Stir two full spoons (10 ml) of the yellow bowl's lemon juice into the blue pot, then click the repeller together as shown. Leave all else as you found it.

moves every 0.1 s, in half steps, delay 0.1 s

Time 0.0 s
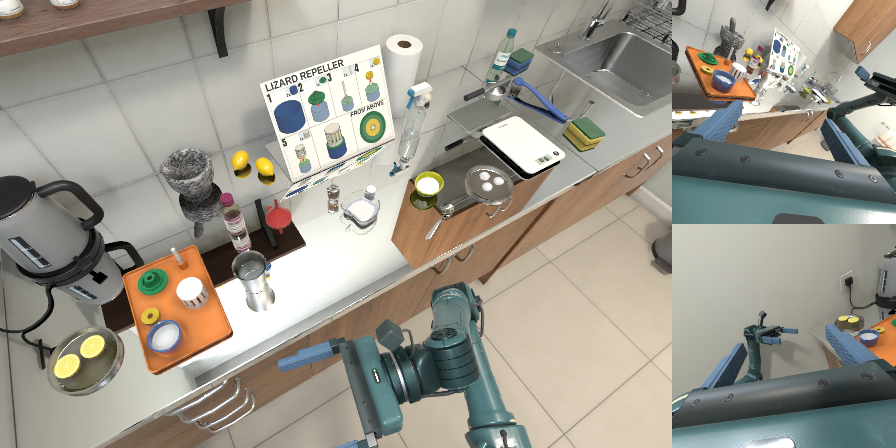C555 R490627265405511472474518595110e569678322 L437662244532511594589462474110e439722160

hold
R500496500 L500496500
R500488500e500488500 L500488500e500488500
R500478500e500476500 L500478500e502476499
R500468500e502466499 L500468500e502466499
R500458500e500458500 L500458500e498460501
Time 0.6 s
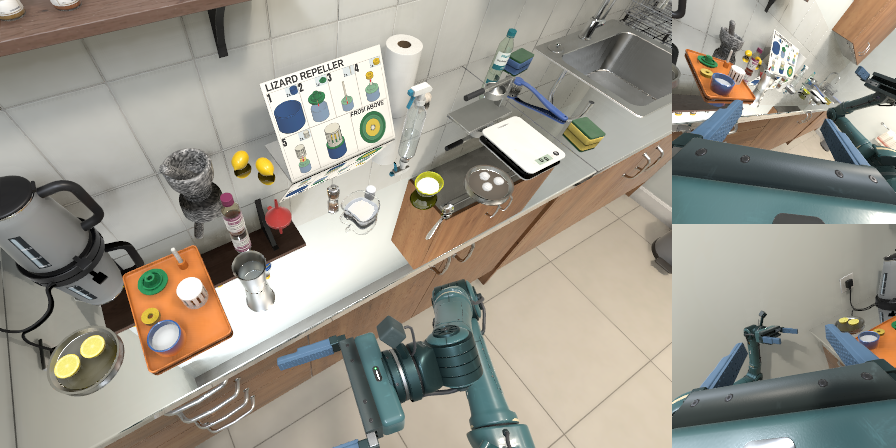C555 R490623265405511472474518595110e569673322 L437657244532511594589462474110e439717160

R500448500e494452500 L500448500e495452504
R500450500e496452499 L500450500e496452501
R500454500e500454500 L500454500e498454501
R500458500e500458500 L500458500e500458500
R500458500e500460500 L500458500e500460500
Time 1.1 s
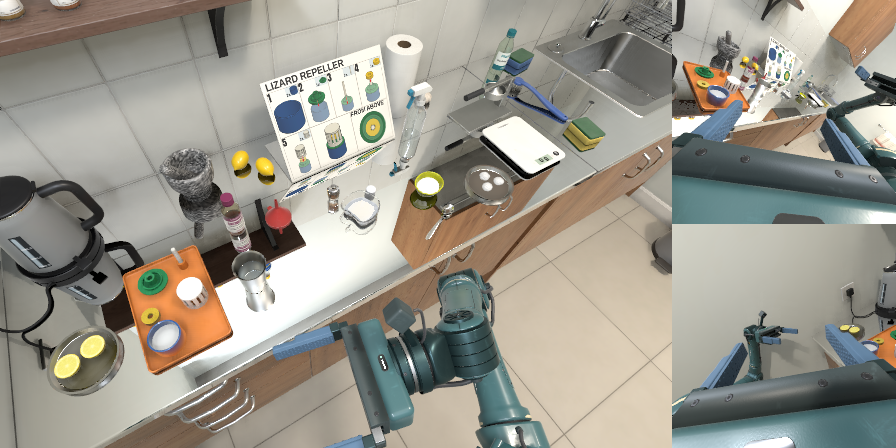C555 R490609265405511472474518595110e569660322 L437644244532511594589462474110e438704161

R500462500e500462500 L500462500e502462499
R500462500e502460499 L500462500e502460499
R500460500e502458499 L502460499e502460499
R500458500e500458500 L502458499e500458500
R500458500e500460500 L500458500e500458500
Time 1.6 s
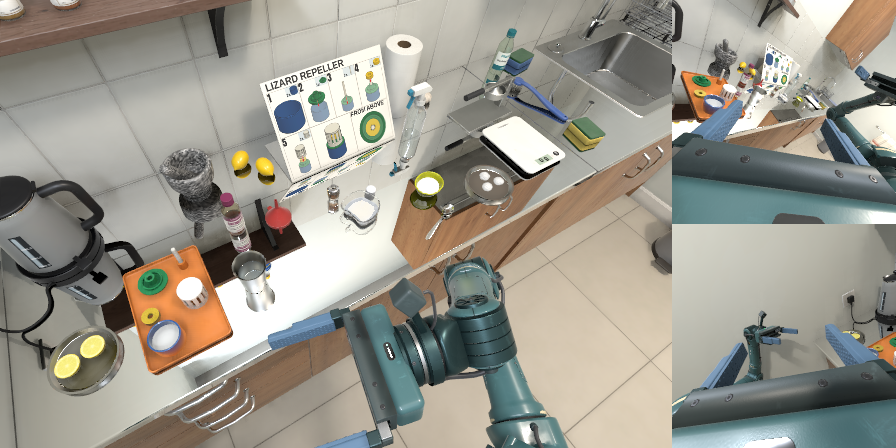C555 R490598265405511472474518595110e569649322 L437633243532511594589462474110e439693161

R500458500e500458500 L498458501e500458500
R500458500e500458500 L500458500e500458500
R500460500e500458500 L500458500e500458500
R500458500e500458500 L500458500e500458500
R500458500e500458500 L500458500e500458500
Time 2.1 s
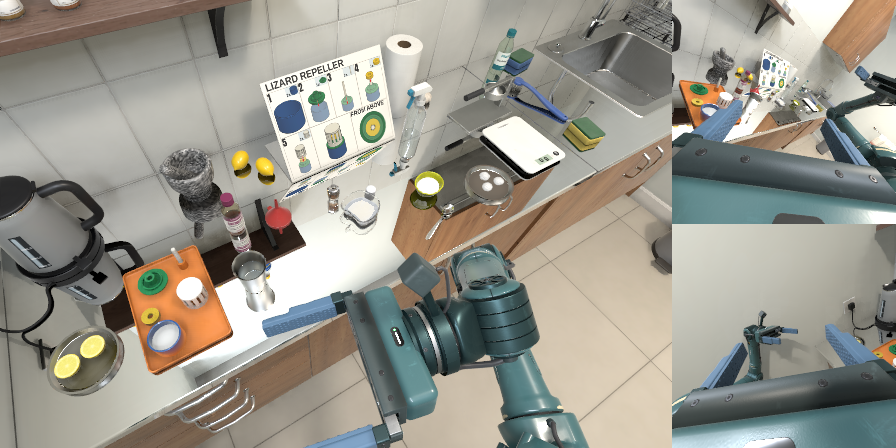C555 R490586265405511472474518595110e569638322 L437621244532511594589462474110e438681161

R500464500e502462501 L500464500e503462497
R500474500e506472500 L500474500e507472496
R500486500e504484501 L500486500e506484498
Le500496500
hold
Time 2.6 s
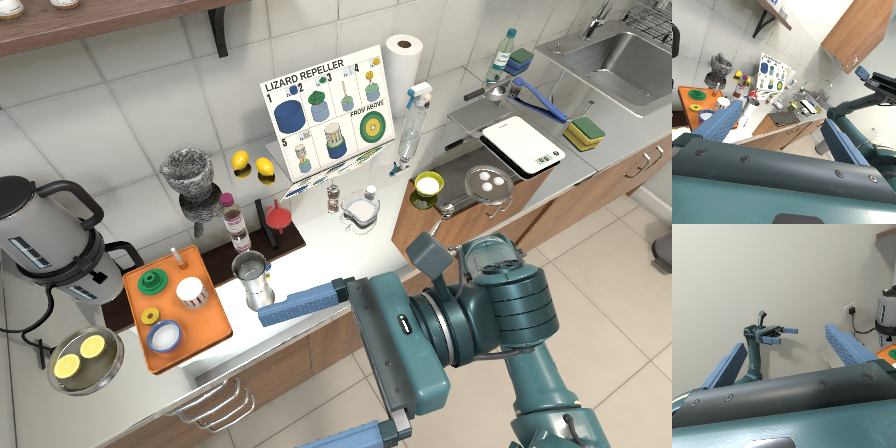C555 R490581265405511472474518595110e570631322 L437615244532511594589462474110e439675160

R500498500
hold
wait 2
B500497498
B501493496
B502489494
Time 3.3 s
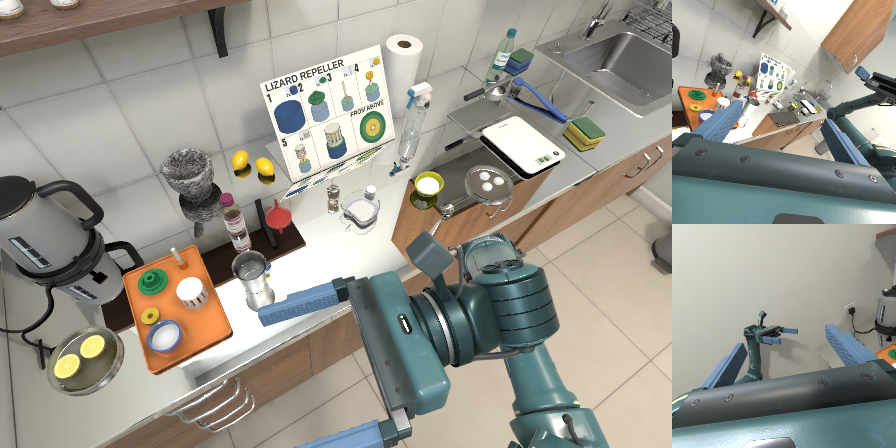C555 R491580266405511472474518595110e571631323 L437615244532510594589462474110e440675162

B502486493
B502483491
B502480488
B503477486
B503474485
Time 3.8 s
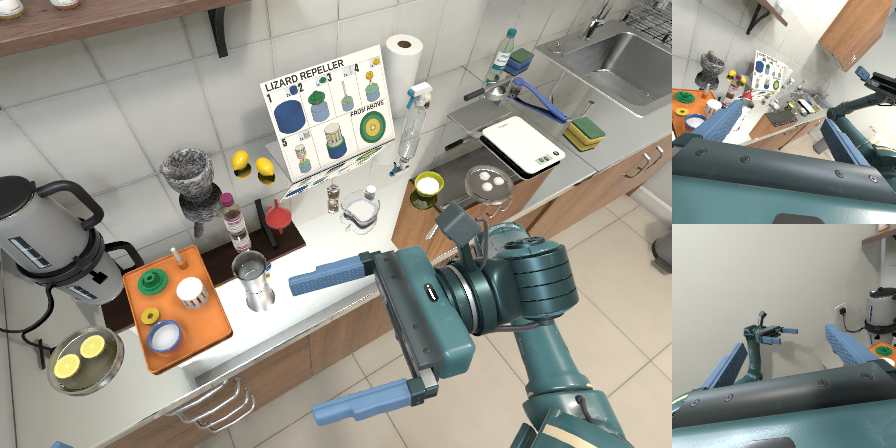C555 R499580276404511476478518596110e582631330 L445615256536510593588462470110e444675175

B503472484
B503469483
B504467482
B504465481
B504464480
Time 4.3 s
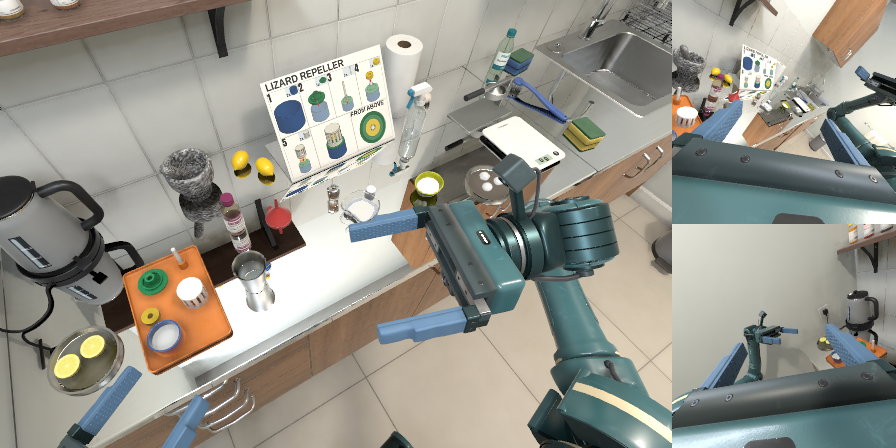C555 R514580293402511482484518597110e601631342 L459615277542510590586462465110e453675196

B504463479
B504462478
B505462478
B505462478
B504462479
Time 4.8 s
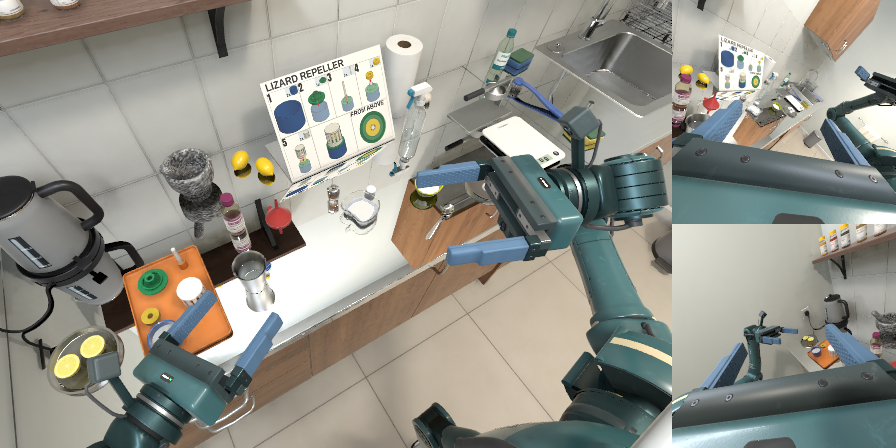C555 R535580312401511490492518598110e625631355 L478615301549511586582462458110e466675221

B504463479
B504464479
B504465480
B504466481
B504468482
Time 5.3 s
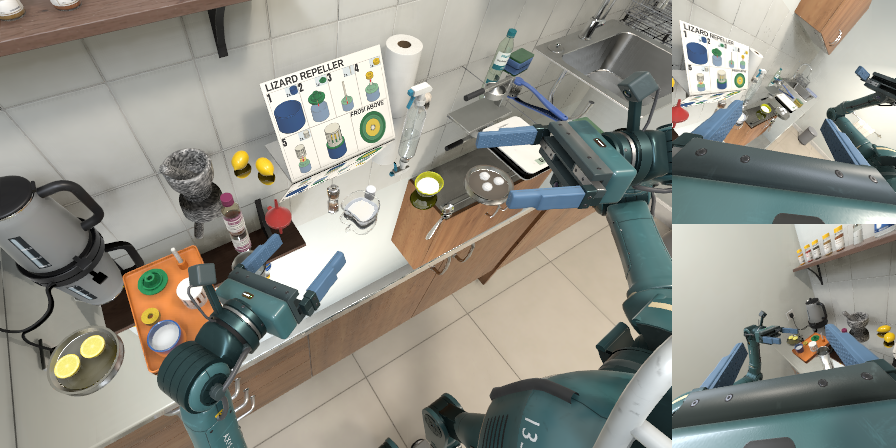C555 R558580331401511499501518598110e649631365 L500615325556511582578462451110e480675244

B503471484
B503473485
B503476486
B503479488
B502482490
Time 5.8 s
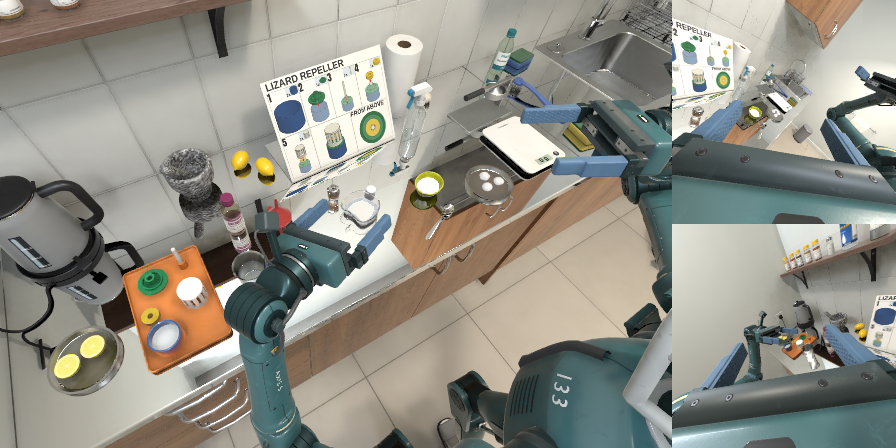C555 R573580342401511504506518598110e667631370 L515615338561511579576462447110e491675260

B502485492
B501488493
B501492495
B501496498
hold
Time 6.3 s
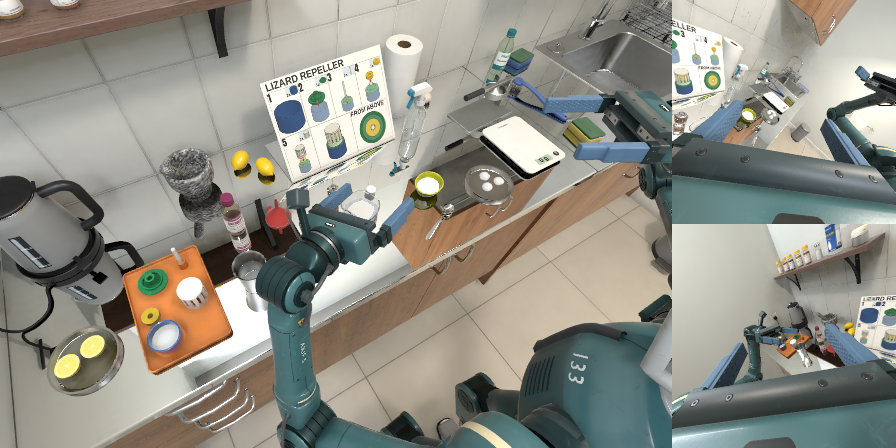C555 R580580346401511506508518598110e674631373 L523615345563511577574462445110e496675266

hold
hold
hold
hold
hold
L506508505499500502460
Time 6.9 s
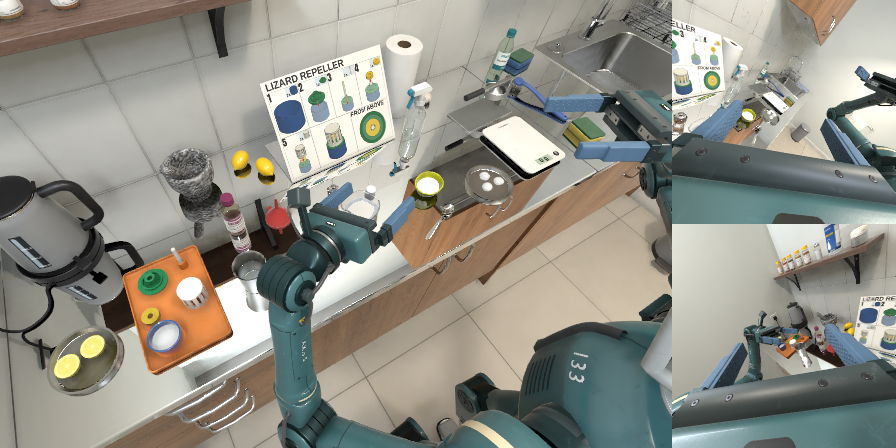C555 R580580346401511506508518598110e674631373 L522615344563511577574462445110e496675266

L514518511499500504460
L525532522498502509460
L536548531496502514460
L545562539494504516460
L553570543493504519460
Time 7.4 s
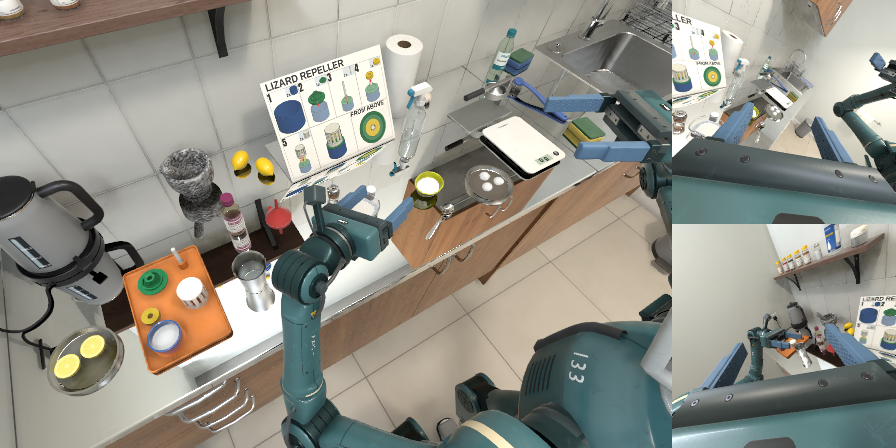C555 R580580346401511506508518598110e674631373 L529624350562518576577467445073e498677267

L555574544493504519464
L553574543495502518500e526518517
L553576543496502520500
L555576542496504520500
L553574543493504519500
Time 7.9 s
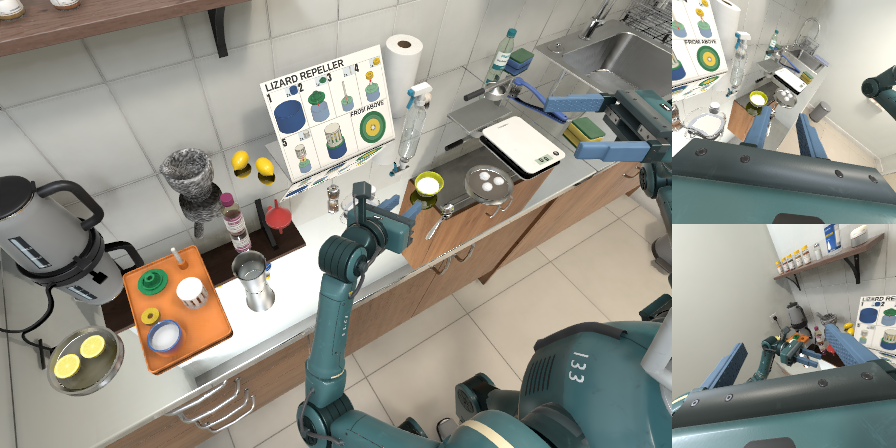C555 R580580346401511506508518598110e674631373 L544645362560533572580478444032e505682272

L553574543493502517500
L553574543494502516500
L554576540495504518500
L552576541495502518500e537512524
L552576541494502516500e539512526
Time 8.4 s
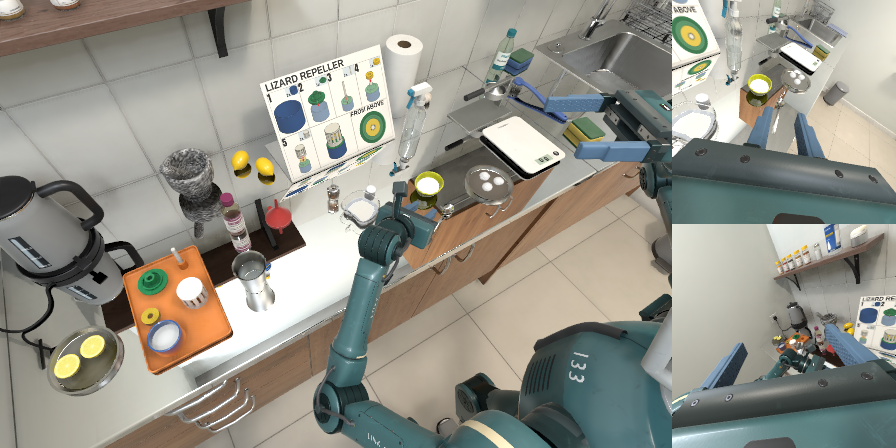C555 R580580346401511506508518598110e674631373 L559666374556548568581489442032e513684278

L551576539494502516500e537510526
L550574539496502516500
L546568534496502514500
L538560528495502512500
L524544518498502509500
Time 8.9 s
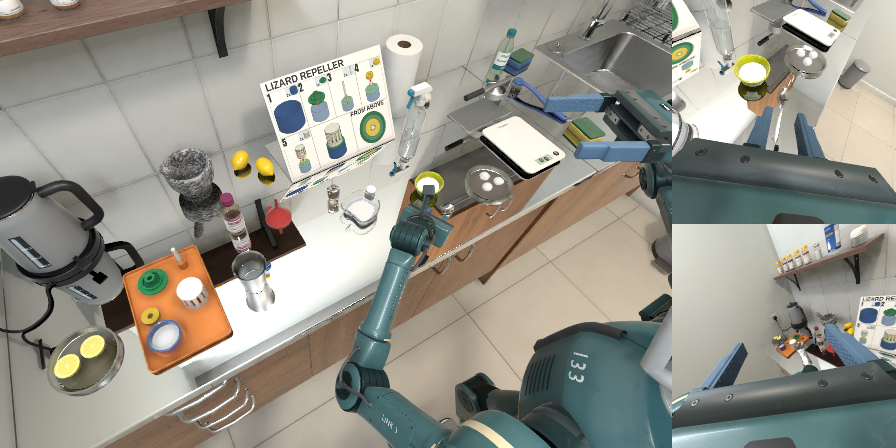C555 R580580346401511506508518598110e674631373 L572687384550558564580498440032e522686285

L511528509499500504500
L505512503499500502500
hold
L500500500
hold
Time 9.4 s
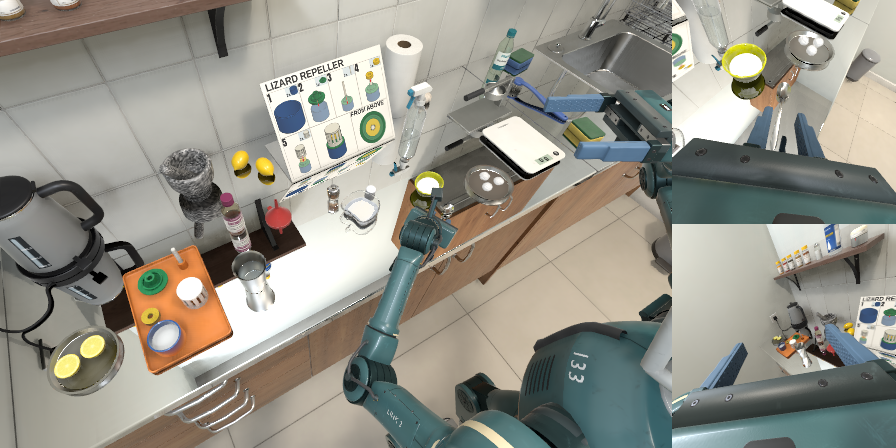C555 R580580346401511506508518598110e674631373 L575692386548561563580500440032e524686286

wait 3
L499506504
L500514508
L503528510500502500500
L501540510
L500540508
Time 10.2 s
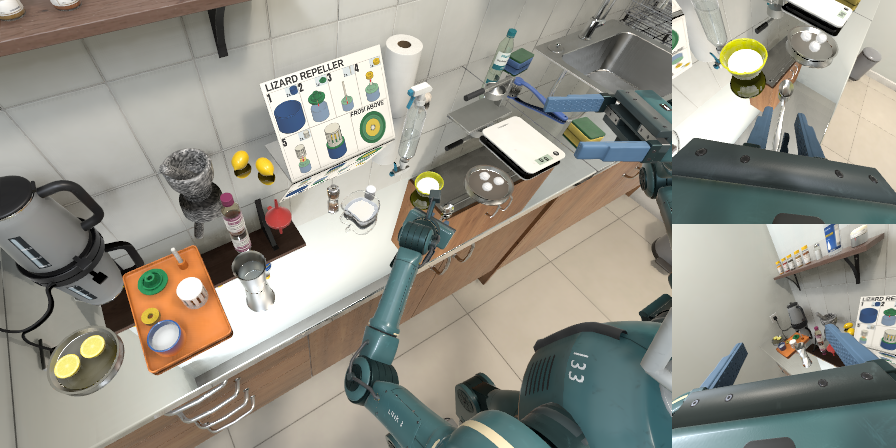C555 R580580346401511506508518598110e674631373 L575698388548561563579500439032e525687286

L501532504
L500524500
L500518500
L500510500
hold
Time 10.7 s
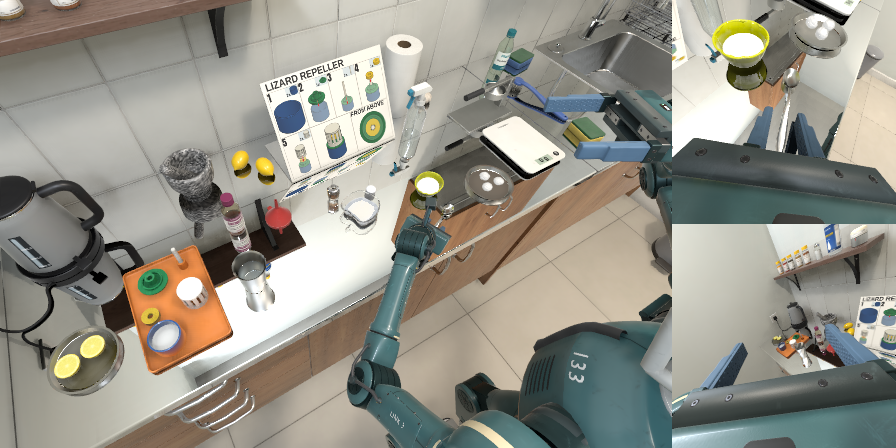C555 R580580346401511506508518598110e674631373 L575704389548561563579500439032e526688285

hold
L500502500500500500468
hold
hold
hold
hold
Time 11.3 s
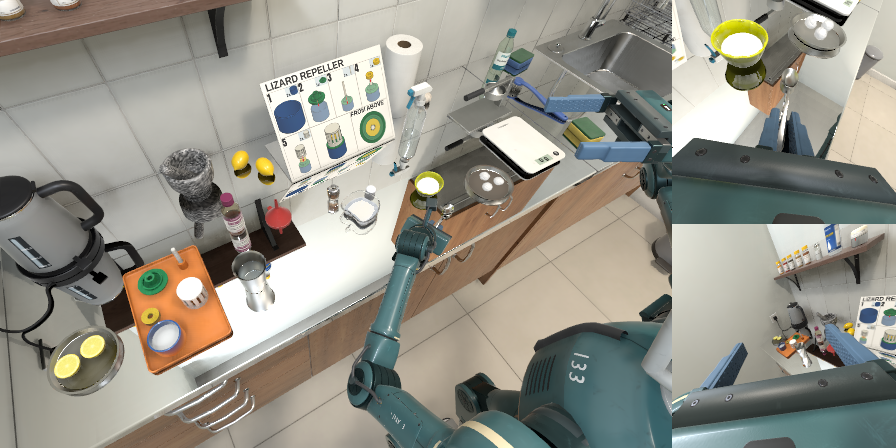C555 R580580346401511506508518598110e674631373 L575704388548561563579500439010e526688284

hold
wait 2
L498494501
L499486502
L498474507497498503500
L494466514491498505500
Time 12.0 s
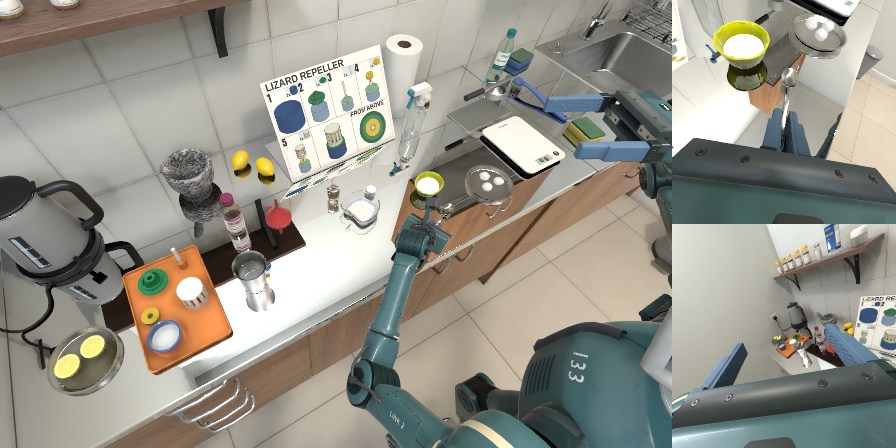C555 R580580346401511506508518598110e674631373 L574702389548561563580500439009e525687286

L487454527484496509500
L482446539481494514500
L477446549479492515500
L472452552479492515500
L473470550483494513500e530430558
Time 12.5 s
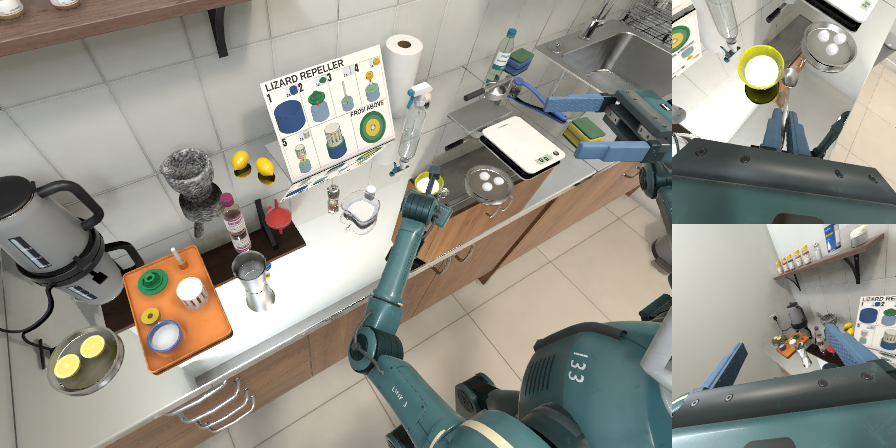C555 R580580346401511506508518598110e674631373 L569689399538575554583499444009e528669303

L477488542486494510500
L485504527490496507500
L490510516495498506500
L496510507
hold
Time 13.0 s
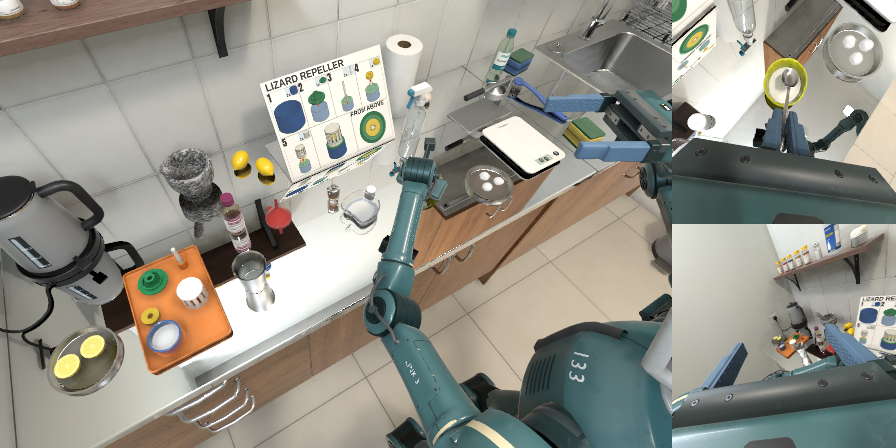C555 R580580346401511506508518598110e674631373 L565687407530583547585500447009e533660310

hold
hold
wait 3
L500508500
L501518502498500501500
L501528502
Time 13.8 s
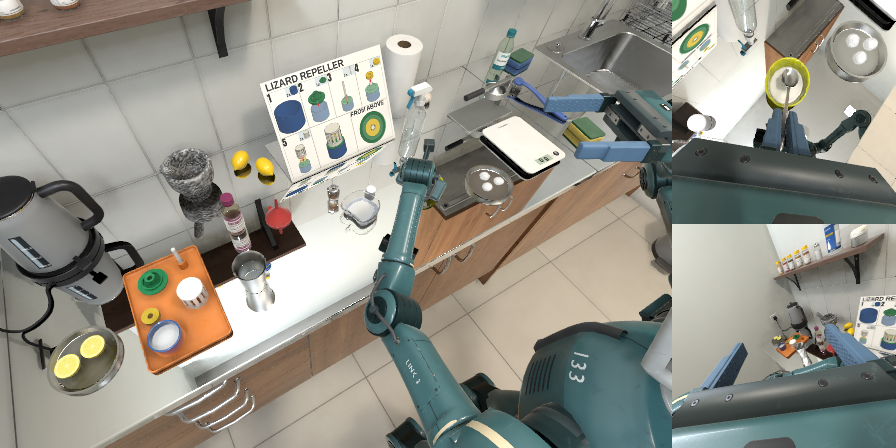C555 R580580346401511506508518598110e674631373 L565689407530583547585500447009e533661310

L501532504498500501500
L501530504
L501522502
L500512500
L500504500502500499500
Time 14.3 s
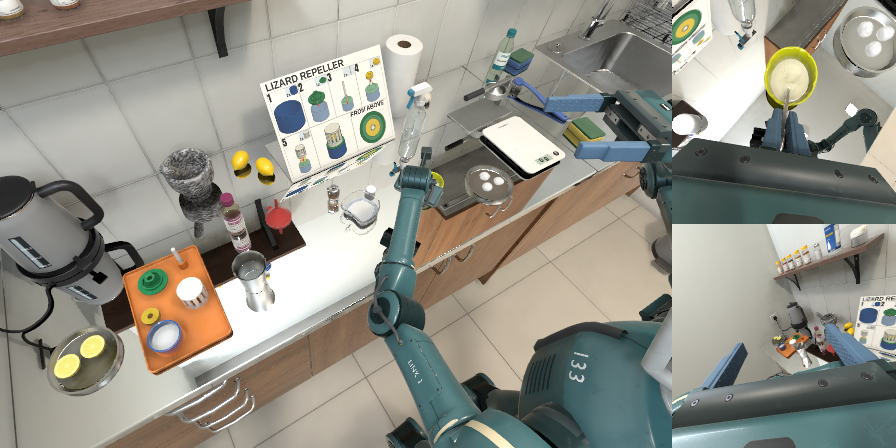C555 R580580346401511506508518598110e674631373 L565696408530584546585500447009e535662309

L500502500511500495500
L500504500521500487500
L500506500528500481500
L500502500530500481500
L500490500526500484500
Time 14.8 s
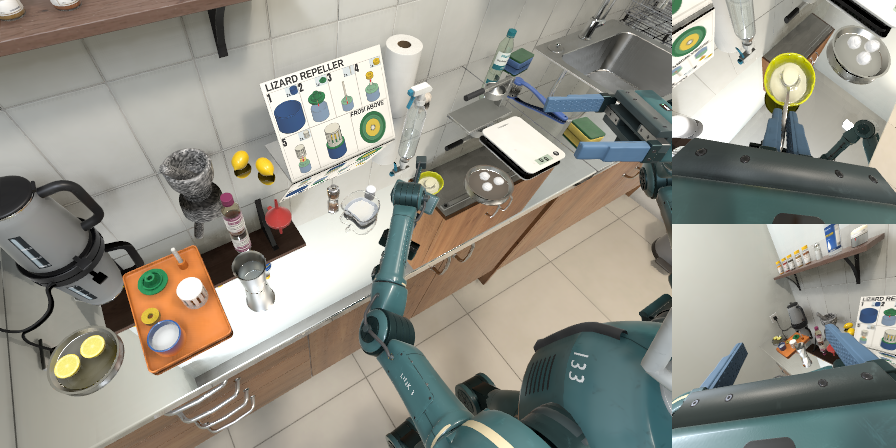C555 R580580346401511506508518598110e674631373 L565697408538569561585500447009e530673302

L500478500521500485500
L496474495512498492500
L492474488504496499500
L484474474500494500500
L474474462499490498500e478522469
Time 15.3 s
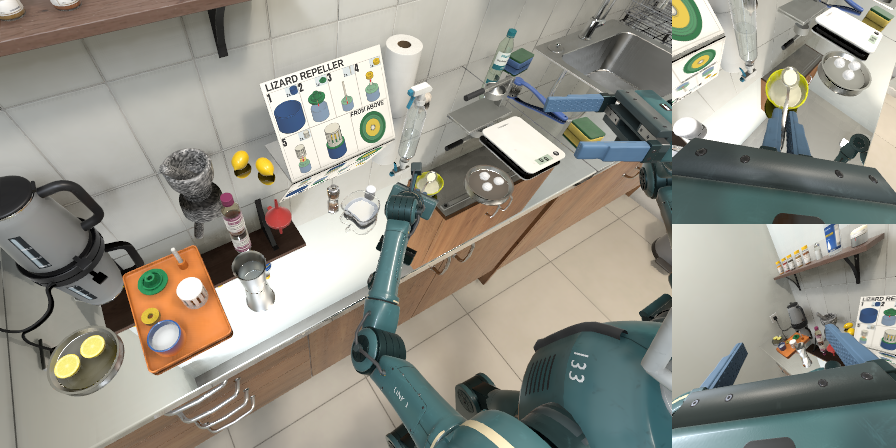C555 R580580346401511506508518598110e674631373 L563690405540560569586500449009e526677296

L461474447500488500500
L455474434500486500500
L446474426500482500500
L439476422500480500500
L436476419500480500500
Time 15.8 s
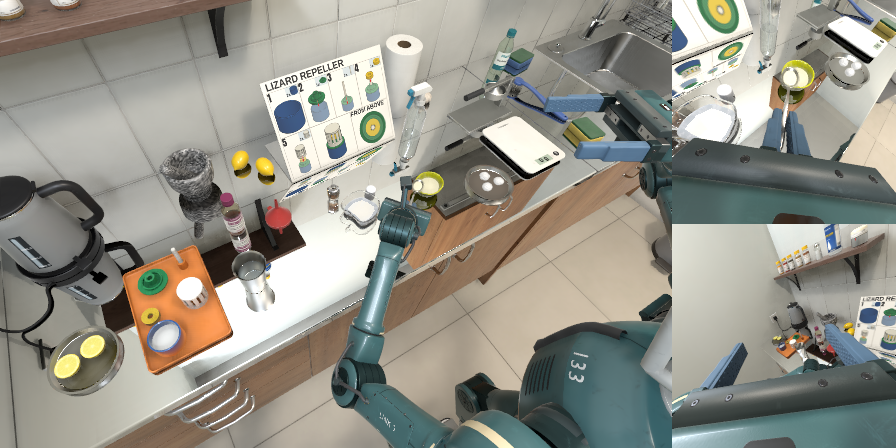C555 R580580346401511506508518598110e674631373 L550683387529560575593501463009e516684281

L434476420499480498500
L431478423500480500500
L429480423500480500500
L427482424500478500500
L425482425498478501500e472500429
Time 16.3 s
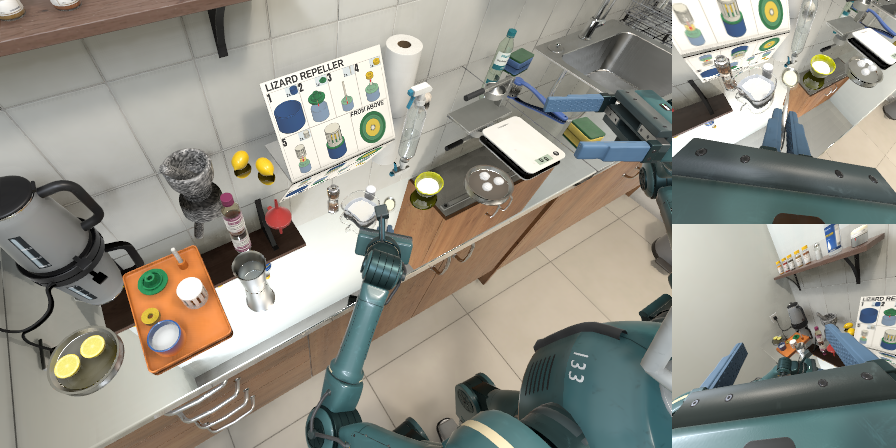C555 R580580346401511506508518598110e674631373 L531677365514559579598501482009e505686262

L423484425498478501500
L422484428500476500500
L420486428500476500500
L418486429500476500500
L416488431500476500500
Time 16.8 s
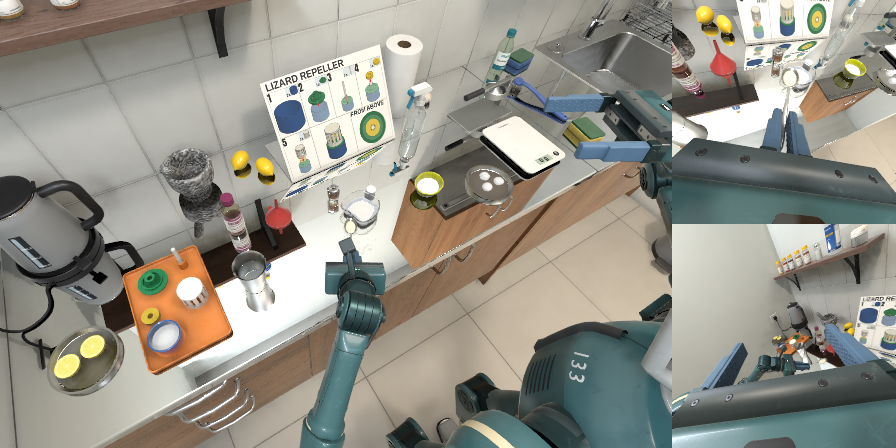C555 R580580346401511506508518598110e674631373 L508672343495559580600501506009e498683241

L415490432500476500500
L411490433500476500500
L409490435500474500500e501482433
L410494437498474501500e507490441
L408496438498474501500
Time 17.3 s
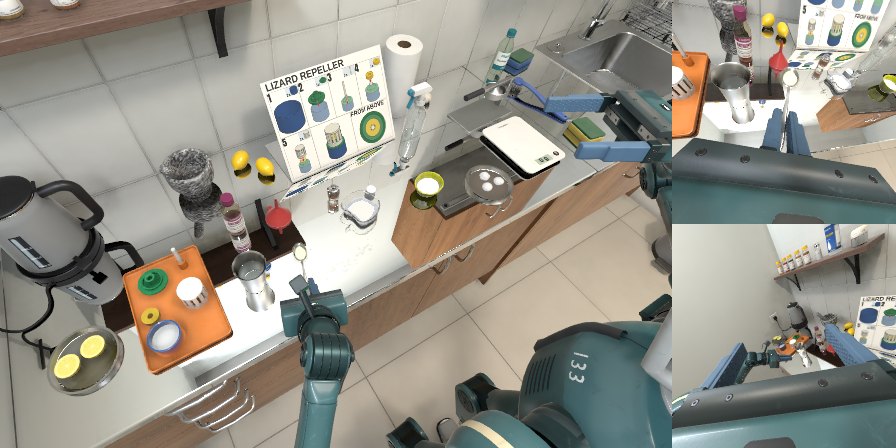C555 R580580346401511506508518598110e674631373 L484669324476559577596501529009e497678220

L405498441500472500500
L403502444500472500500
L402506444500472500500
L400510447500472500500
L399516451500472500500
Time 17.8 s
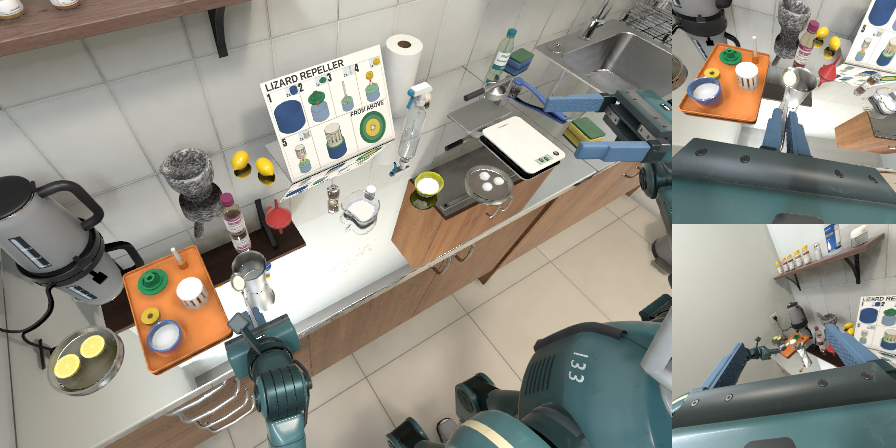C555 R580580346401511506508518598110e674631373 L460670310460559570587500550009e502678211

L403522454500470500500
L411532460501472502500
L419540468501474502500
L437546477500478500500
L454550485500480500500
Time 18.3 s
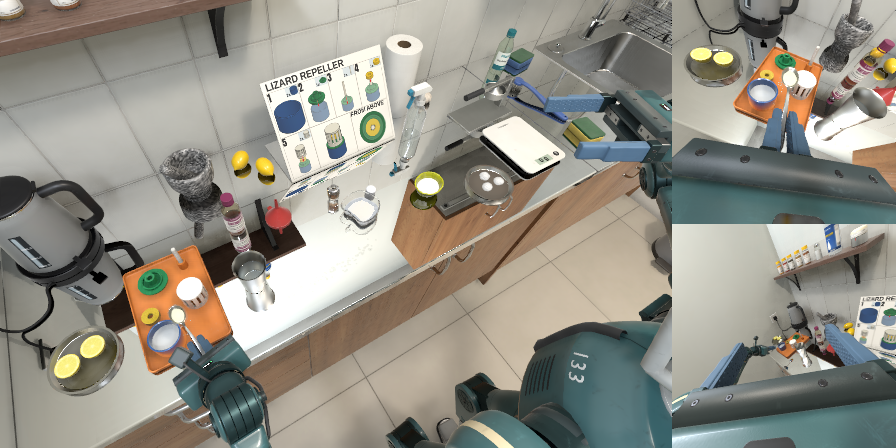C555 R580580346401511506508518598110e674631373 L437679300444559558572500569009e504681211

L470550490500482500500
L484544494500486500500
L493530498500492500500
L498518499501496502500
L500510500
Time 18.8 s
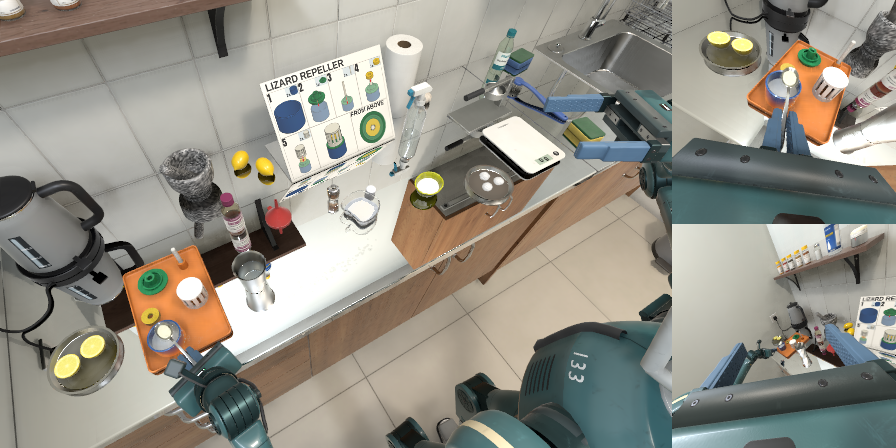C555 R580580346401511506508518598110e674631373 L433689299437558552564501577009e508685213

L502504499500498500500
L500500500
hold
hold
hold
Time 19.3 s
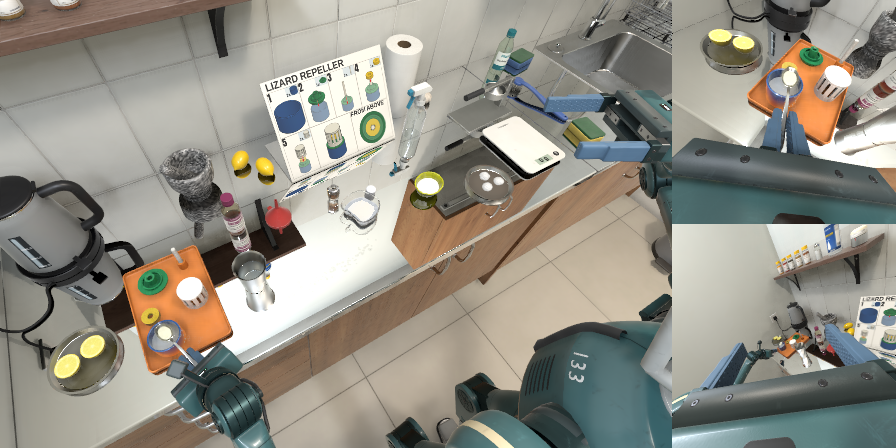C555 R580580346401511506508518598110e674631373 L433690299437558551563501577009e508686214

hold
hold
hold
hold
hold
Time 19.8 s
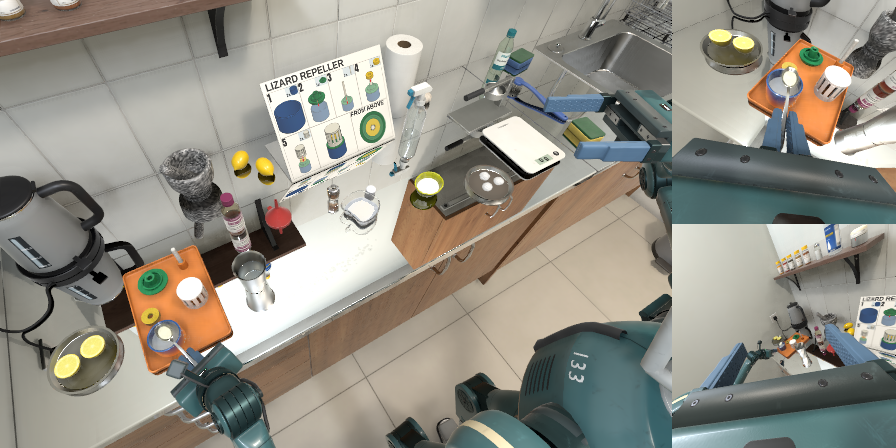C555 R580580346401511506508518598110e674631373 L433690299437558551563501577009e508686214

hold
hold
hold
hold
hold
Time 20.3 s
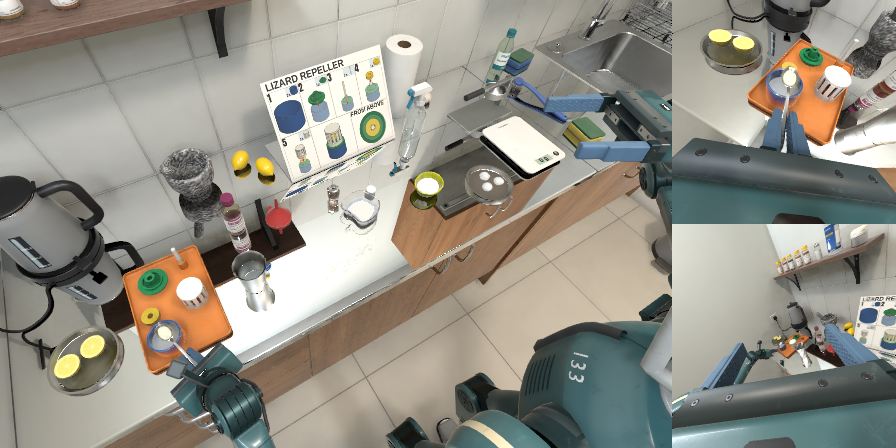C555 R580580346401511506508518598110e674631373 L433690299437558551563501577009e508686214

hold
hold
hold
hold
hold
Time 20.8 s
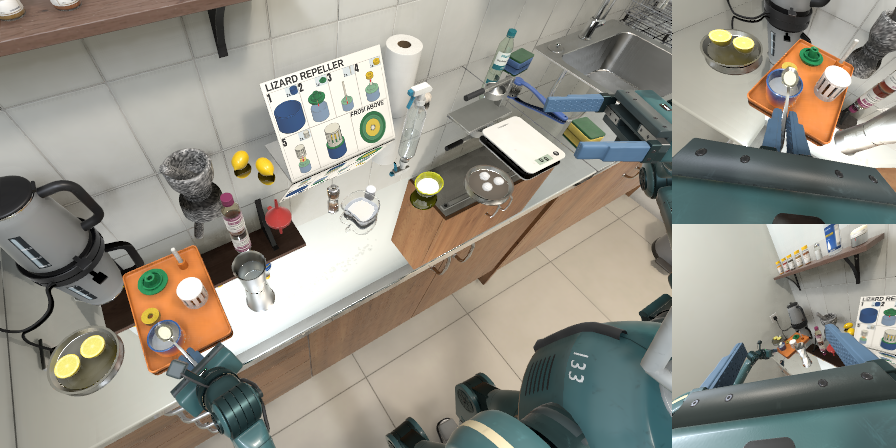C555 R580580346401511506508518598110e674631373 L433690299437558551563501577009e508686214

L501498498
L500498494499500498500
L500504492
L498512492497500497500
L498512499491500490500
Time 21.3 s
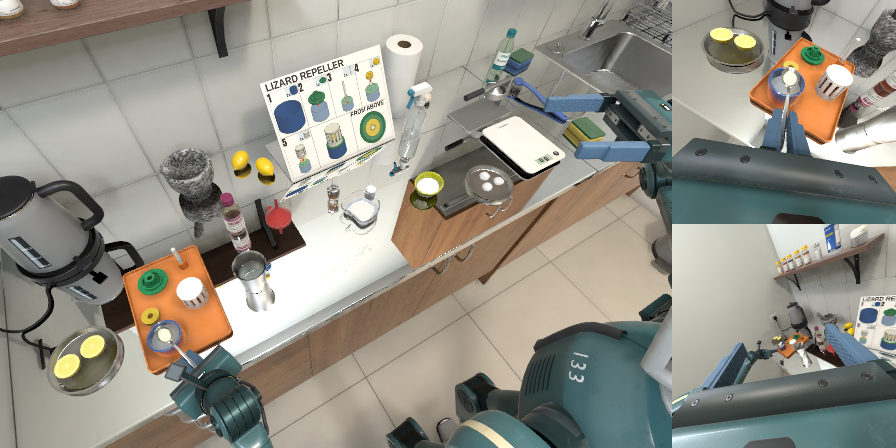C555 R580580346401511506508518598110e674631373 L433691297439561550563500577009e508685213

L497506503487500483500
L495498506483500478500
L495490506480500475500
L493484504477500473500
L492480507477500473500
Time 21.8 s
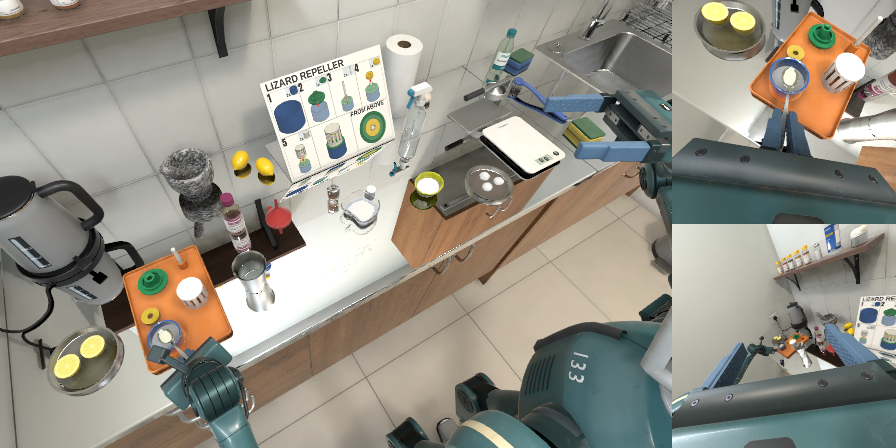C555 R580580346401511506508518598110e674631373 L431689298455581537563501578009e496675219

L492476507479500473500
L492474507479500473500
L490476507479500473500
L490476507480500475500
L490478509481500479500
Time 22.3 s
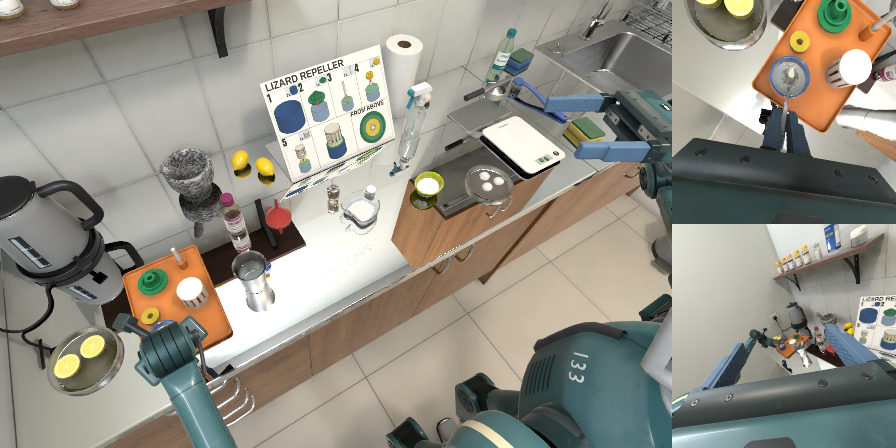C555 R580580346401511506508518598110e674631373 L429682300478596519563499578009e484663235

L492482509484500482500
L495490506490500488500
L499494502
L500490500e496488495
L502484501501502502500e493482490
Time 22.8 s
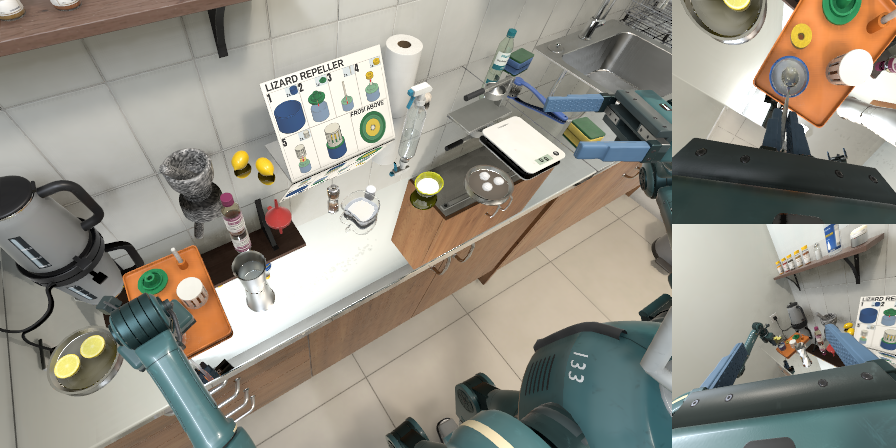C555 R580580346401511506508518598110e674631373 L428679301485598513563500578009e482657243

L511482503502506501500e493484485
L527484506504512501500e495488476
L550486512506520500500e499492463
L574492517508528500500e501492454
L589496525508532500500e503498461
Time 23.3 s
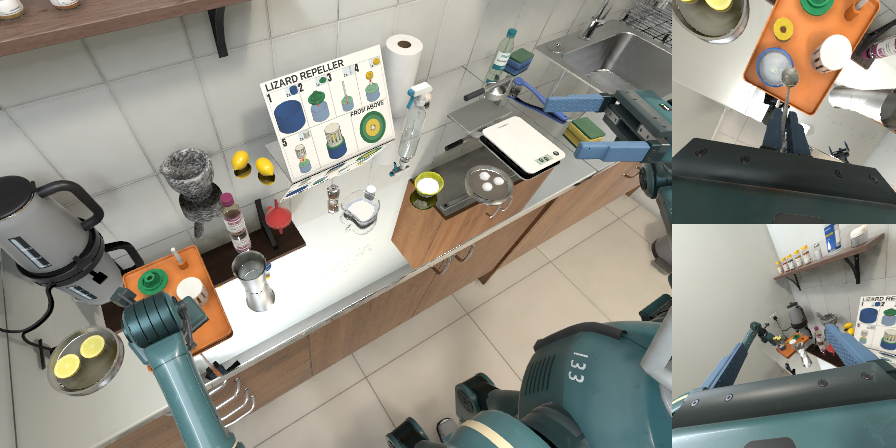C555 R580580346401511506508518598110e674631373 L438675303486597520574497567009e481654234

L598498533510534499500
L601500538511536501500
L602502540511536501500
L601502545510534499500
L601502549510534499500
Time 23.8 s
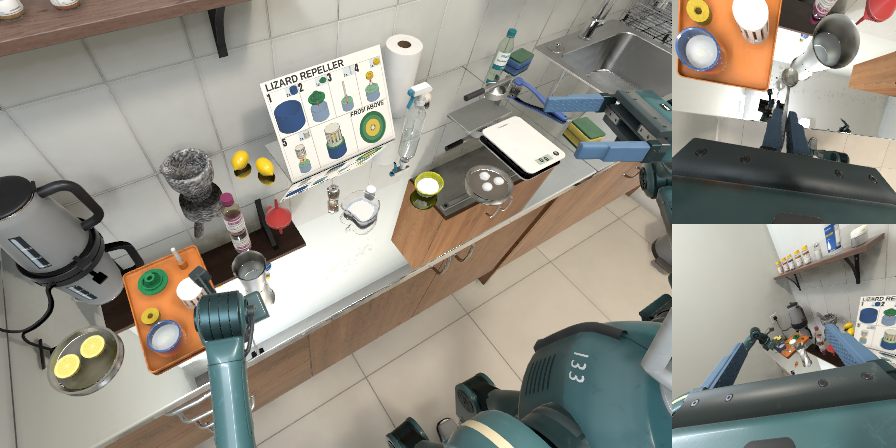C555 R580580346401511506508518598110e674631373 L465675314493595532591494540009e483657231

L598504554509532502500
L596504555509530502500e510534547
L594504555508530500500
L591504558508530500500
L589504561508528500500
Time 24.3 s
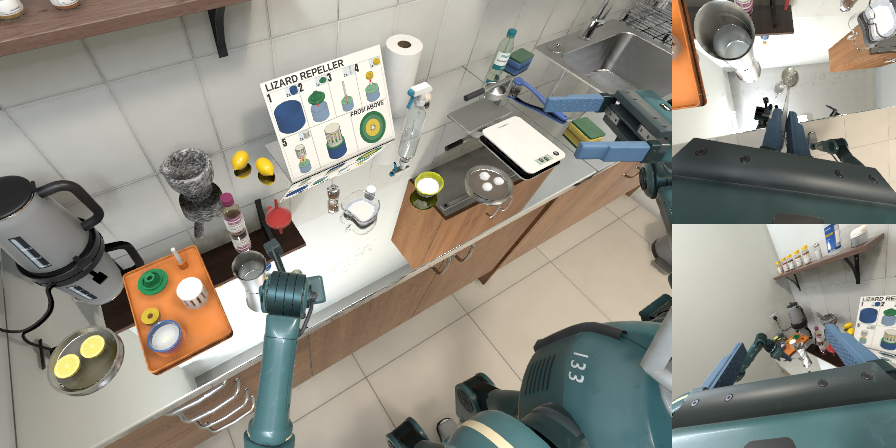C555 R580580346401511506508518598110e674631373 L491677329503592539599492511009e485665243

L590504563509526502500
L589504565509526502500
L585504566508526500500
L583504567506524500500e533518574
L582506569506522500500e537516574
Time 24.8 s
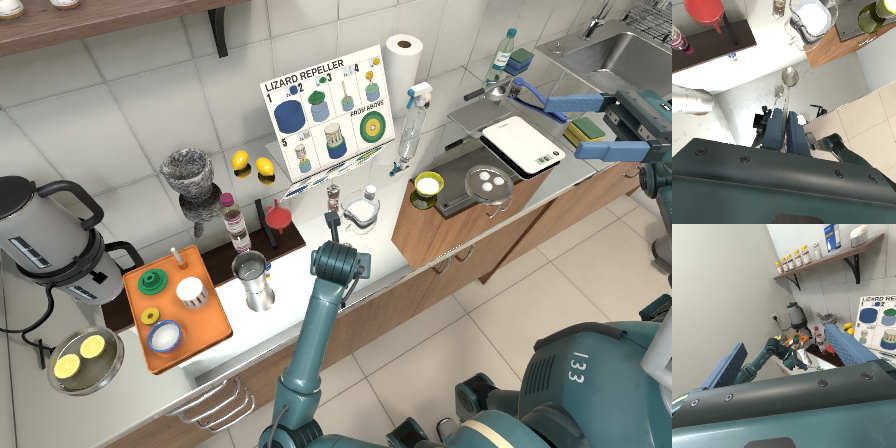C555 R580580346401511506508518598110e674631373 L518678350513589544598494484009e491670263

L580506572506522500500e537510573
L578506572507520502500
L575504575507520502500
L573504576506520500500
L572506579506518500500
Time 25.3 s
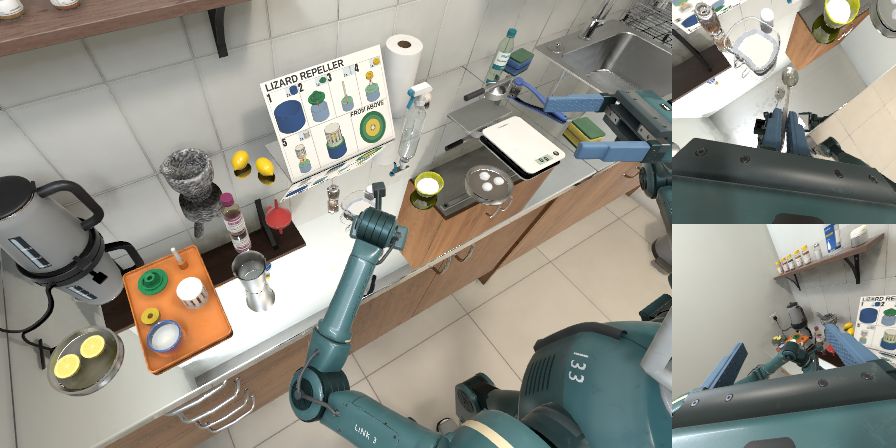C555 R580580346401511506508518598110e674631373 L537680368520587545594496466009e502670283

L571508581506516500500
L567508582506514500500e556488562
L565508583506514500500e560484561
L563510583506514500500e562476559
L557510585504512501500e565468556
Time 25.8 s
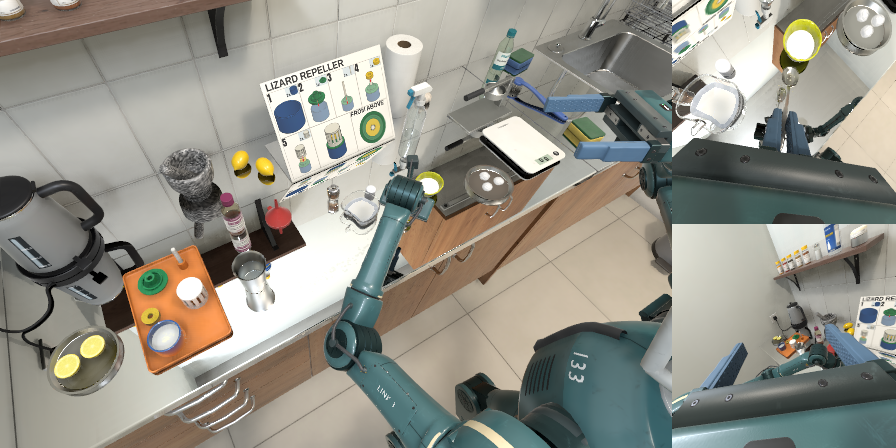C555 R580580346401511506508518598110e674631373 L555683391526585545588498452009e518665301

L551514579504510501500
L542516569504508499500
L525516549504506499500
L512514526
L503510510
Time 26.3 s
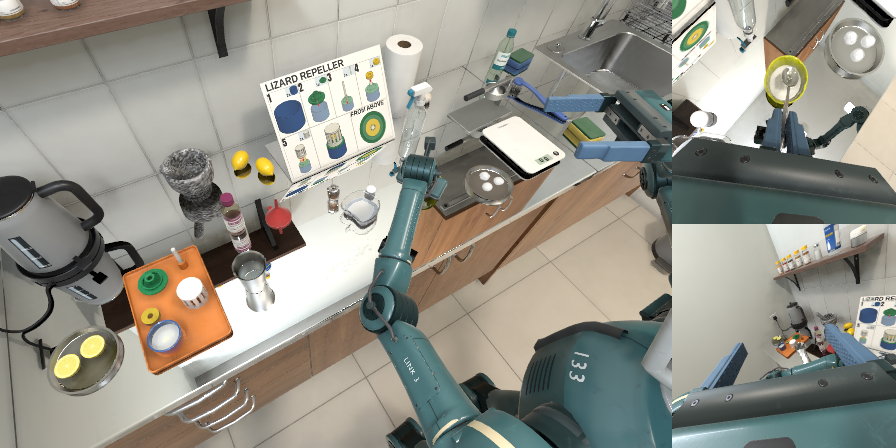C555 R580580346401511506508518598110e674631373 L565687407530584546584500446009e531658310

L499504502500500500500
hold
hold
hold
hold
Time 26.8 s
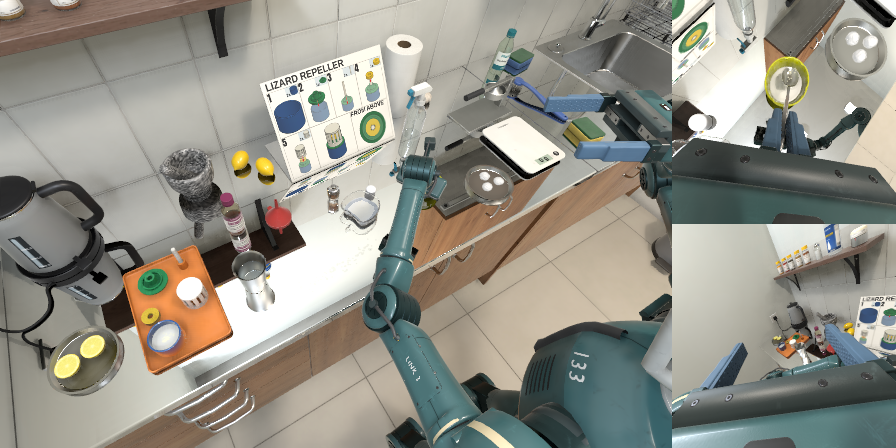C555 R580580346401511506508518598110e674631373 L565687407530584546584500446009e532657311

hold
L501508502
L501516504498500501500
L501528504496500501500
L499534504495500504500
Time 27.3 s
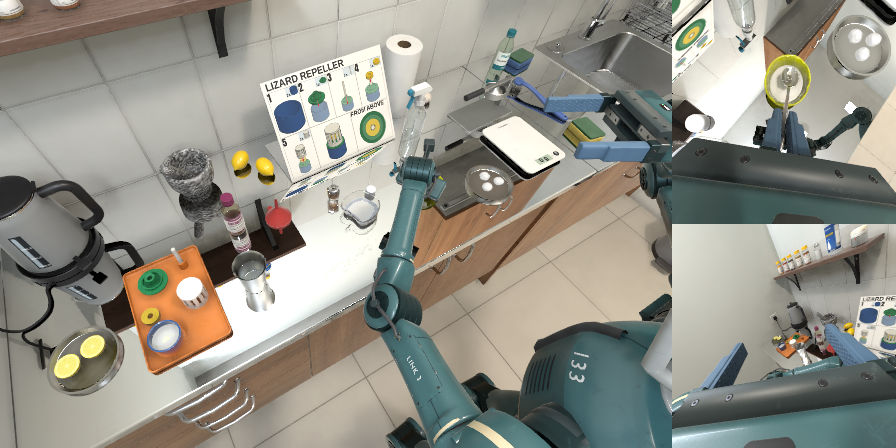C555 R580580346401511506508518598110e674631373 L565691407529585544584499446009e533658311

L499530504
L501520504497500503500
hold
L500502500502500499500
L500504500512500492500
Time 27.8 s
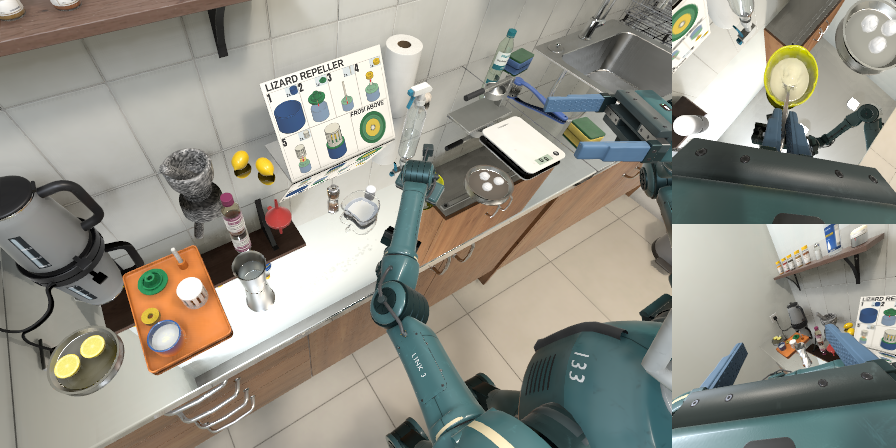C555 R580580346401511506508518598110e674631373 L565695408528586543584500446009e535657312

L500506500523500485500
L499506498528500481500
L500504500530500481500
L501492502528500481500
L500480500523500485500
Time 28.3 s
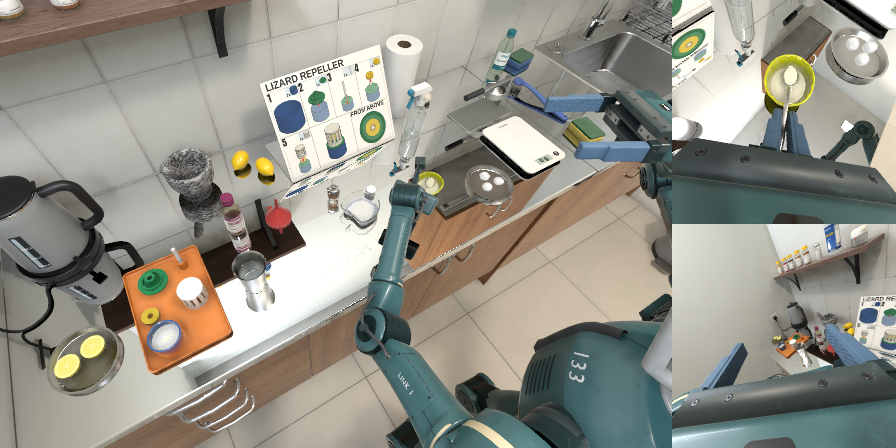C555 R580580346401511506508518598110e674631373 L565696408540568562584500446009e528671302

L499470498514496492500e493520483
L496464495505494496500e494508494
L493456483499492498500e485502492
L487454471500490500500
L481456458500486500500
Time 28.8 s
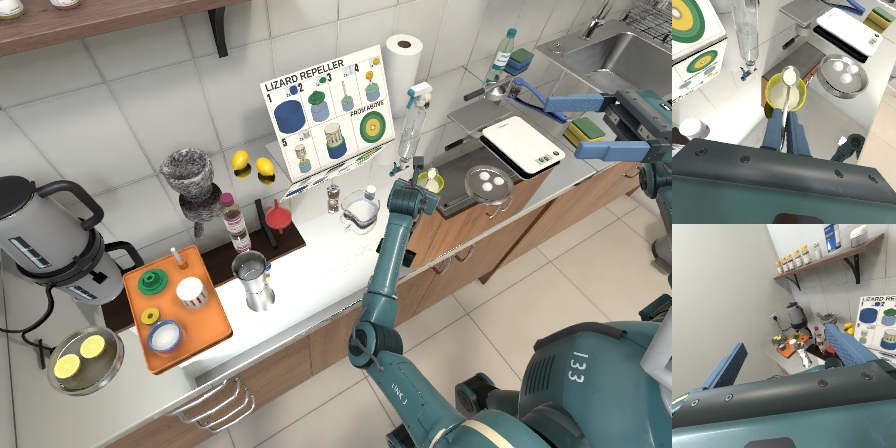C555 R580580346401511506508518598110e674631373 L563686405538562568587500451009e524674298

L476462447500484500500
L470468442500484500500
L467470439500484500500
L464474438500484500500
L462478438500484500500
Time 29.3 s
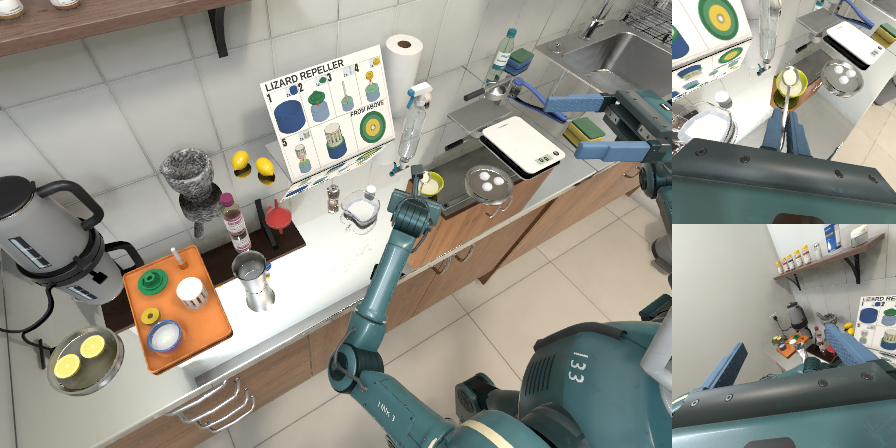C555 R580580346401511506508518598110e674631373 L555676389527562574594500466009e515678288

L461484439498486499500
L459484439498486499500
L455486441500484500500
L452486439500482500500
L452488439498484501500
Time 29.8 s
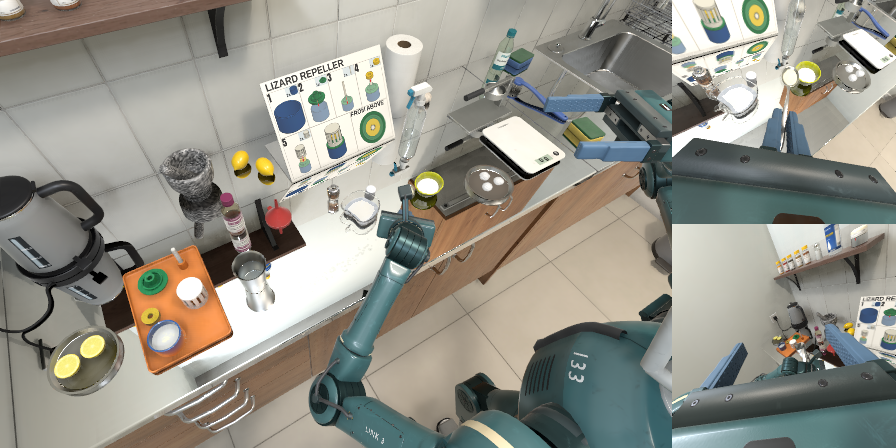C555 R580580346401511506508518598110e674631373 L544672372516562577598500480009e506681275

L451490442498484501500
L448492445500484500500
L447492443500484500500e480504448
L445492443500484500500
L446494445500484500500
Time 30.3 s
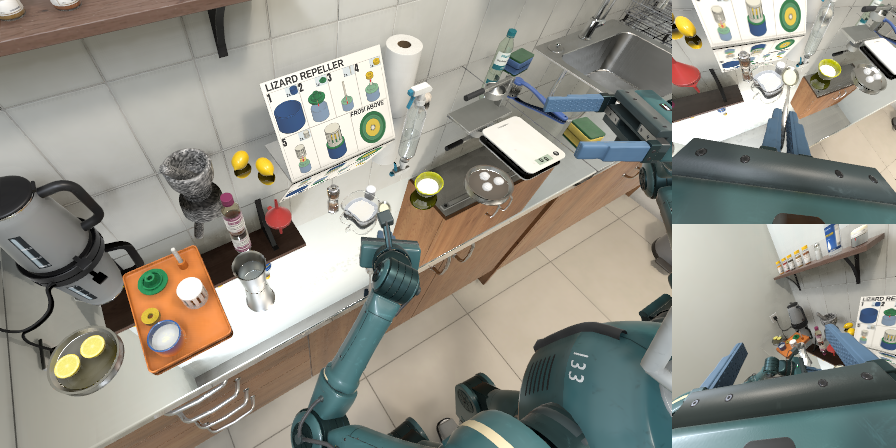C555 R580580346401511506508518598110e674631373 L530669356504562578600500495009e500681261

L445494448498484501500
L443494448498482501500
L441496449500482500500
L441498449500484500500
L439498450500484500500
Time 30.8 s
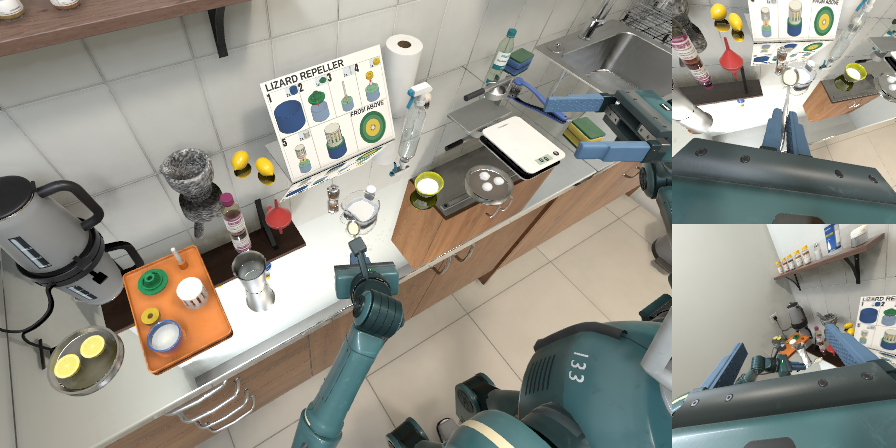C555 R580580346401511506508518598110e674631373 L514667341491562578599500511009e494679244

L437498452500482500500
L437498452500482500500
L436498455500484500500
L434500455500484500500
L432502456501482502500
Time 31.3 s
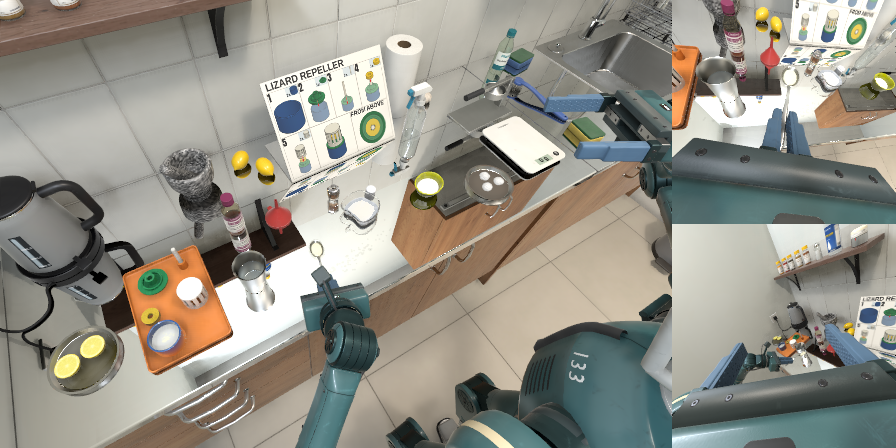C555 R580580346401511506508518598110e674631373 L496667328479562576596500527009e492673225

L433502458499482502500
L431504458498482501500
L432506460500482500500
L432506460500482500500
L430508463500482500500
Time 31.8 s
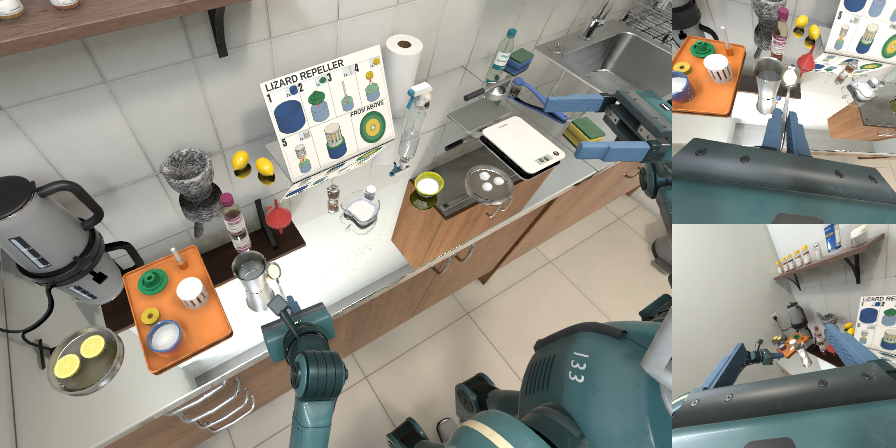C555 R580580346401511506508518598110e674631373 L478668316467562571591500542009e496672212

L429508465500482500500
L429510465500482500500
L429512465501482502500
L429516467499482502500
L430518469498482501500
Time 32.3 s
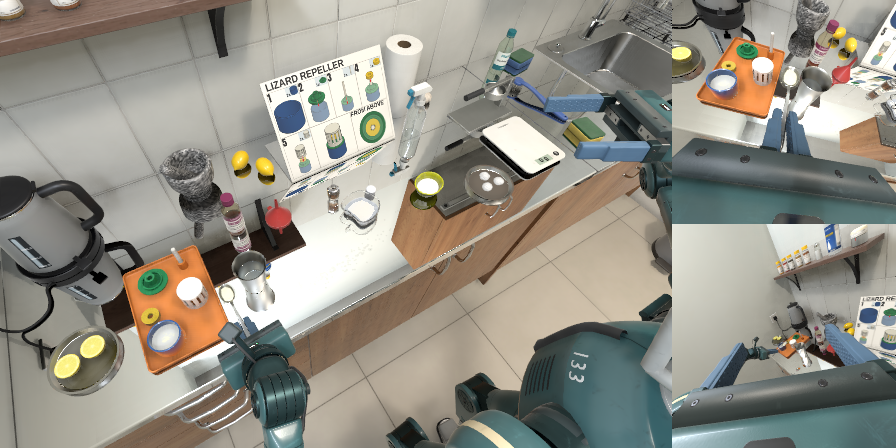C555 R580580346401511506508518598110e674631373 L456671306454562564581500558009e501674208

L429520473500482500500
L429526473500482500500
L432532475500482500500
L437538477501482502500
L447542485501484502500
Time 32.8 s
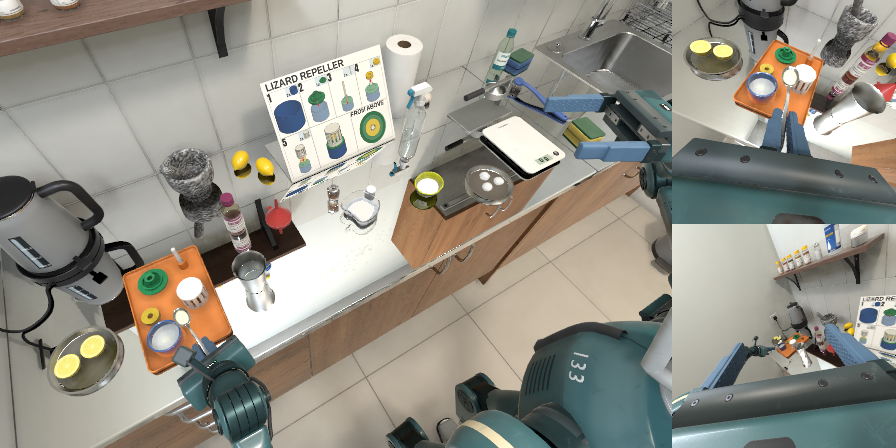C555 R580580346401511506508518598110e674631373 L439679299445562556572500570009e502677208

L459544487500486500500
L472542492500488500500
L484538494500490500500
L493526498500492500500
L500516500
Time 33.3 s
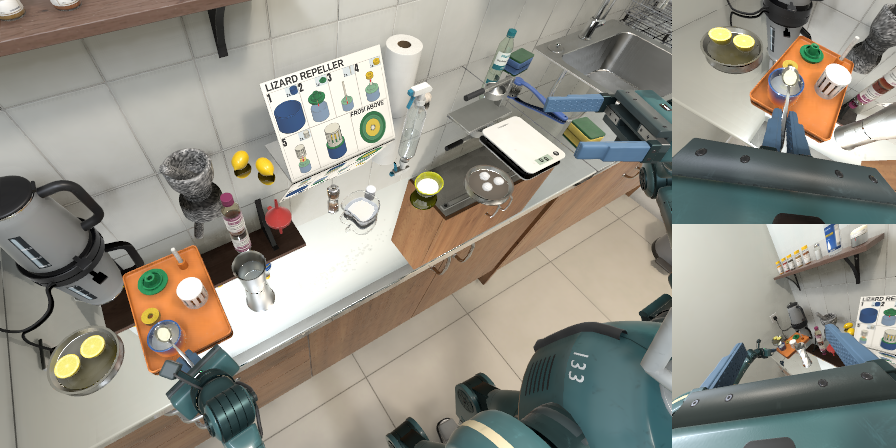C555 R580580346401511506508518598110e674631373 L432689297440562550564500577009e505681210

L500506500
hold
hold
L500500500
hold
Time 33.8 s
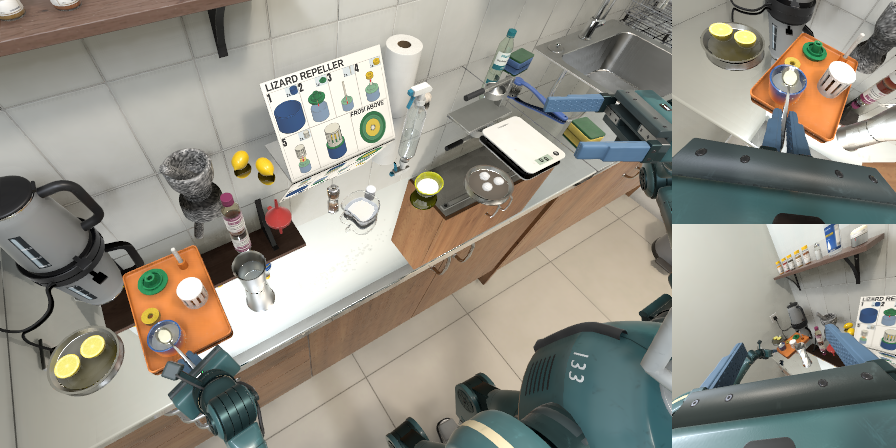C555 R580580346401511506508518598110e674631373 L432690297439562550564500577009e505681210

hold
hold
hold
hold
hold
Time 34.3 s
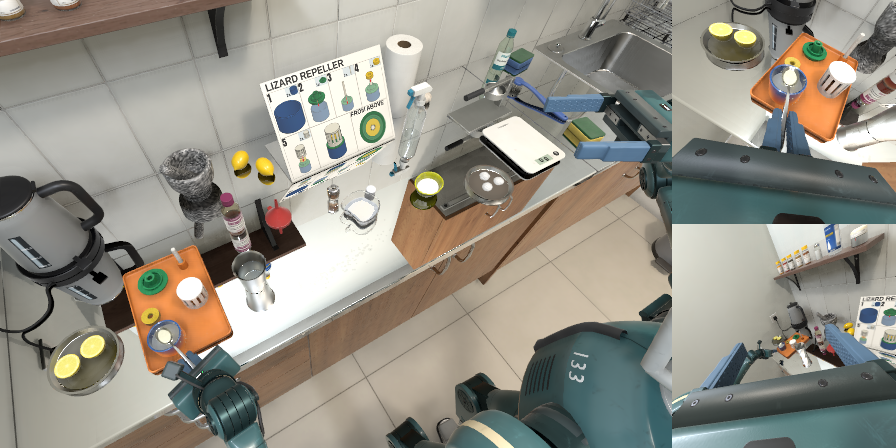C555 R580580346401511506508518598110e674631373 L432690297439562550564500577009e505681210

hold
hold
hold
hold
hold
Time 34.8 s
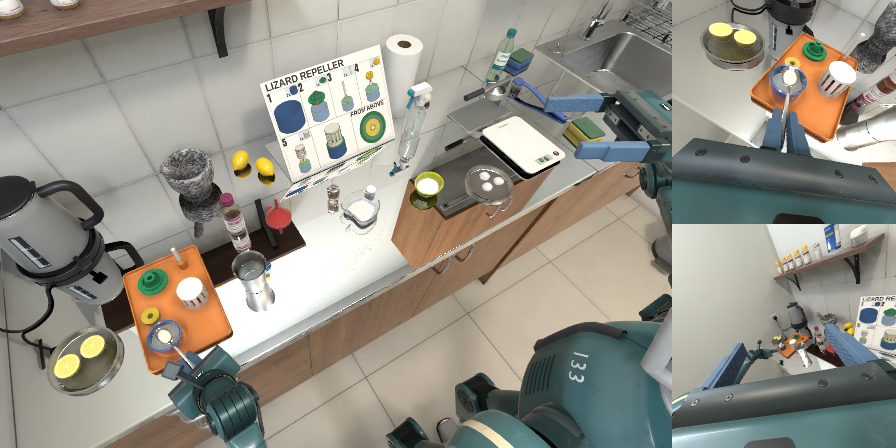C555 R580580346401511506508518598110e674631373 L432690297439562550564500577009e505681210

hold
hold
hold
L500504500497498497500
L498508501491498492500
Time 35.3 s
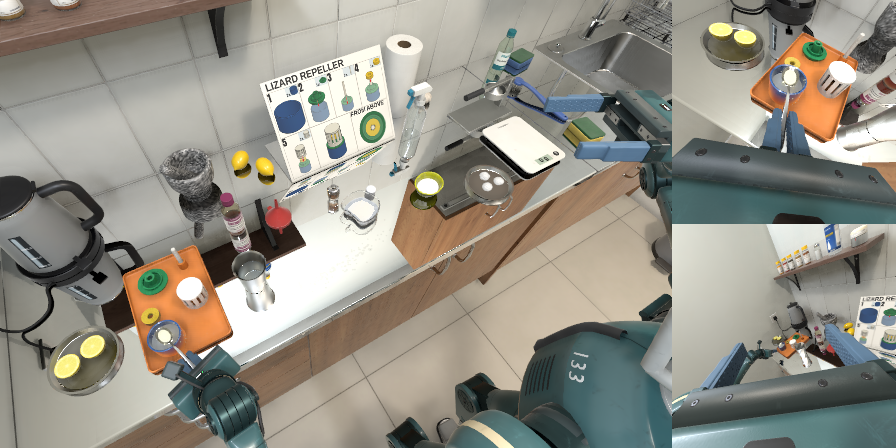C555 R580580346401511506508518598110e674631373 L432691297440564548563501578009e505681210

L497502503485500484500
L495494504480500475500
L494486506479500471500
L494482506476500470500
L492476507476500470500
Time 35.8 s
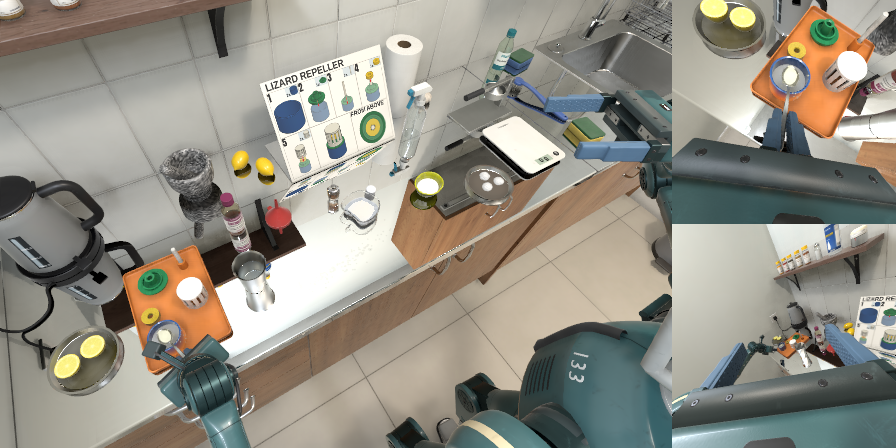C555 R580580346401511506508518598110e674631373 L431688298456583535563500578009e492669218

L492472507477500472500
L490474507477500472500
L488474508477500473500
L490476509480500475500
L493480511483500480500
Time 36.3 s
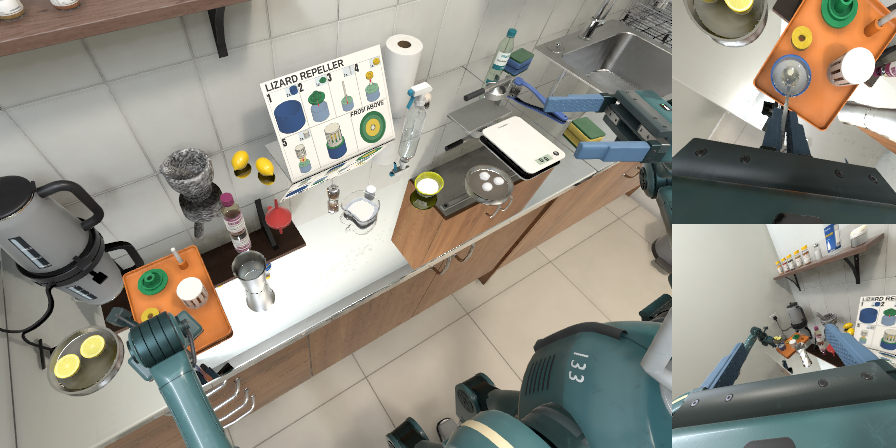C555 R580580346401511506508518598110e674631373 L429682300481597516563500578009e482658237

L495488506490500488500
L499494502
L498490501
L501484502
L513482502502504501500e496490487
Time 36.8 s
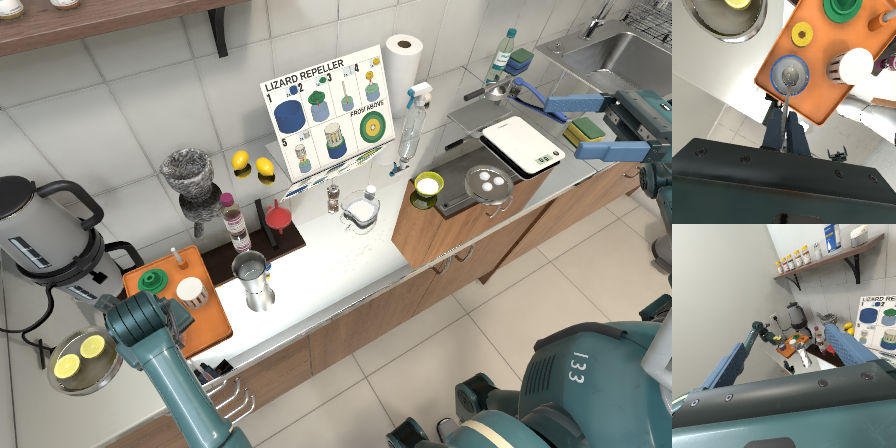C555 R580580346401511506508518598110e674631373 L428678300486598512563500578009e481655243

L529482506504512501500e495484470
L552486512506520500500e495482457
L573490520506526500500e498484452
L592494527508532500500
L600498532510534499500
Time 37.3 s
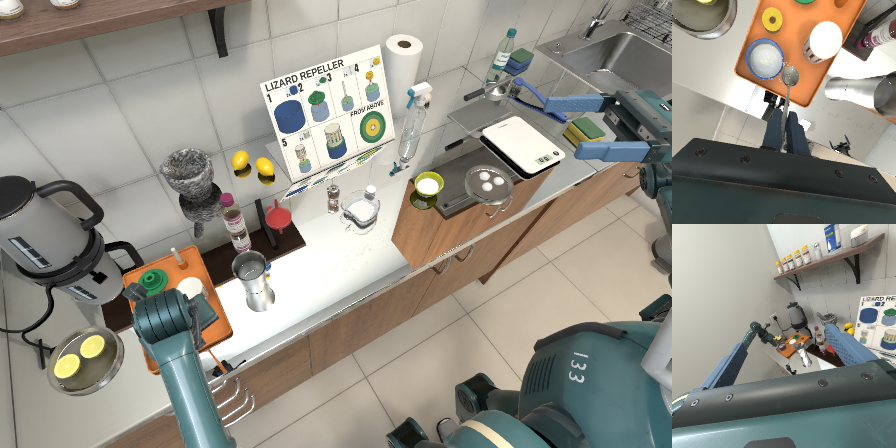C555 R580580346401511506508518598110e674631373 L444675305488597520577497563009e481652233

L601500538511534501500
L603500542511534501500
L602500546510534499500
L601502549508532500500
L597502552509532502500
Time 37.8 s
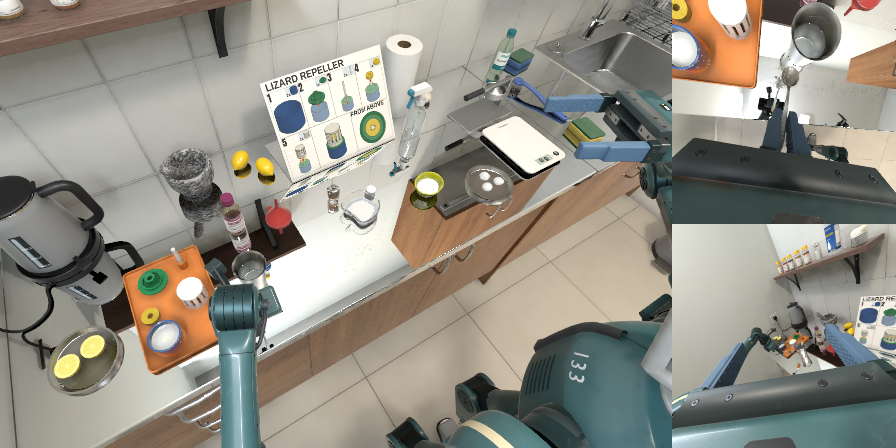C555 R580580346401511506508518598110e674631373 L474675318496595531594493533009e482656233

L596502555509530502500
L593502558508528500500
L591504558508528500500
L589504561508528500500e517532564
L588504563508526500500
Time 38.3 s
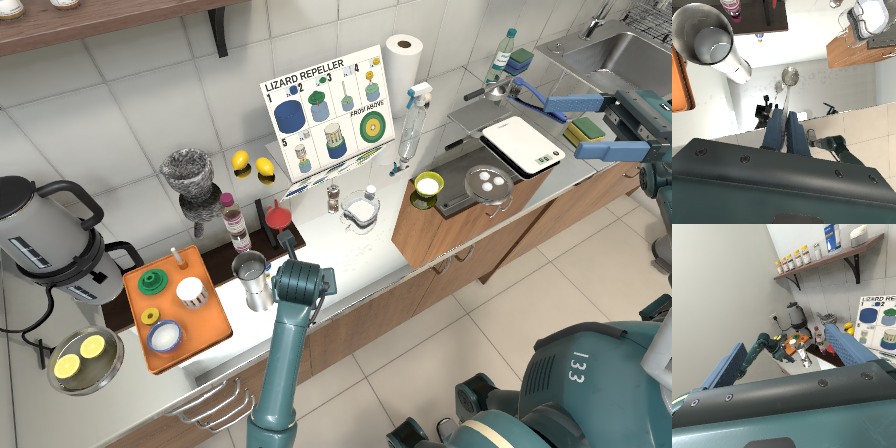C555 R580580346401511506508518598110e674631373 L499676335505592538600492506009e485663248

L589504565509526502500
L585506566509526502500
L583506567506524500500
L582504569506522500500
L580504572506522500500
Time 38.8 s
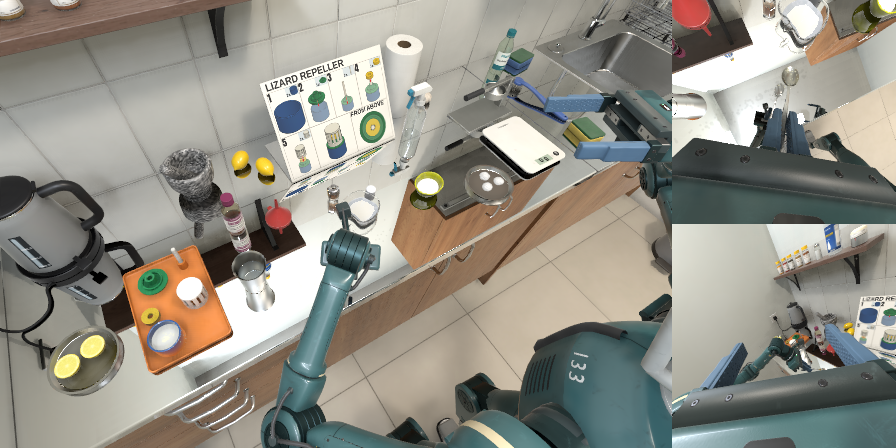C555 R580580346401511506508518598110e674631373 L520678352512590541599494484009e492667268

L577506575506522500500e543508573
L575508575506520500500
L573508576506520500500
L570506579507518502500
L569508582507518502500
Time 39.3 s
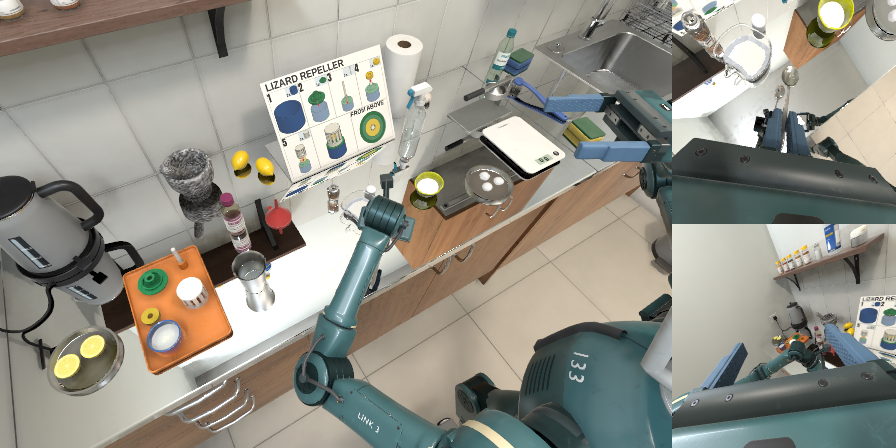C555 R580580346401511506508518598110e674631373 L540680373520588543594496465009e504667288

L567508582506516500500
L565510583506516500500
L561512584506516500500e565480557
L557514585506514500500e571476556
L552514581504510501500
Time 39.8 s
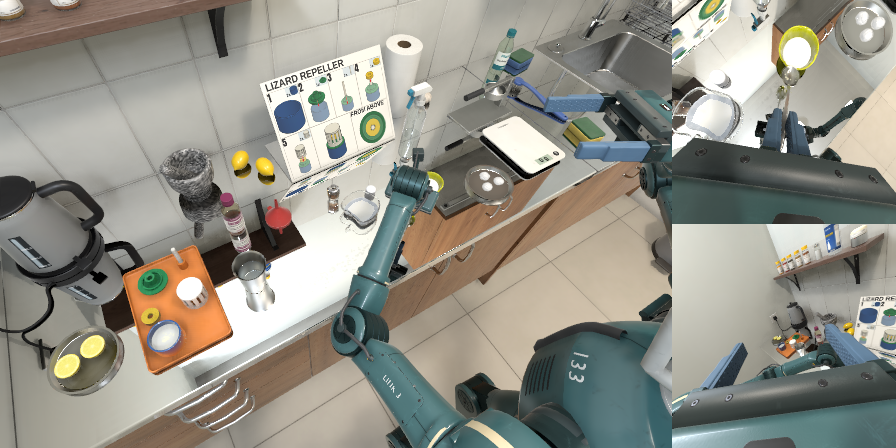C555 R580580346401511506508518598110e674631373 L559684398526586543587499450009e522660305

L542516569504508499500
L525518547504506499500
L510518526502504499500
L501510510
L501502502
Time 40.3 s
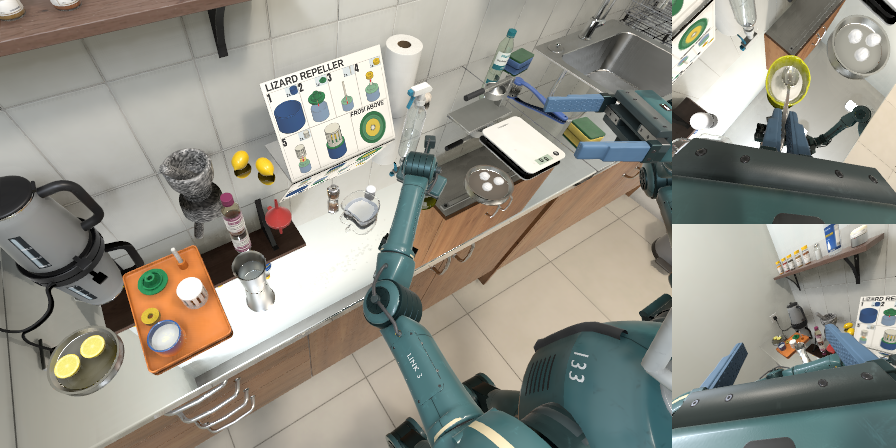C555 R580580346401511506508518598110e674631373 L564687407529585543584499446009e532655312

hold
hold
hold
hold
hold
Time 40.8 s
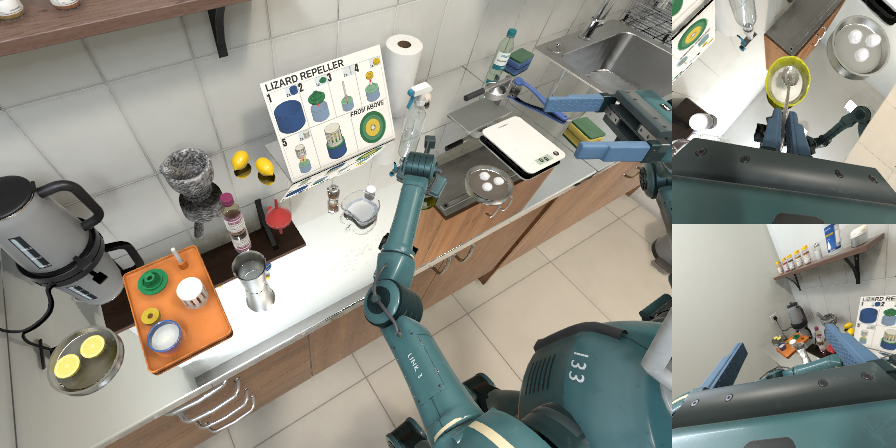C555 R580580346401511506508518598110e674631373 L564687407529585543584499446009e532655312

L501508502
L501518502497500503500
L501528504495502504500
L501532504493502504500
L502528501495500504500
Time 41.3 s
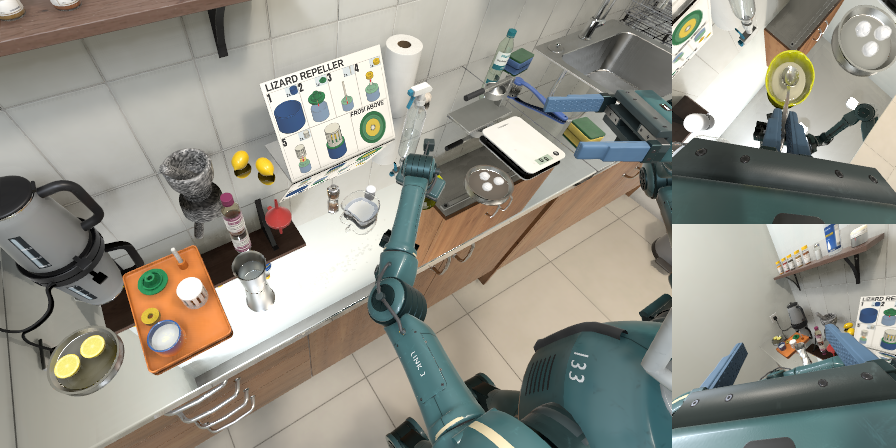C555 R580580346401511506508518598110e674631373 L564693408527588540584499446009e535654313

L501520502497500503500
hold
L500504500502500499500
L500504500510500493500
L500504500523500485500
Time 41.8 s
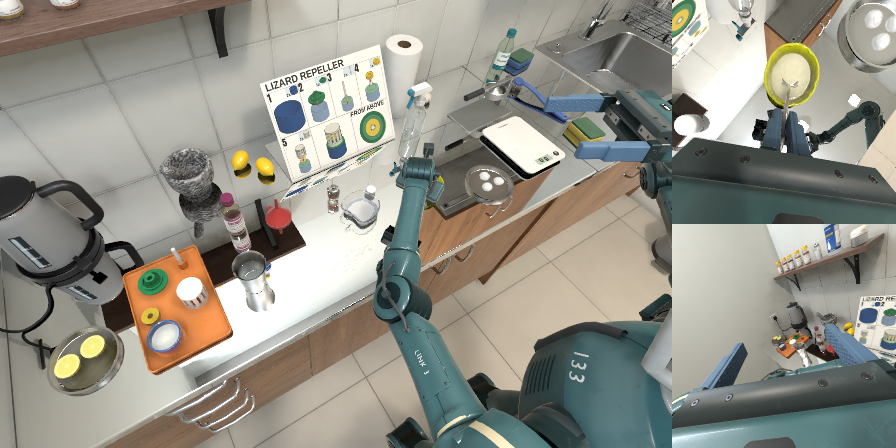C555 R580580346401511506508518598110e674631373 L565696408529585544584499446009e535656312

L500504500530500481500
L500504500530500481500
L501496502528500481500
L501486502526500484500
L499480498516498491500e491528478
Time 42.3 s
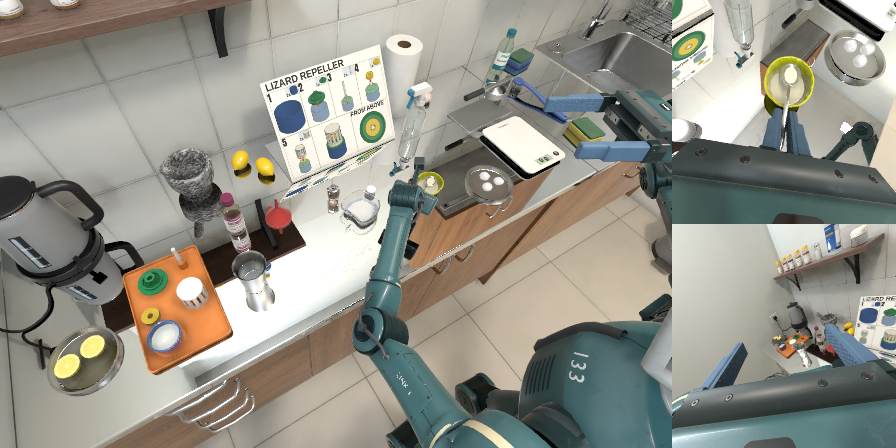C555 R580580346401511506508518598110e674631373 L565696408540567562584500446009e527670302

L498480492505498496500
L493486483500496500500
L489492470500494500500
L482496455500492500500
L477498446500488500500
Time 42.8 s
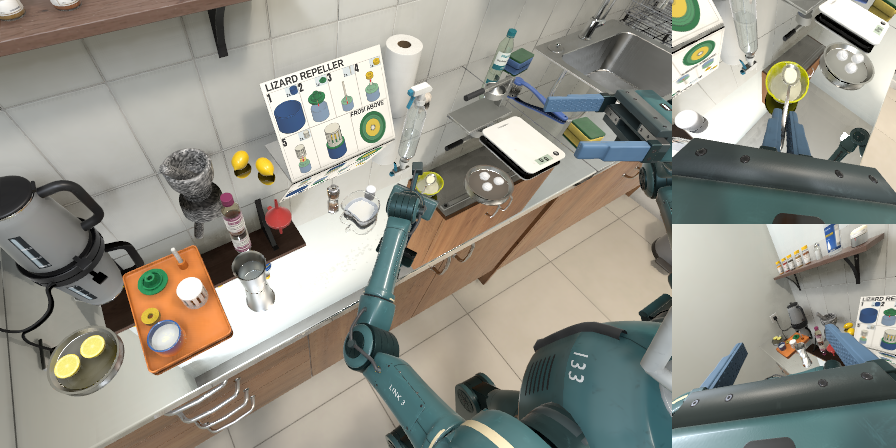C555 R580580346401511506508518598110e674631373 L562692402538565566587500450009e522675296

L473500439500486500500
L470502434499486498500
L465502431499486498500
L463504432500484500500
L463504434500484500500
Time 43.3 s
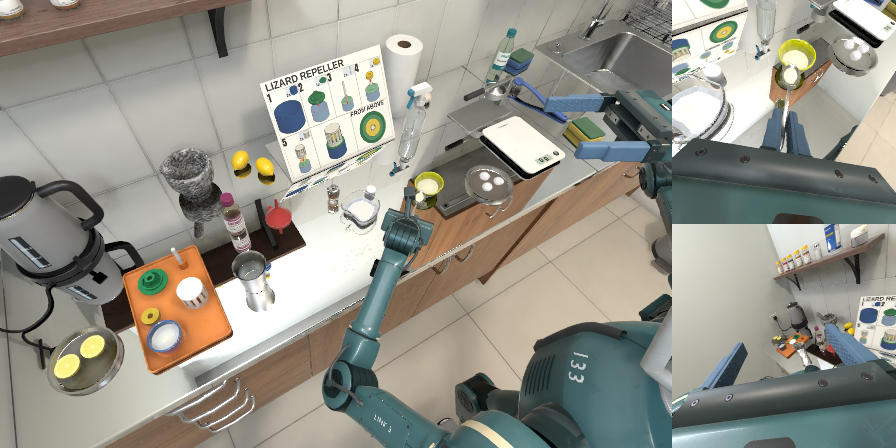C555 R580580346401511506508518598110e674631373 L554693384528565571593500463009e512683279

L461504434500484500500
L459504435500484500500
L457504436498484501500
L454502437498484501500
L452504439500484500500
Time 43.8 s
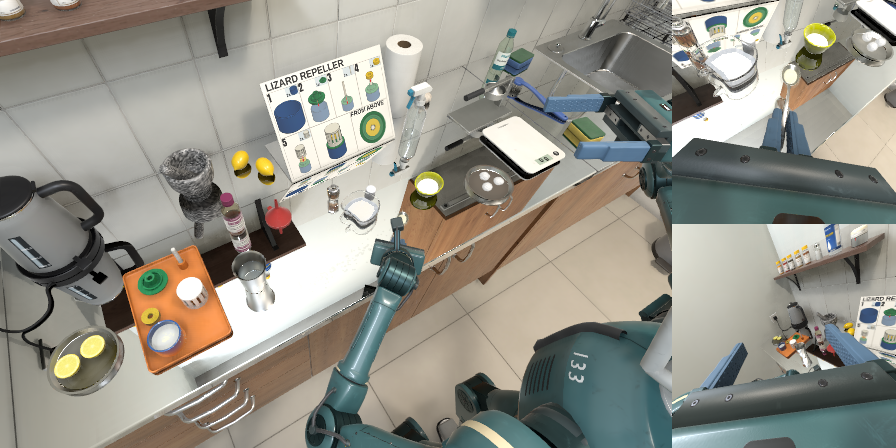C555 R580580346401511506508518598110e674631373 L543693365517565574597501477009e505687262

L452504439500484500500
L452504439500482500500
L450504440500482500500
L449502442500484500500
L445502443500484500500
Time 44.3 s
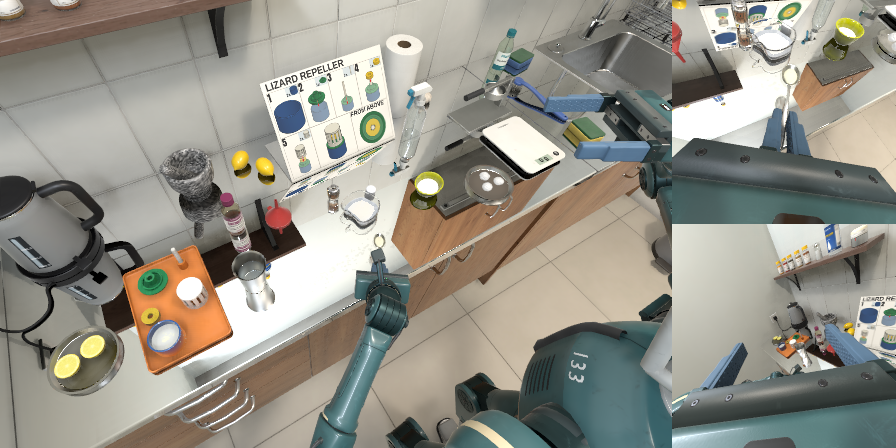C555 R580580346401511506508518598110e674631373 L529694348505565576600501493009e500685242

L445502443500482500500
L445502443500482500500
L442502447500482500500
L440502447500482500500
L438502448500482500500
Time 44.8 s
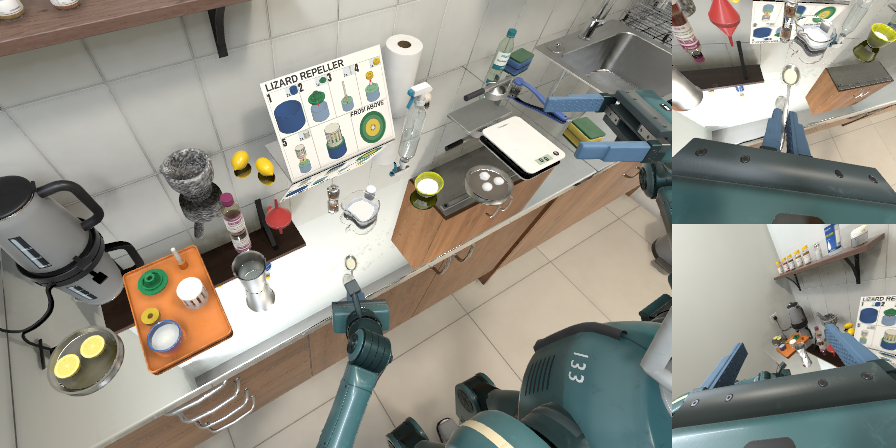C555 R580580346401511506508518598110e674631373 L513694333492565576599501510009e496677222

L439500450500480500500
L437500452500480500500
L436500453501482502500e491438444
L434500455499482502500e491436448
L433498458500480500500
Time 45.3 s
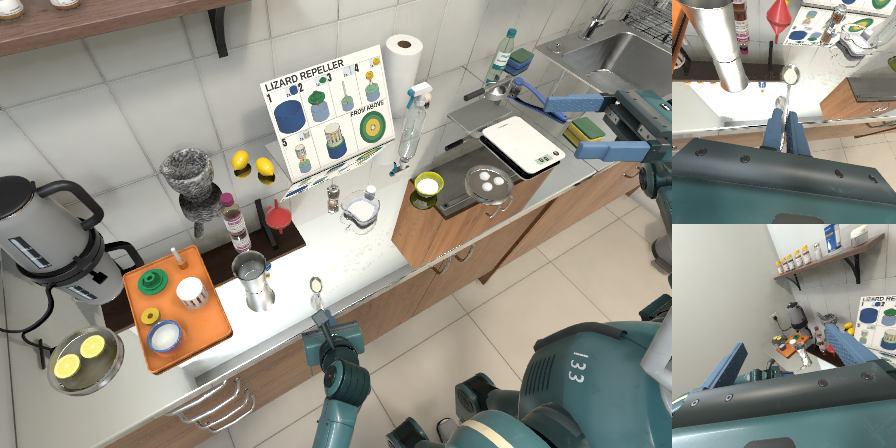C555 R580580346401511506508518598110e674631373 L496694319478564573596501528009e494662205

L431498458500480500500
L429498459501480502500
L428498461500480500500
L426498464500480500500e520500475
L425498466498480501500e516502483
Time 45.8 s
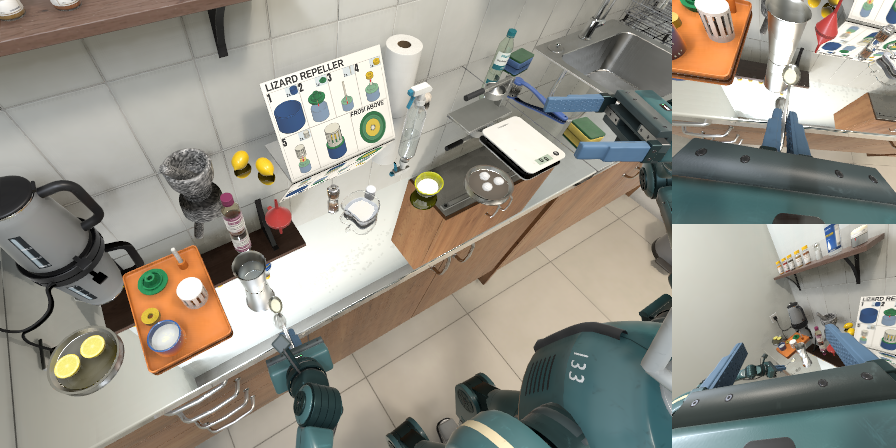C555 R580580346401511506508518598110e674631373 L477693308465564569589501545009e498657195

L426496468498478501500e511504488
L424496471501478502500e508504493
L423496473501480502500
L423494475500480500500
L423494480500480500500
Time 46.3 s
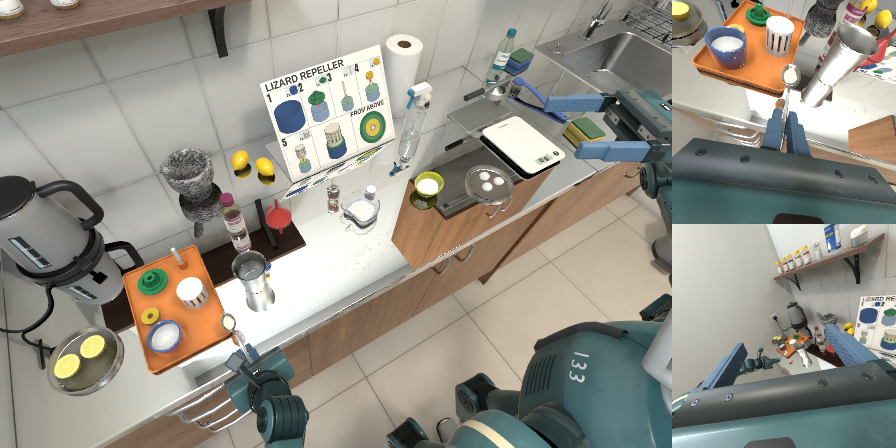C555 R580580346401511506508518598110e674631373 L456692300452564560579501562009e500658194

L422492484500478500500e483490513
L427494487500480500500e479484515
L434494491501482502500e480486517
L446494493501484502500
L457494496500488500500
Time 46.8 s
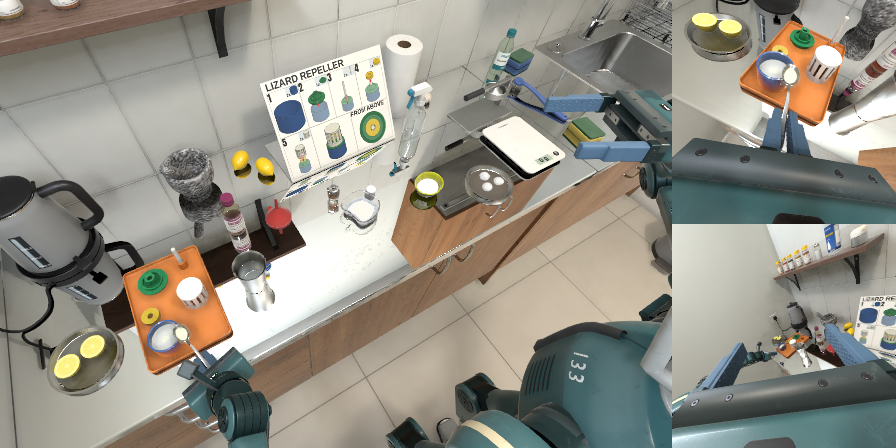C555 R580580346401511506508518598110e674631373 L437690297442563551566501575009e495654198

L470496499500492500500
L484498501
L492500500500498500500
hold
hold
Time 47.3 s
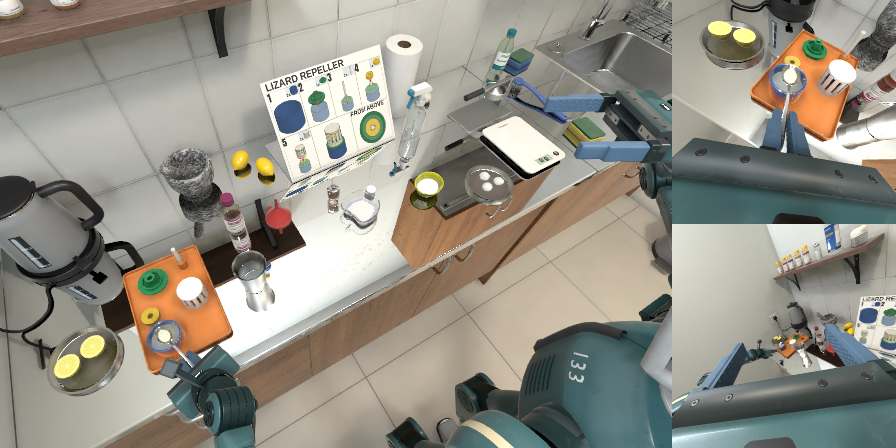C555 R580580346401511506508518598110e674631373 L432689297440563548563501577009e493653200

hold
hold
hold
hold
hold
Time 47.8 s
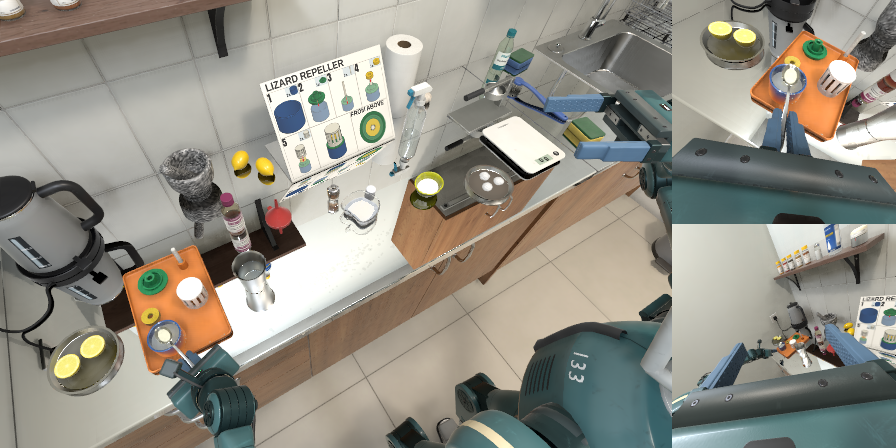C555 R580580346401511506508518598110e674631373 L432689297440563548563501577009e493653200

hold
hold
hold
hold
hold
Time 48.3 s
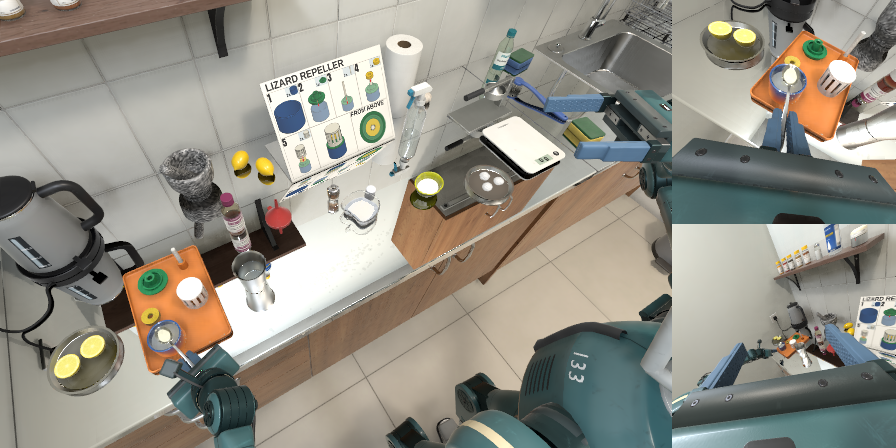C555 R580580346401511506508518598110e674631373 L432689297440563548563501577009e493653200

hold
Le507520502
L499498498e516546506
Le522560510
L500500500501500502500e524564516
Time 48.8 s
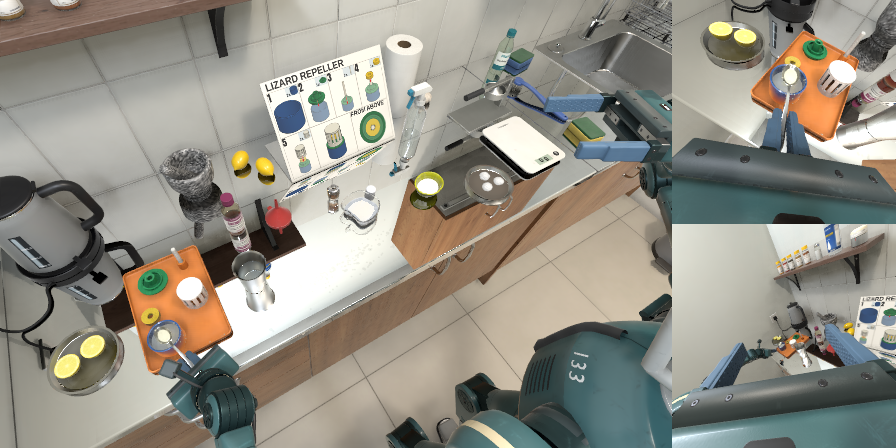C555 R580580346401511506508518598110e674631373 L432689296440564549563501577009e496661201

L498500501e525566522
Le525562526
L500500500500498500500
Le507514508
hold
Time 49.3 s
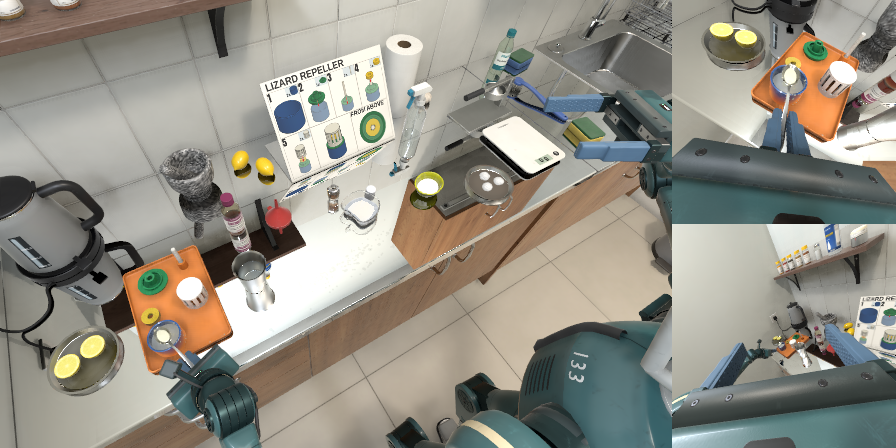C555 R580580346401511506508518598110e674631373 L432690297440563548563501578009e501673206

hold
hold
hold
hold
hold
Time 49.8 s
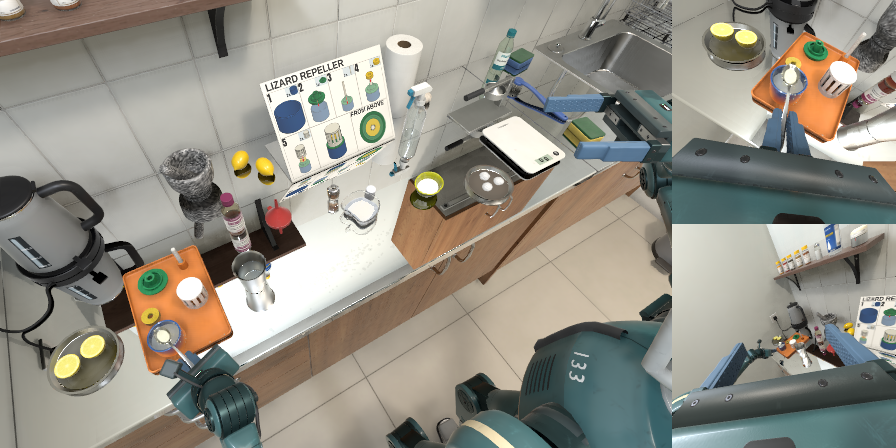C555 R580580346401511506508518598110e674631373 L432690297440563548563501578009e501673206

hold
hold
hold
hold
hold
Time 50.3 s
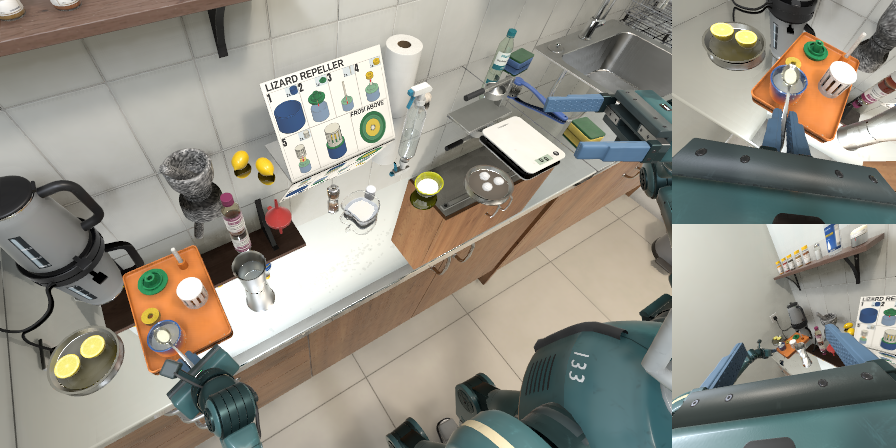C555 R580580346401511506508518598110e674631373 L432690297440563548563501578009e501673206

hold
hold
hold
hold
hold
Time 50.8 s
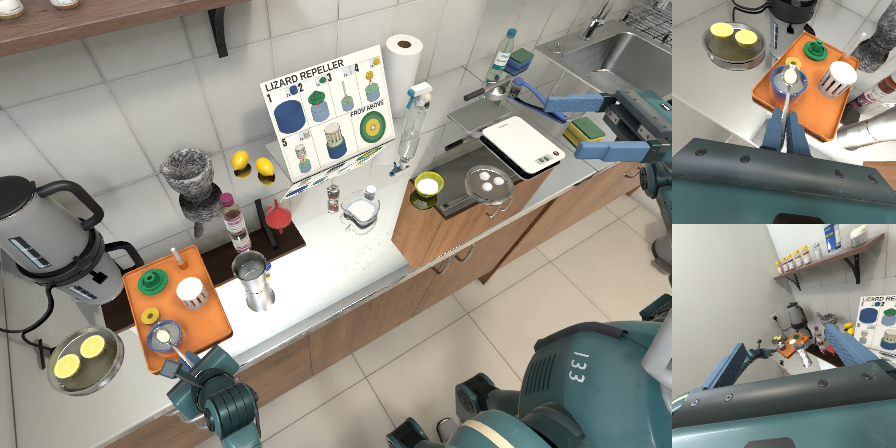C555 R580580346401511506508518598110e674631373 L432690297440563548563501578009e501673206

hold
hold
L500504500497502497500
L499510502493502492500
L497506505487500483500
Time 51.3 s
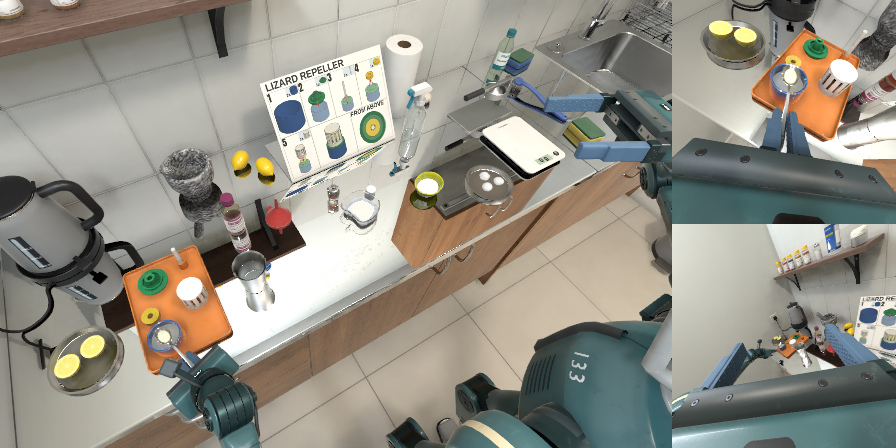C555 R580580346401511506508518598110e674631373 L432690297442566547564501577009e499672207

L497498505480500475500
L495488506479500471500
L493484504479500471500
L491480505477500473500
L491476505477500473500
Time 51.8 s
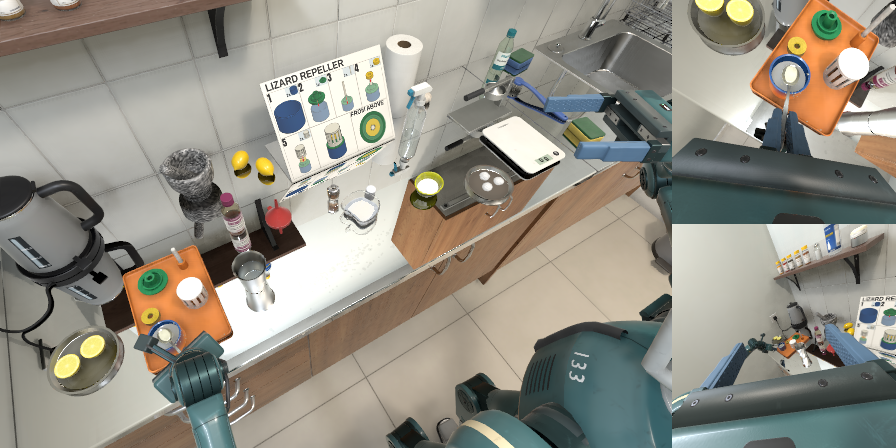C555 R580580346401511506508518598110e674631373 L430687298461587532564500577009e487659217

L492474507477500473500
L490474509479500473500
L488474510479500473500
L490478509480500475500
L497494505481500479500
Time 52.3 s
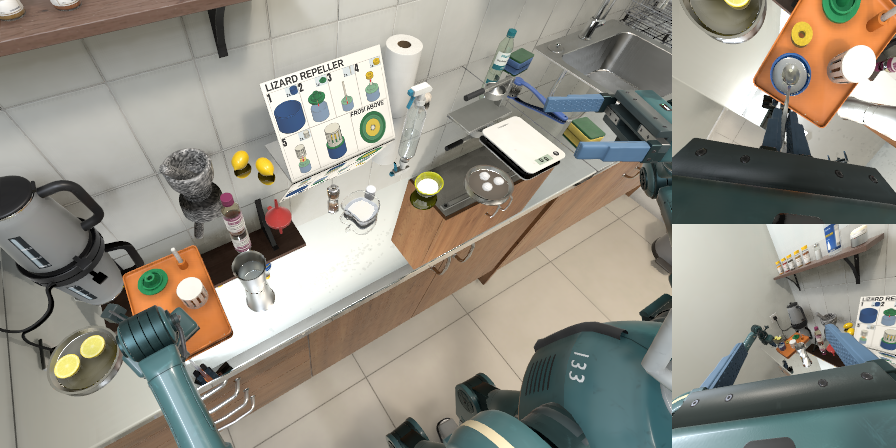C555 R580580346401511506508518598110e674631373 L428681300487598513564498577009e481654239

L504512501483500480500
L505520496487500485500
L504518499491500490500
L503510511494500494500
L503502524
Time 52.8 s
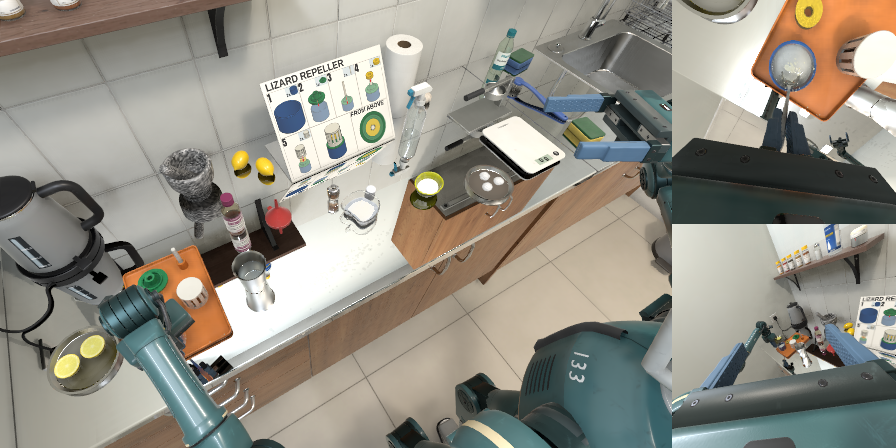C555 R580580346401511506508518598110e674631373 L429684300500600502563498577009e480652249

L495500526
L483500520
L475500506
L472500492
L480498481
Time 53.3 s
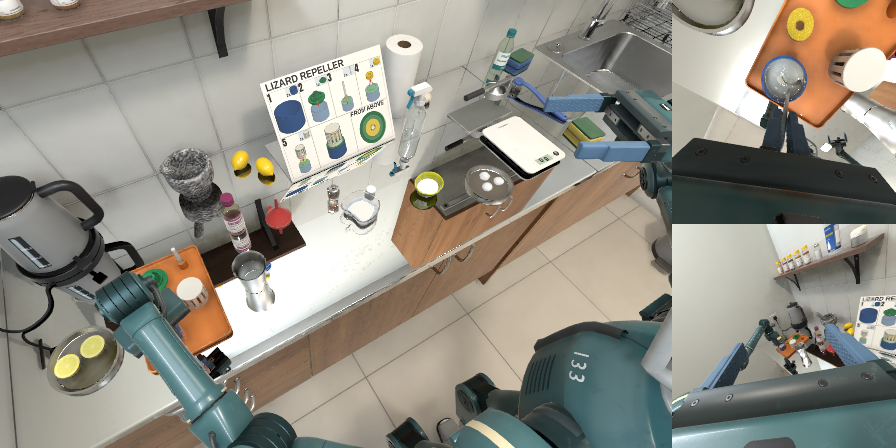C555 R580580346401511506508518598110e674631373 L425685303501600502563498577009e480648256

L490498474
L505500474
L519500480
L527500494
L527500506
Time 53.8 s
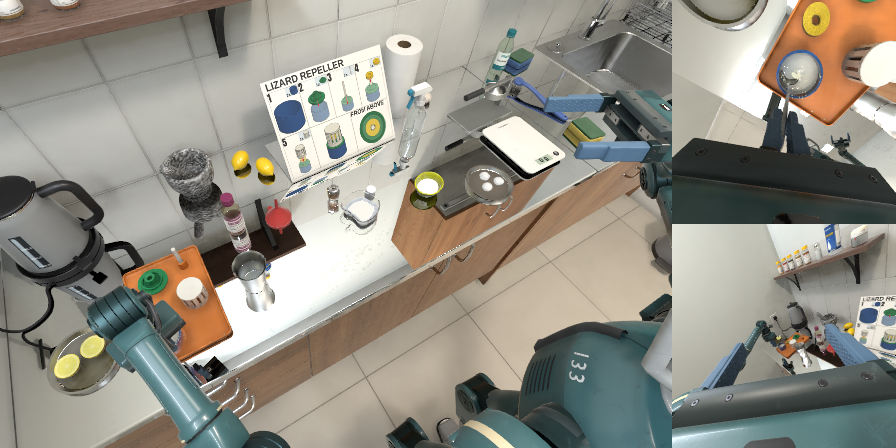C555 R580580346401511506508518598110e674631373 L427684298500600502563498577009e480651248

L519500521
L509500529
L495500526
L482500518
L475500506
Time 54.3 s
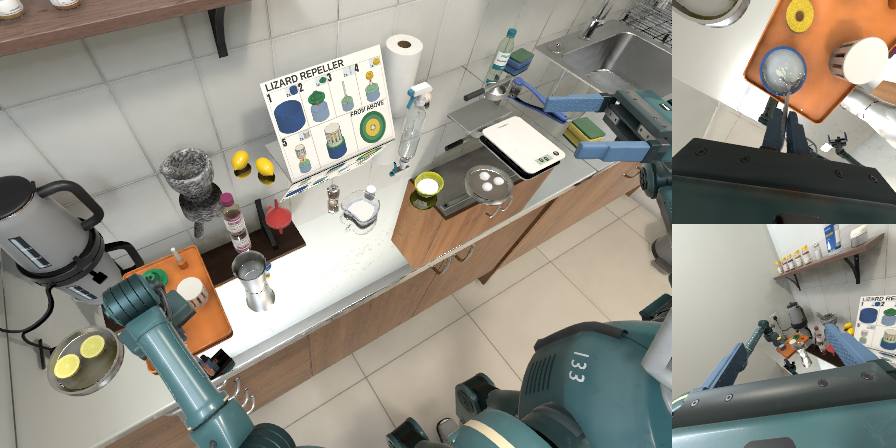C555 R580580346401511506508518598110e674631373 L428684304501600502563498577009e481650254

L472500492
L480500481
L490500474
L506500473
L519500480
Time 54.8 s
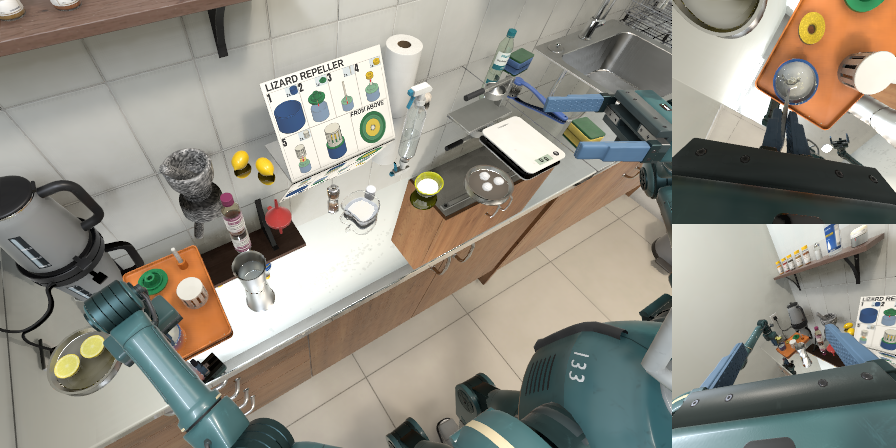C555 R580580346401511506508518598110e674631373 L424684299500600502563498577009e480649251

L525500494
L528500508
L518500519
L508500527
L494500527
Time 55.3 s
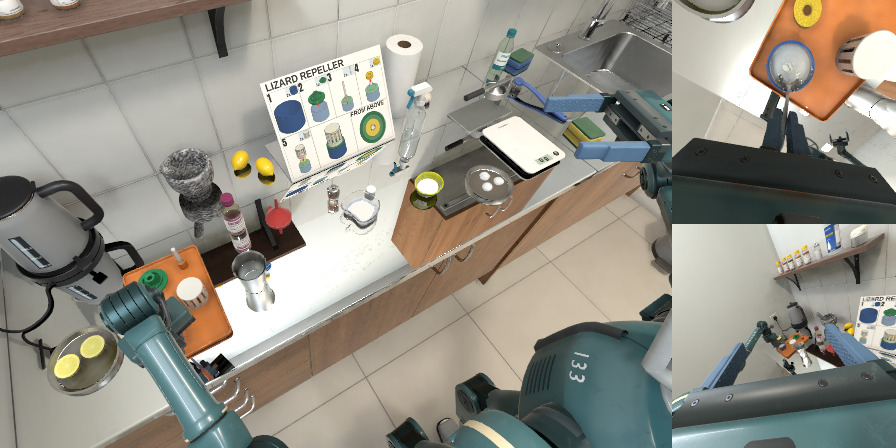C555 R580580346401511506508518598110e674631373 L429685303500600502563498577009e480651250

L483500520
L475500506
L472500492
L479500479
L492498473
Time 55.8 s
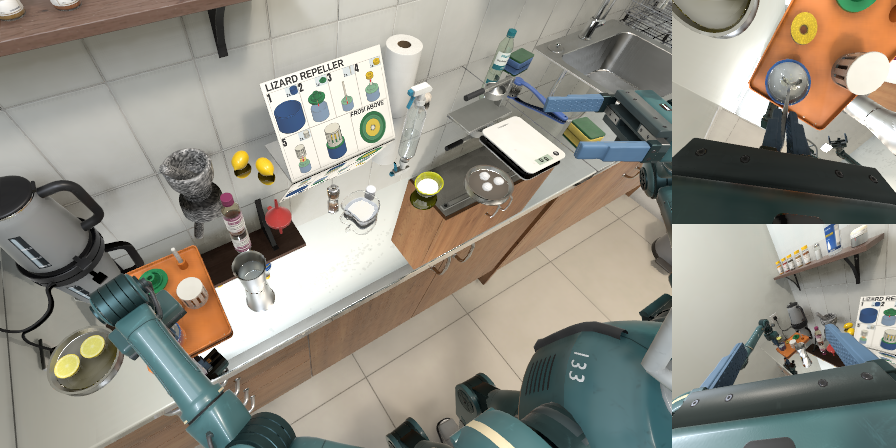C555 R580580346401511506508518598110e674631373 L424685301500600502563498577009e480647255

L507500475
L517500480
L525500494
L528500508
L520500519
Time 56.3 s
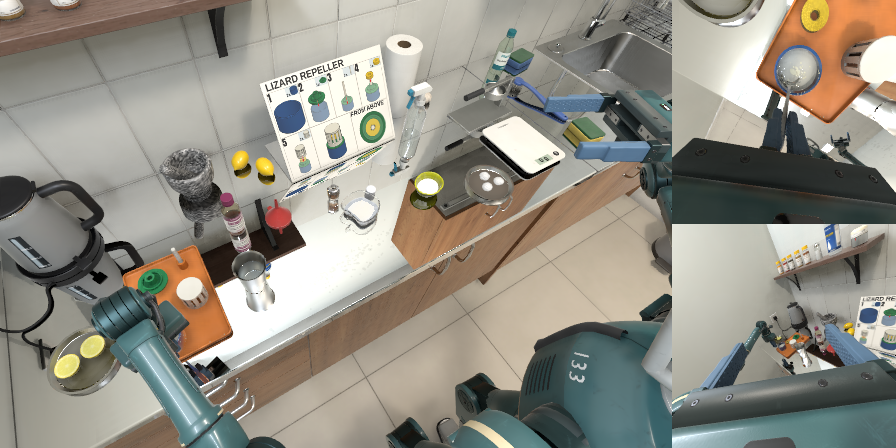C555 R580580346401511506508518598110e674631373 L429684300500600502563498577009e480651247

L508500527
L494500527
L481500520
L475500506
L474500491
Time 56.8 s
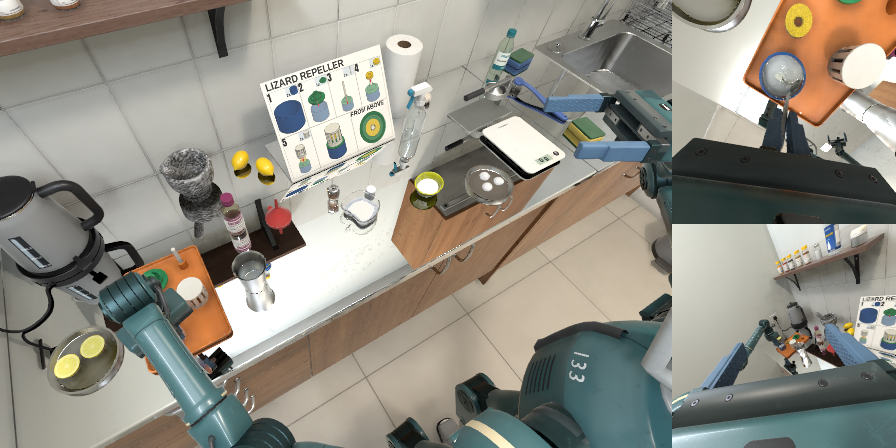C555 R580580346401511506508518598110e674631373 L426685304501600502563498577009e480648255

L481500479
L490498474
L505500474
L519500480
L525500494
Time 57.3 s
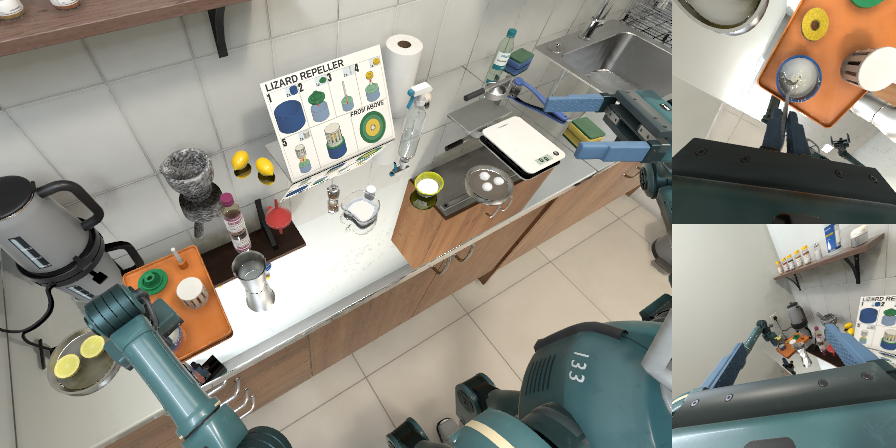C555 R580580346401511506508518598110e674631373 L425685298500600502563499577009e480649249

L527500506
L517500507
hold
hold
L500500500
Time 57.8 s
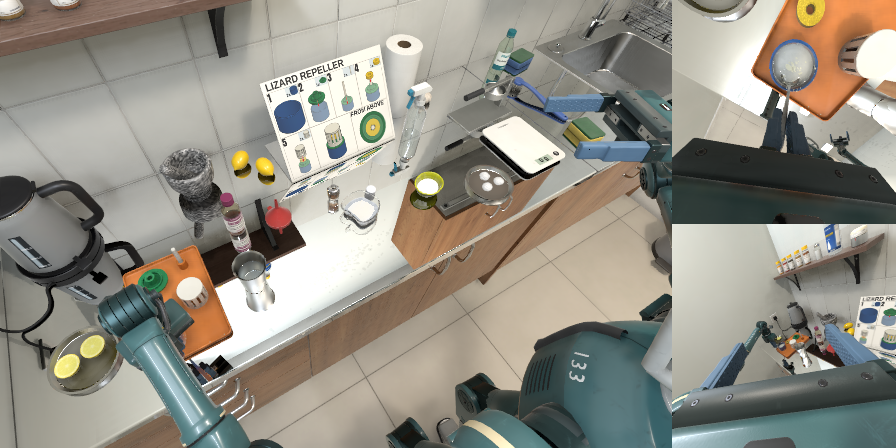C555 R580580346401511506508518598110e674631373 L429684299500600502563498577009e480650247

hold
hold
L504500513
L506500525
L495500526
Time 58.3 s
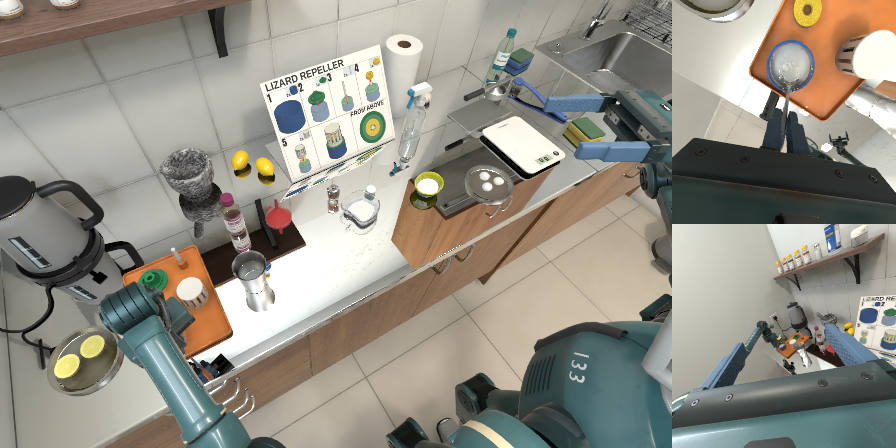C555 R580580346401511506508518598110e674631373 L430685302500600502563498577009e480650249

L481500520
L475500506
L474500491
L479500479
L490498474
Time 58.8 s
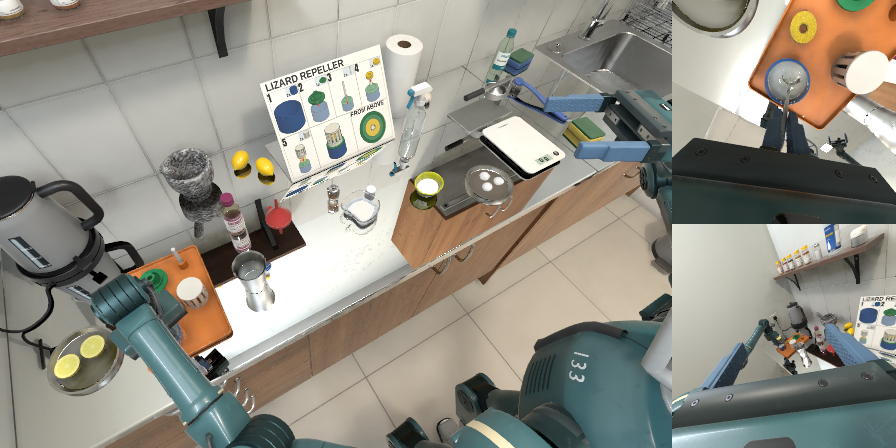C555 R580580346401511506508518598110e674631373 L424685301500600502563498577009e480647254

L507500475
L519500480
L525500492
L528500508
L521500521
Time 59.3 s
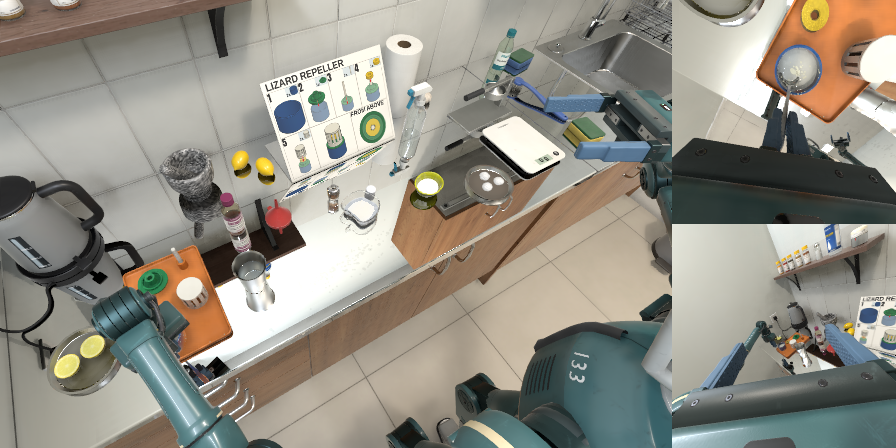C555 R580580346401511506508518598110e674631373 L429684300500600502563498577009e480650247

L508500527
L494500527
L481500520
L475500506
L474500491
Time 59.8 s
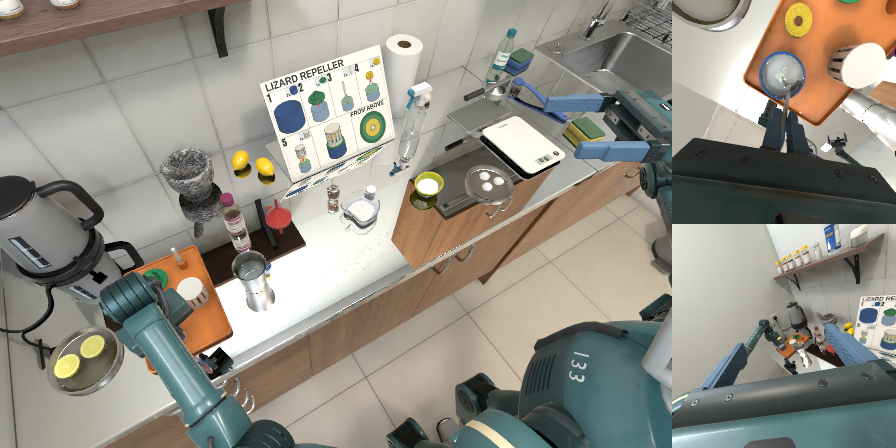C555 R580580346401511506508518598110e674631373 L426685304501600502563498577009e480648254

L479500479
L490500474
L507500475
L519498480
L525500492
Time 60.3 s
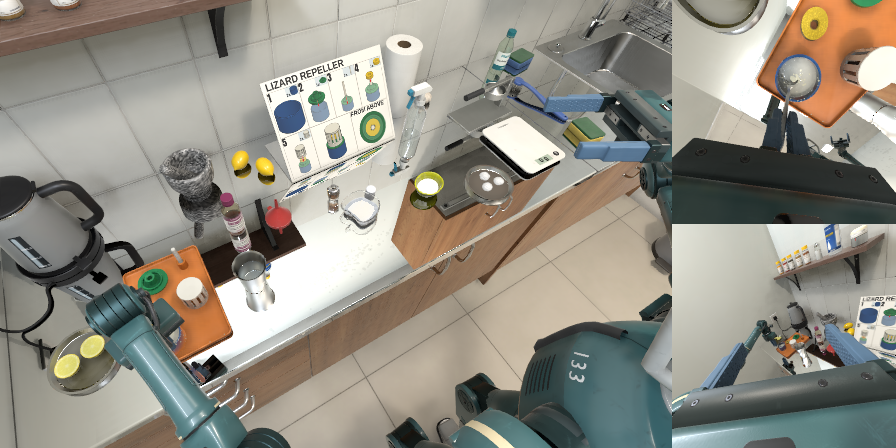C555 R580580346401511506508518598110e674631373 L426684298500600502563498577009e480649248

L527500506
L521500521e503512511
L509500529
L494502527
L481500518
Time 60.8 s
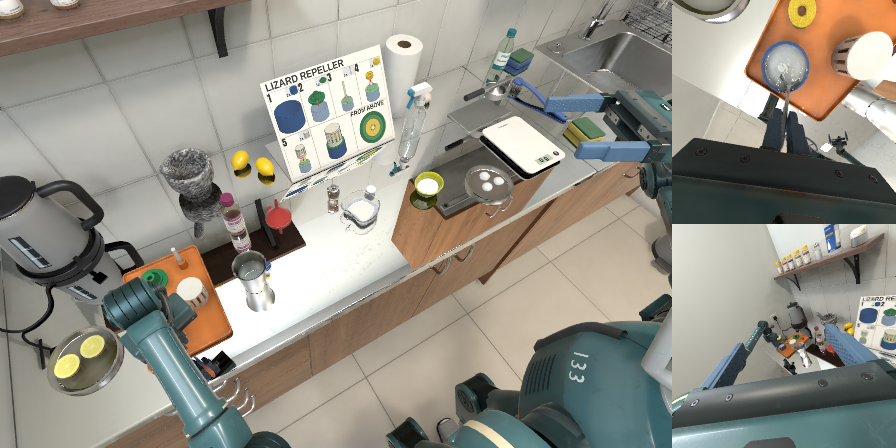C555 R580580346401511506508518598110e674631373 L429685303500600502563498577009e480650251

L475500506
L473500494
L482500481
L492498473
L506500473
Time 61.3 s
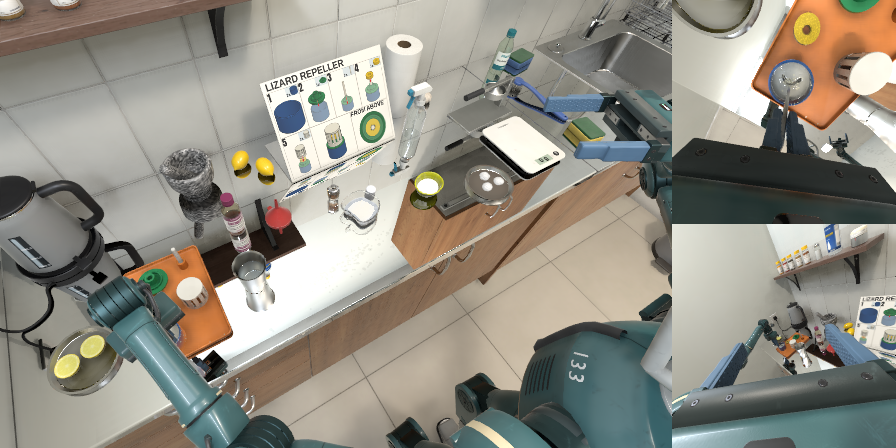C555 R580580346401511506508518598110e674631373 L424684301500600502563498577009e480648253

L517500480
L525500492
L528500508
L521500521
L509500529
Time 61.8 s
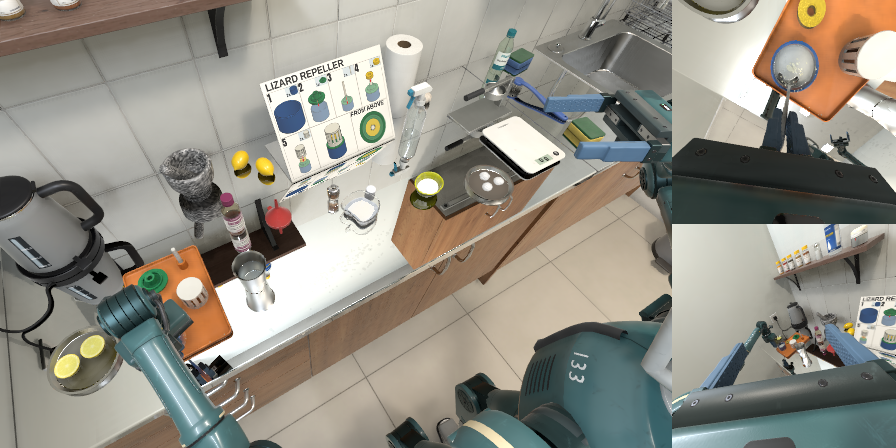C555 R580580346401511506508518598110e674631373 L430684300500600502563498577009e480650248

L493500525
L481500518
L475500506
L475500493
L479500479
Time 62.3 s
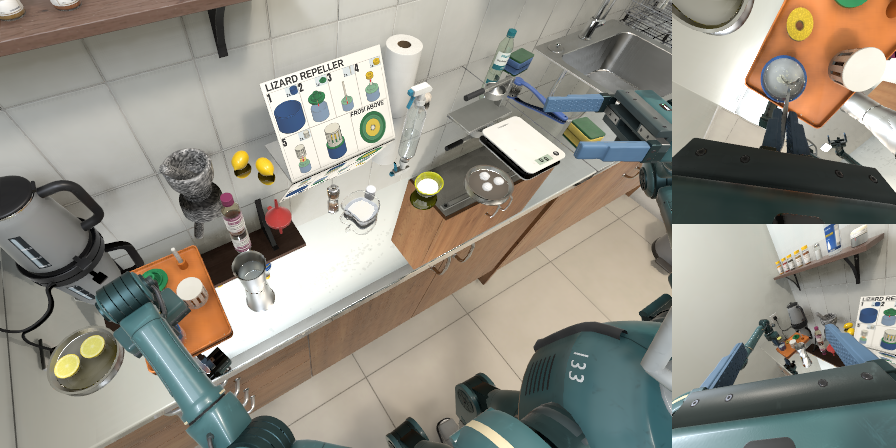C555 R580580346401511506508518598110e674631373 L425685303500600502563498577009e480647255

L490500474
L506500473
L518498482
L515500502
L510500520
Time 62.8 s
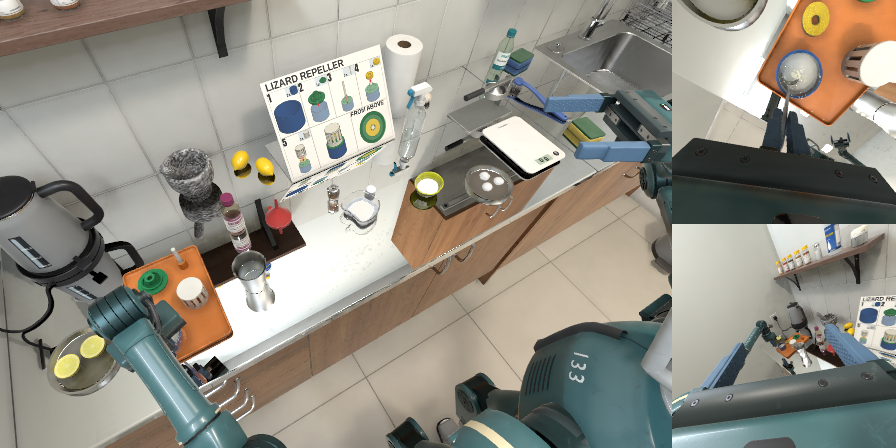C555 R580580346401511506508518598110e674631373 L426684299500600502563498577009e480649249

L503500518
L500500506
hold
hold
hold
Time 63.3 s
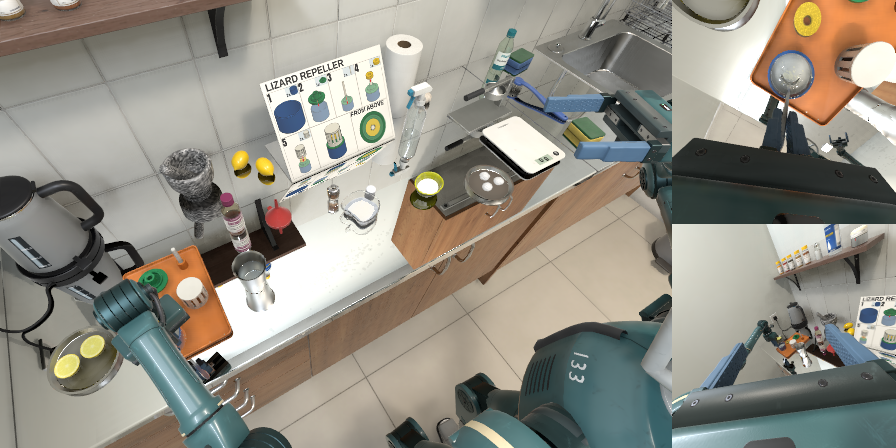C555 R580580346401511506508518598110e674631373 L427684301500600502563498577009e480649251

hold
hold
hold
hold
hold
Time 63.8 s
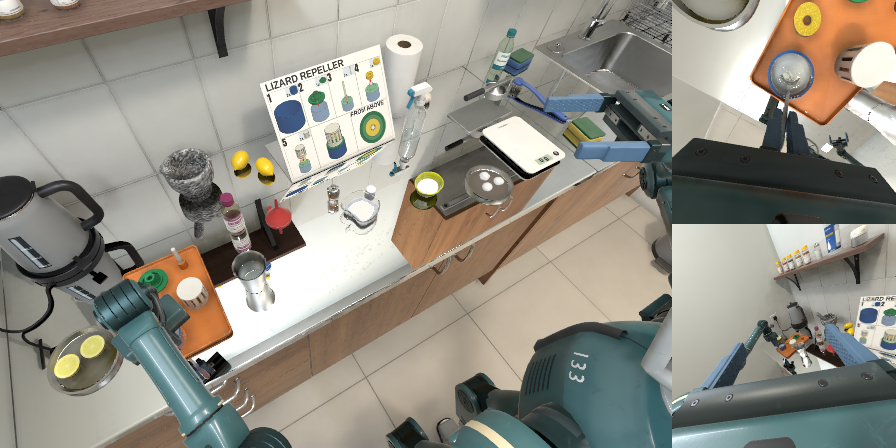C555 R580580346401511506508518598110e674631373 L427685301500600502563498577009e480649251

L500498500
L502488499
L503476497
L505462496
L505452496
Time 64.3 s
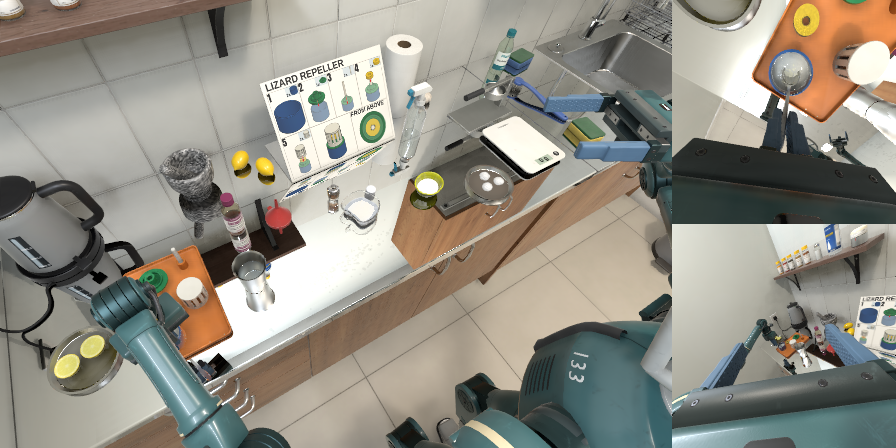C555 R580580346401511506508518598110e674631373 L427680301500600502563498577009e479647250

L510460499502502499500
L515474502502506501500
L532486509506512500500e498500471
L553490517511516501500e496498453
L577494525515522500500e497492440
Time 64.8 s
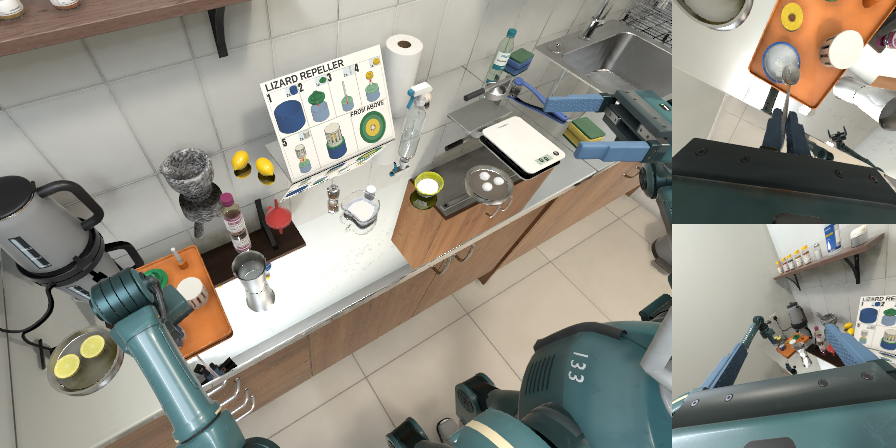C555 R580580346401511506508518598110e674631373 L435672303499600507569496572009e478645244

L593500532516528499500
L601504536519530501500
L601506538519530501500
L600506541519530501500
L601508543518528499500
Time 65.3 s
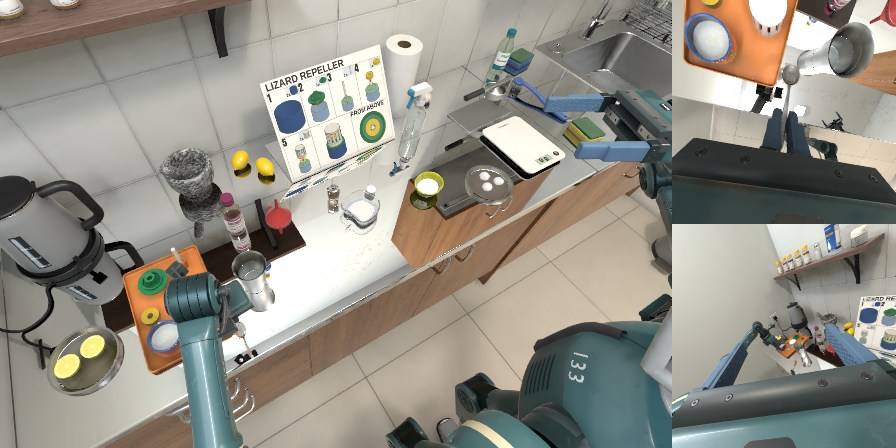C555 R580580346401511506508518598110e674631373 L463673314501597525587487547009e479647233

L599508543518528499500
L597508546519528501500
L598510548519528501500
L598512548519528501500
L596512548517526501500
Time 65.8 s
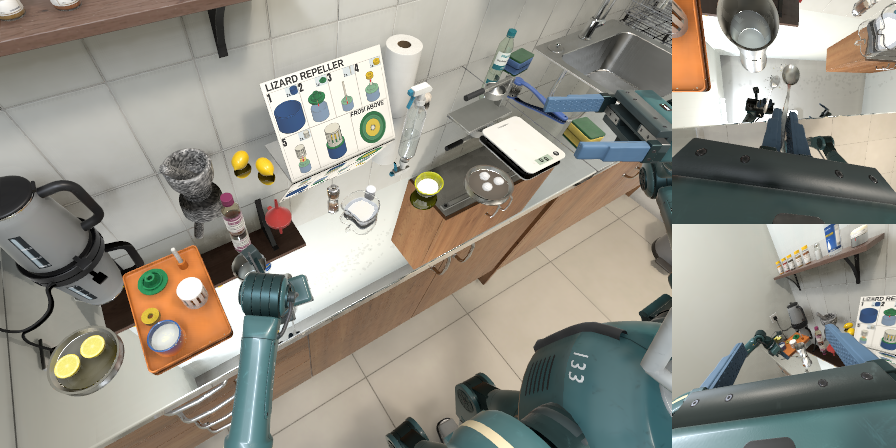C555 R580580346401511506508518598110e674631373 L487676325508592538596482523009e480652235

L594512549517526501500
L593512551517526501500
L593512551517526501500
L592512554517524501500
L592514554517524501500
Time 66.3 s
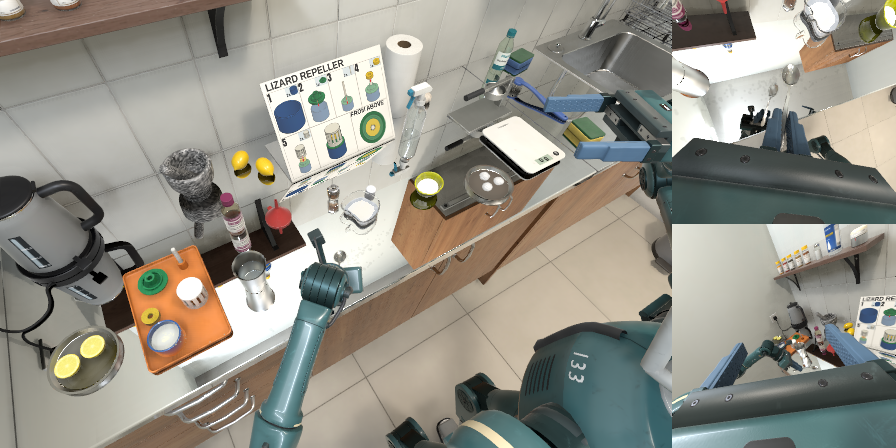C555 R580580346401511506508518598110e674631373 L513680340517586549598483496009e484662247

L590514554515524502500
L588516557515524502500
L588516557515524502500
L586518557515522500500
L585518560515522500500
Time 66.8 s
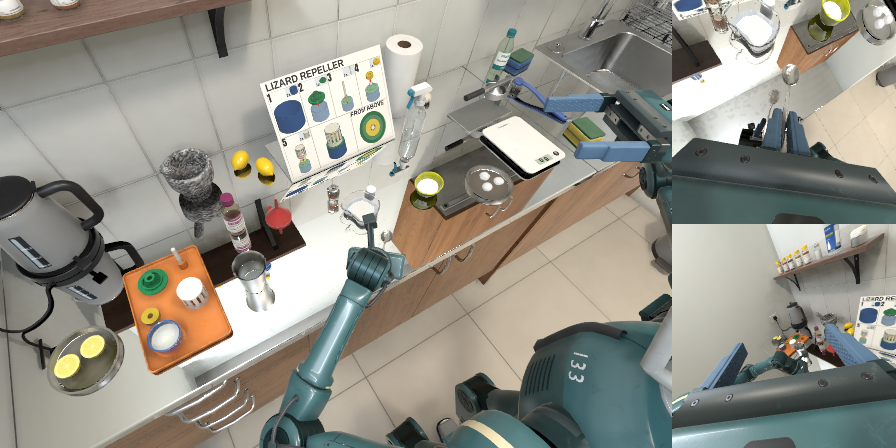C555 R580580346401511506508518598110e674631373 L537685356527579555595487472009e492670264

L584518562515522502500
L582518563515522502500
L580520564515522502500
L578524564515520502500
L575526567513520500500
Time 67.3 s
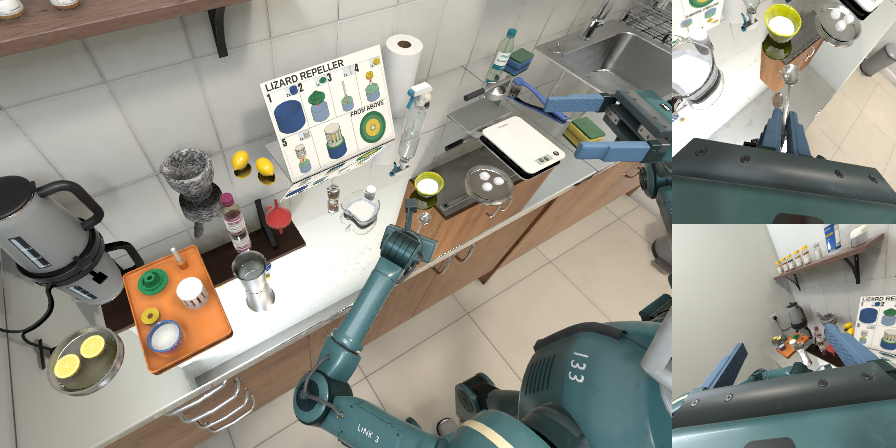C555 R580580346401511506508518598110e674631373 L560691374538572558587493451009e504675280

L568528567513520500500
L560530561513518500500
L545530545511512501500
L528528531506508500500
L511528515
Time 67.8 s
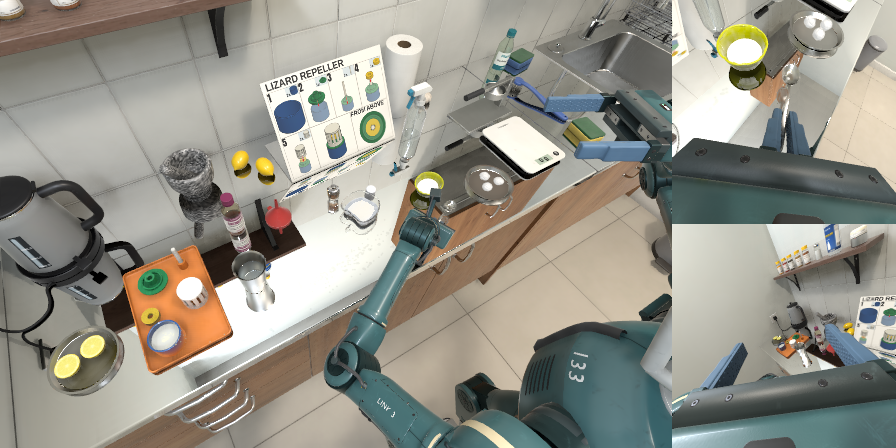C555 R580580346401511506508518598110e674631373 L575699388546567558579499438009e516677290

L501524504502502499500
L498520501
L498516501
L500510500
L500504500500500500521
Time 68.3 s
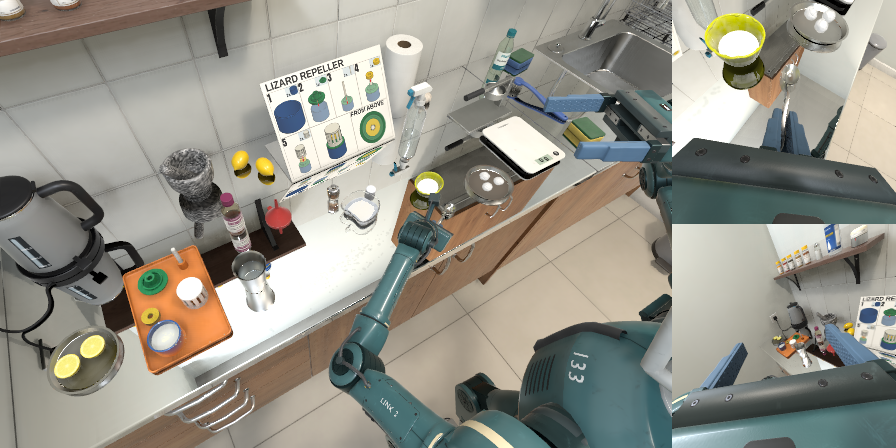C555 R580580346401511506508518598110e674631373 L575704389547566559578500438009e517678290

hold
L499502498498500501500
L498502501
hold
hold
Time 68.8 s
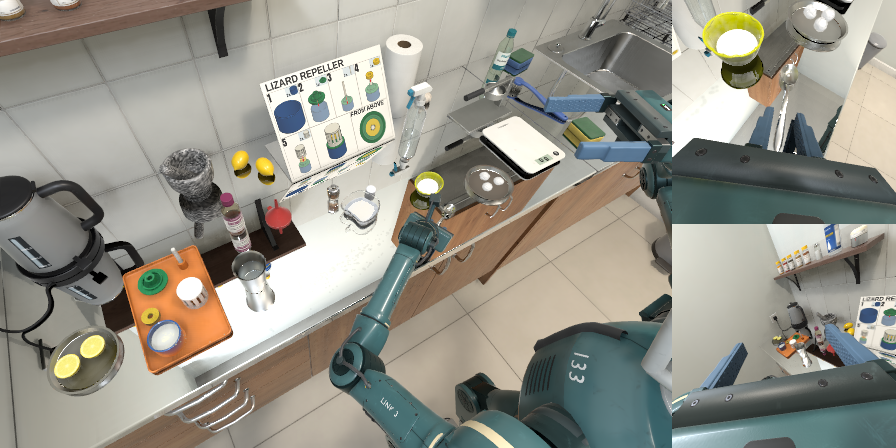C555 R580580346401511506508518598110e674631373 L575704388547566558578500437030e517678290

L497502503500500500471
hold
hold
hold
hold
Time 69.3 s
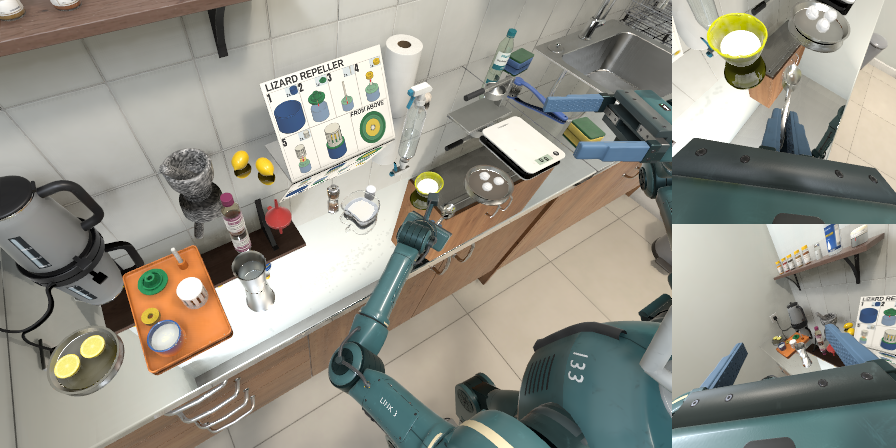C555 R580580346401511506508518598110e674631373 L574704389547566559578500438009e517678290

hold
L502502499
hold
hold
L500494500
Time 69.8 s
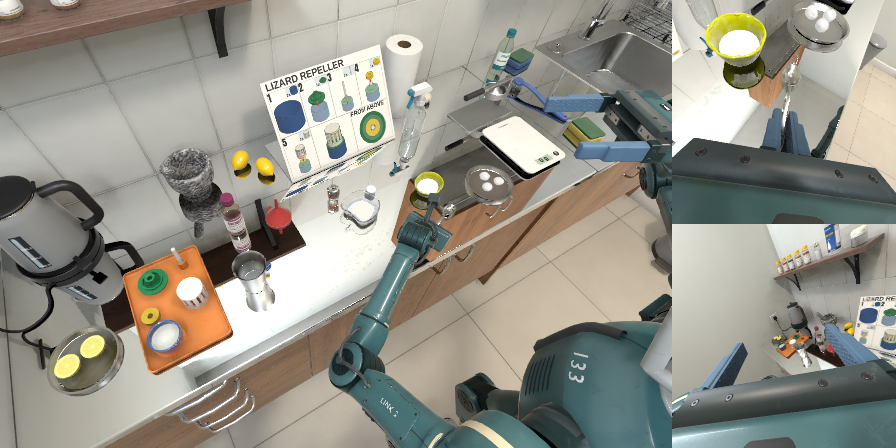C555 R580580346401511506508518598110e674631373 L575704389547566559578500438009e517678290

L496486499500498500500
L484476488498496501500
L473470473496492501500
L457466455494488500500
L442466440491486498500
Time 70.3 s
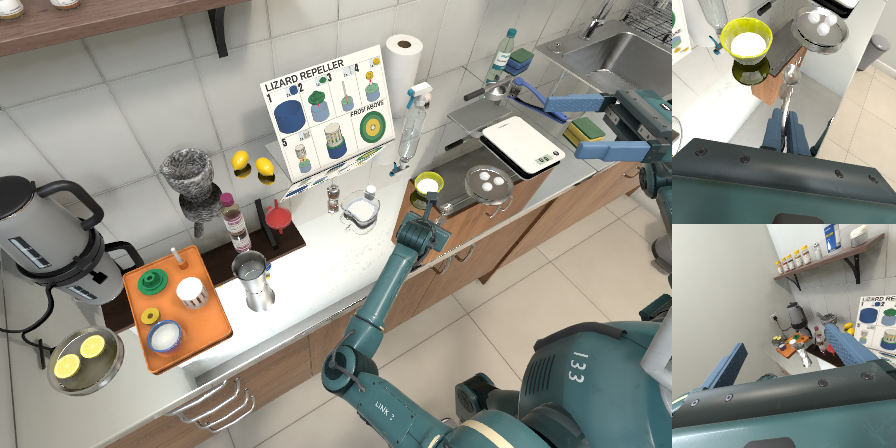C555 R580580346401511506508518598110e674631373 L569697383543568559582498443009e511677286

L432468435489486499500
L428470434489484499500
L426474435487482500500
L423476433487482500500
L420476436487482500500
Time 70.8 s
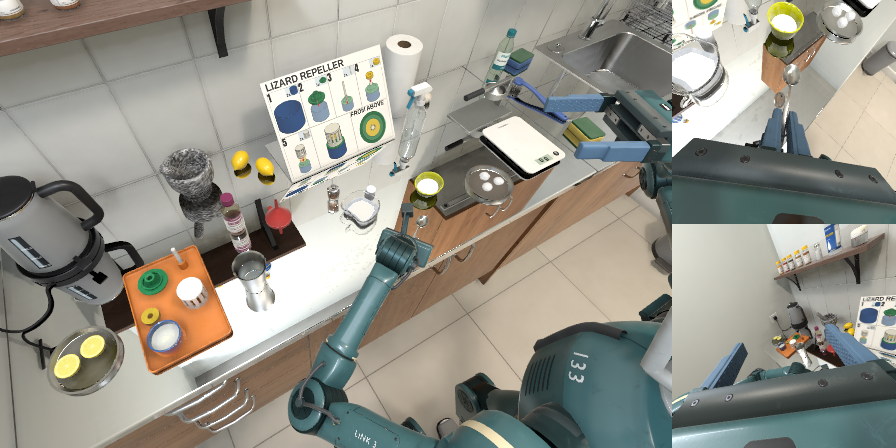C555 R580580346401511506508518598110e674631373 L549689365534574558590493457009e497673270

L418478437487480500500
L417478439487480500500
L415480440487480498500
L413482441487480498500
L412482443485478500500
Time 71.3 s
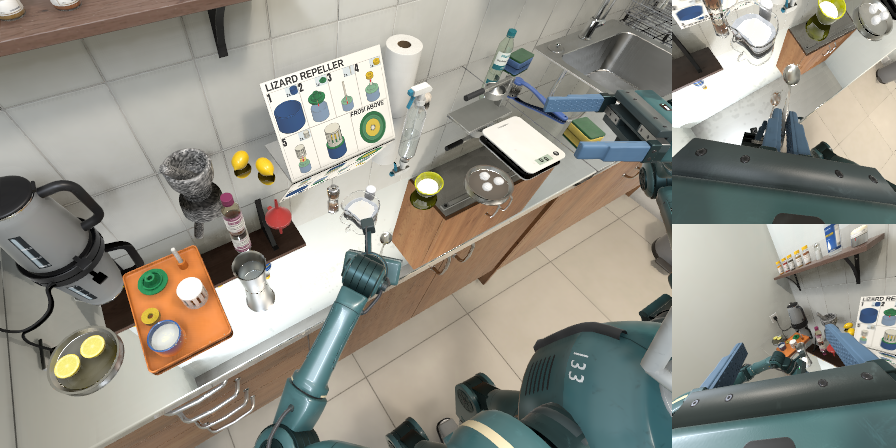C555 R580580346401511506508518598110e674631373 L526683348524580555596488476009e486666252

L412482445485478500500
L412484445485478500500
L410486446485478500500
L409486448485478500500
L407486449485476500500
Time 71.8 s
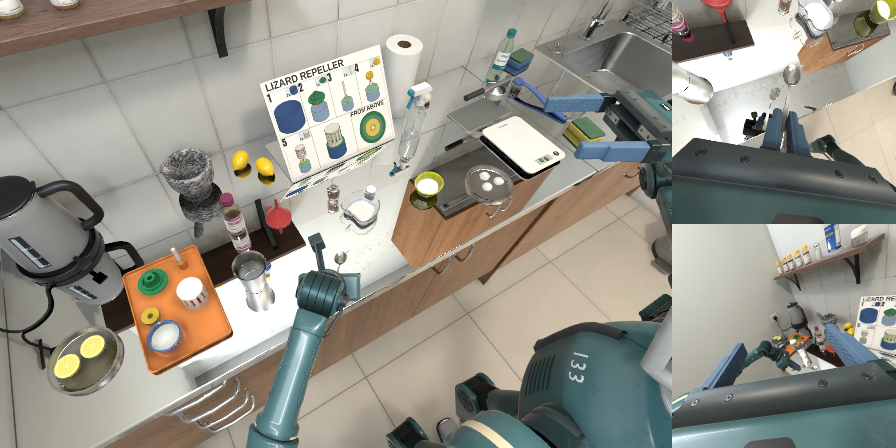C555 R580580346401511506508518598110e674631373 L502678332513587548599486499009e481655236

L407486449485476500500
L408488451485476498500
L406488453483474499500
L404488454484474501500
L403490456484474501500
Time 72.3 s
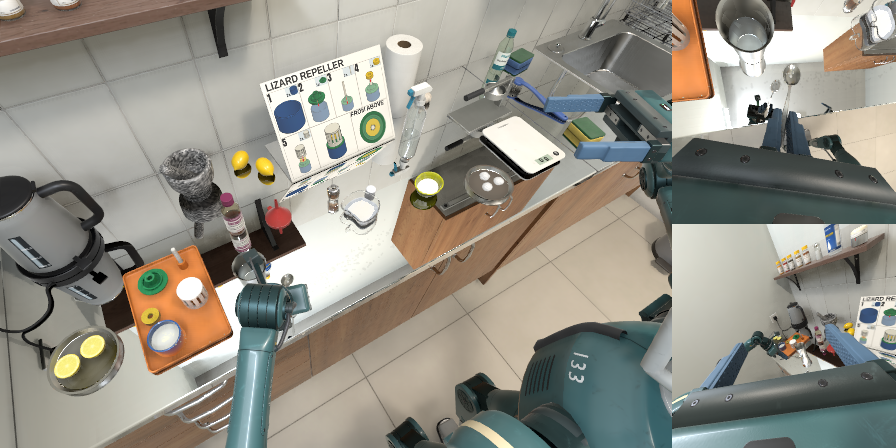C555 R580580346401511506508518598110e674631373 L476674318504593537596486524009e480646227

L403490456484474501500
L403492456484474501500
L404492458484472501500
L402492461484472501500
L401494463482472501500
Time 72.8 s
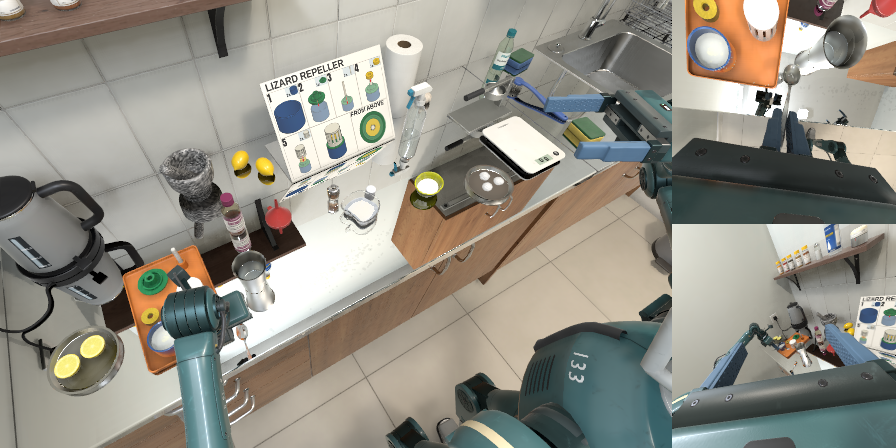C555 R580580346401511506508518598110e674631373 L450671306497597523586491549009e479644229

L404496466482472501500
L417498473484474501500
L428498478485478500500
L450500486490486501500
L471502494494492502500
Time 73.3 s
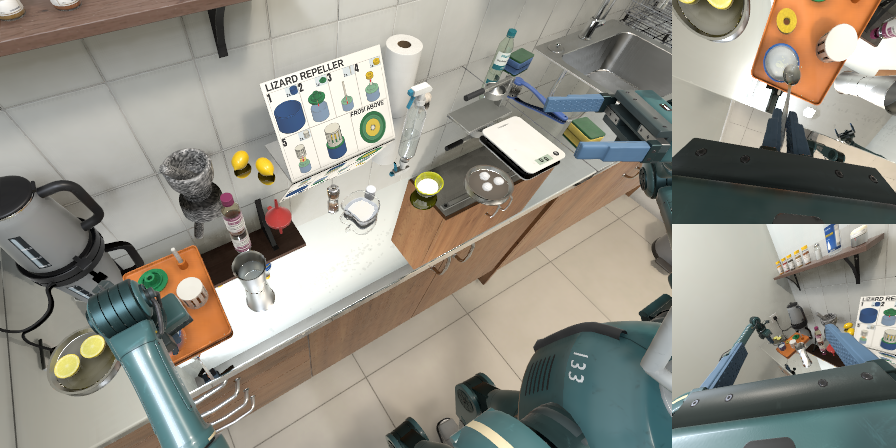C555 R580580346401511506508518598110e674631373 L428671298496600508573498568009e478642241

L487502498497496503500
hold
hold
hold
hold
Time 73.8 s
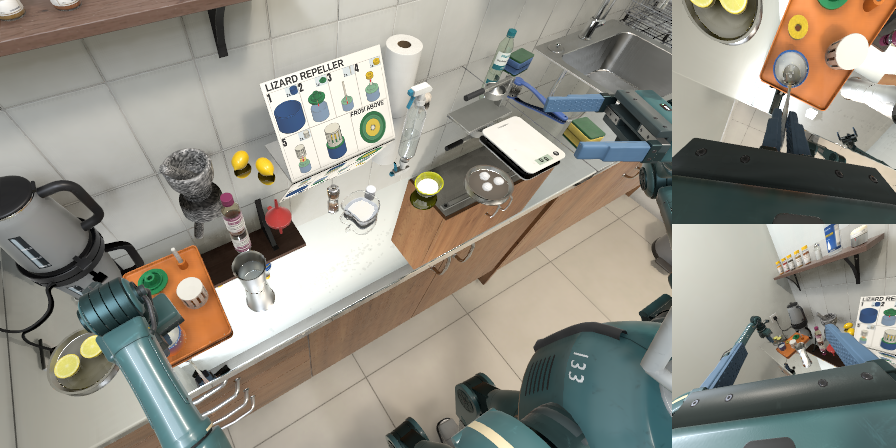C555 R580580346401511506508518598110e674631373 L427671298494600506573500569009e478641242

L499508502498500499500
L497516505494500495500
L495526506491500492500
L495534506489498491500
L497536503489498493500
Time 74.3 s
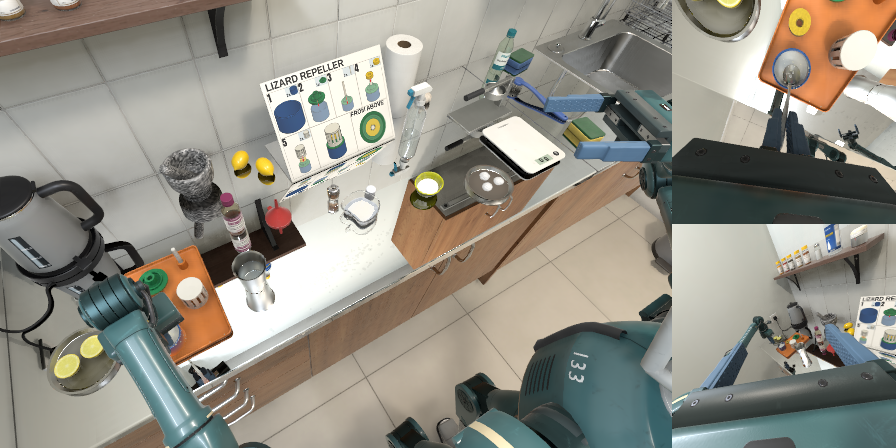C555 R580580346401511506508518598110e674631373 L427677299500600500572500569009e478642248

L500532500492500494500
L502528499494500494500
L502522501494500495500
L507512508
L513506515502500501500
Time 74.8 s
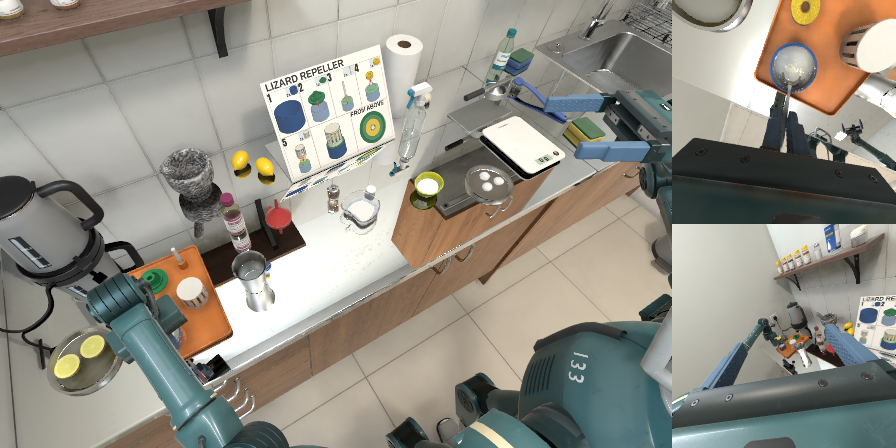C555 R580580346401511506508518598110e674631373 L427683299504600495572501569009e479643252

L507506517509500508500
L496508514514500511500
L488510508514500512500
L482510501514500511500
L479506492508500506500
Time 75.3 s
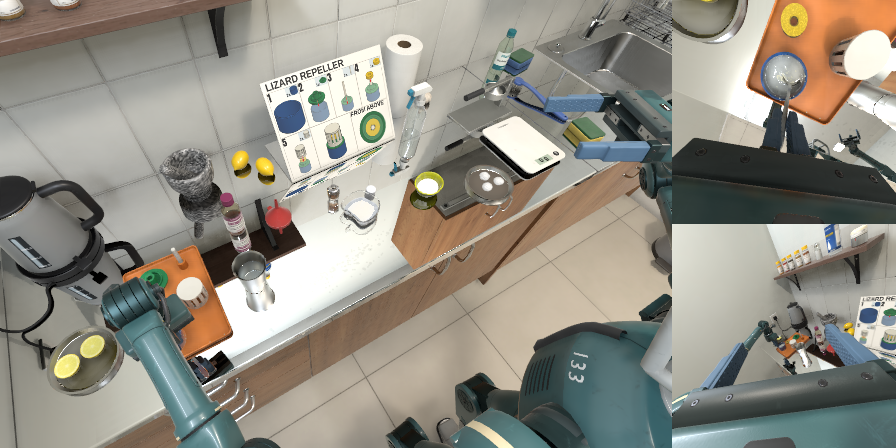C555 R580580346401511506508518598110e674631373 L426686302495600505572500569009e479646246

L480500483
L485496479495500497500
L494492479489500491500
L506488486486500488500
L514488492486500488500
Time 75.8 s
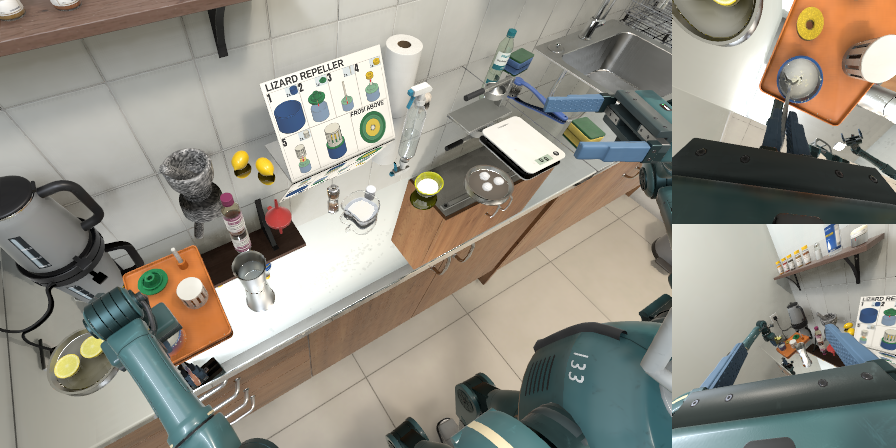C555 R580580346401511506508518598110e674631373 L424684297502600499572500569009e478643249

L519492501488500489500
L521494508491500492500
L517500516498500499500
L513504521504500505500
L506508519511500509500
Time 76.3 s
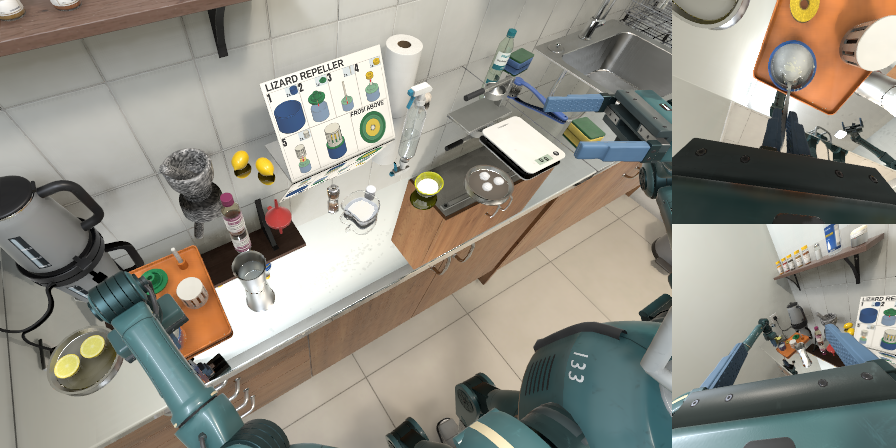C555 R580580346401511506508518598110e674631373 L428683300504600495572501569009e479643252

L496510516516500512500
L488510508514500512500
L482508501512500511500
L479504492508500506500
L480502483
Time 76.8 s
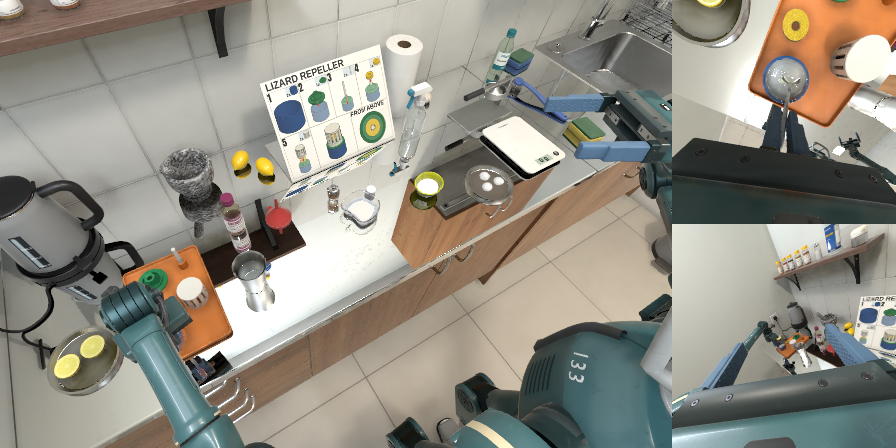C555 R580580346401511506508518598110e674631373 L425686302494600506572500569009e479646245

L485496479495500497500
L494492479489500491500
L506488486486500488500
L514488492486500488500
L519490501488500489500
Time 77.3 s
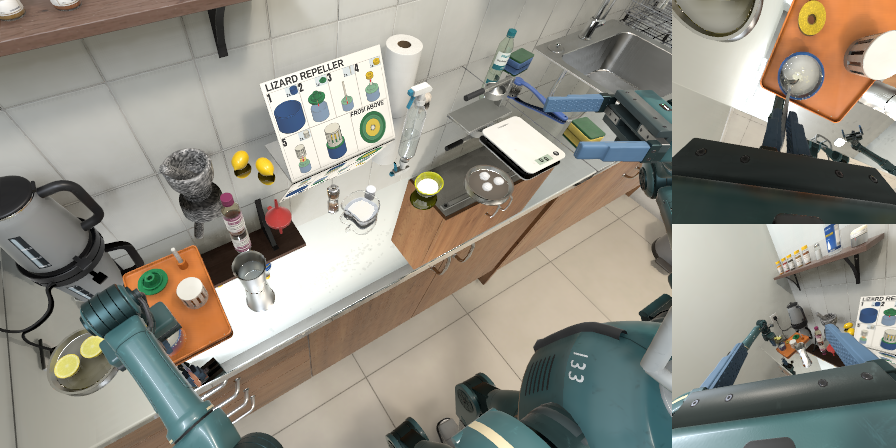C555 R580580346401511506508518598110e674631373 L424683297503600497572500569009e478643250

L521494508491500492500
L518500518498500499500
L513504521506500505500
L506508519511500509500
L496510516514500512500
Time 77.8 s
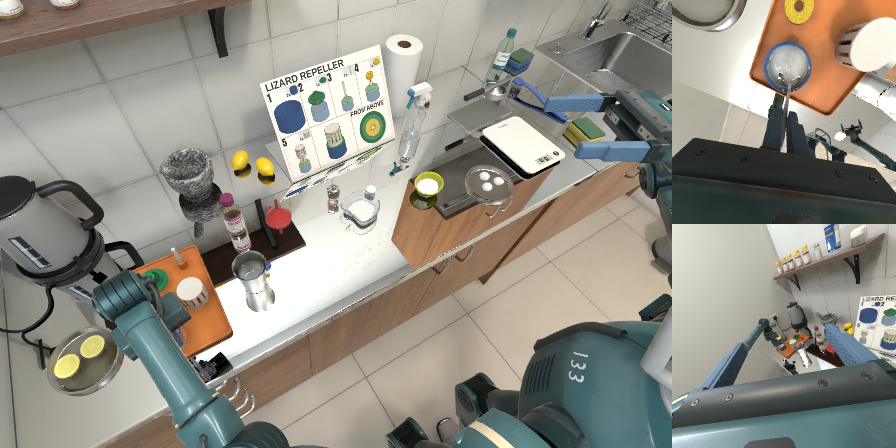C555 R580580346401511506508518598110e674631373 L428684301502600498572500569009e479644251

L488512508514500512500e500516473
L481510499512500511500e501514477
L478504490509500508500
L481500485502500501500
L486496481494500495500
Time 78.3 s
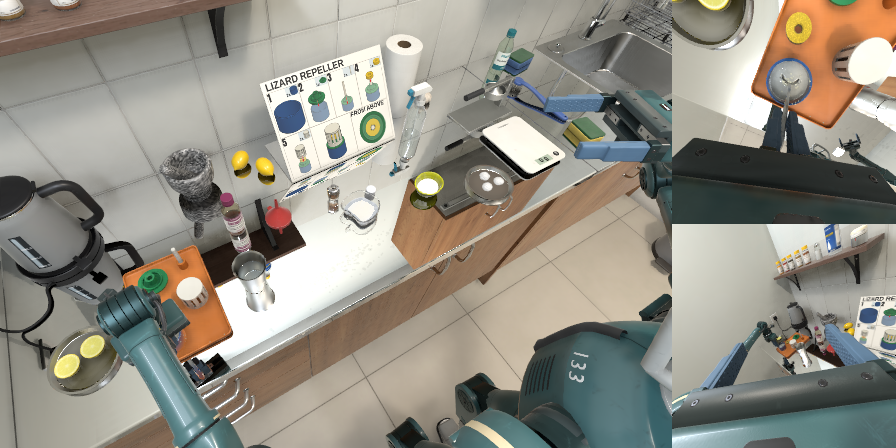C555 R580580346401511506508518598110e674631373 L424686300494600506572500569009e479646245

L494492481489500491500
L506490484486500488500
L514488492486500488500
L519490501486500489500
L521494508491500492500
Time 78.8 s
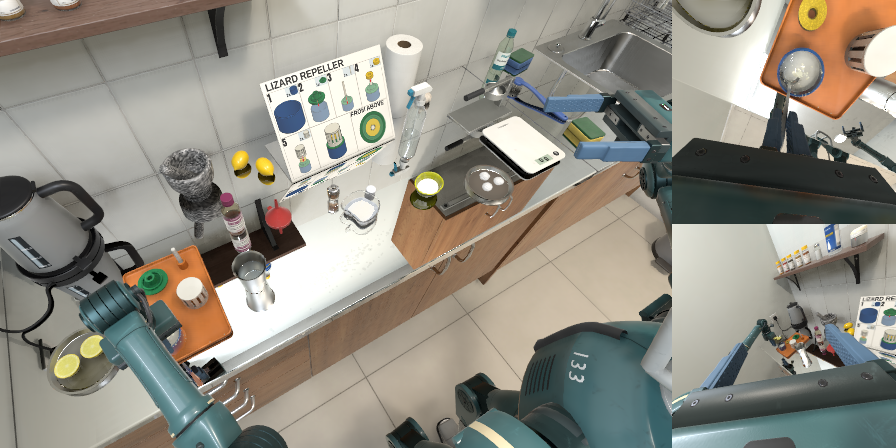C555 R580580346401511506508518598110e674631373 L425683297505600495572500569009e479643253

L519500515499500498500
L515504521506500505500
L506508519511500509500
L496510516514500512500
L486510508514500512500
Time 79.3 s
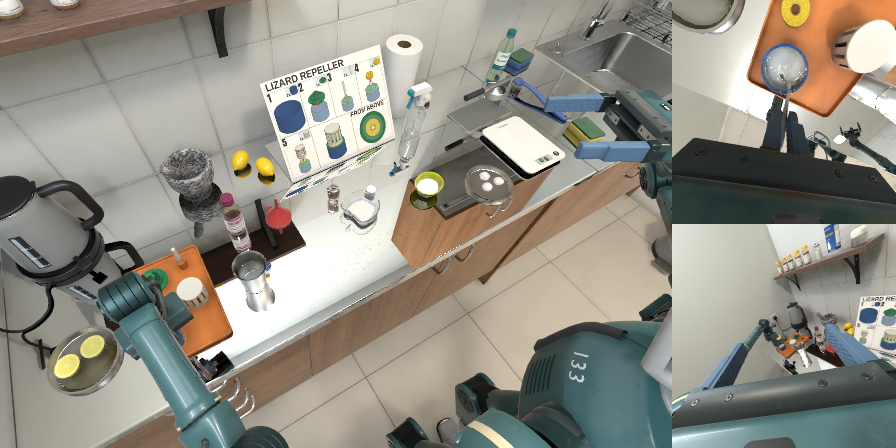C555 R580580346401511506508518598110e674631373 L428684302500600500572500569009e479645249

L481510499512500511500
L478506490509500508500
L481500485502500501500
L486496481494500495500
L494492481489500491500
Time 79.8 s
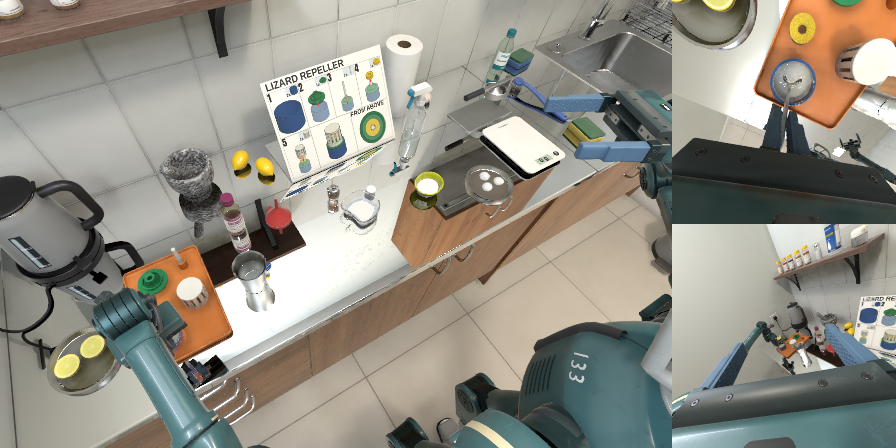C555 R580580346401511506508518598110e674631373 L423685299496600505572500569009e479645246

L506488484486500488500
L512490492486500488500
L512498507495500497500
L512504517506500506500
L506504513
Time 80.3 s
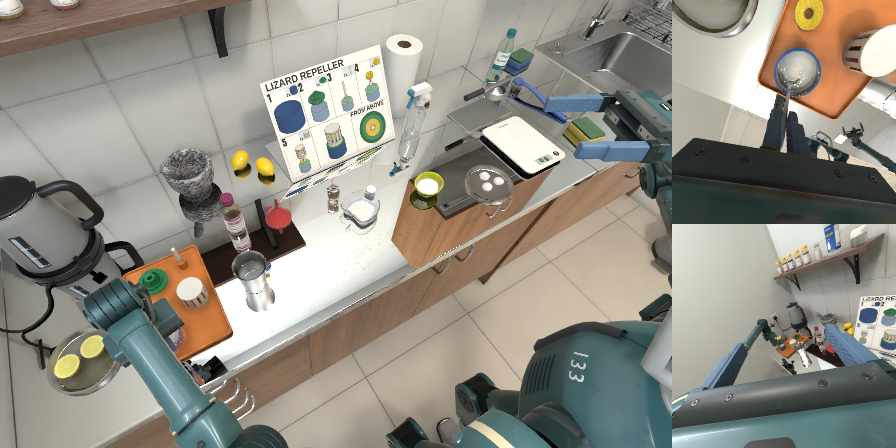C555 R580580346401511506508518598110e674631373 L426684299500600499572501569009e479644249

hold
hold
hold
hold
hold
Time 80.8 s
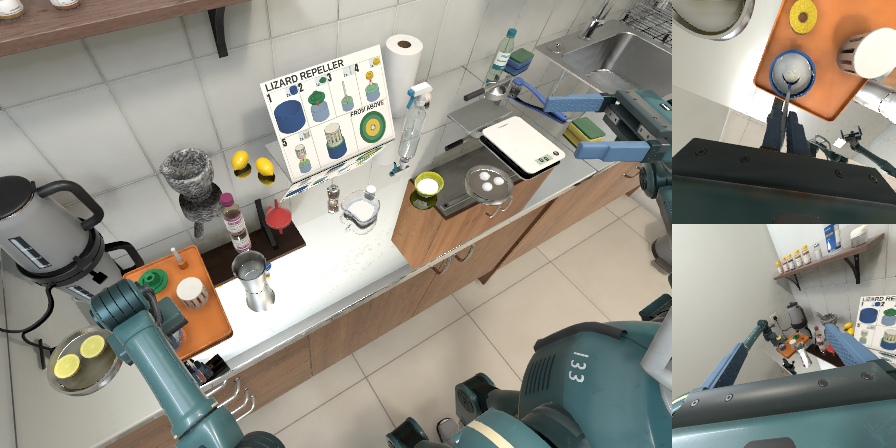C555 R580580346401511506508518598110e674631373 L426684300500600500572500569009e479645249

hold
hold
hold
hold
hold
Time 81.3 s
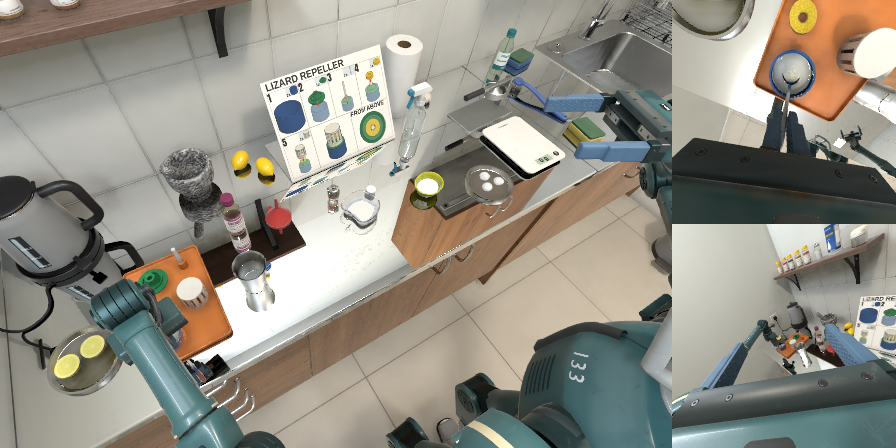C555 R580580346401511506508518598110e674631373 L426684300500600500572500569009e479645249

hold
hold
hold
hold
hold
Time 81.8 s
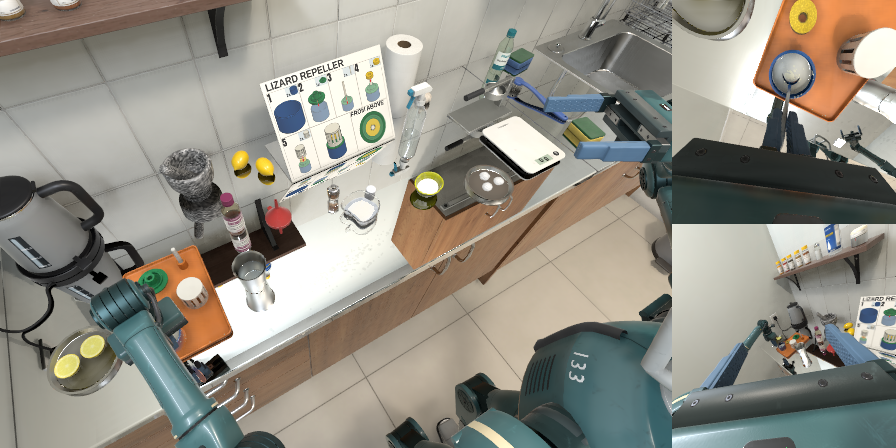C555 R580580346401511506508518598110e674631373 L426684300500600500572500569009e479645249

hold
hold
hold
L494500506
L486498510
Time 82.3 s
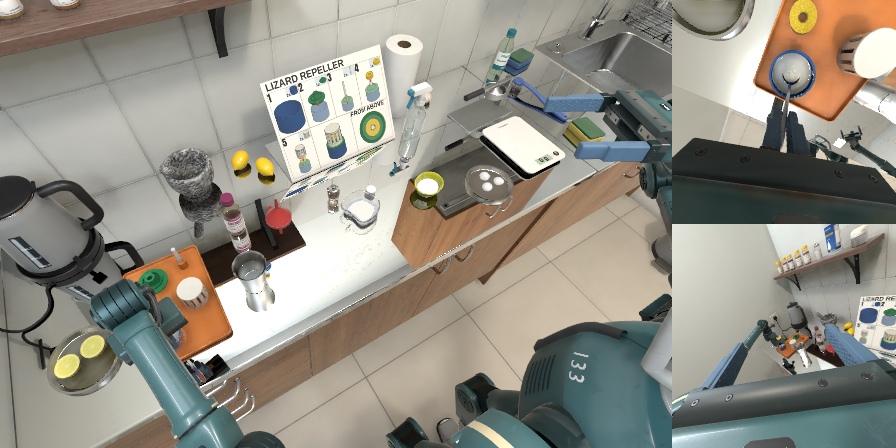C555 R580580346401511506508518598110e674631373 L425684301500600500572500569009e479644250

L484498503497500497500
L484496490494500495500
L492490486491500492500
L499484484488500489500
L511484488486500488500
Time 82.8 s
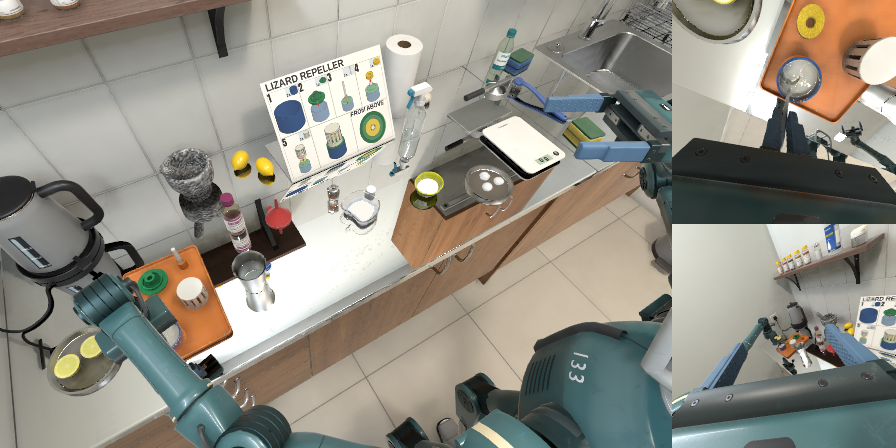C555 R580580346401511506508518598110e674631373 L422682298507600494572499569009e479639259

L517486493486500488500
L519488501489500491500
L519492509493500496500
L517500514498500501500
L512506517505500503500
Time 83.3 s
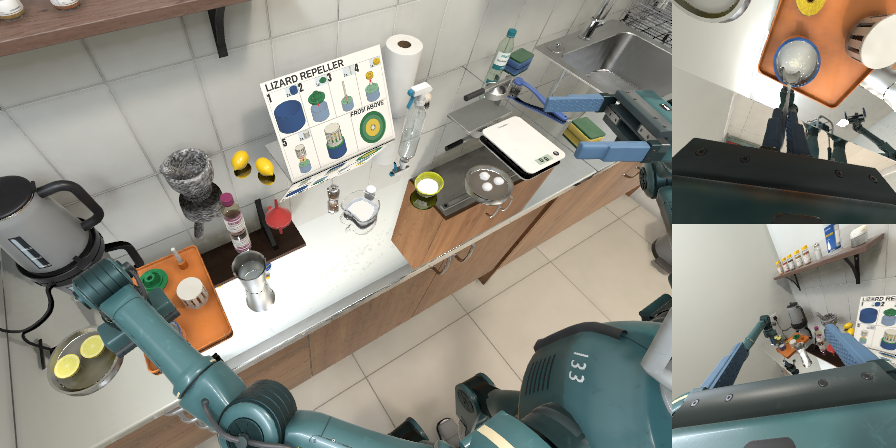C555 R580580346401511506508518598110e674631373 L428680300513598486572500569009e480637264

L505510517511500507500
L499512517514500511500
L491514513514500512500
L484516509514500512500
L481512499511500509500
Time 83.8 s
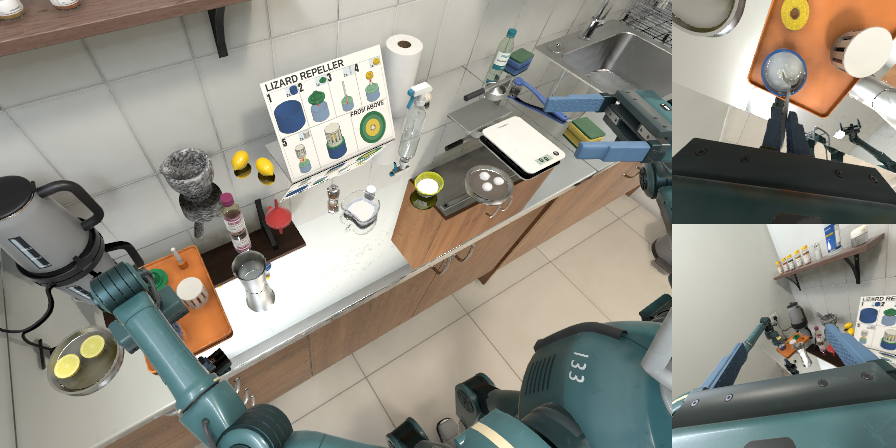C555 R580580346401511506508518598110e674631373 L426683303503600497572500569009e479643256

L478508490506500506500
L481502485501500502500
L488496481497500497500
L497488482491500492500
L503484482486500488500
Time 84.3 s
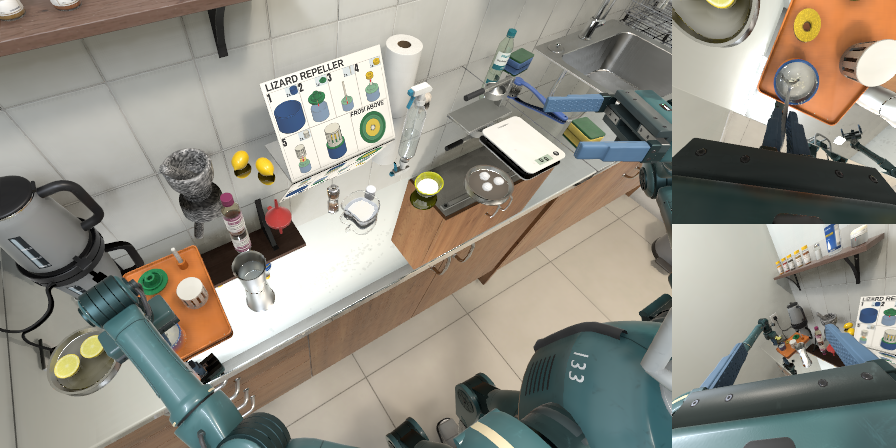C555 R580580346401511506508518598110e674631373 L422683299504600497572500569009e479641256

L511484488485500486500
L515484493486500488500
L517488501489500491500
L519492509493500496500
L517500516498500501500
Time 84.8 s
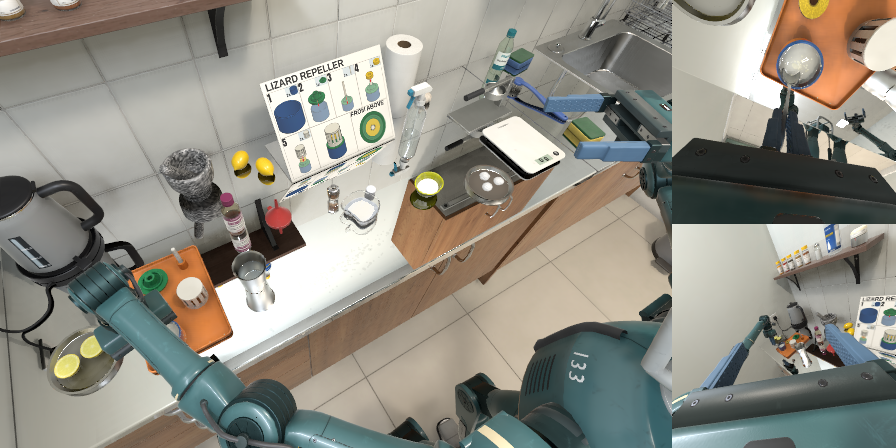C555 R580580346401511506508518598110e674631373 L427680299513598486572500569009e481636265

L513506517505500503500
L505510517511500507500
L497514518514500511500
L491516513514500512500
L485514507514500512500
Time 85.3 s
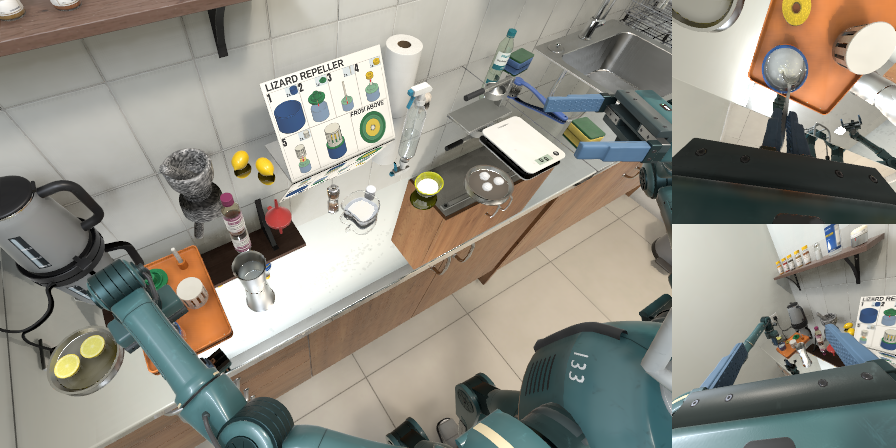C555 R580580346401511506508518598110e674631373 L427683303506600494572500569009e479642258

L481510499511500509500
L479508492506500506500
L481502487501500502500
L488496481497500497500
L496490480491500492500
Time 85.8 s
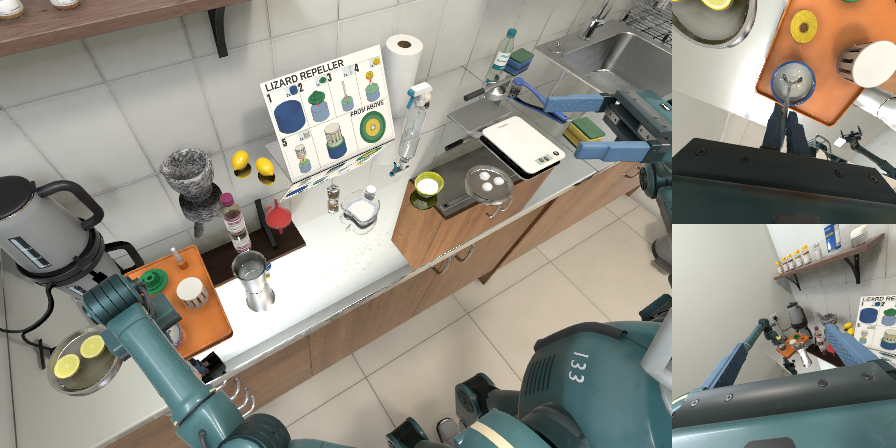C555 R580580346401511506508518598110e674631373 L422684299503600498572500569009e479642255

L503486482486500489500
L509482489486500488500
L515484493486500488500
L519488501488500489500
L519492509492500494500
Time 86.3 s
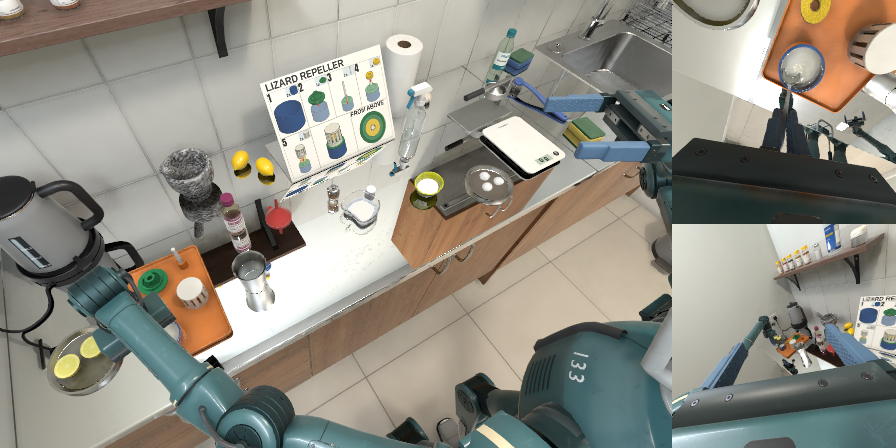C555 R580580346401511506508518598110e674631373 L425680298513598487572499569009e480636264

L517498516498500501500
L514506519505500503500
L505512517511500507500
L497514518514500511500
L491514511514500512500e497530470
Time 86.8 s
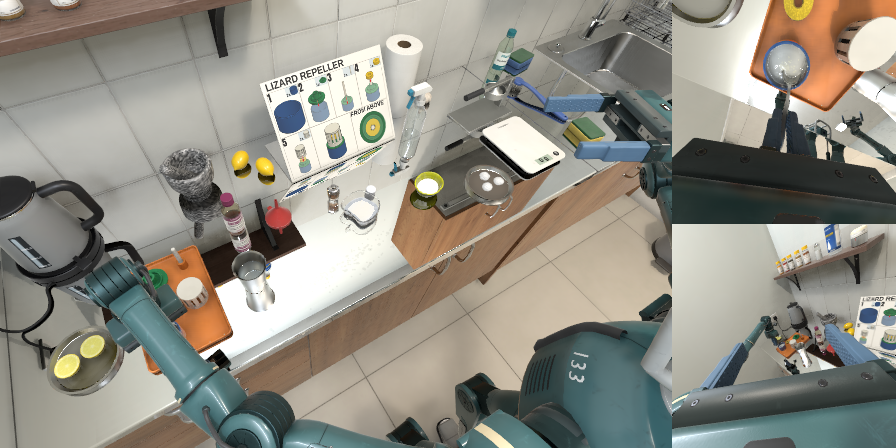C555 R580580346401511506508518598110e674631373 L428682302508599492572500569009e480640260

L485514507514500512500e498526471
L481512499511500509500
L479508492506500506500
L481502485501500502500
L486496481497500497500
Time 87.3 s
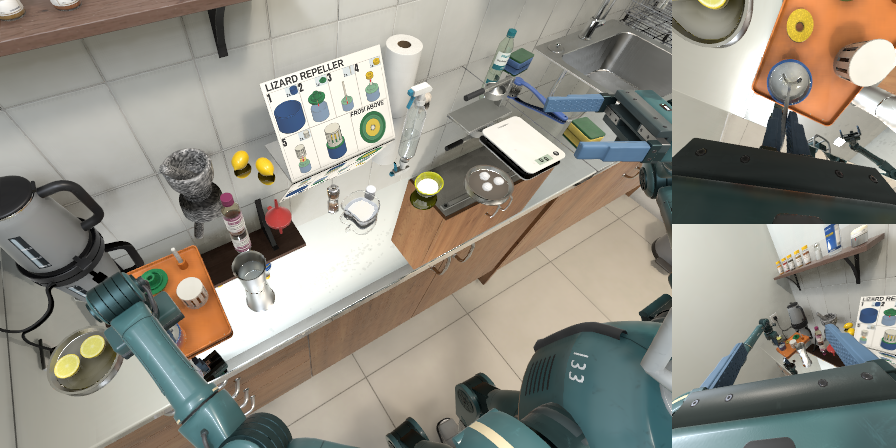C555 R580580346401511506508518598110e674631373 L423684301501600499572500569009e479643255

L497490482491500492500
L503486482486500489500
L511482486486500488500
L517484493486500488500
L520488502488500489500
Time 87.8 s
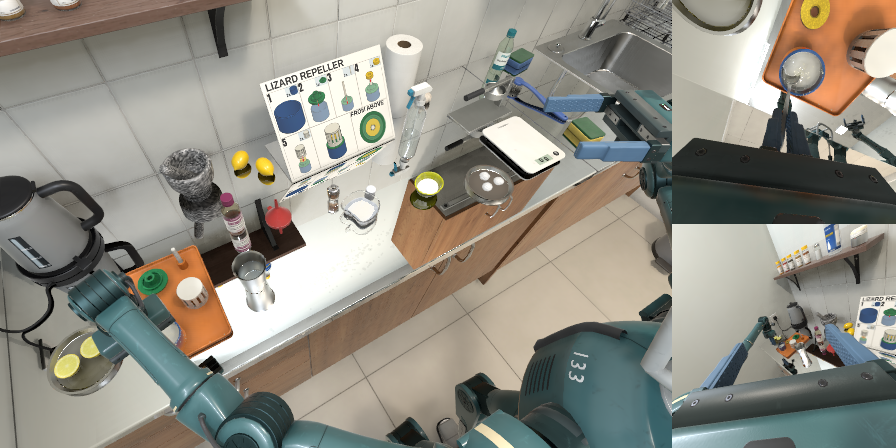C555 R580580346401511506508518598110e674631373 L424681297511599489572500569009e480637263

L519492509492500494500
L517500516498500501500
L512506517505500503500
L505510517511500507500
L499514517514500511500
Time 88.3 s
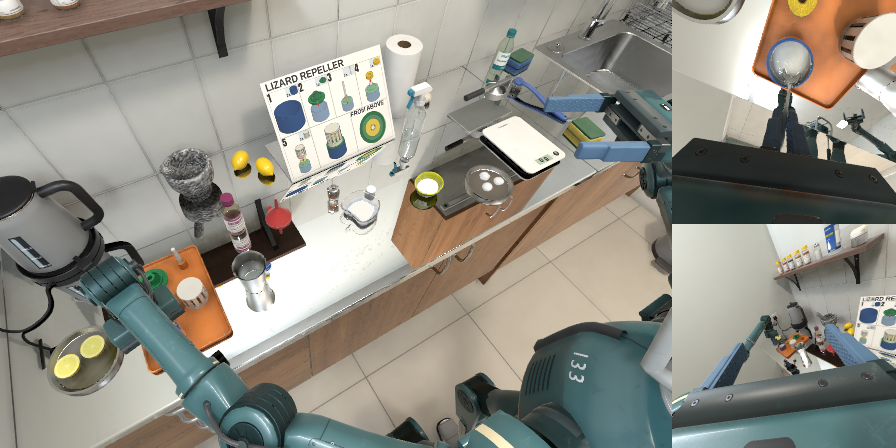C555 R580580346401511506508518598110e674631373 L428681301511599489572500569009e480640262

L491516513514500512500
L485514507514500512500
L480510498511500509500
L481506491506500506500
L496500487
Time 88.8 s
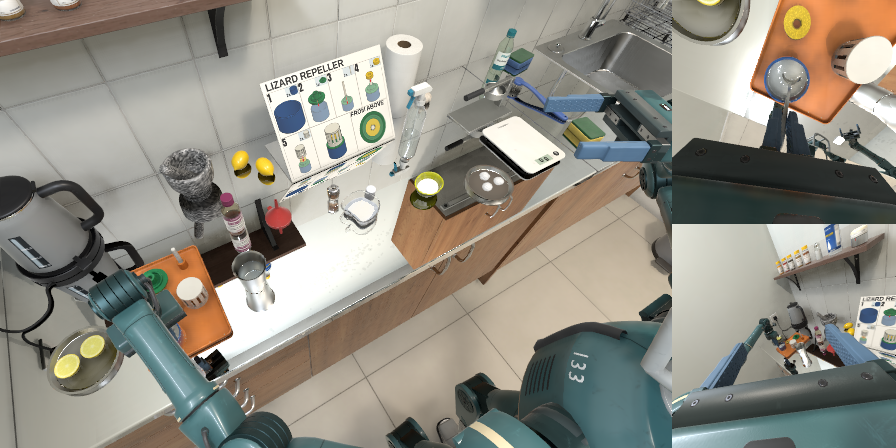C555 R580580346401511506508518598110e674631373 L424684302501600499572500569009e479644254

L512494484500500500500
L511494486
L505498494499500498500
hold
hold
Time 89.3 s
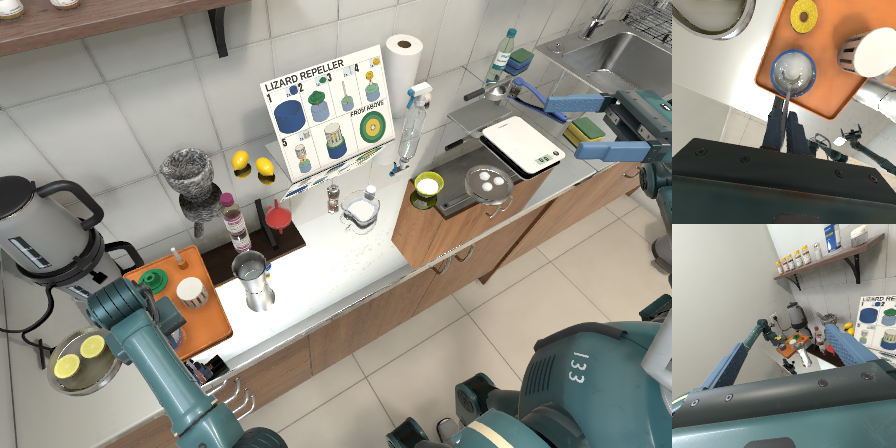C555 R580580346401511506508518598110e674631373 L426683300501600499572500569009e479644251

hold
hold
hold
hold
hold
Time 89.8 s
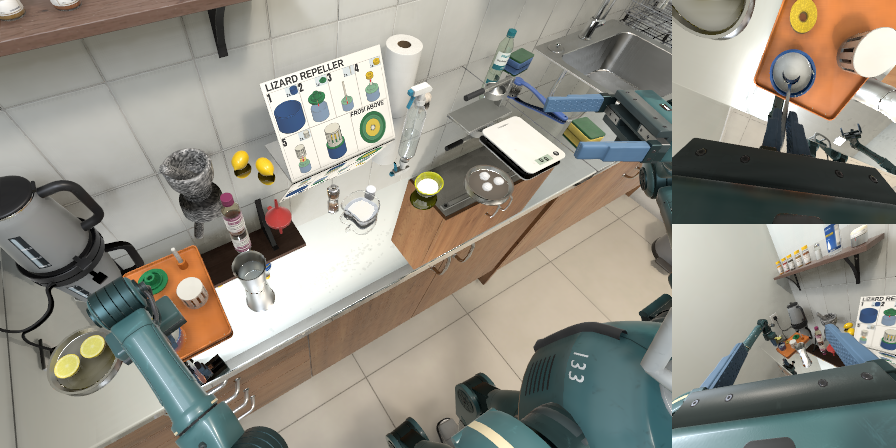C555 R580580346401511506508518598110e674631373 L426683300501600499572500569009e479644251

hold
hold
hold
hold
hold
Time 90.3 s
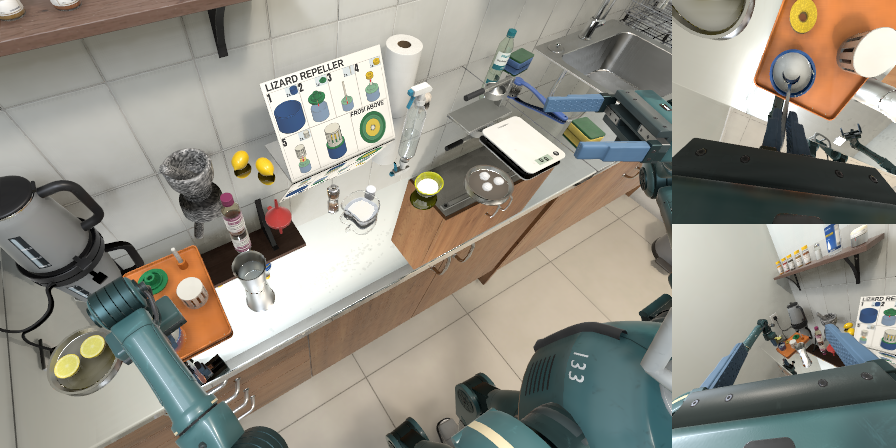C555 R580580346401511506508518598110e674631373 L426683300501600499572500569009e479644251

hold
hold
hold
hold
hold
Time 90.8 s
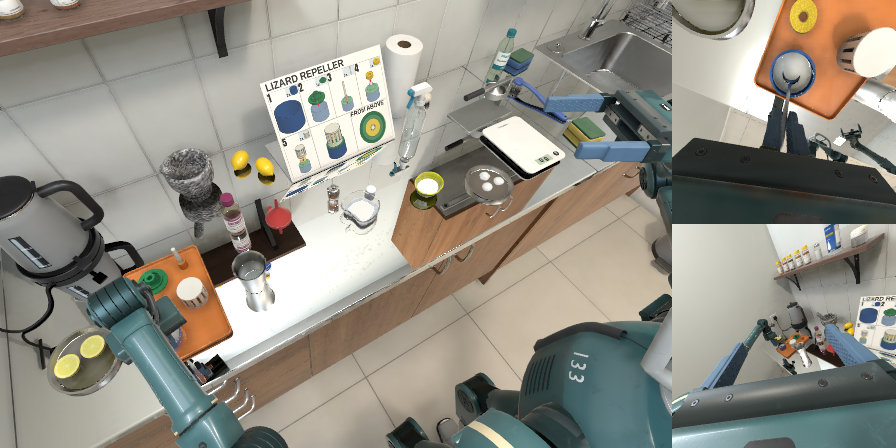C555 R580580346401511506508518598110e674631373 L426683300501600499572500569009e479644251

hold
hold
hold
hold
hold
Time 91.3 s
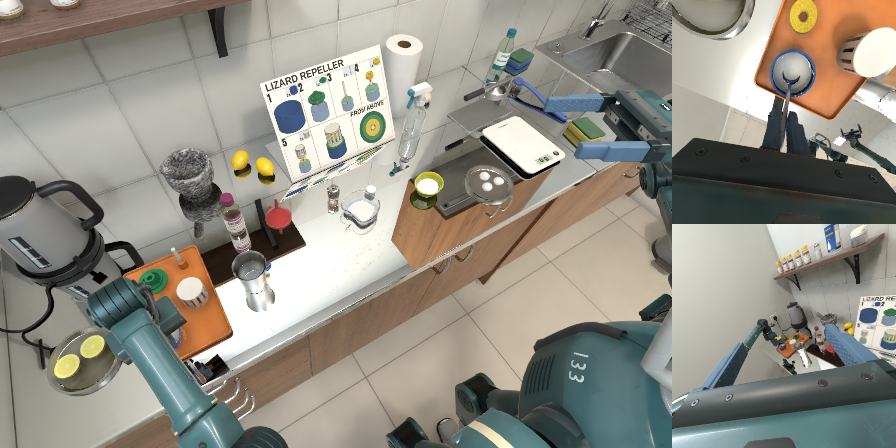C555 R580580346401511506508518598110e674631373 L426683300501600499572500569009e479644251

L499488498
L501474498
L503460497
L507452496
L510460497502502499500
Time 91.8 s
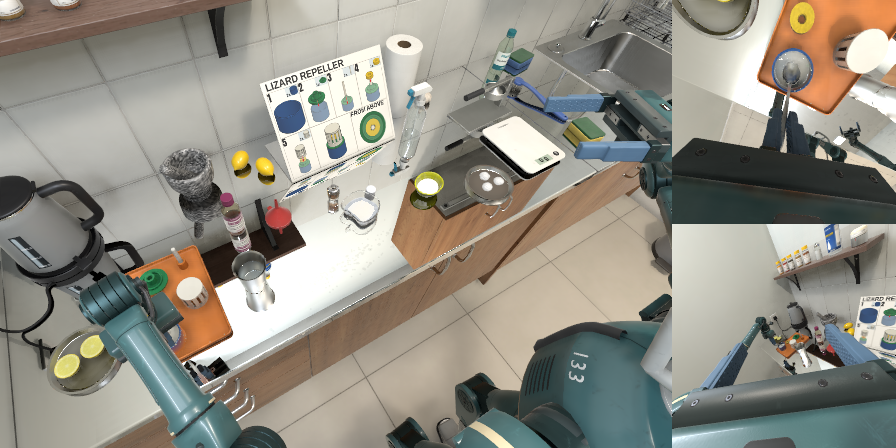C555 R580580346401511506508518598110e674631373 L426675299501600499572500569009e478642250

L515474502504506501500
L532482509508512500500
L555488517513518500500e498506452
L577494525516524499500
L593496530518528499500
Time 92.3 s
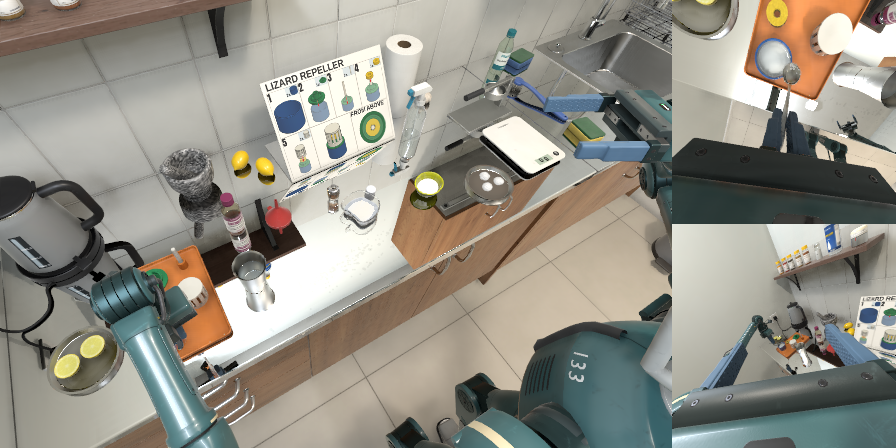C555 R580580346401511506508518598110e674631373 L438670303501600508581495558009e478643241

L599500537521530500500
L600502541523530499500
L600504541522530497500
L601506543520528498500
L600508547520528498500
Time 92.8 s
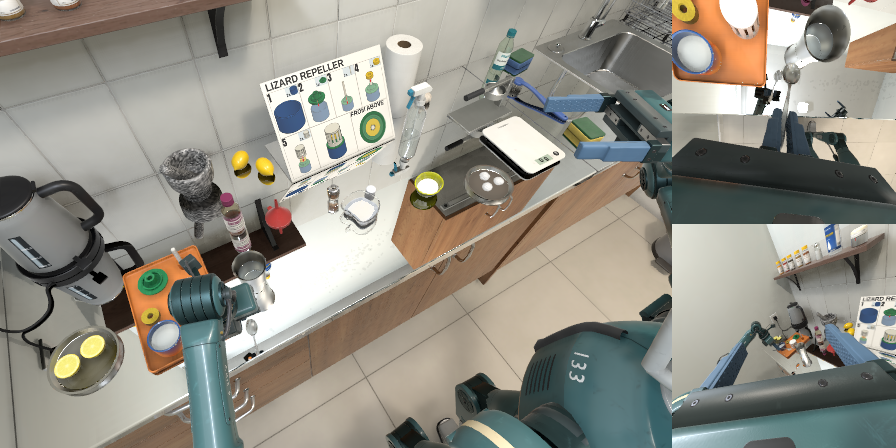C555 R580580346401511506508518598110e674631373 L465671313505596527594487532009e479646231

L598510548521528500500
L596510548519526501500
L597510550518526499500
L597512552518526499500
L595514553519526501500
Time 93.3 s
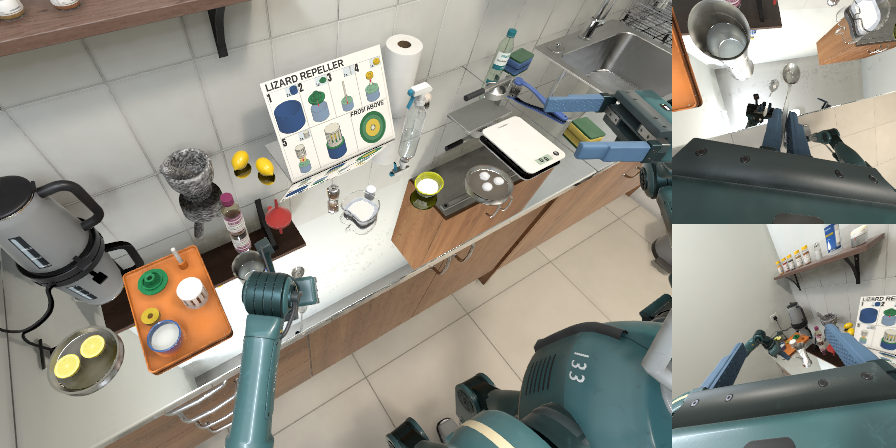C555 R580580346401511506508518598110e674631373 L494675329514590542599484502009e480652235

L593514553519524501500
L593514553516524499500
L592514554516522499500
L590514556517522501500
L590516556515522500500
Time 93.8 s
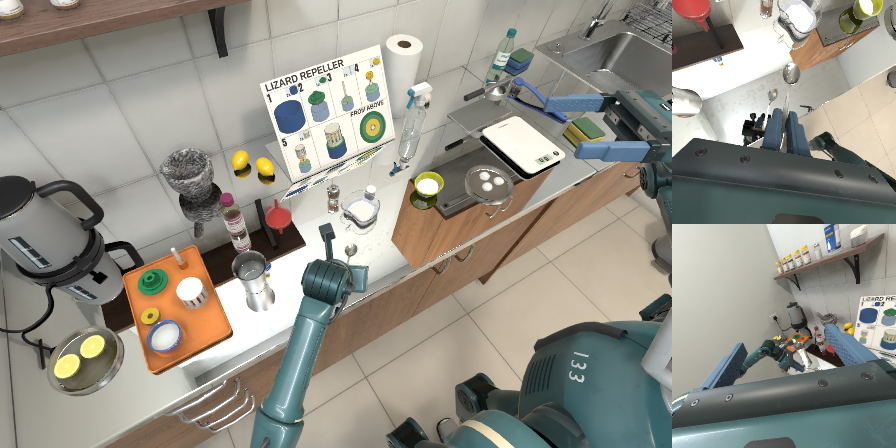C555 R580580346401511506508518598110e674631373 L517679343522583551597486481009e484662249

L590516556515520500500
L587518559515520500500
L585518560515520500500
L585520560515518500500
L583522561515516500500
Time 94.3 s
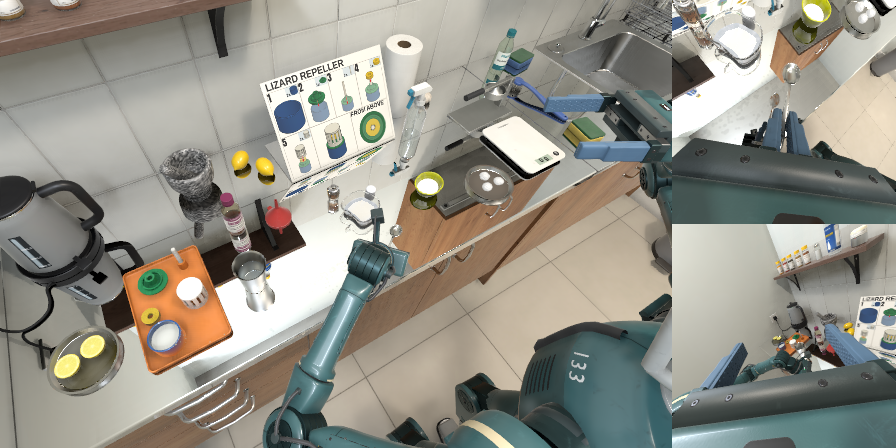C555 R580580346401511506508518598110e674631373 L543685361533576556591491459009e493670266

L582522563513516500500
L580524564513516500500
L578526564513516500500
L576528565511516501500
L572530566511514501500
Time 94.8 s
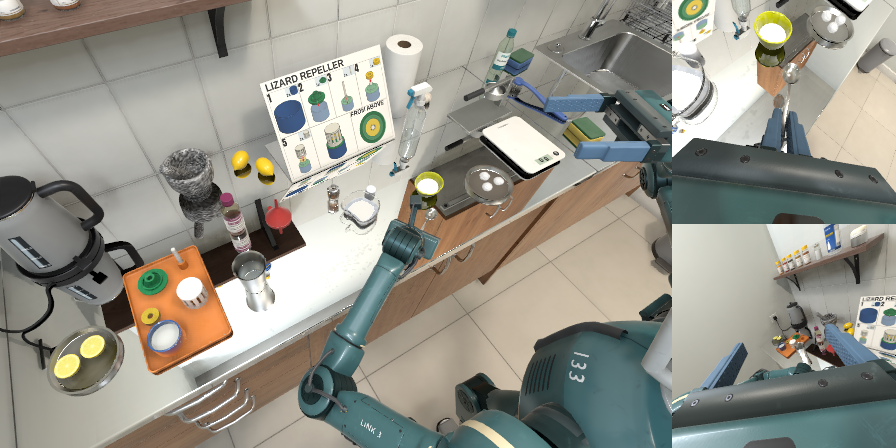C555 R580580346401511506508518598110e674631373 L563692377541571558584496446009e507675282

L565532562511512501500
L549532550508510500500
L534528536506506500500
L516526518
L504524505500502500500
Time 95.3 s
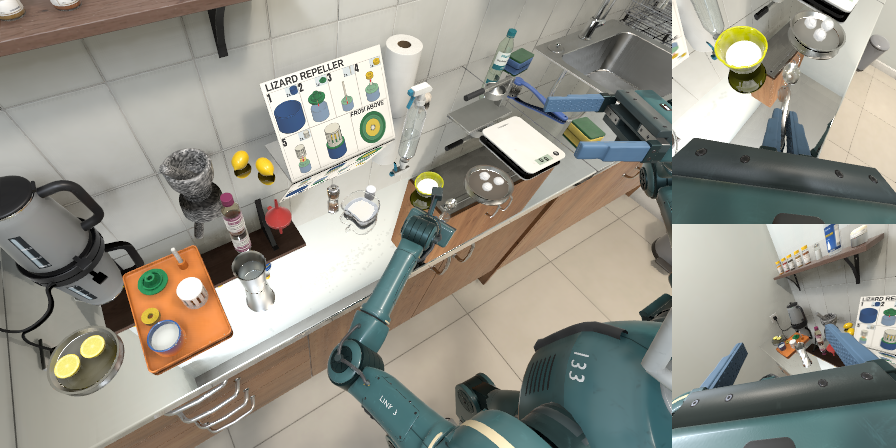C555 R580580346401511506508518598110e674631373 L575701389545567559579500439009e517677291

L498522501
L500518500
hold
L498502501500500500521
hold
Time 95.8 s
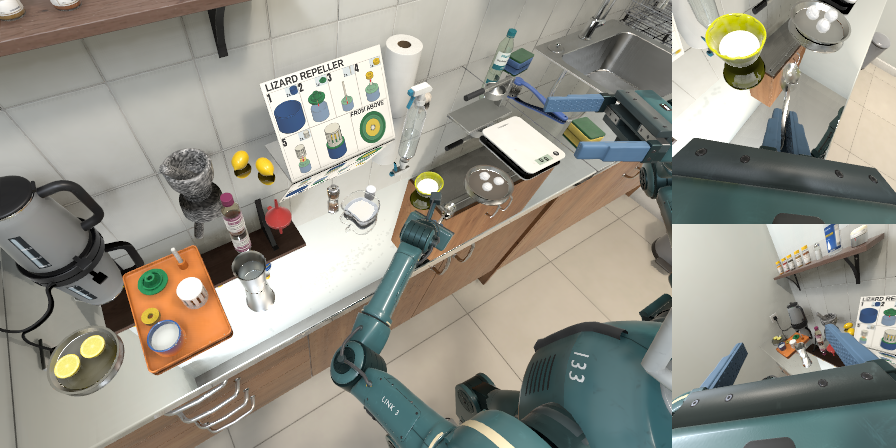C555 R580580346401511506508518598110e674631373 L575703389546567559579500439020e518678290

hold
hold
hold
hold
L500490500
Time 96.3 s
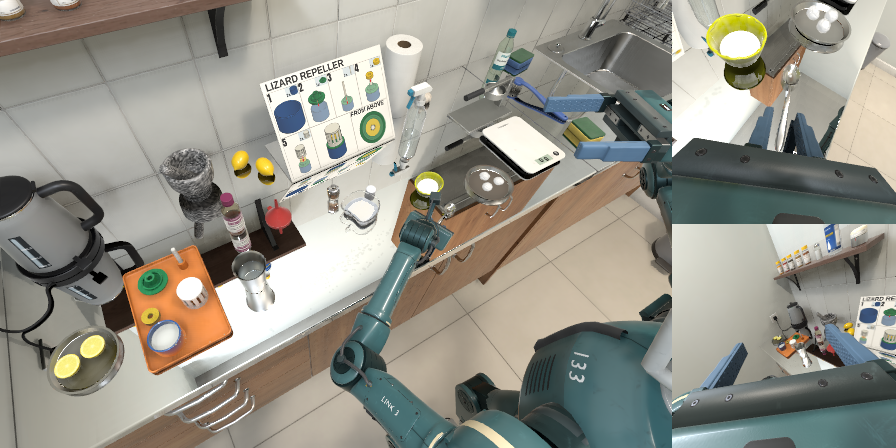C555 R580580346401511506508518598110e674631373 L575703389545567559579500439030e518678290

L500480500
L495476497500496500500
L488474495500492500500
L474466491500484500500
L458456486500476500500
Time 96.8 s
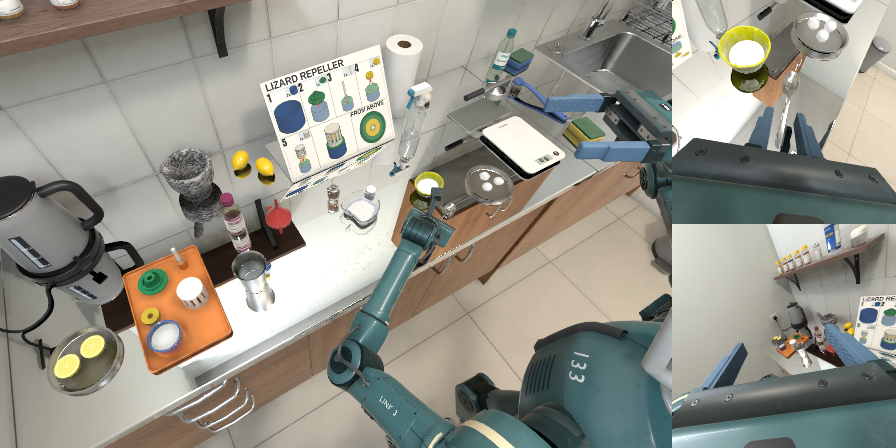C555 R580580346401511506508518598110e674631373 L572696388541567562583500444030e515676290

L446446479499470498500
L434438476498466499500
L429438473498464499500
L427438474498464501500
L423438473498464501500
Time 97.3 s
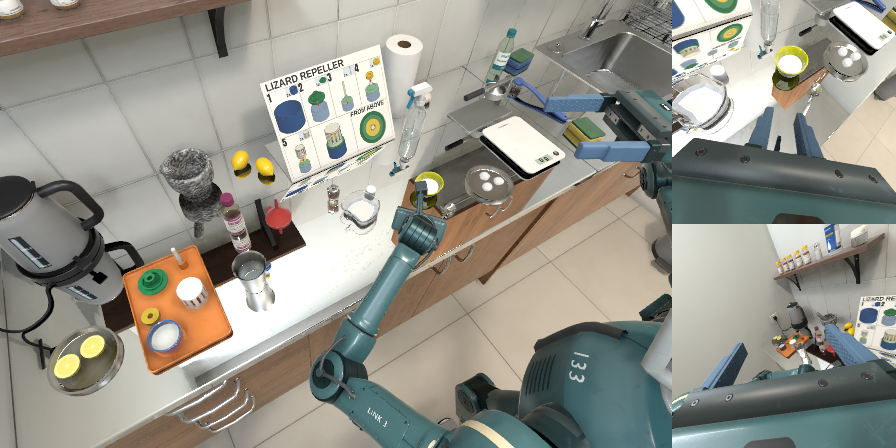C555 R580580346401511506508518598110e674631373 L554680381520568571596499473030e507673285

L420438472498464499500
L420440470498464499500
L420442472498464501500
L427450474498468501500
L437460477498474501500
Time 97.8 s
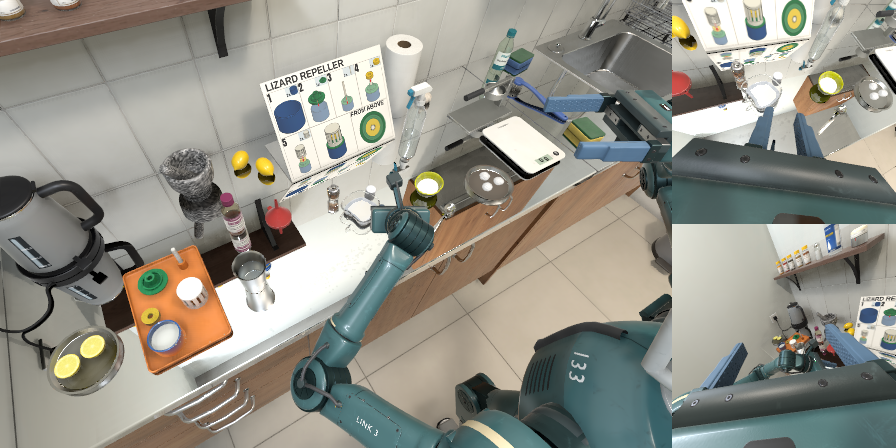C555 R580580346401511506508518598110e674631373 L533664373497569573600499506030e499667282

L456472484498482501500
L474484491498488501500
L489492497
L496498499
hold
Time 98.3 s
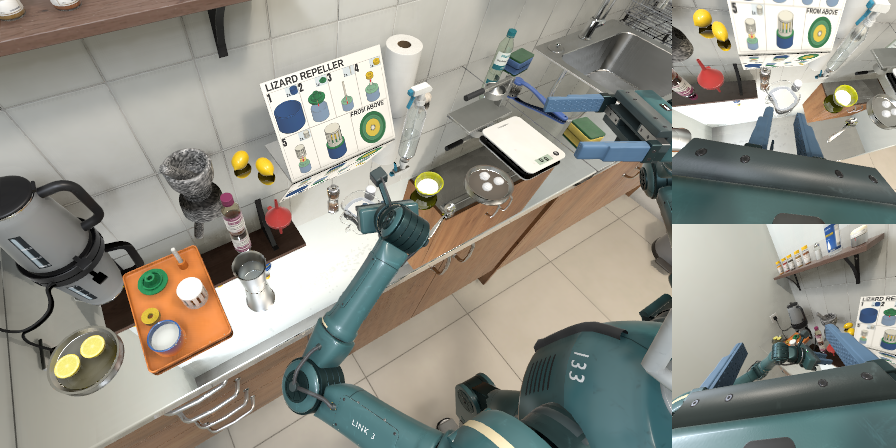C555 R580580346401511506508518598110e674631373 L526659371489569571599499516030e497664281

hold
hold
B500502500
B500506500
B500510500
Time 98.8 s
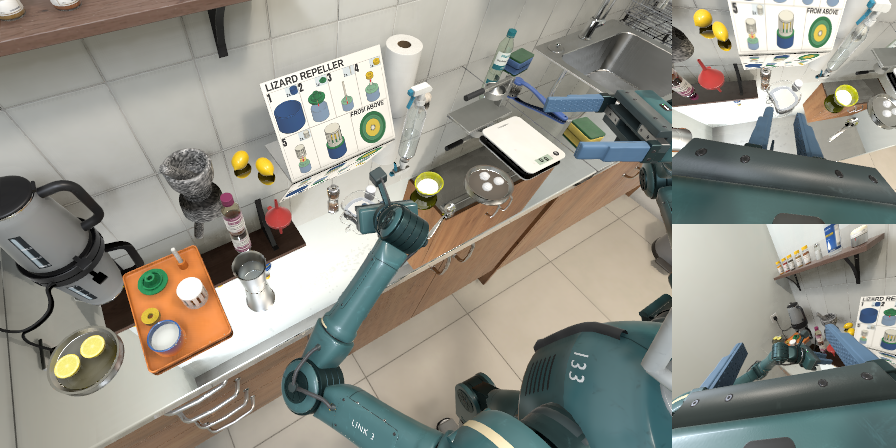C555 R579580346401511506508518598110e673631372 L525659370489569571599499516030e496664281

B500514500
B500518500
B500522500
B501525501
B501528501
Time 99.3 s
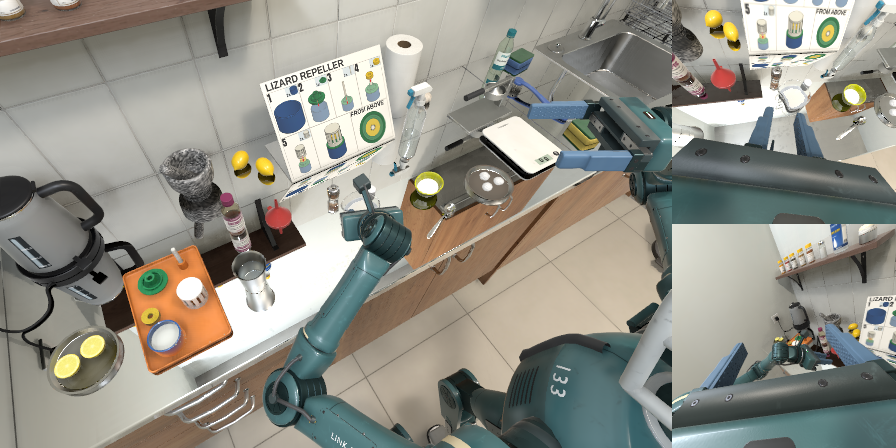C555 R570580341401511506508518598110e664631367 L516659365489569571599499516030e487664275

B500531500
B500533500
B501534501
B501536501
B500537500
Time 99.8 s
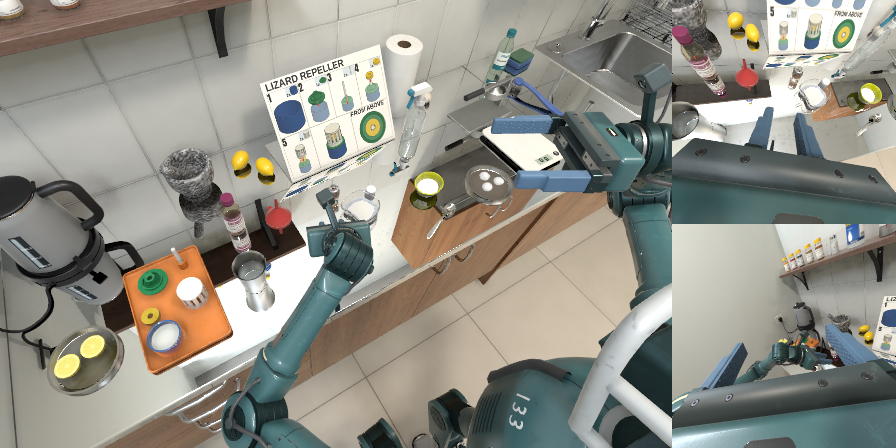C555 R553580332401511506508518598110e647631359 L499659356489569571599499516030e471664267

B500537500
B501537500
B501537501
B500537501
B500535500
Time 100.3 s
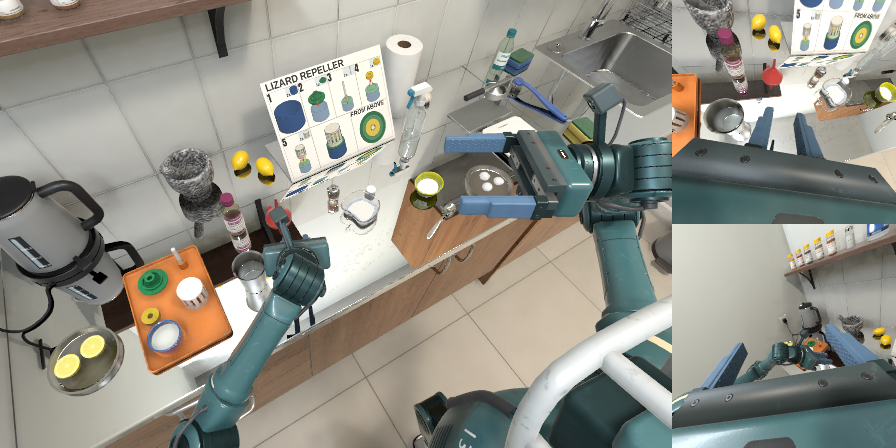C555 R535581322401511506508518598110e629631349 L481659346489570571599499516030e453664256

B500533500
B501531500
B501529501
B500526501
B500522500
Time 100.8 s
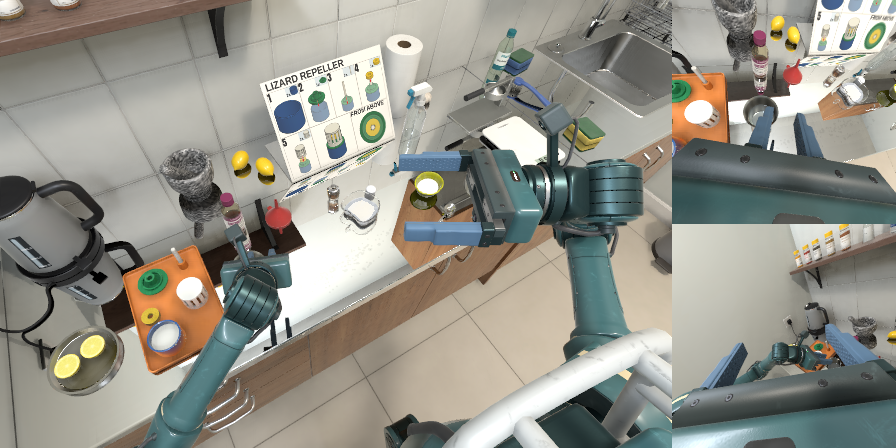C555 R519580313401511506508518598110e614631341 L465659337489569571599499516030e438664248

B500518500
B500515500
B500511500
B500507500
hold
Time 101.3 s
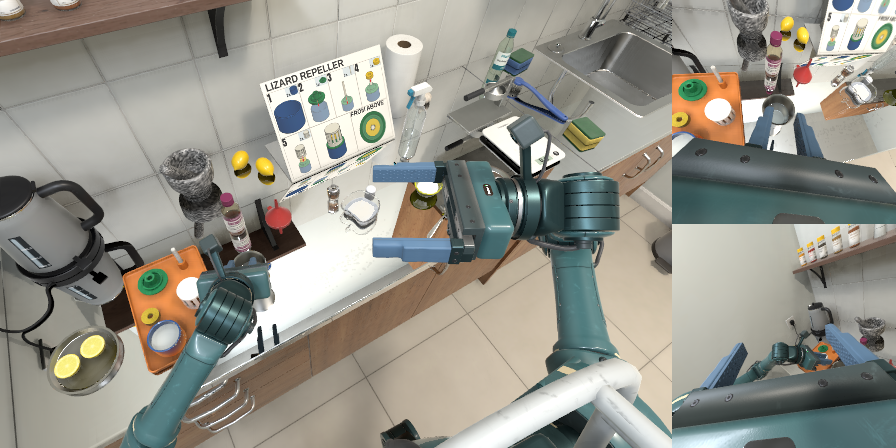C555 R514580310401511506508518598110e608631337 L460659334489569571599499516030e432664245

hold
hold
hold
hold
L490504503500498500508
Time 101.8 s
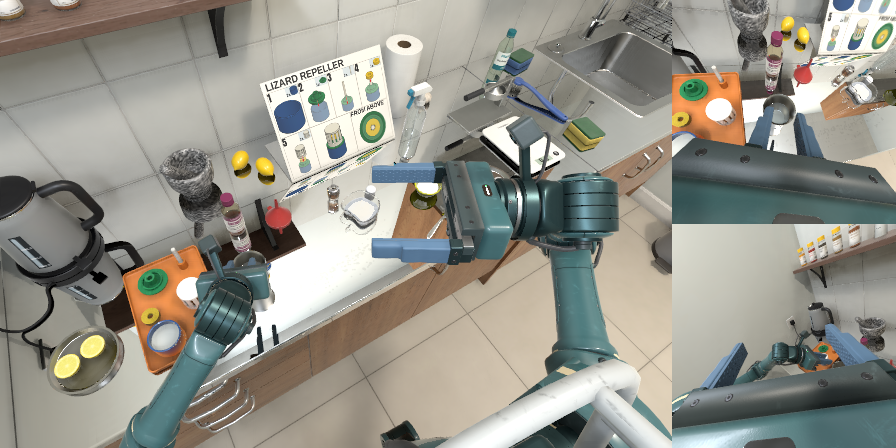C555 R514580310401511506508518598110e608631337 L460659334489569571599499516030e432664245

L476510505500496500500
L455518510498492501500
L435526513498488501500
L420534518498484501500
L410540519498484501500
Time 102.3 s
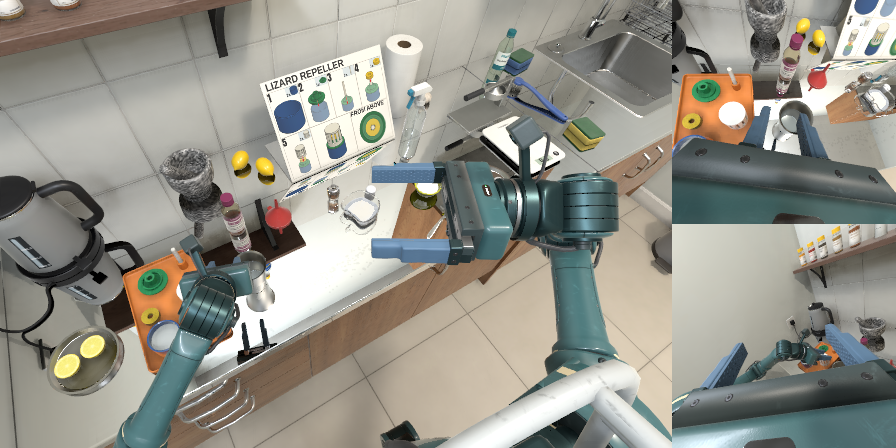C555 R514580310401511506508518598110e608631337 L446665337482570569597500525038e429665241

L407542518498484501500
L405542518498484501500
L406540520500484500500
L408542520500486500500
L409544517498486501500
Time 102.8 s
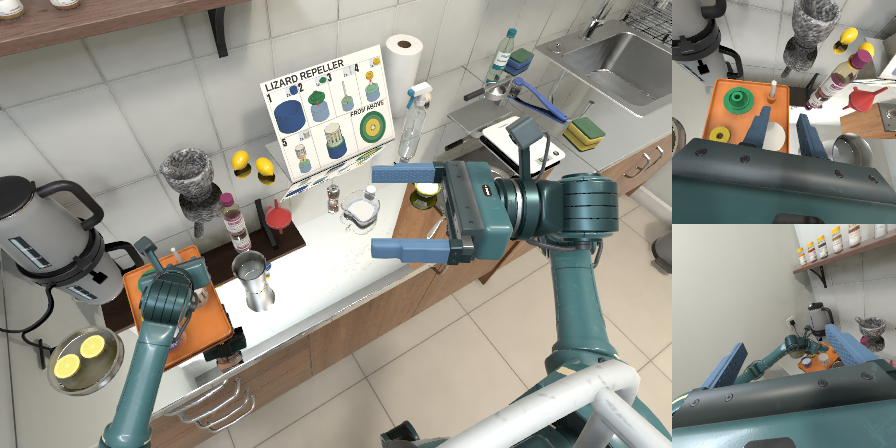C555 R514580310401511506508518598110e608631337 L420677342473571564592500539038e428666237

L409542517498486501500
L419538516500488500500
L433534514500490500500
L455526510
L475516506501496502500
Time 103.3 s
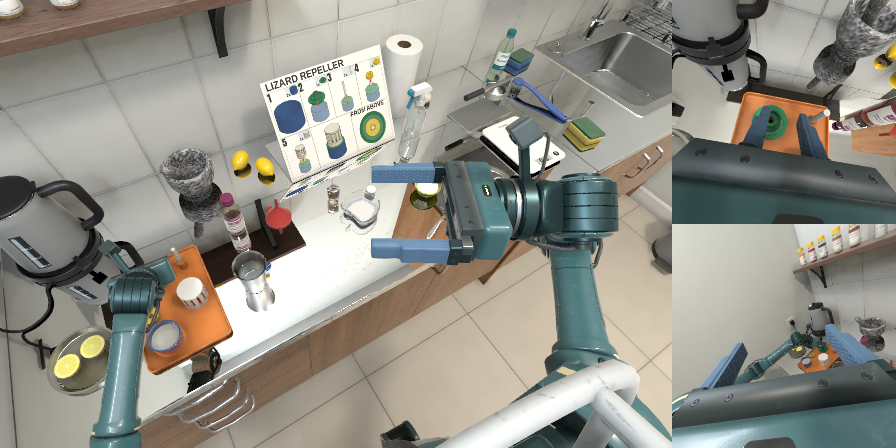C555 R514580310401511506508518598110e608631337 L400687345467572561588500548038e429665240

L489508503
hold
hold
hold
hold
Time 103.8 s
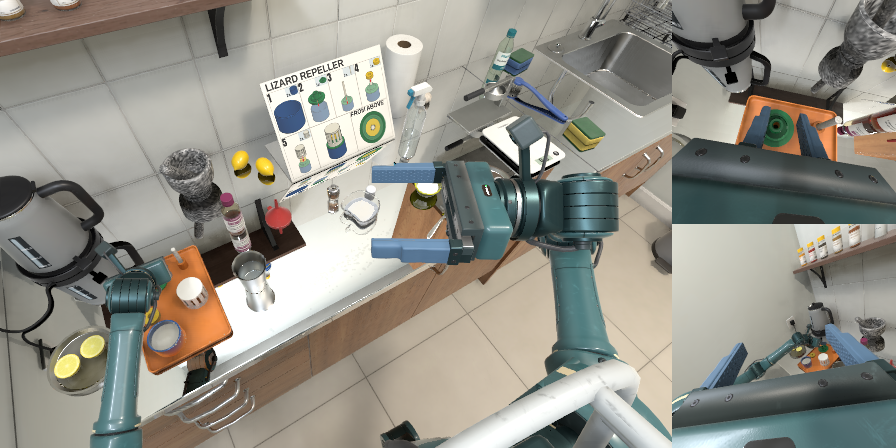C555 R514580310401511506508518598110e608631337 L398688346465572560587501549038e429665240

hold
hold
L498508499
L495520497
L493532496
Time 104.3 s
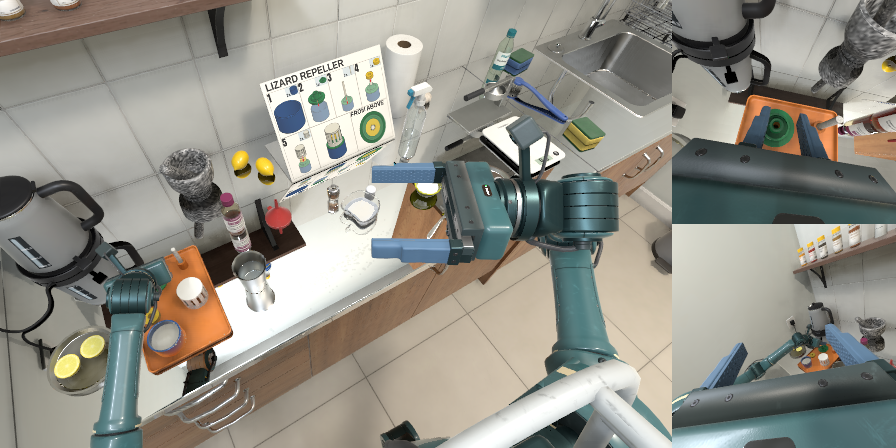C555 R514580310401511506508518598110e608631337 L397691345465572560587501549038e429665240

L494538495
L498532499
L500524500
L500512500
hold
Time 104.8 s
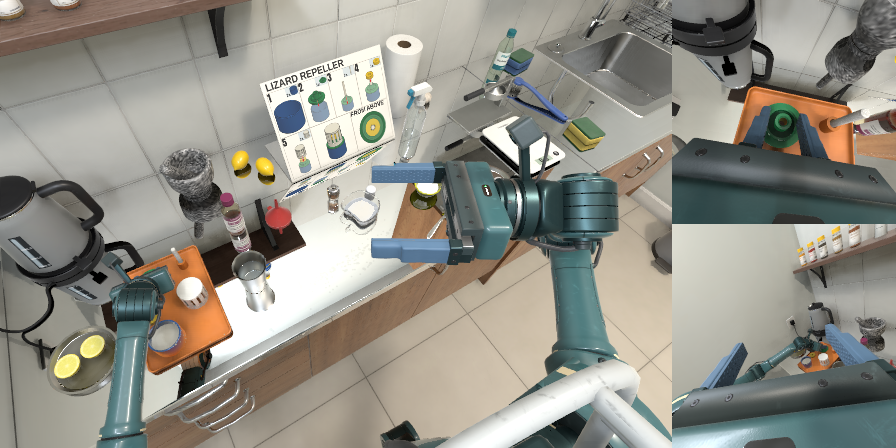C555 R514580310401511506508518598110e608631337 L397698345465572560587501549038e430668239

hold
L500500500500500500462
hold
hold
hold
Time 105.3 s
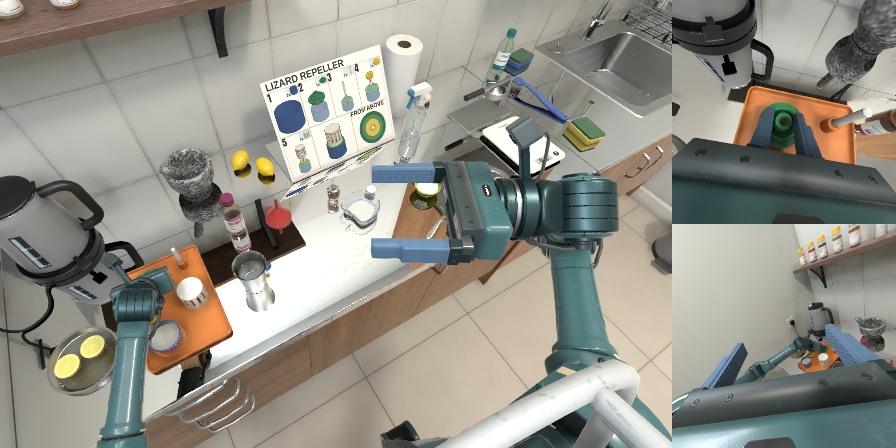C555 R514580310401511506508518598110e608631337 L397698345465572560587501549022e430668239

hold
hold
hold
hold
L500492500
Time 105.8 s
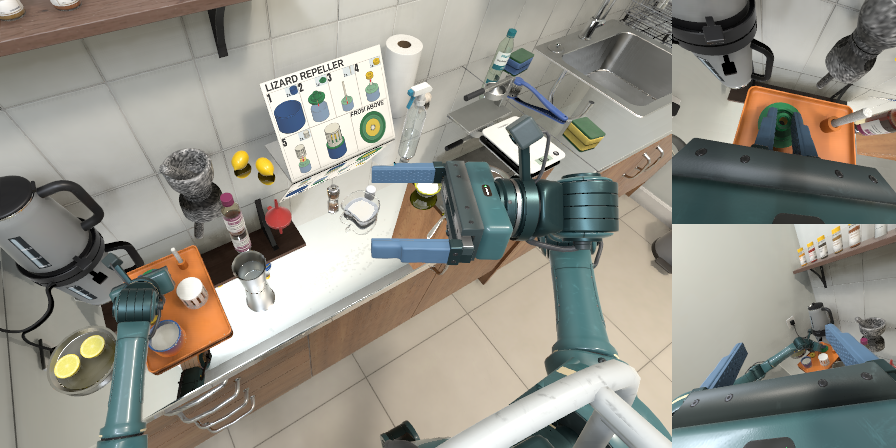C555 R514580310401511506508518598110e608631337 L397698345465572560587501549021e430668239

L502484499
L505474490
L512468478
L519458461
L528450448
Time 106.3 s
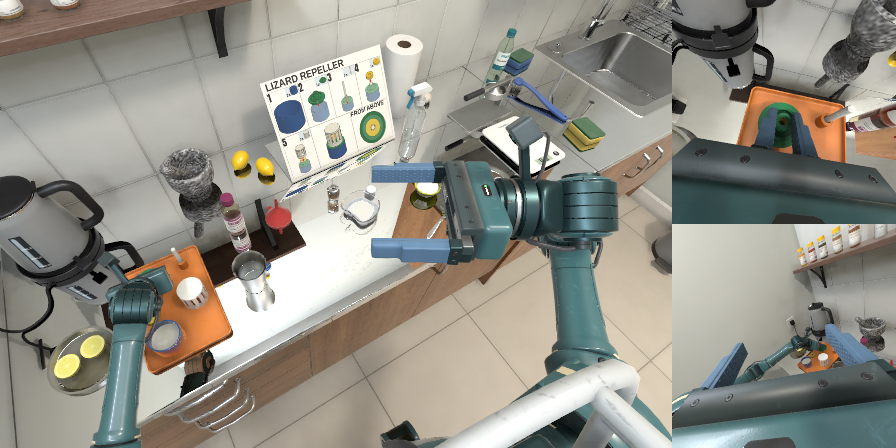C555 R514580310401511506508518598110e608631337 L399690340465572560587501549021e427667234

L533452436
L539460428
L541472421
L541488421
L537506430
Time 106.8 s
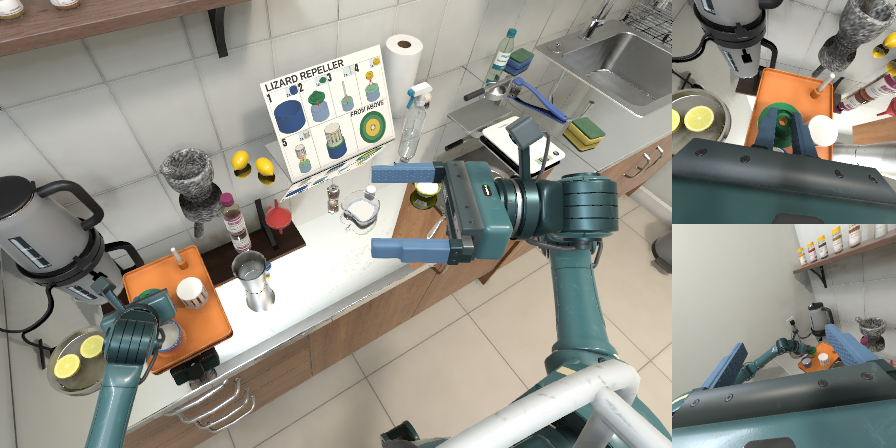C555 R514580310401511506508518598110e608631337 L410680321465572560587501549021e422667217

L531518443
L520520463
L511516480
L505510490
L501504498
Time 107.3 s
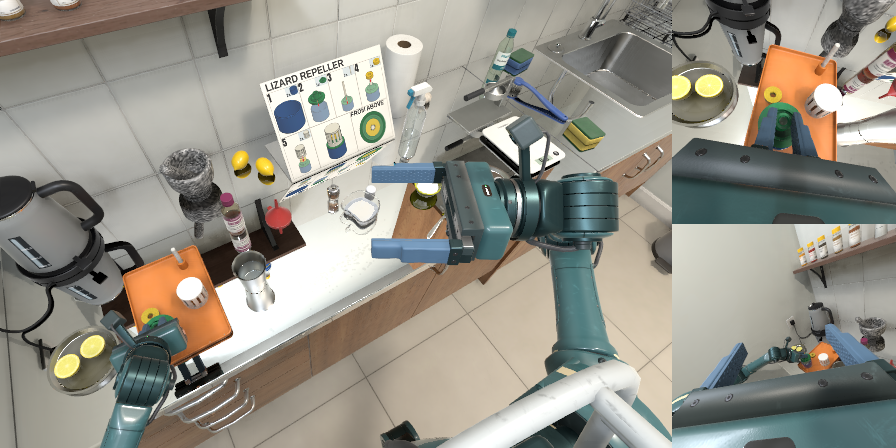C555 R514580310401511506508518598110e608631337 L415684311465572560587501549021e421668208

hold
hold
hold
hold
hold
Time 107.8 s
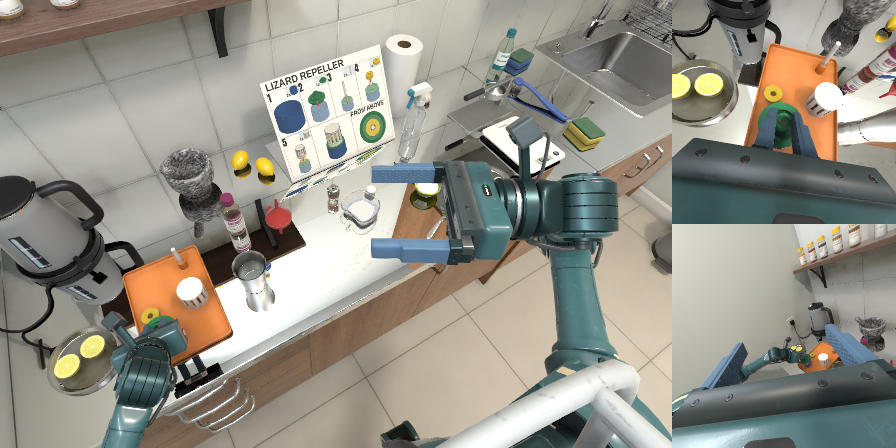C555 R514580310401511506508518598110e608631337 L415684311465572560587501549021e421668208

L501506498
L501510498499500498500
L501514498
L500518500
L500520500
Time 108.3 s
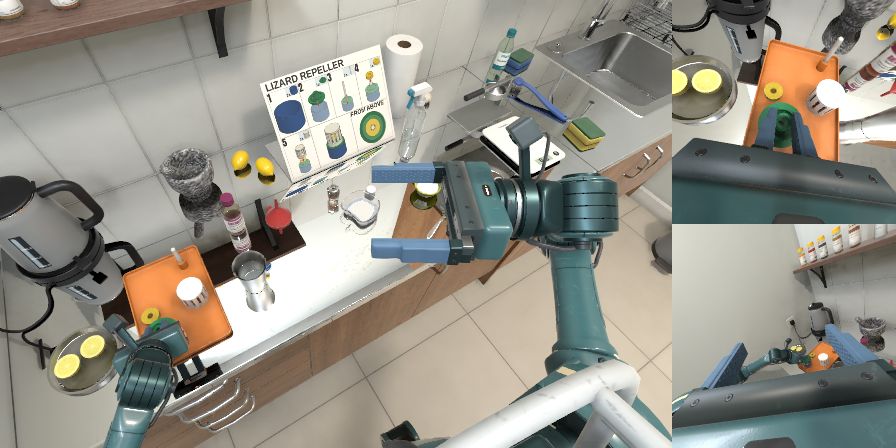C555 R514580310401511506508518598110e608631337 L415688311466572560587501549021e422669207

L500518500
L500516500
L499522498
hold
L500520500
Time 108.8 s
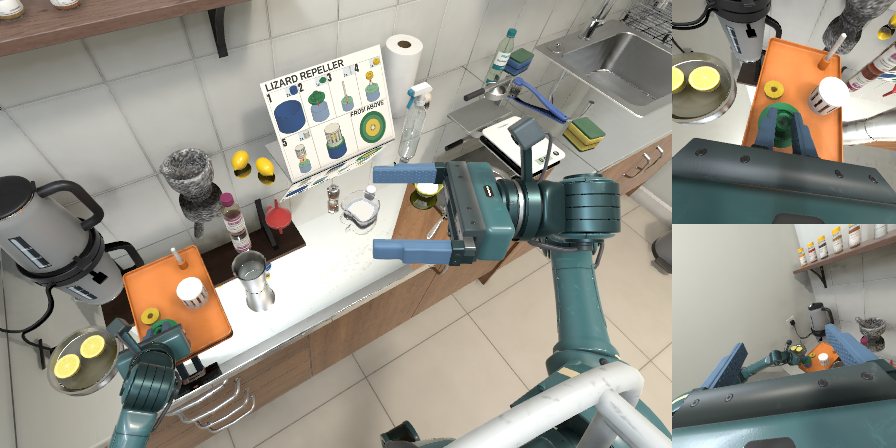C555 R514580310401511506508518598110e608631337 L415689311465571561587501549021e422669206

L500510500
L500502500
L500500500
hold
hold
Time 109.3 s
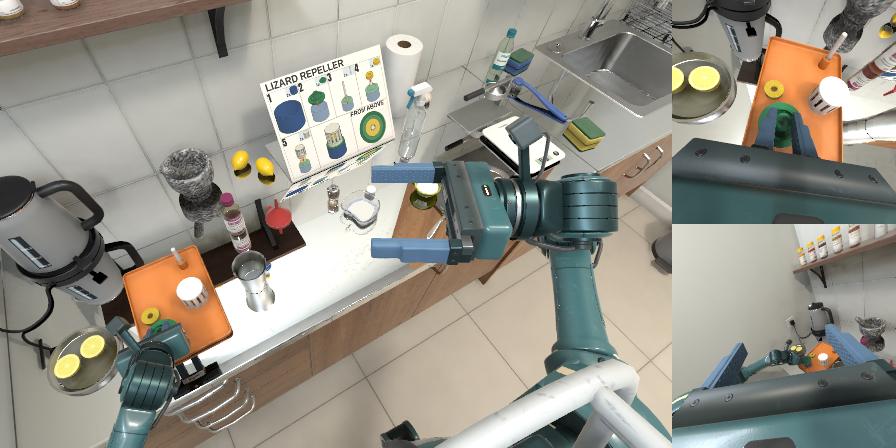C555 R514580310401511506508518598110e608631337 L415689311465572560587501549021e422669207

hold
hold
hold
hold
hold
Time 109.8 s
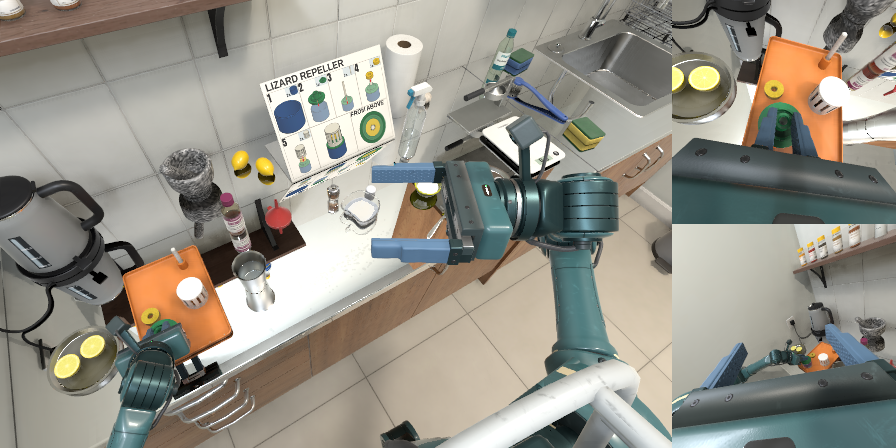C555 R514580310401511506508518598110e608631337 L415689311465572560587501549021e422669207

hold
hold
hold
L500500500500500500517
L500498500
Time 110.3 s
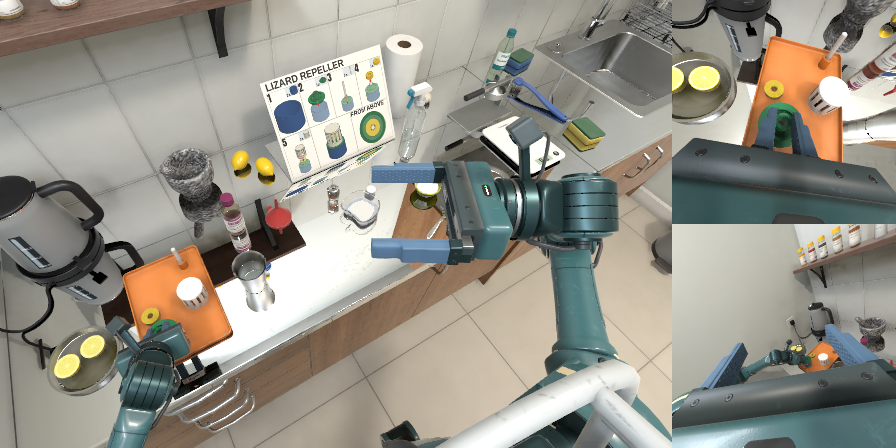C555 R514580310401511506508518598110e608631337 L415689311465572560587501549025e422669207

L500490500
L501482502500500500494
L497478509
L492476523
L487470546
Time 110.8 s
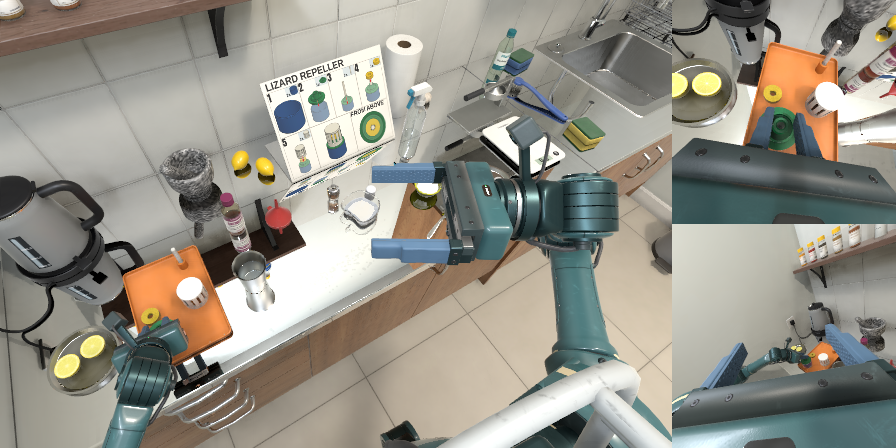C555 R514580310401511506508518598110e608631337 L415684313465572560587501549028e422668210

L485464567
L486466586
L490472597
L493478602
L500486602
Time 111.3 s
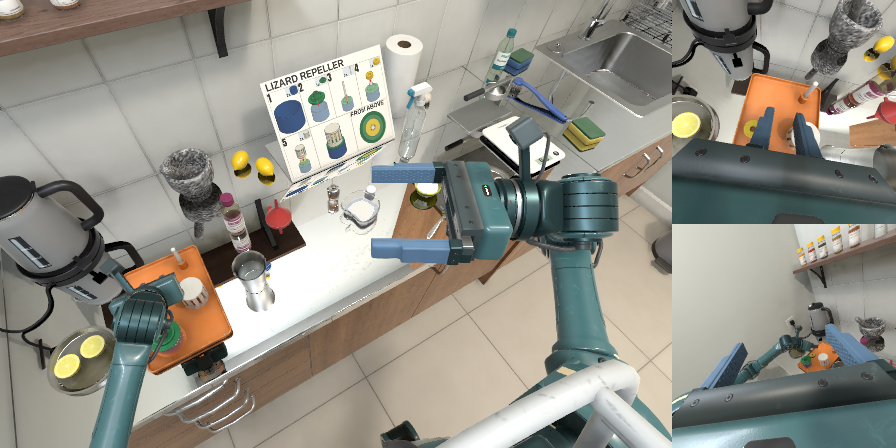C555 R514580310401511506508518598110e608631337 L411676337466572560587500549028e426664235

L504494595
L508502581
L507508556
L504510532
L502508514
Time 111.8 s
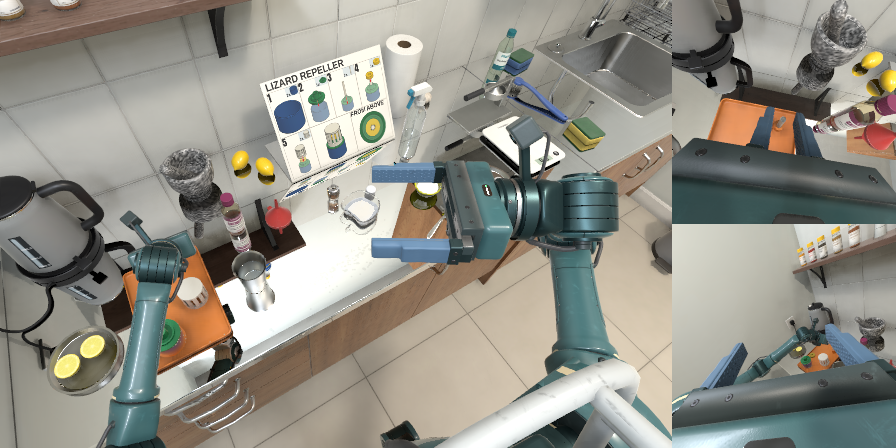C555 R514580310401511506508518598110e608631337 L412677356466572560587500549028e434660251

L501504504500502500500
hold
L500500500500500500500
hold
hold
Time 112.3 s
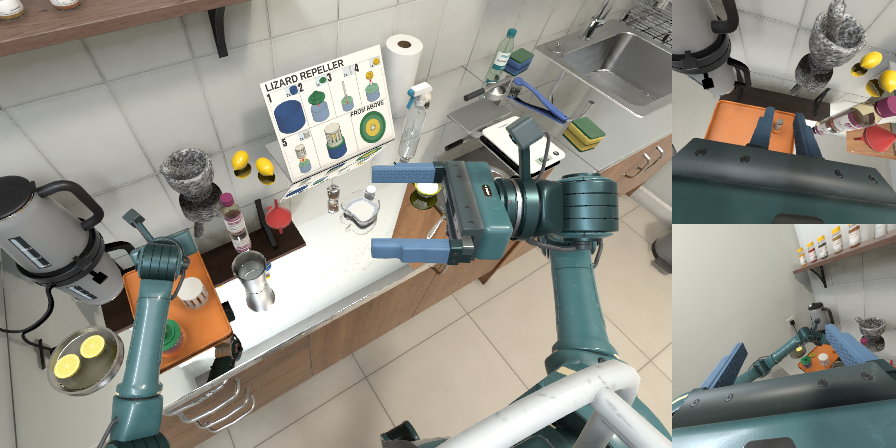C555 R514580310401511506508518598110e608631337 L412677356466572560587501549028e434660251

hold
L496510501
L495520504
L497532503
L499536502
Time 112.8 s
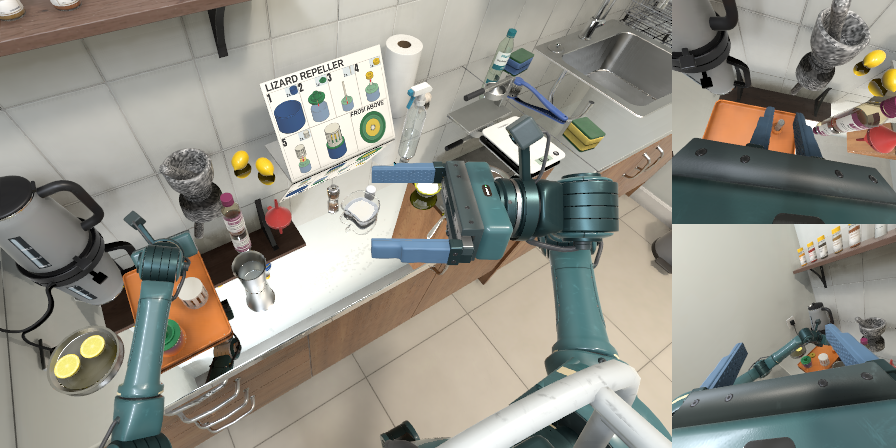C555 R514580310401511506508518598110e608631337 L412681357466572560587501549028e434661251

L499530502e498504494
L500522500e494498494
L499512498e494498495
L500504500
hold
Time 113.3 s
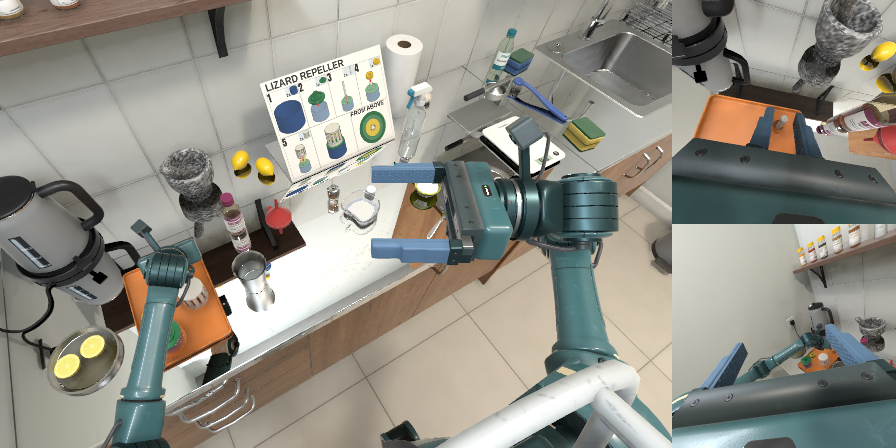C555 R514580310401511506508518598110e608631337 L412686357466572560587501549028e434661250

L500498500500500500472
L500500500
hold
hold
hold
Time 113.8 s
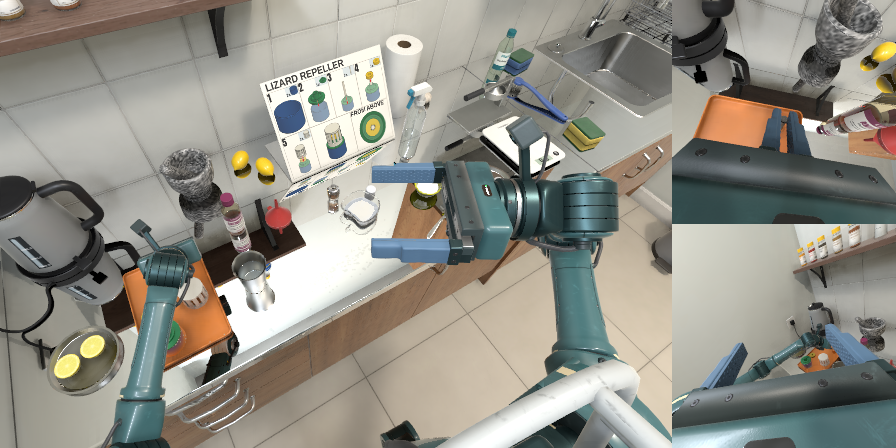C555 R514580310401511506508518598110e608631337 L411686357466572560587501549009e434661250

hold
hold
hold
L500488500
L500474500
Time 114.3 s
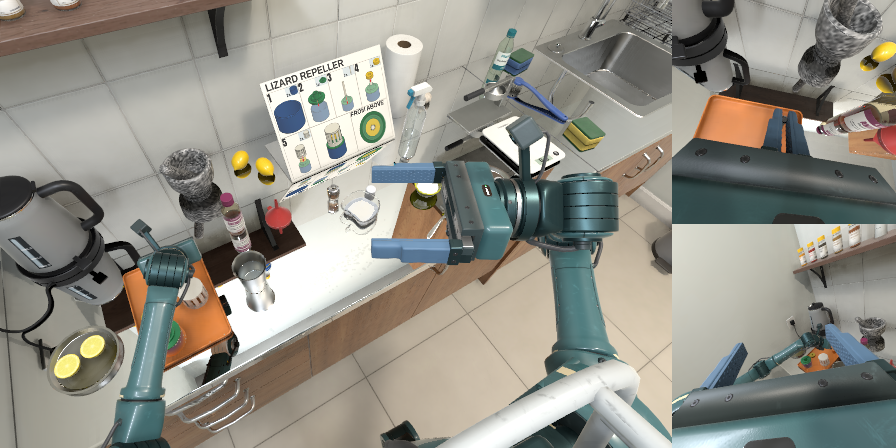C555 R514580310401511506508518598110e607631337 L412685357466572560587501549008e434661250

L500462500
L499460498
L500462487
L503464474
L506458450
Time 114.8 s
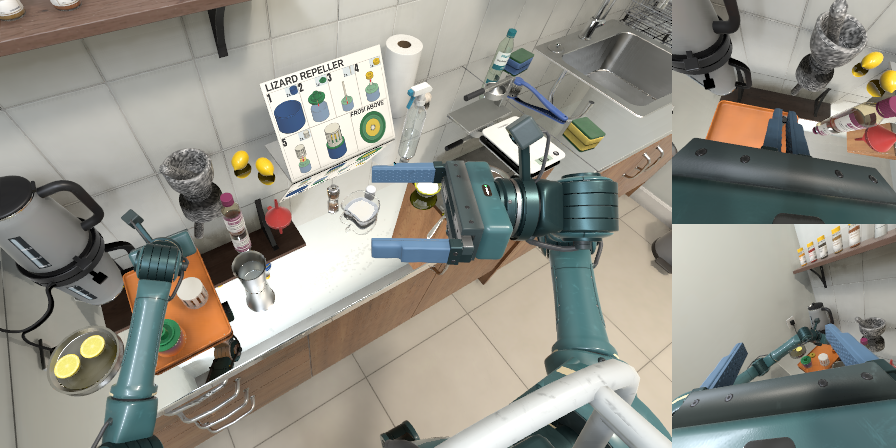C555 R514580310401511506508518598110e608631337 L412675354466572560587501549008e431658249

L508452429
L507454412
L508462403
L507474398
L506488396
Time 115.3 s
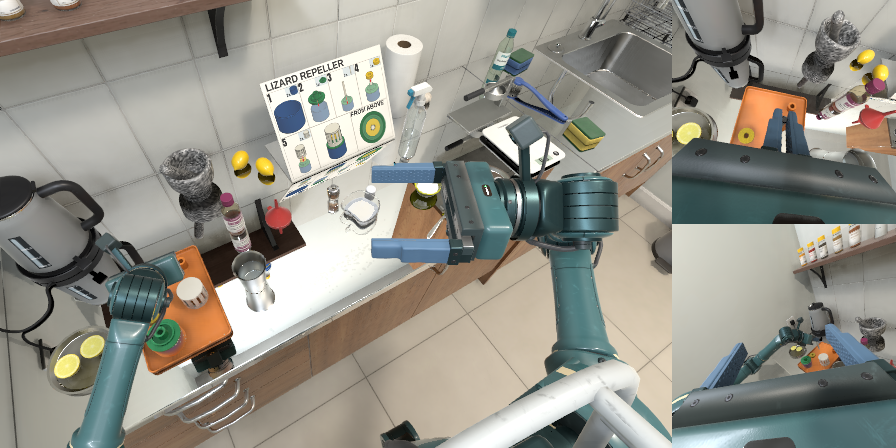C555 R514580310401511506508518598110e608631337 L414664330466572561587501549008e421658231

L504504403
L504516417
L502520445
L501520468
hold
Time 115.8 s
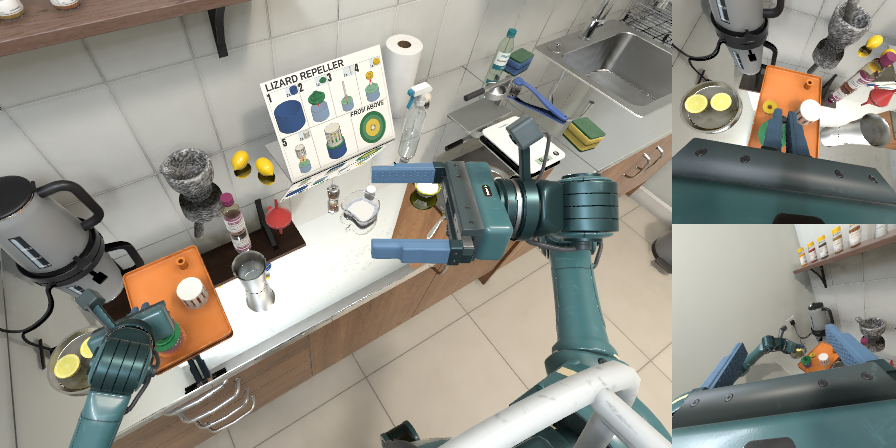C555 R514580310401511506508518598110e608631337 L415667311466572560587501549008e417659213

hold
L500502500
hold
hold
hold
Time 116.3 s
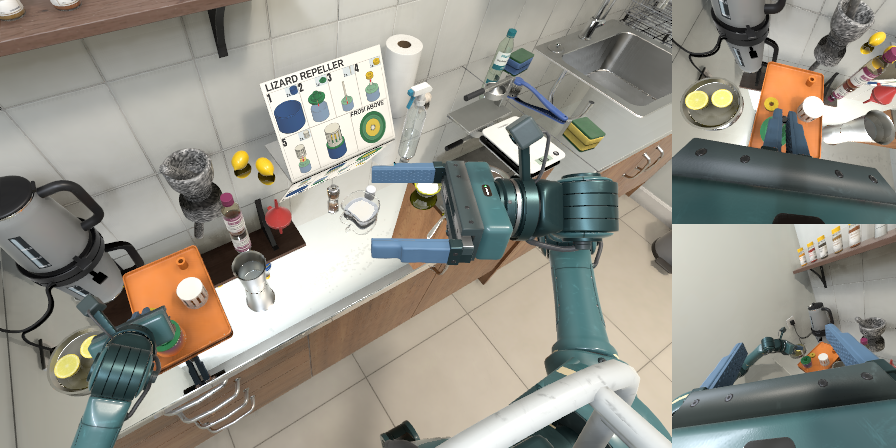C555 R514580310401511506508518598110e608631337 L415667311466572560587501549008e417659212

hold
L500506500
L500514500
L500520500
L500524500
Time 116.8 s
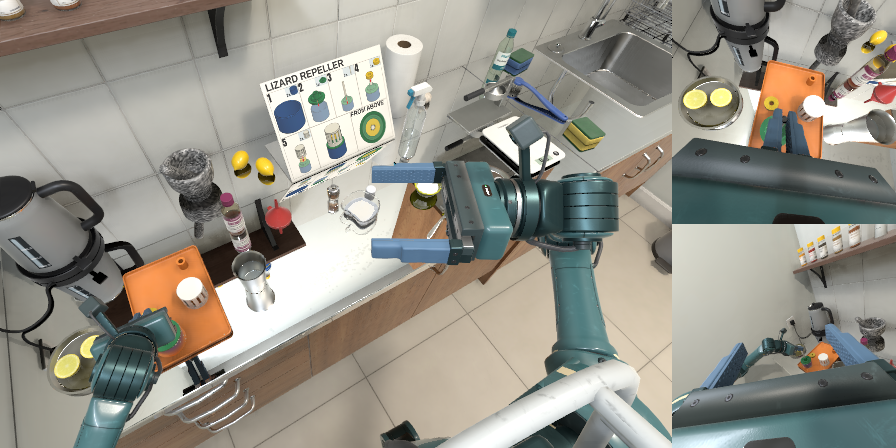C555 R514580310401511506508518598110e608631337 L415670311466572560587501549008e418660211

L500536500
L498556501
L496554501
L500546500
L502534499
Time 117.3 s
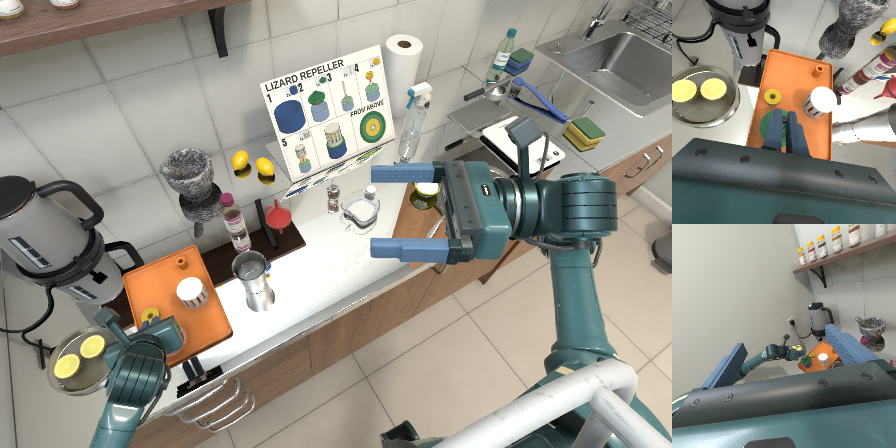C555 R514580310401511506508518598110e607631337 L415682311466572560587501549008e419664208

L500524500
L500512500
hold
L500502500
L500498500
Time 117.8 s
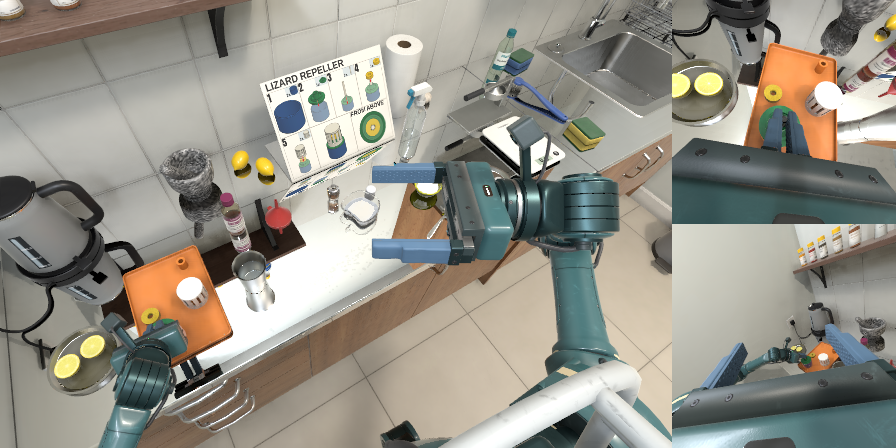C555 R514580310401511506508518598110e608631337 L415684311466572560587501549008e420665207

hold
hold
hold
hold
hold
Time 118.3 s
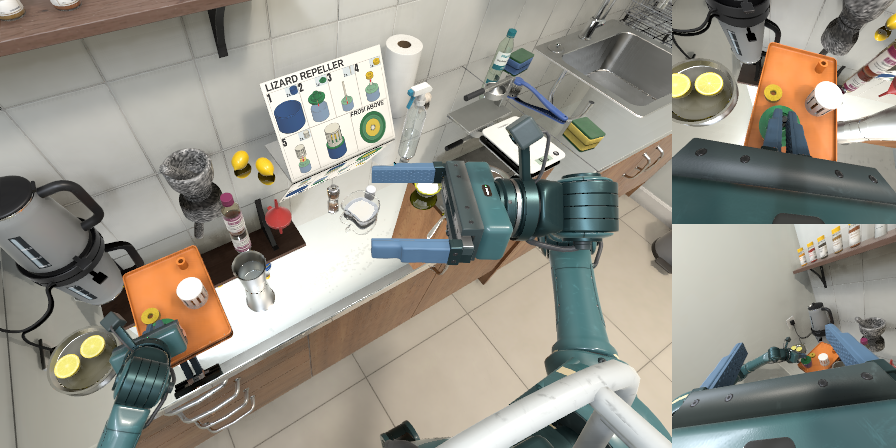C555 R514580310401511506508518598110e608631337 L415684311466572560587501549008e420665207

hold
L500500500500500500518
hold
hold
hold
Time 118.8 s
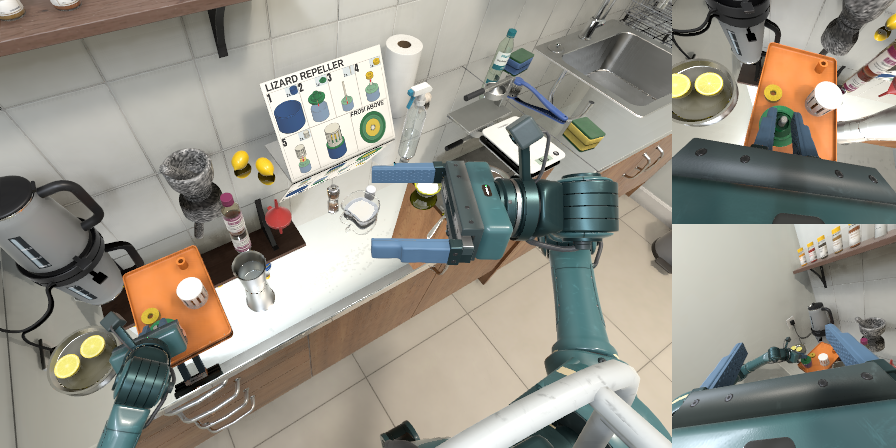C555 R514580310401511506508518598110e607631337 L415684311466572560587501549026e420665207

L500498500
L500490500
L501482502500502500520
L498480507500504500500
L494480514500508500500
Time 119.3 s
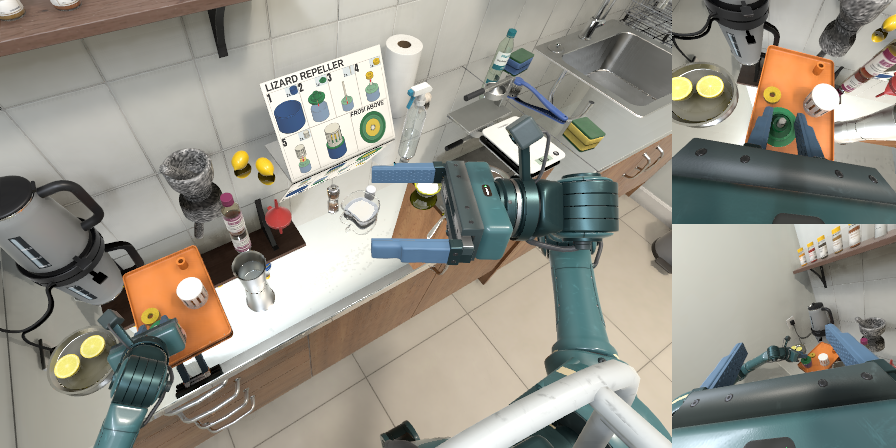C555 R514580310401511506508518598110e607631337 L415681312467572560588501547041e419664208

L485482527498518501500
L478486538498528501500
L476494539498534501500
L474502533498536501500
L476510524498536499500
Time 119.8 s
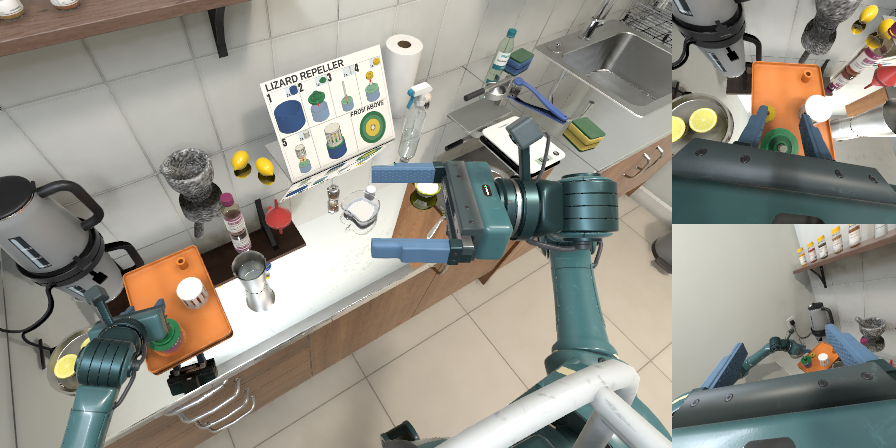C555 R514580310401511506508518598110e608631337 L409678320484573566597501523046e418660213

L478516517498536499500
L481520512498536501500
L482522510498536501500
L485522505498534501500
L488522502498534501500
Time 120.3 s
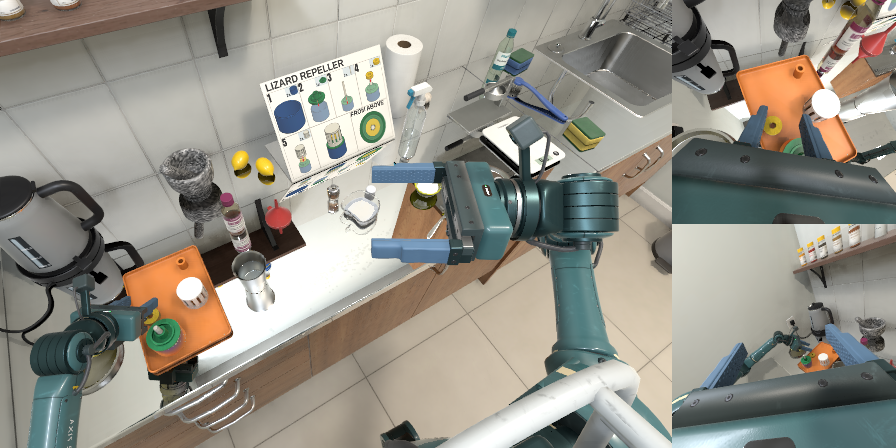C555 R514580310401511506508518598110e608631337 L404683324507575566599500490046e418660216

L492522500498536501500
L494524500498536501500
L494524500498536501500
L498522499498534501500
L501518498498528501500
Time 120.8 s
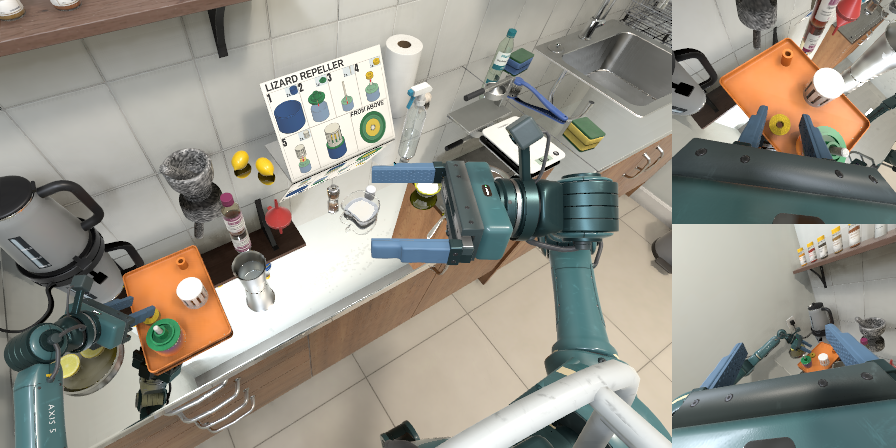C555 R514580310401511506508518598110e608631337 L403689324529575559590499457046e420659224

L501512498498520501500
L499508498
hold
L500500500501500502500
hold
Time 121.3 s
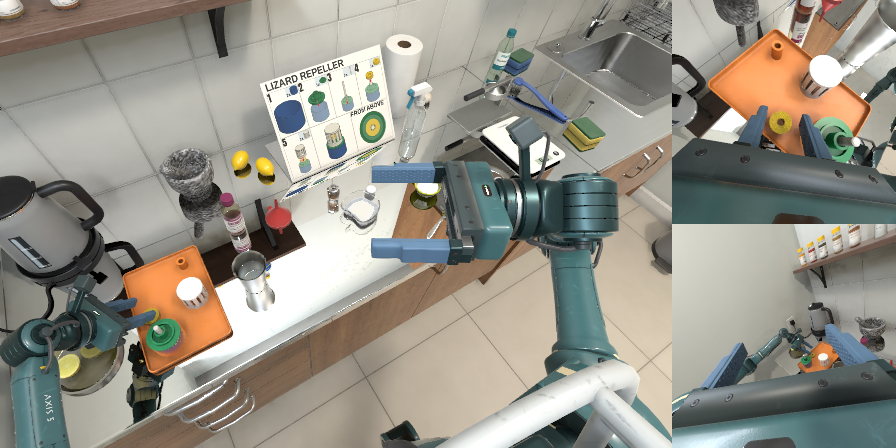C555 R514580310401511506508518598110e608631337 L403691323534575556586500449046e420659227

hold
hold
hold
L502512501
L503524503
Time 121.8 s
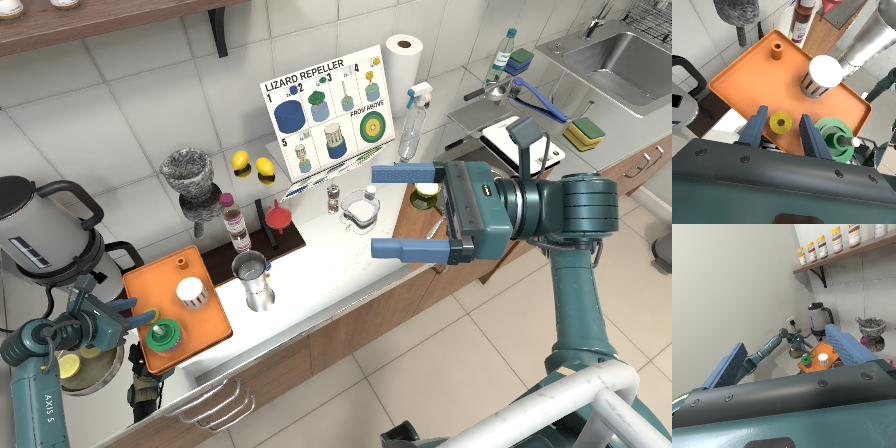C555 R514580310401511506508518598110e607631337 L403692323533576556586500449046e420659227

L503534503
L503538503
L502536501499500498500
L500526500
hold
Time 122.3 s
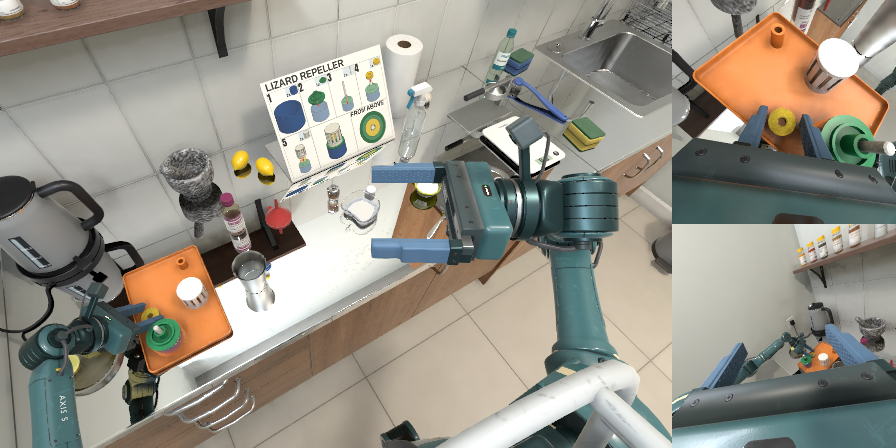C555 R514580310401511506508518598110e608631337 L403701324534575556586499449046e422662228

L500502500
L500500500500500500484
hold
hold
hold
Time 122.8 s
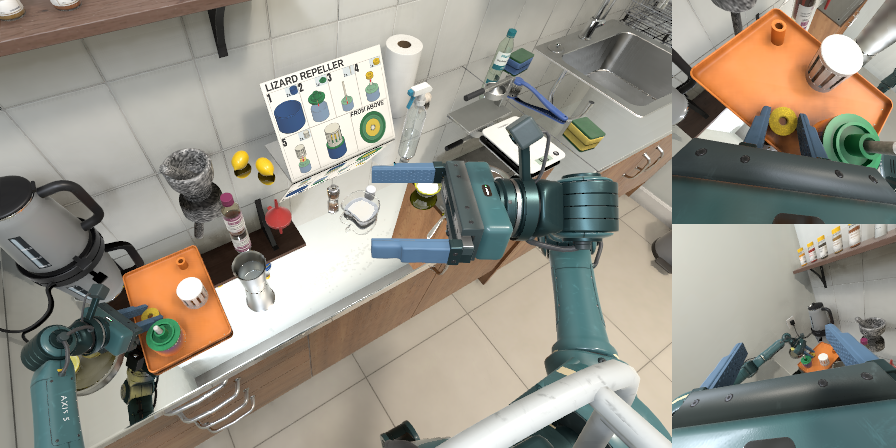C555 R514580310401511506508518598110e608631337 L403701324534575556586499449035e422662228

hold
hold
L500500500500500500495
hold
hold
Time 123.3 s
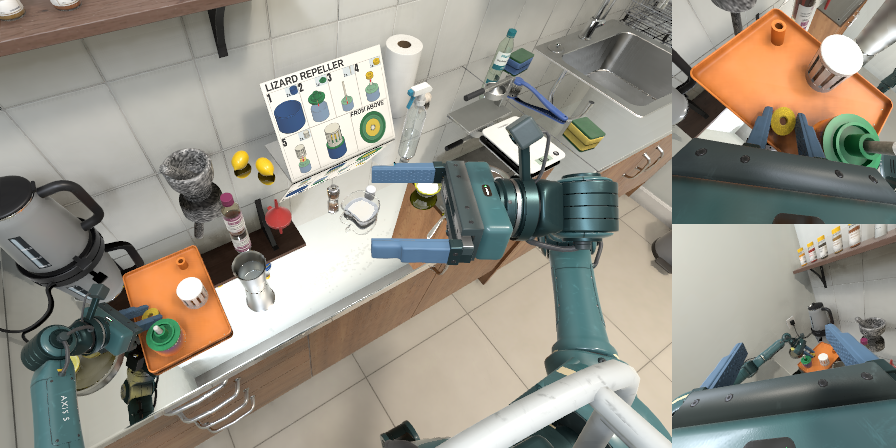C555 R514580310401511506508518598110e608631337 L403701324534575556586499449033e422662228

hold
hold
hold
hold
hold
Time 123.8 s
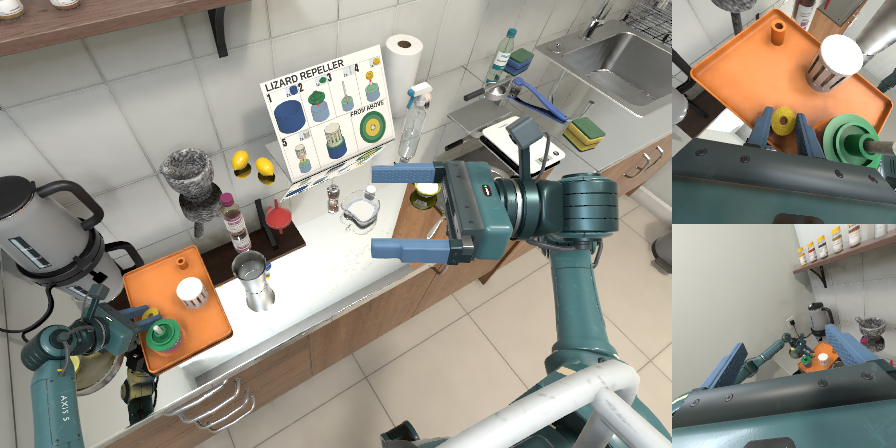C555 R514580310401511506508518598110e608631337 L403701324534575556586499449032e422662228

hold
L500492500
L500482500
L499466498
L501452496
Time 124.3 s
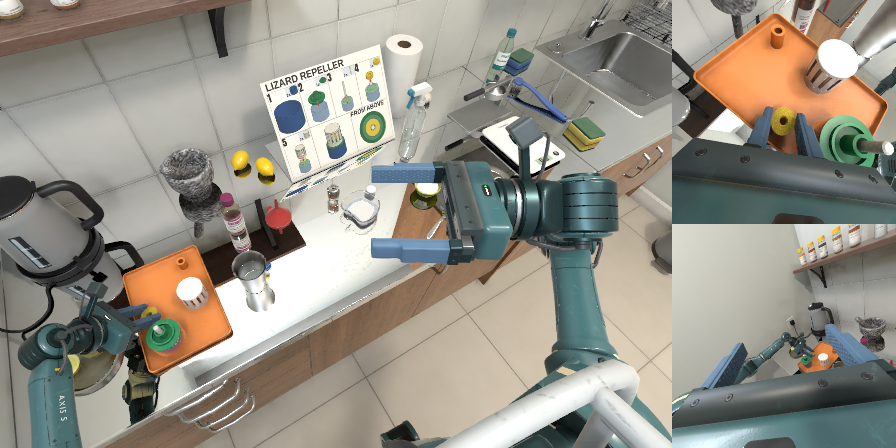C555 R514580310401511506508518598110e608631337 L403697324534575556586499449032e421661228

L504446493
L508450491
L506462492
L505476494
L503490497
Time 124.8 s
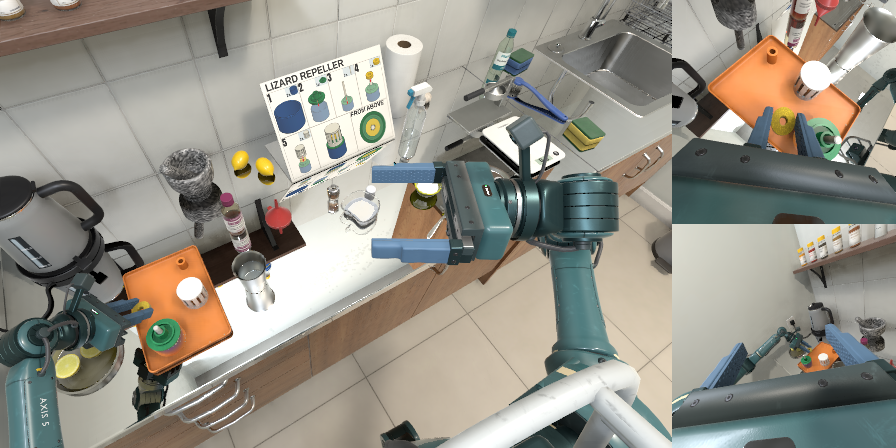C555 R514580310401511506508518598110e608631337 L405686322534575556586499449032e419657225

hold
hold
hold
hold
hold
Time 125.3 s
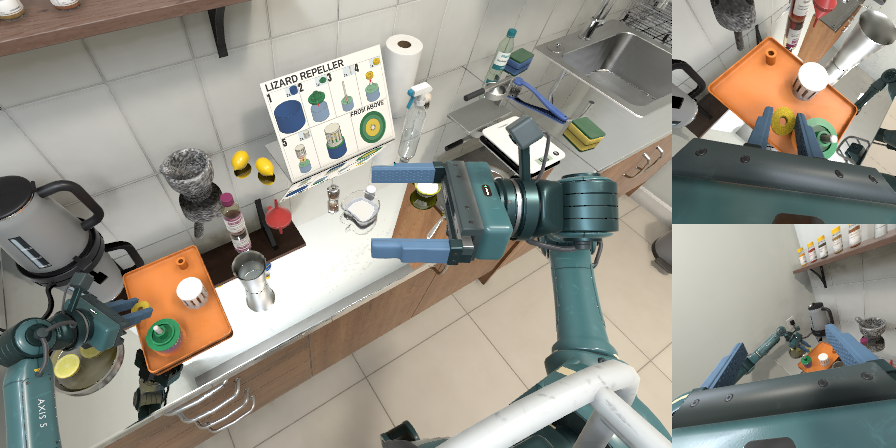C555 R514580310401511506508518598110e608631337 L405685322534575556586499449032e419657225

hold
L503490497
L510476491
L523460478
L536452468
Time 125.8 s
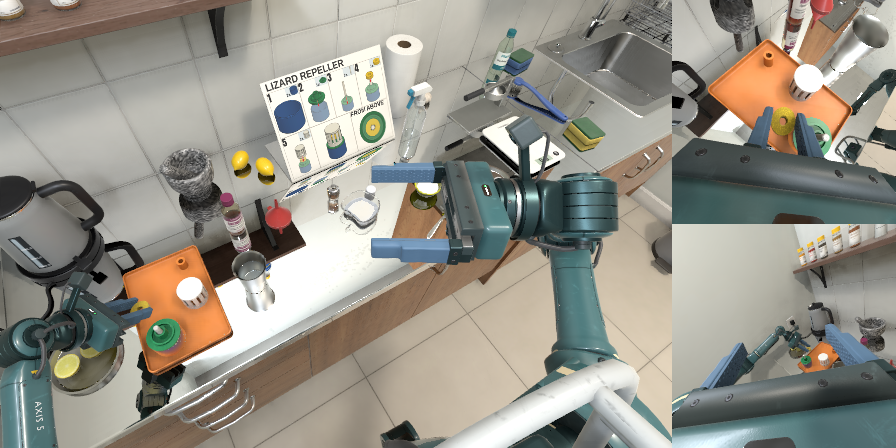C555 R514580310401511506508518598110e608631337 L408681319534575556586499449032e418656222

L543466462e493502456
L543486462
L531504472
L518514484
L508520493
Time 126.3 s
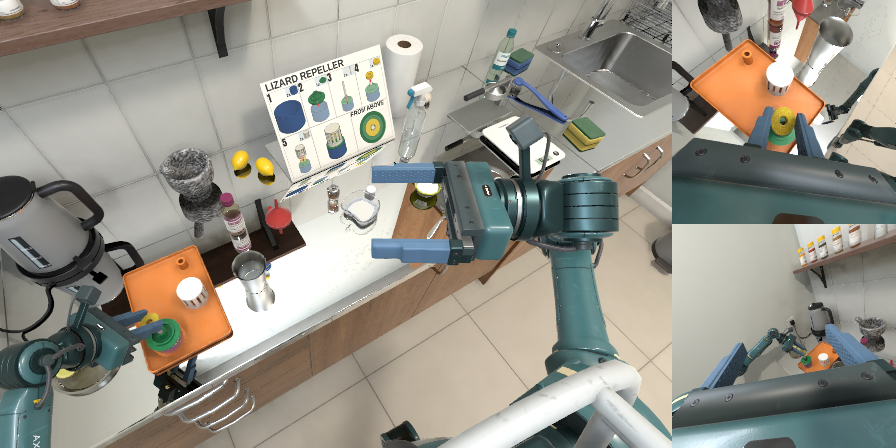C555 R514580310401511506508518598110e608631337 L417677311534576556586499449032e417657211

L502522499
L500526500
L500530500
L499538498
L499542498
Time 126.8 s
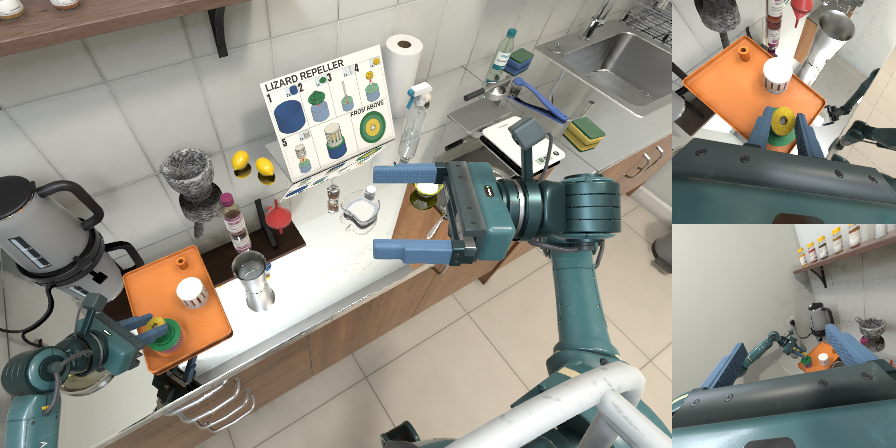C555 R514580310401511506508518598110e608631337 L417683311534575557586499449032e417659210

L501526502
L500504500
L500500500
L500498500
L500496500
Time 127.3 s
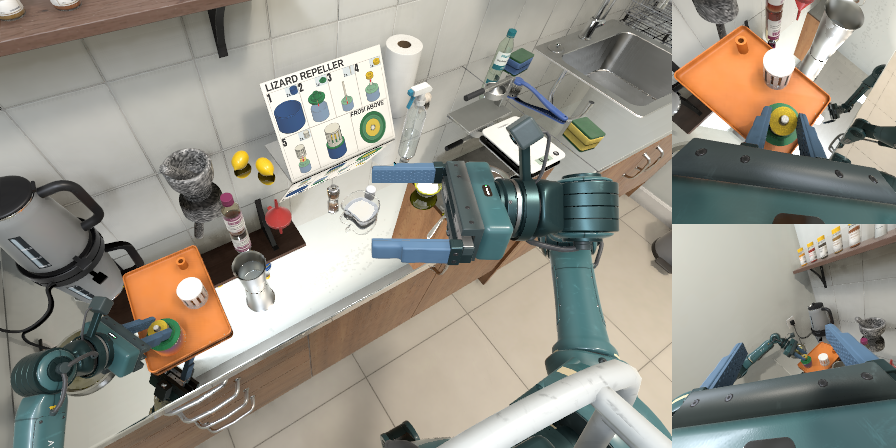C555 R514580310401511506508518598110e608631337 L417685311534576556586499449036e418660210

L500496500500500500490
hold
hold
hold
hold
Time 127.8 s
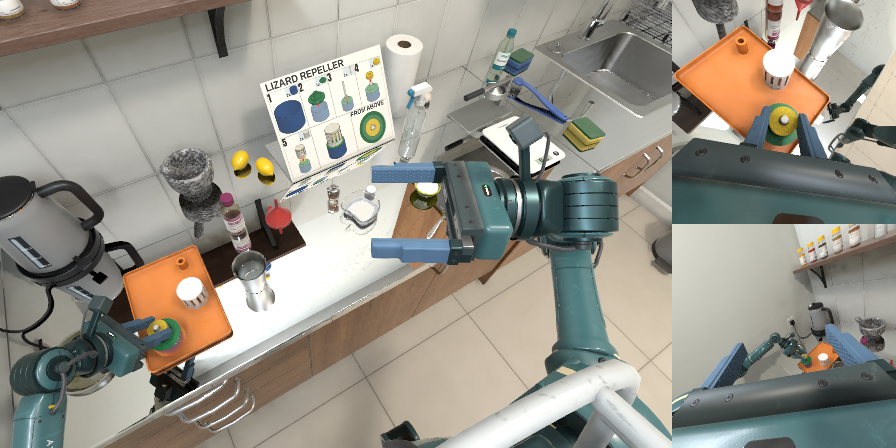C555 R514580310401511506508518598110e608631337 L417685311534576556586499449037e418660210

hold
hold
hold
hold
hold
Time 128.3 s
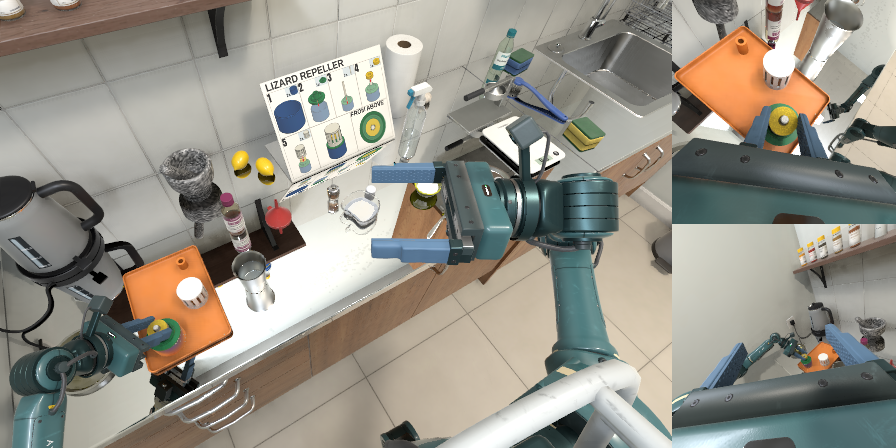C555 R514580310401511506508518598110e608631337 L417685311534576556586499449037e418660210

hold
L500500500500500500512
hold
L500492500
L500482500
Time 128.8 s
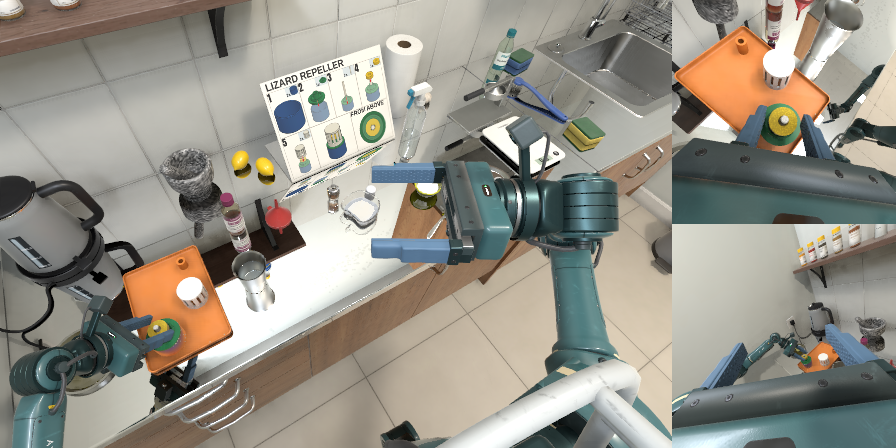C555 R514580310401511506508518598110e608631337 L417684311534576556586499449049e418660210

L501478502
L502478506498496501524
L507476517498488501500
L513476528498480501500
L517480541496474501500
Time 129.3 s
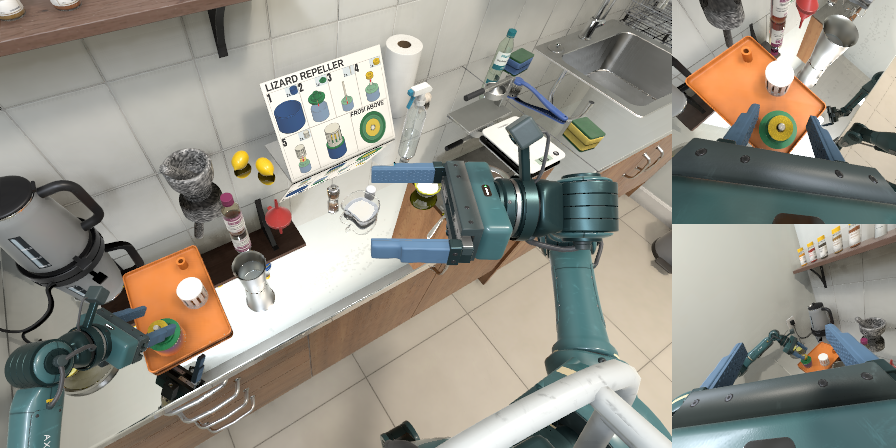C555 R514580310401511506508518598110e608631337 L418678315529577557590498457073e417658213

L519486551496470501500
L519496555496466501500
L516508554496466501500
L515518550497468503500
L512528547497468503500
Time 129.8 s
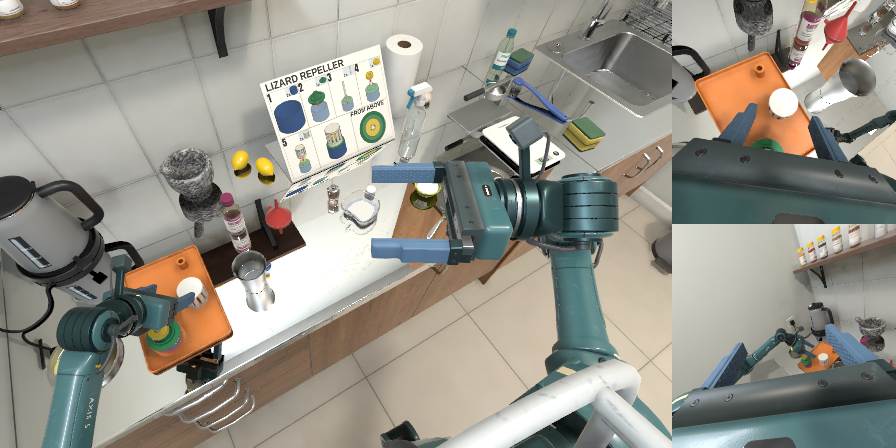C555 R514580310401511506508518598110e608631337 L423678329510580560599499486073e419658225

L508532539496468501500
L505534530496472501500
L502528520496478501500
L501520510498486501500
hold
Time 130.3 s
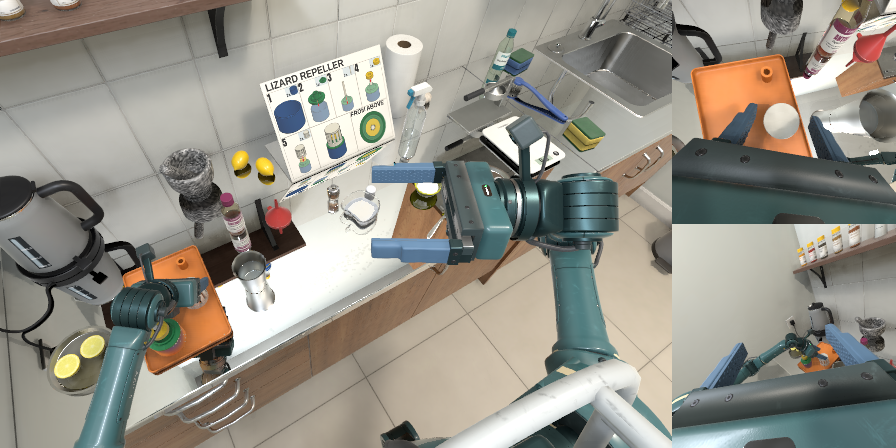C555 R514580310401511506508518598110e608631337 L424686336495582557600500509073e423661233

L500504500
hold
hold
hold
hold
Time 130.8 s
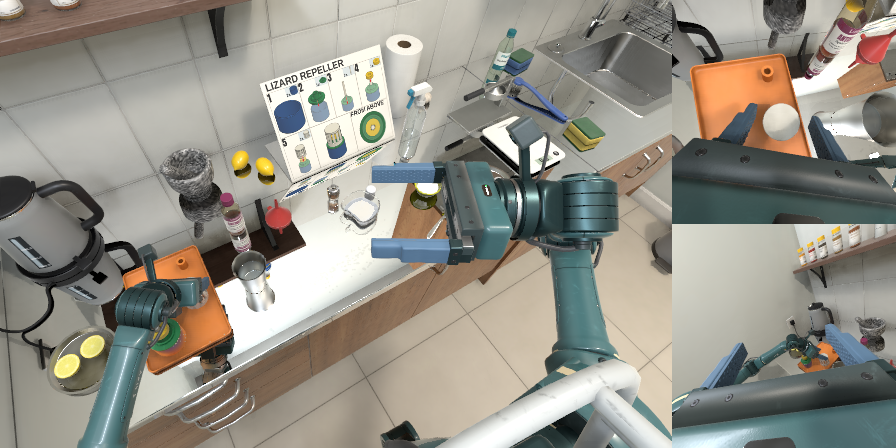C555 R514580310401511506508518598110e608631337 L424687336495582557600500509073e423661233

hold
L499512502
L499526504
L501540504
L501544502
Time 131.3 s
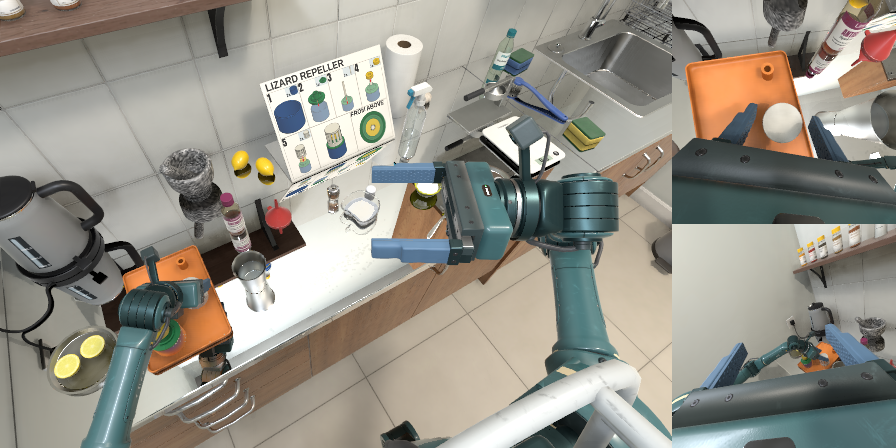C555 R514580310401511506508518598110e608631337 L424692337495582557600500509073e424663232

L501540502
L500528500
L500514500
hold
hold
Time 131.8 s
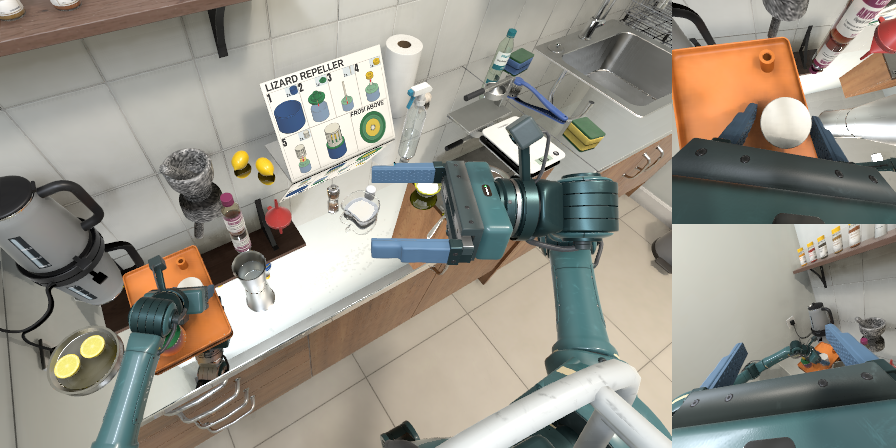C555 R514580310401511506508518598110e608631337 L424698337495582557600500509073e425665232

L500498500500500500460
L500498500500500500460
L500500500500500500460
L500500500500500500460
L500500500500500500490
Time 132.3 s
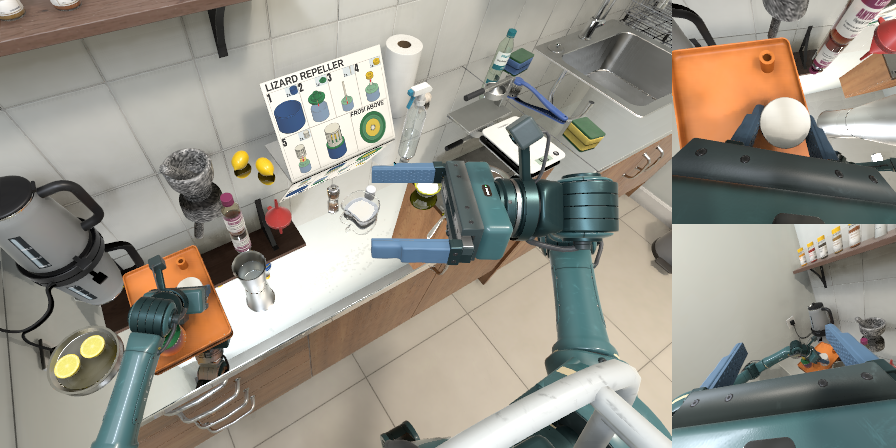C555 R514580310401511506508518598110e608631337 L424698337495582557600500509056e425665232

L500500500500500500490
L500500500500500500490
hold
hold
hold
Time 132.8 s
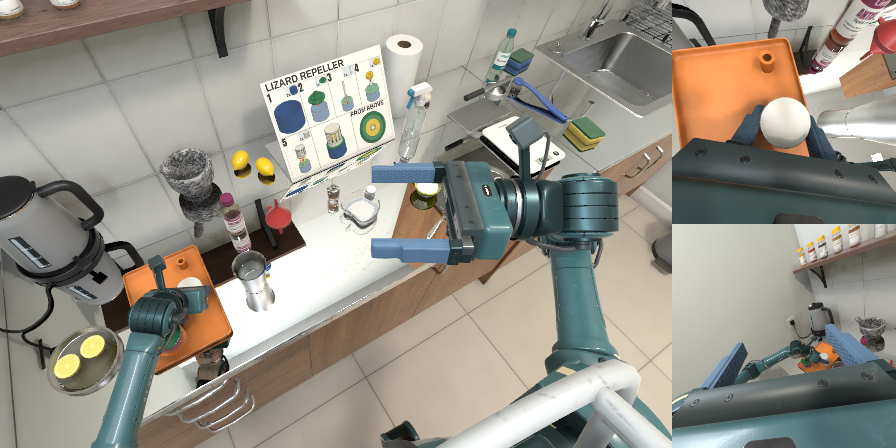C555 R514580310401511506508518598110e608631337 L424698337495582557600500509055e425665232

hold
L500490500500498500500
L500478500
L501456496500494500500
L498438488500488500500
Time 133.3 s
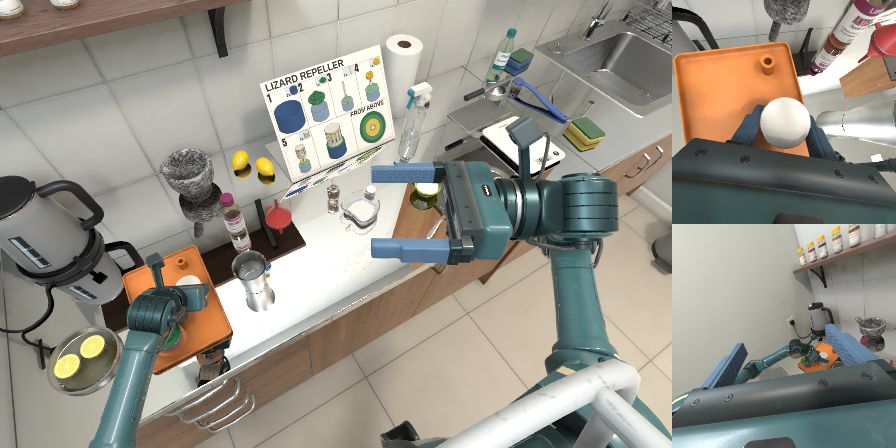C555 R514580310401511506508518598110e608631337 L424693337493582557599500511055e424664232

L496422472500484500500
L493416456500482500500
L486428441500480500500
L477448430498482501500
L469472426498484499500
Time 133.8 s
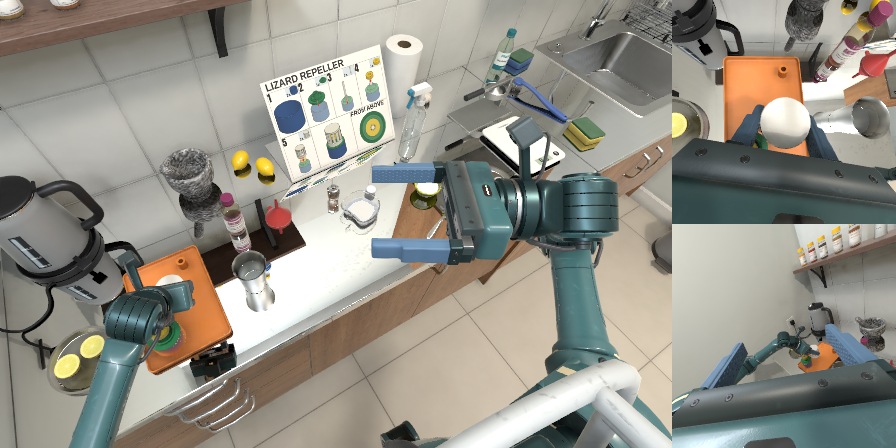C555 R514580310401511506508518598110e608631337 L421674324483582555596501528055e419657225

L466492431499486498500
L474506449500490500500
L483508472500494500500
L492506488
hold
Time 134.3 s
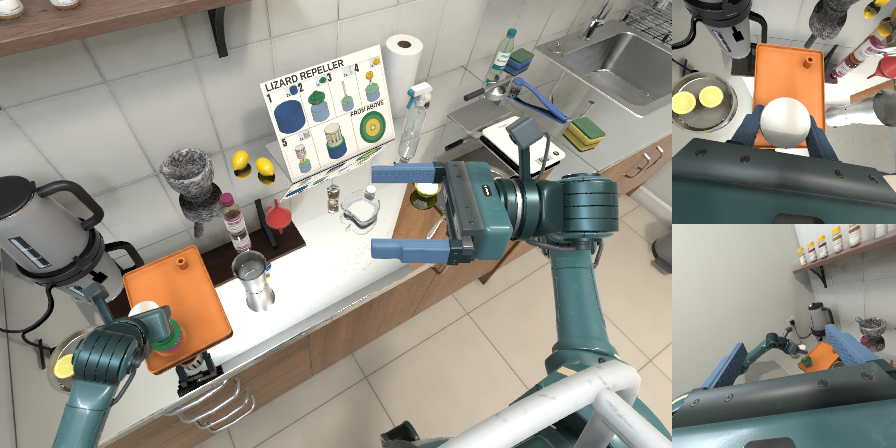C555 R514580310401511506508518598110e608631337 L415673312479582554593500536055e416656213

hold
hold
hold
hold
hold
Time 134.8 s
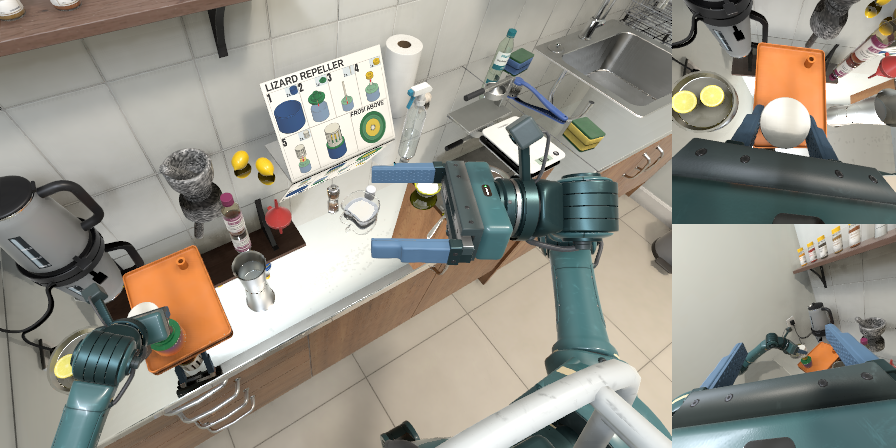C555 R514580310401511506508518598110e608631337 L415674312479582554593500536055e416656213

L500510500
L501522502
L498534501
L498538501500498500500
L500534500
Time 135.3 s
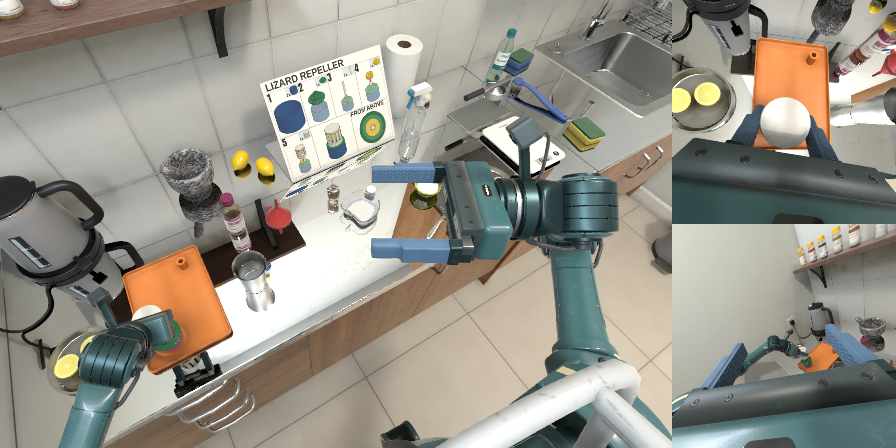C555 R514580310401511506508518598110e608631337 L415680312479582553593500536055e417658212

L502524499
L500520500
L500520500
L500520500
L500520500
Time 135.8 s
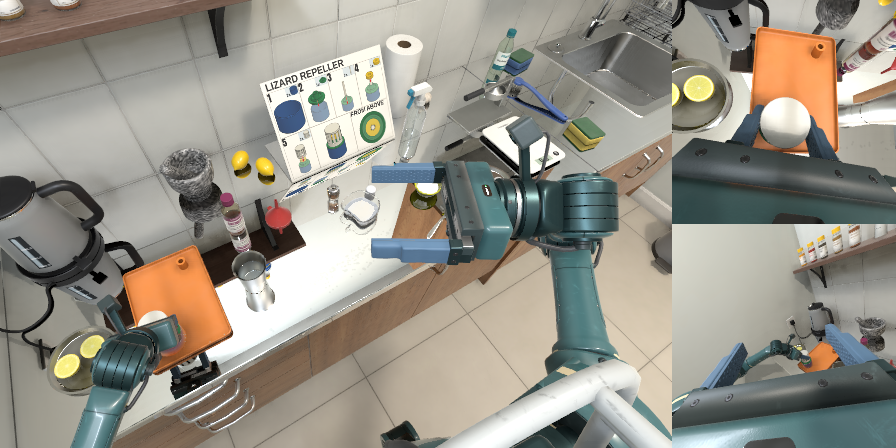C555 R514580310401511506508518598110e608631337 L415686312479582553593500537055e418660211

L500522500
L500528500
hold
hold
L500514500
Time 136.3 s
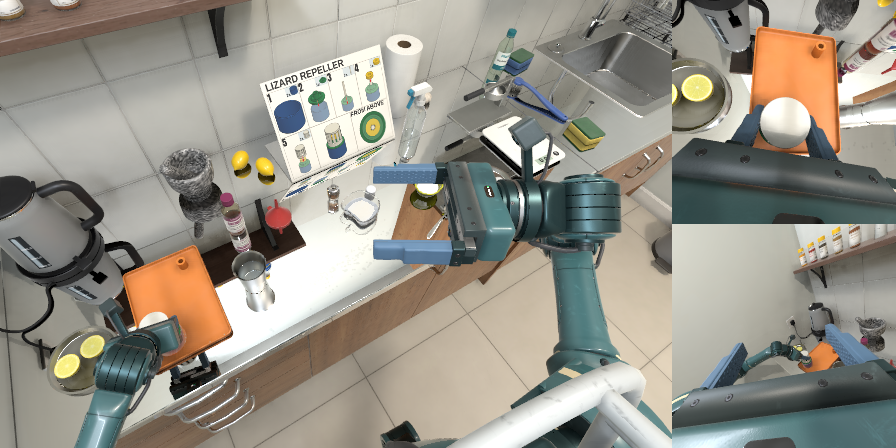C555 R514580310401511506508518598110e608631337 L415687312478581554593501537055e418660210

L500504500
L500500500
hold
hold
hold
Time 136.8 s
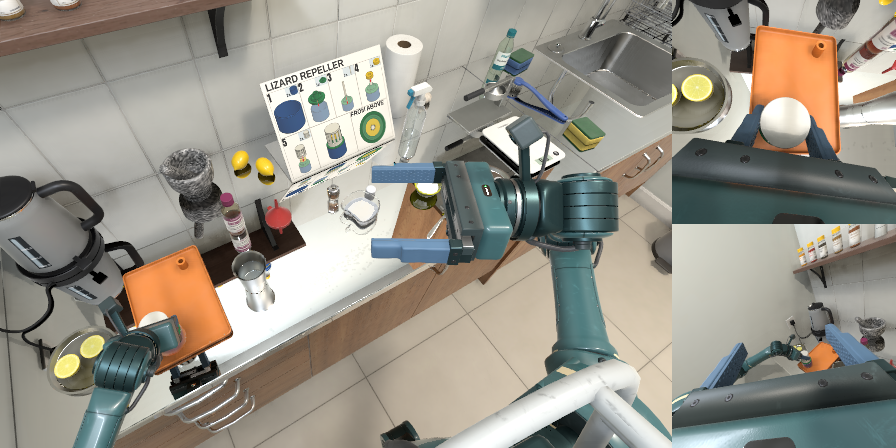C555 R514580310401511506508518598110e608631337 L415686312479582554593500537055e418660211

hold
hold
hold
hold
L500500500498500501517
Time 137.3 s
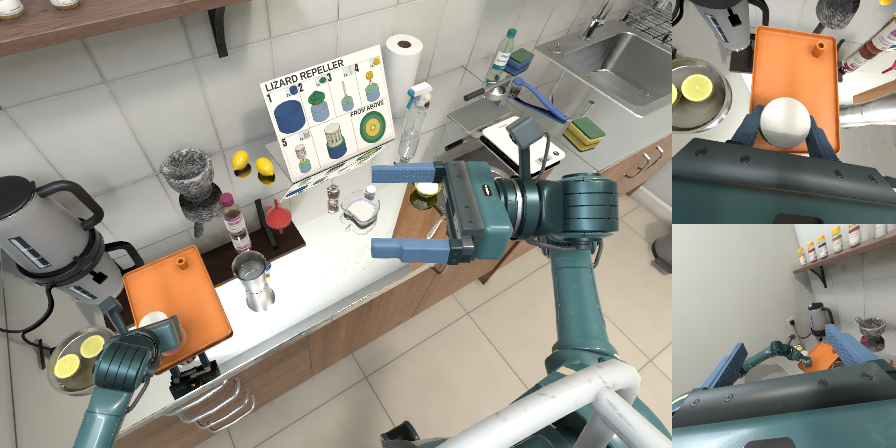C555 R514580310401511506508518598110e608631337 L415686312479582554593500537056e418660211

hold
L500492500500500500500
L500482500
L500468500
L500462500
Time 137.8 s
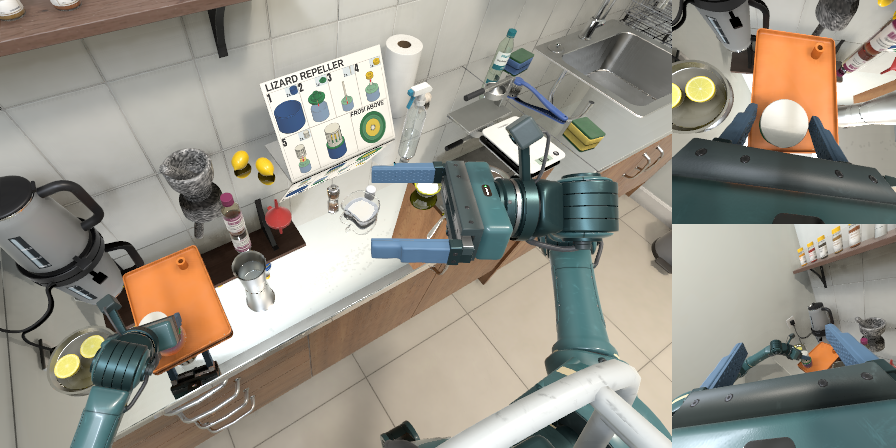C555 R514580310401511506508518598110e608631337 L415683312478582553593501537072e417659212

L500462500502498501500
L500464500507496502500
L501454496512494505500
L504440493514492506500
L505438490514490506500
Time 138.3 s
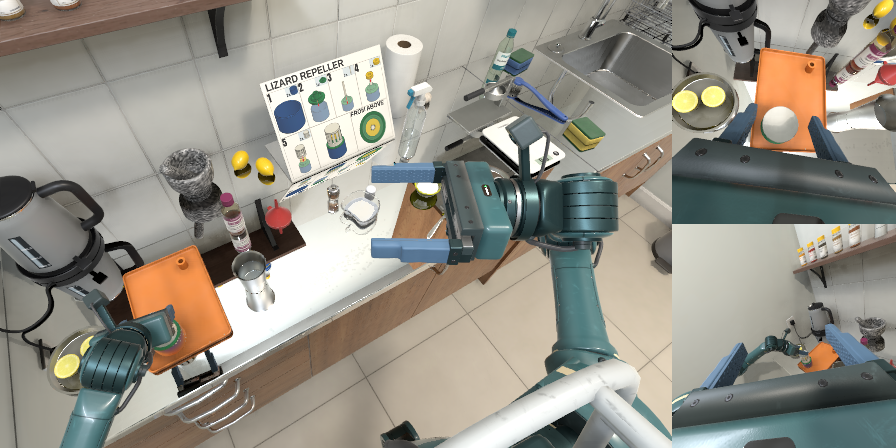C555 R514580310401511506508518598110e608631337 L416668311472576559591501542072e416656211

L505444490514492506500
L505458494510494505500
L503476497505496503500
L501490498
hold
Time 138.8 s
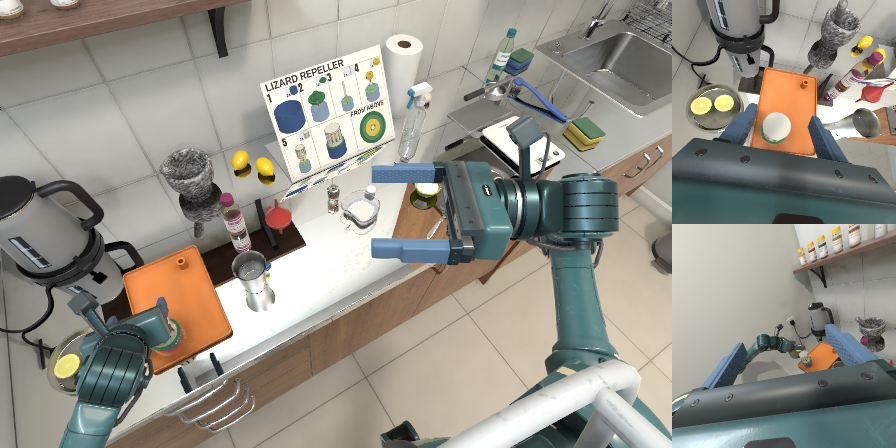C555 R514580310401511506508518598110e608631337 L417660310467571563589501545072e415654211

L500500500
hold
hold
hold
hold
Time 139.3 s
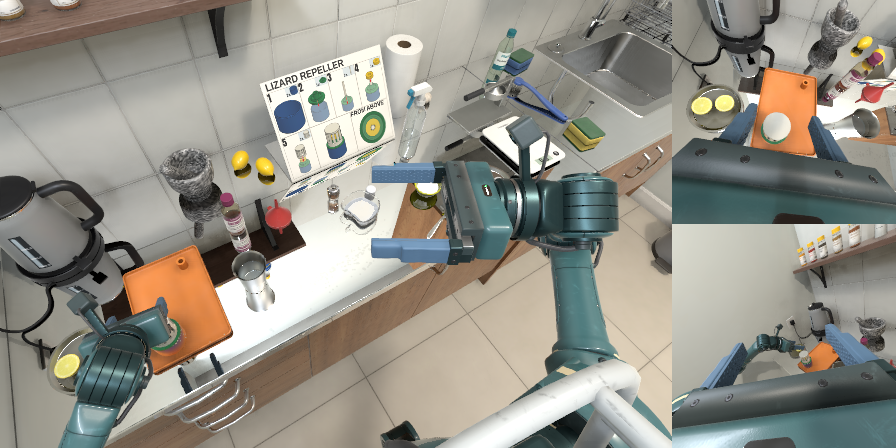C555 R514580310401511506508518598110e608631337 L417660310467571563589501545072e415654211

hold
hold
hold
hold
hold
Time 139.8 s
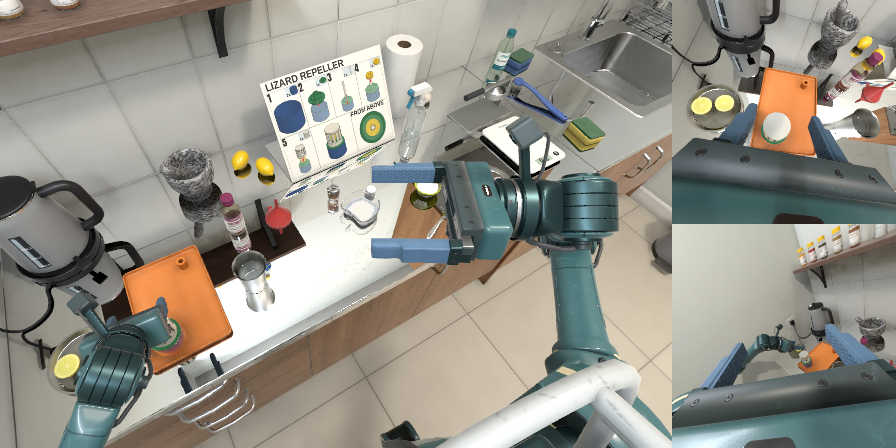C555 R514580310401511506508518598110e608631337 L417660310468571563589501545072e415654211

hold
hold
hold
hold
hold
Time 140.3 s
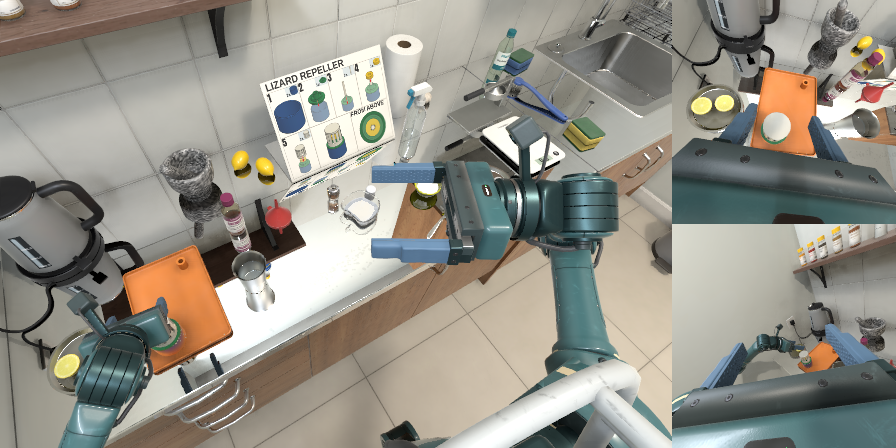C555 R514580310401511506508518598110e608631337 L417660310468571563589501545072e415654211

hold
hold
hold
hold
hold
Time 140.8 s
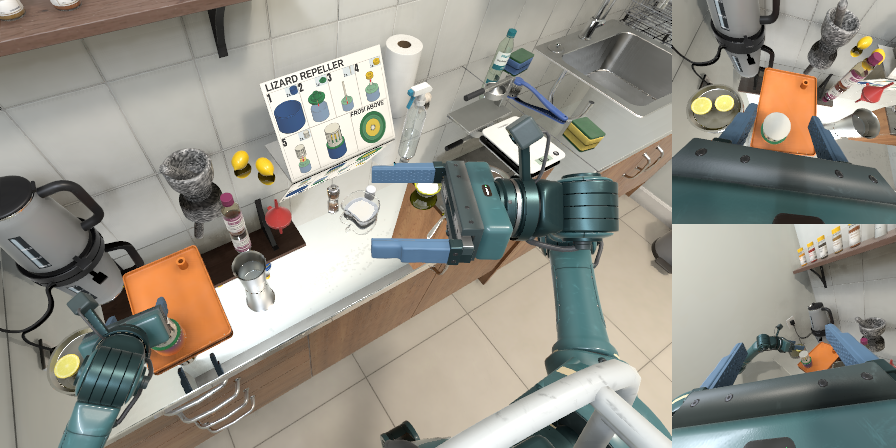C555 R514580310401511506508518598110e608631337 L417660310468571563589501545072e415654211

done
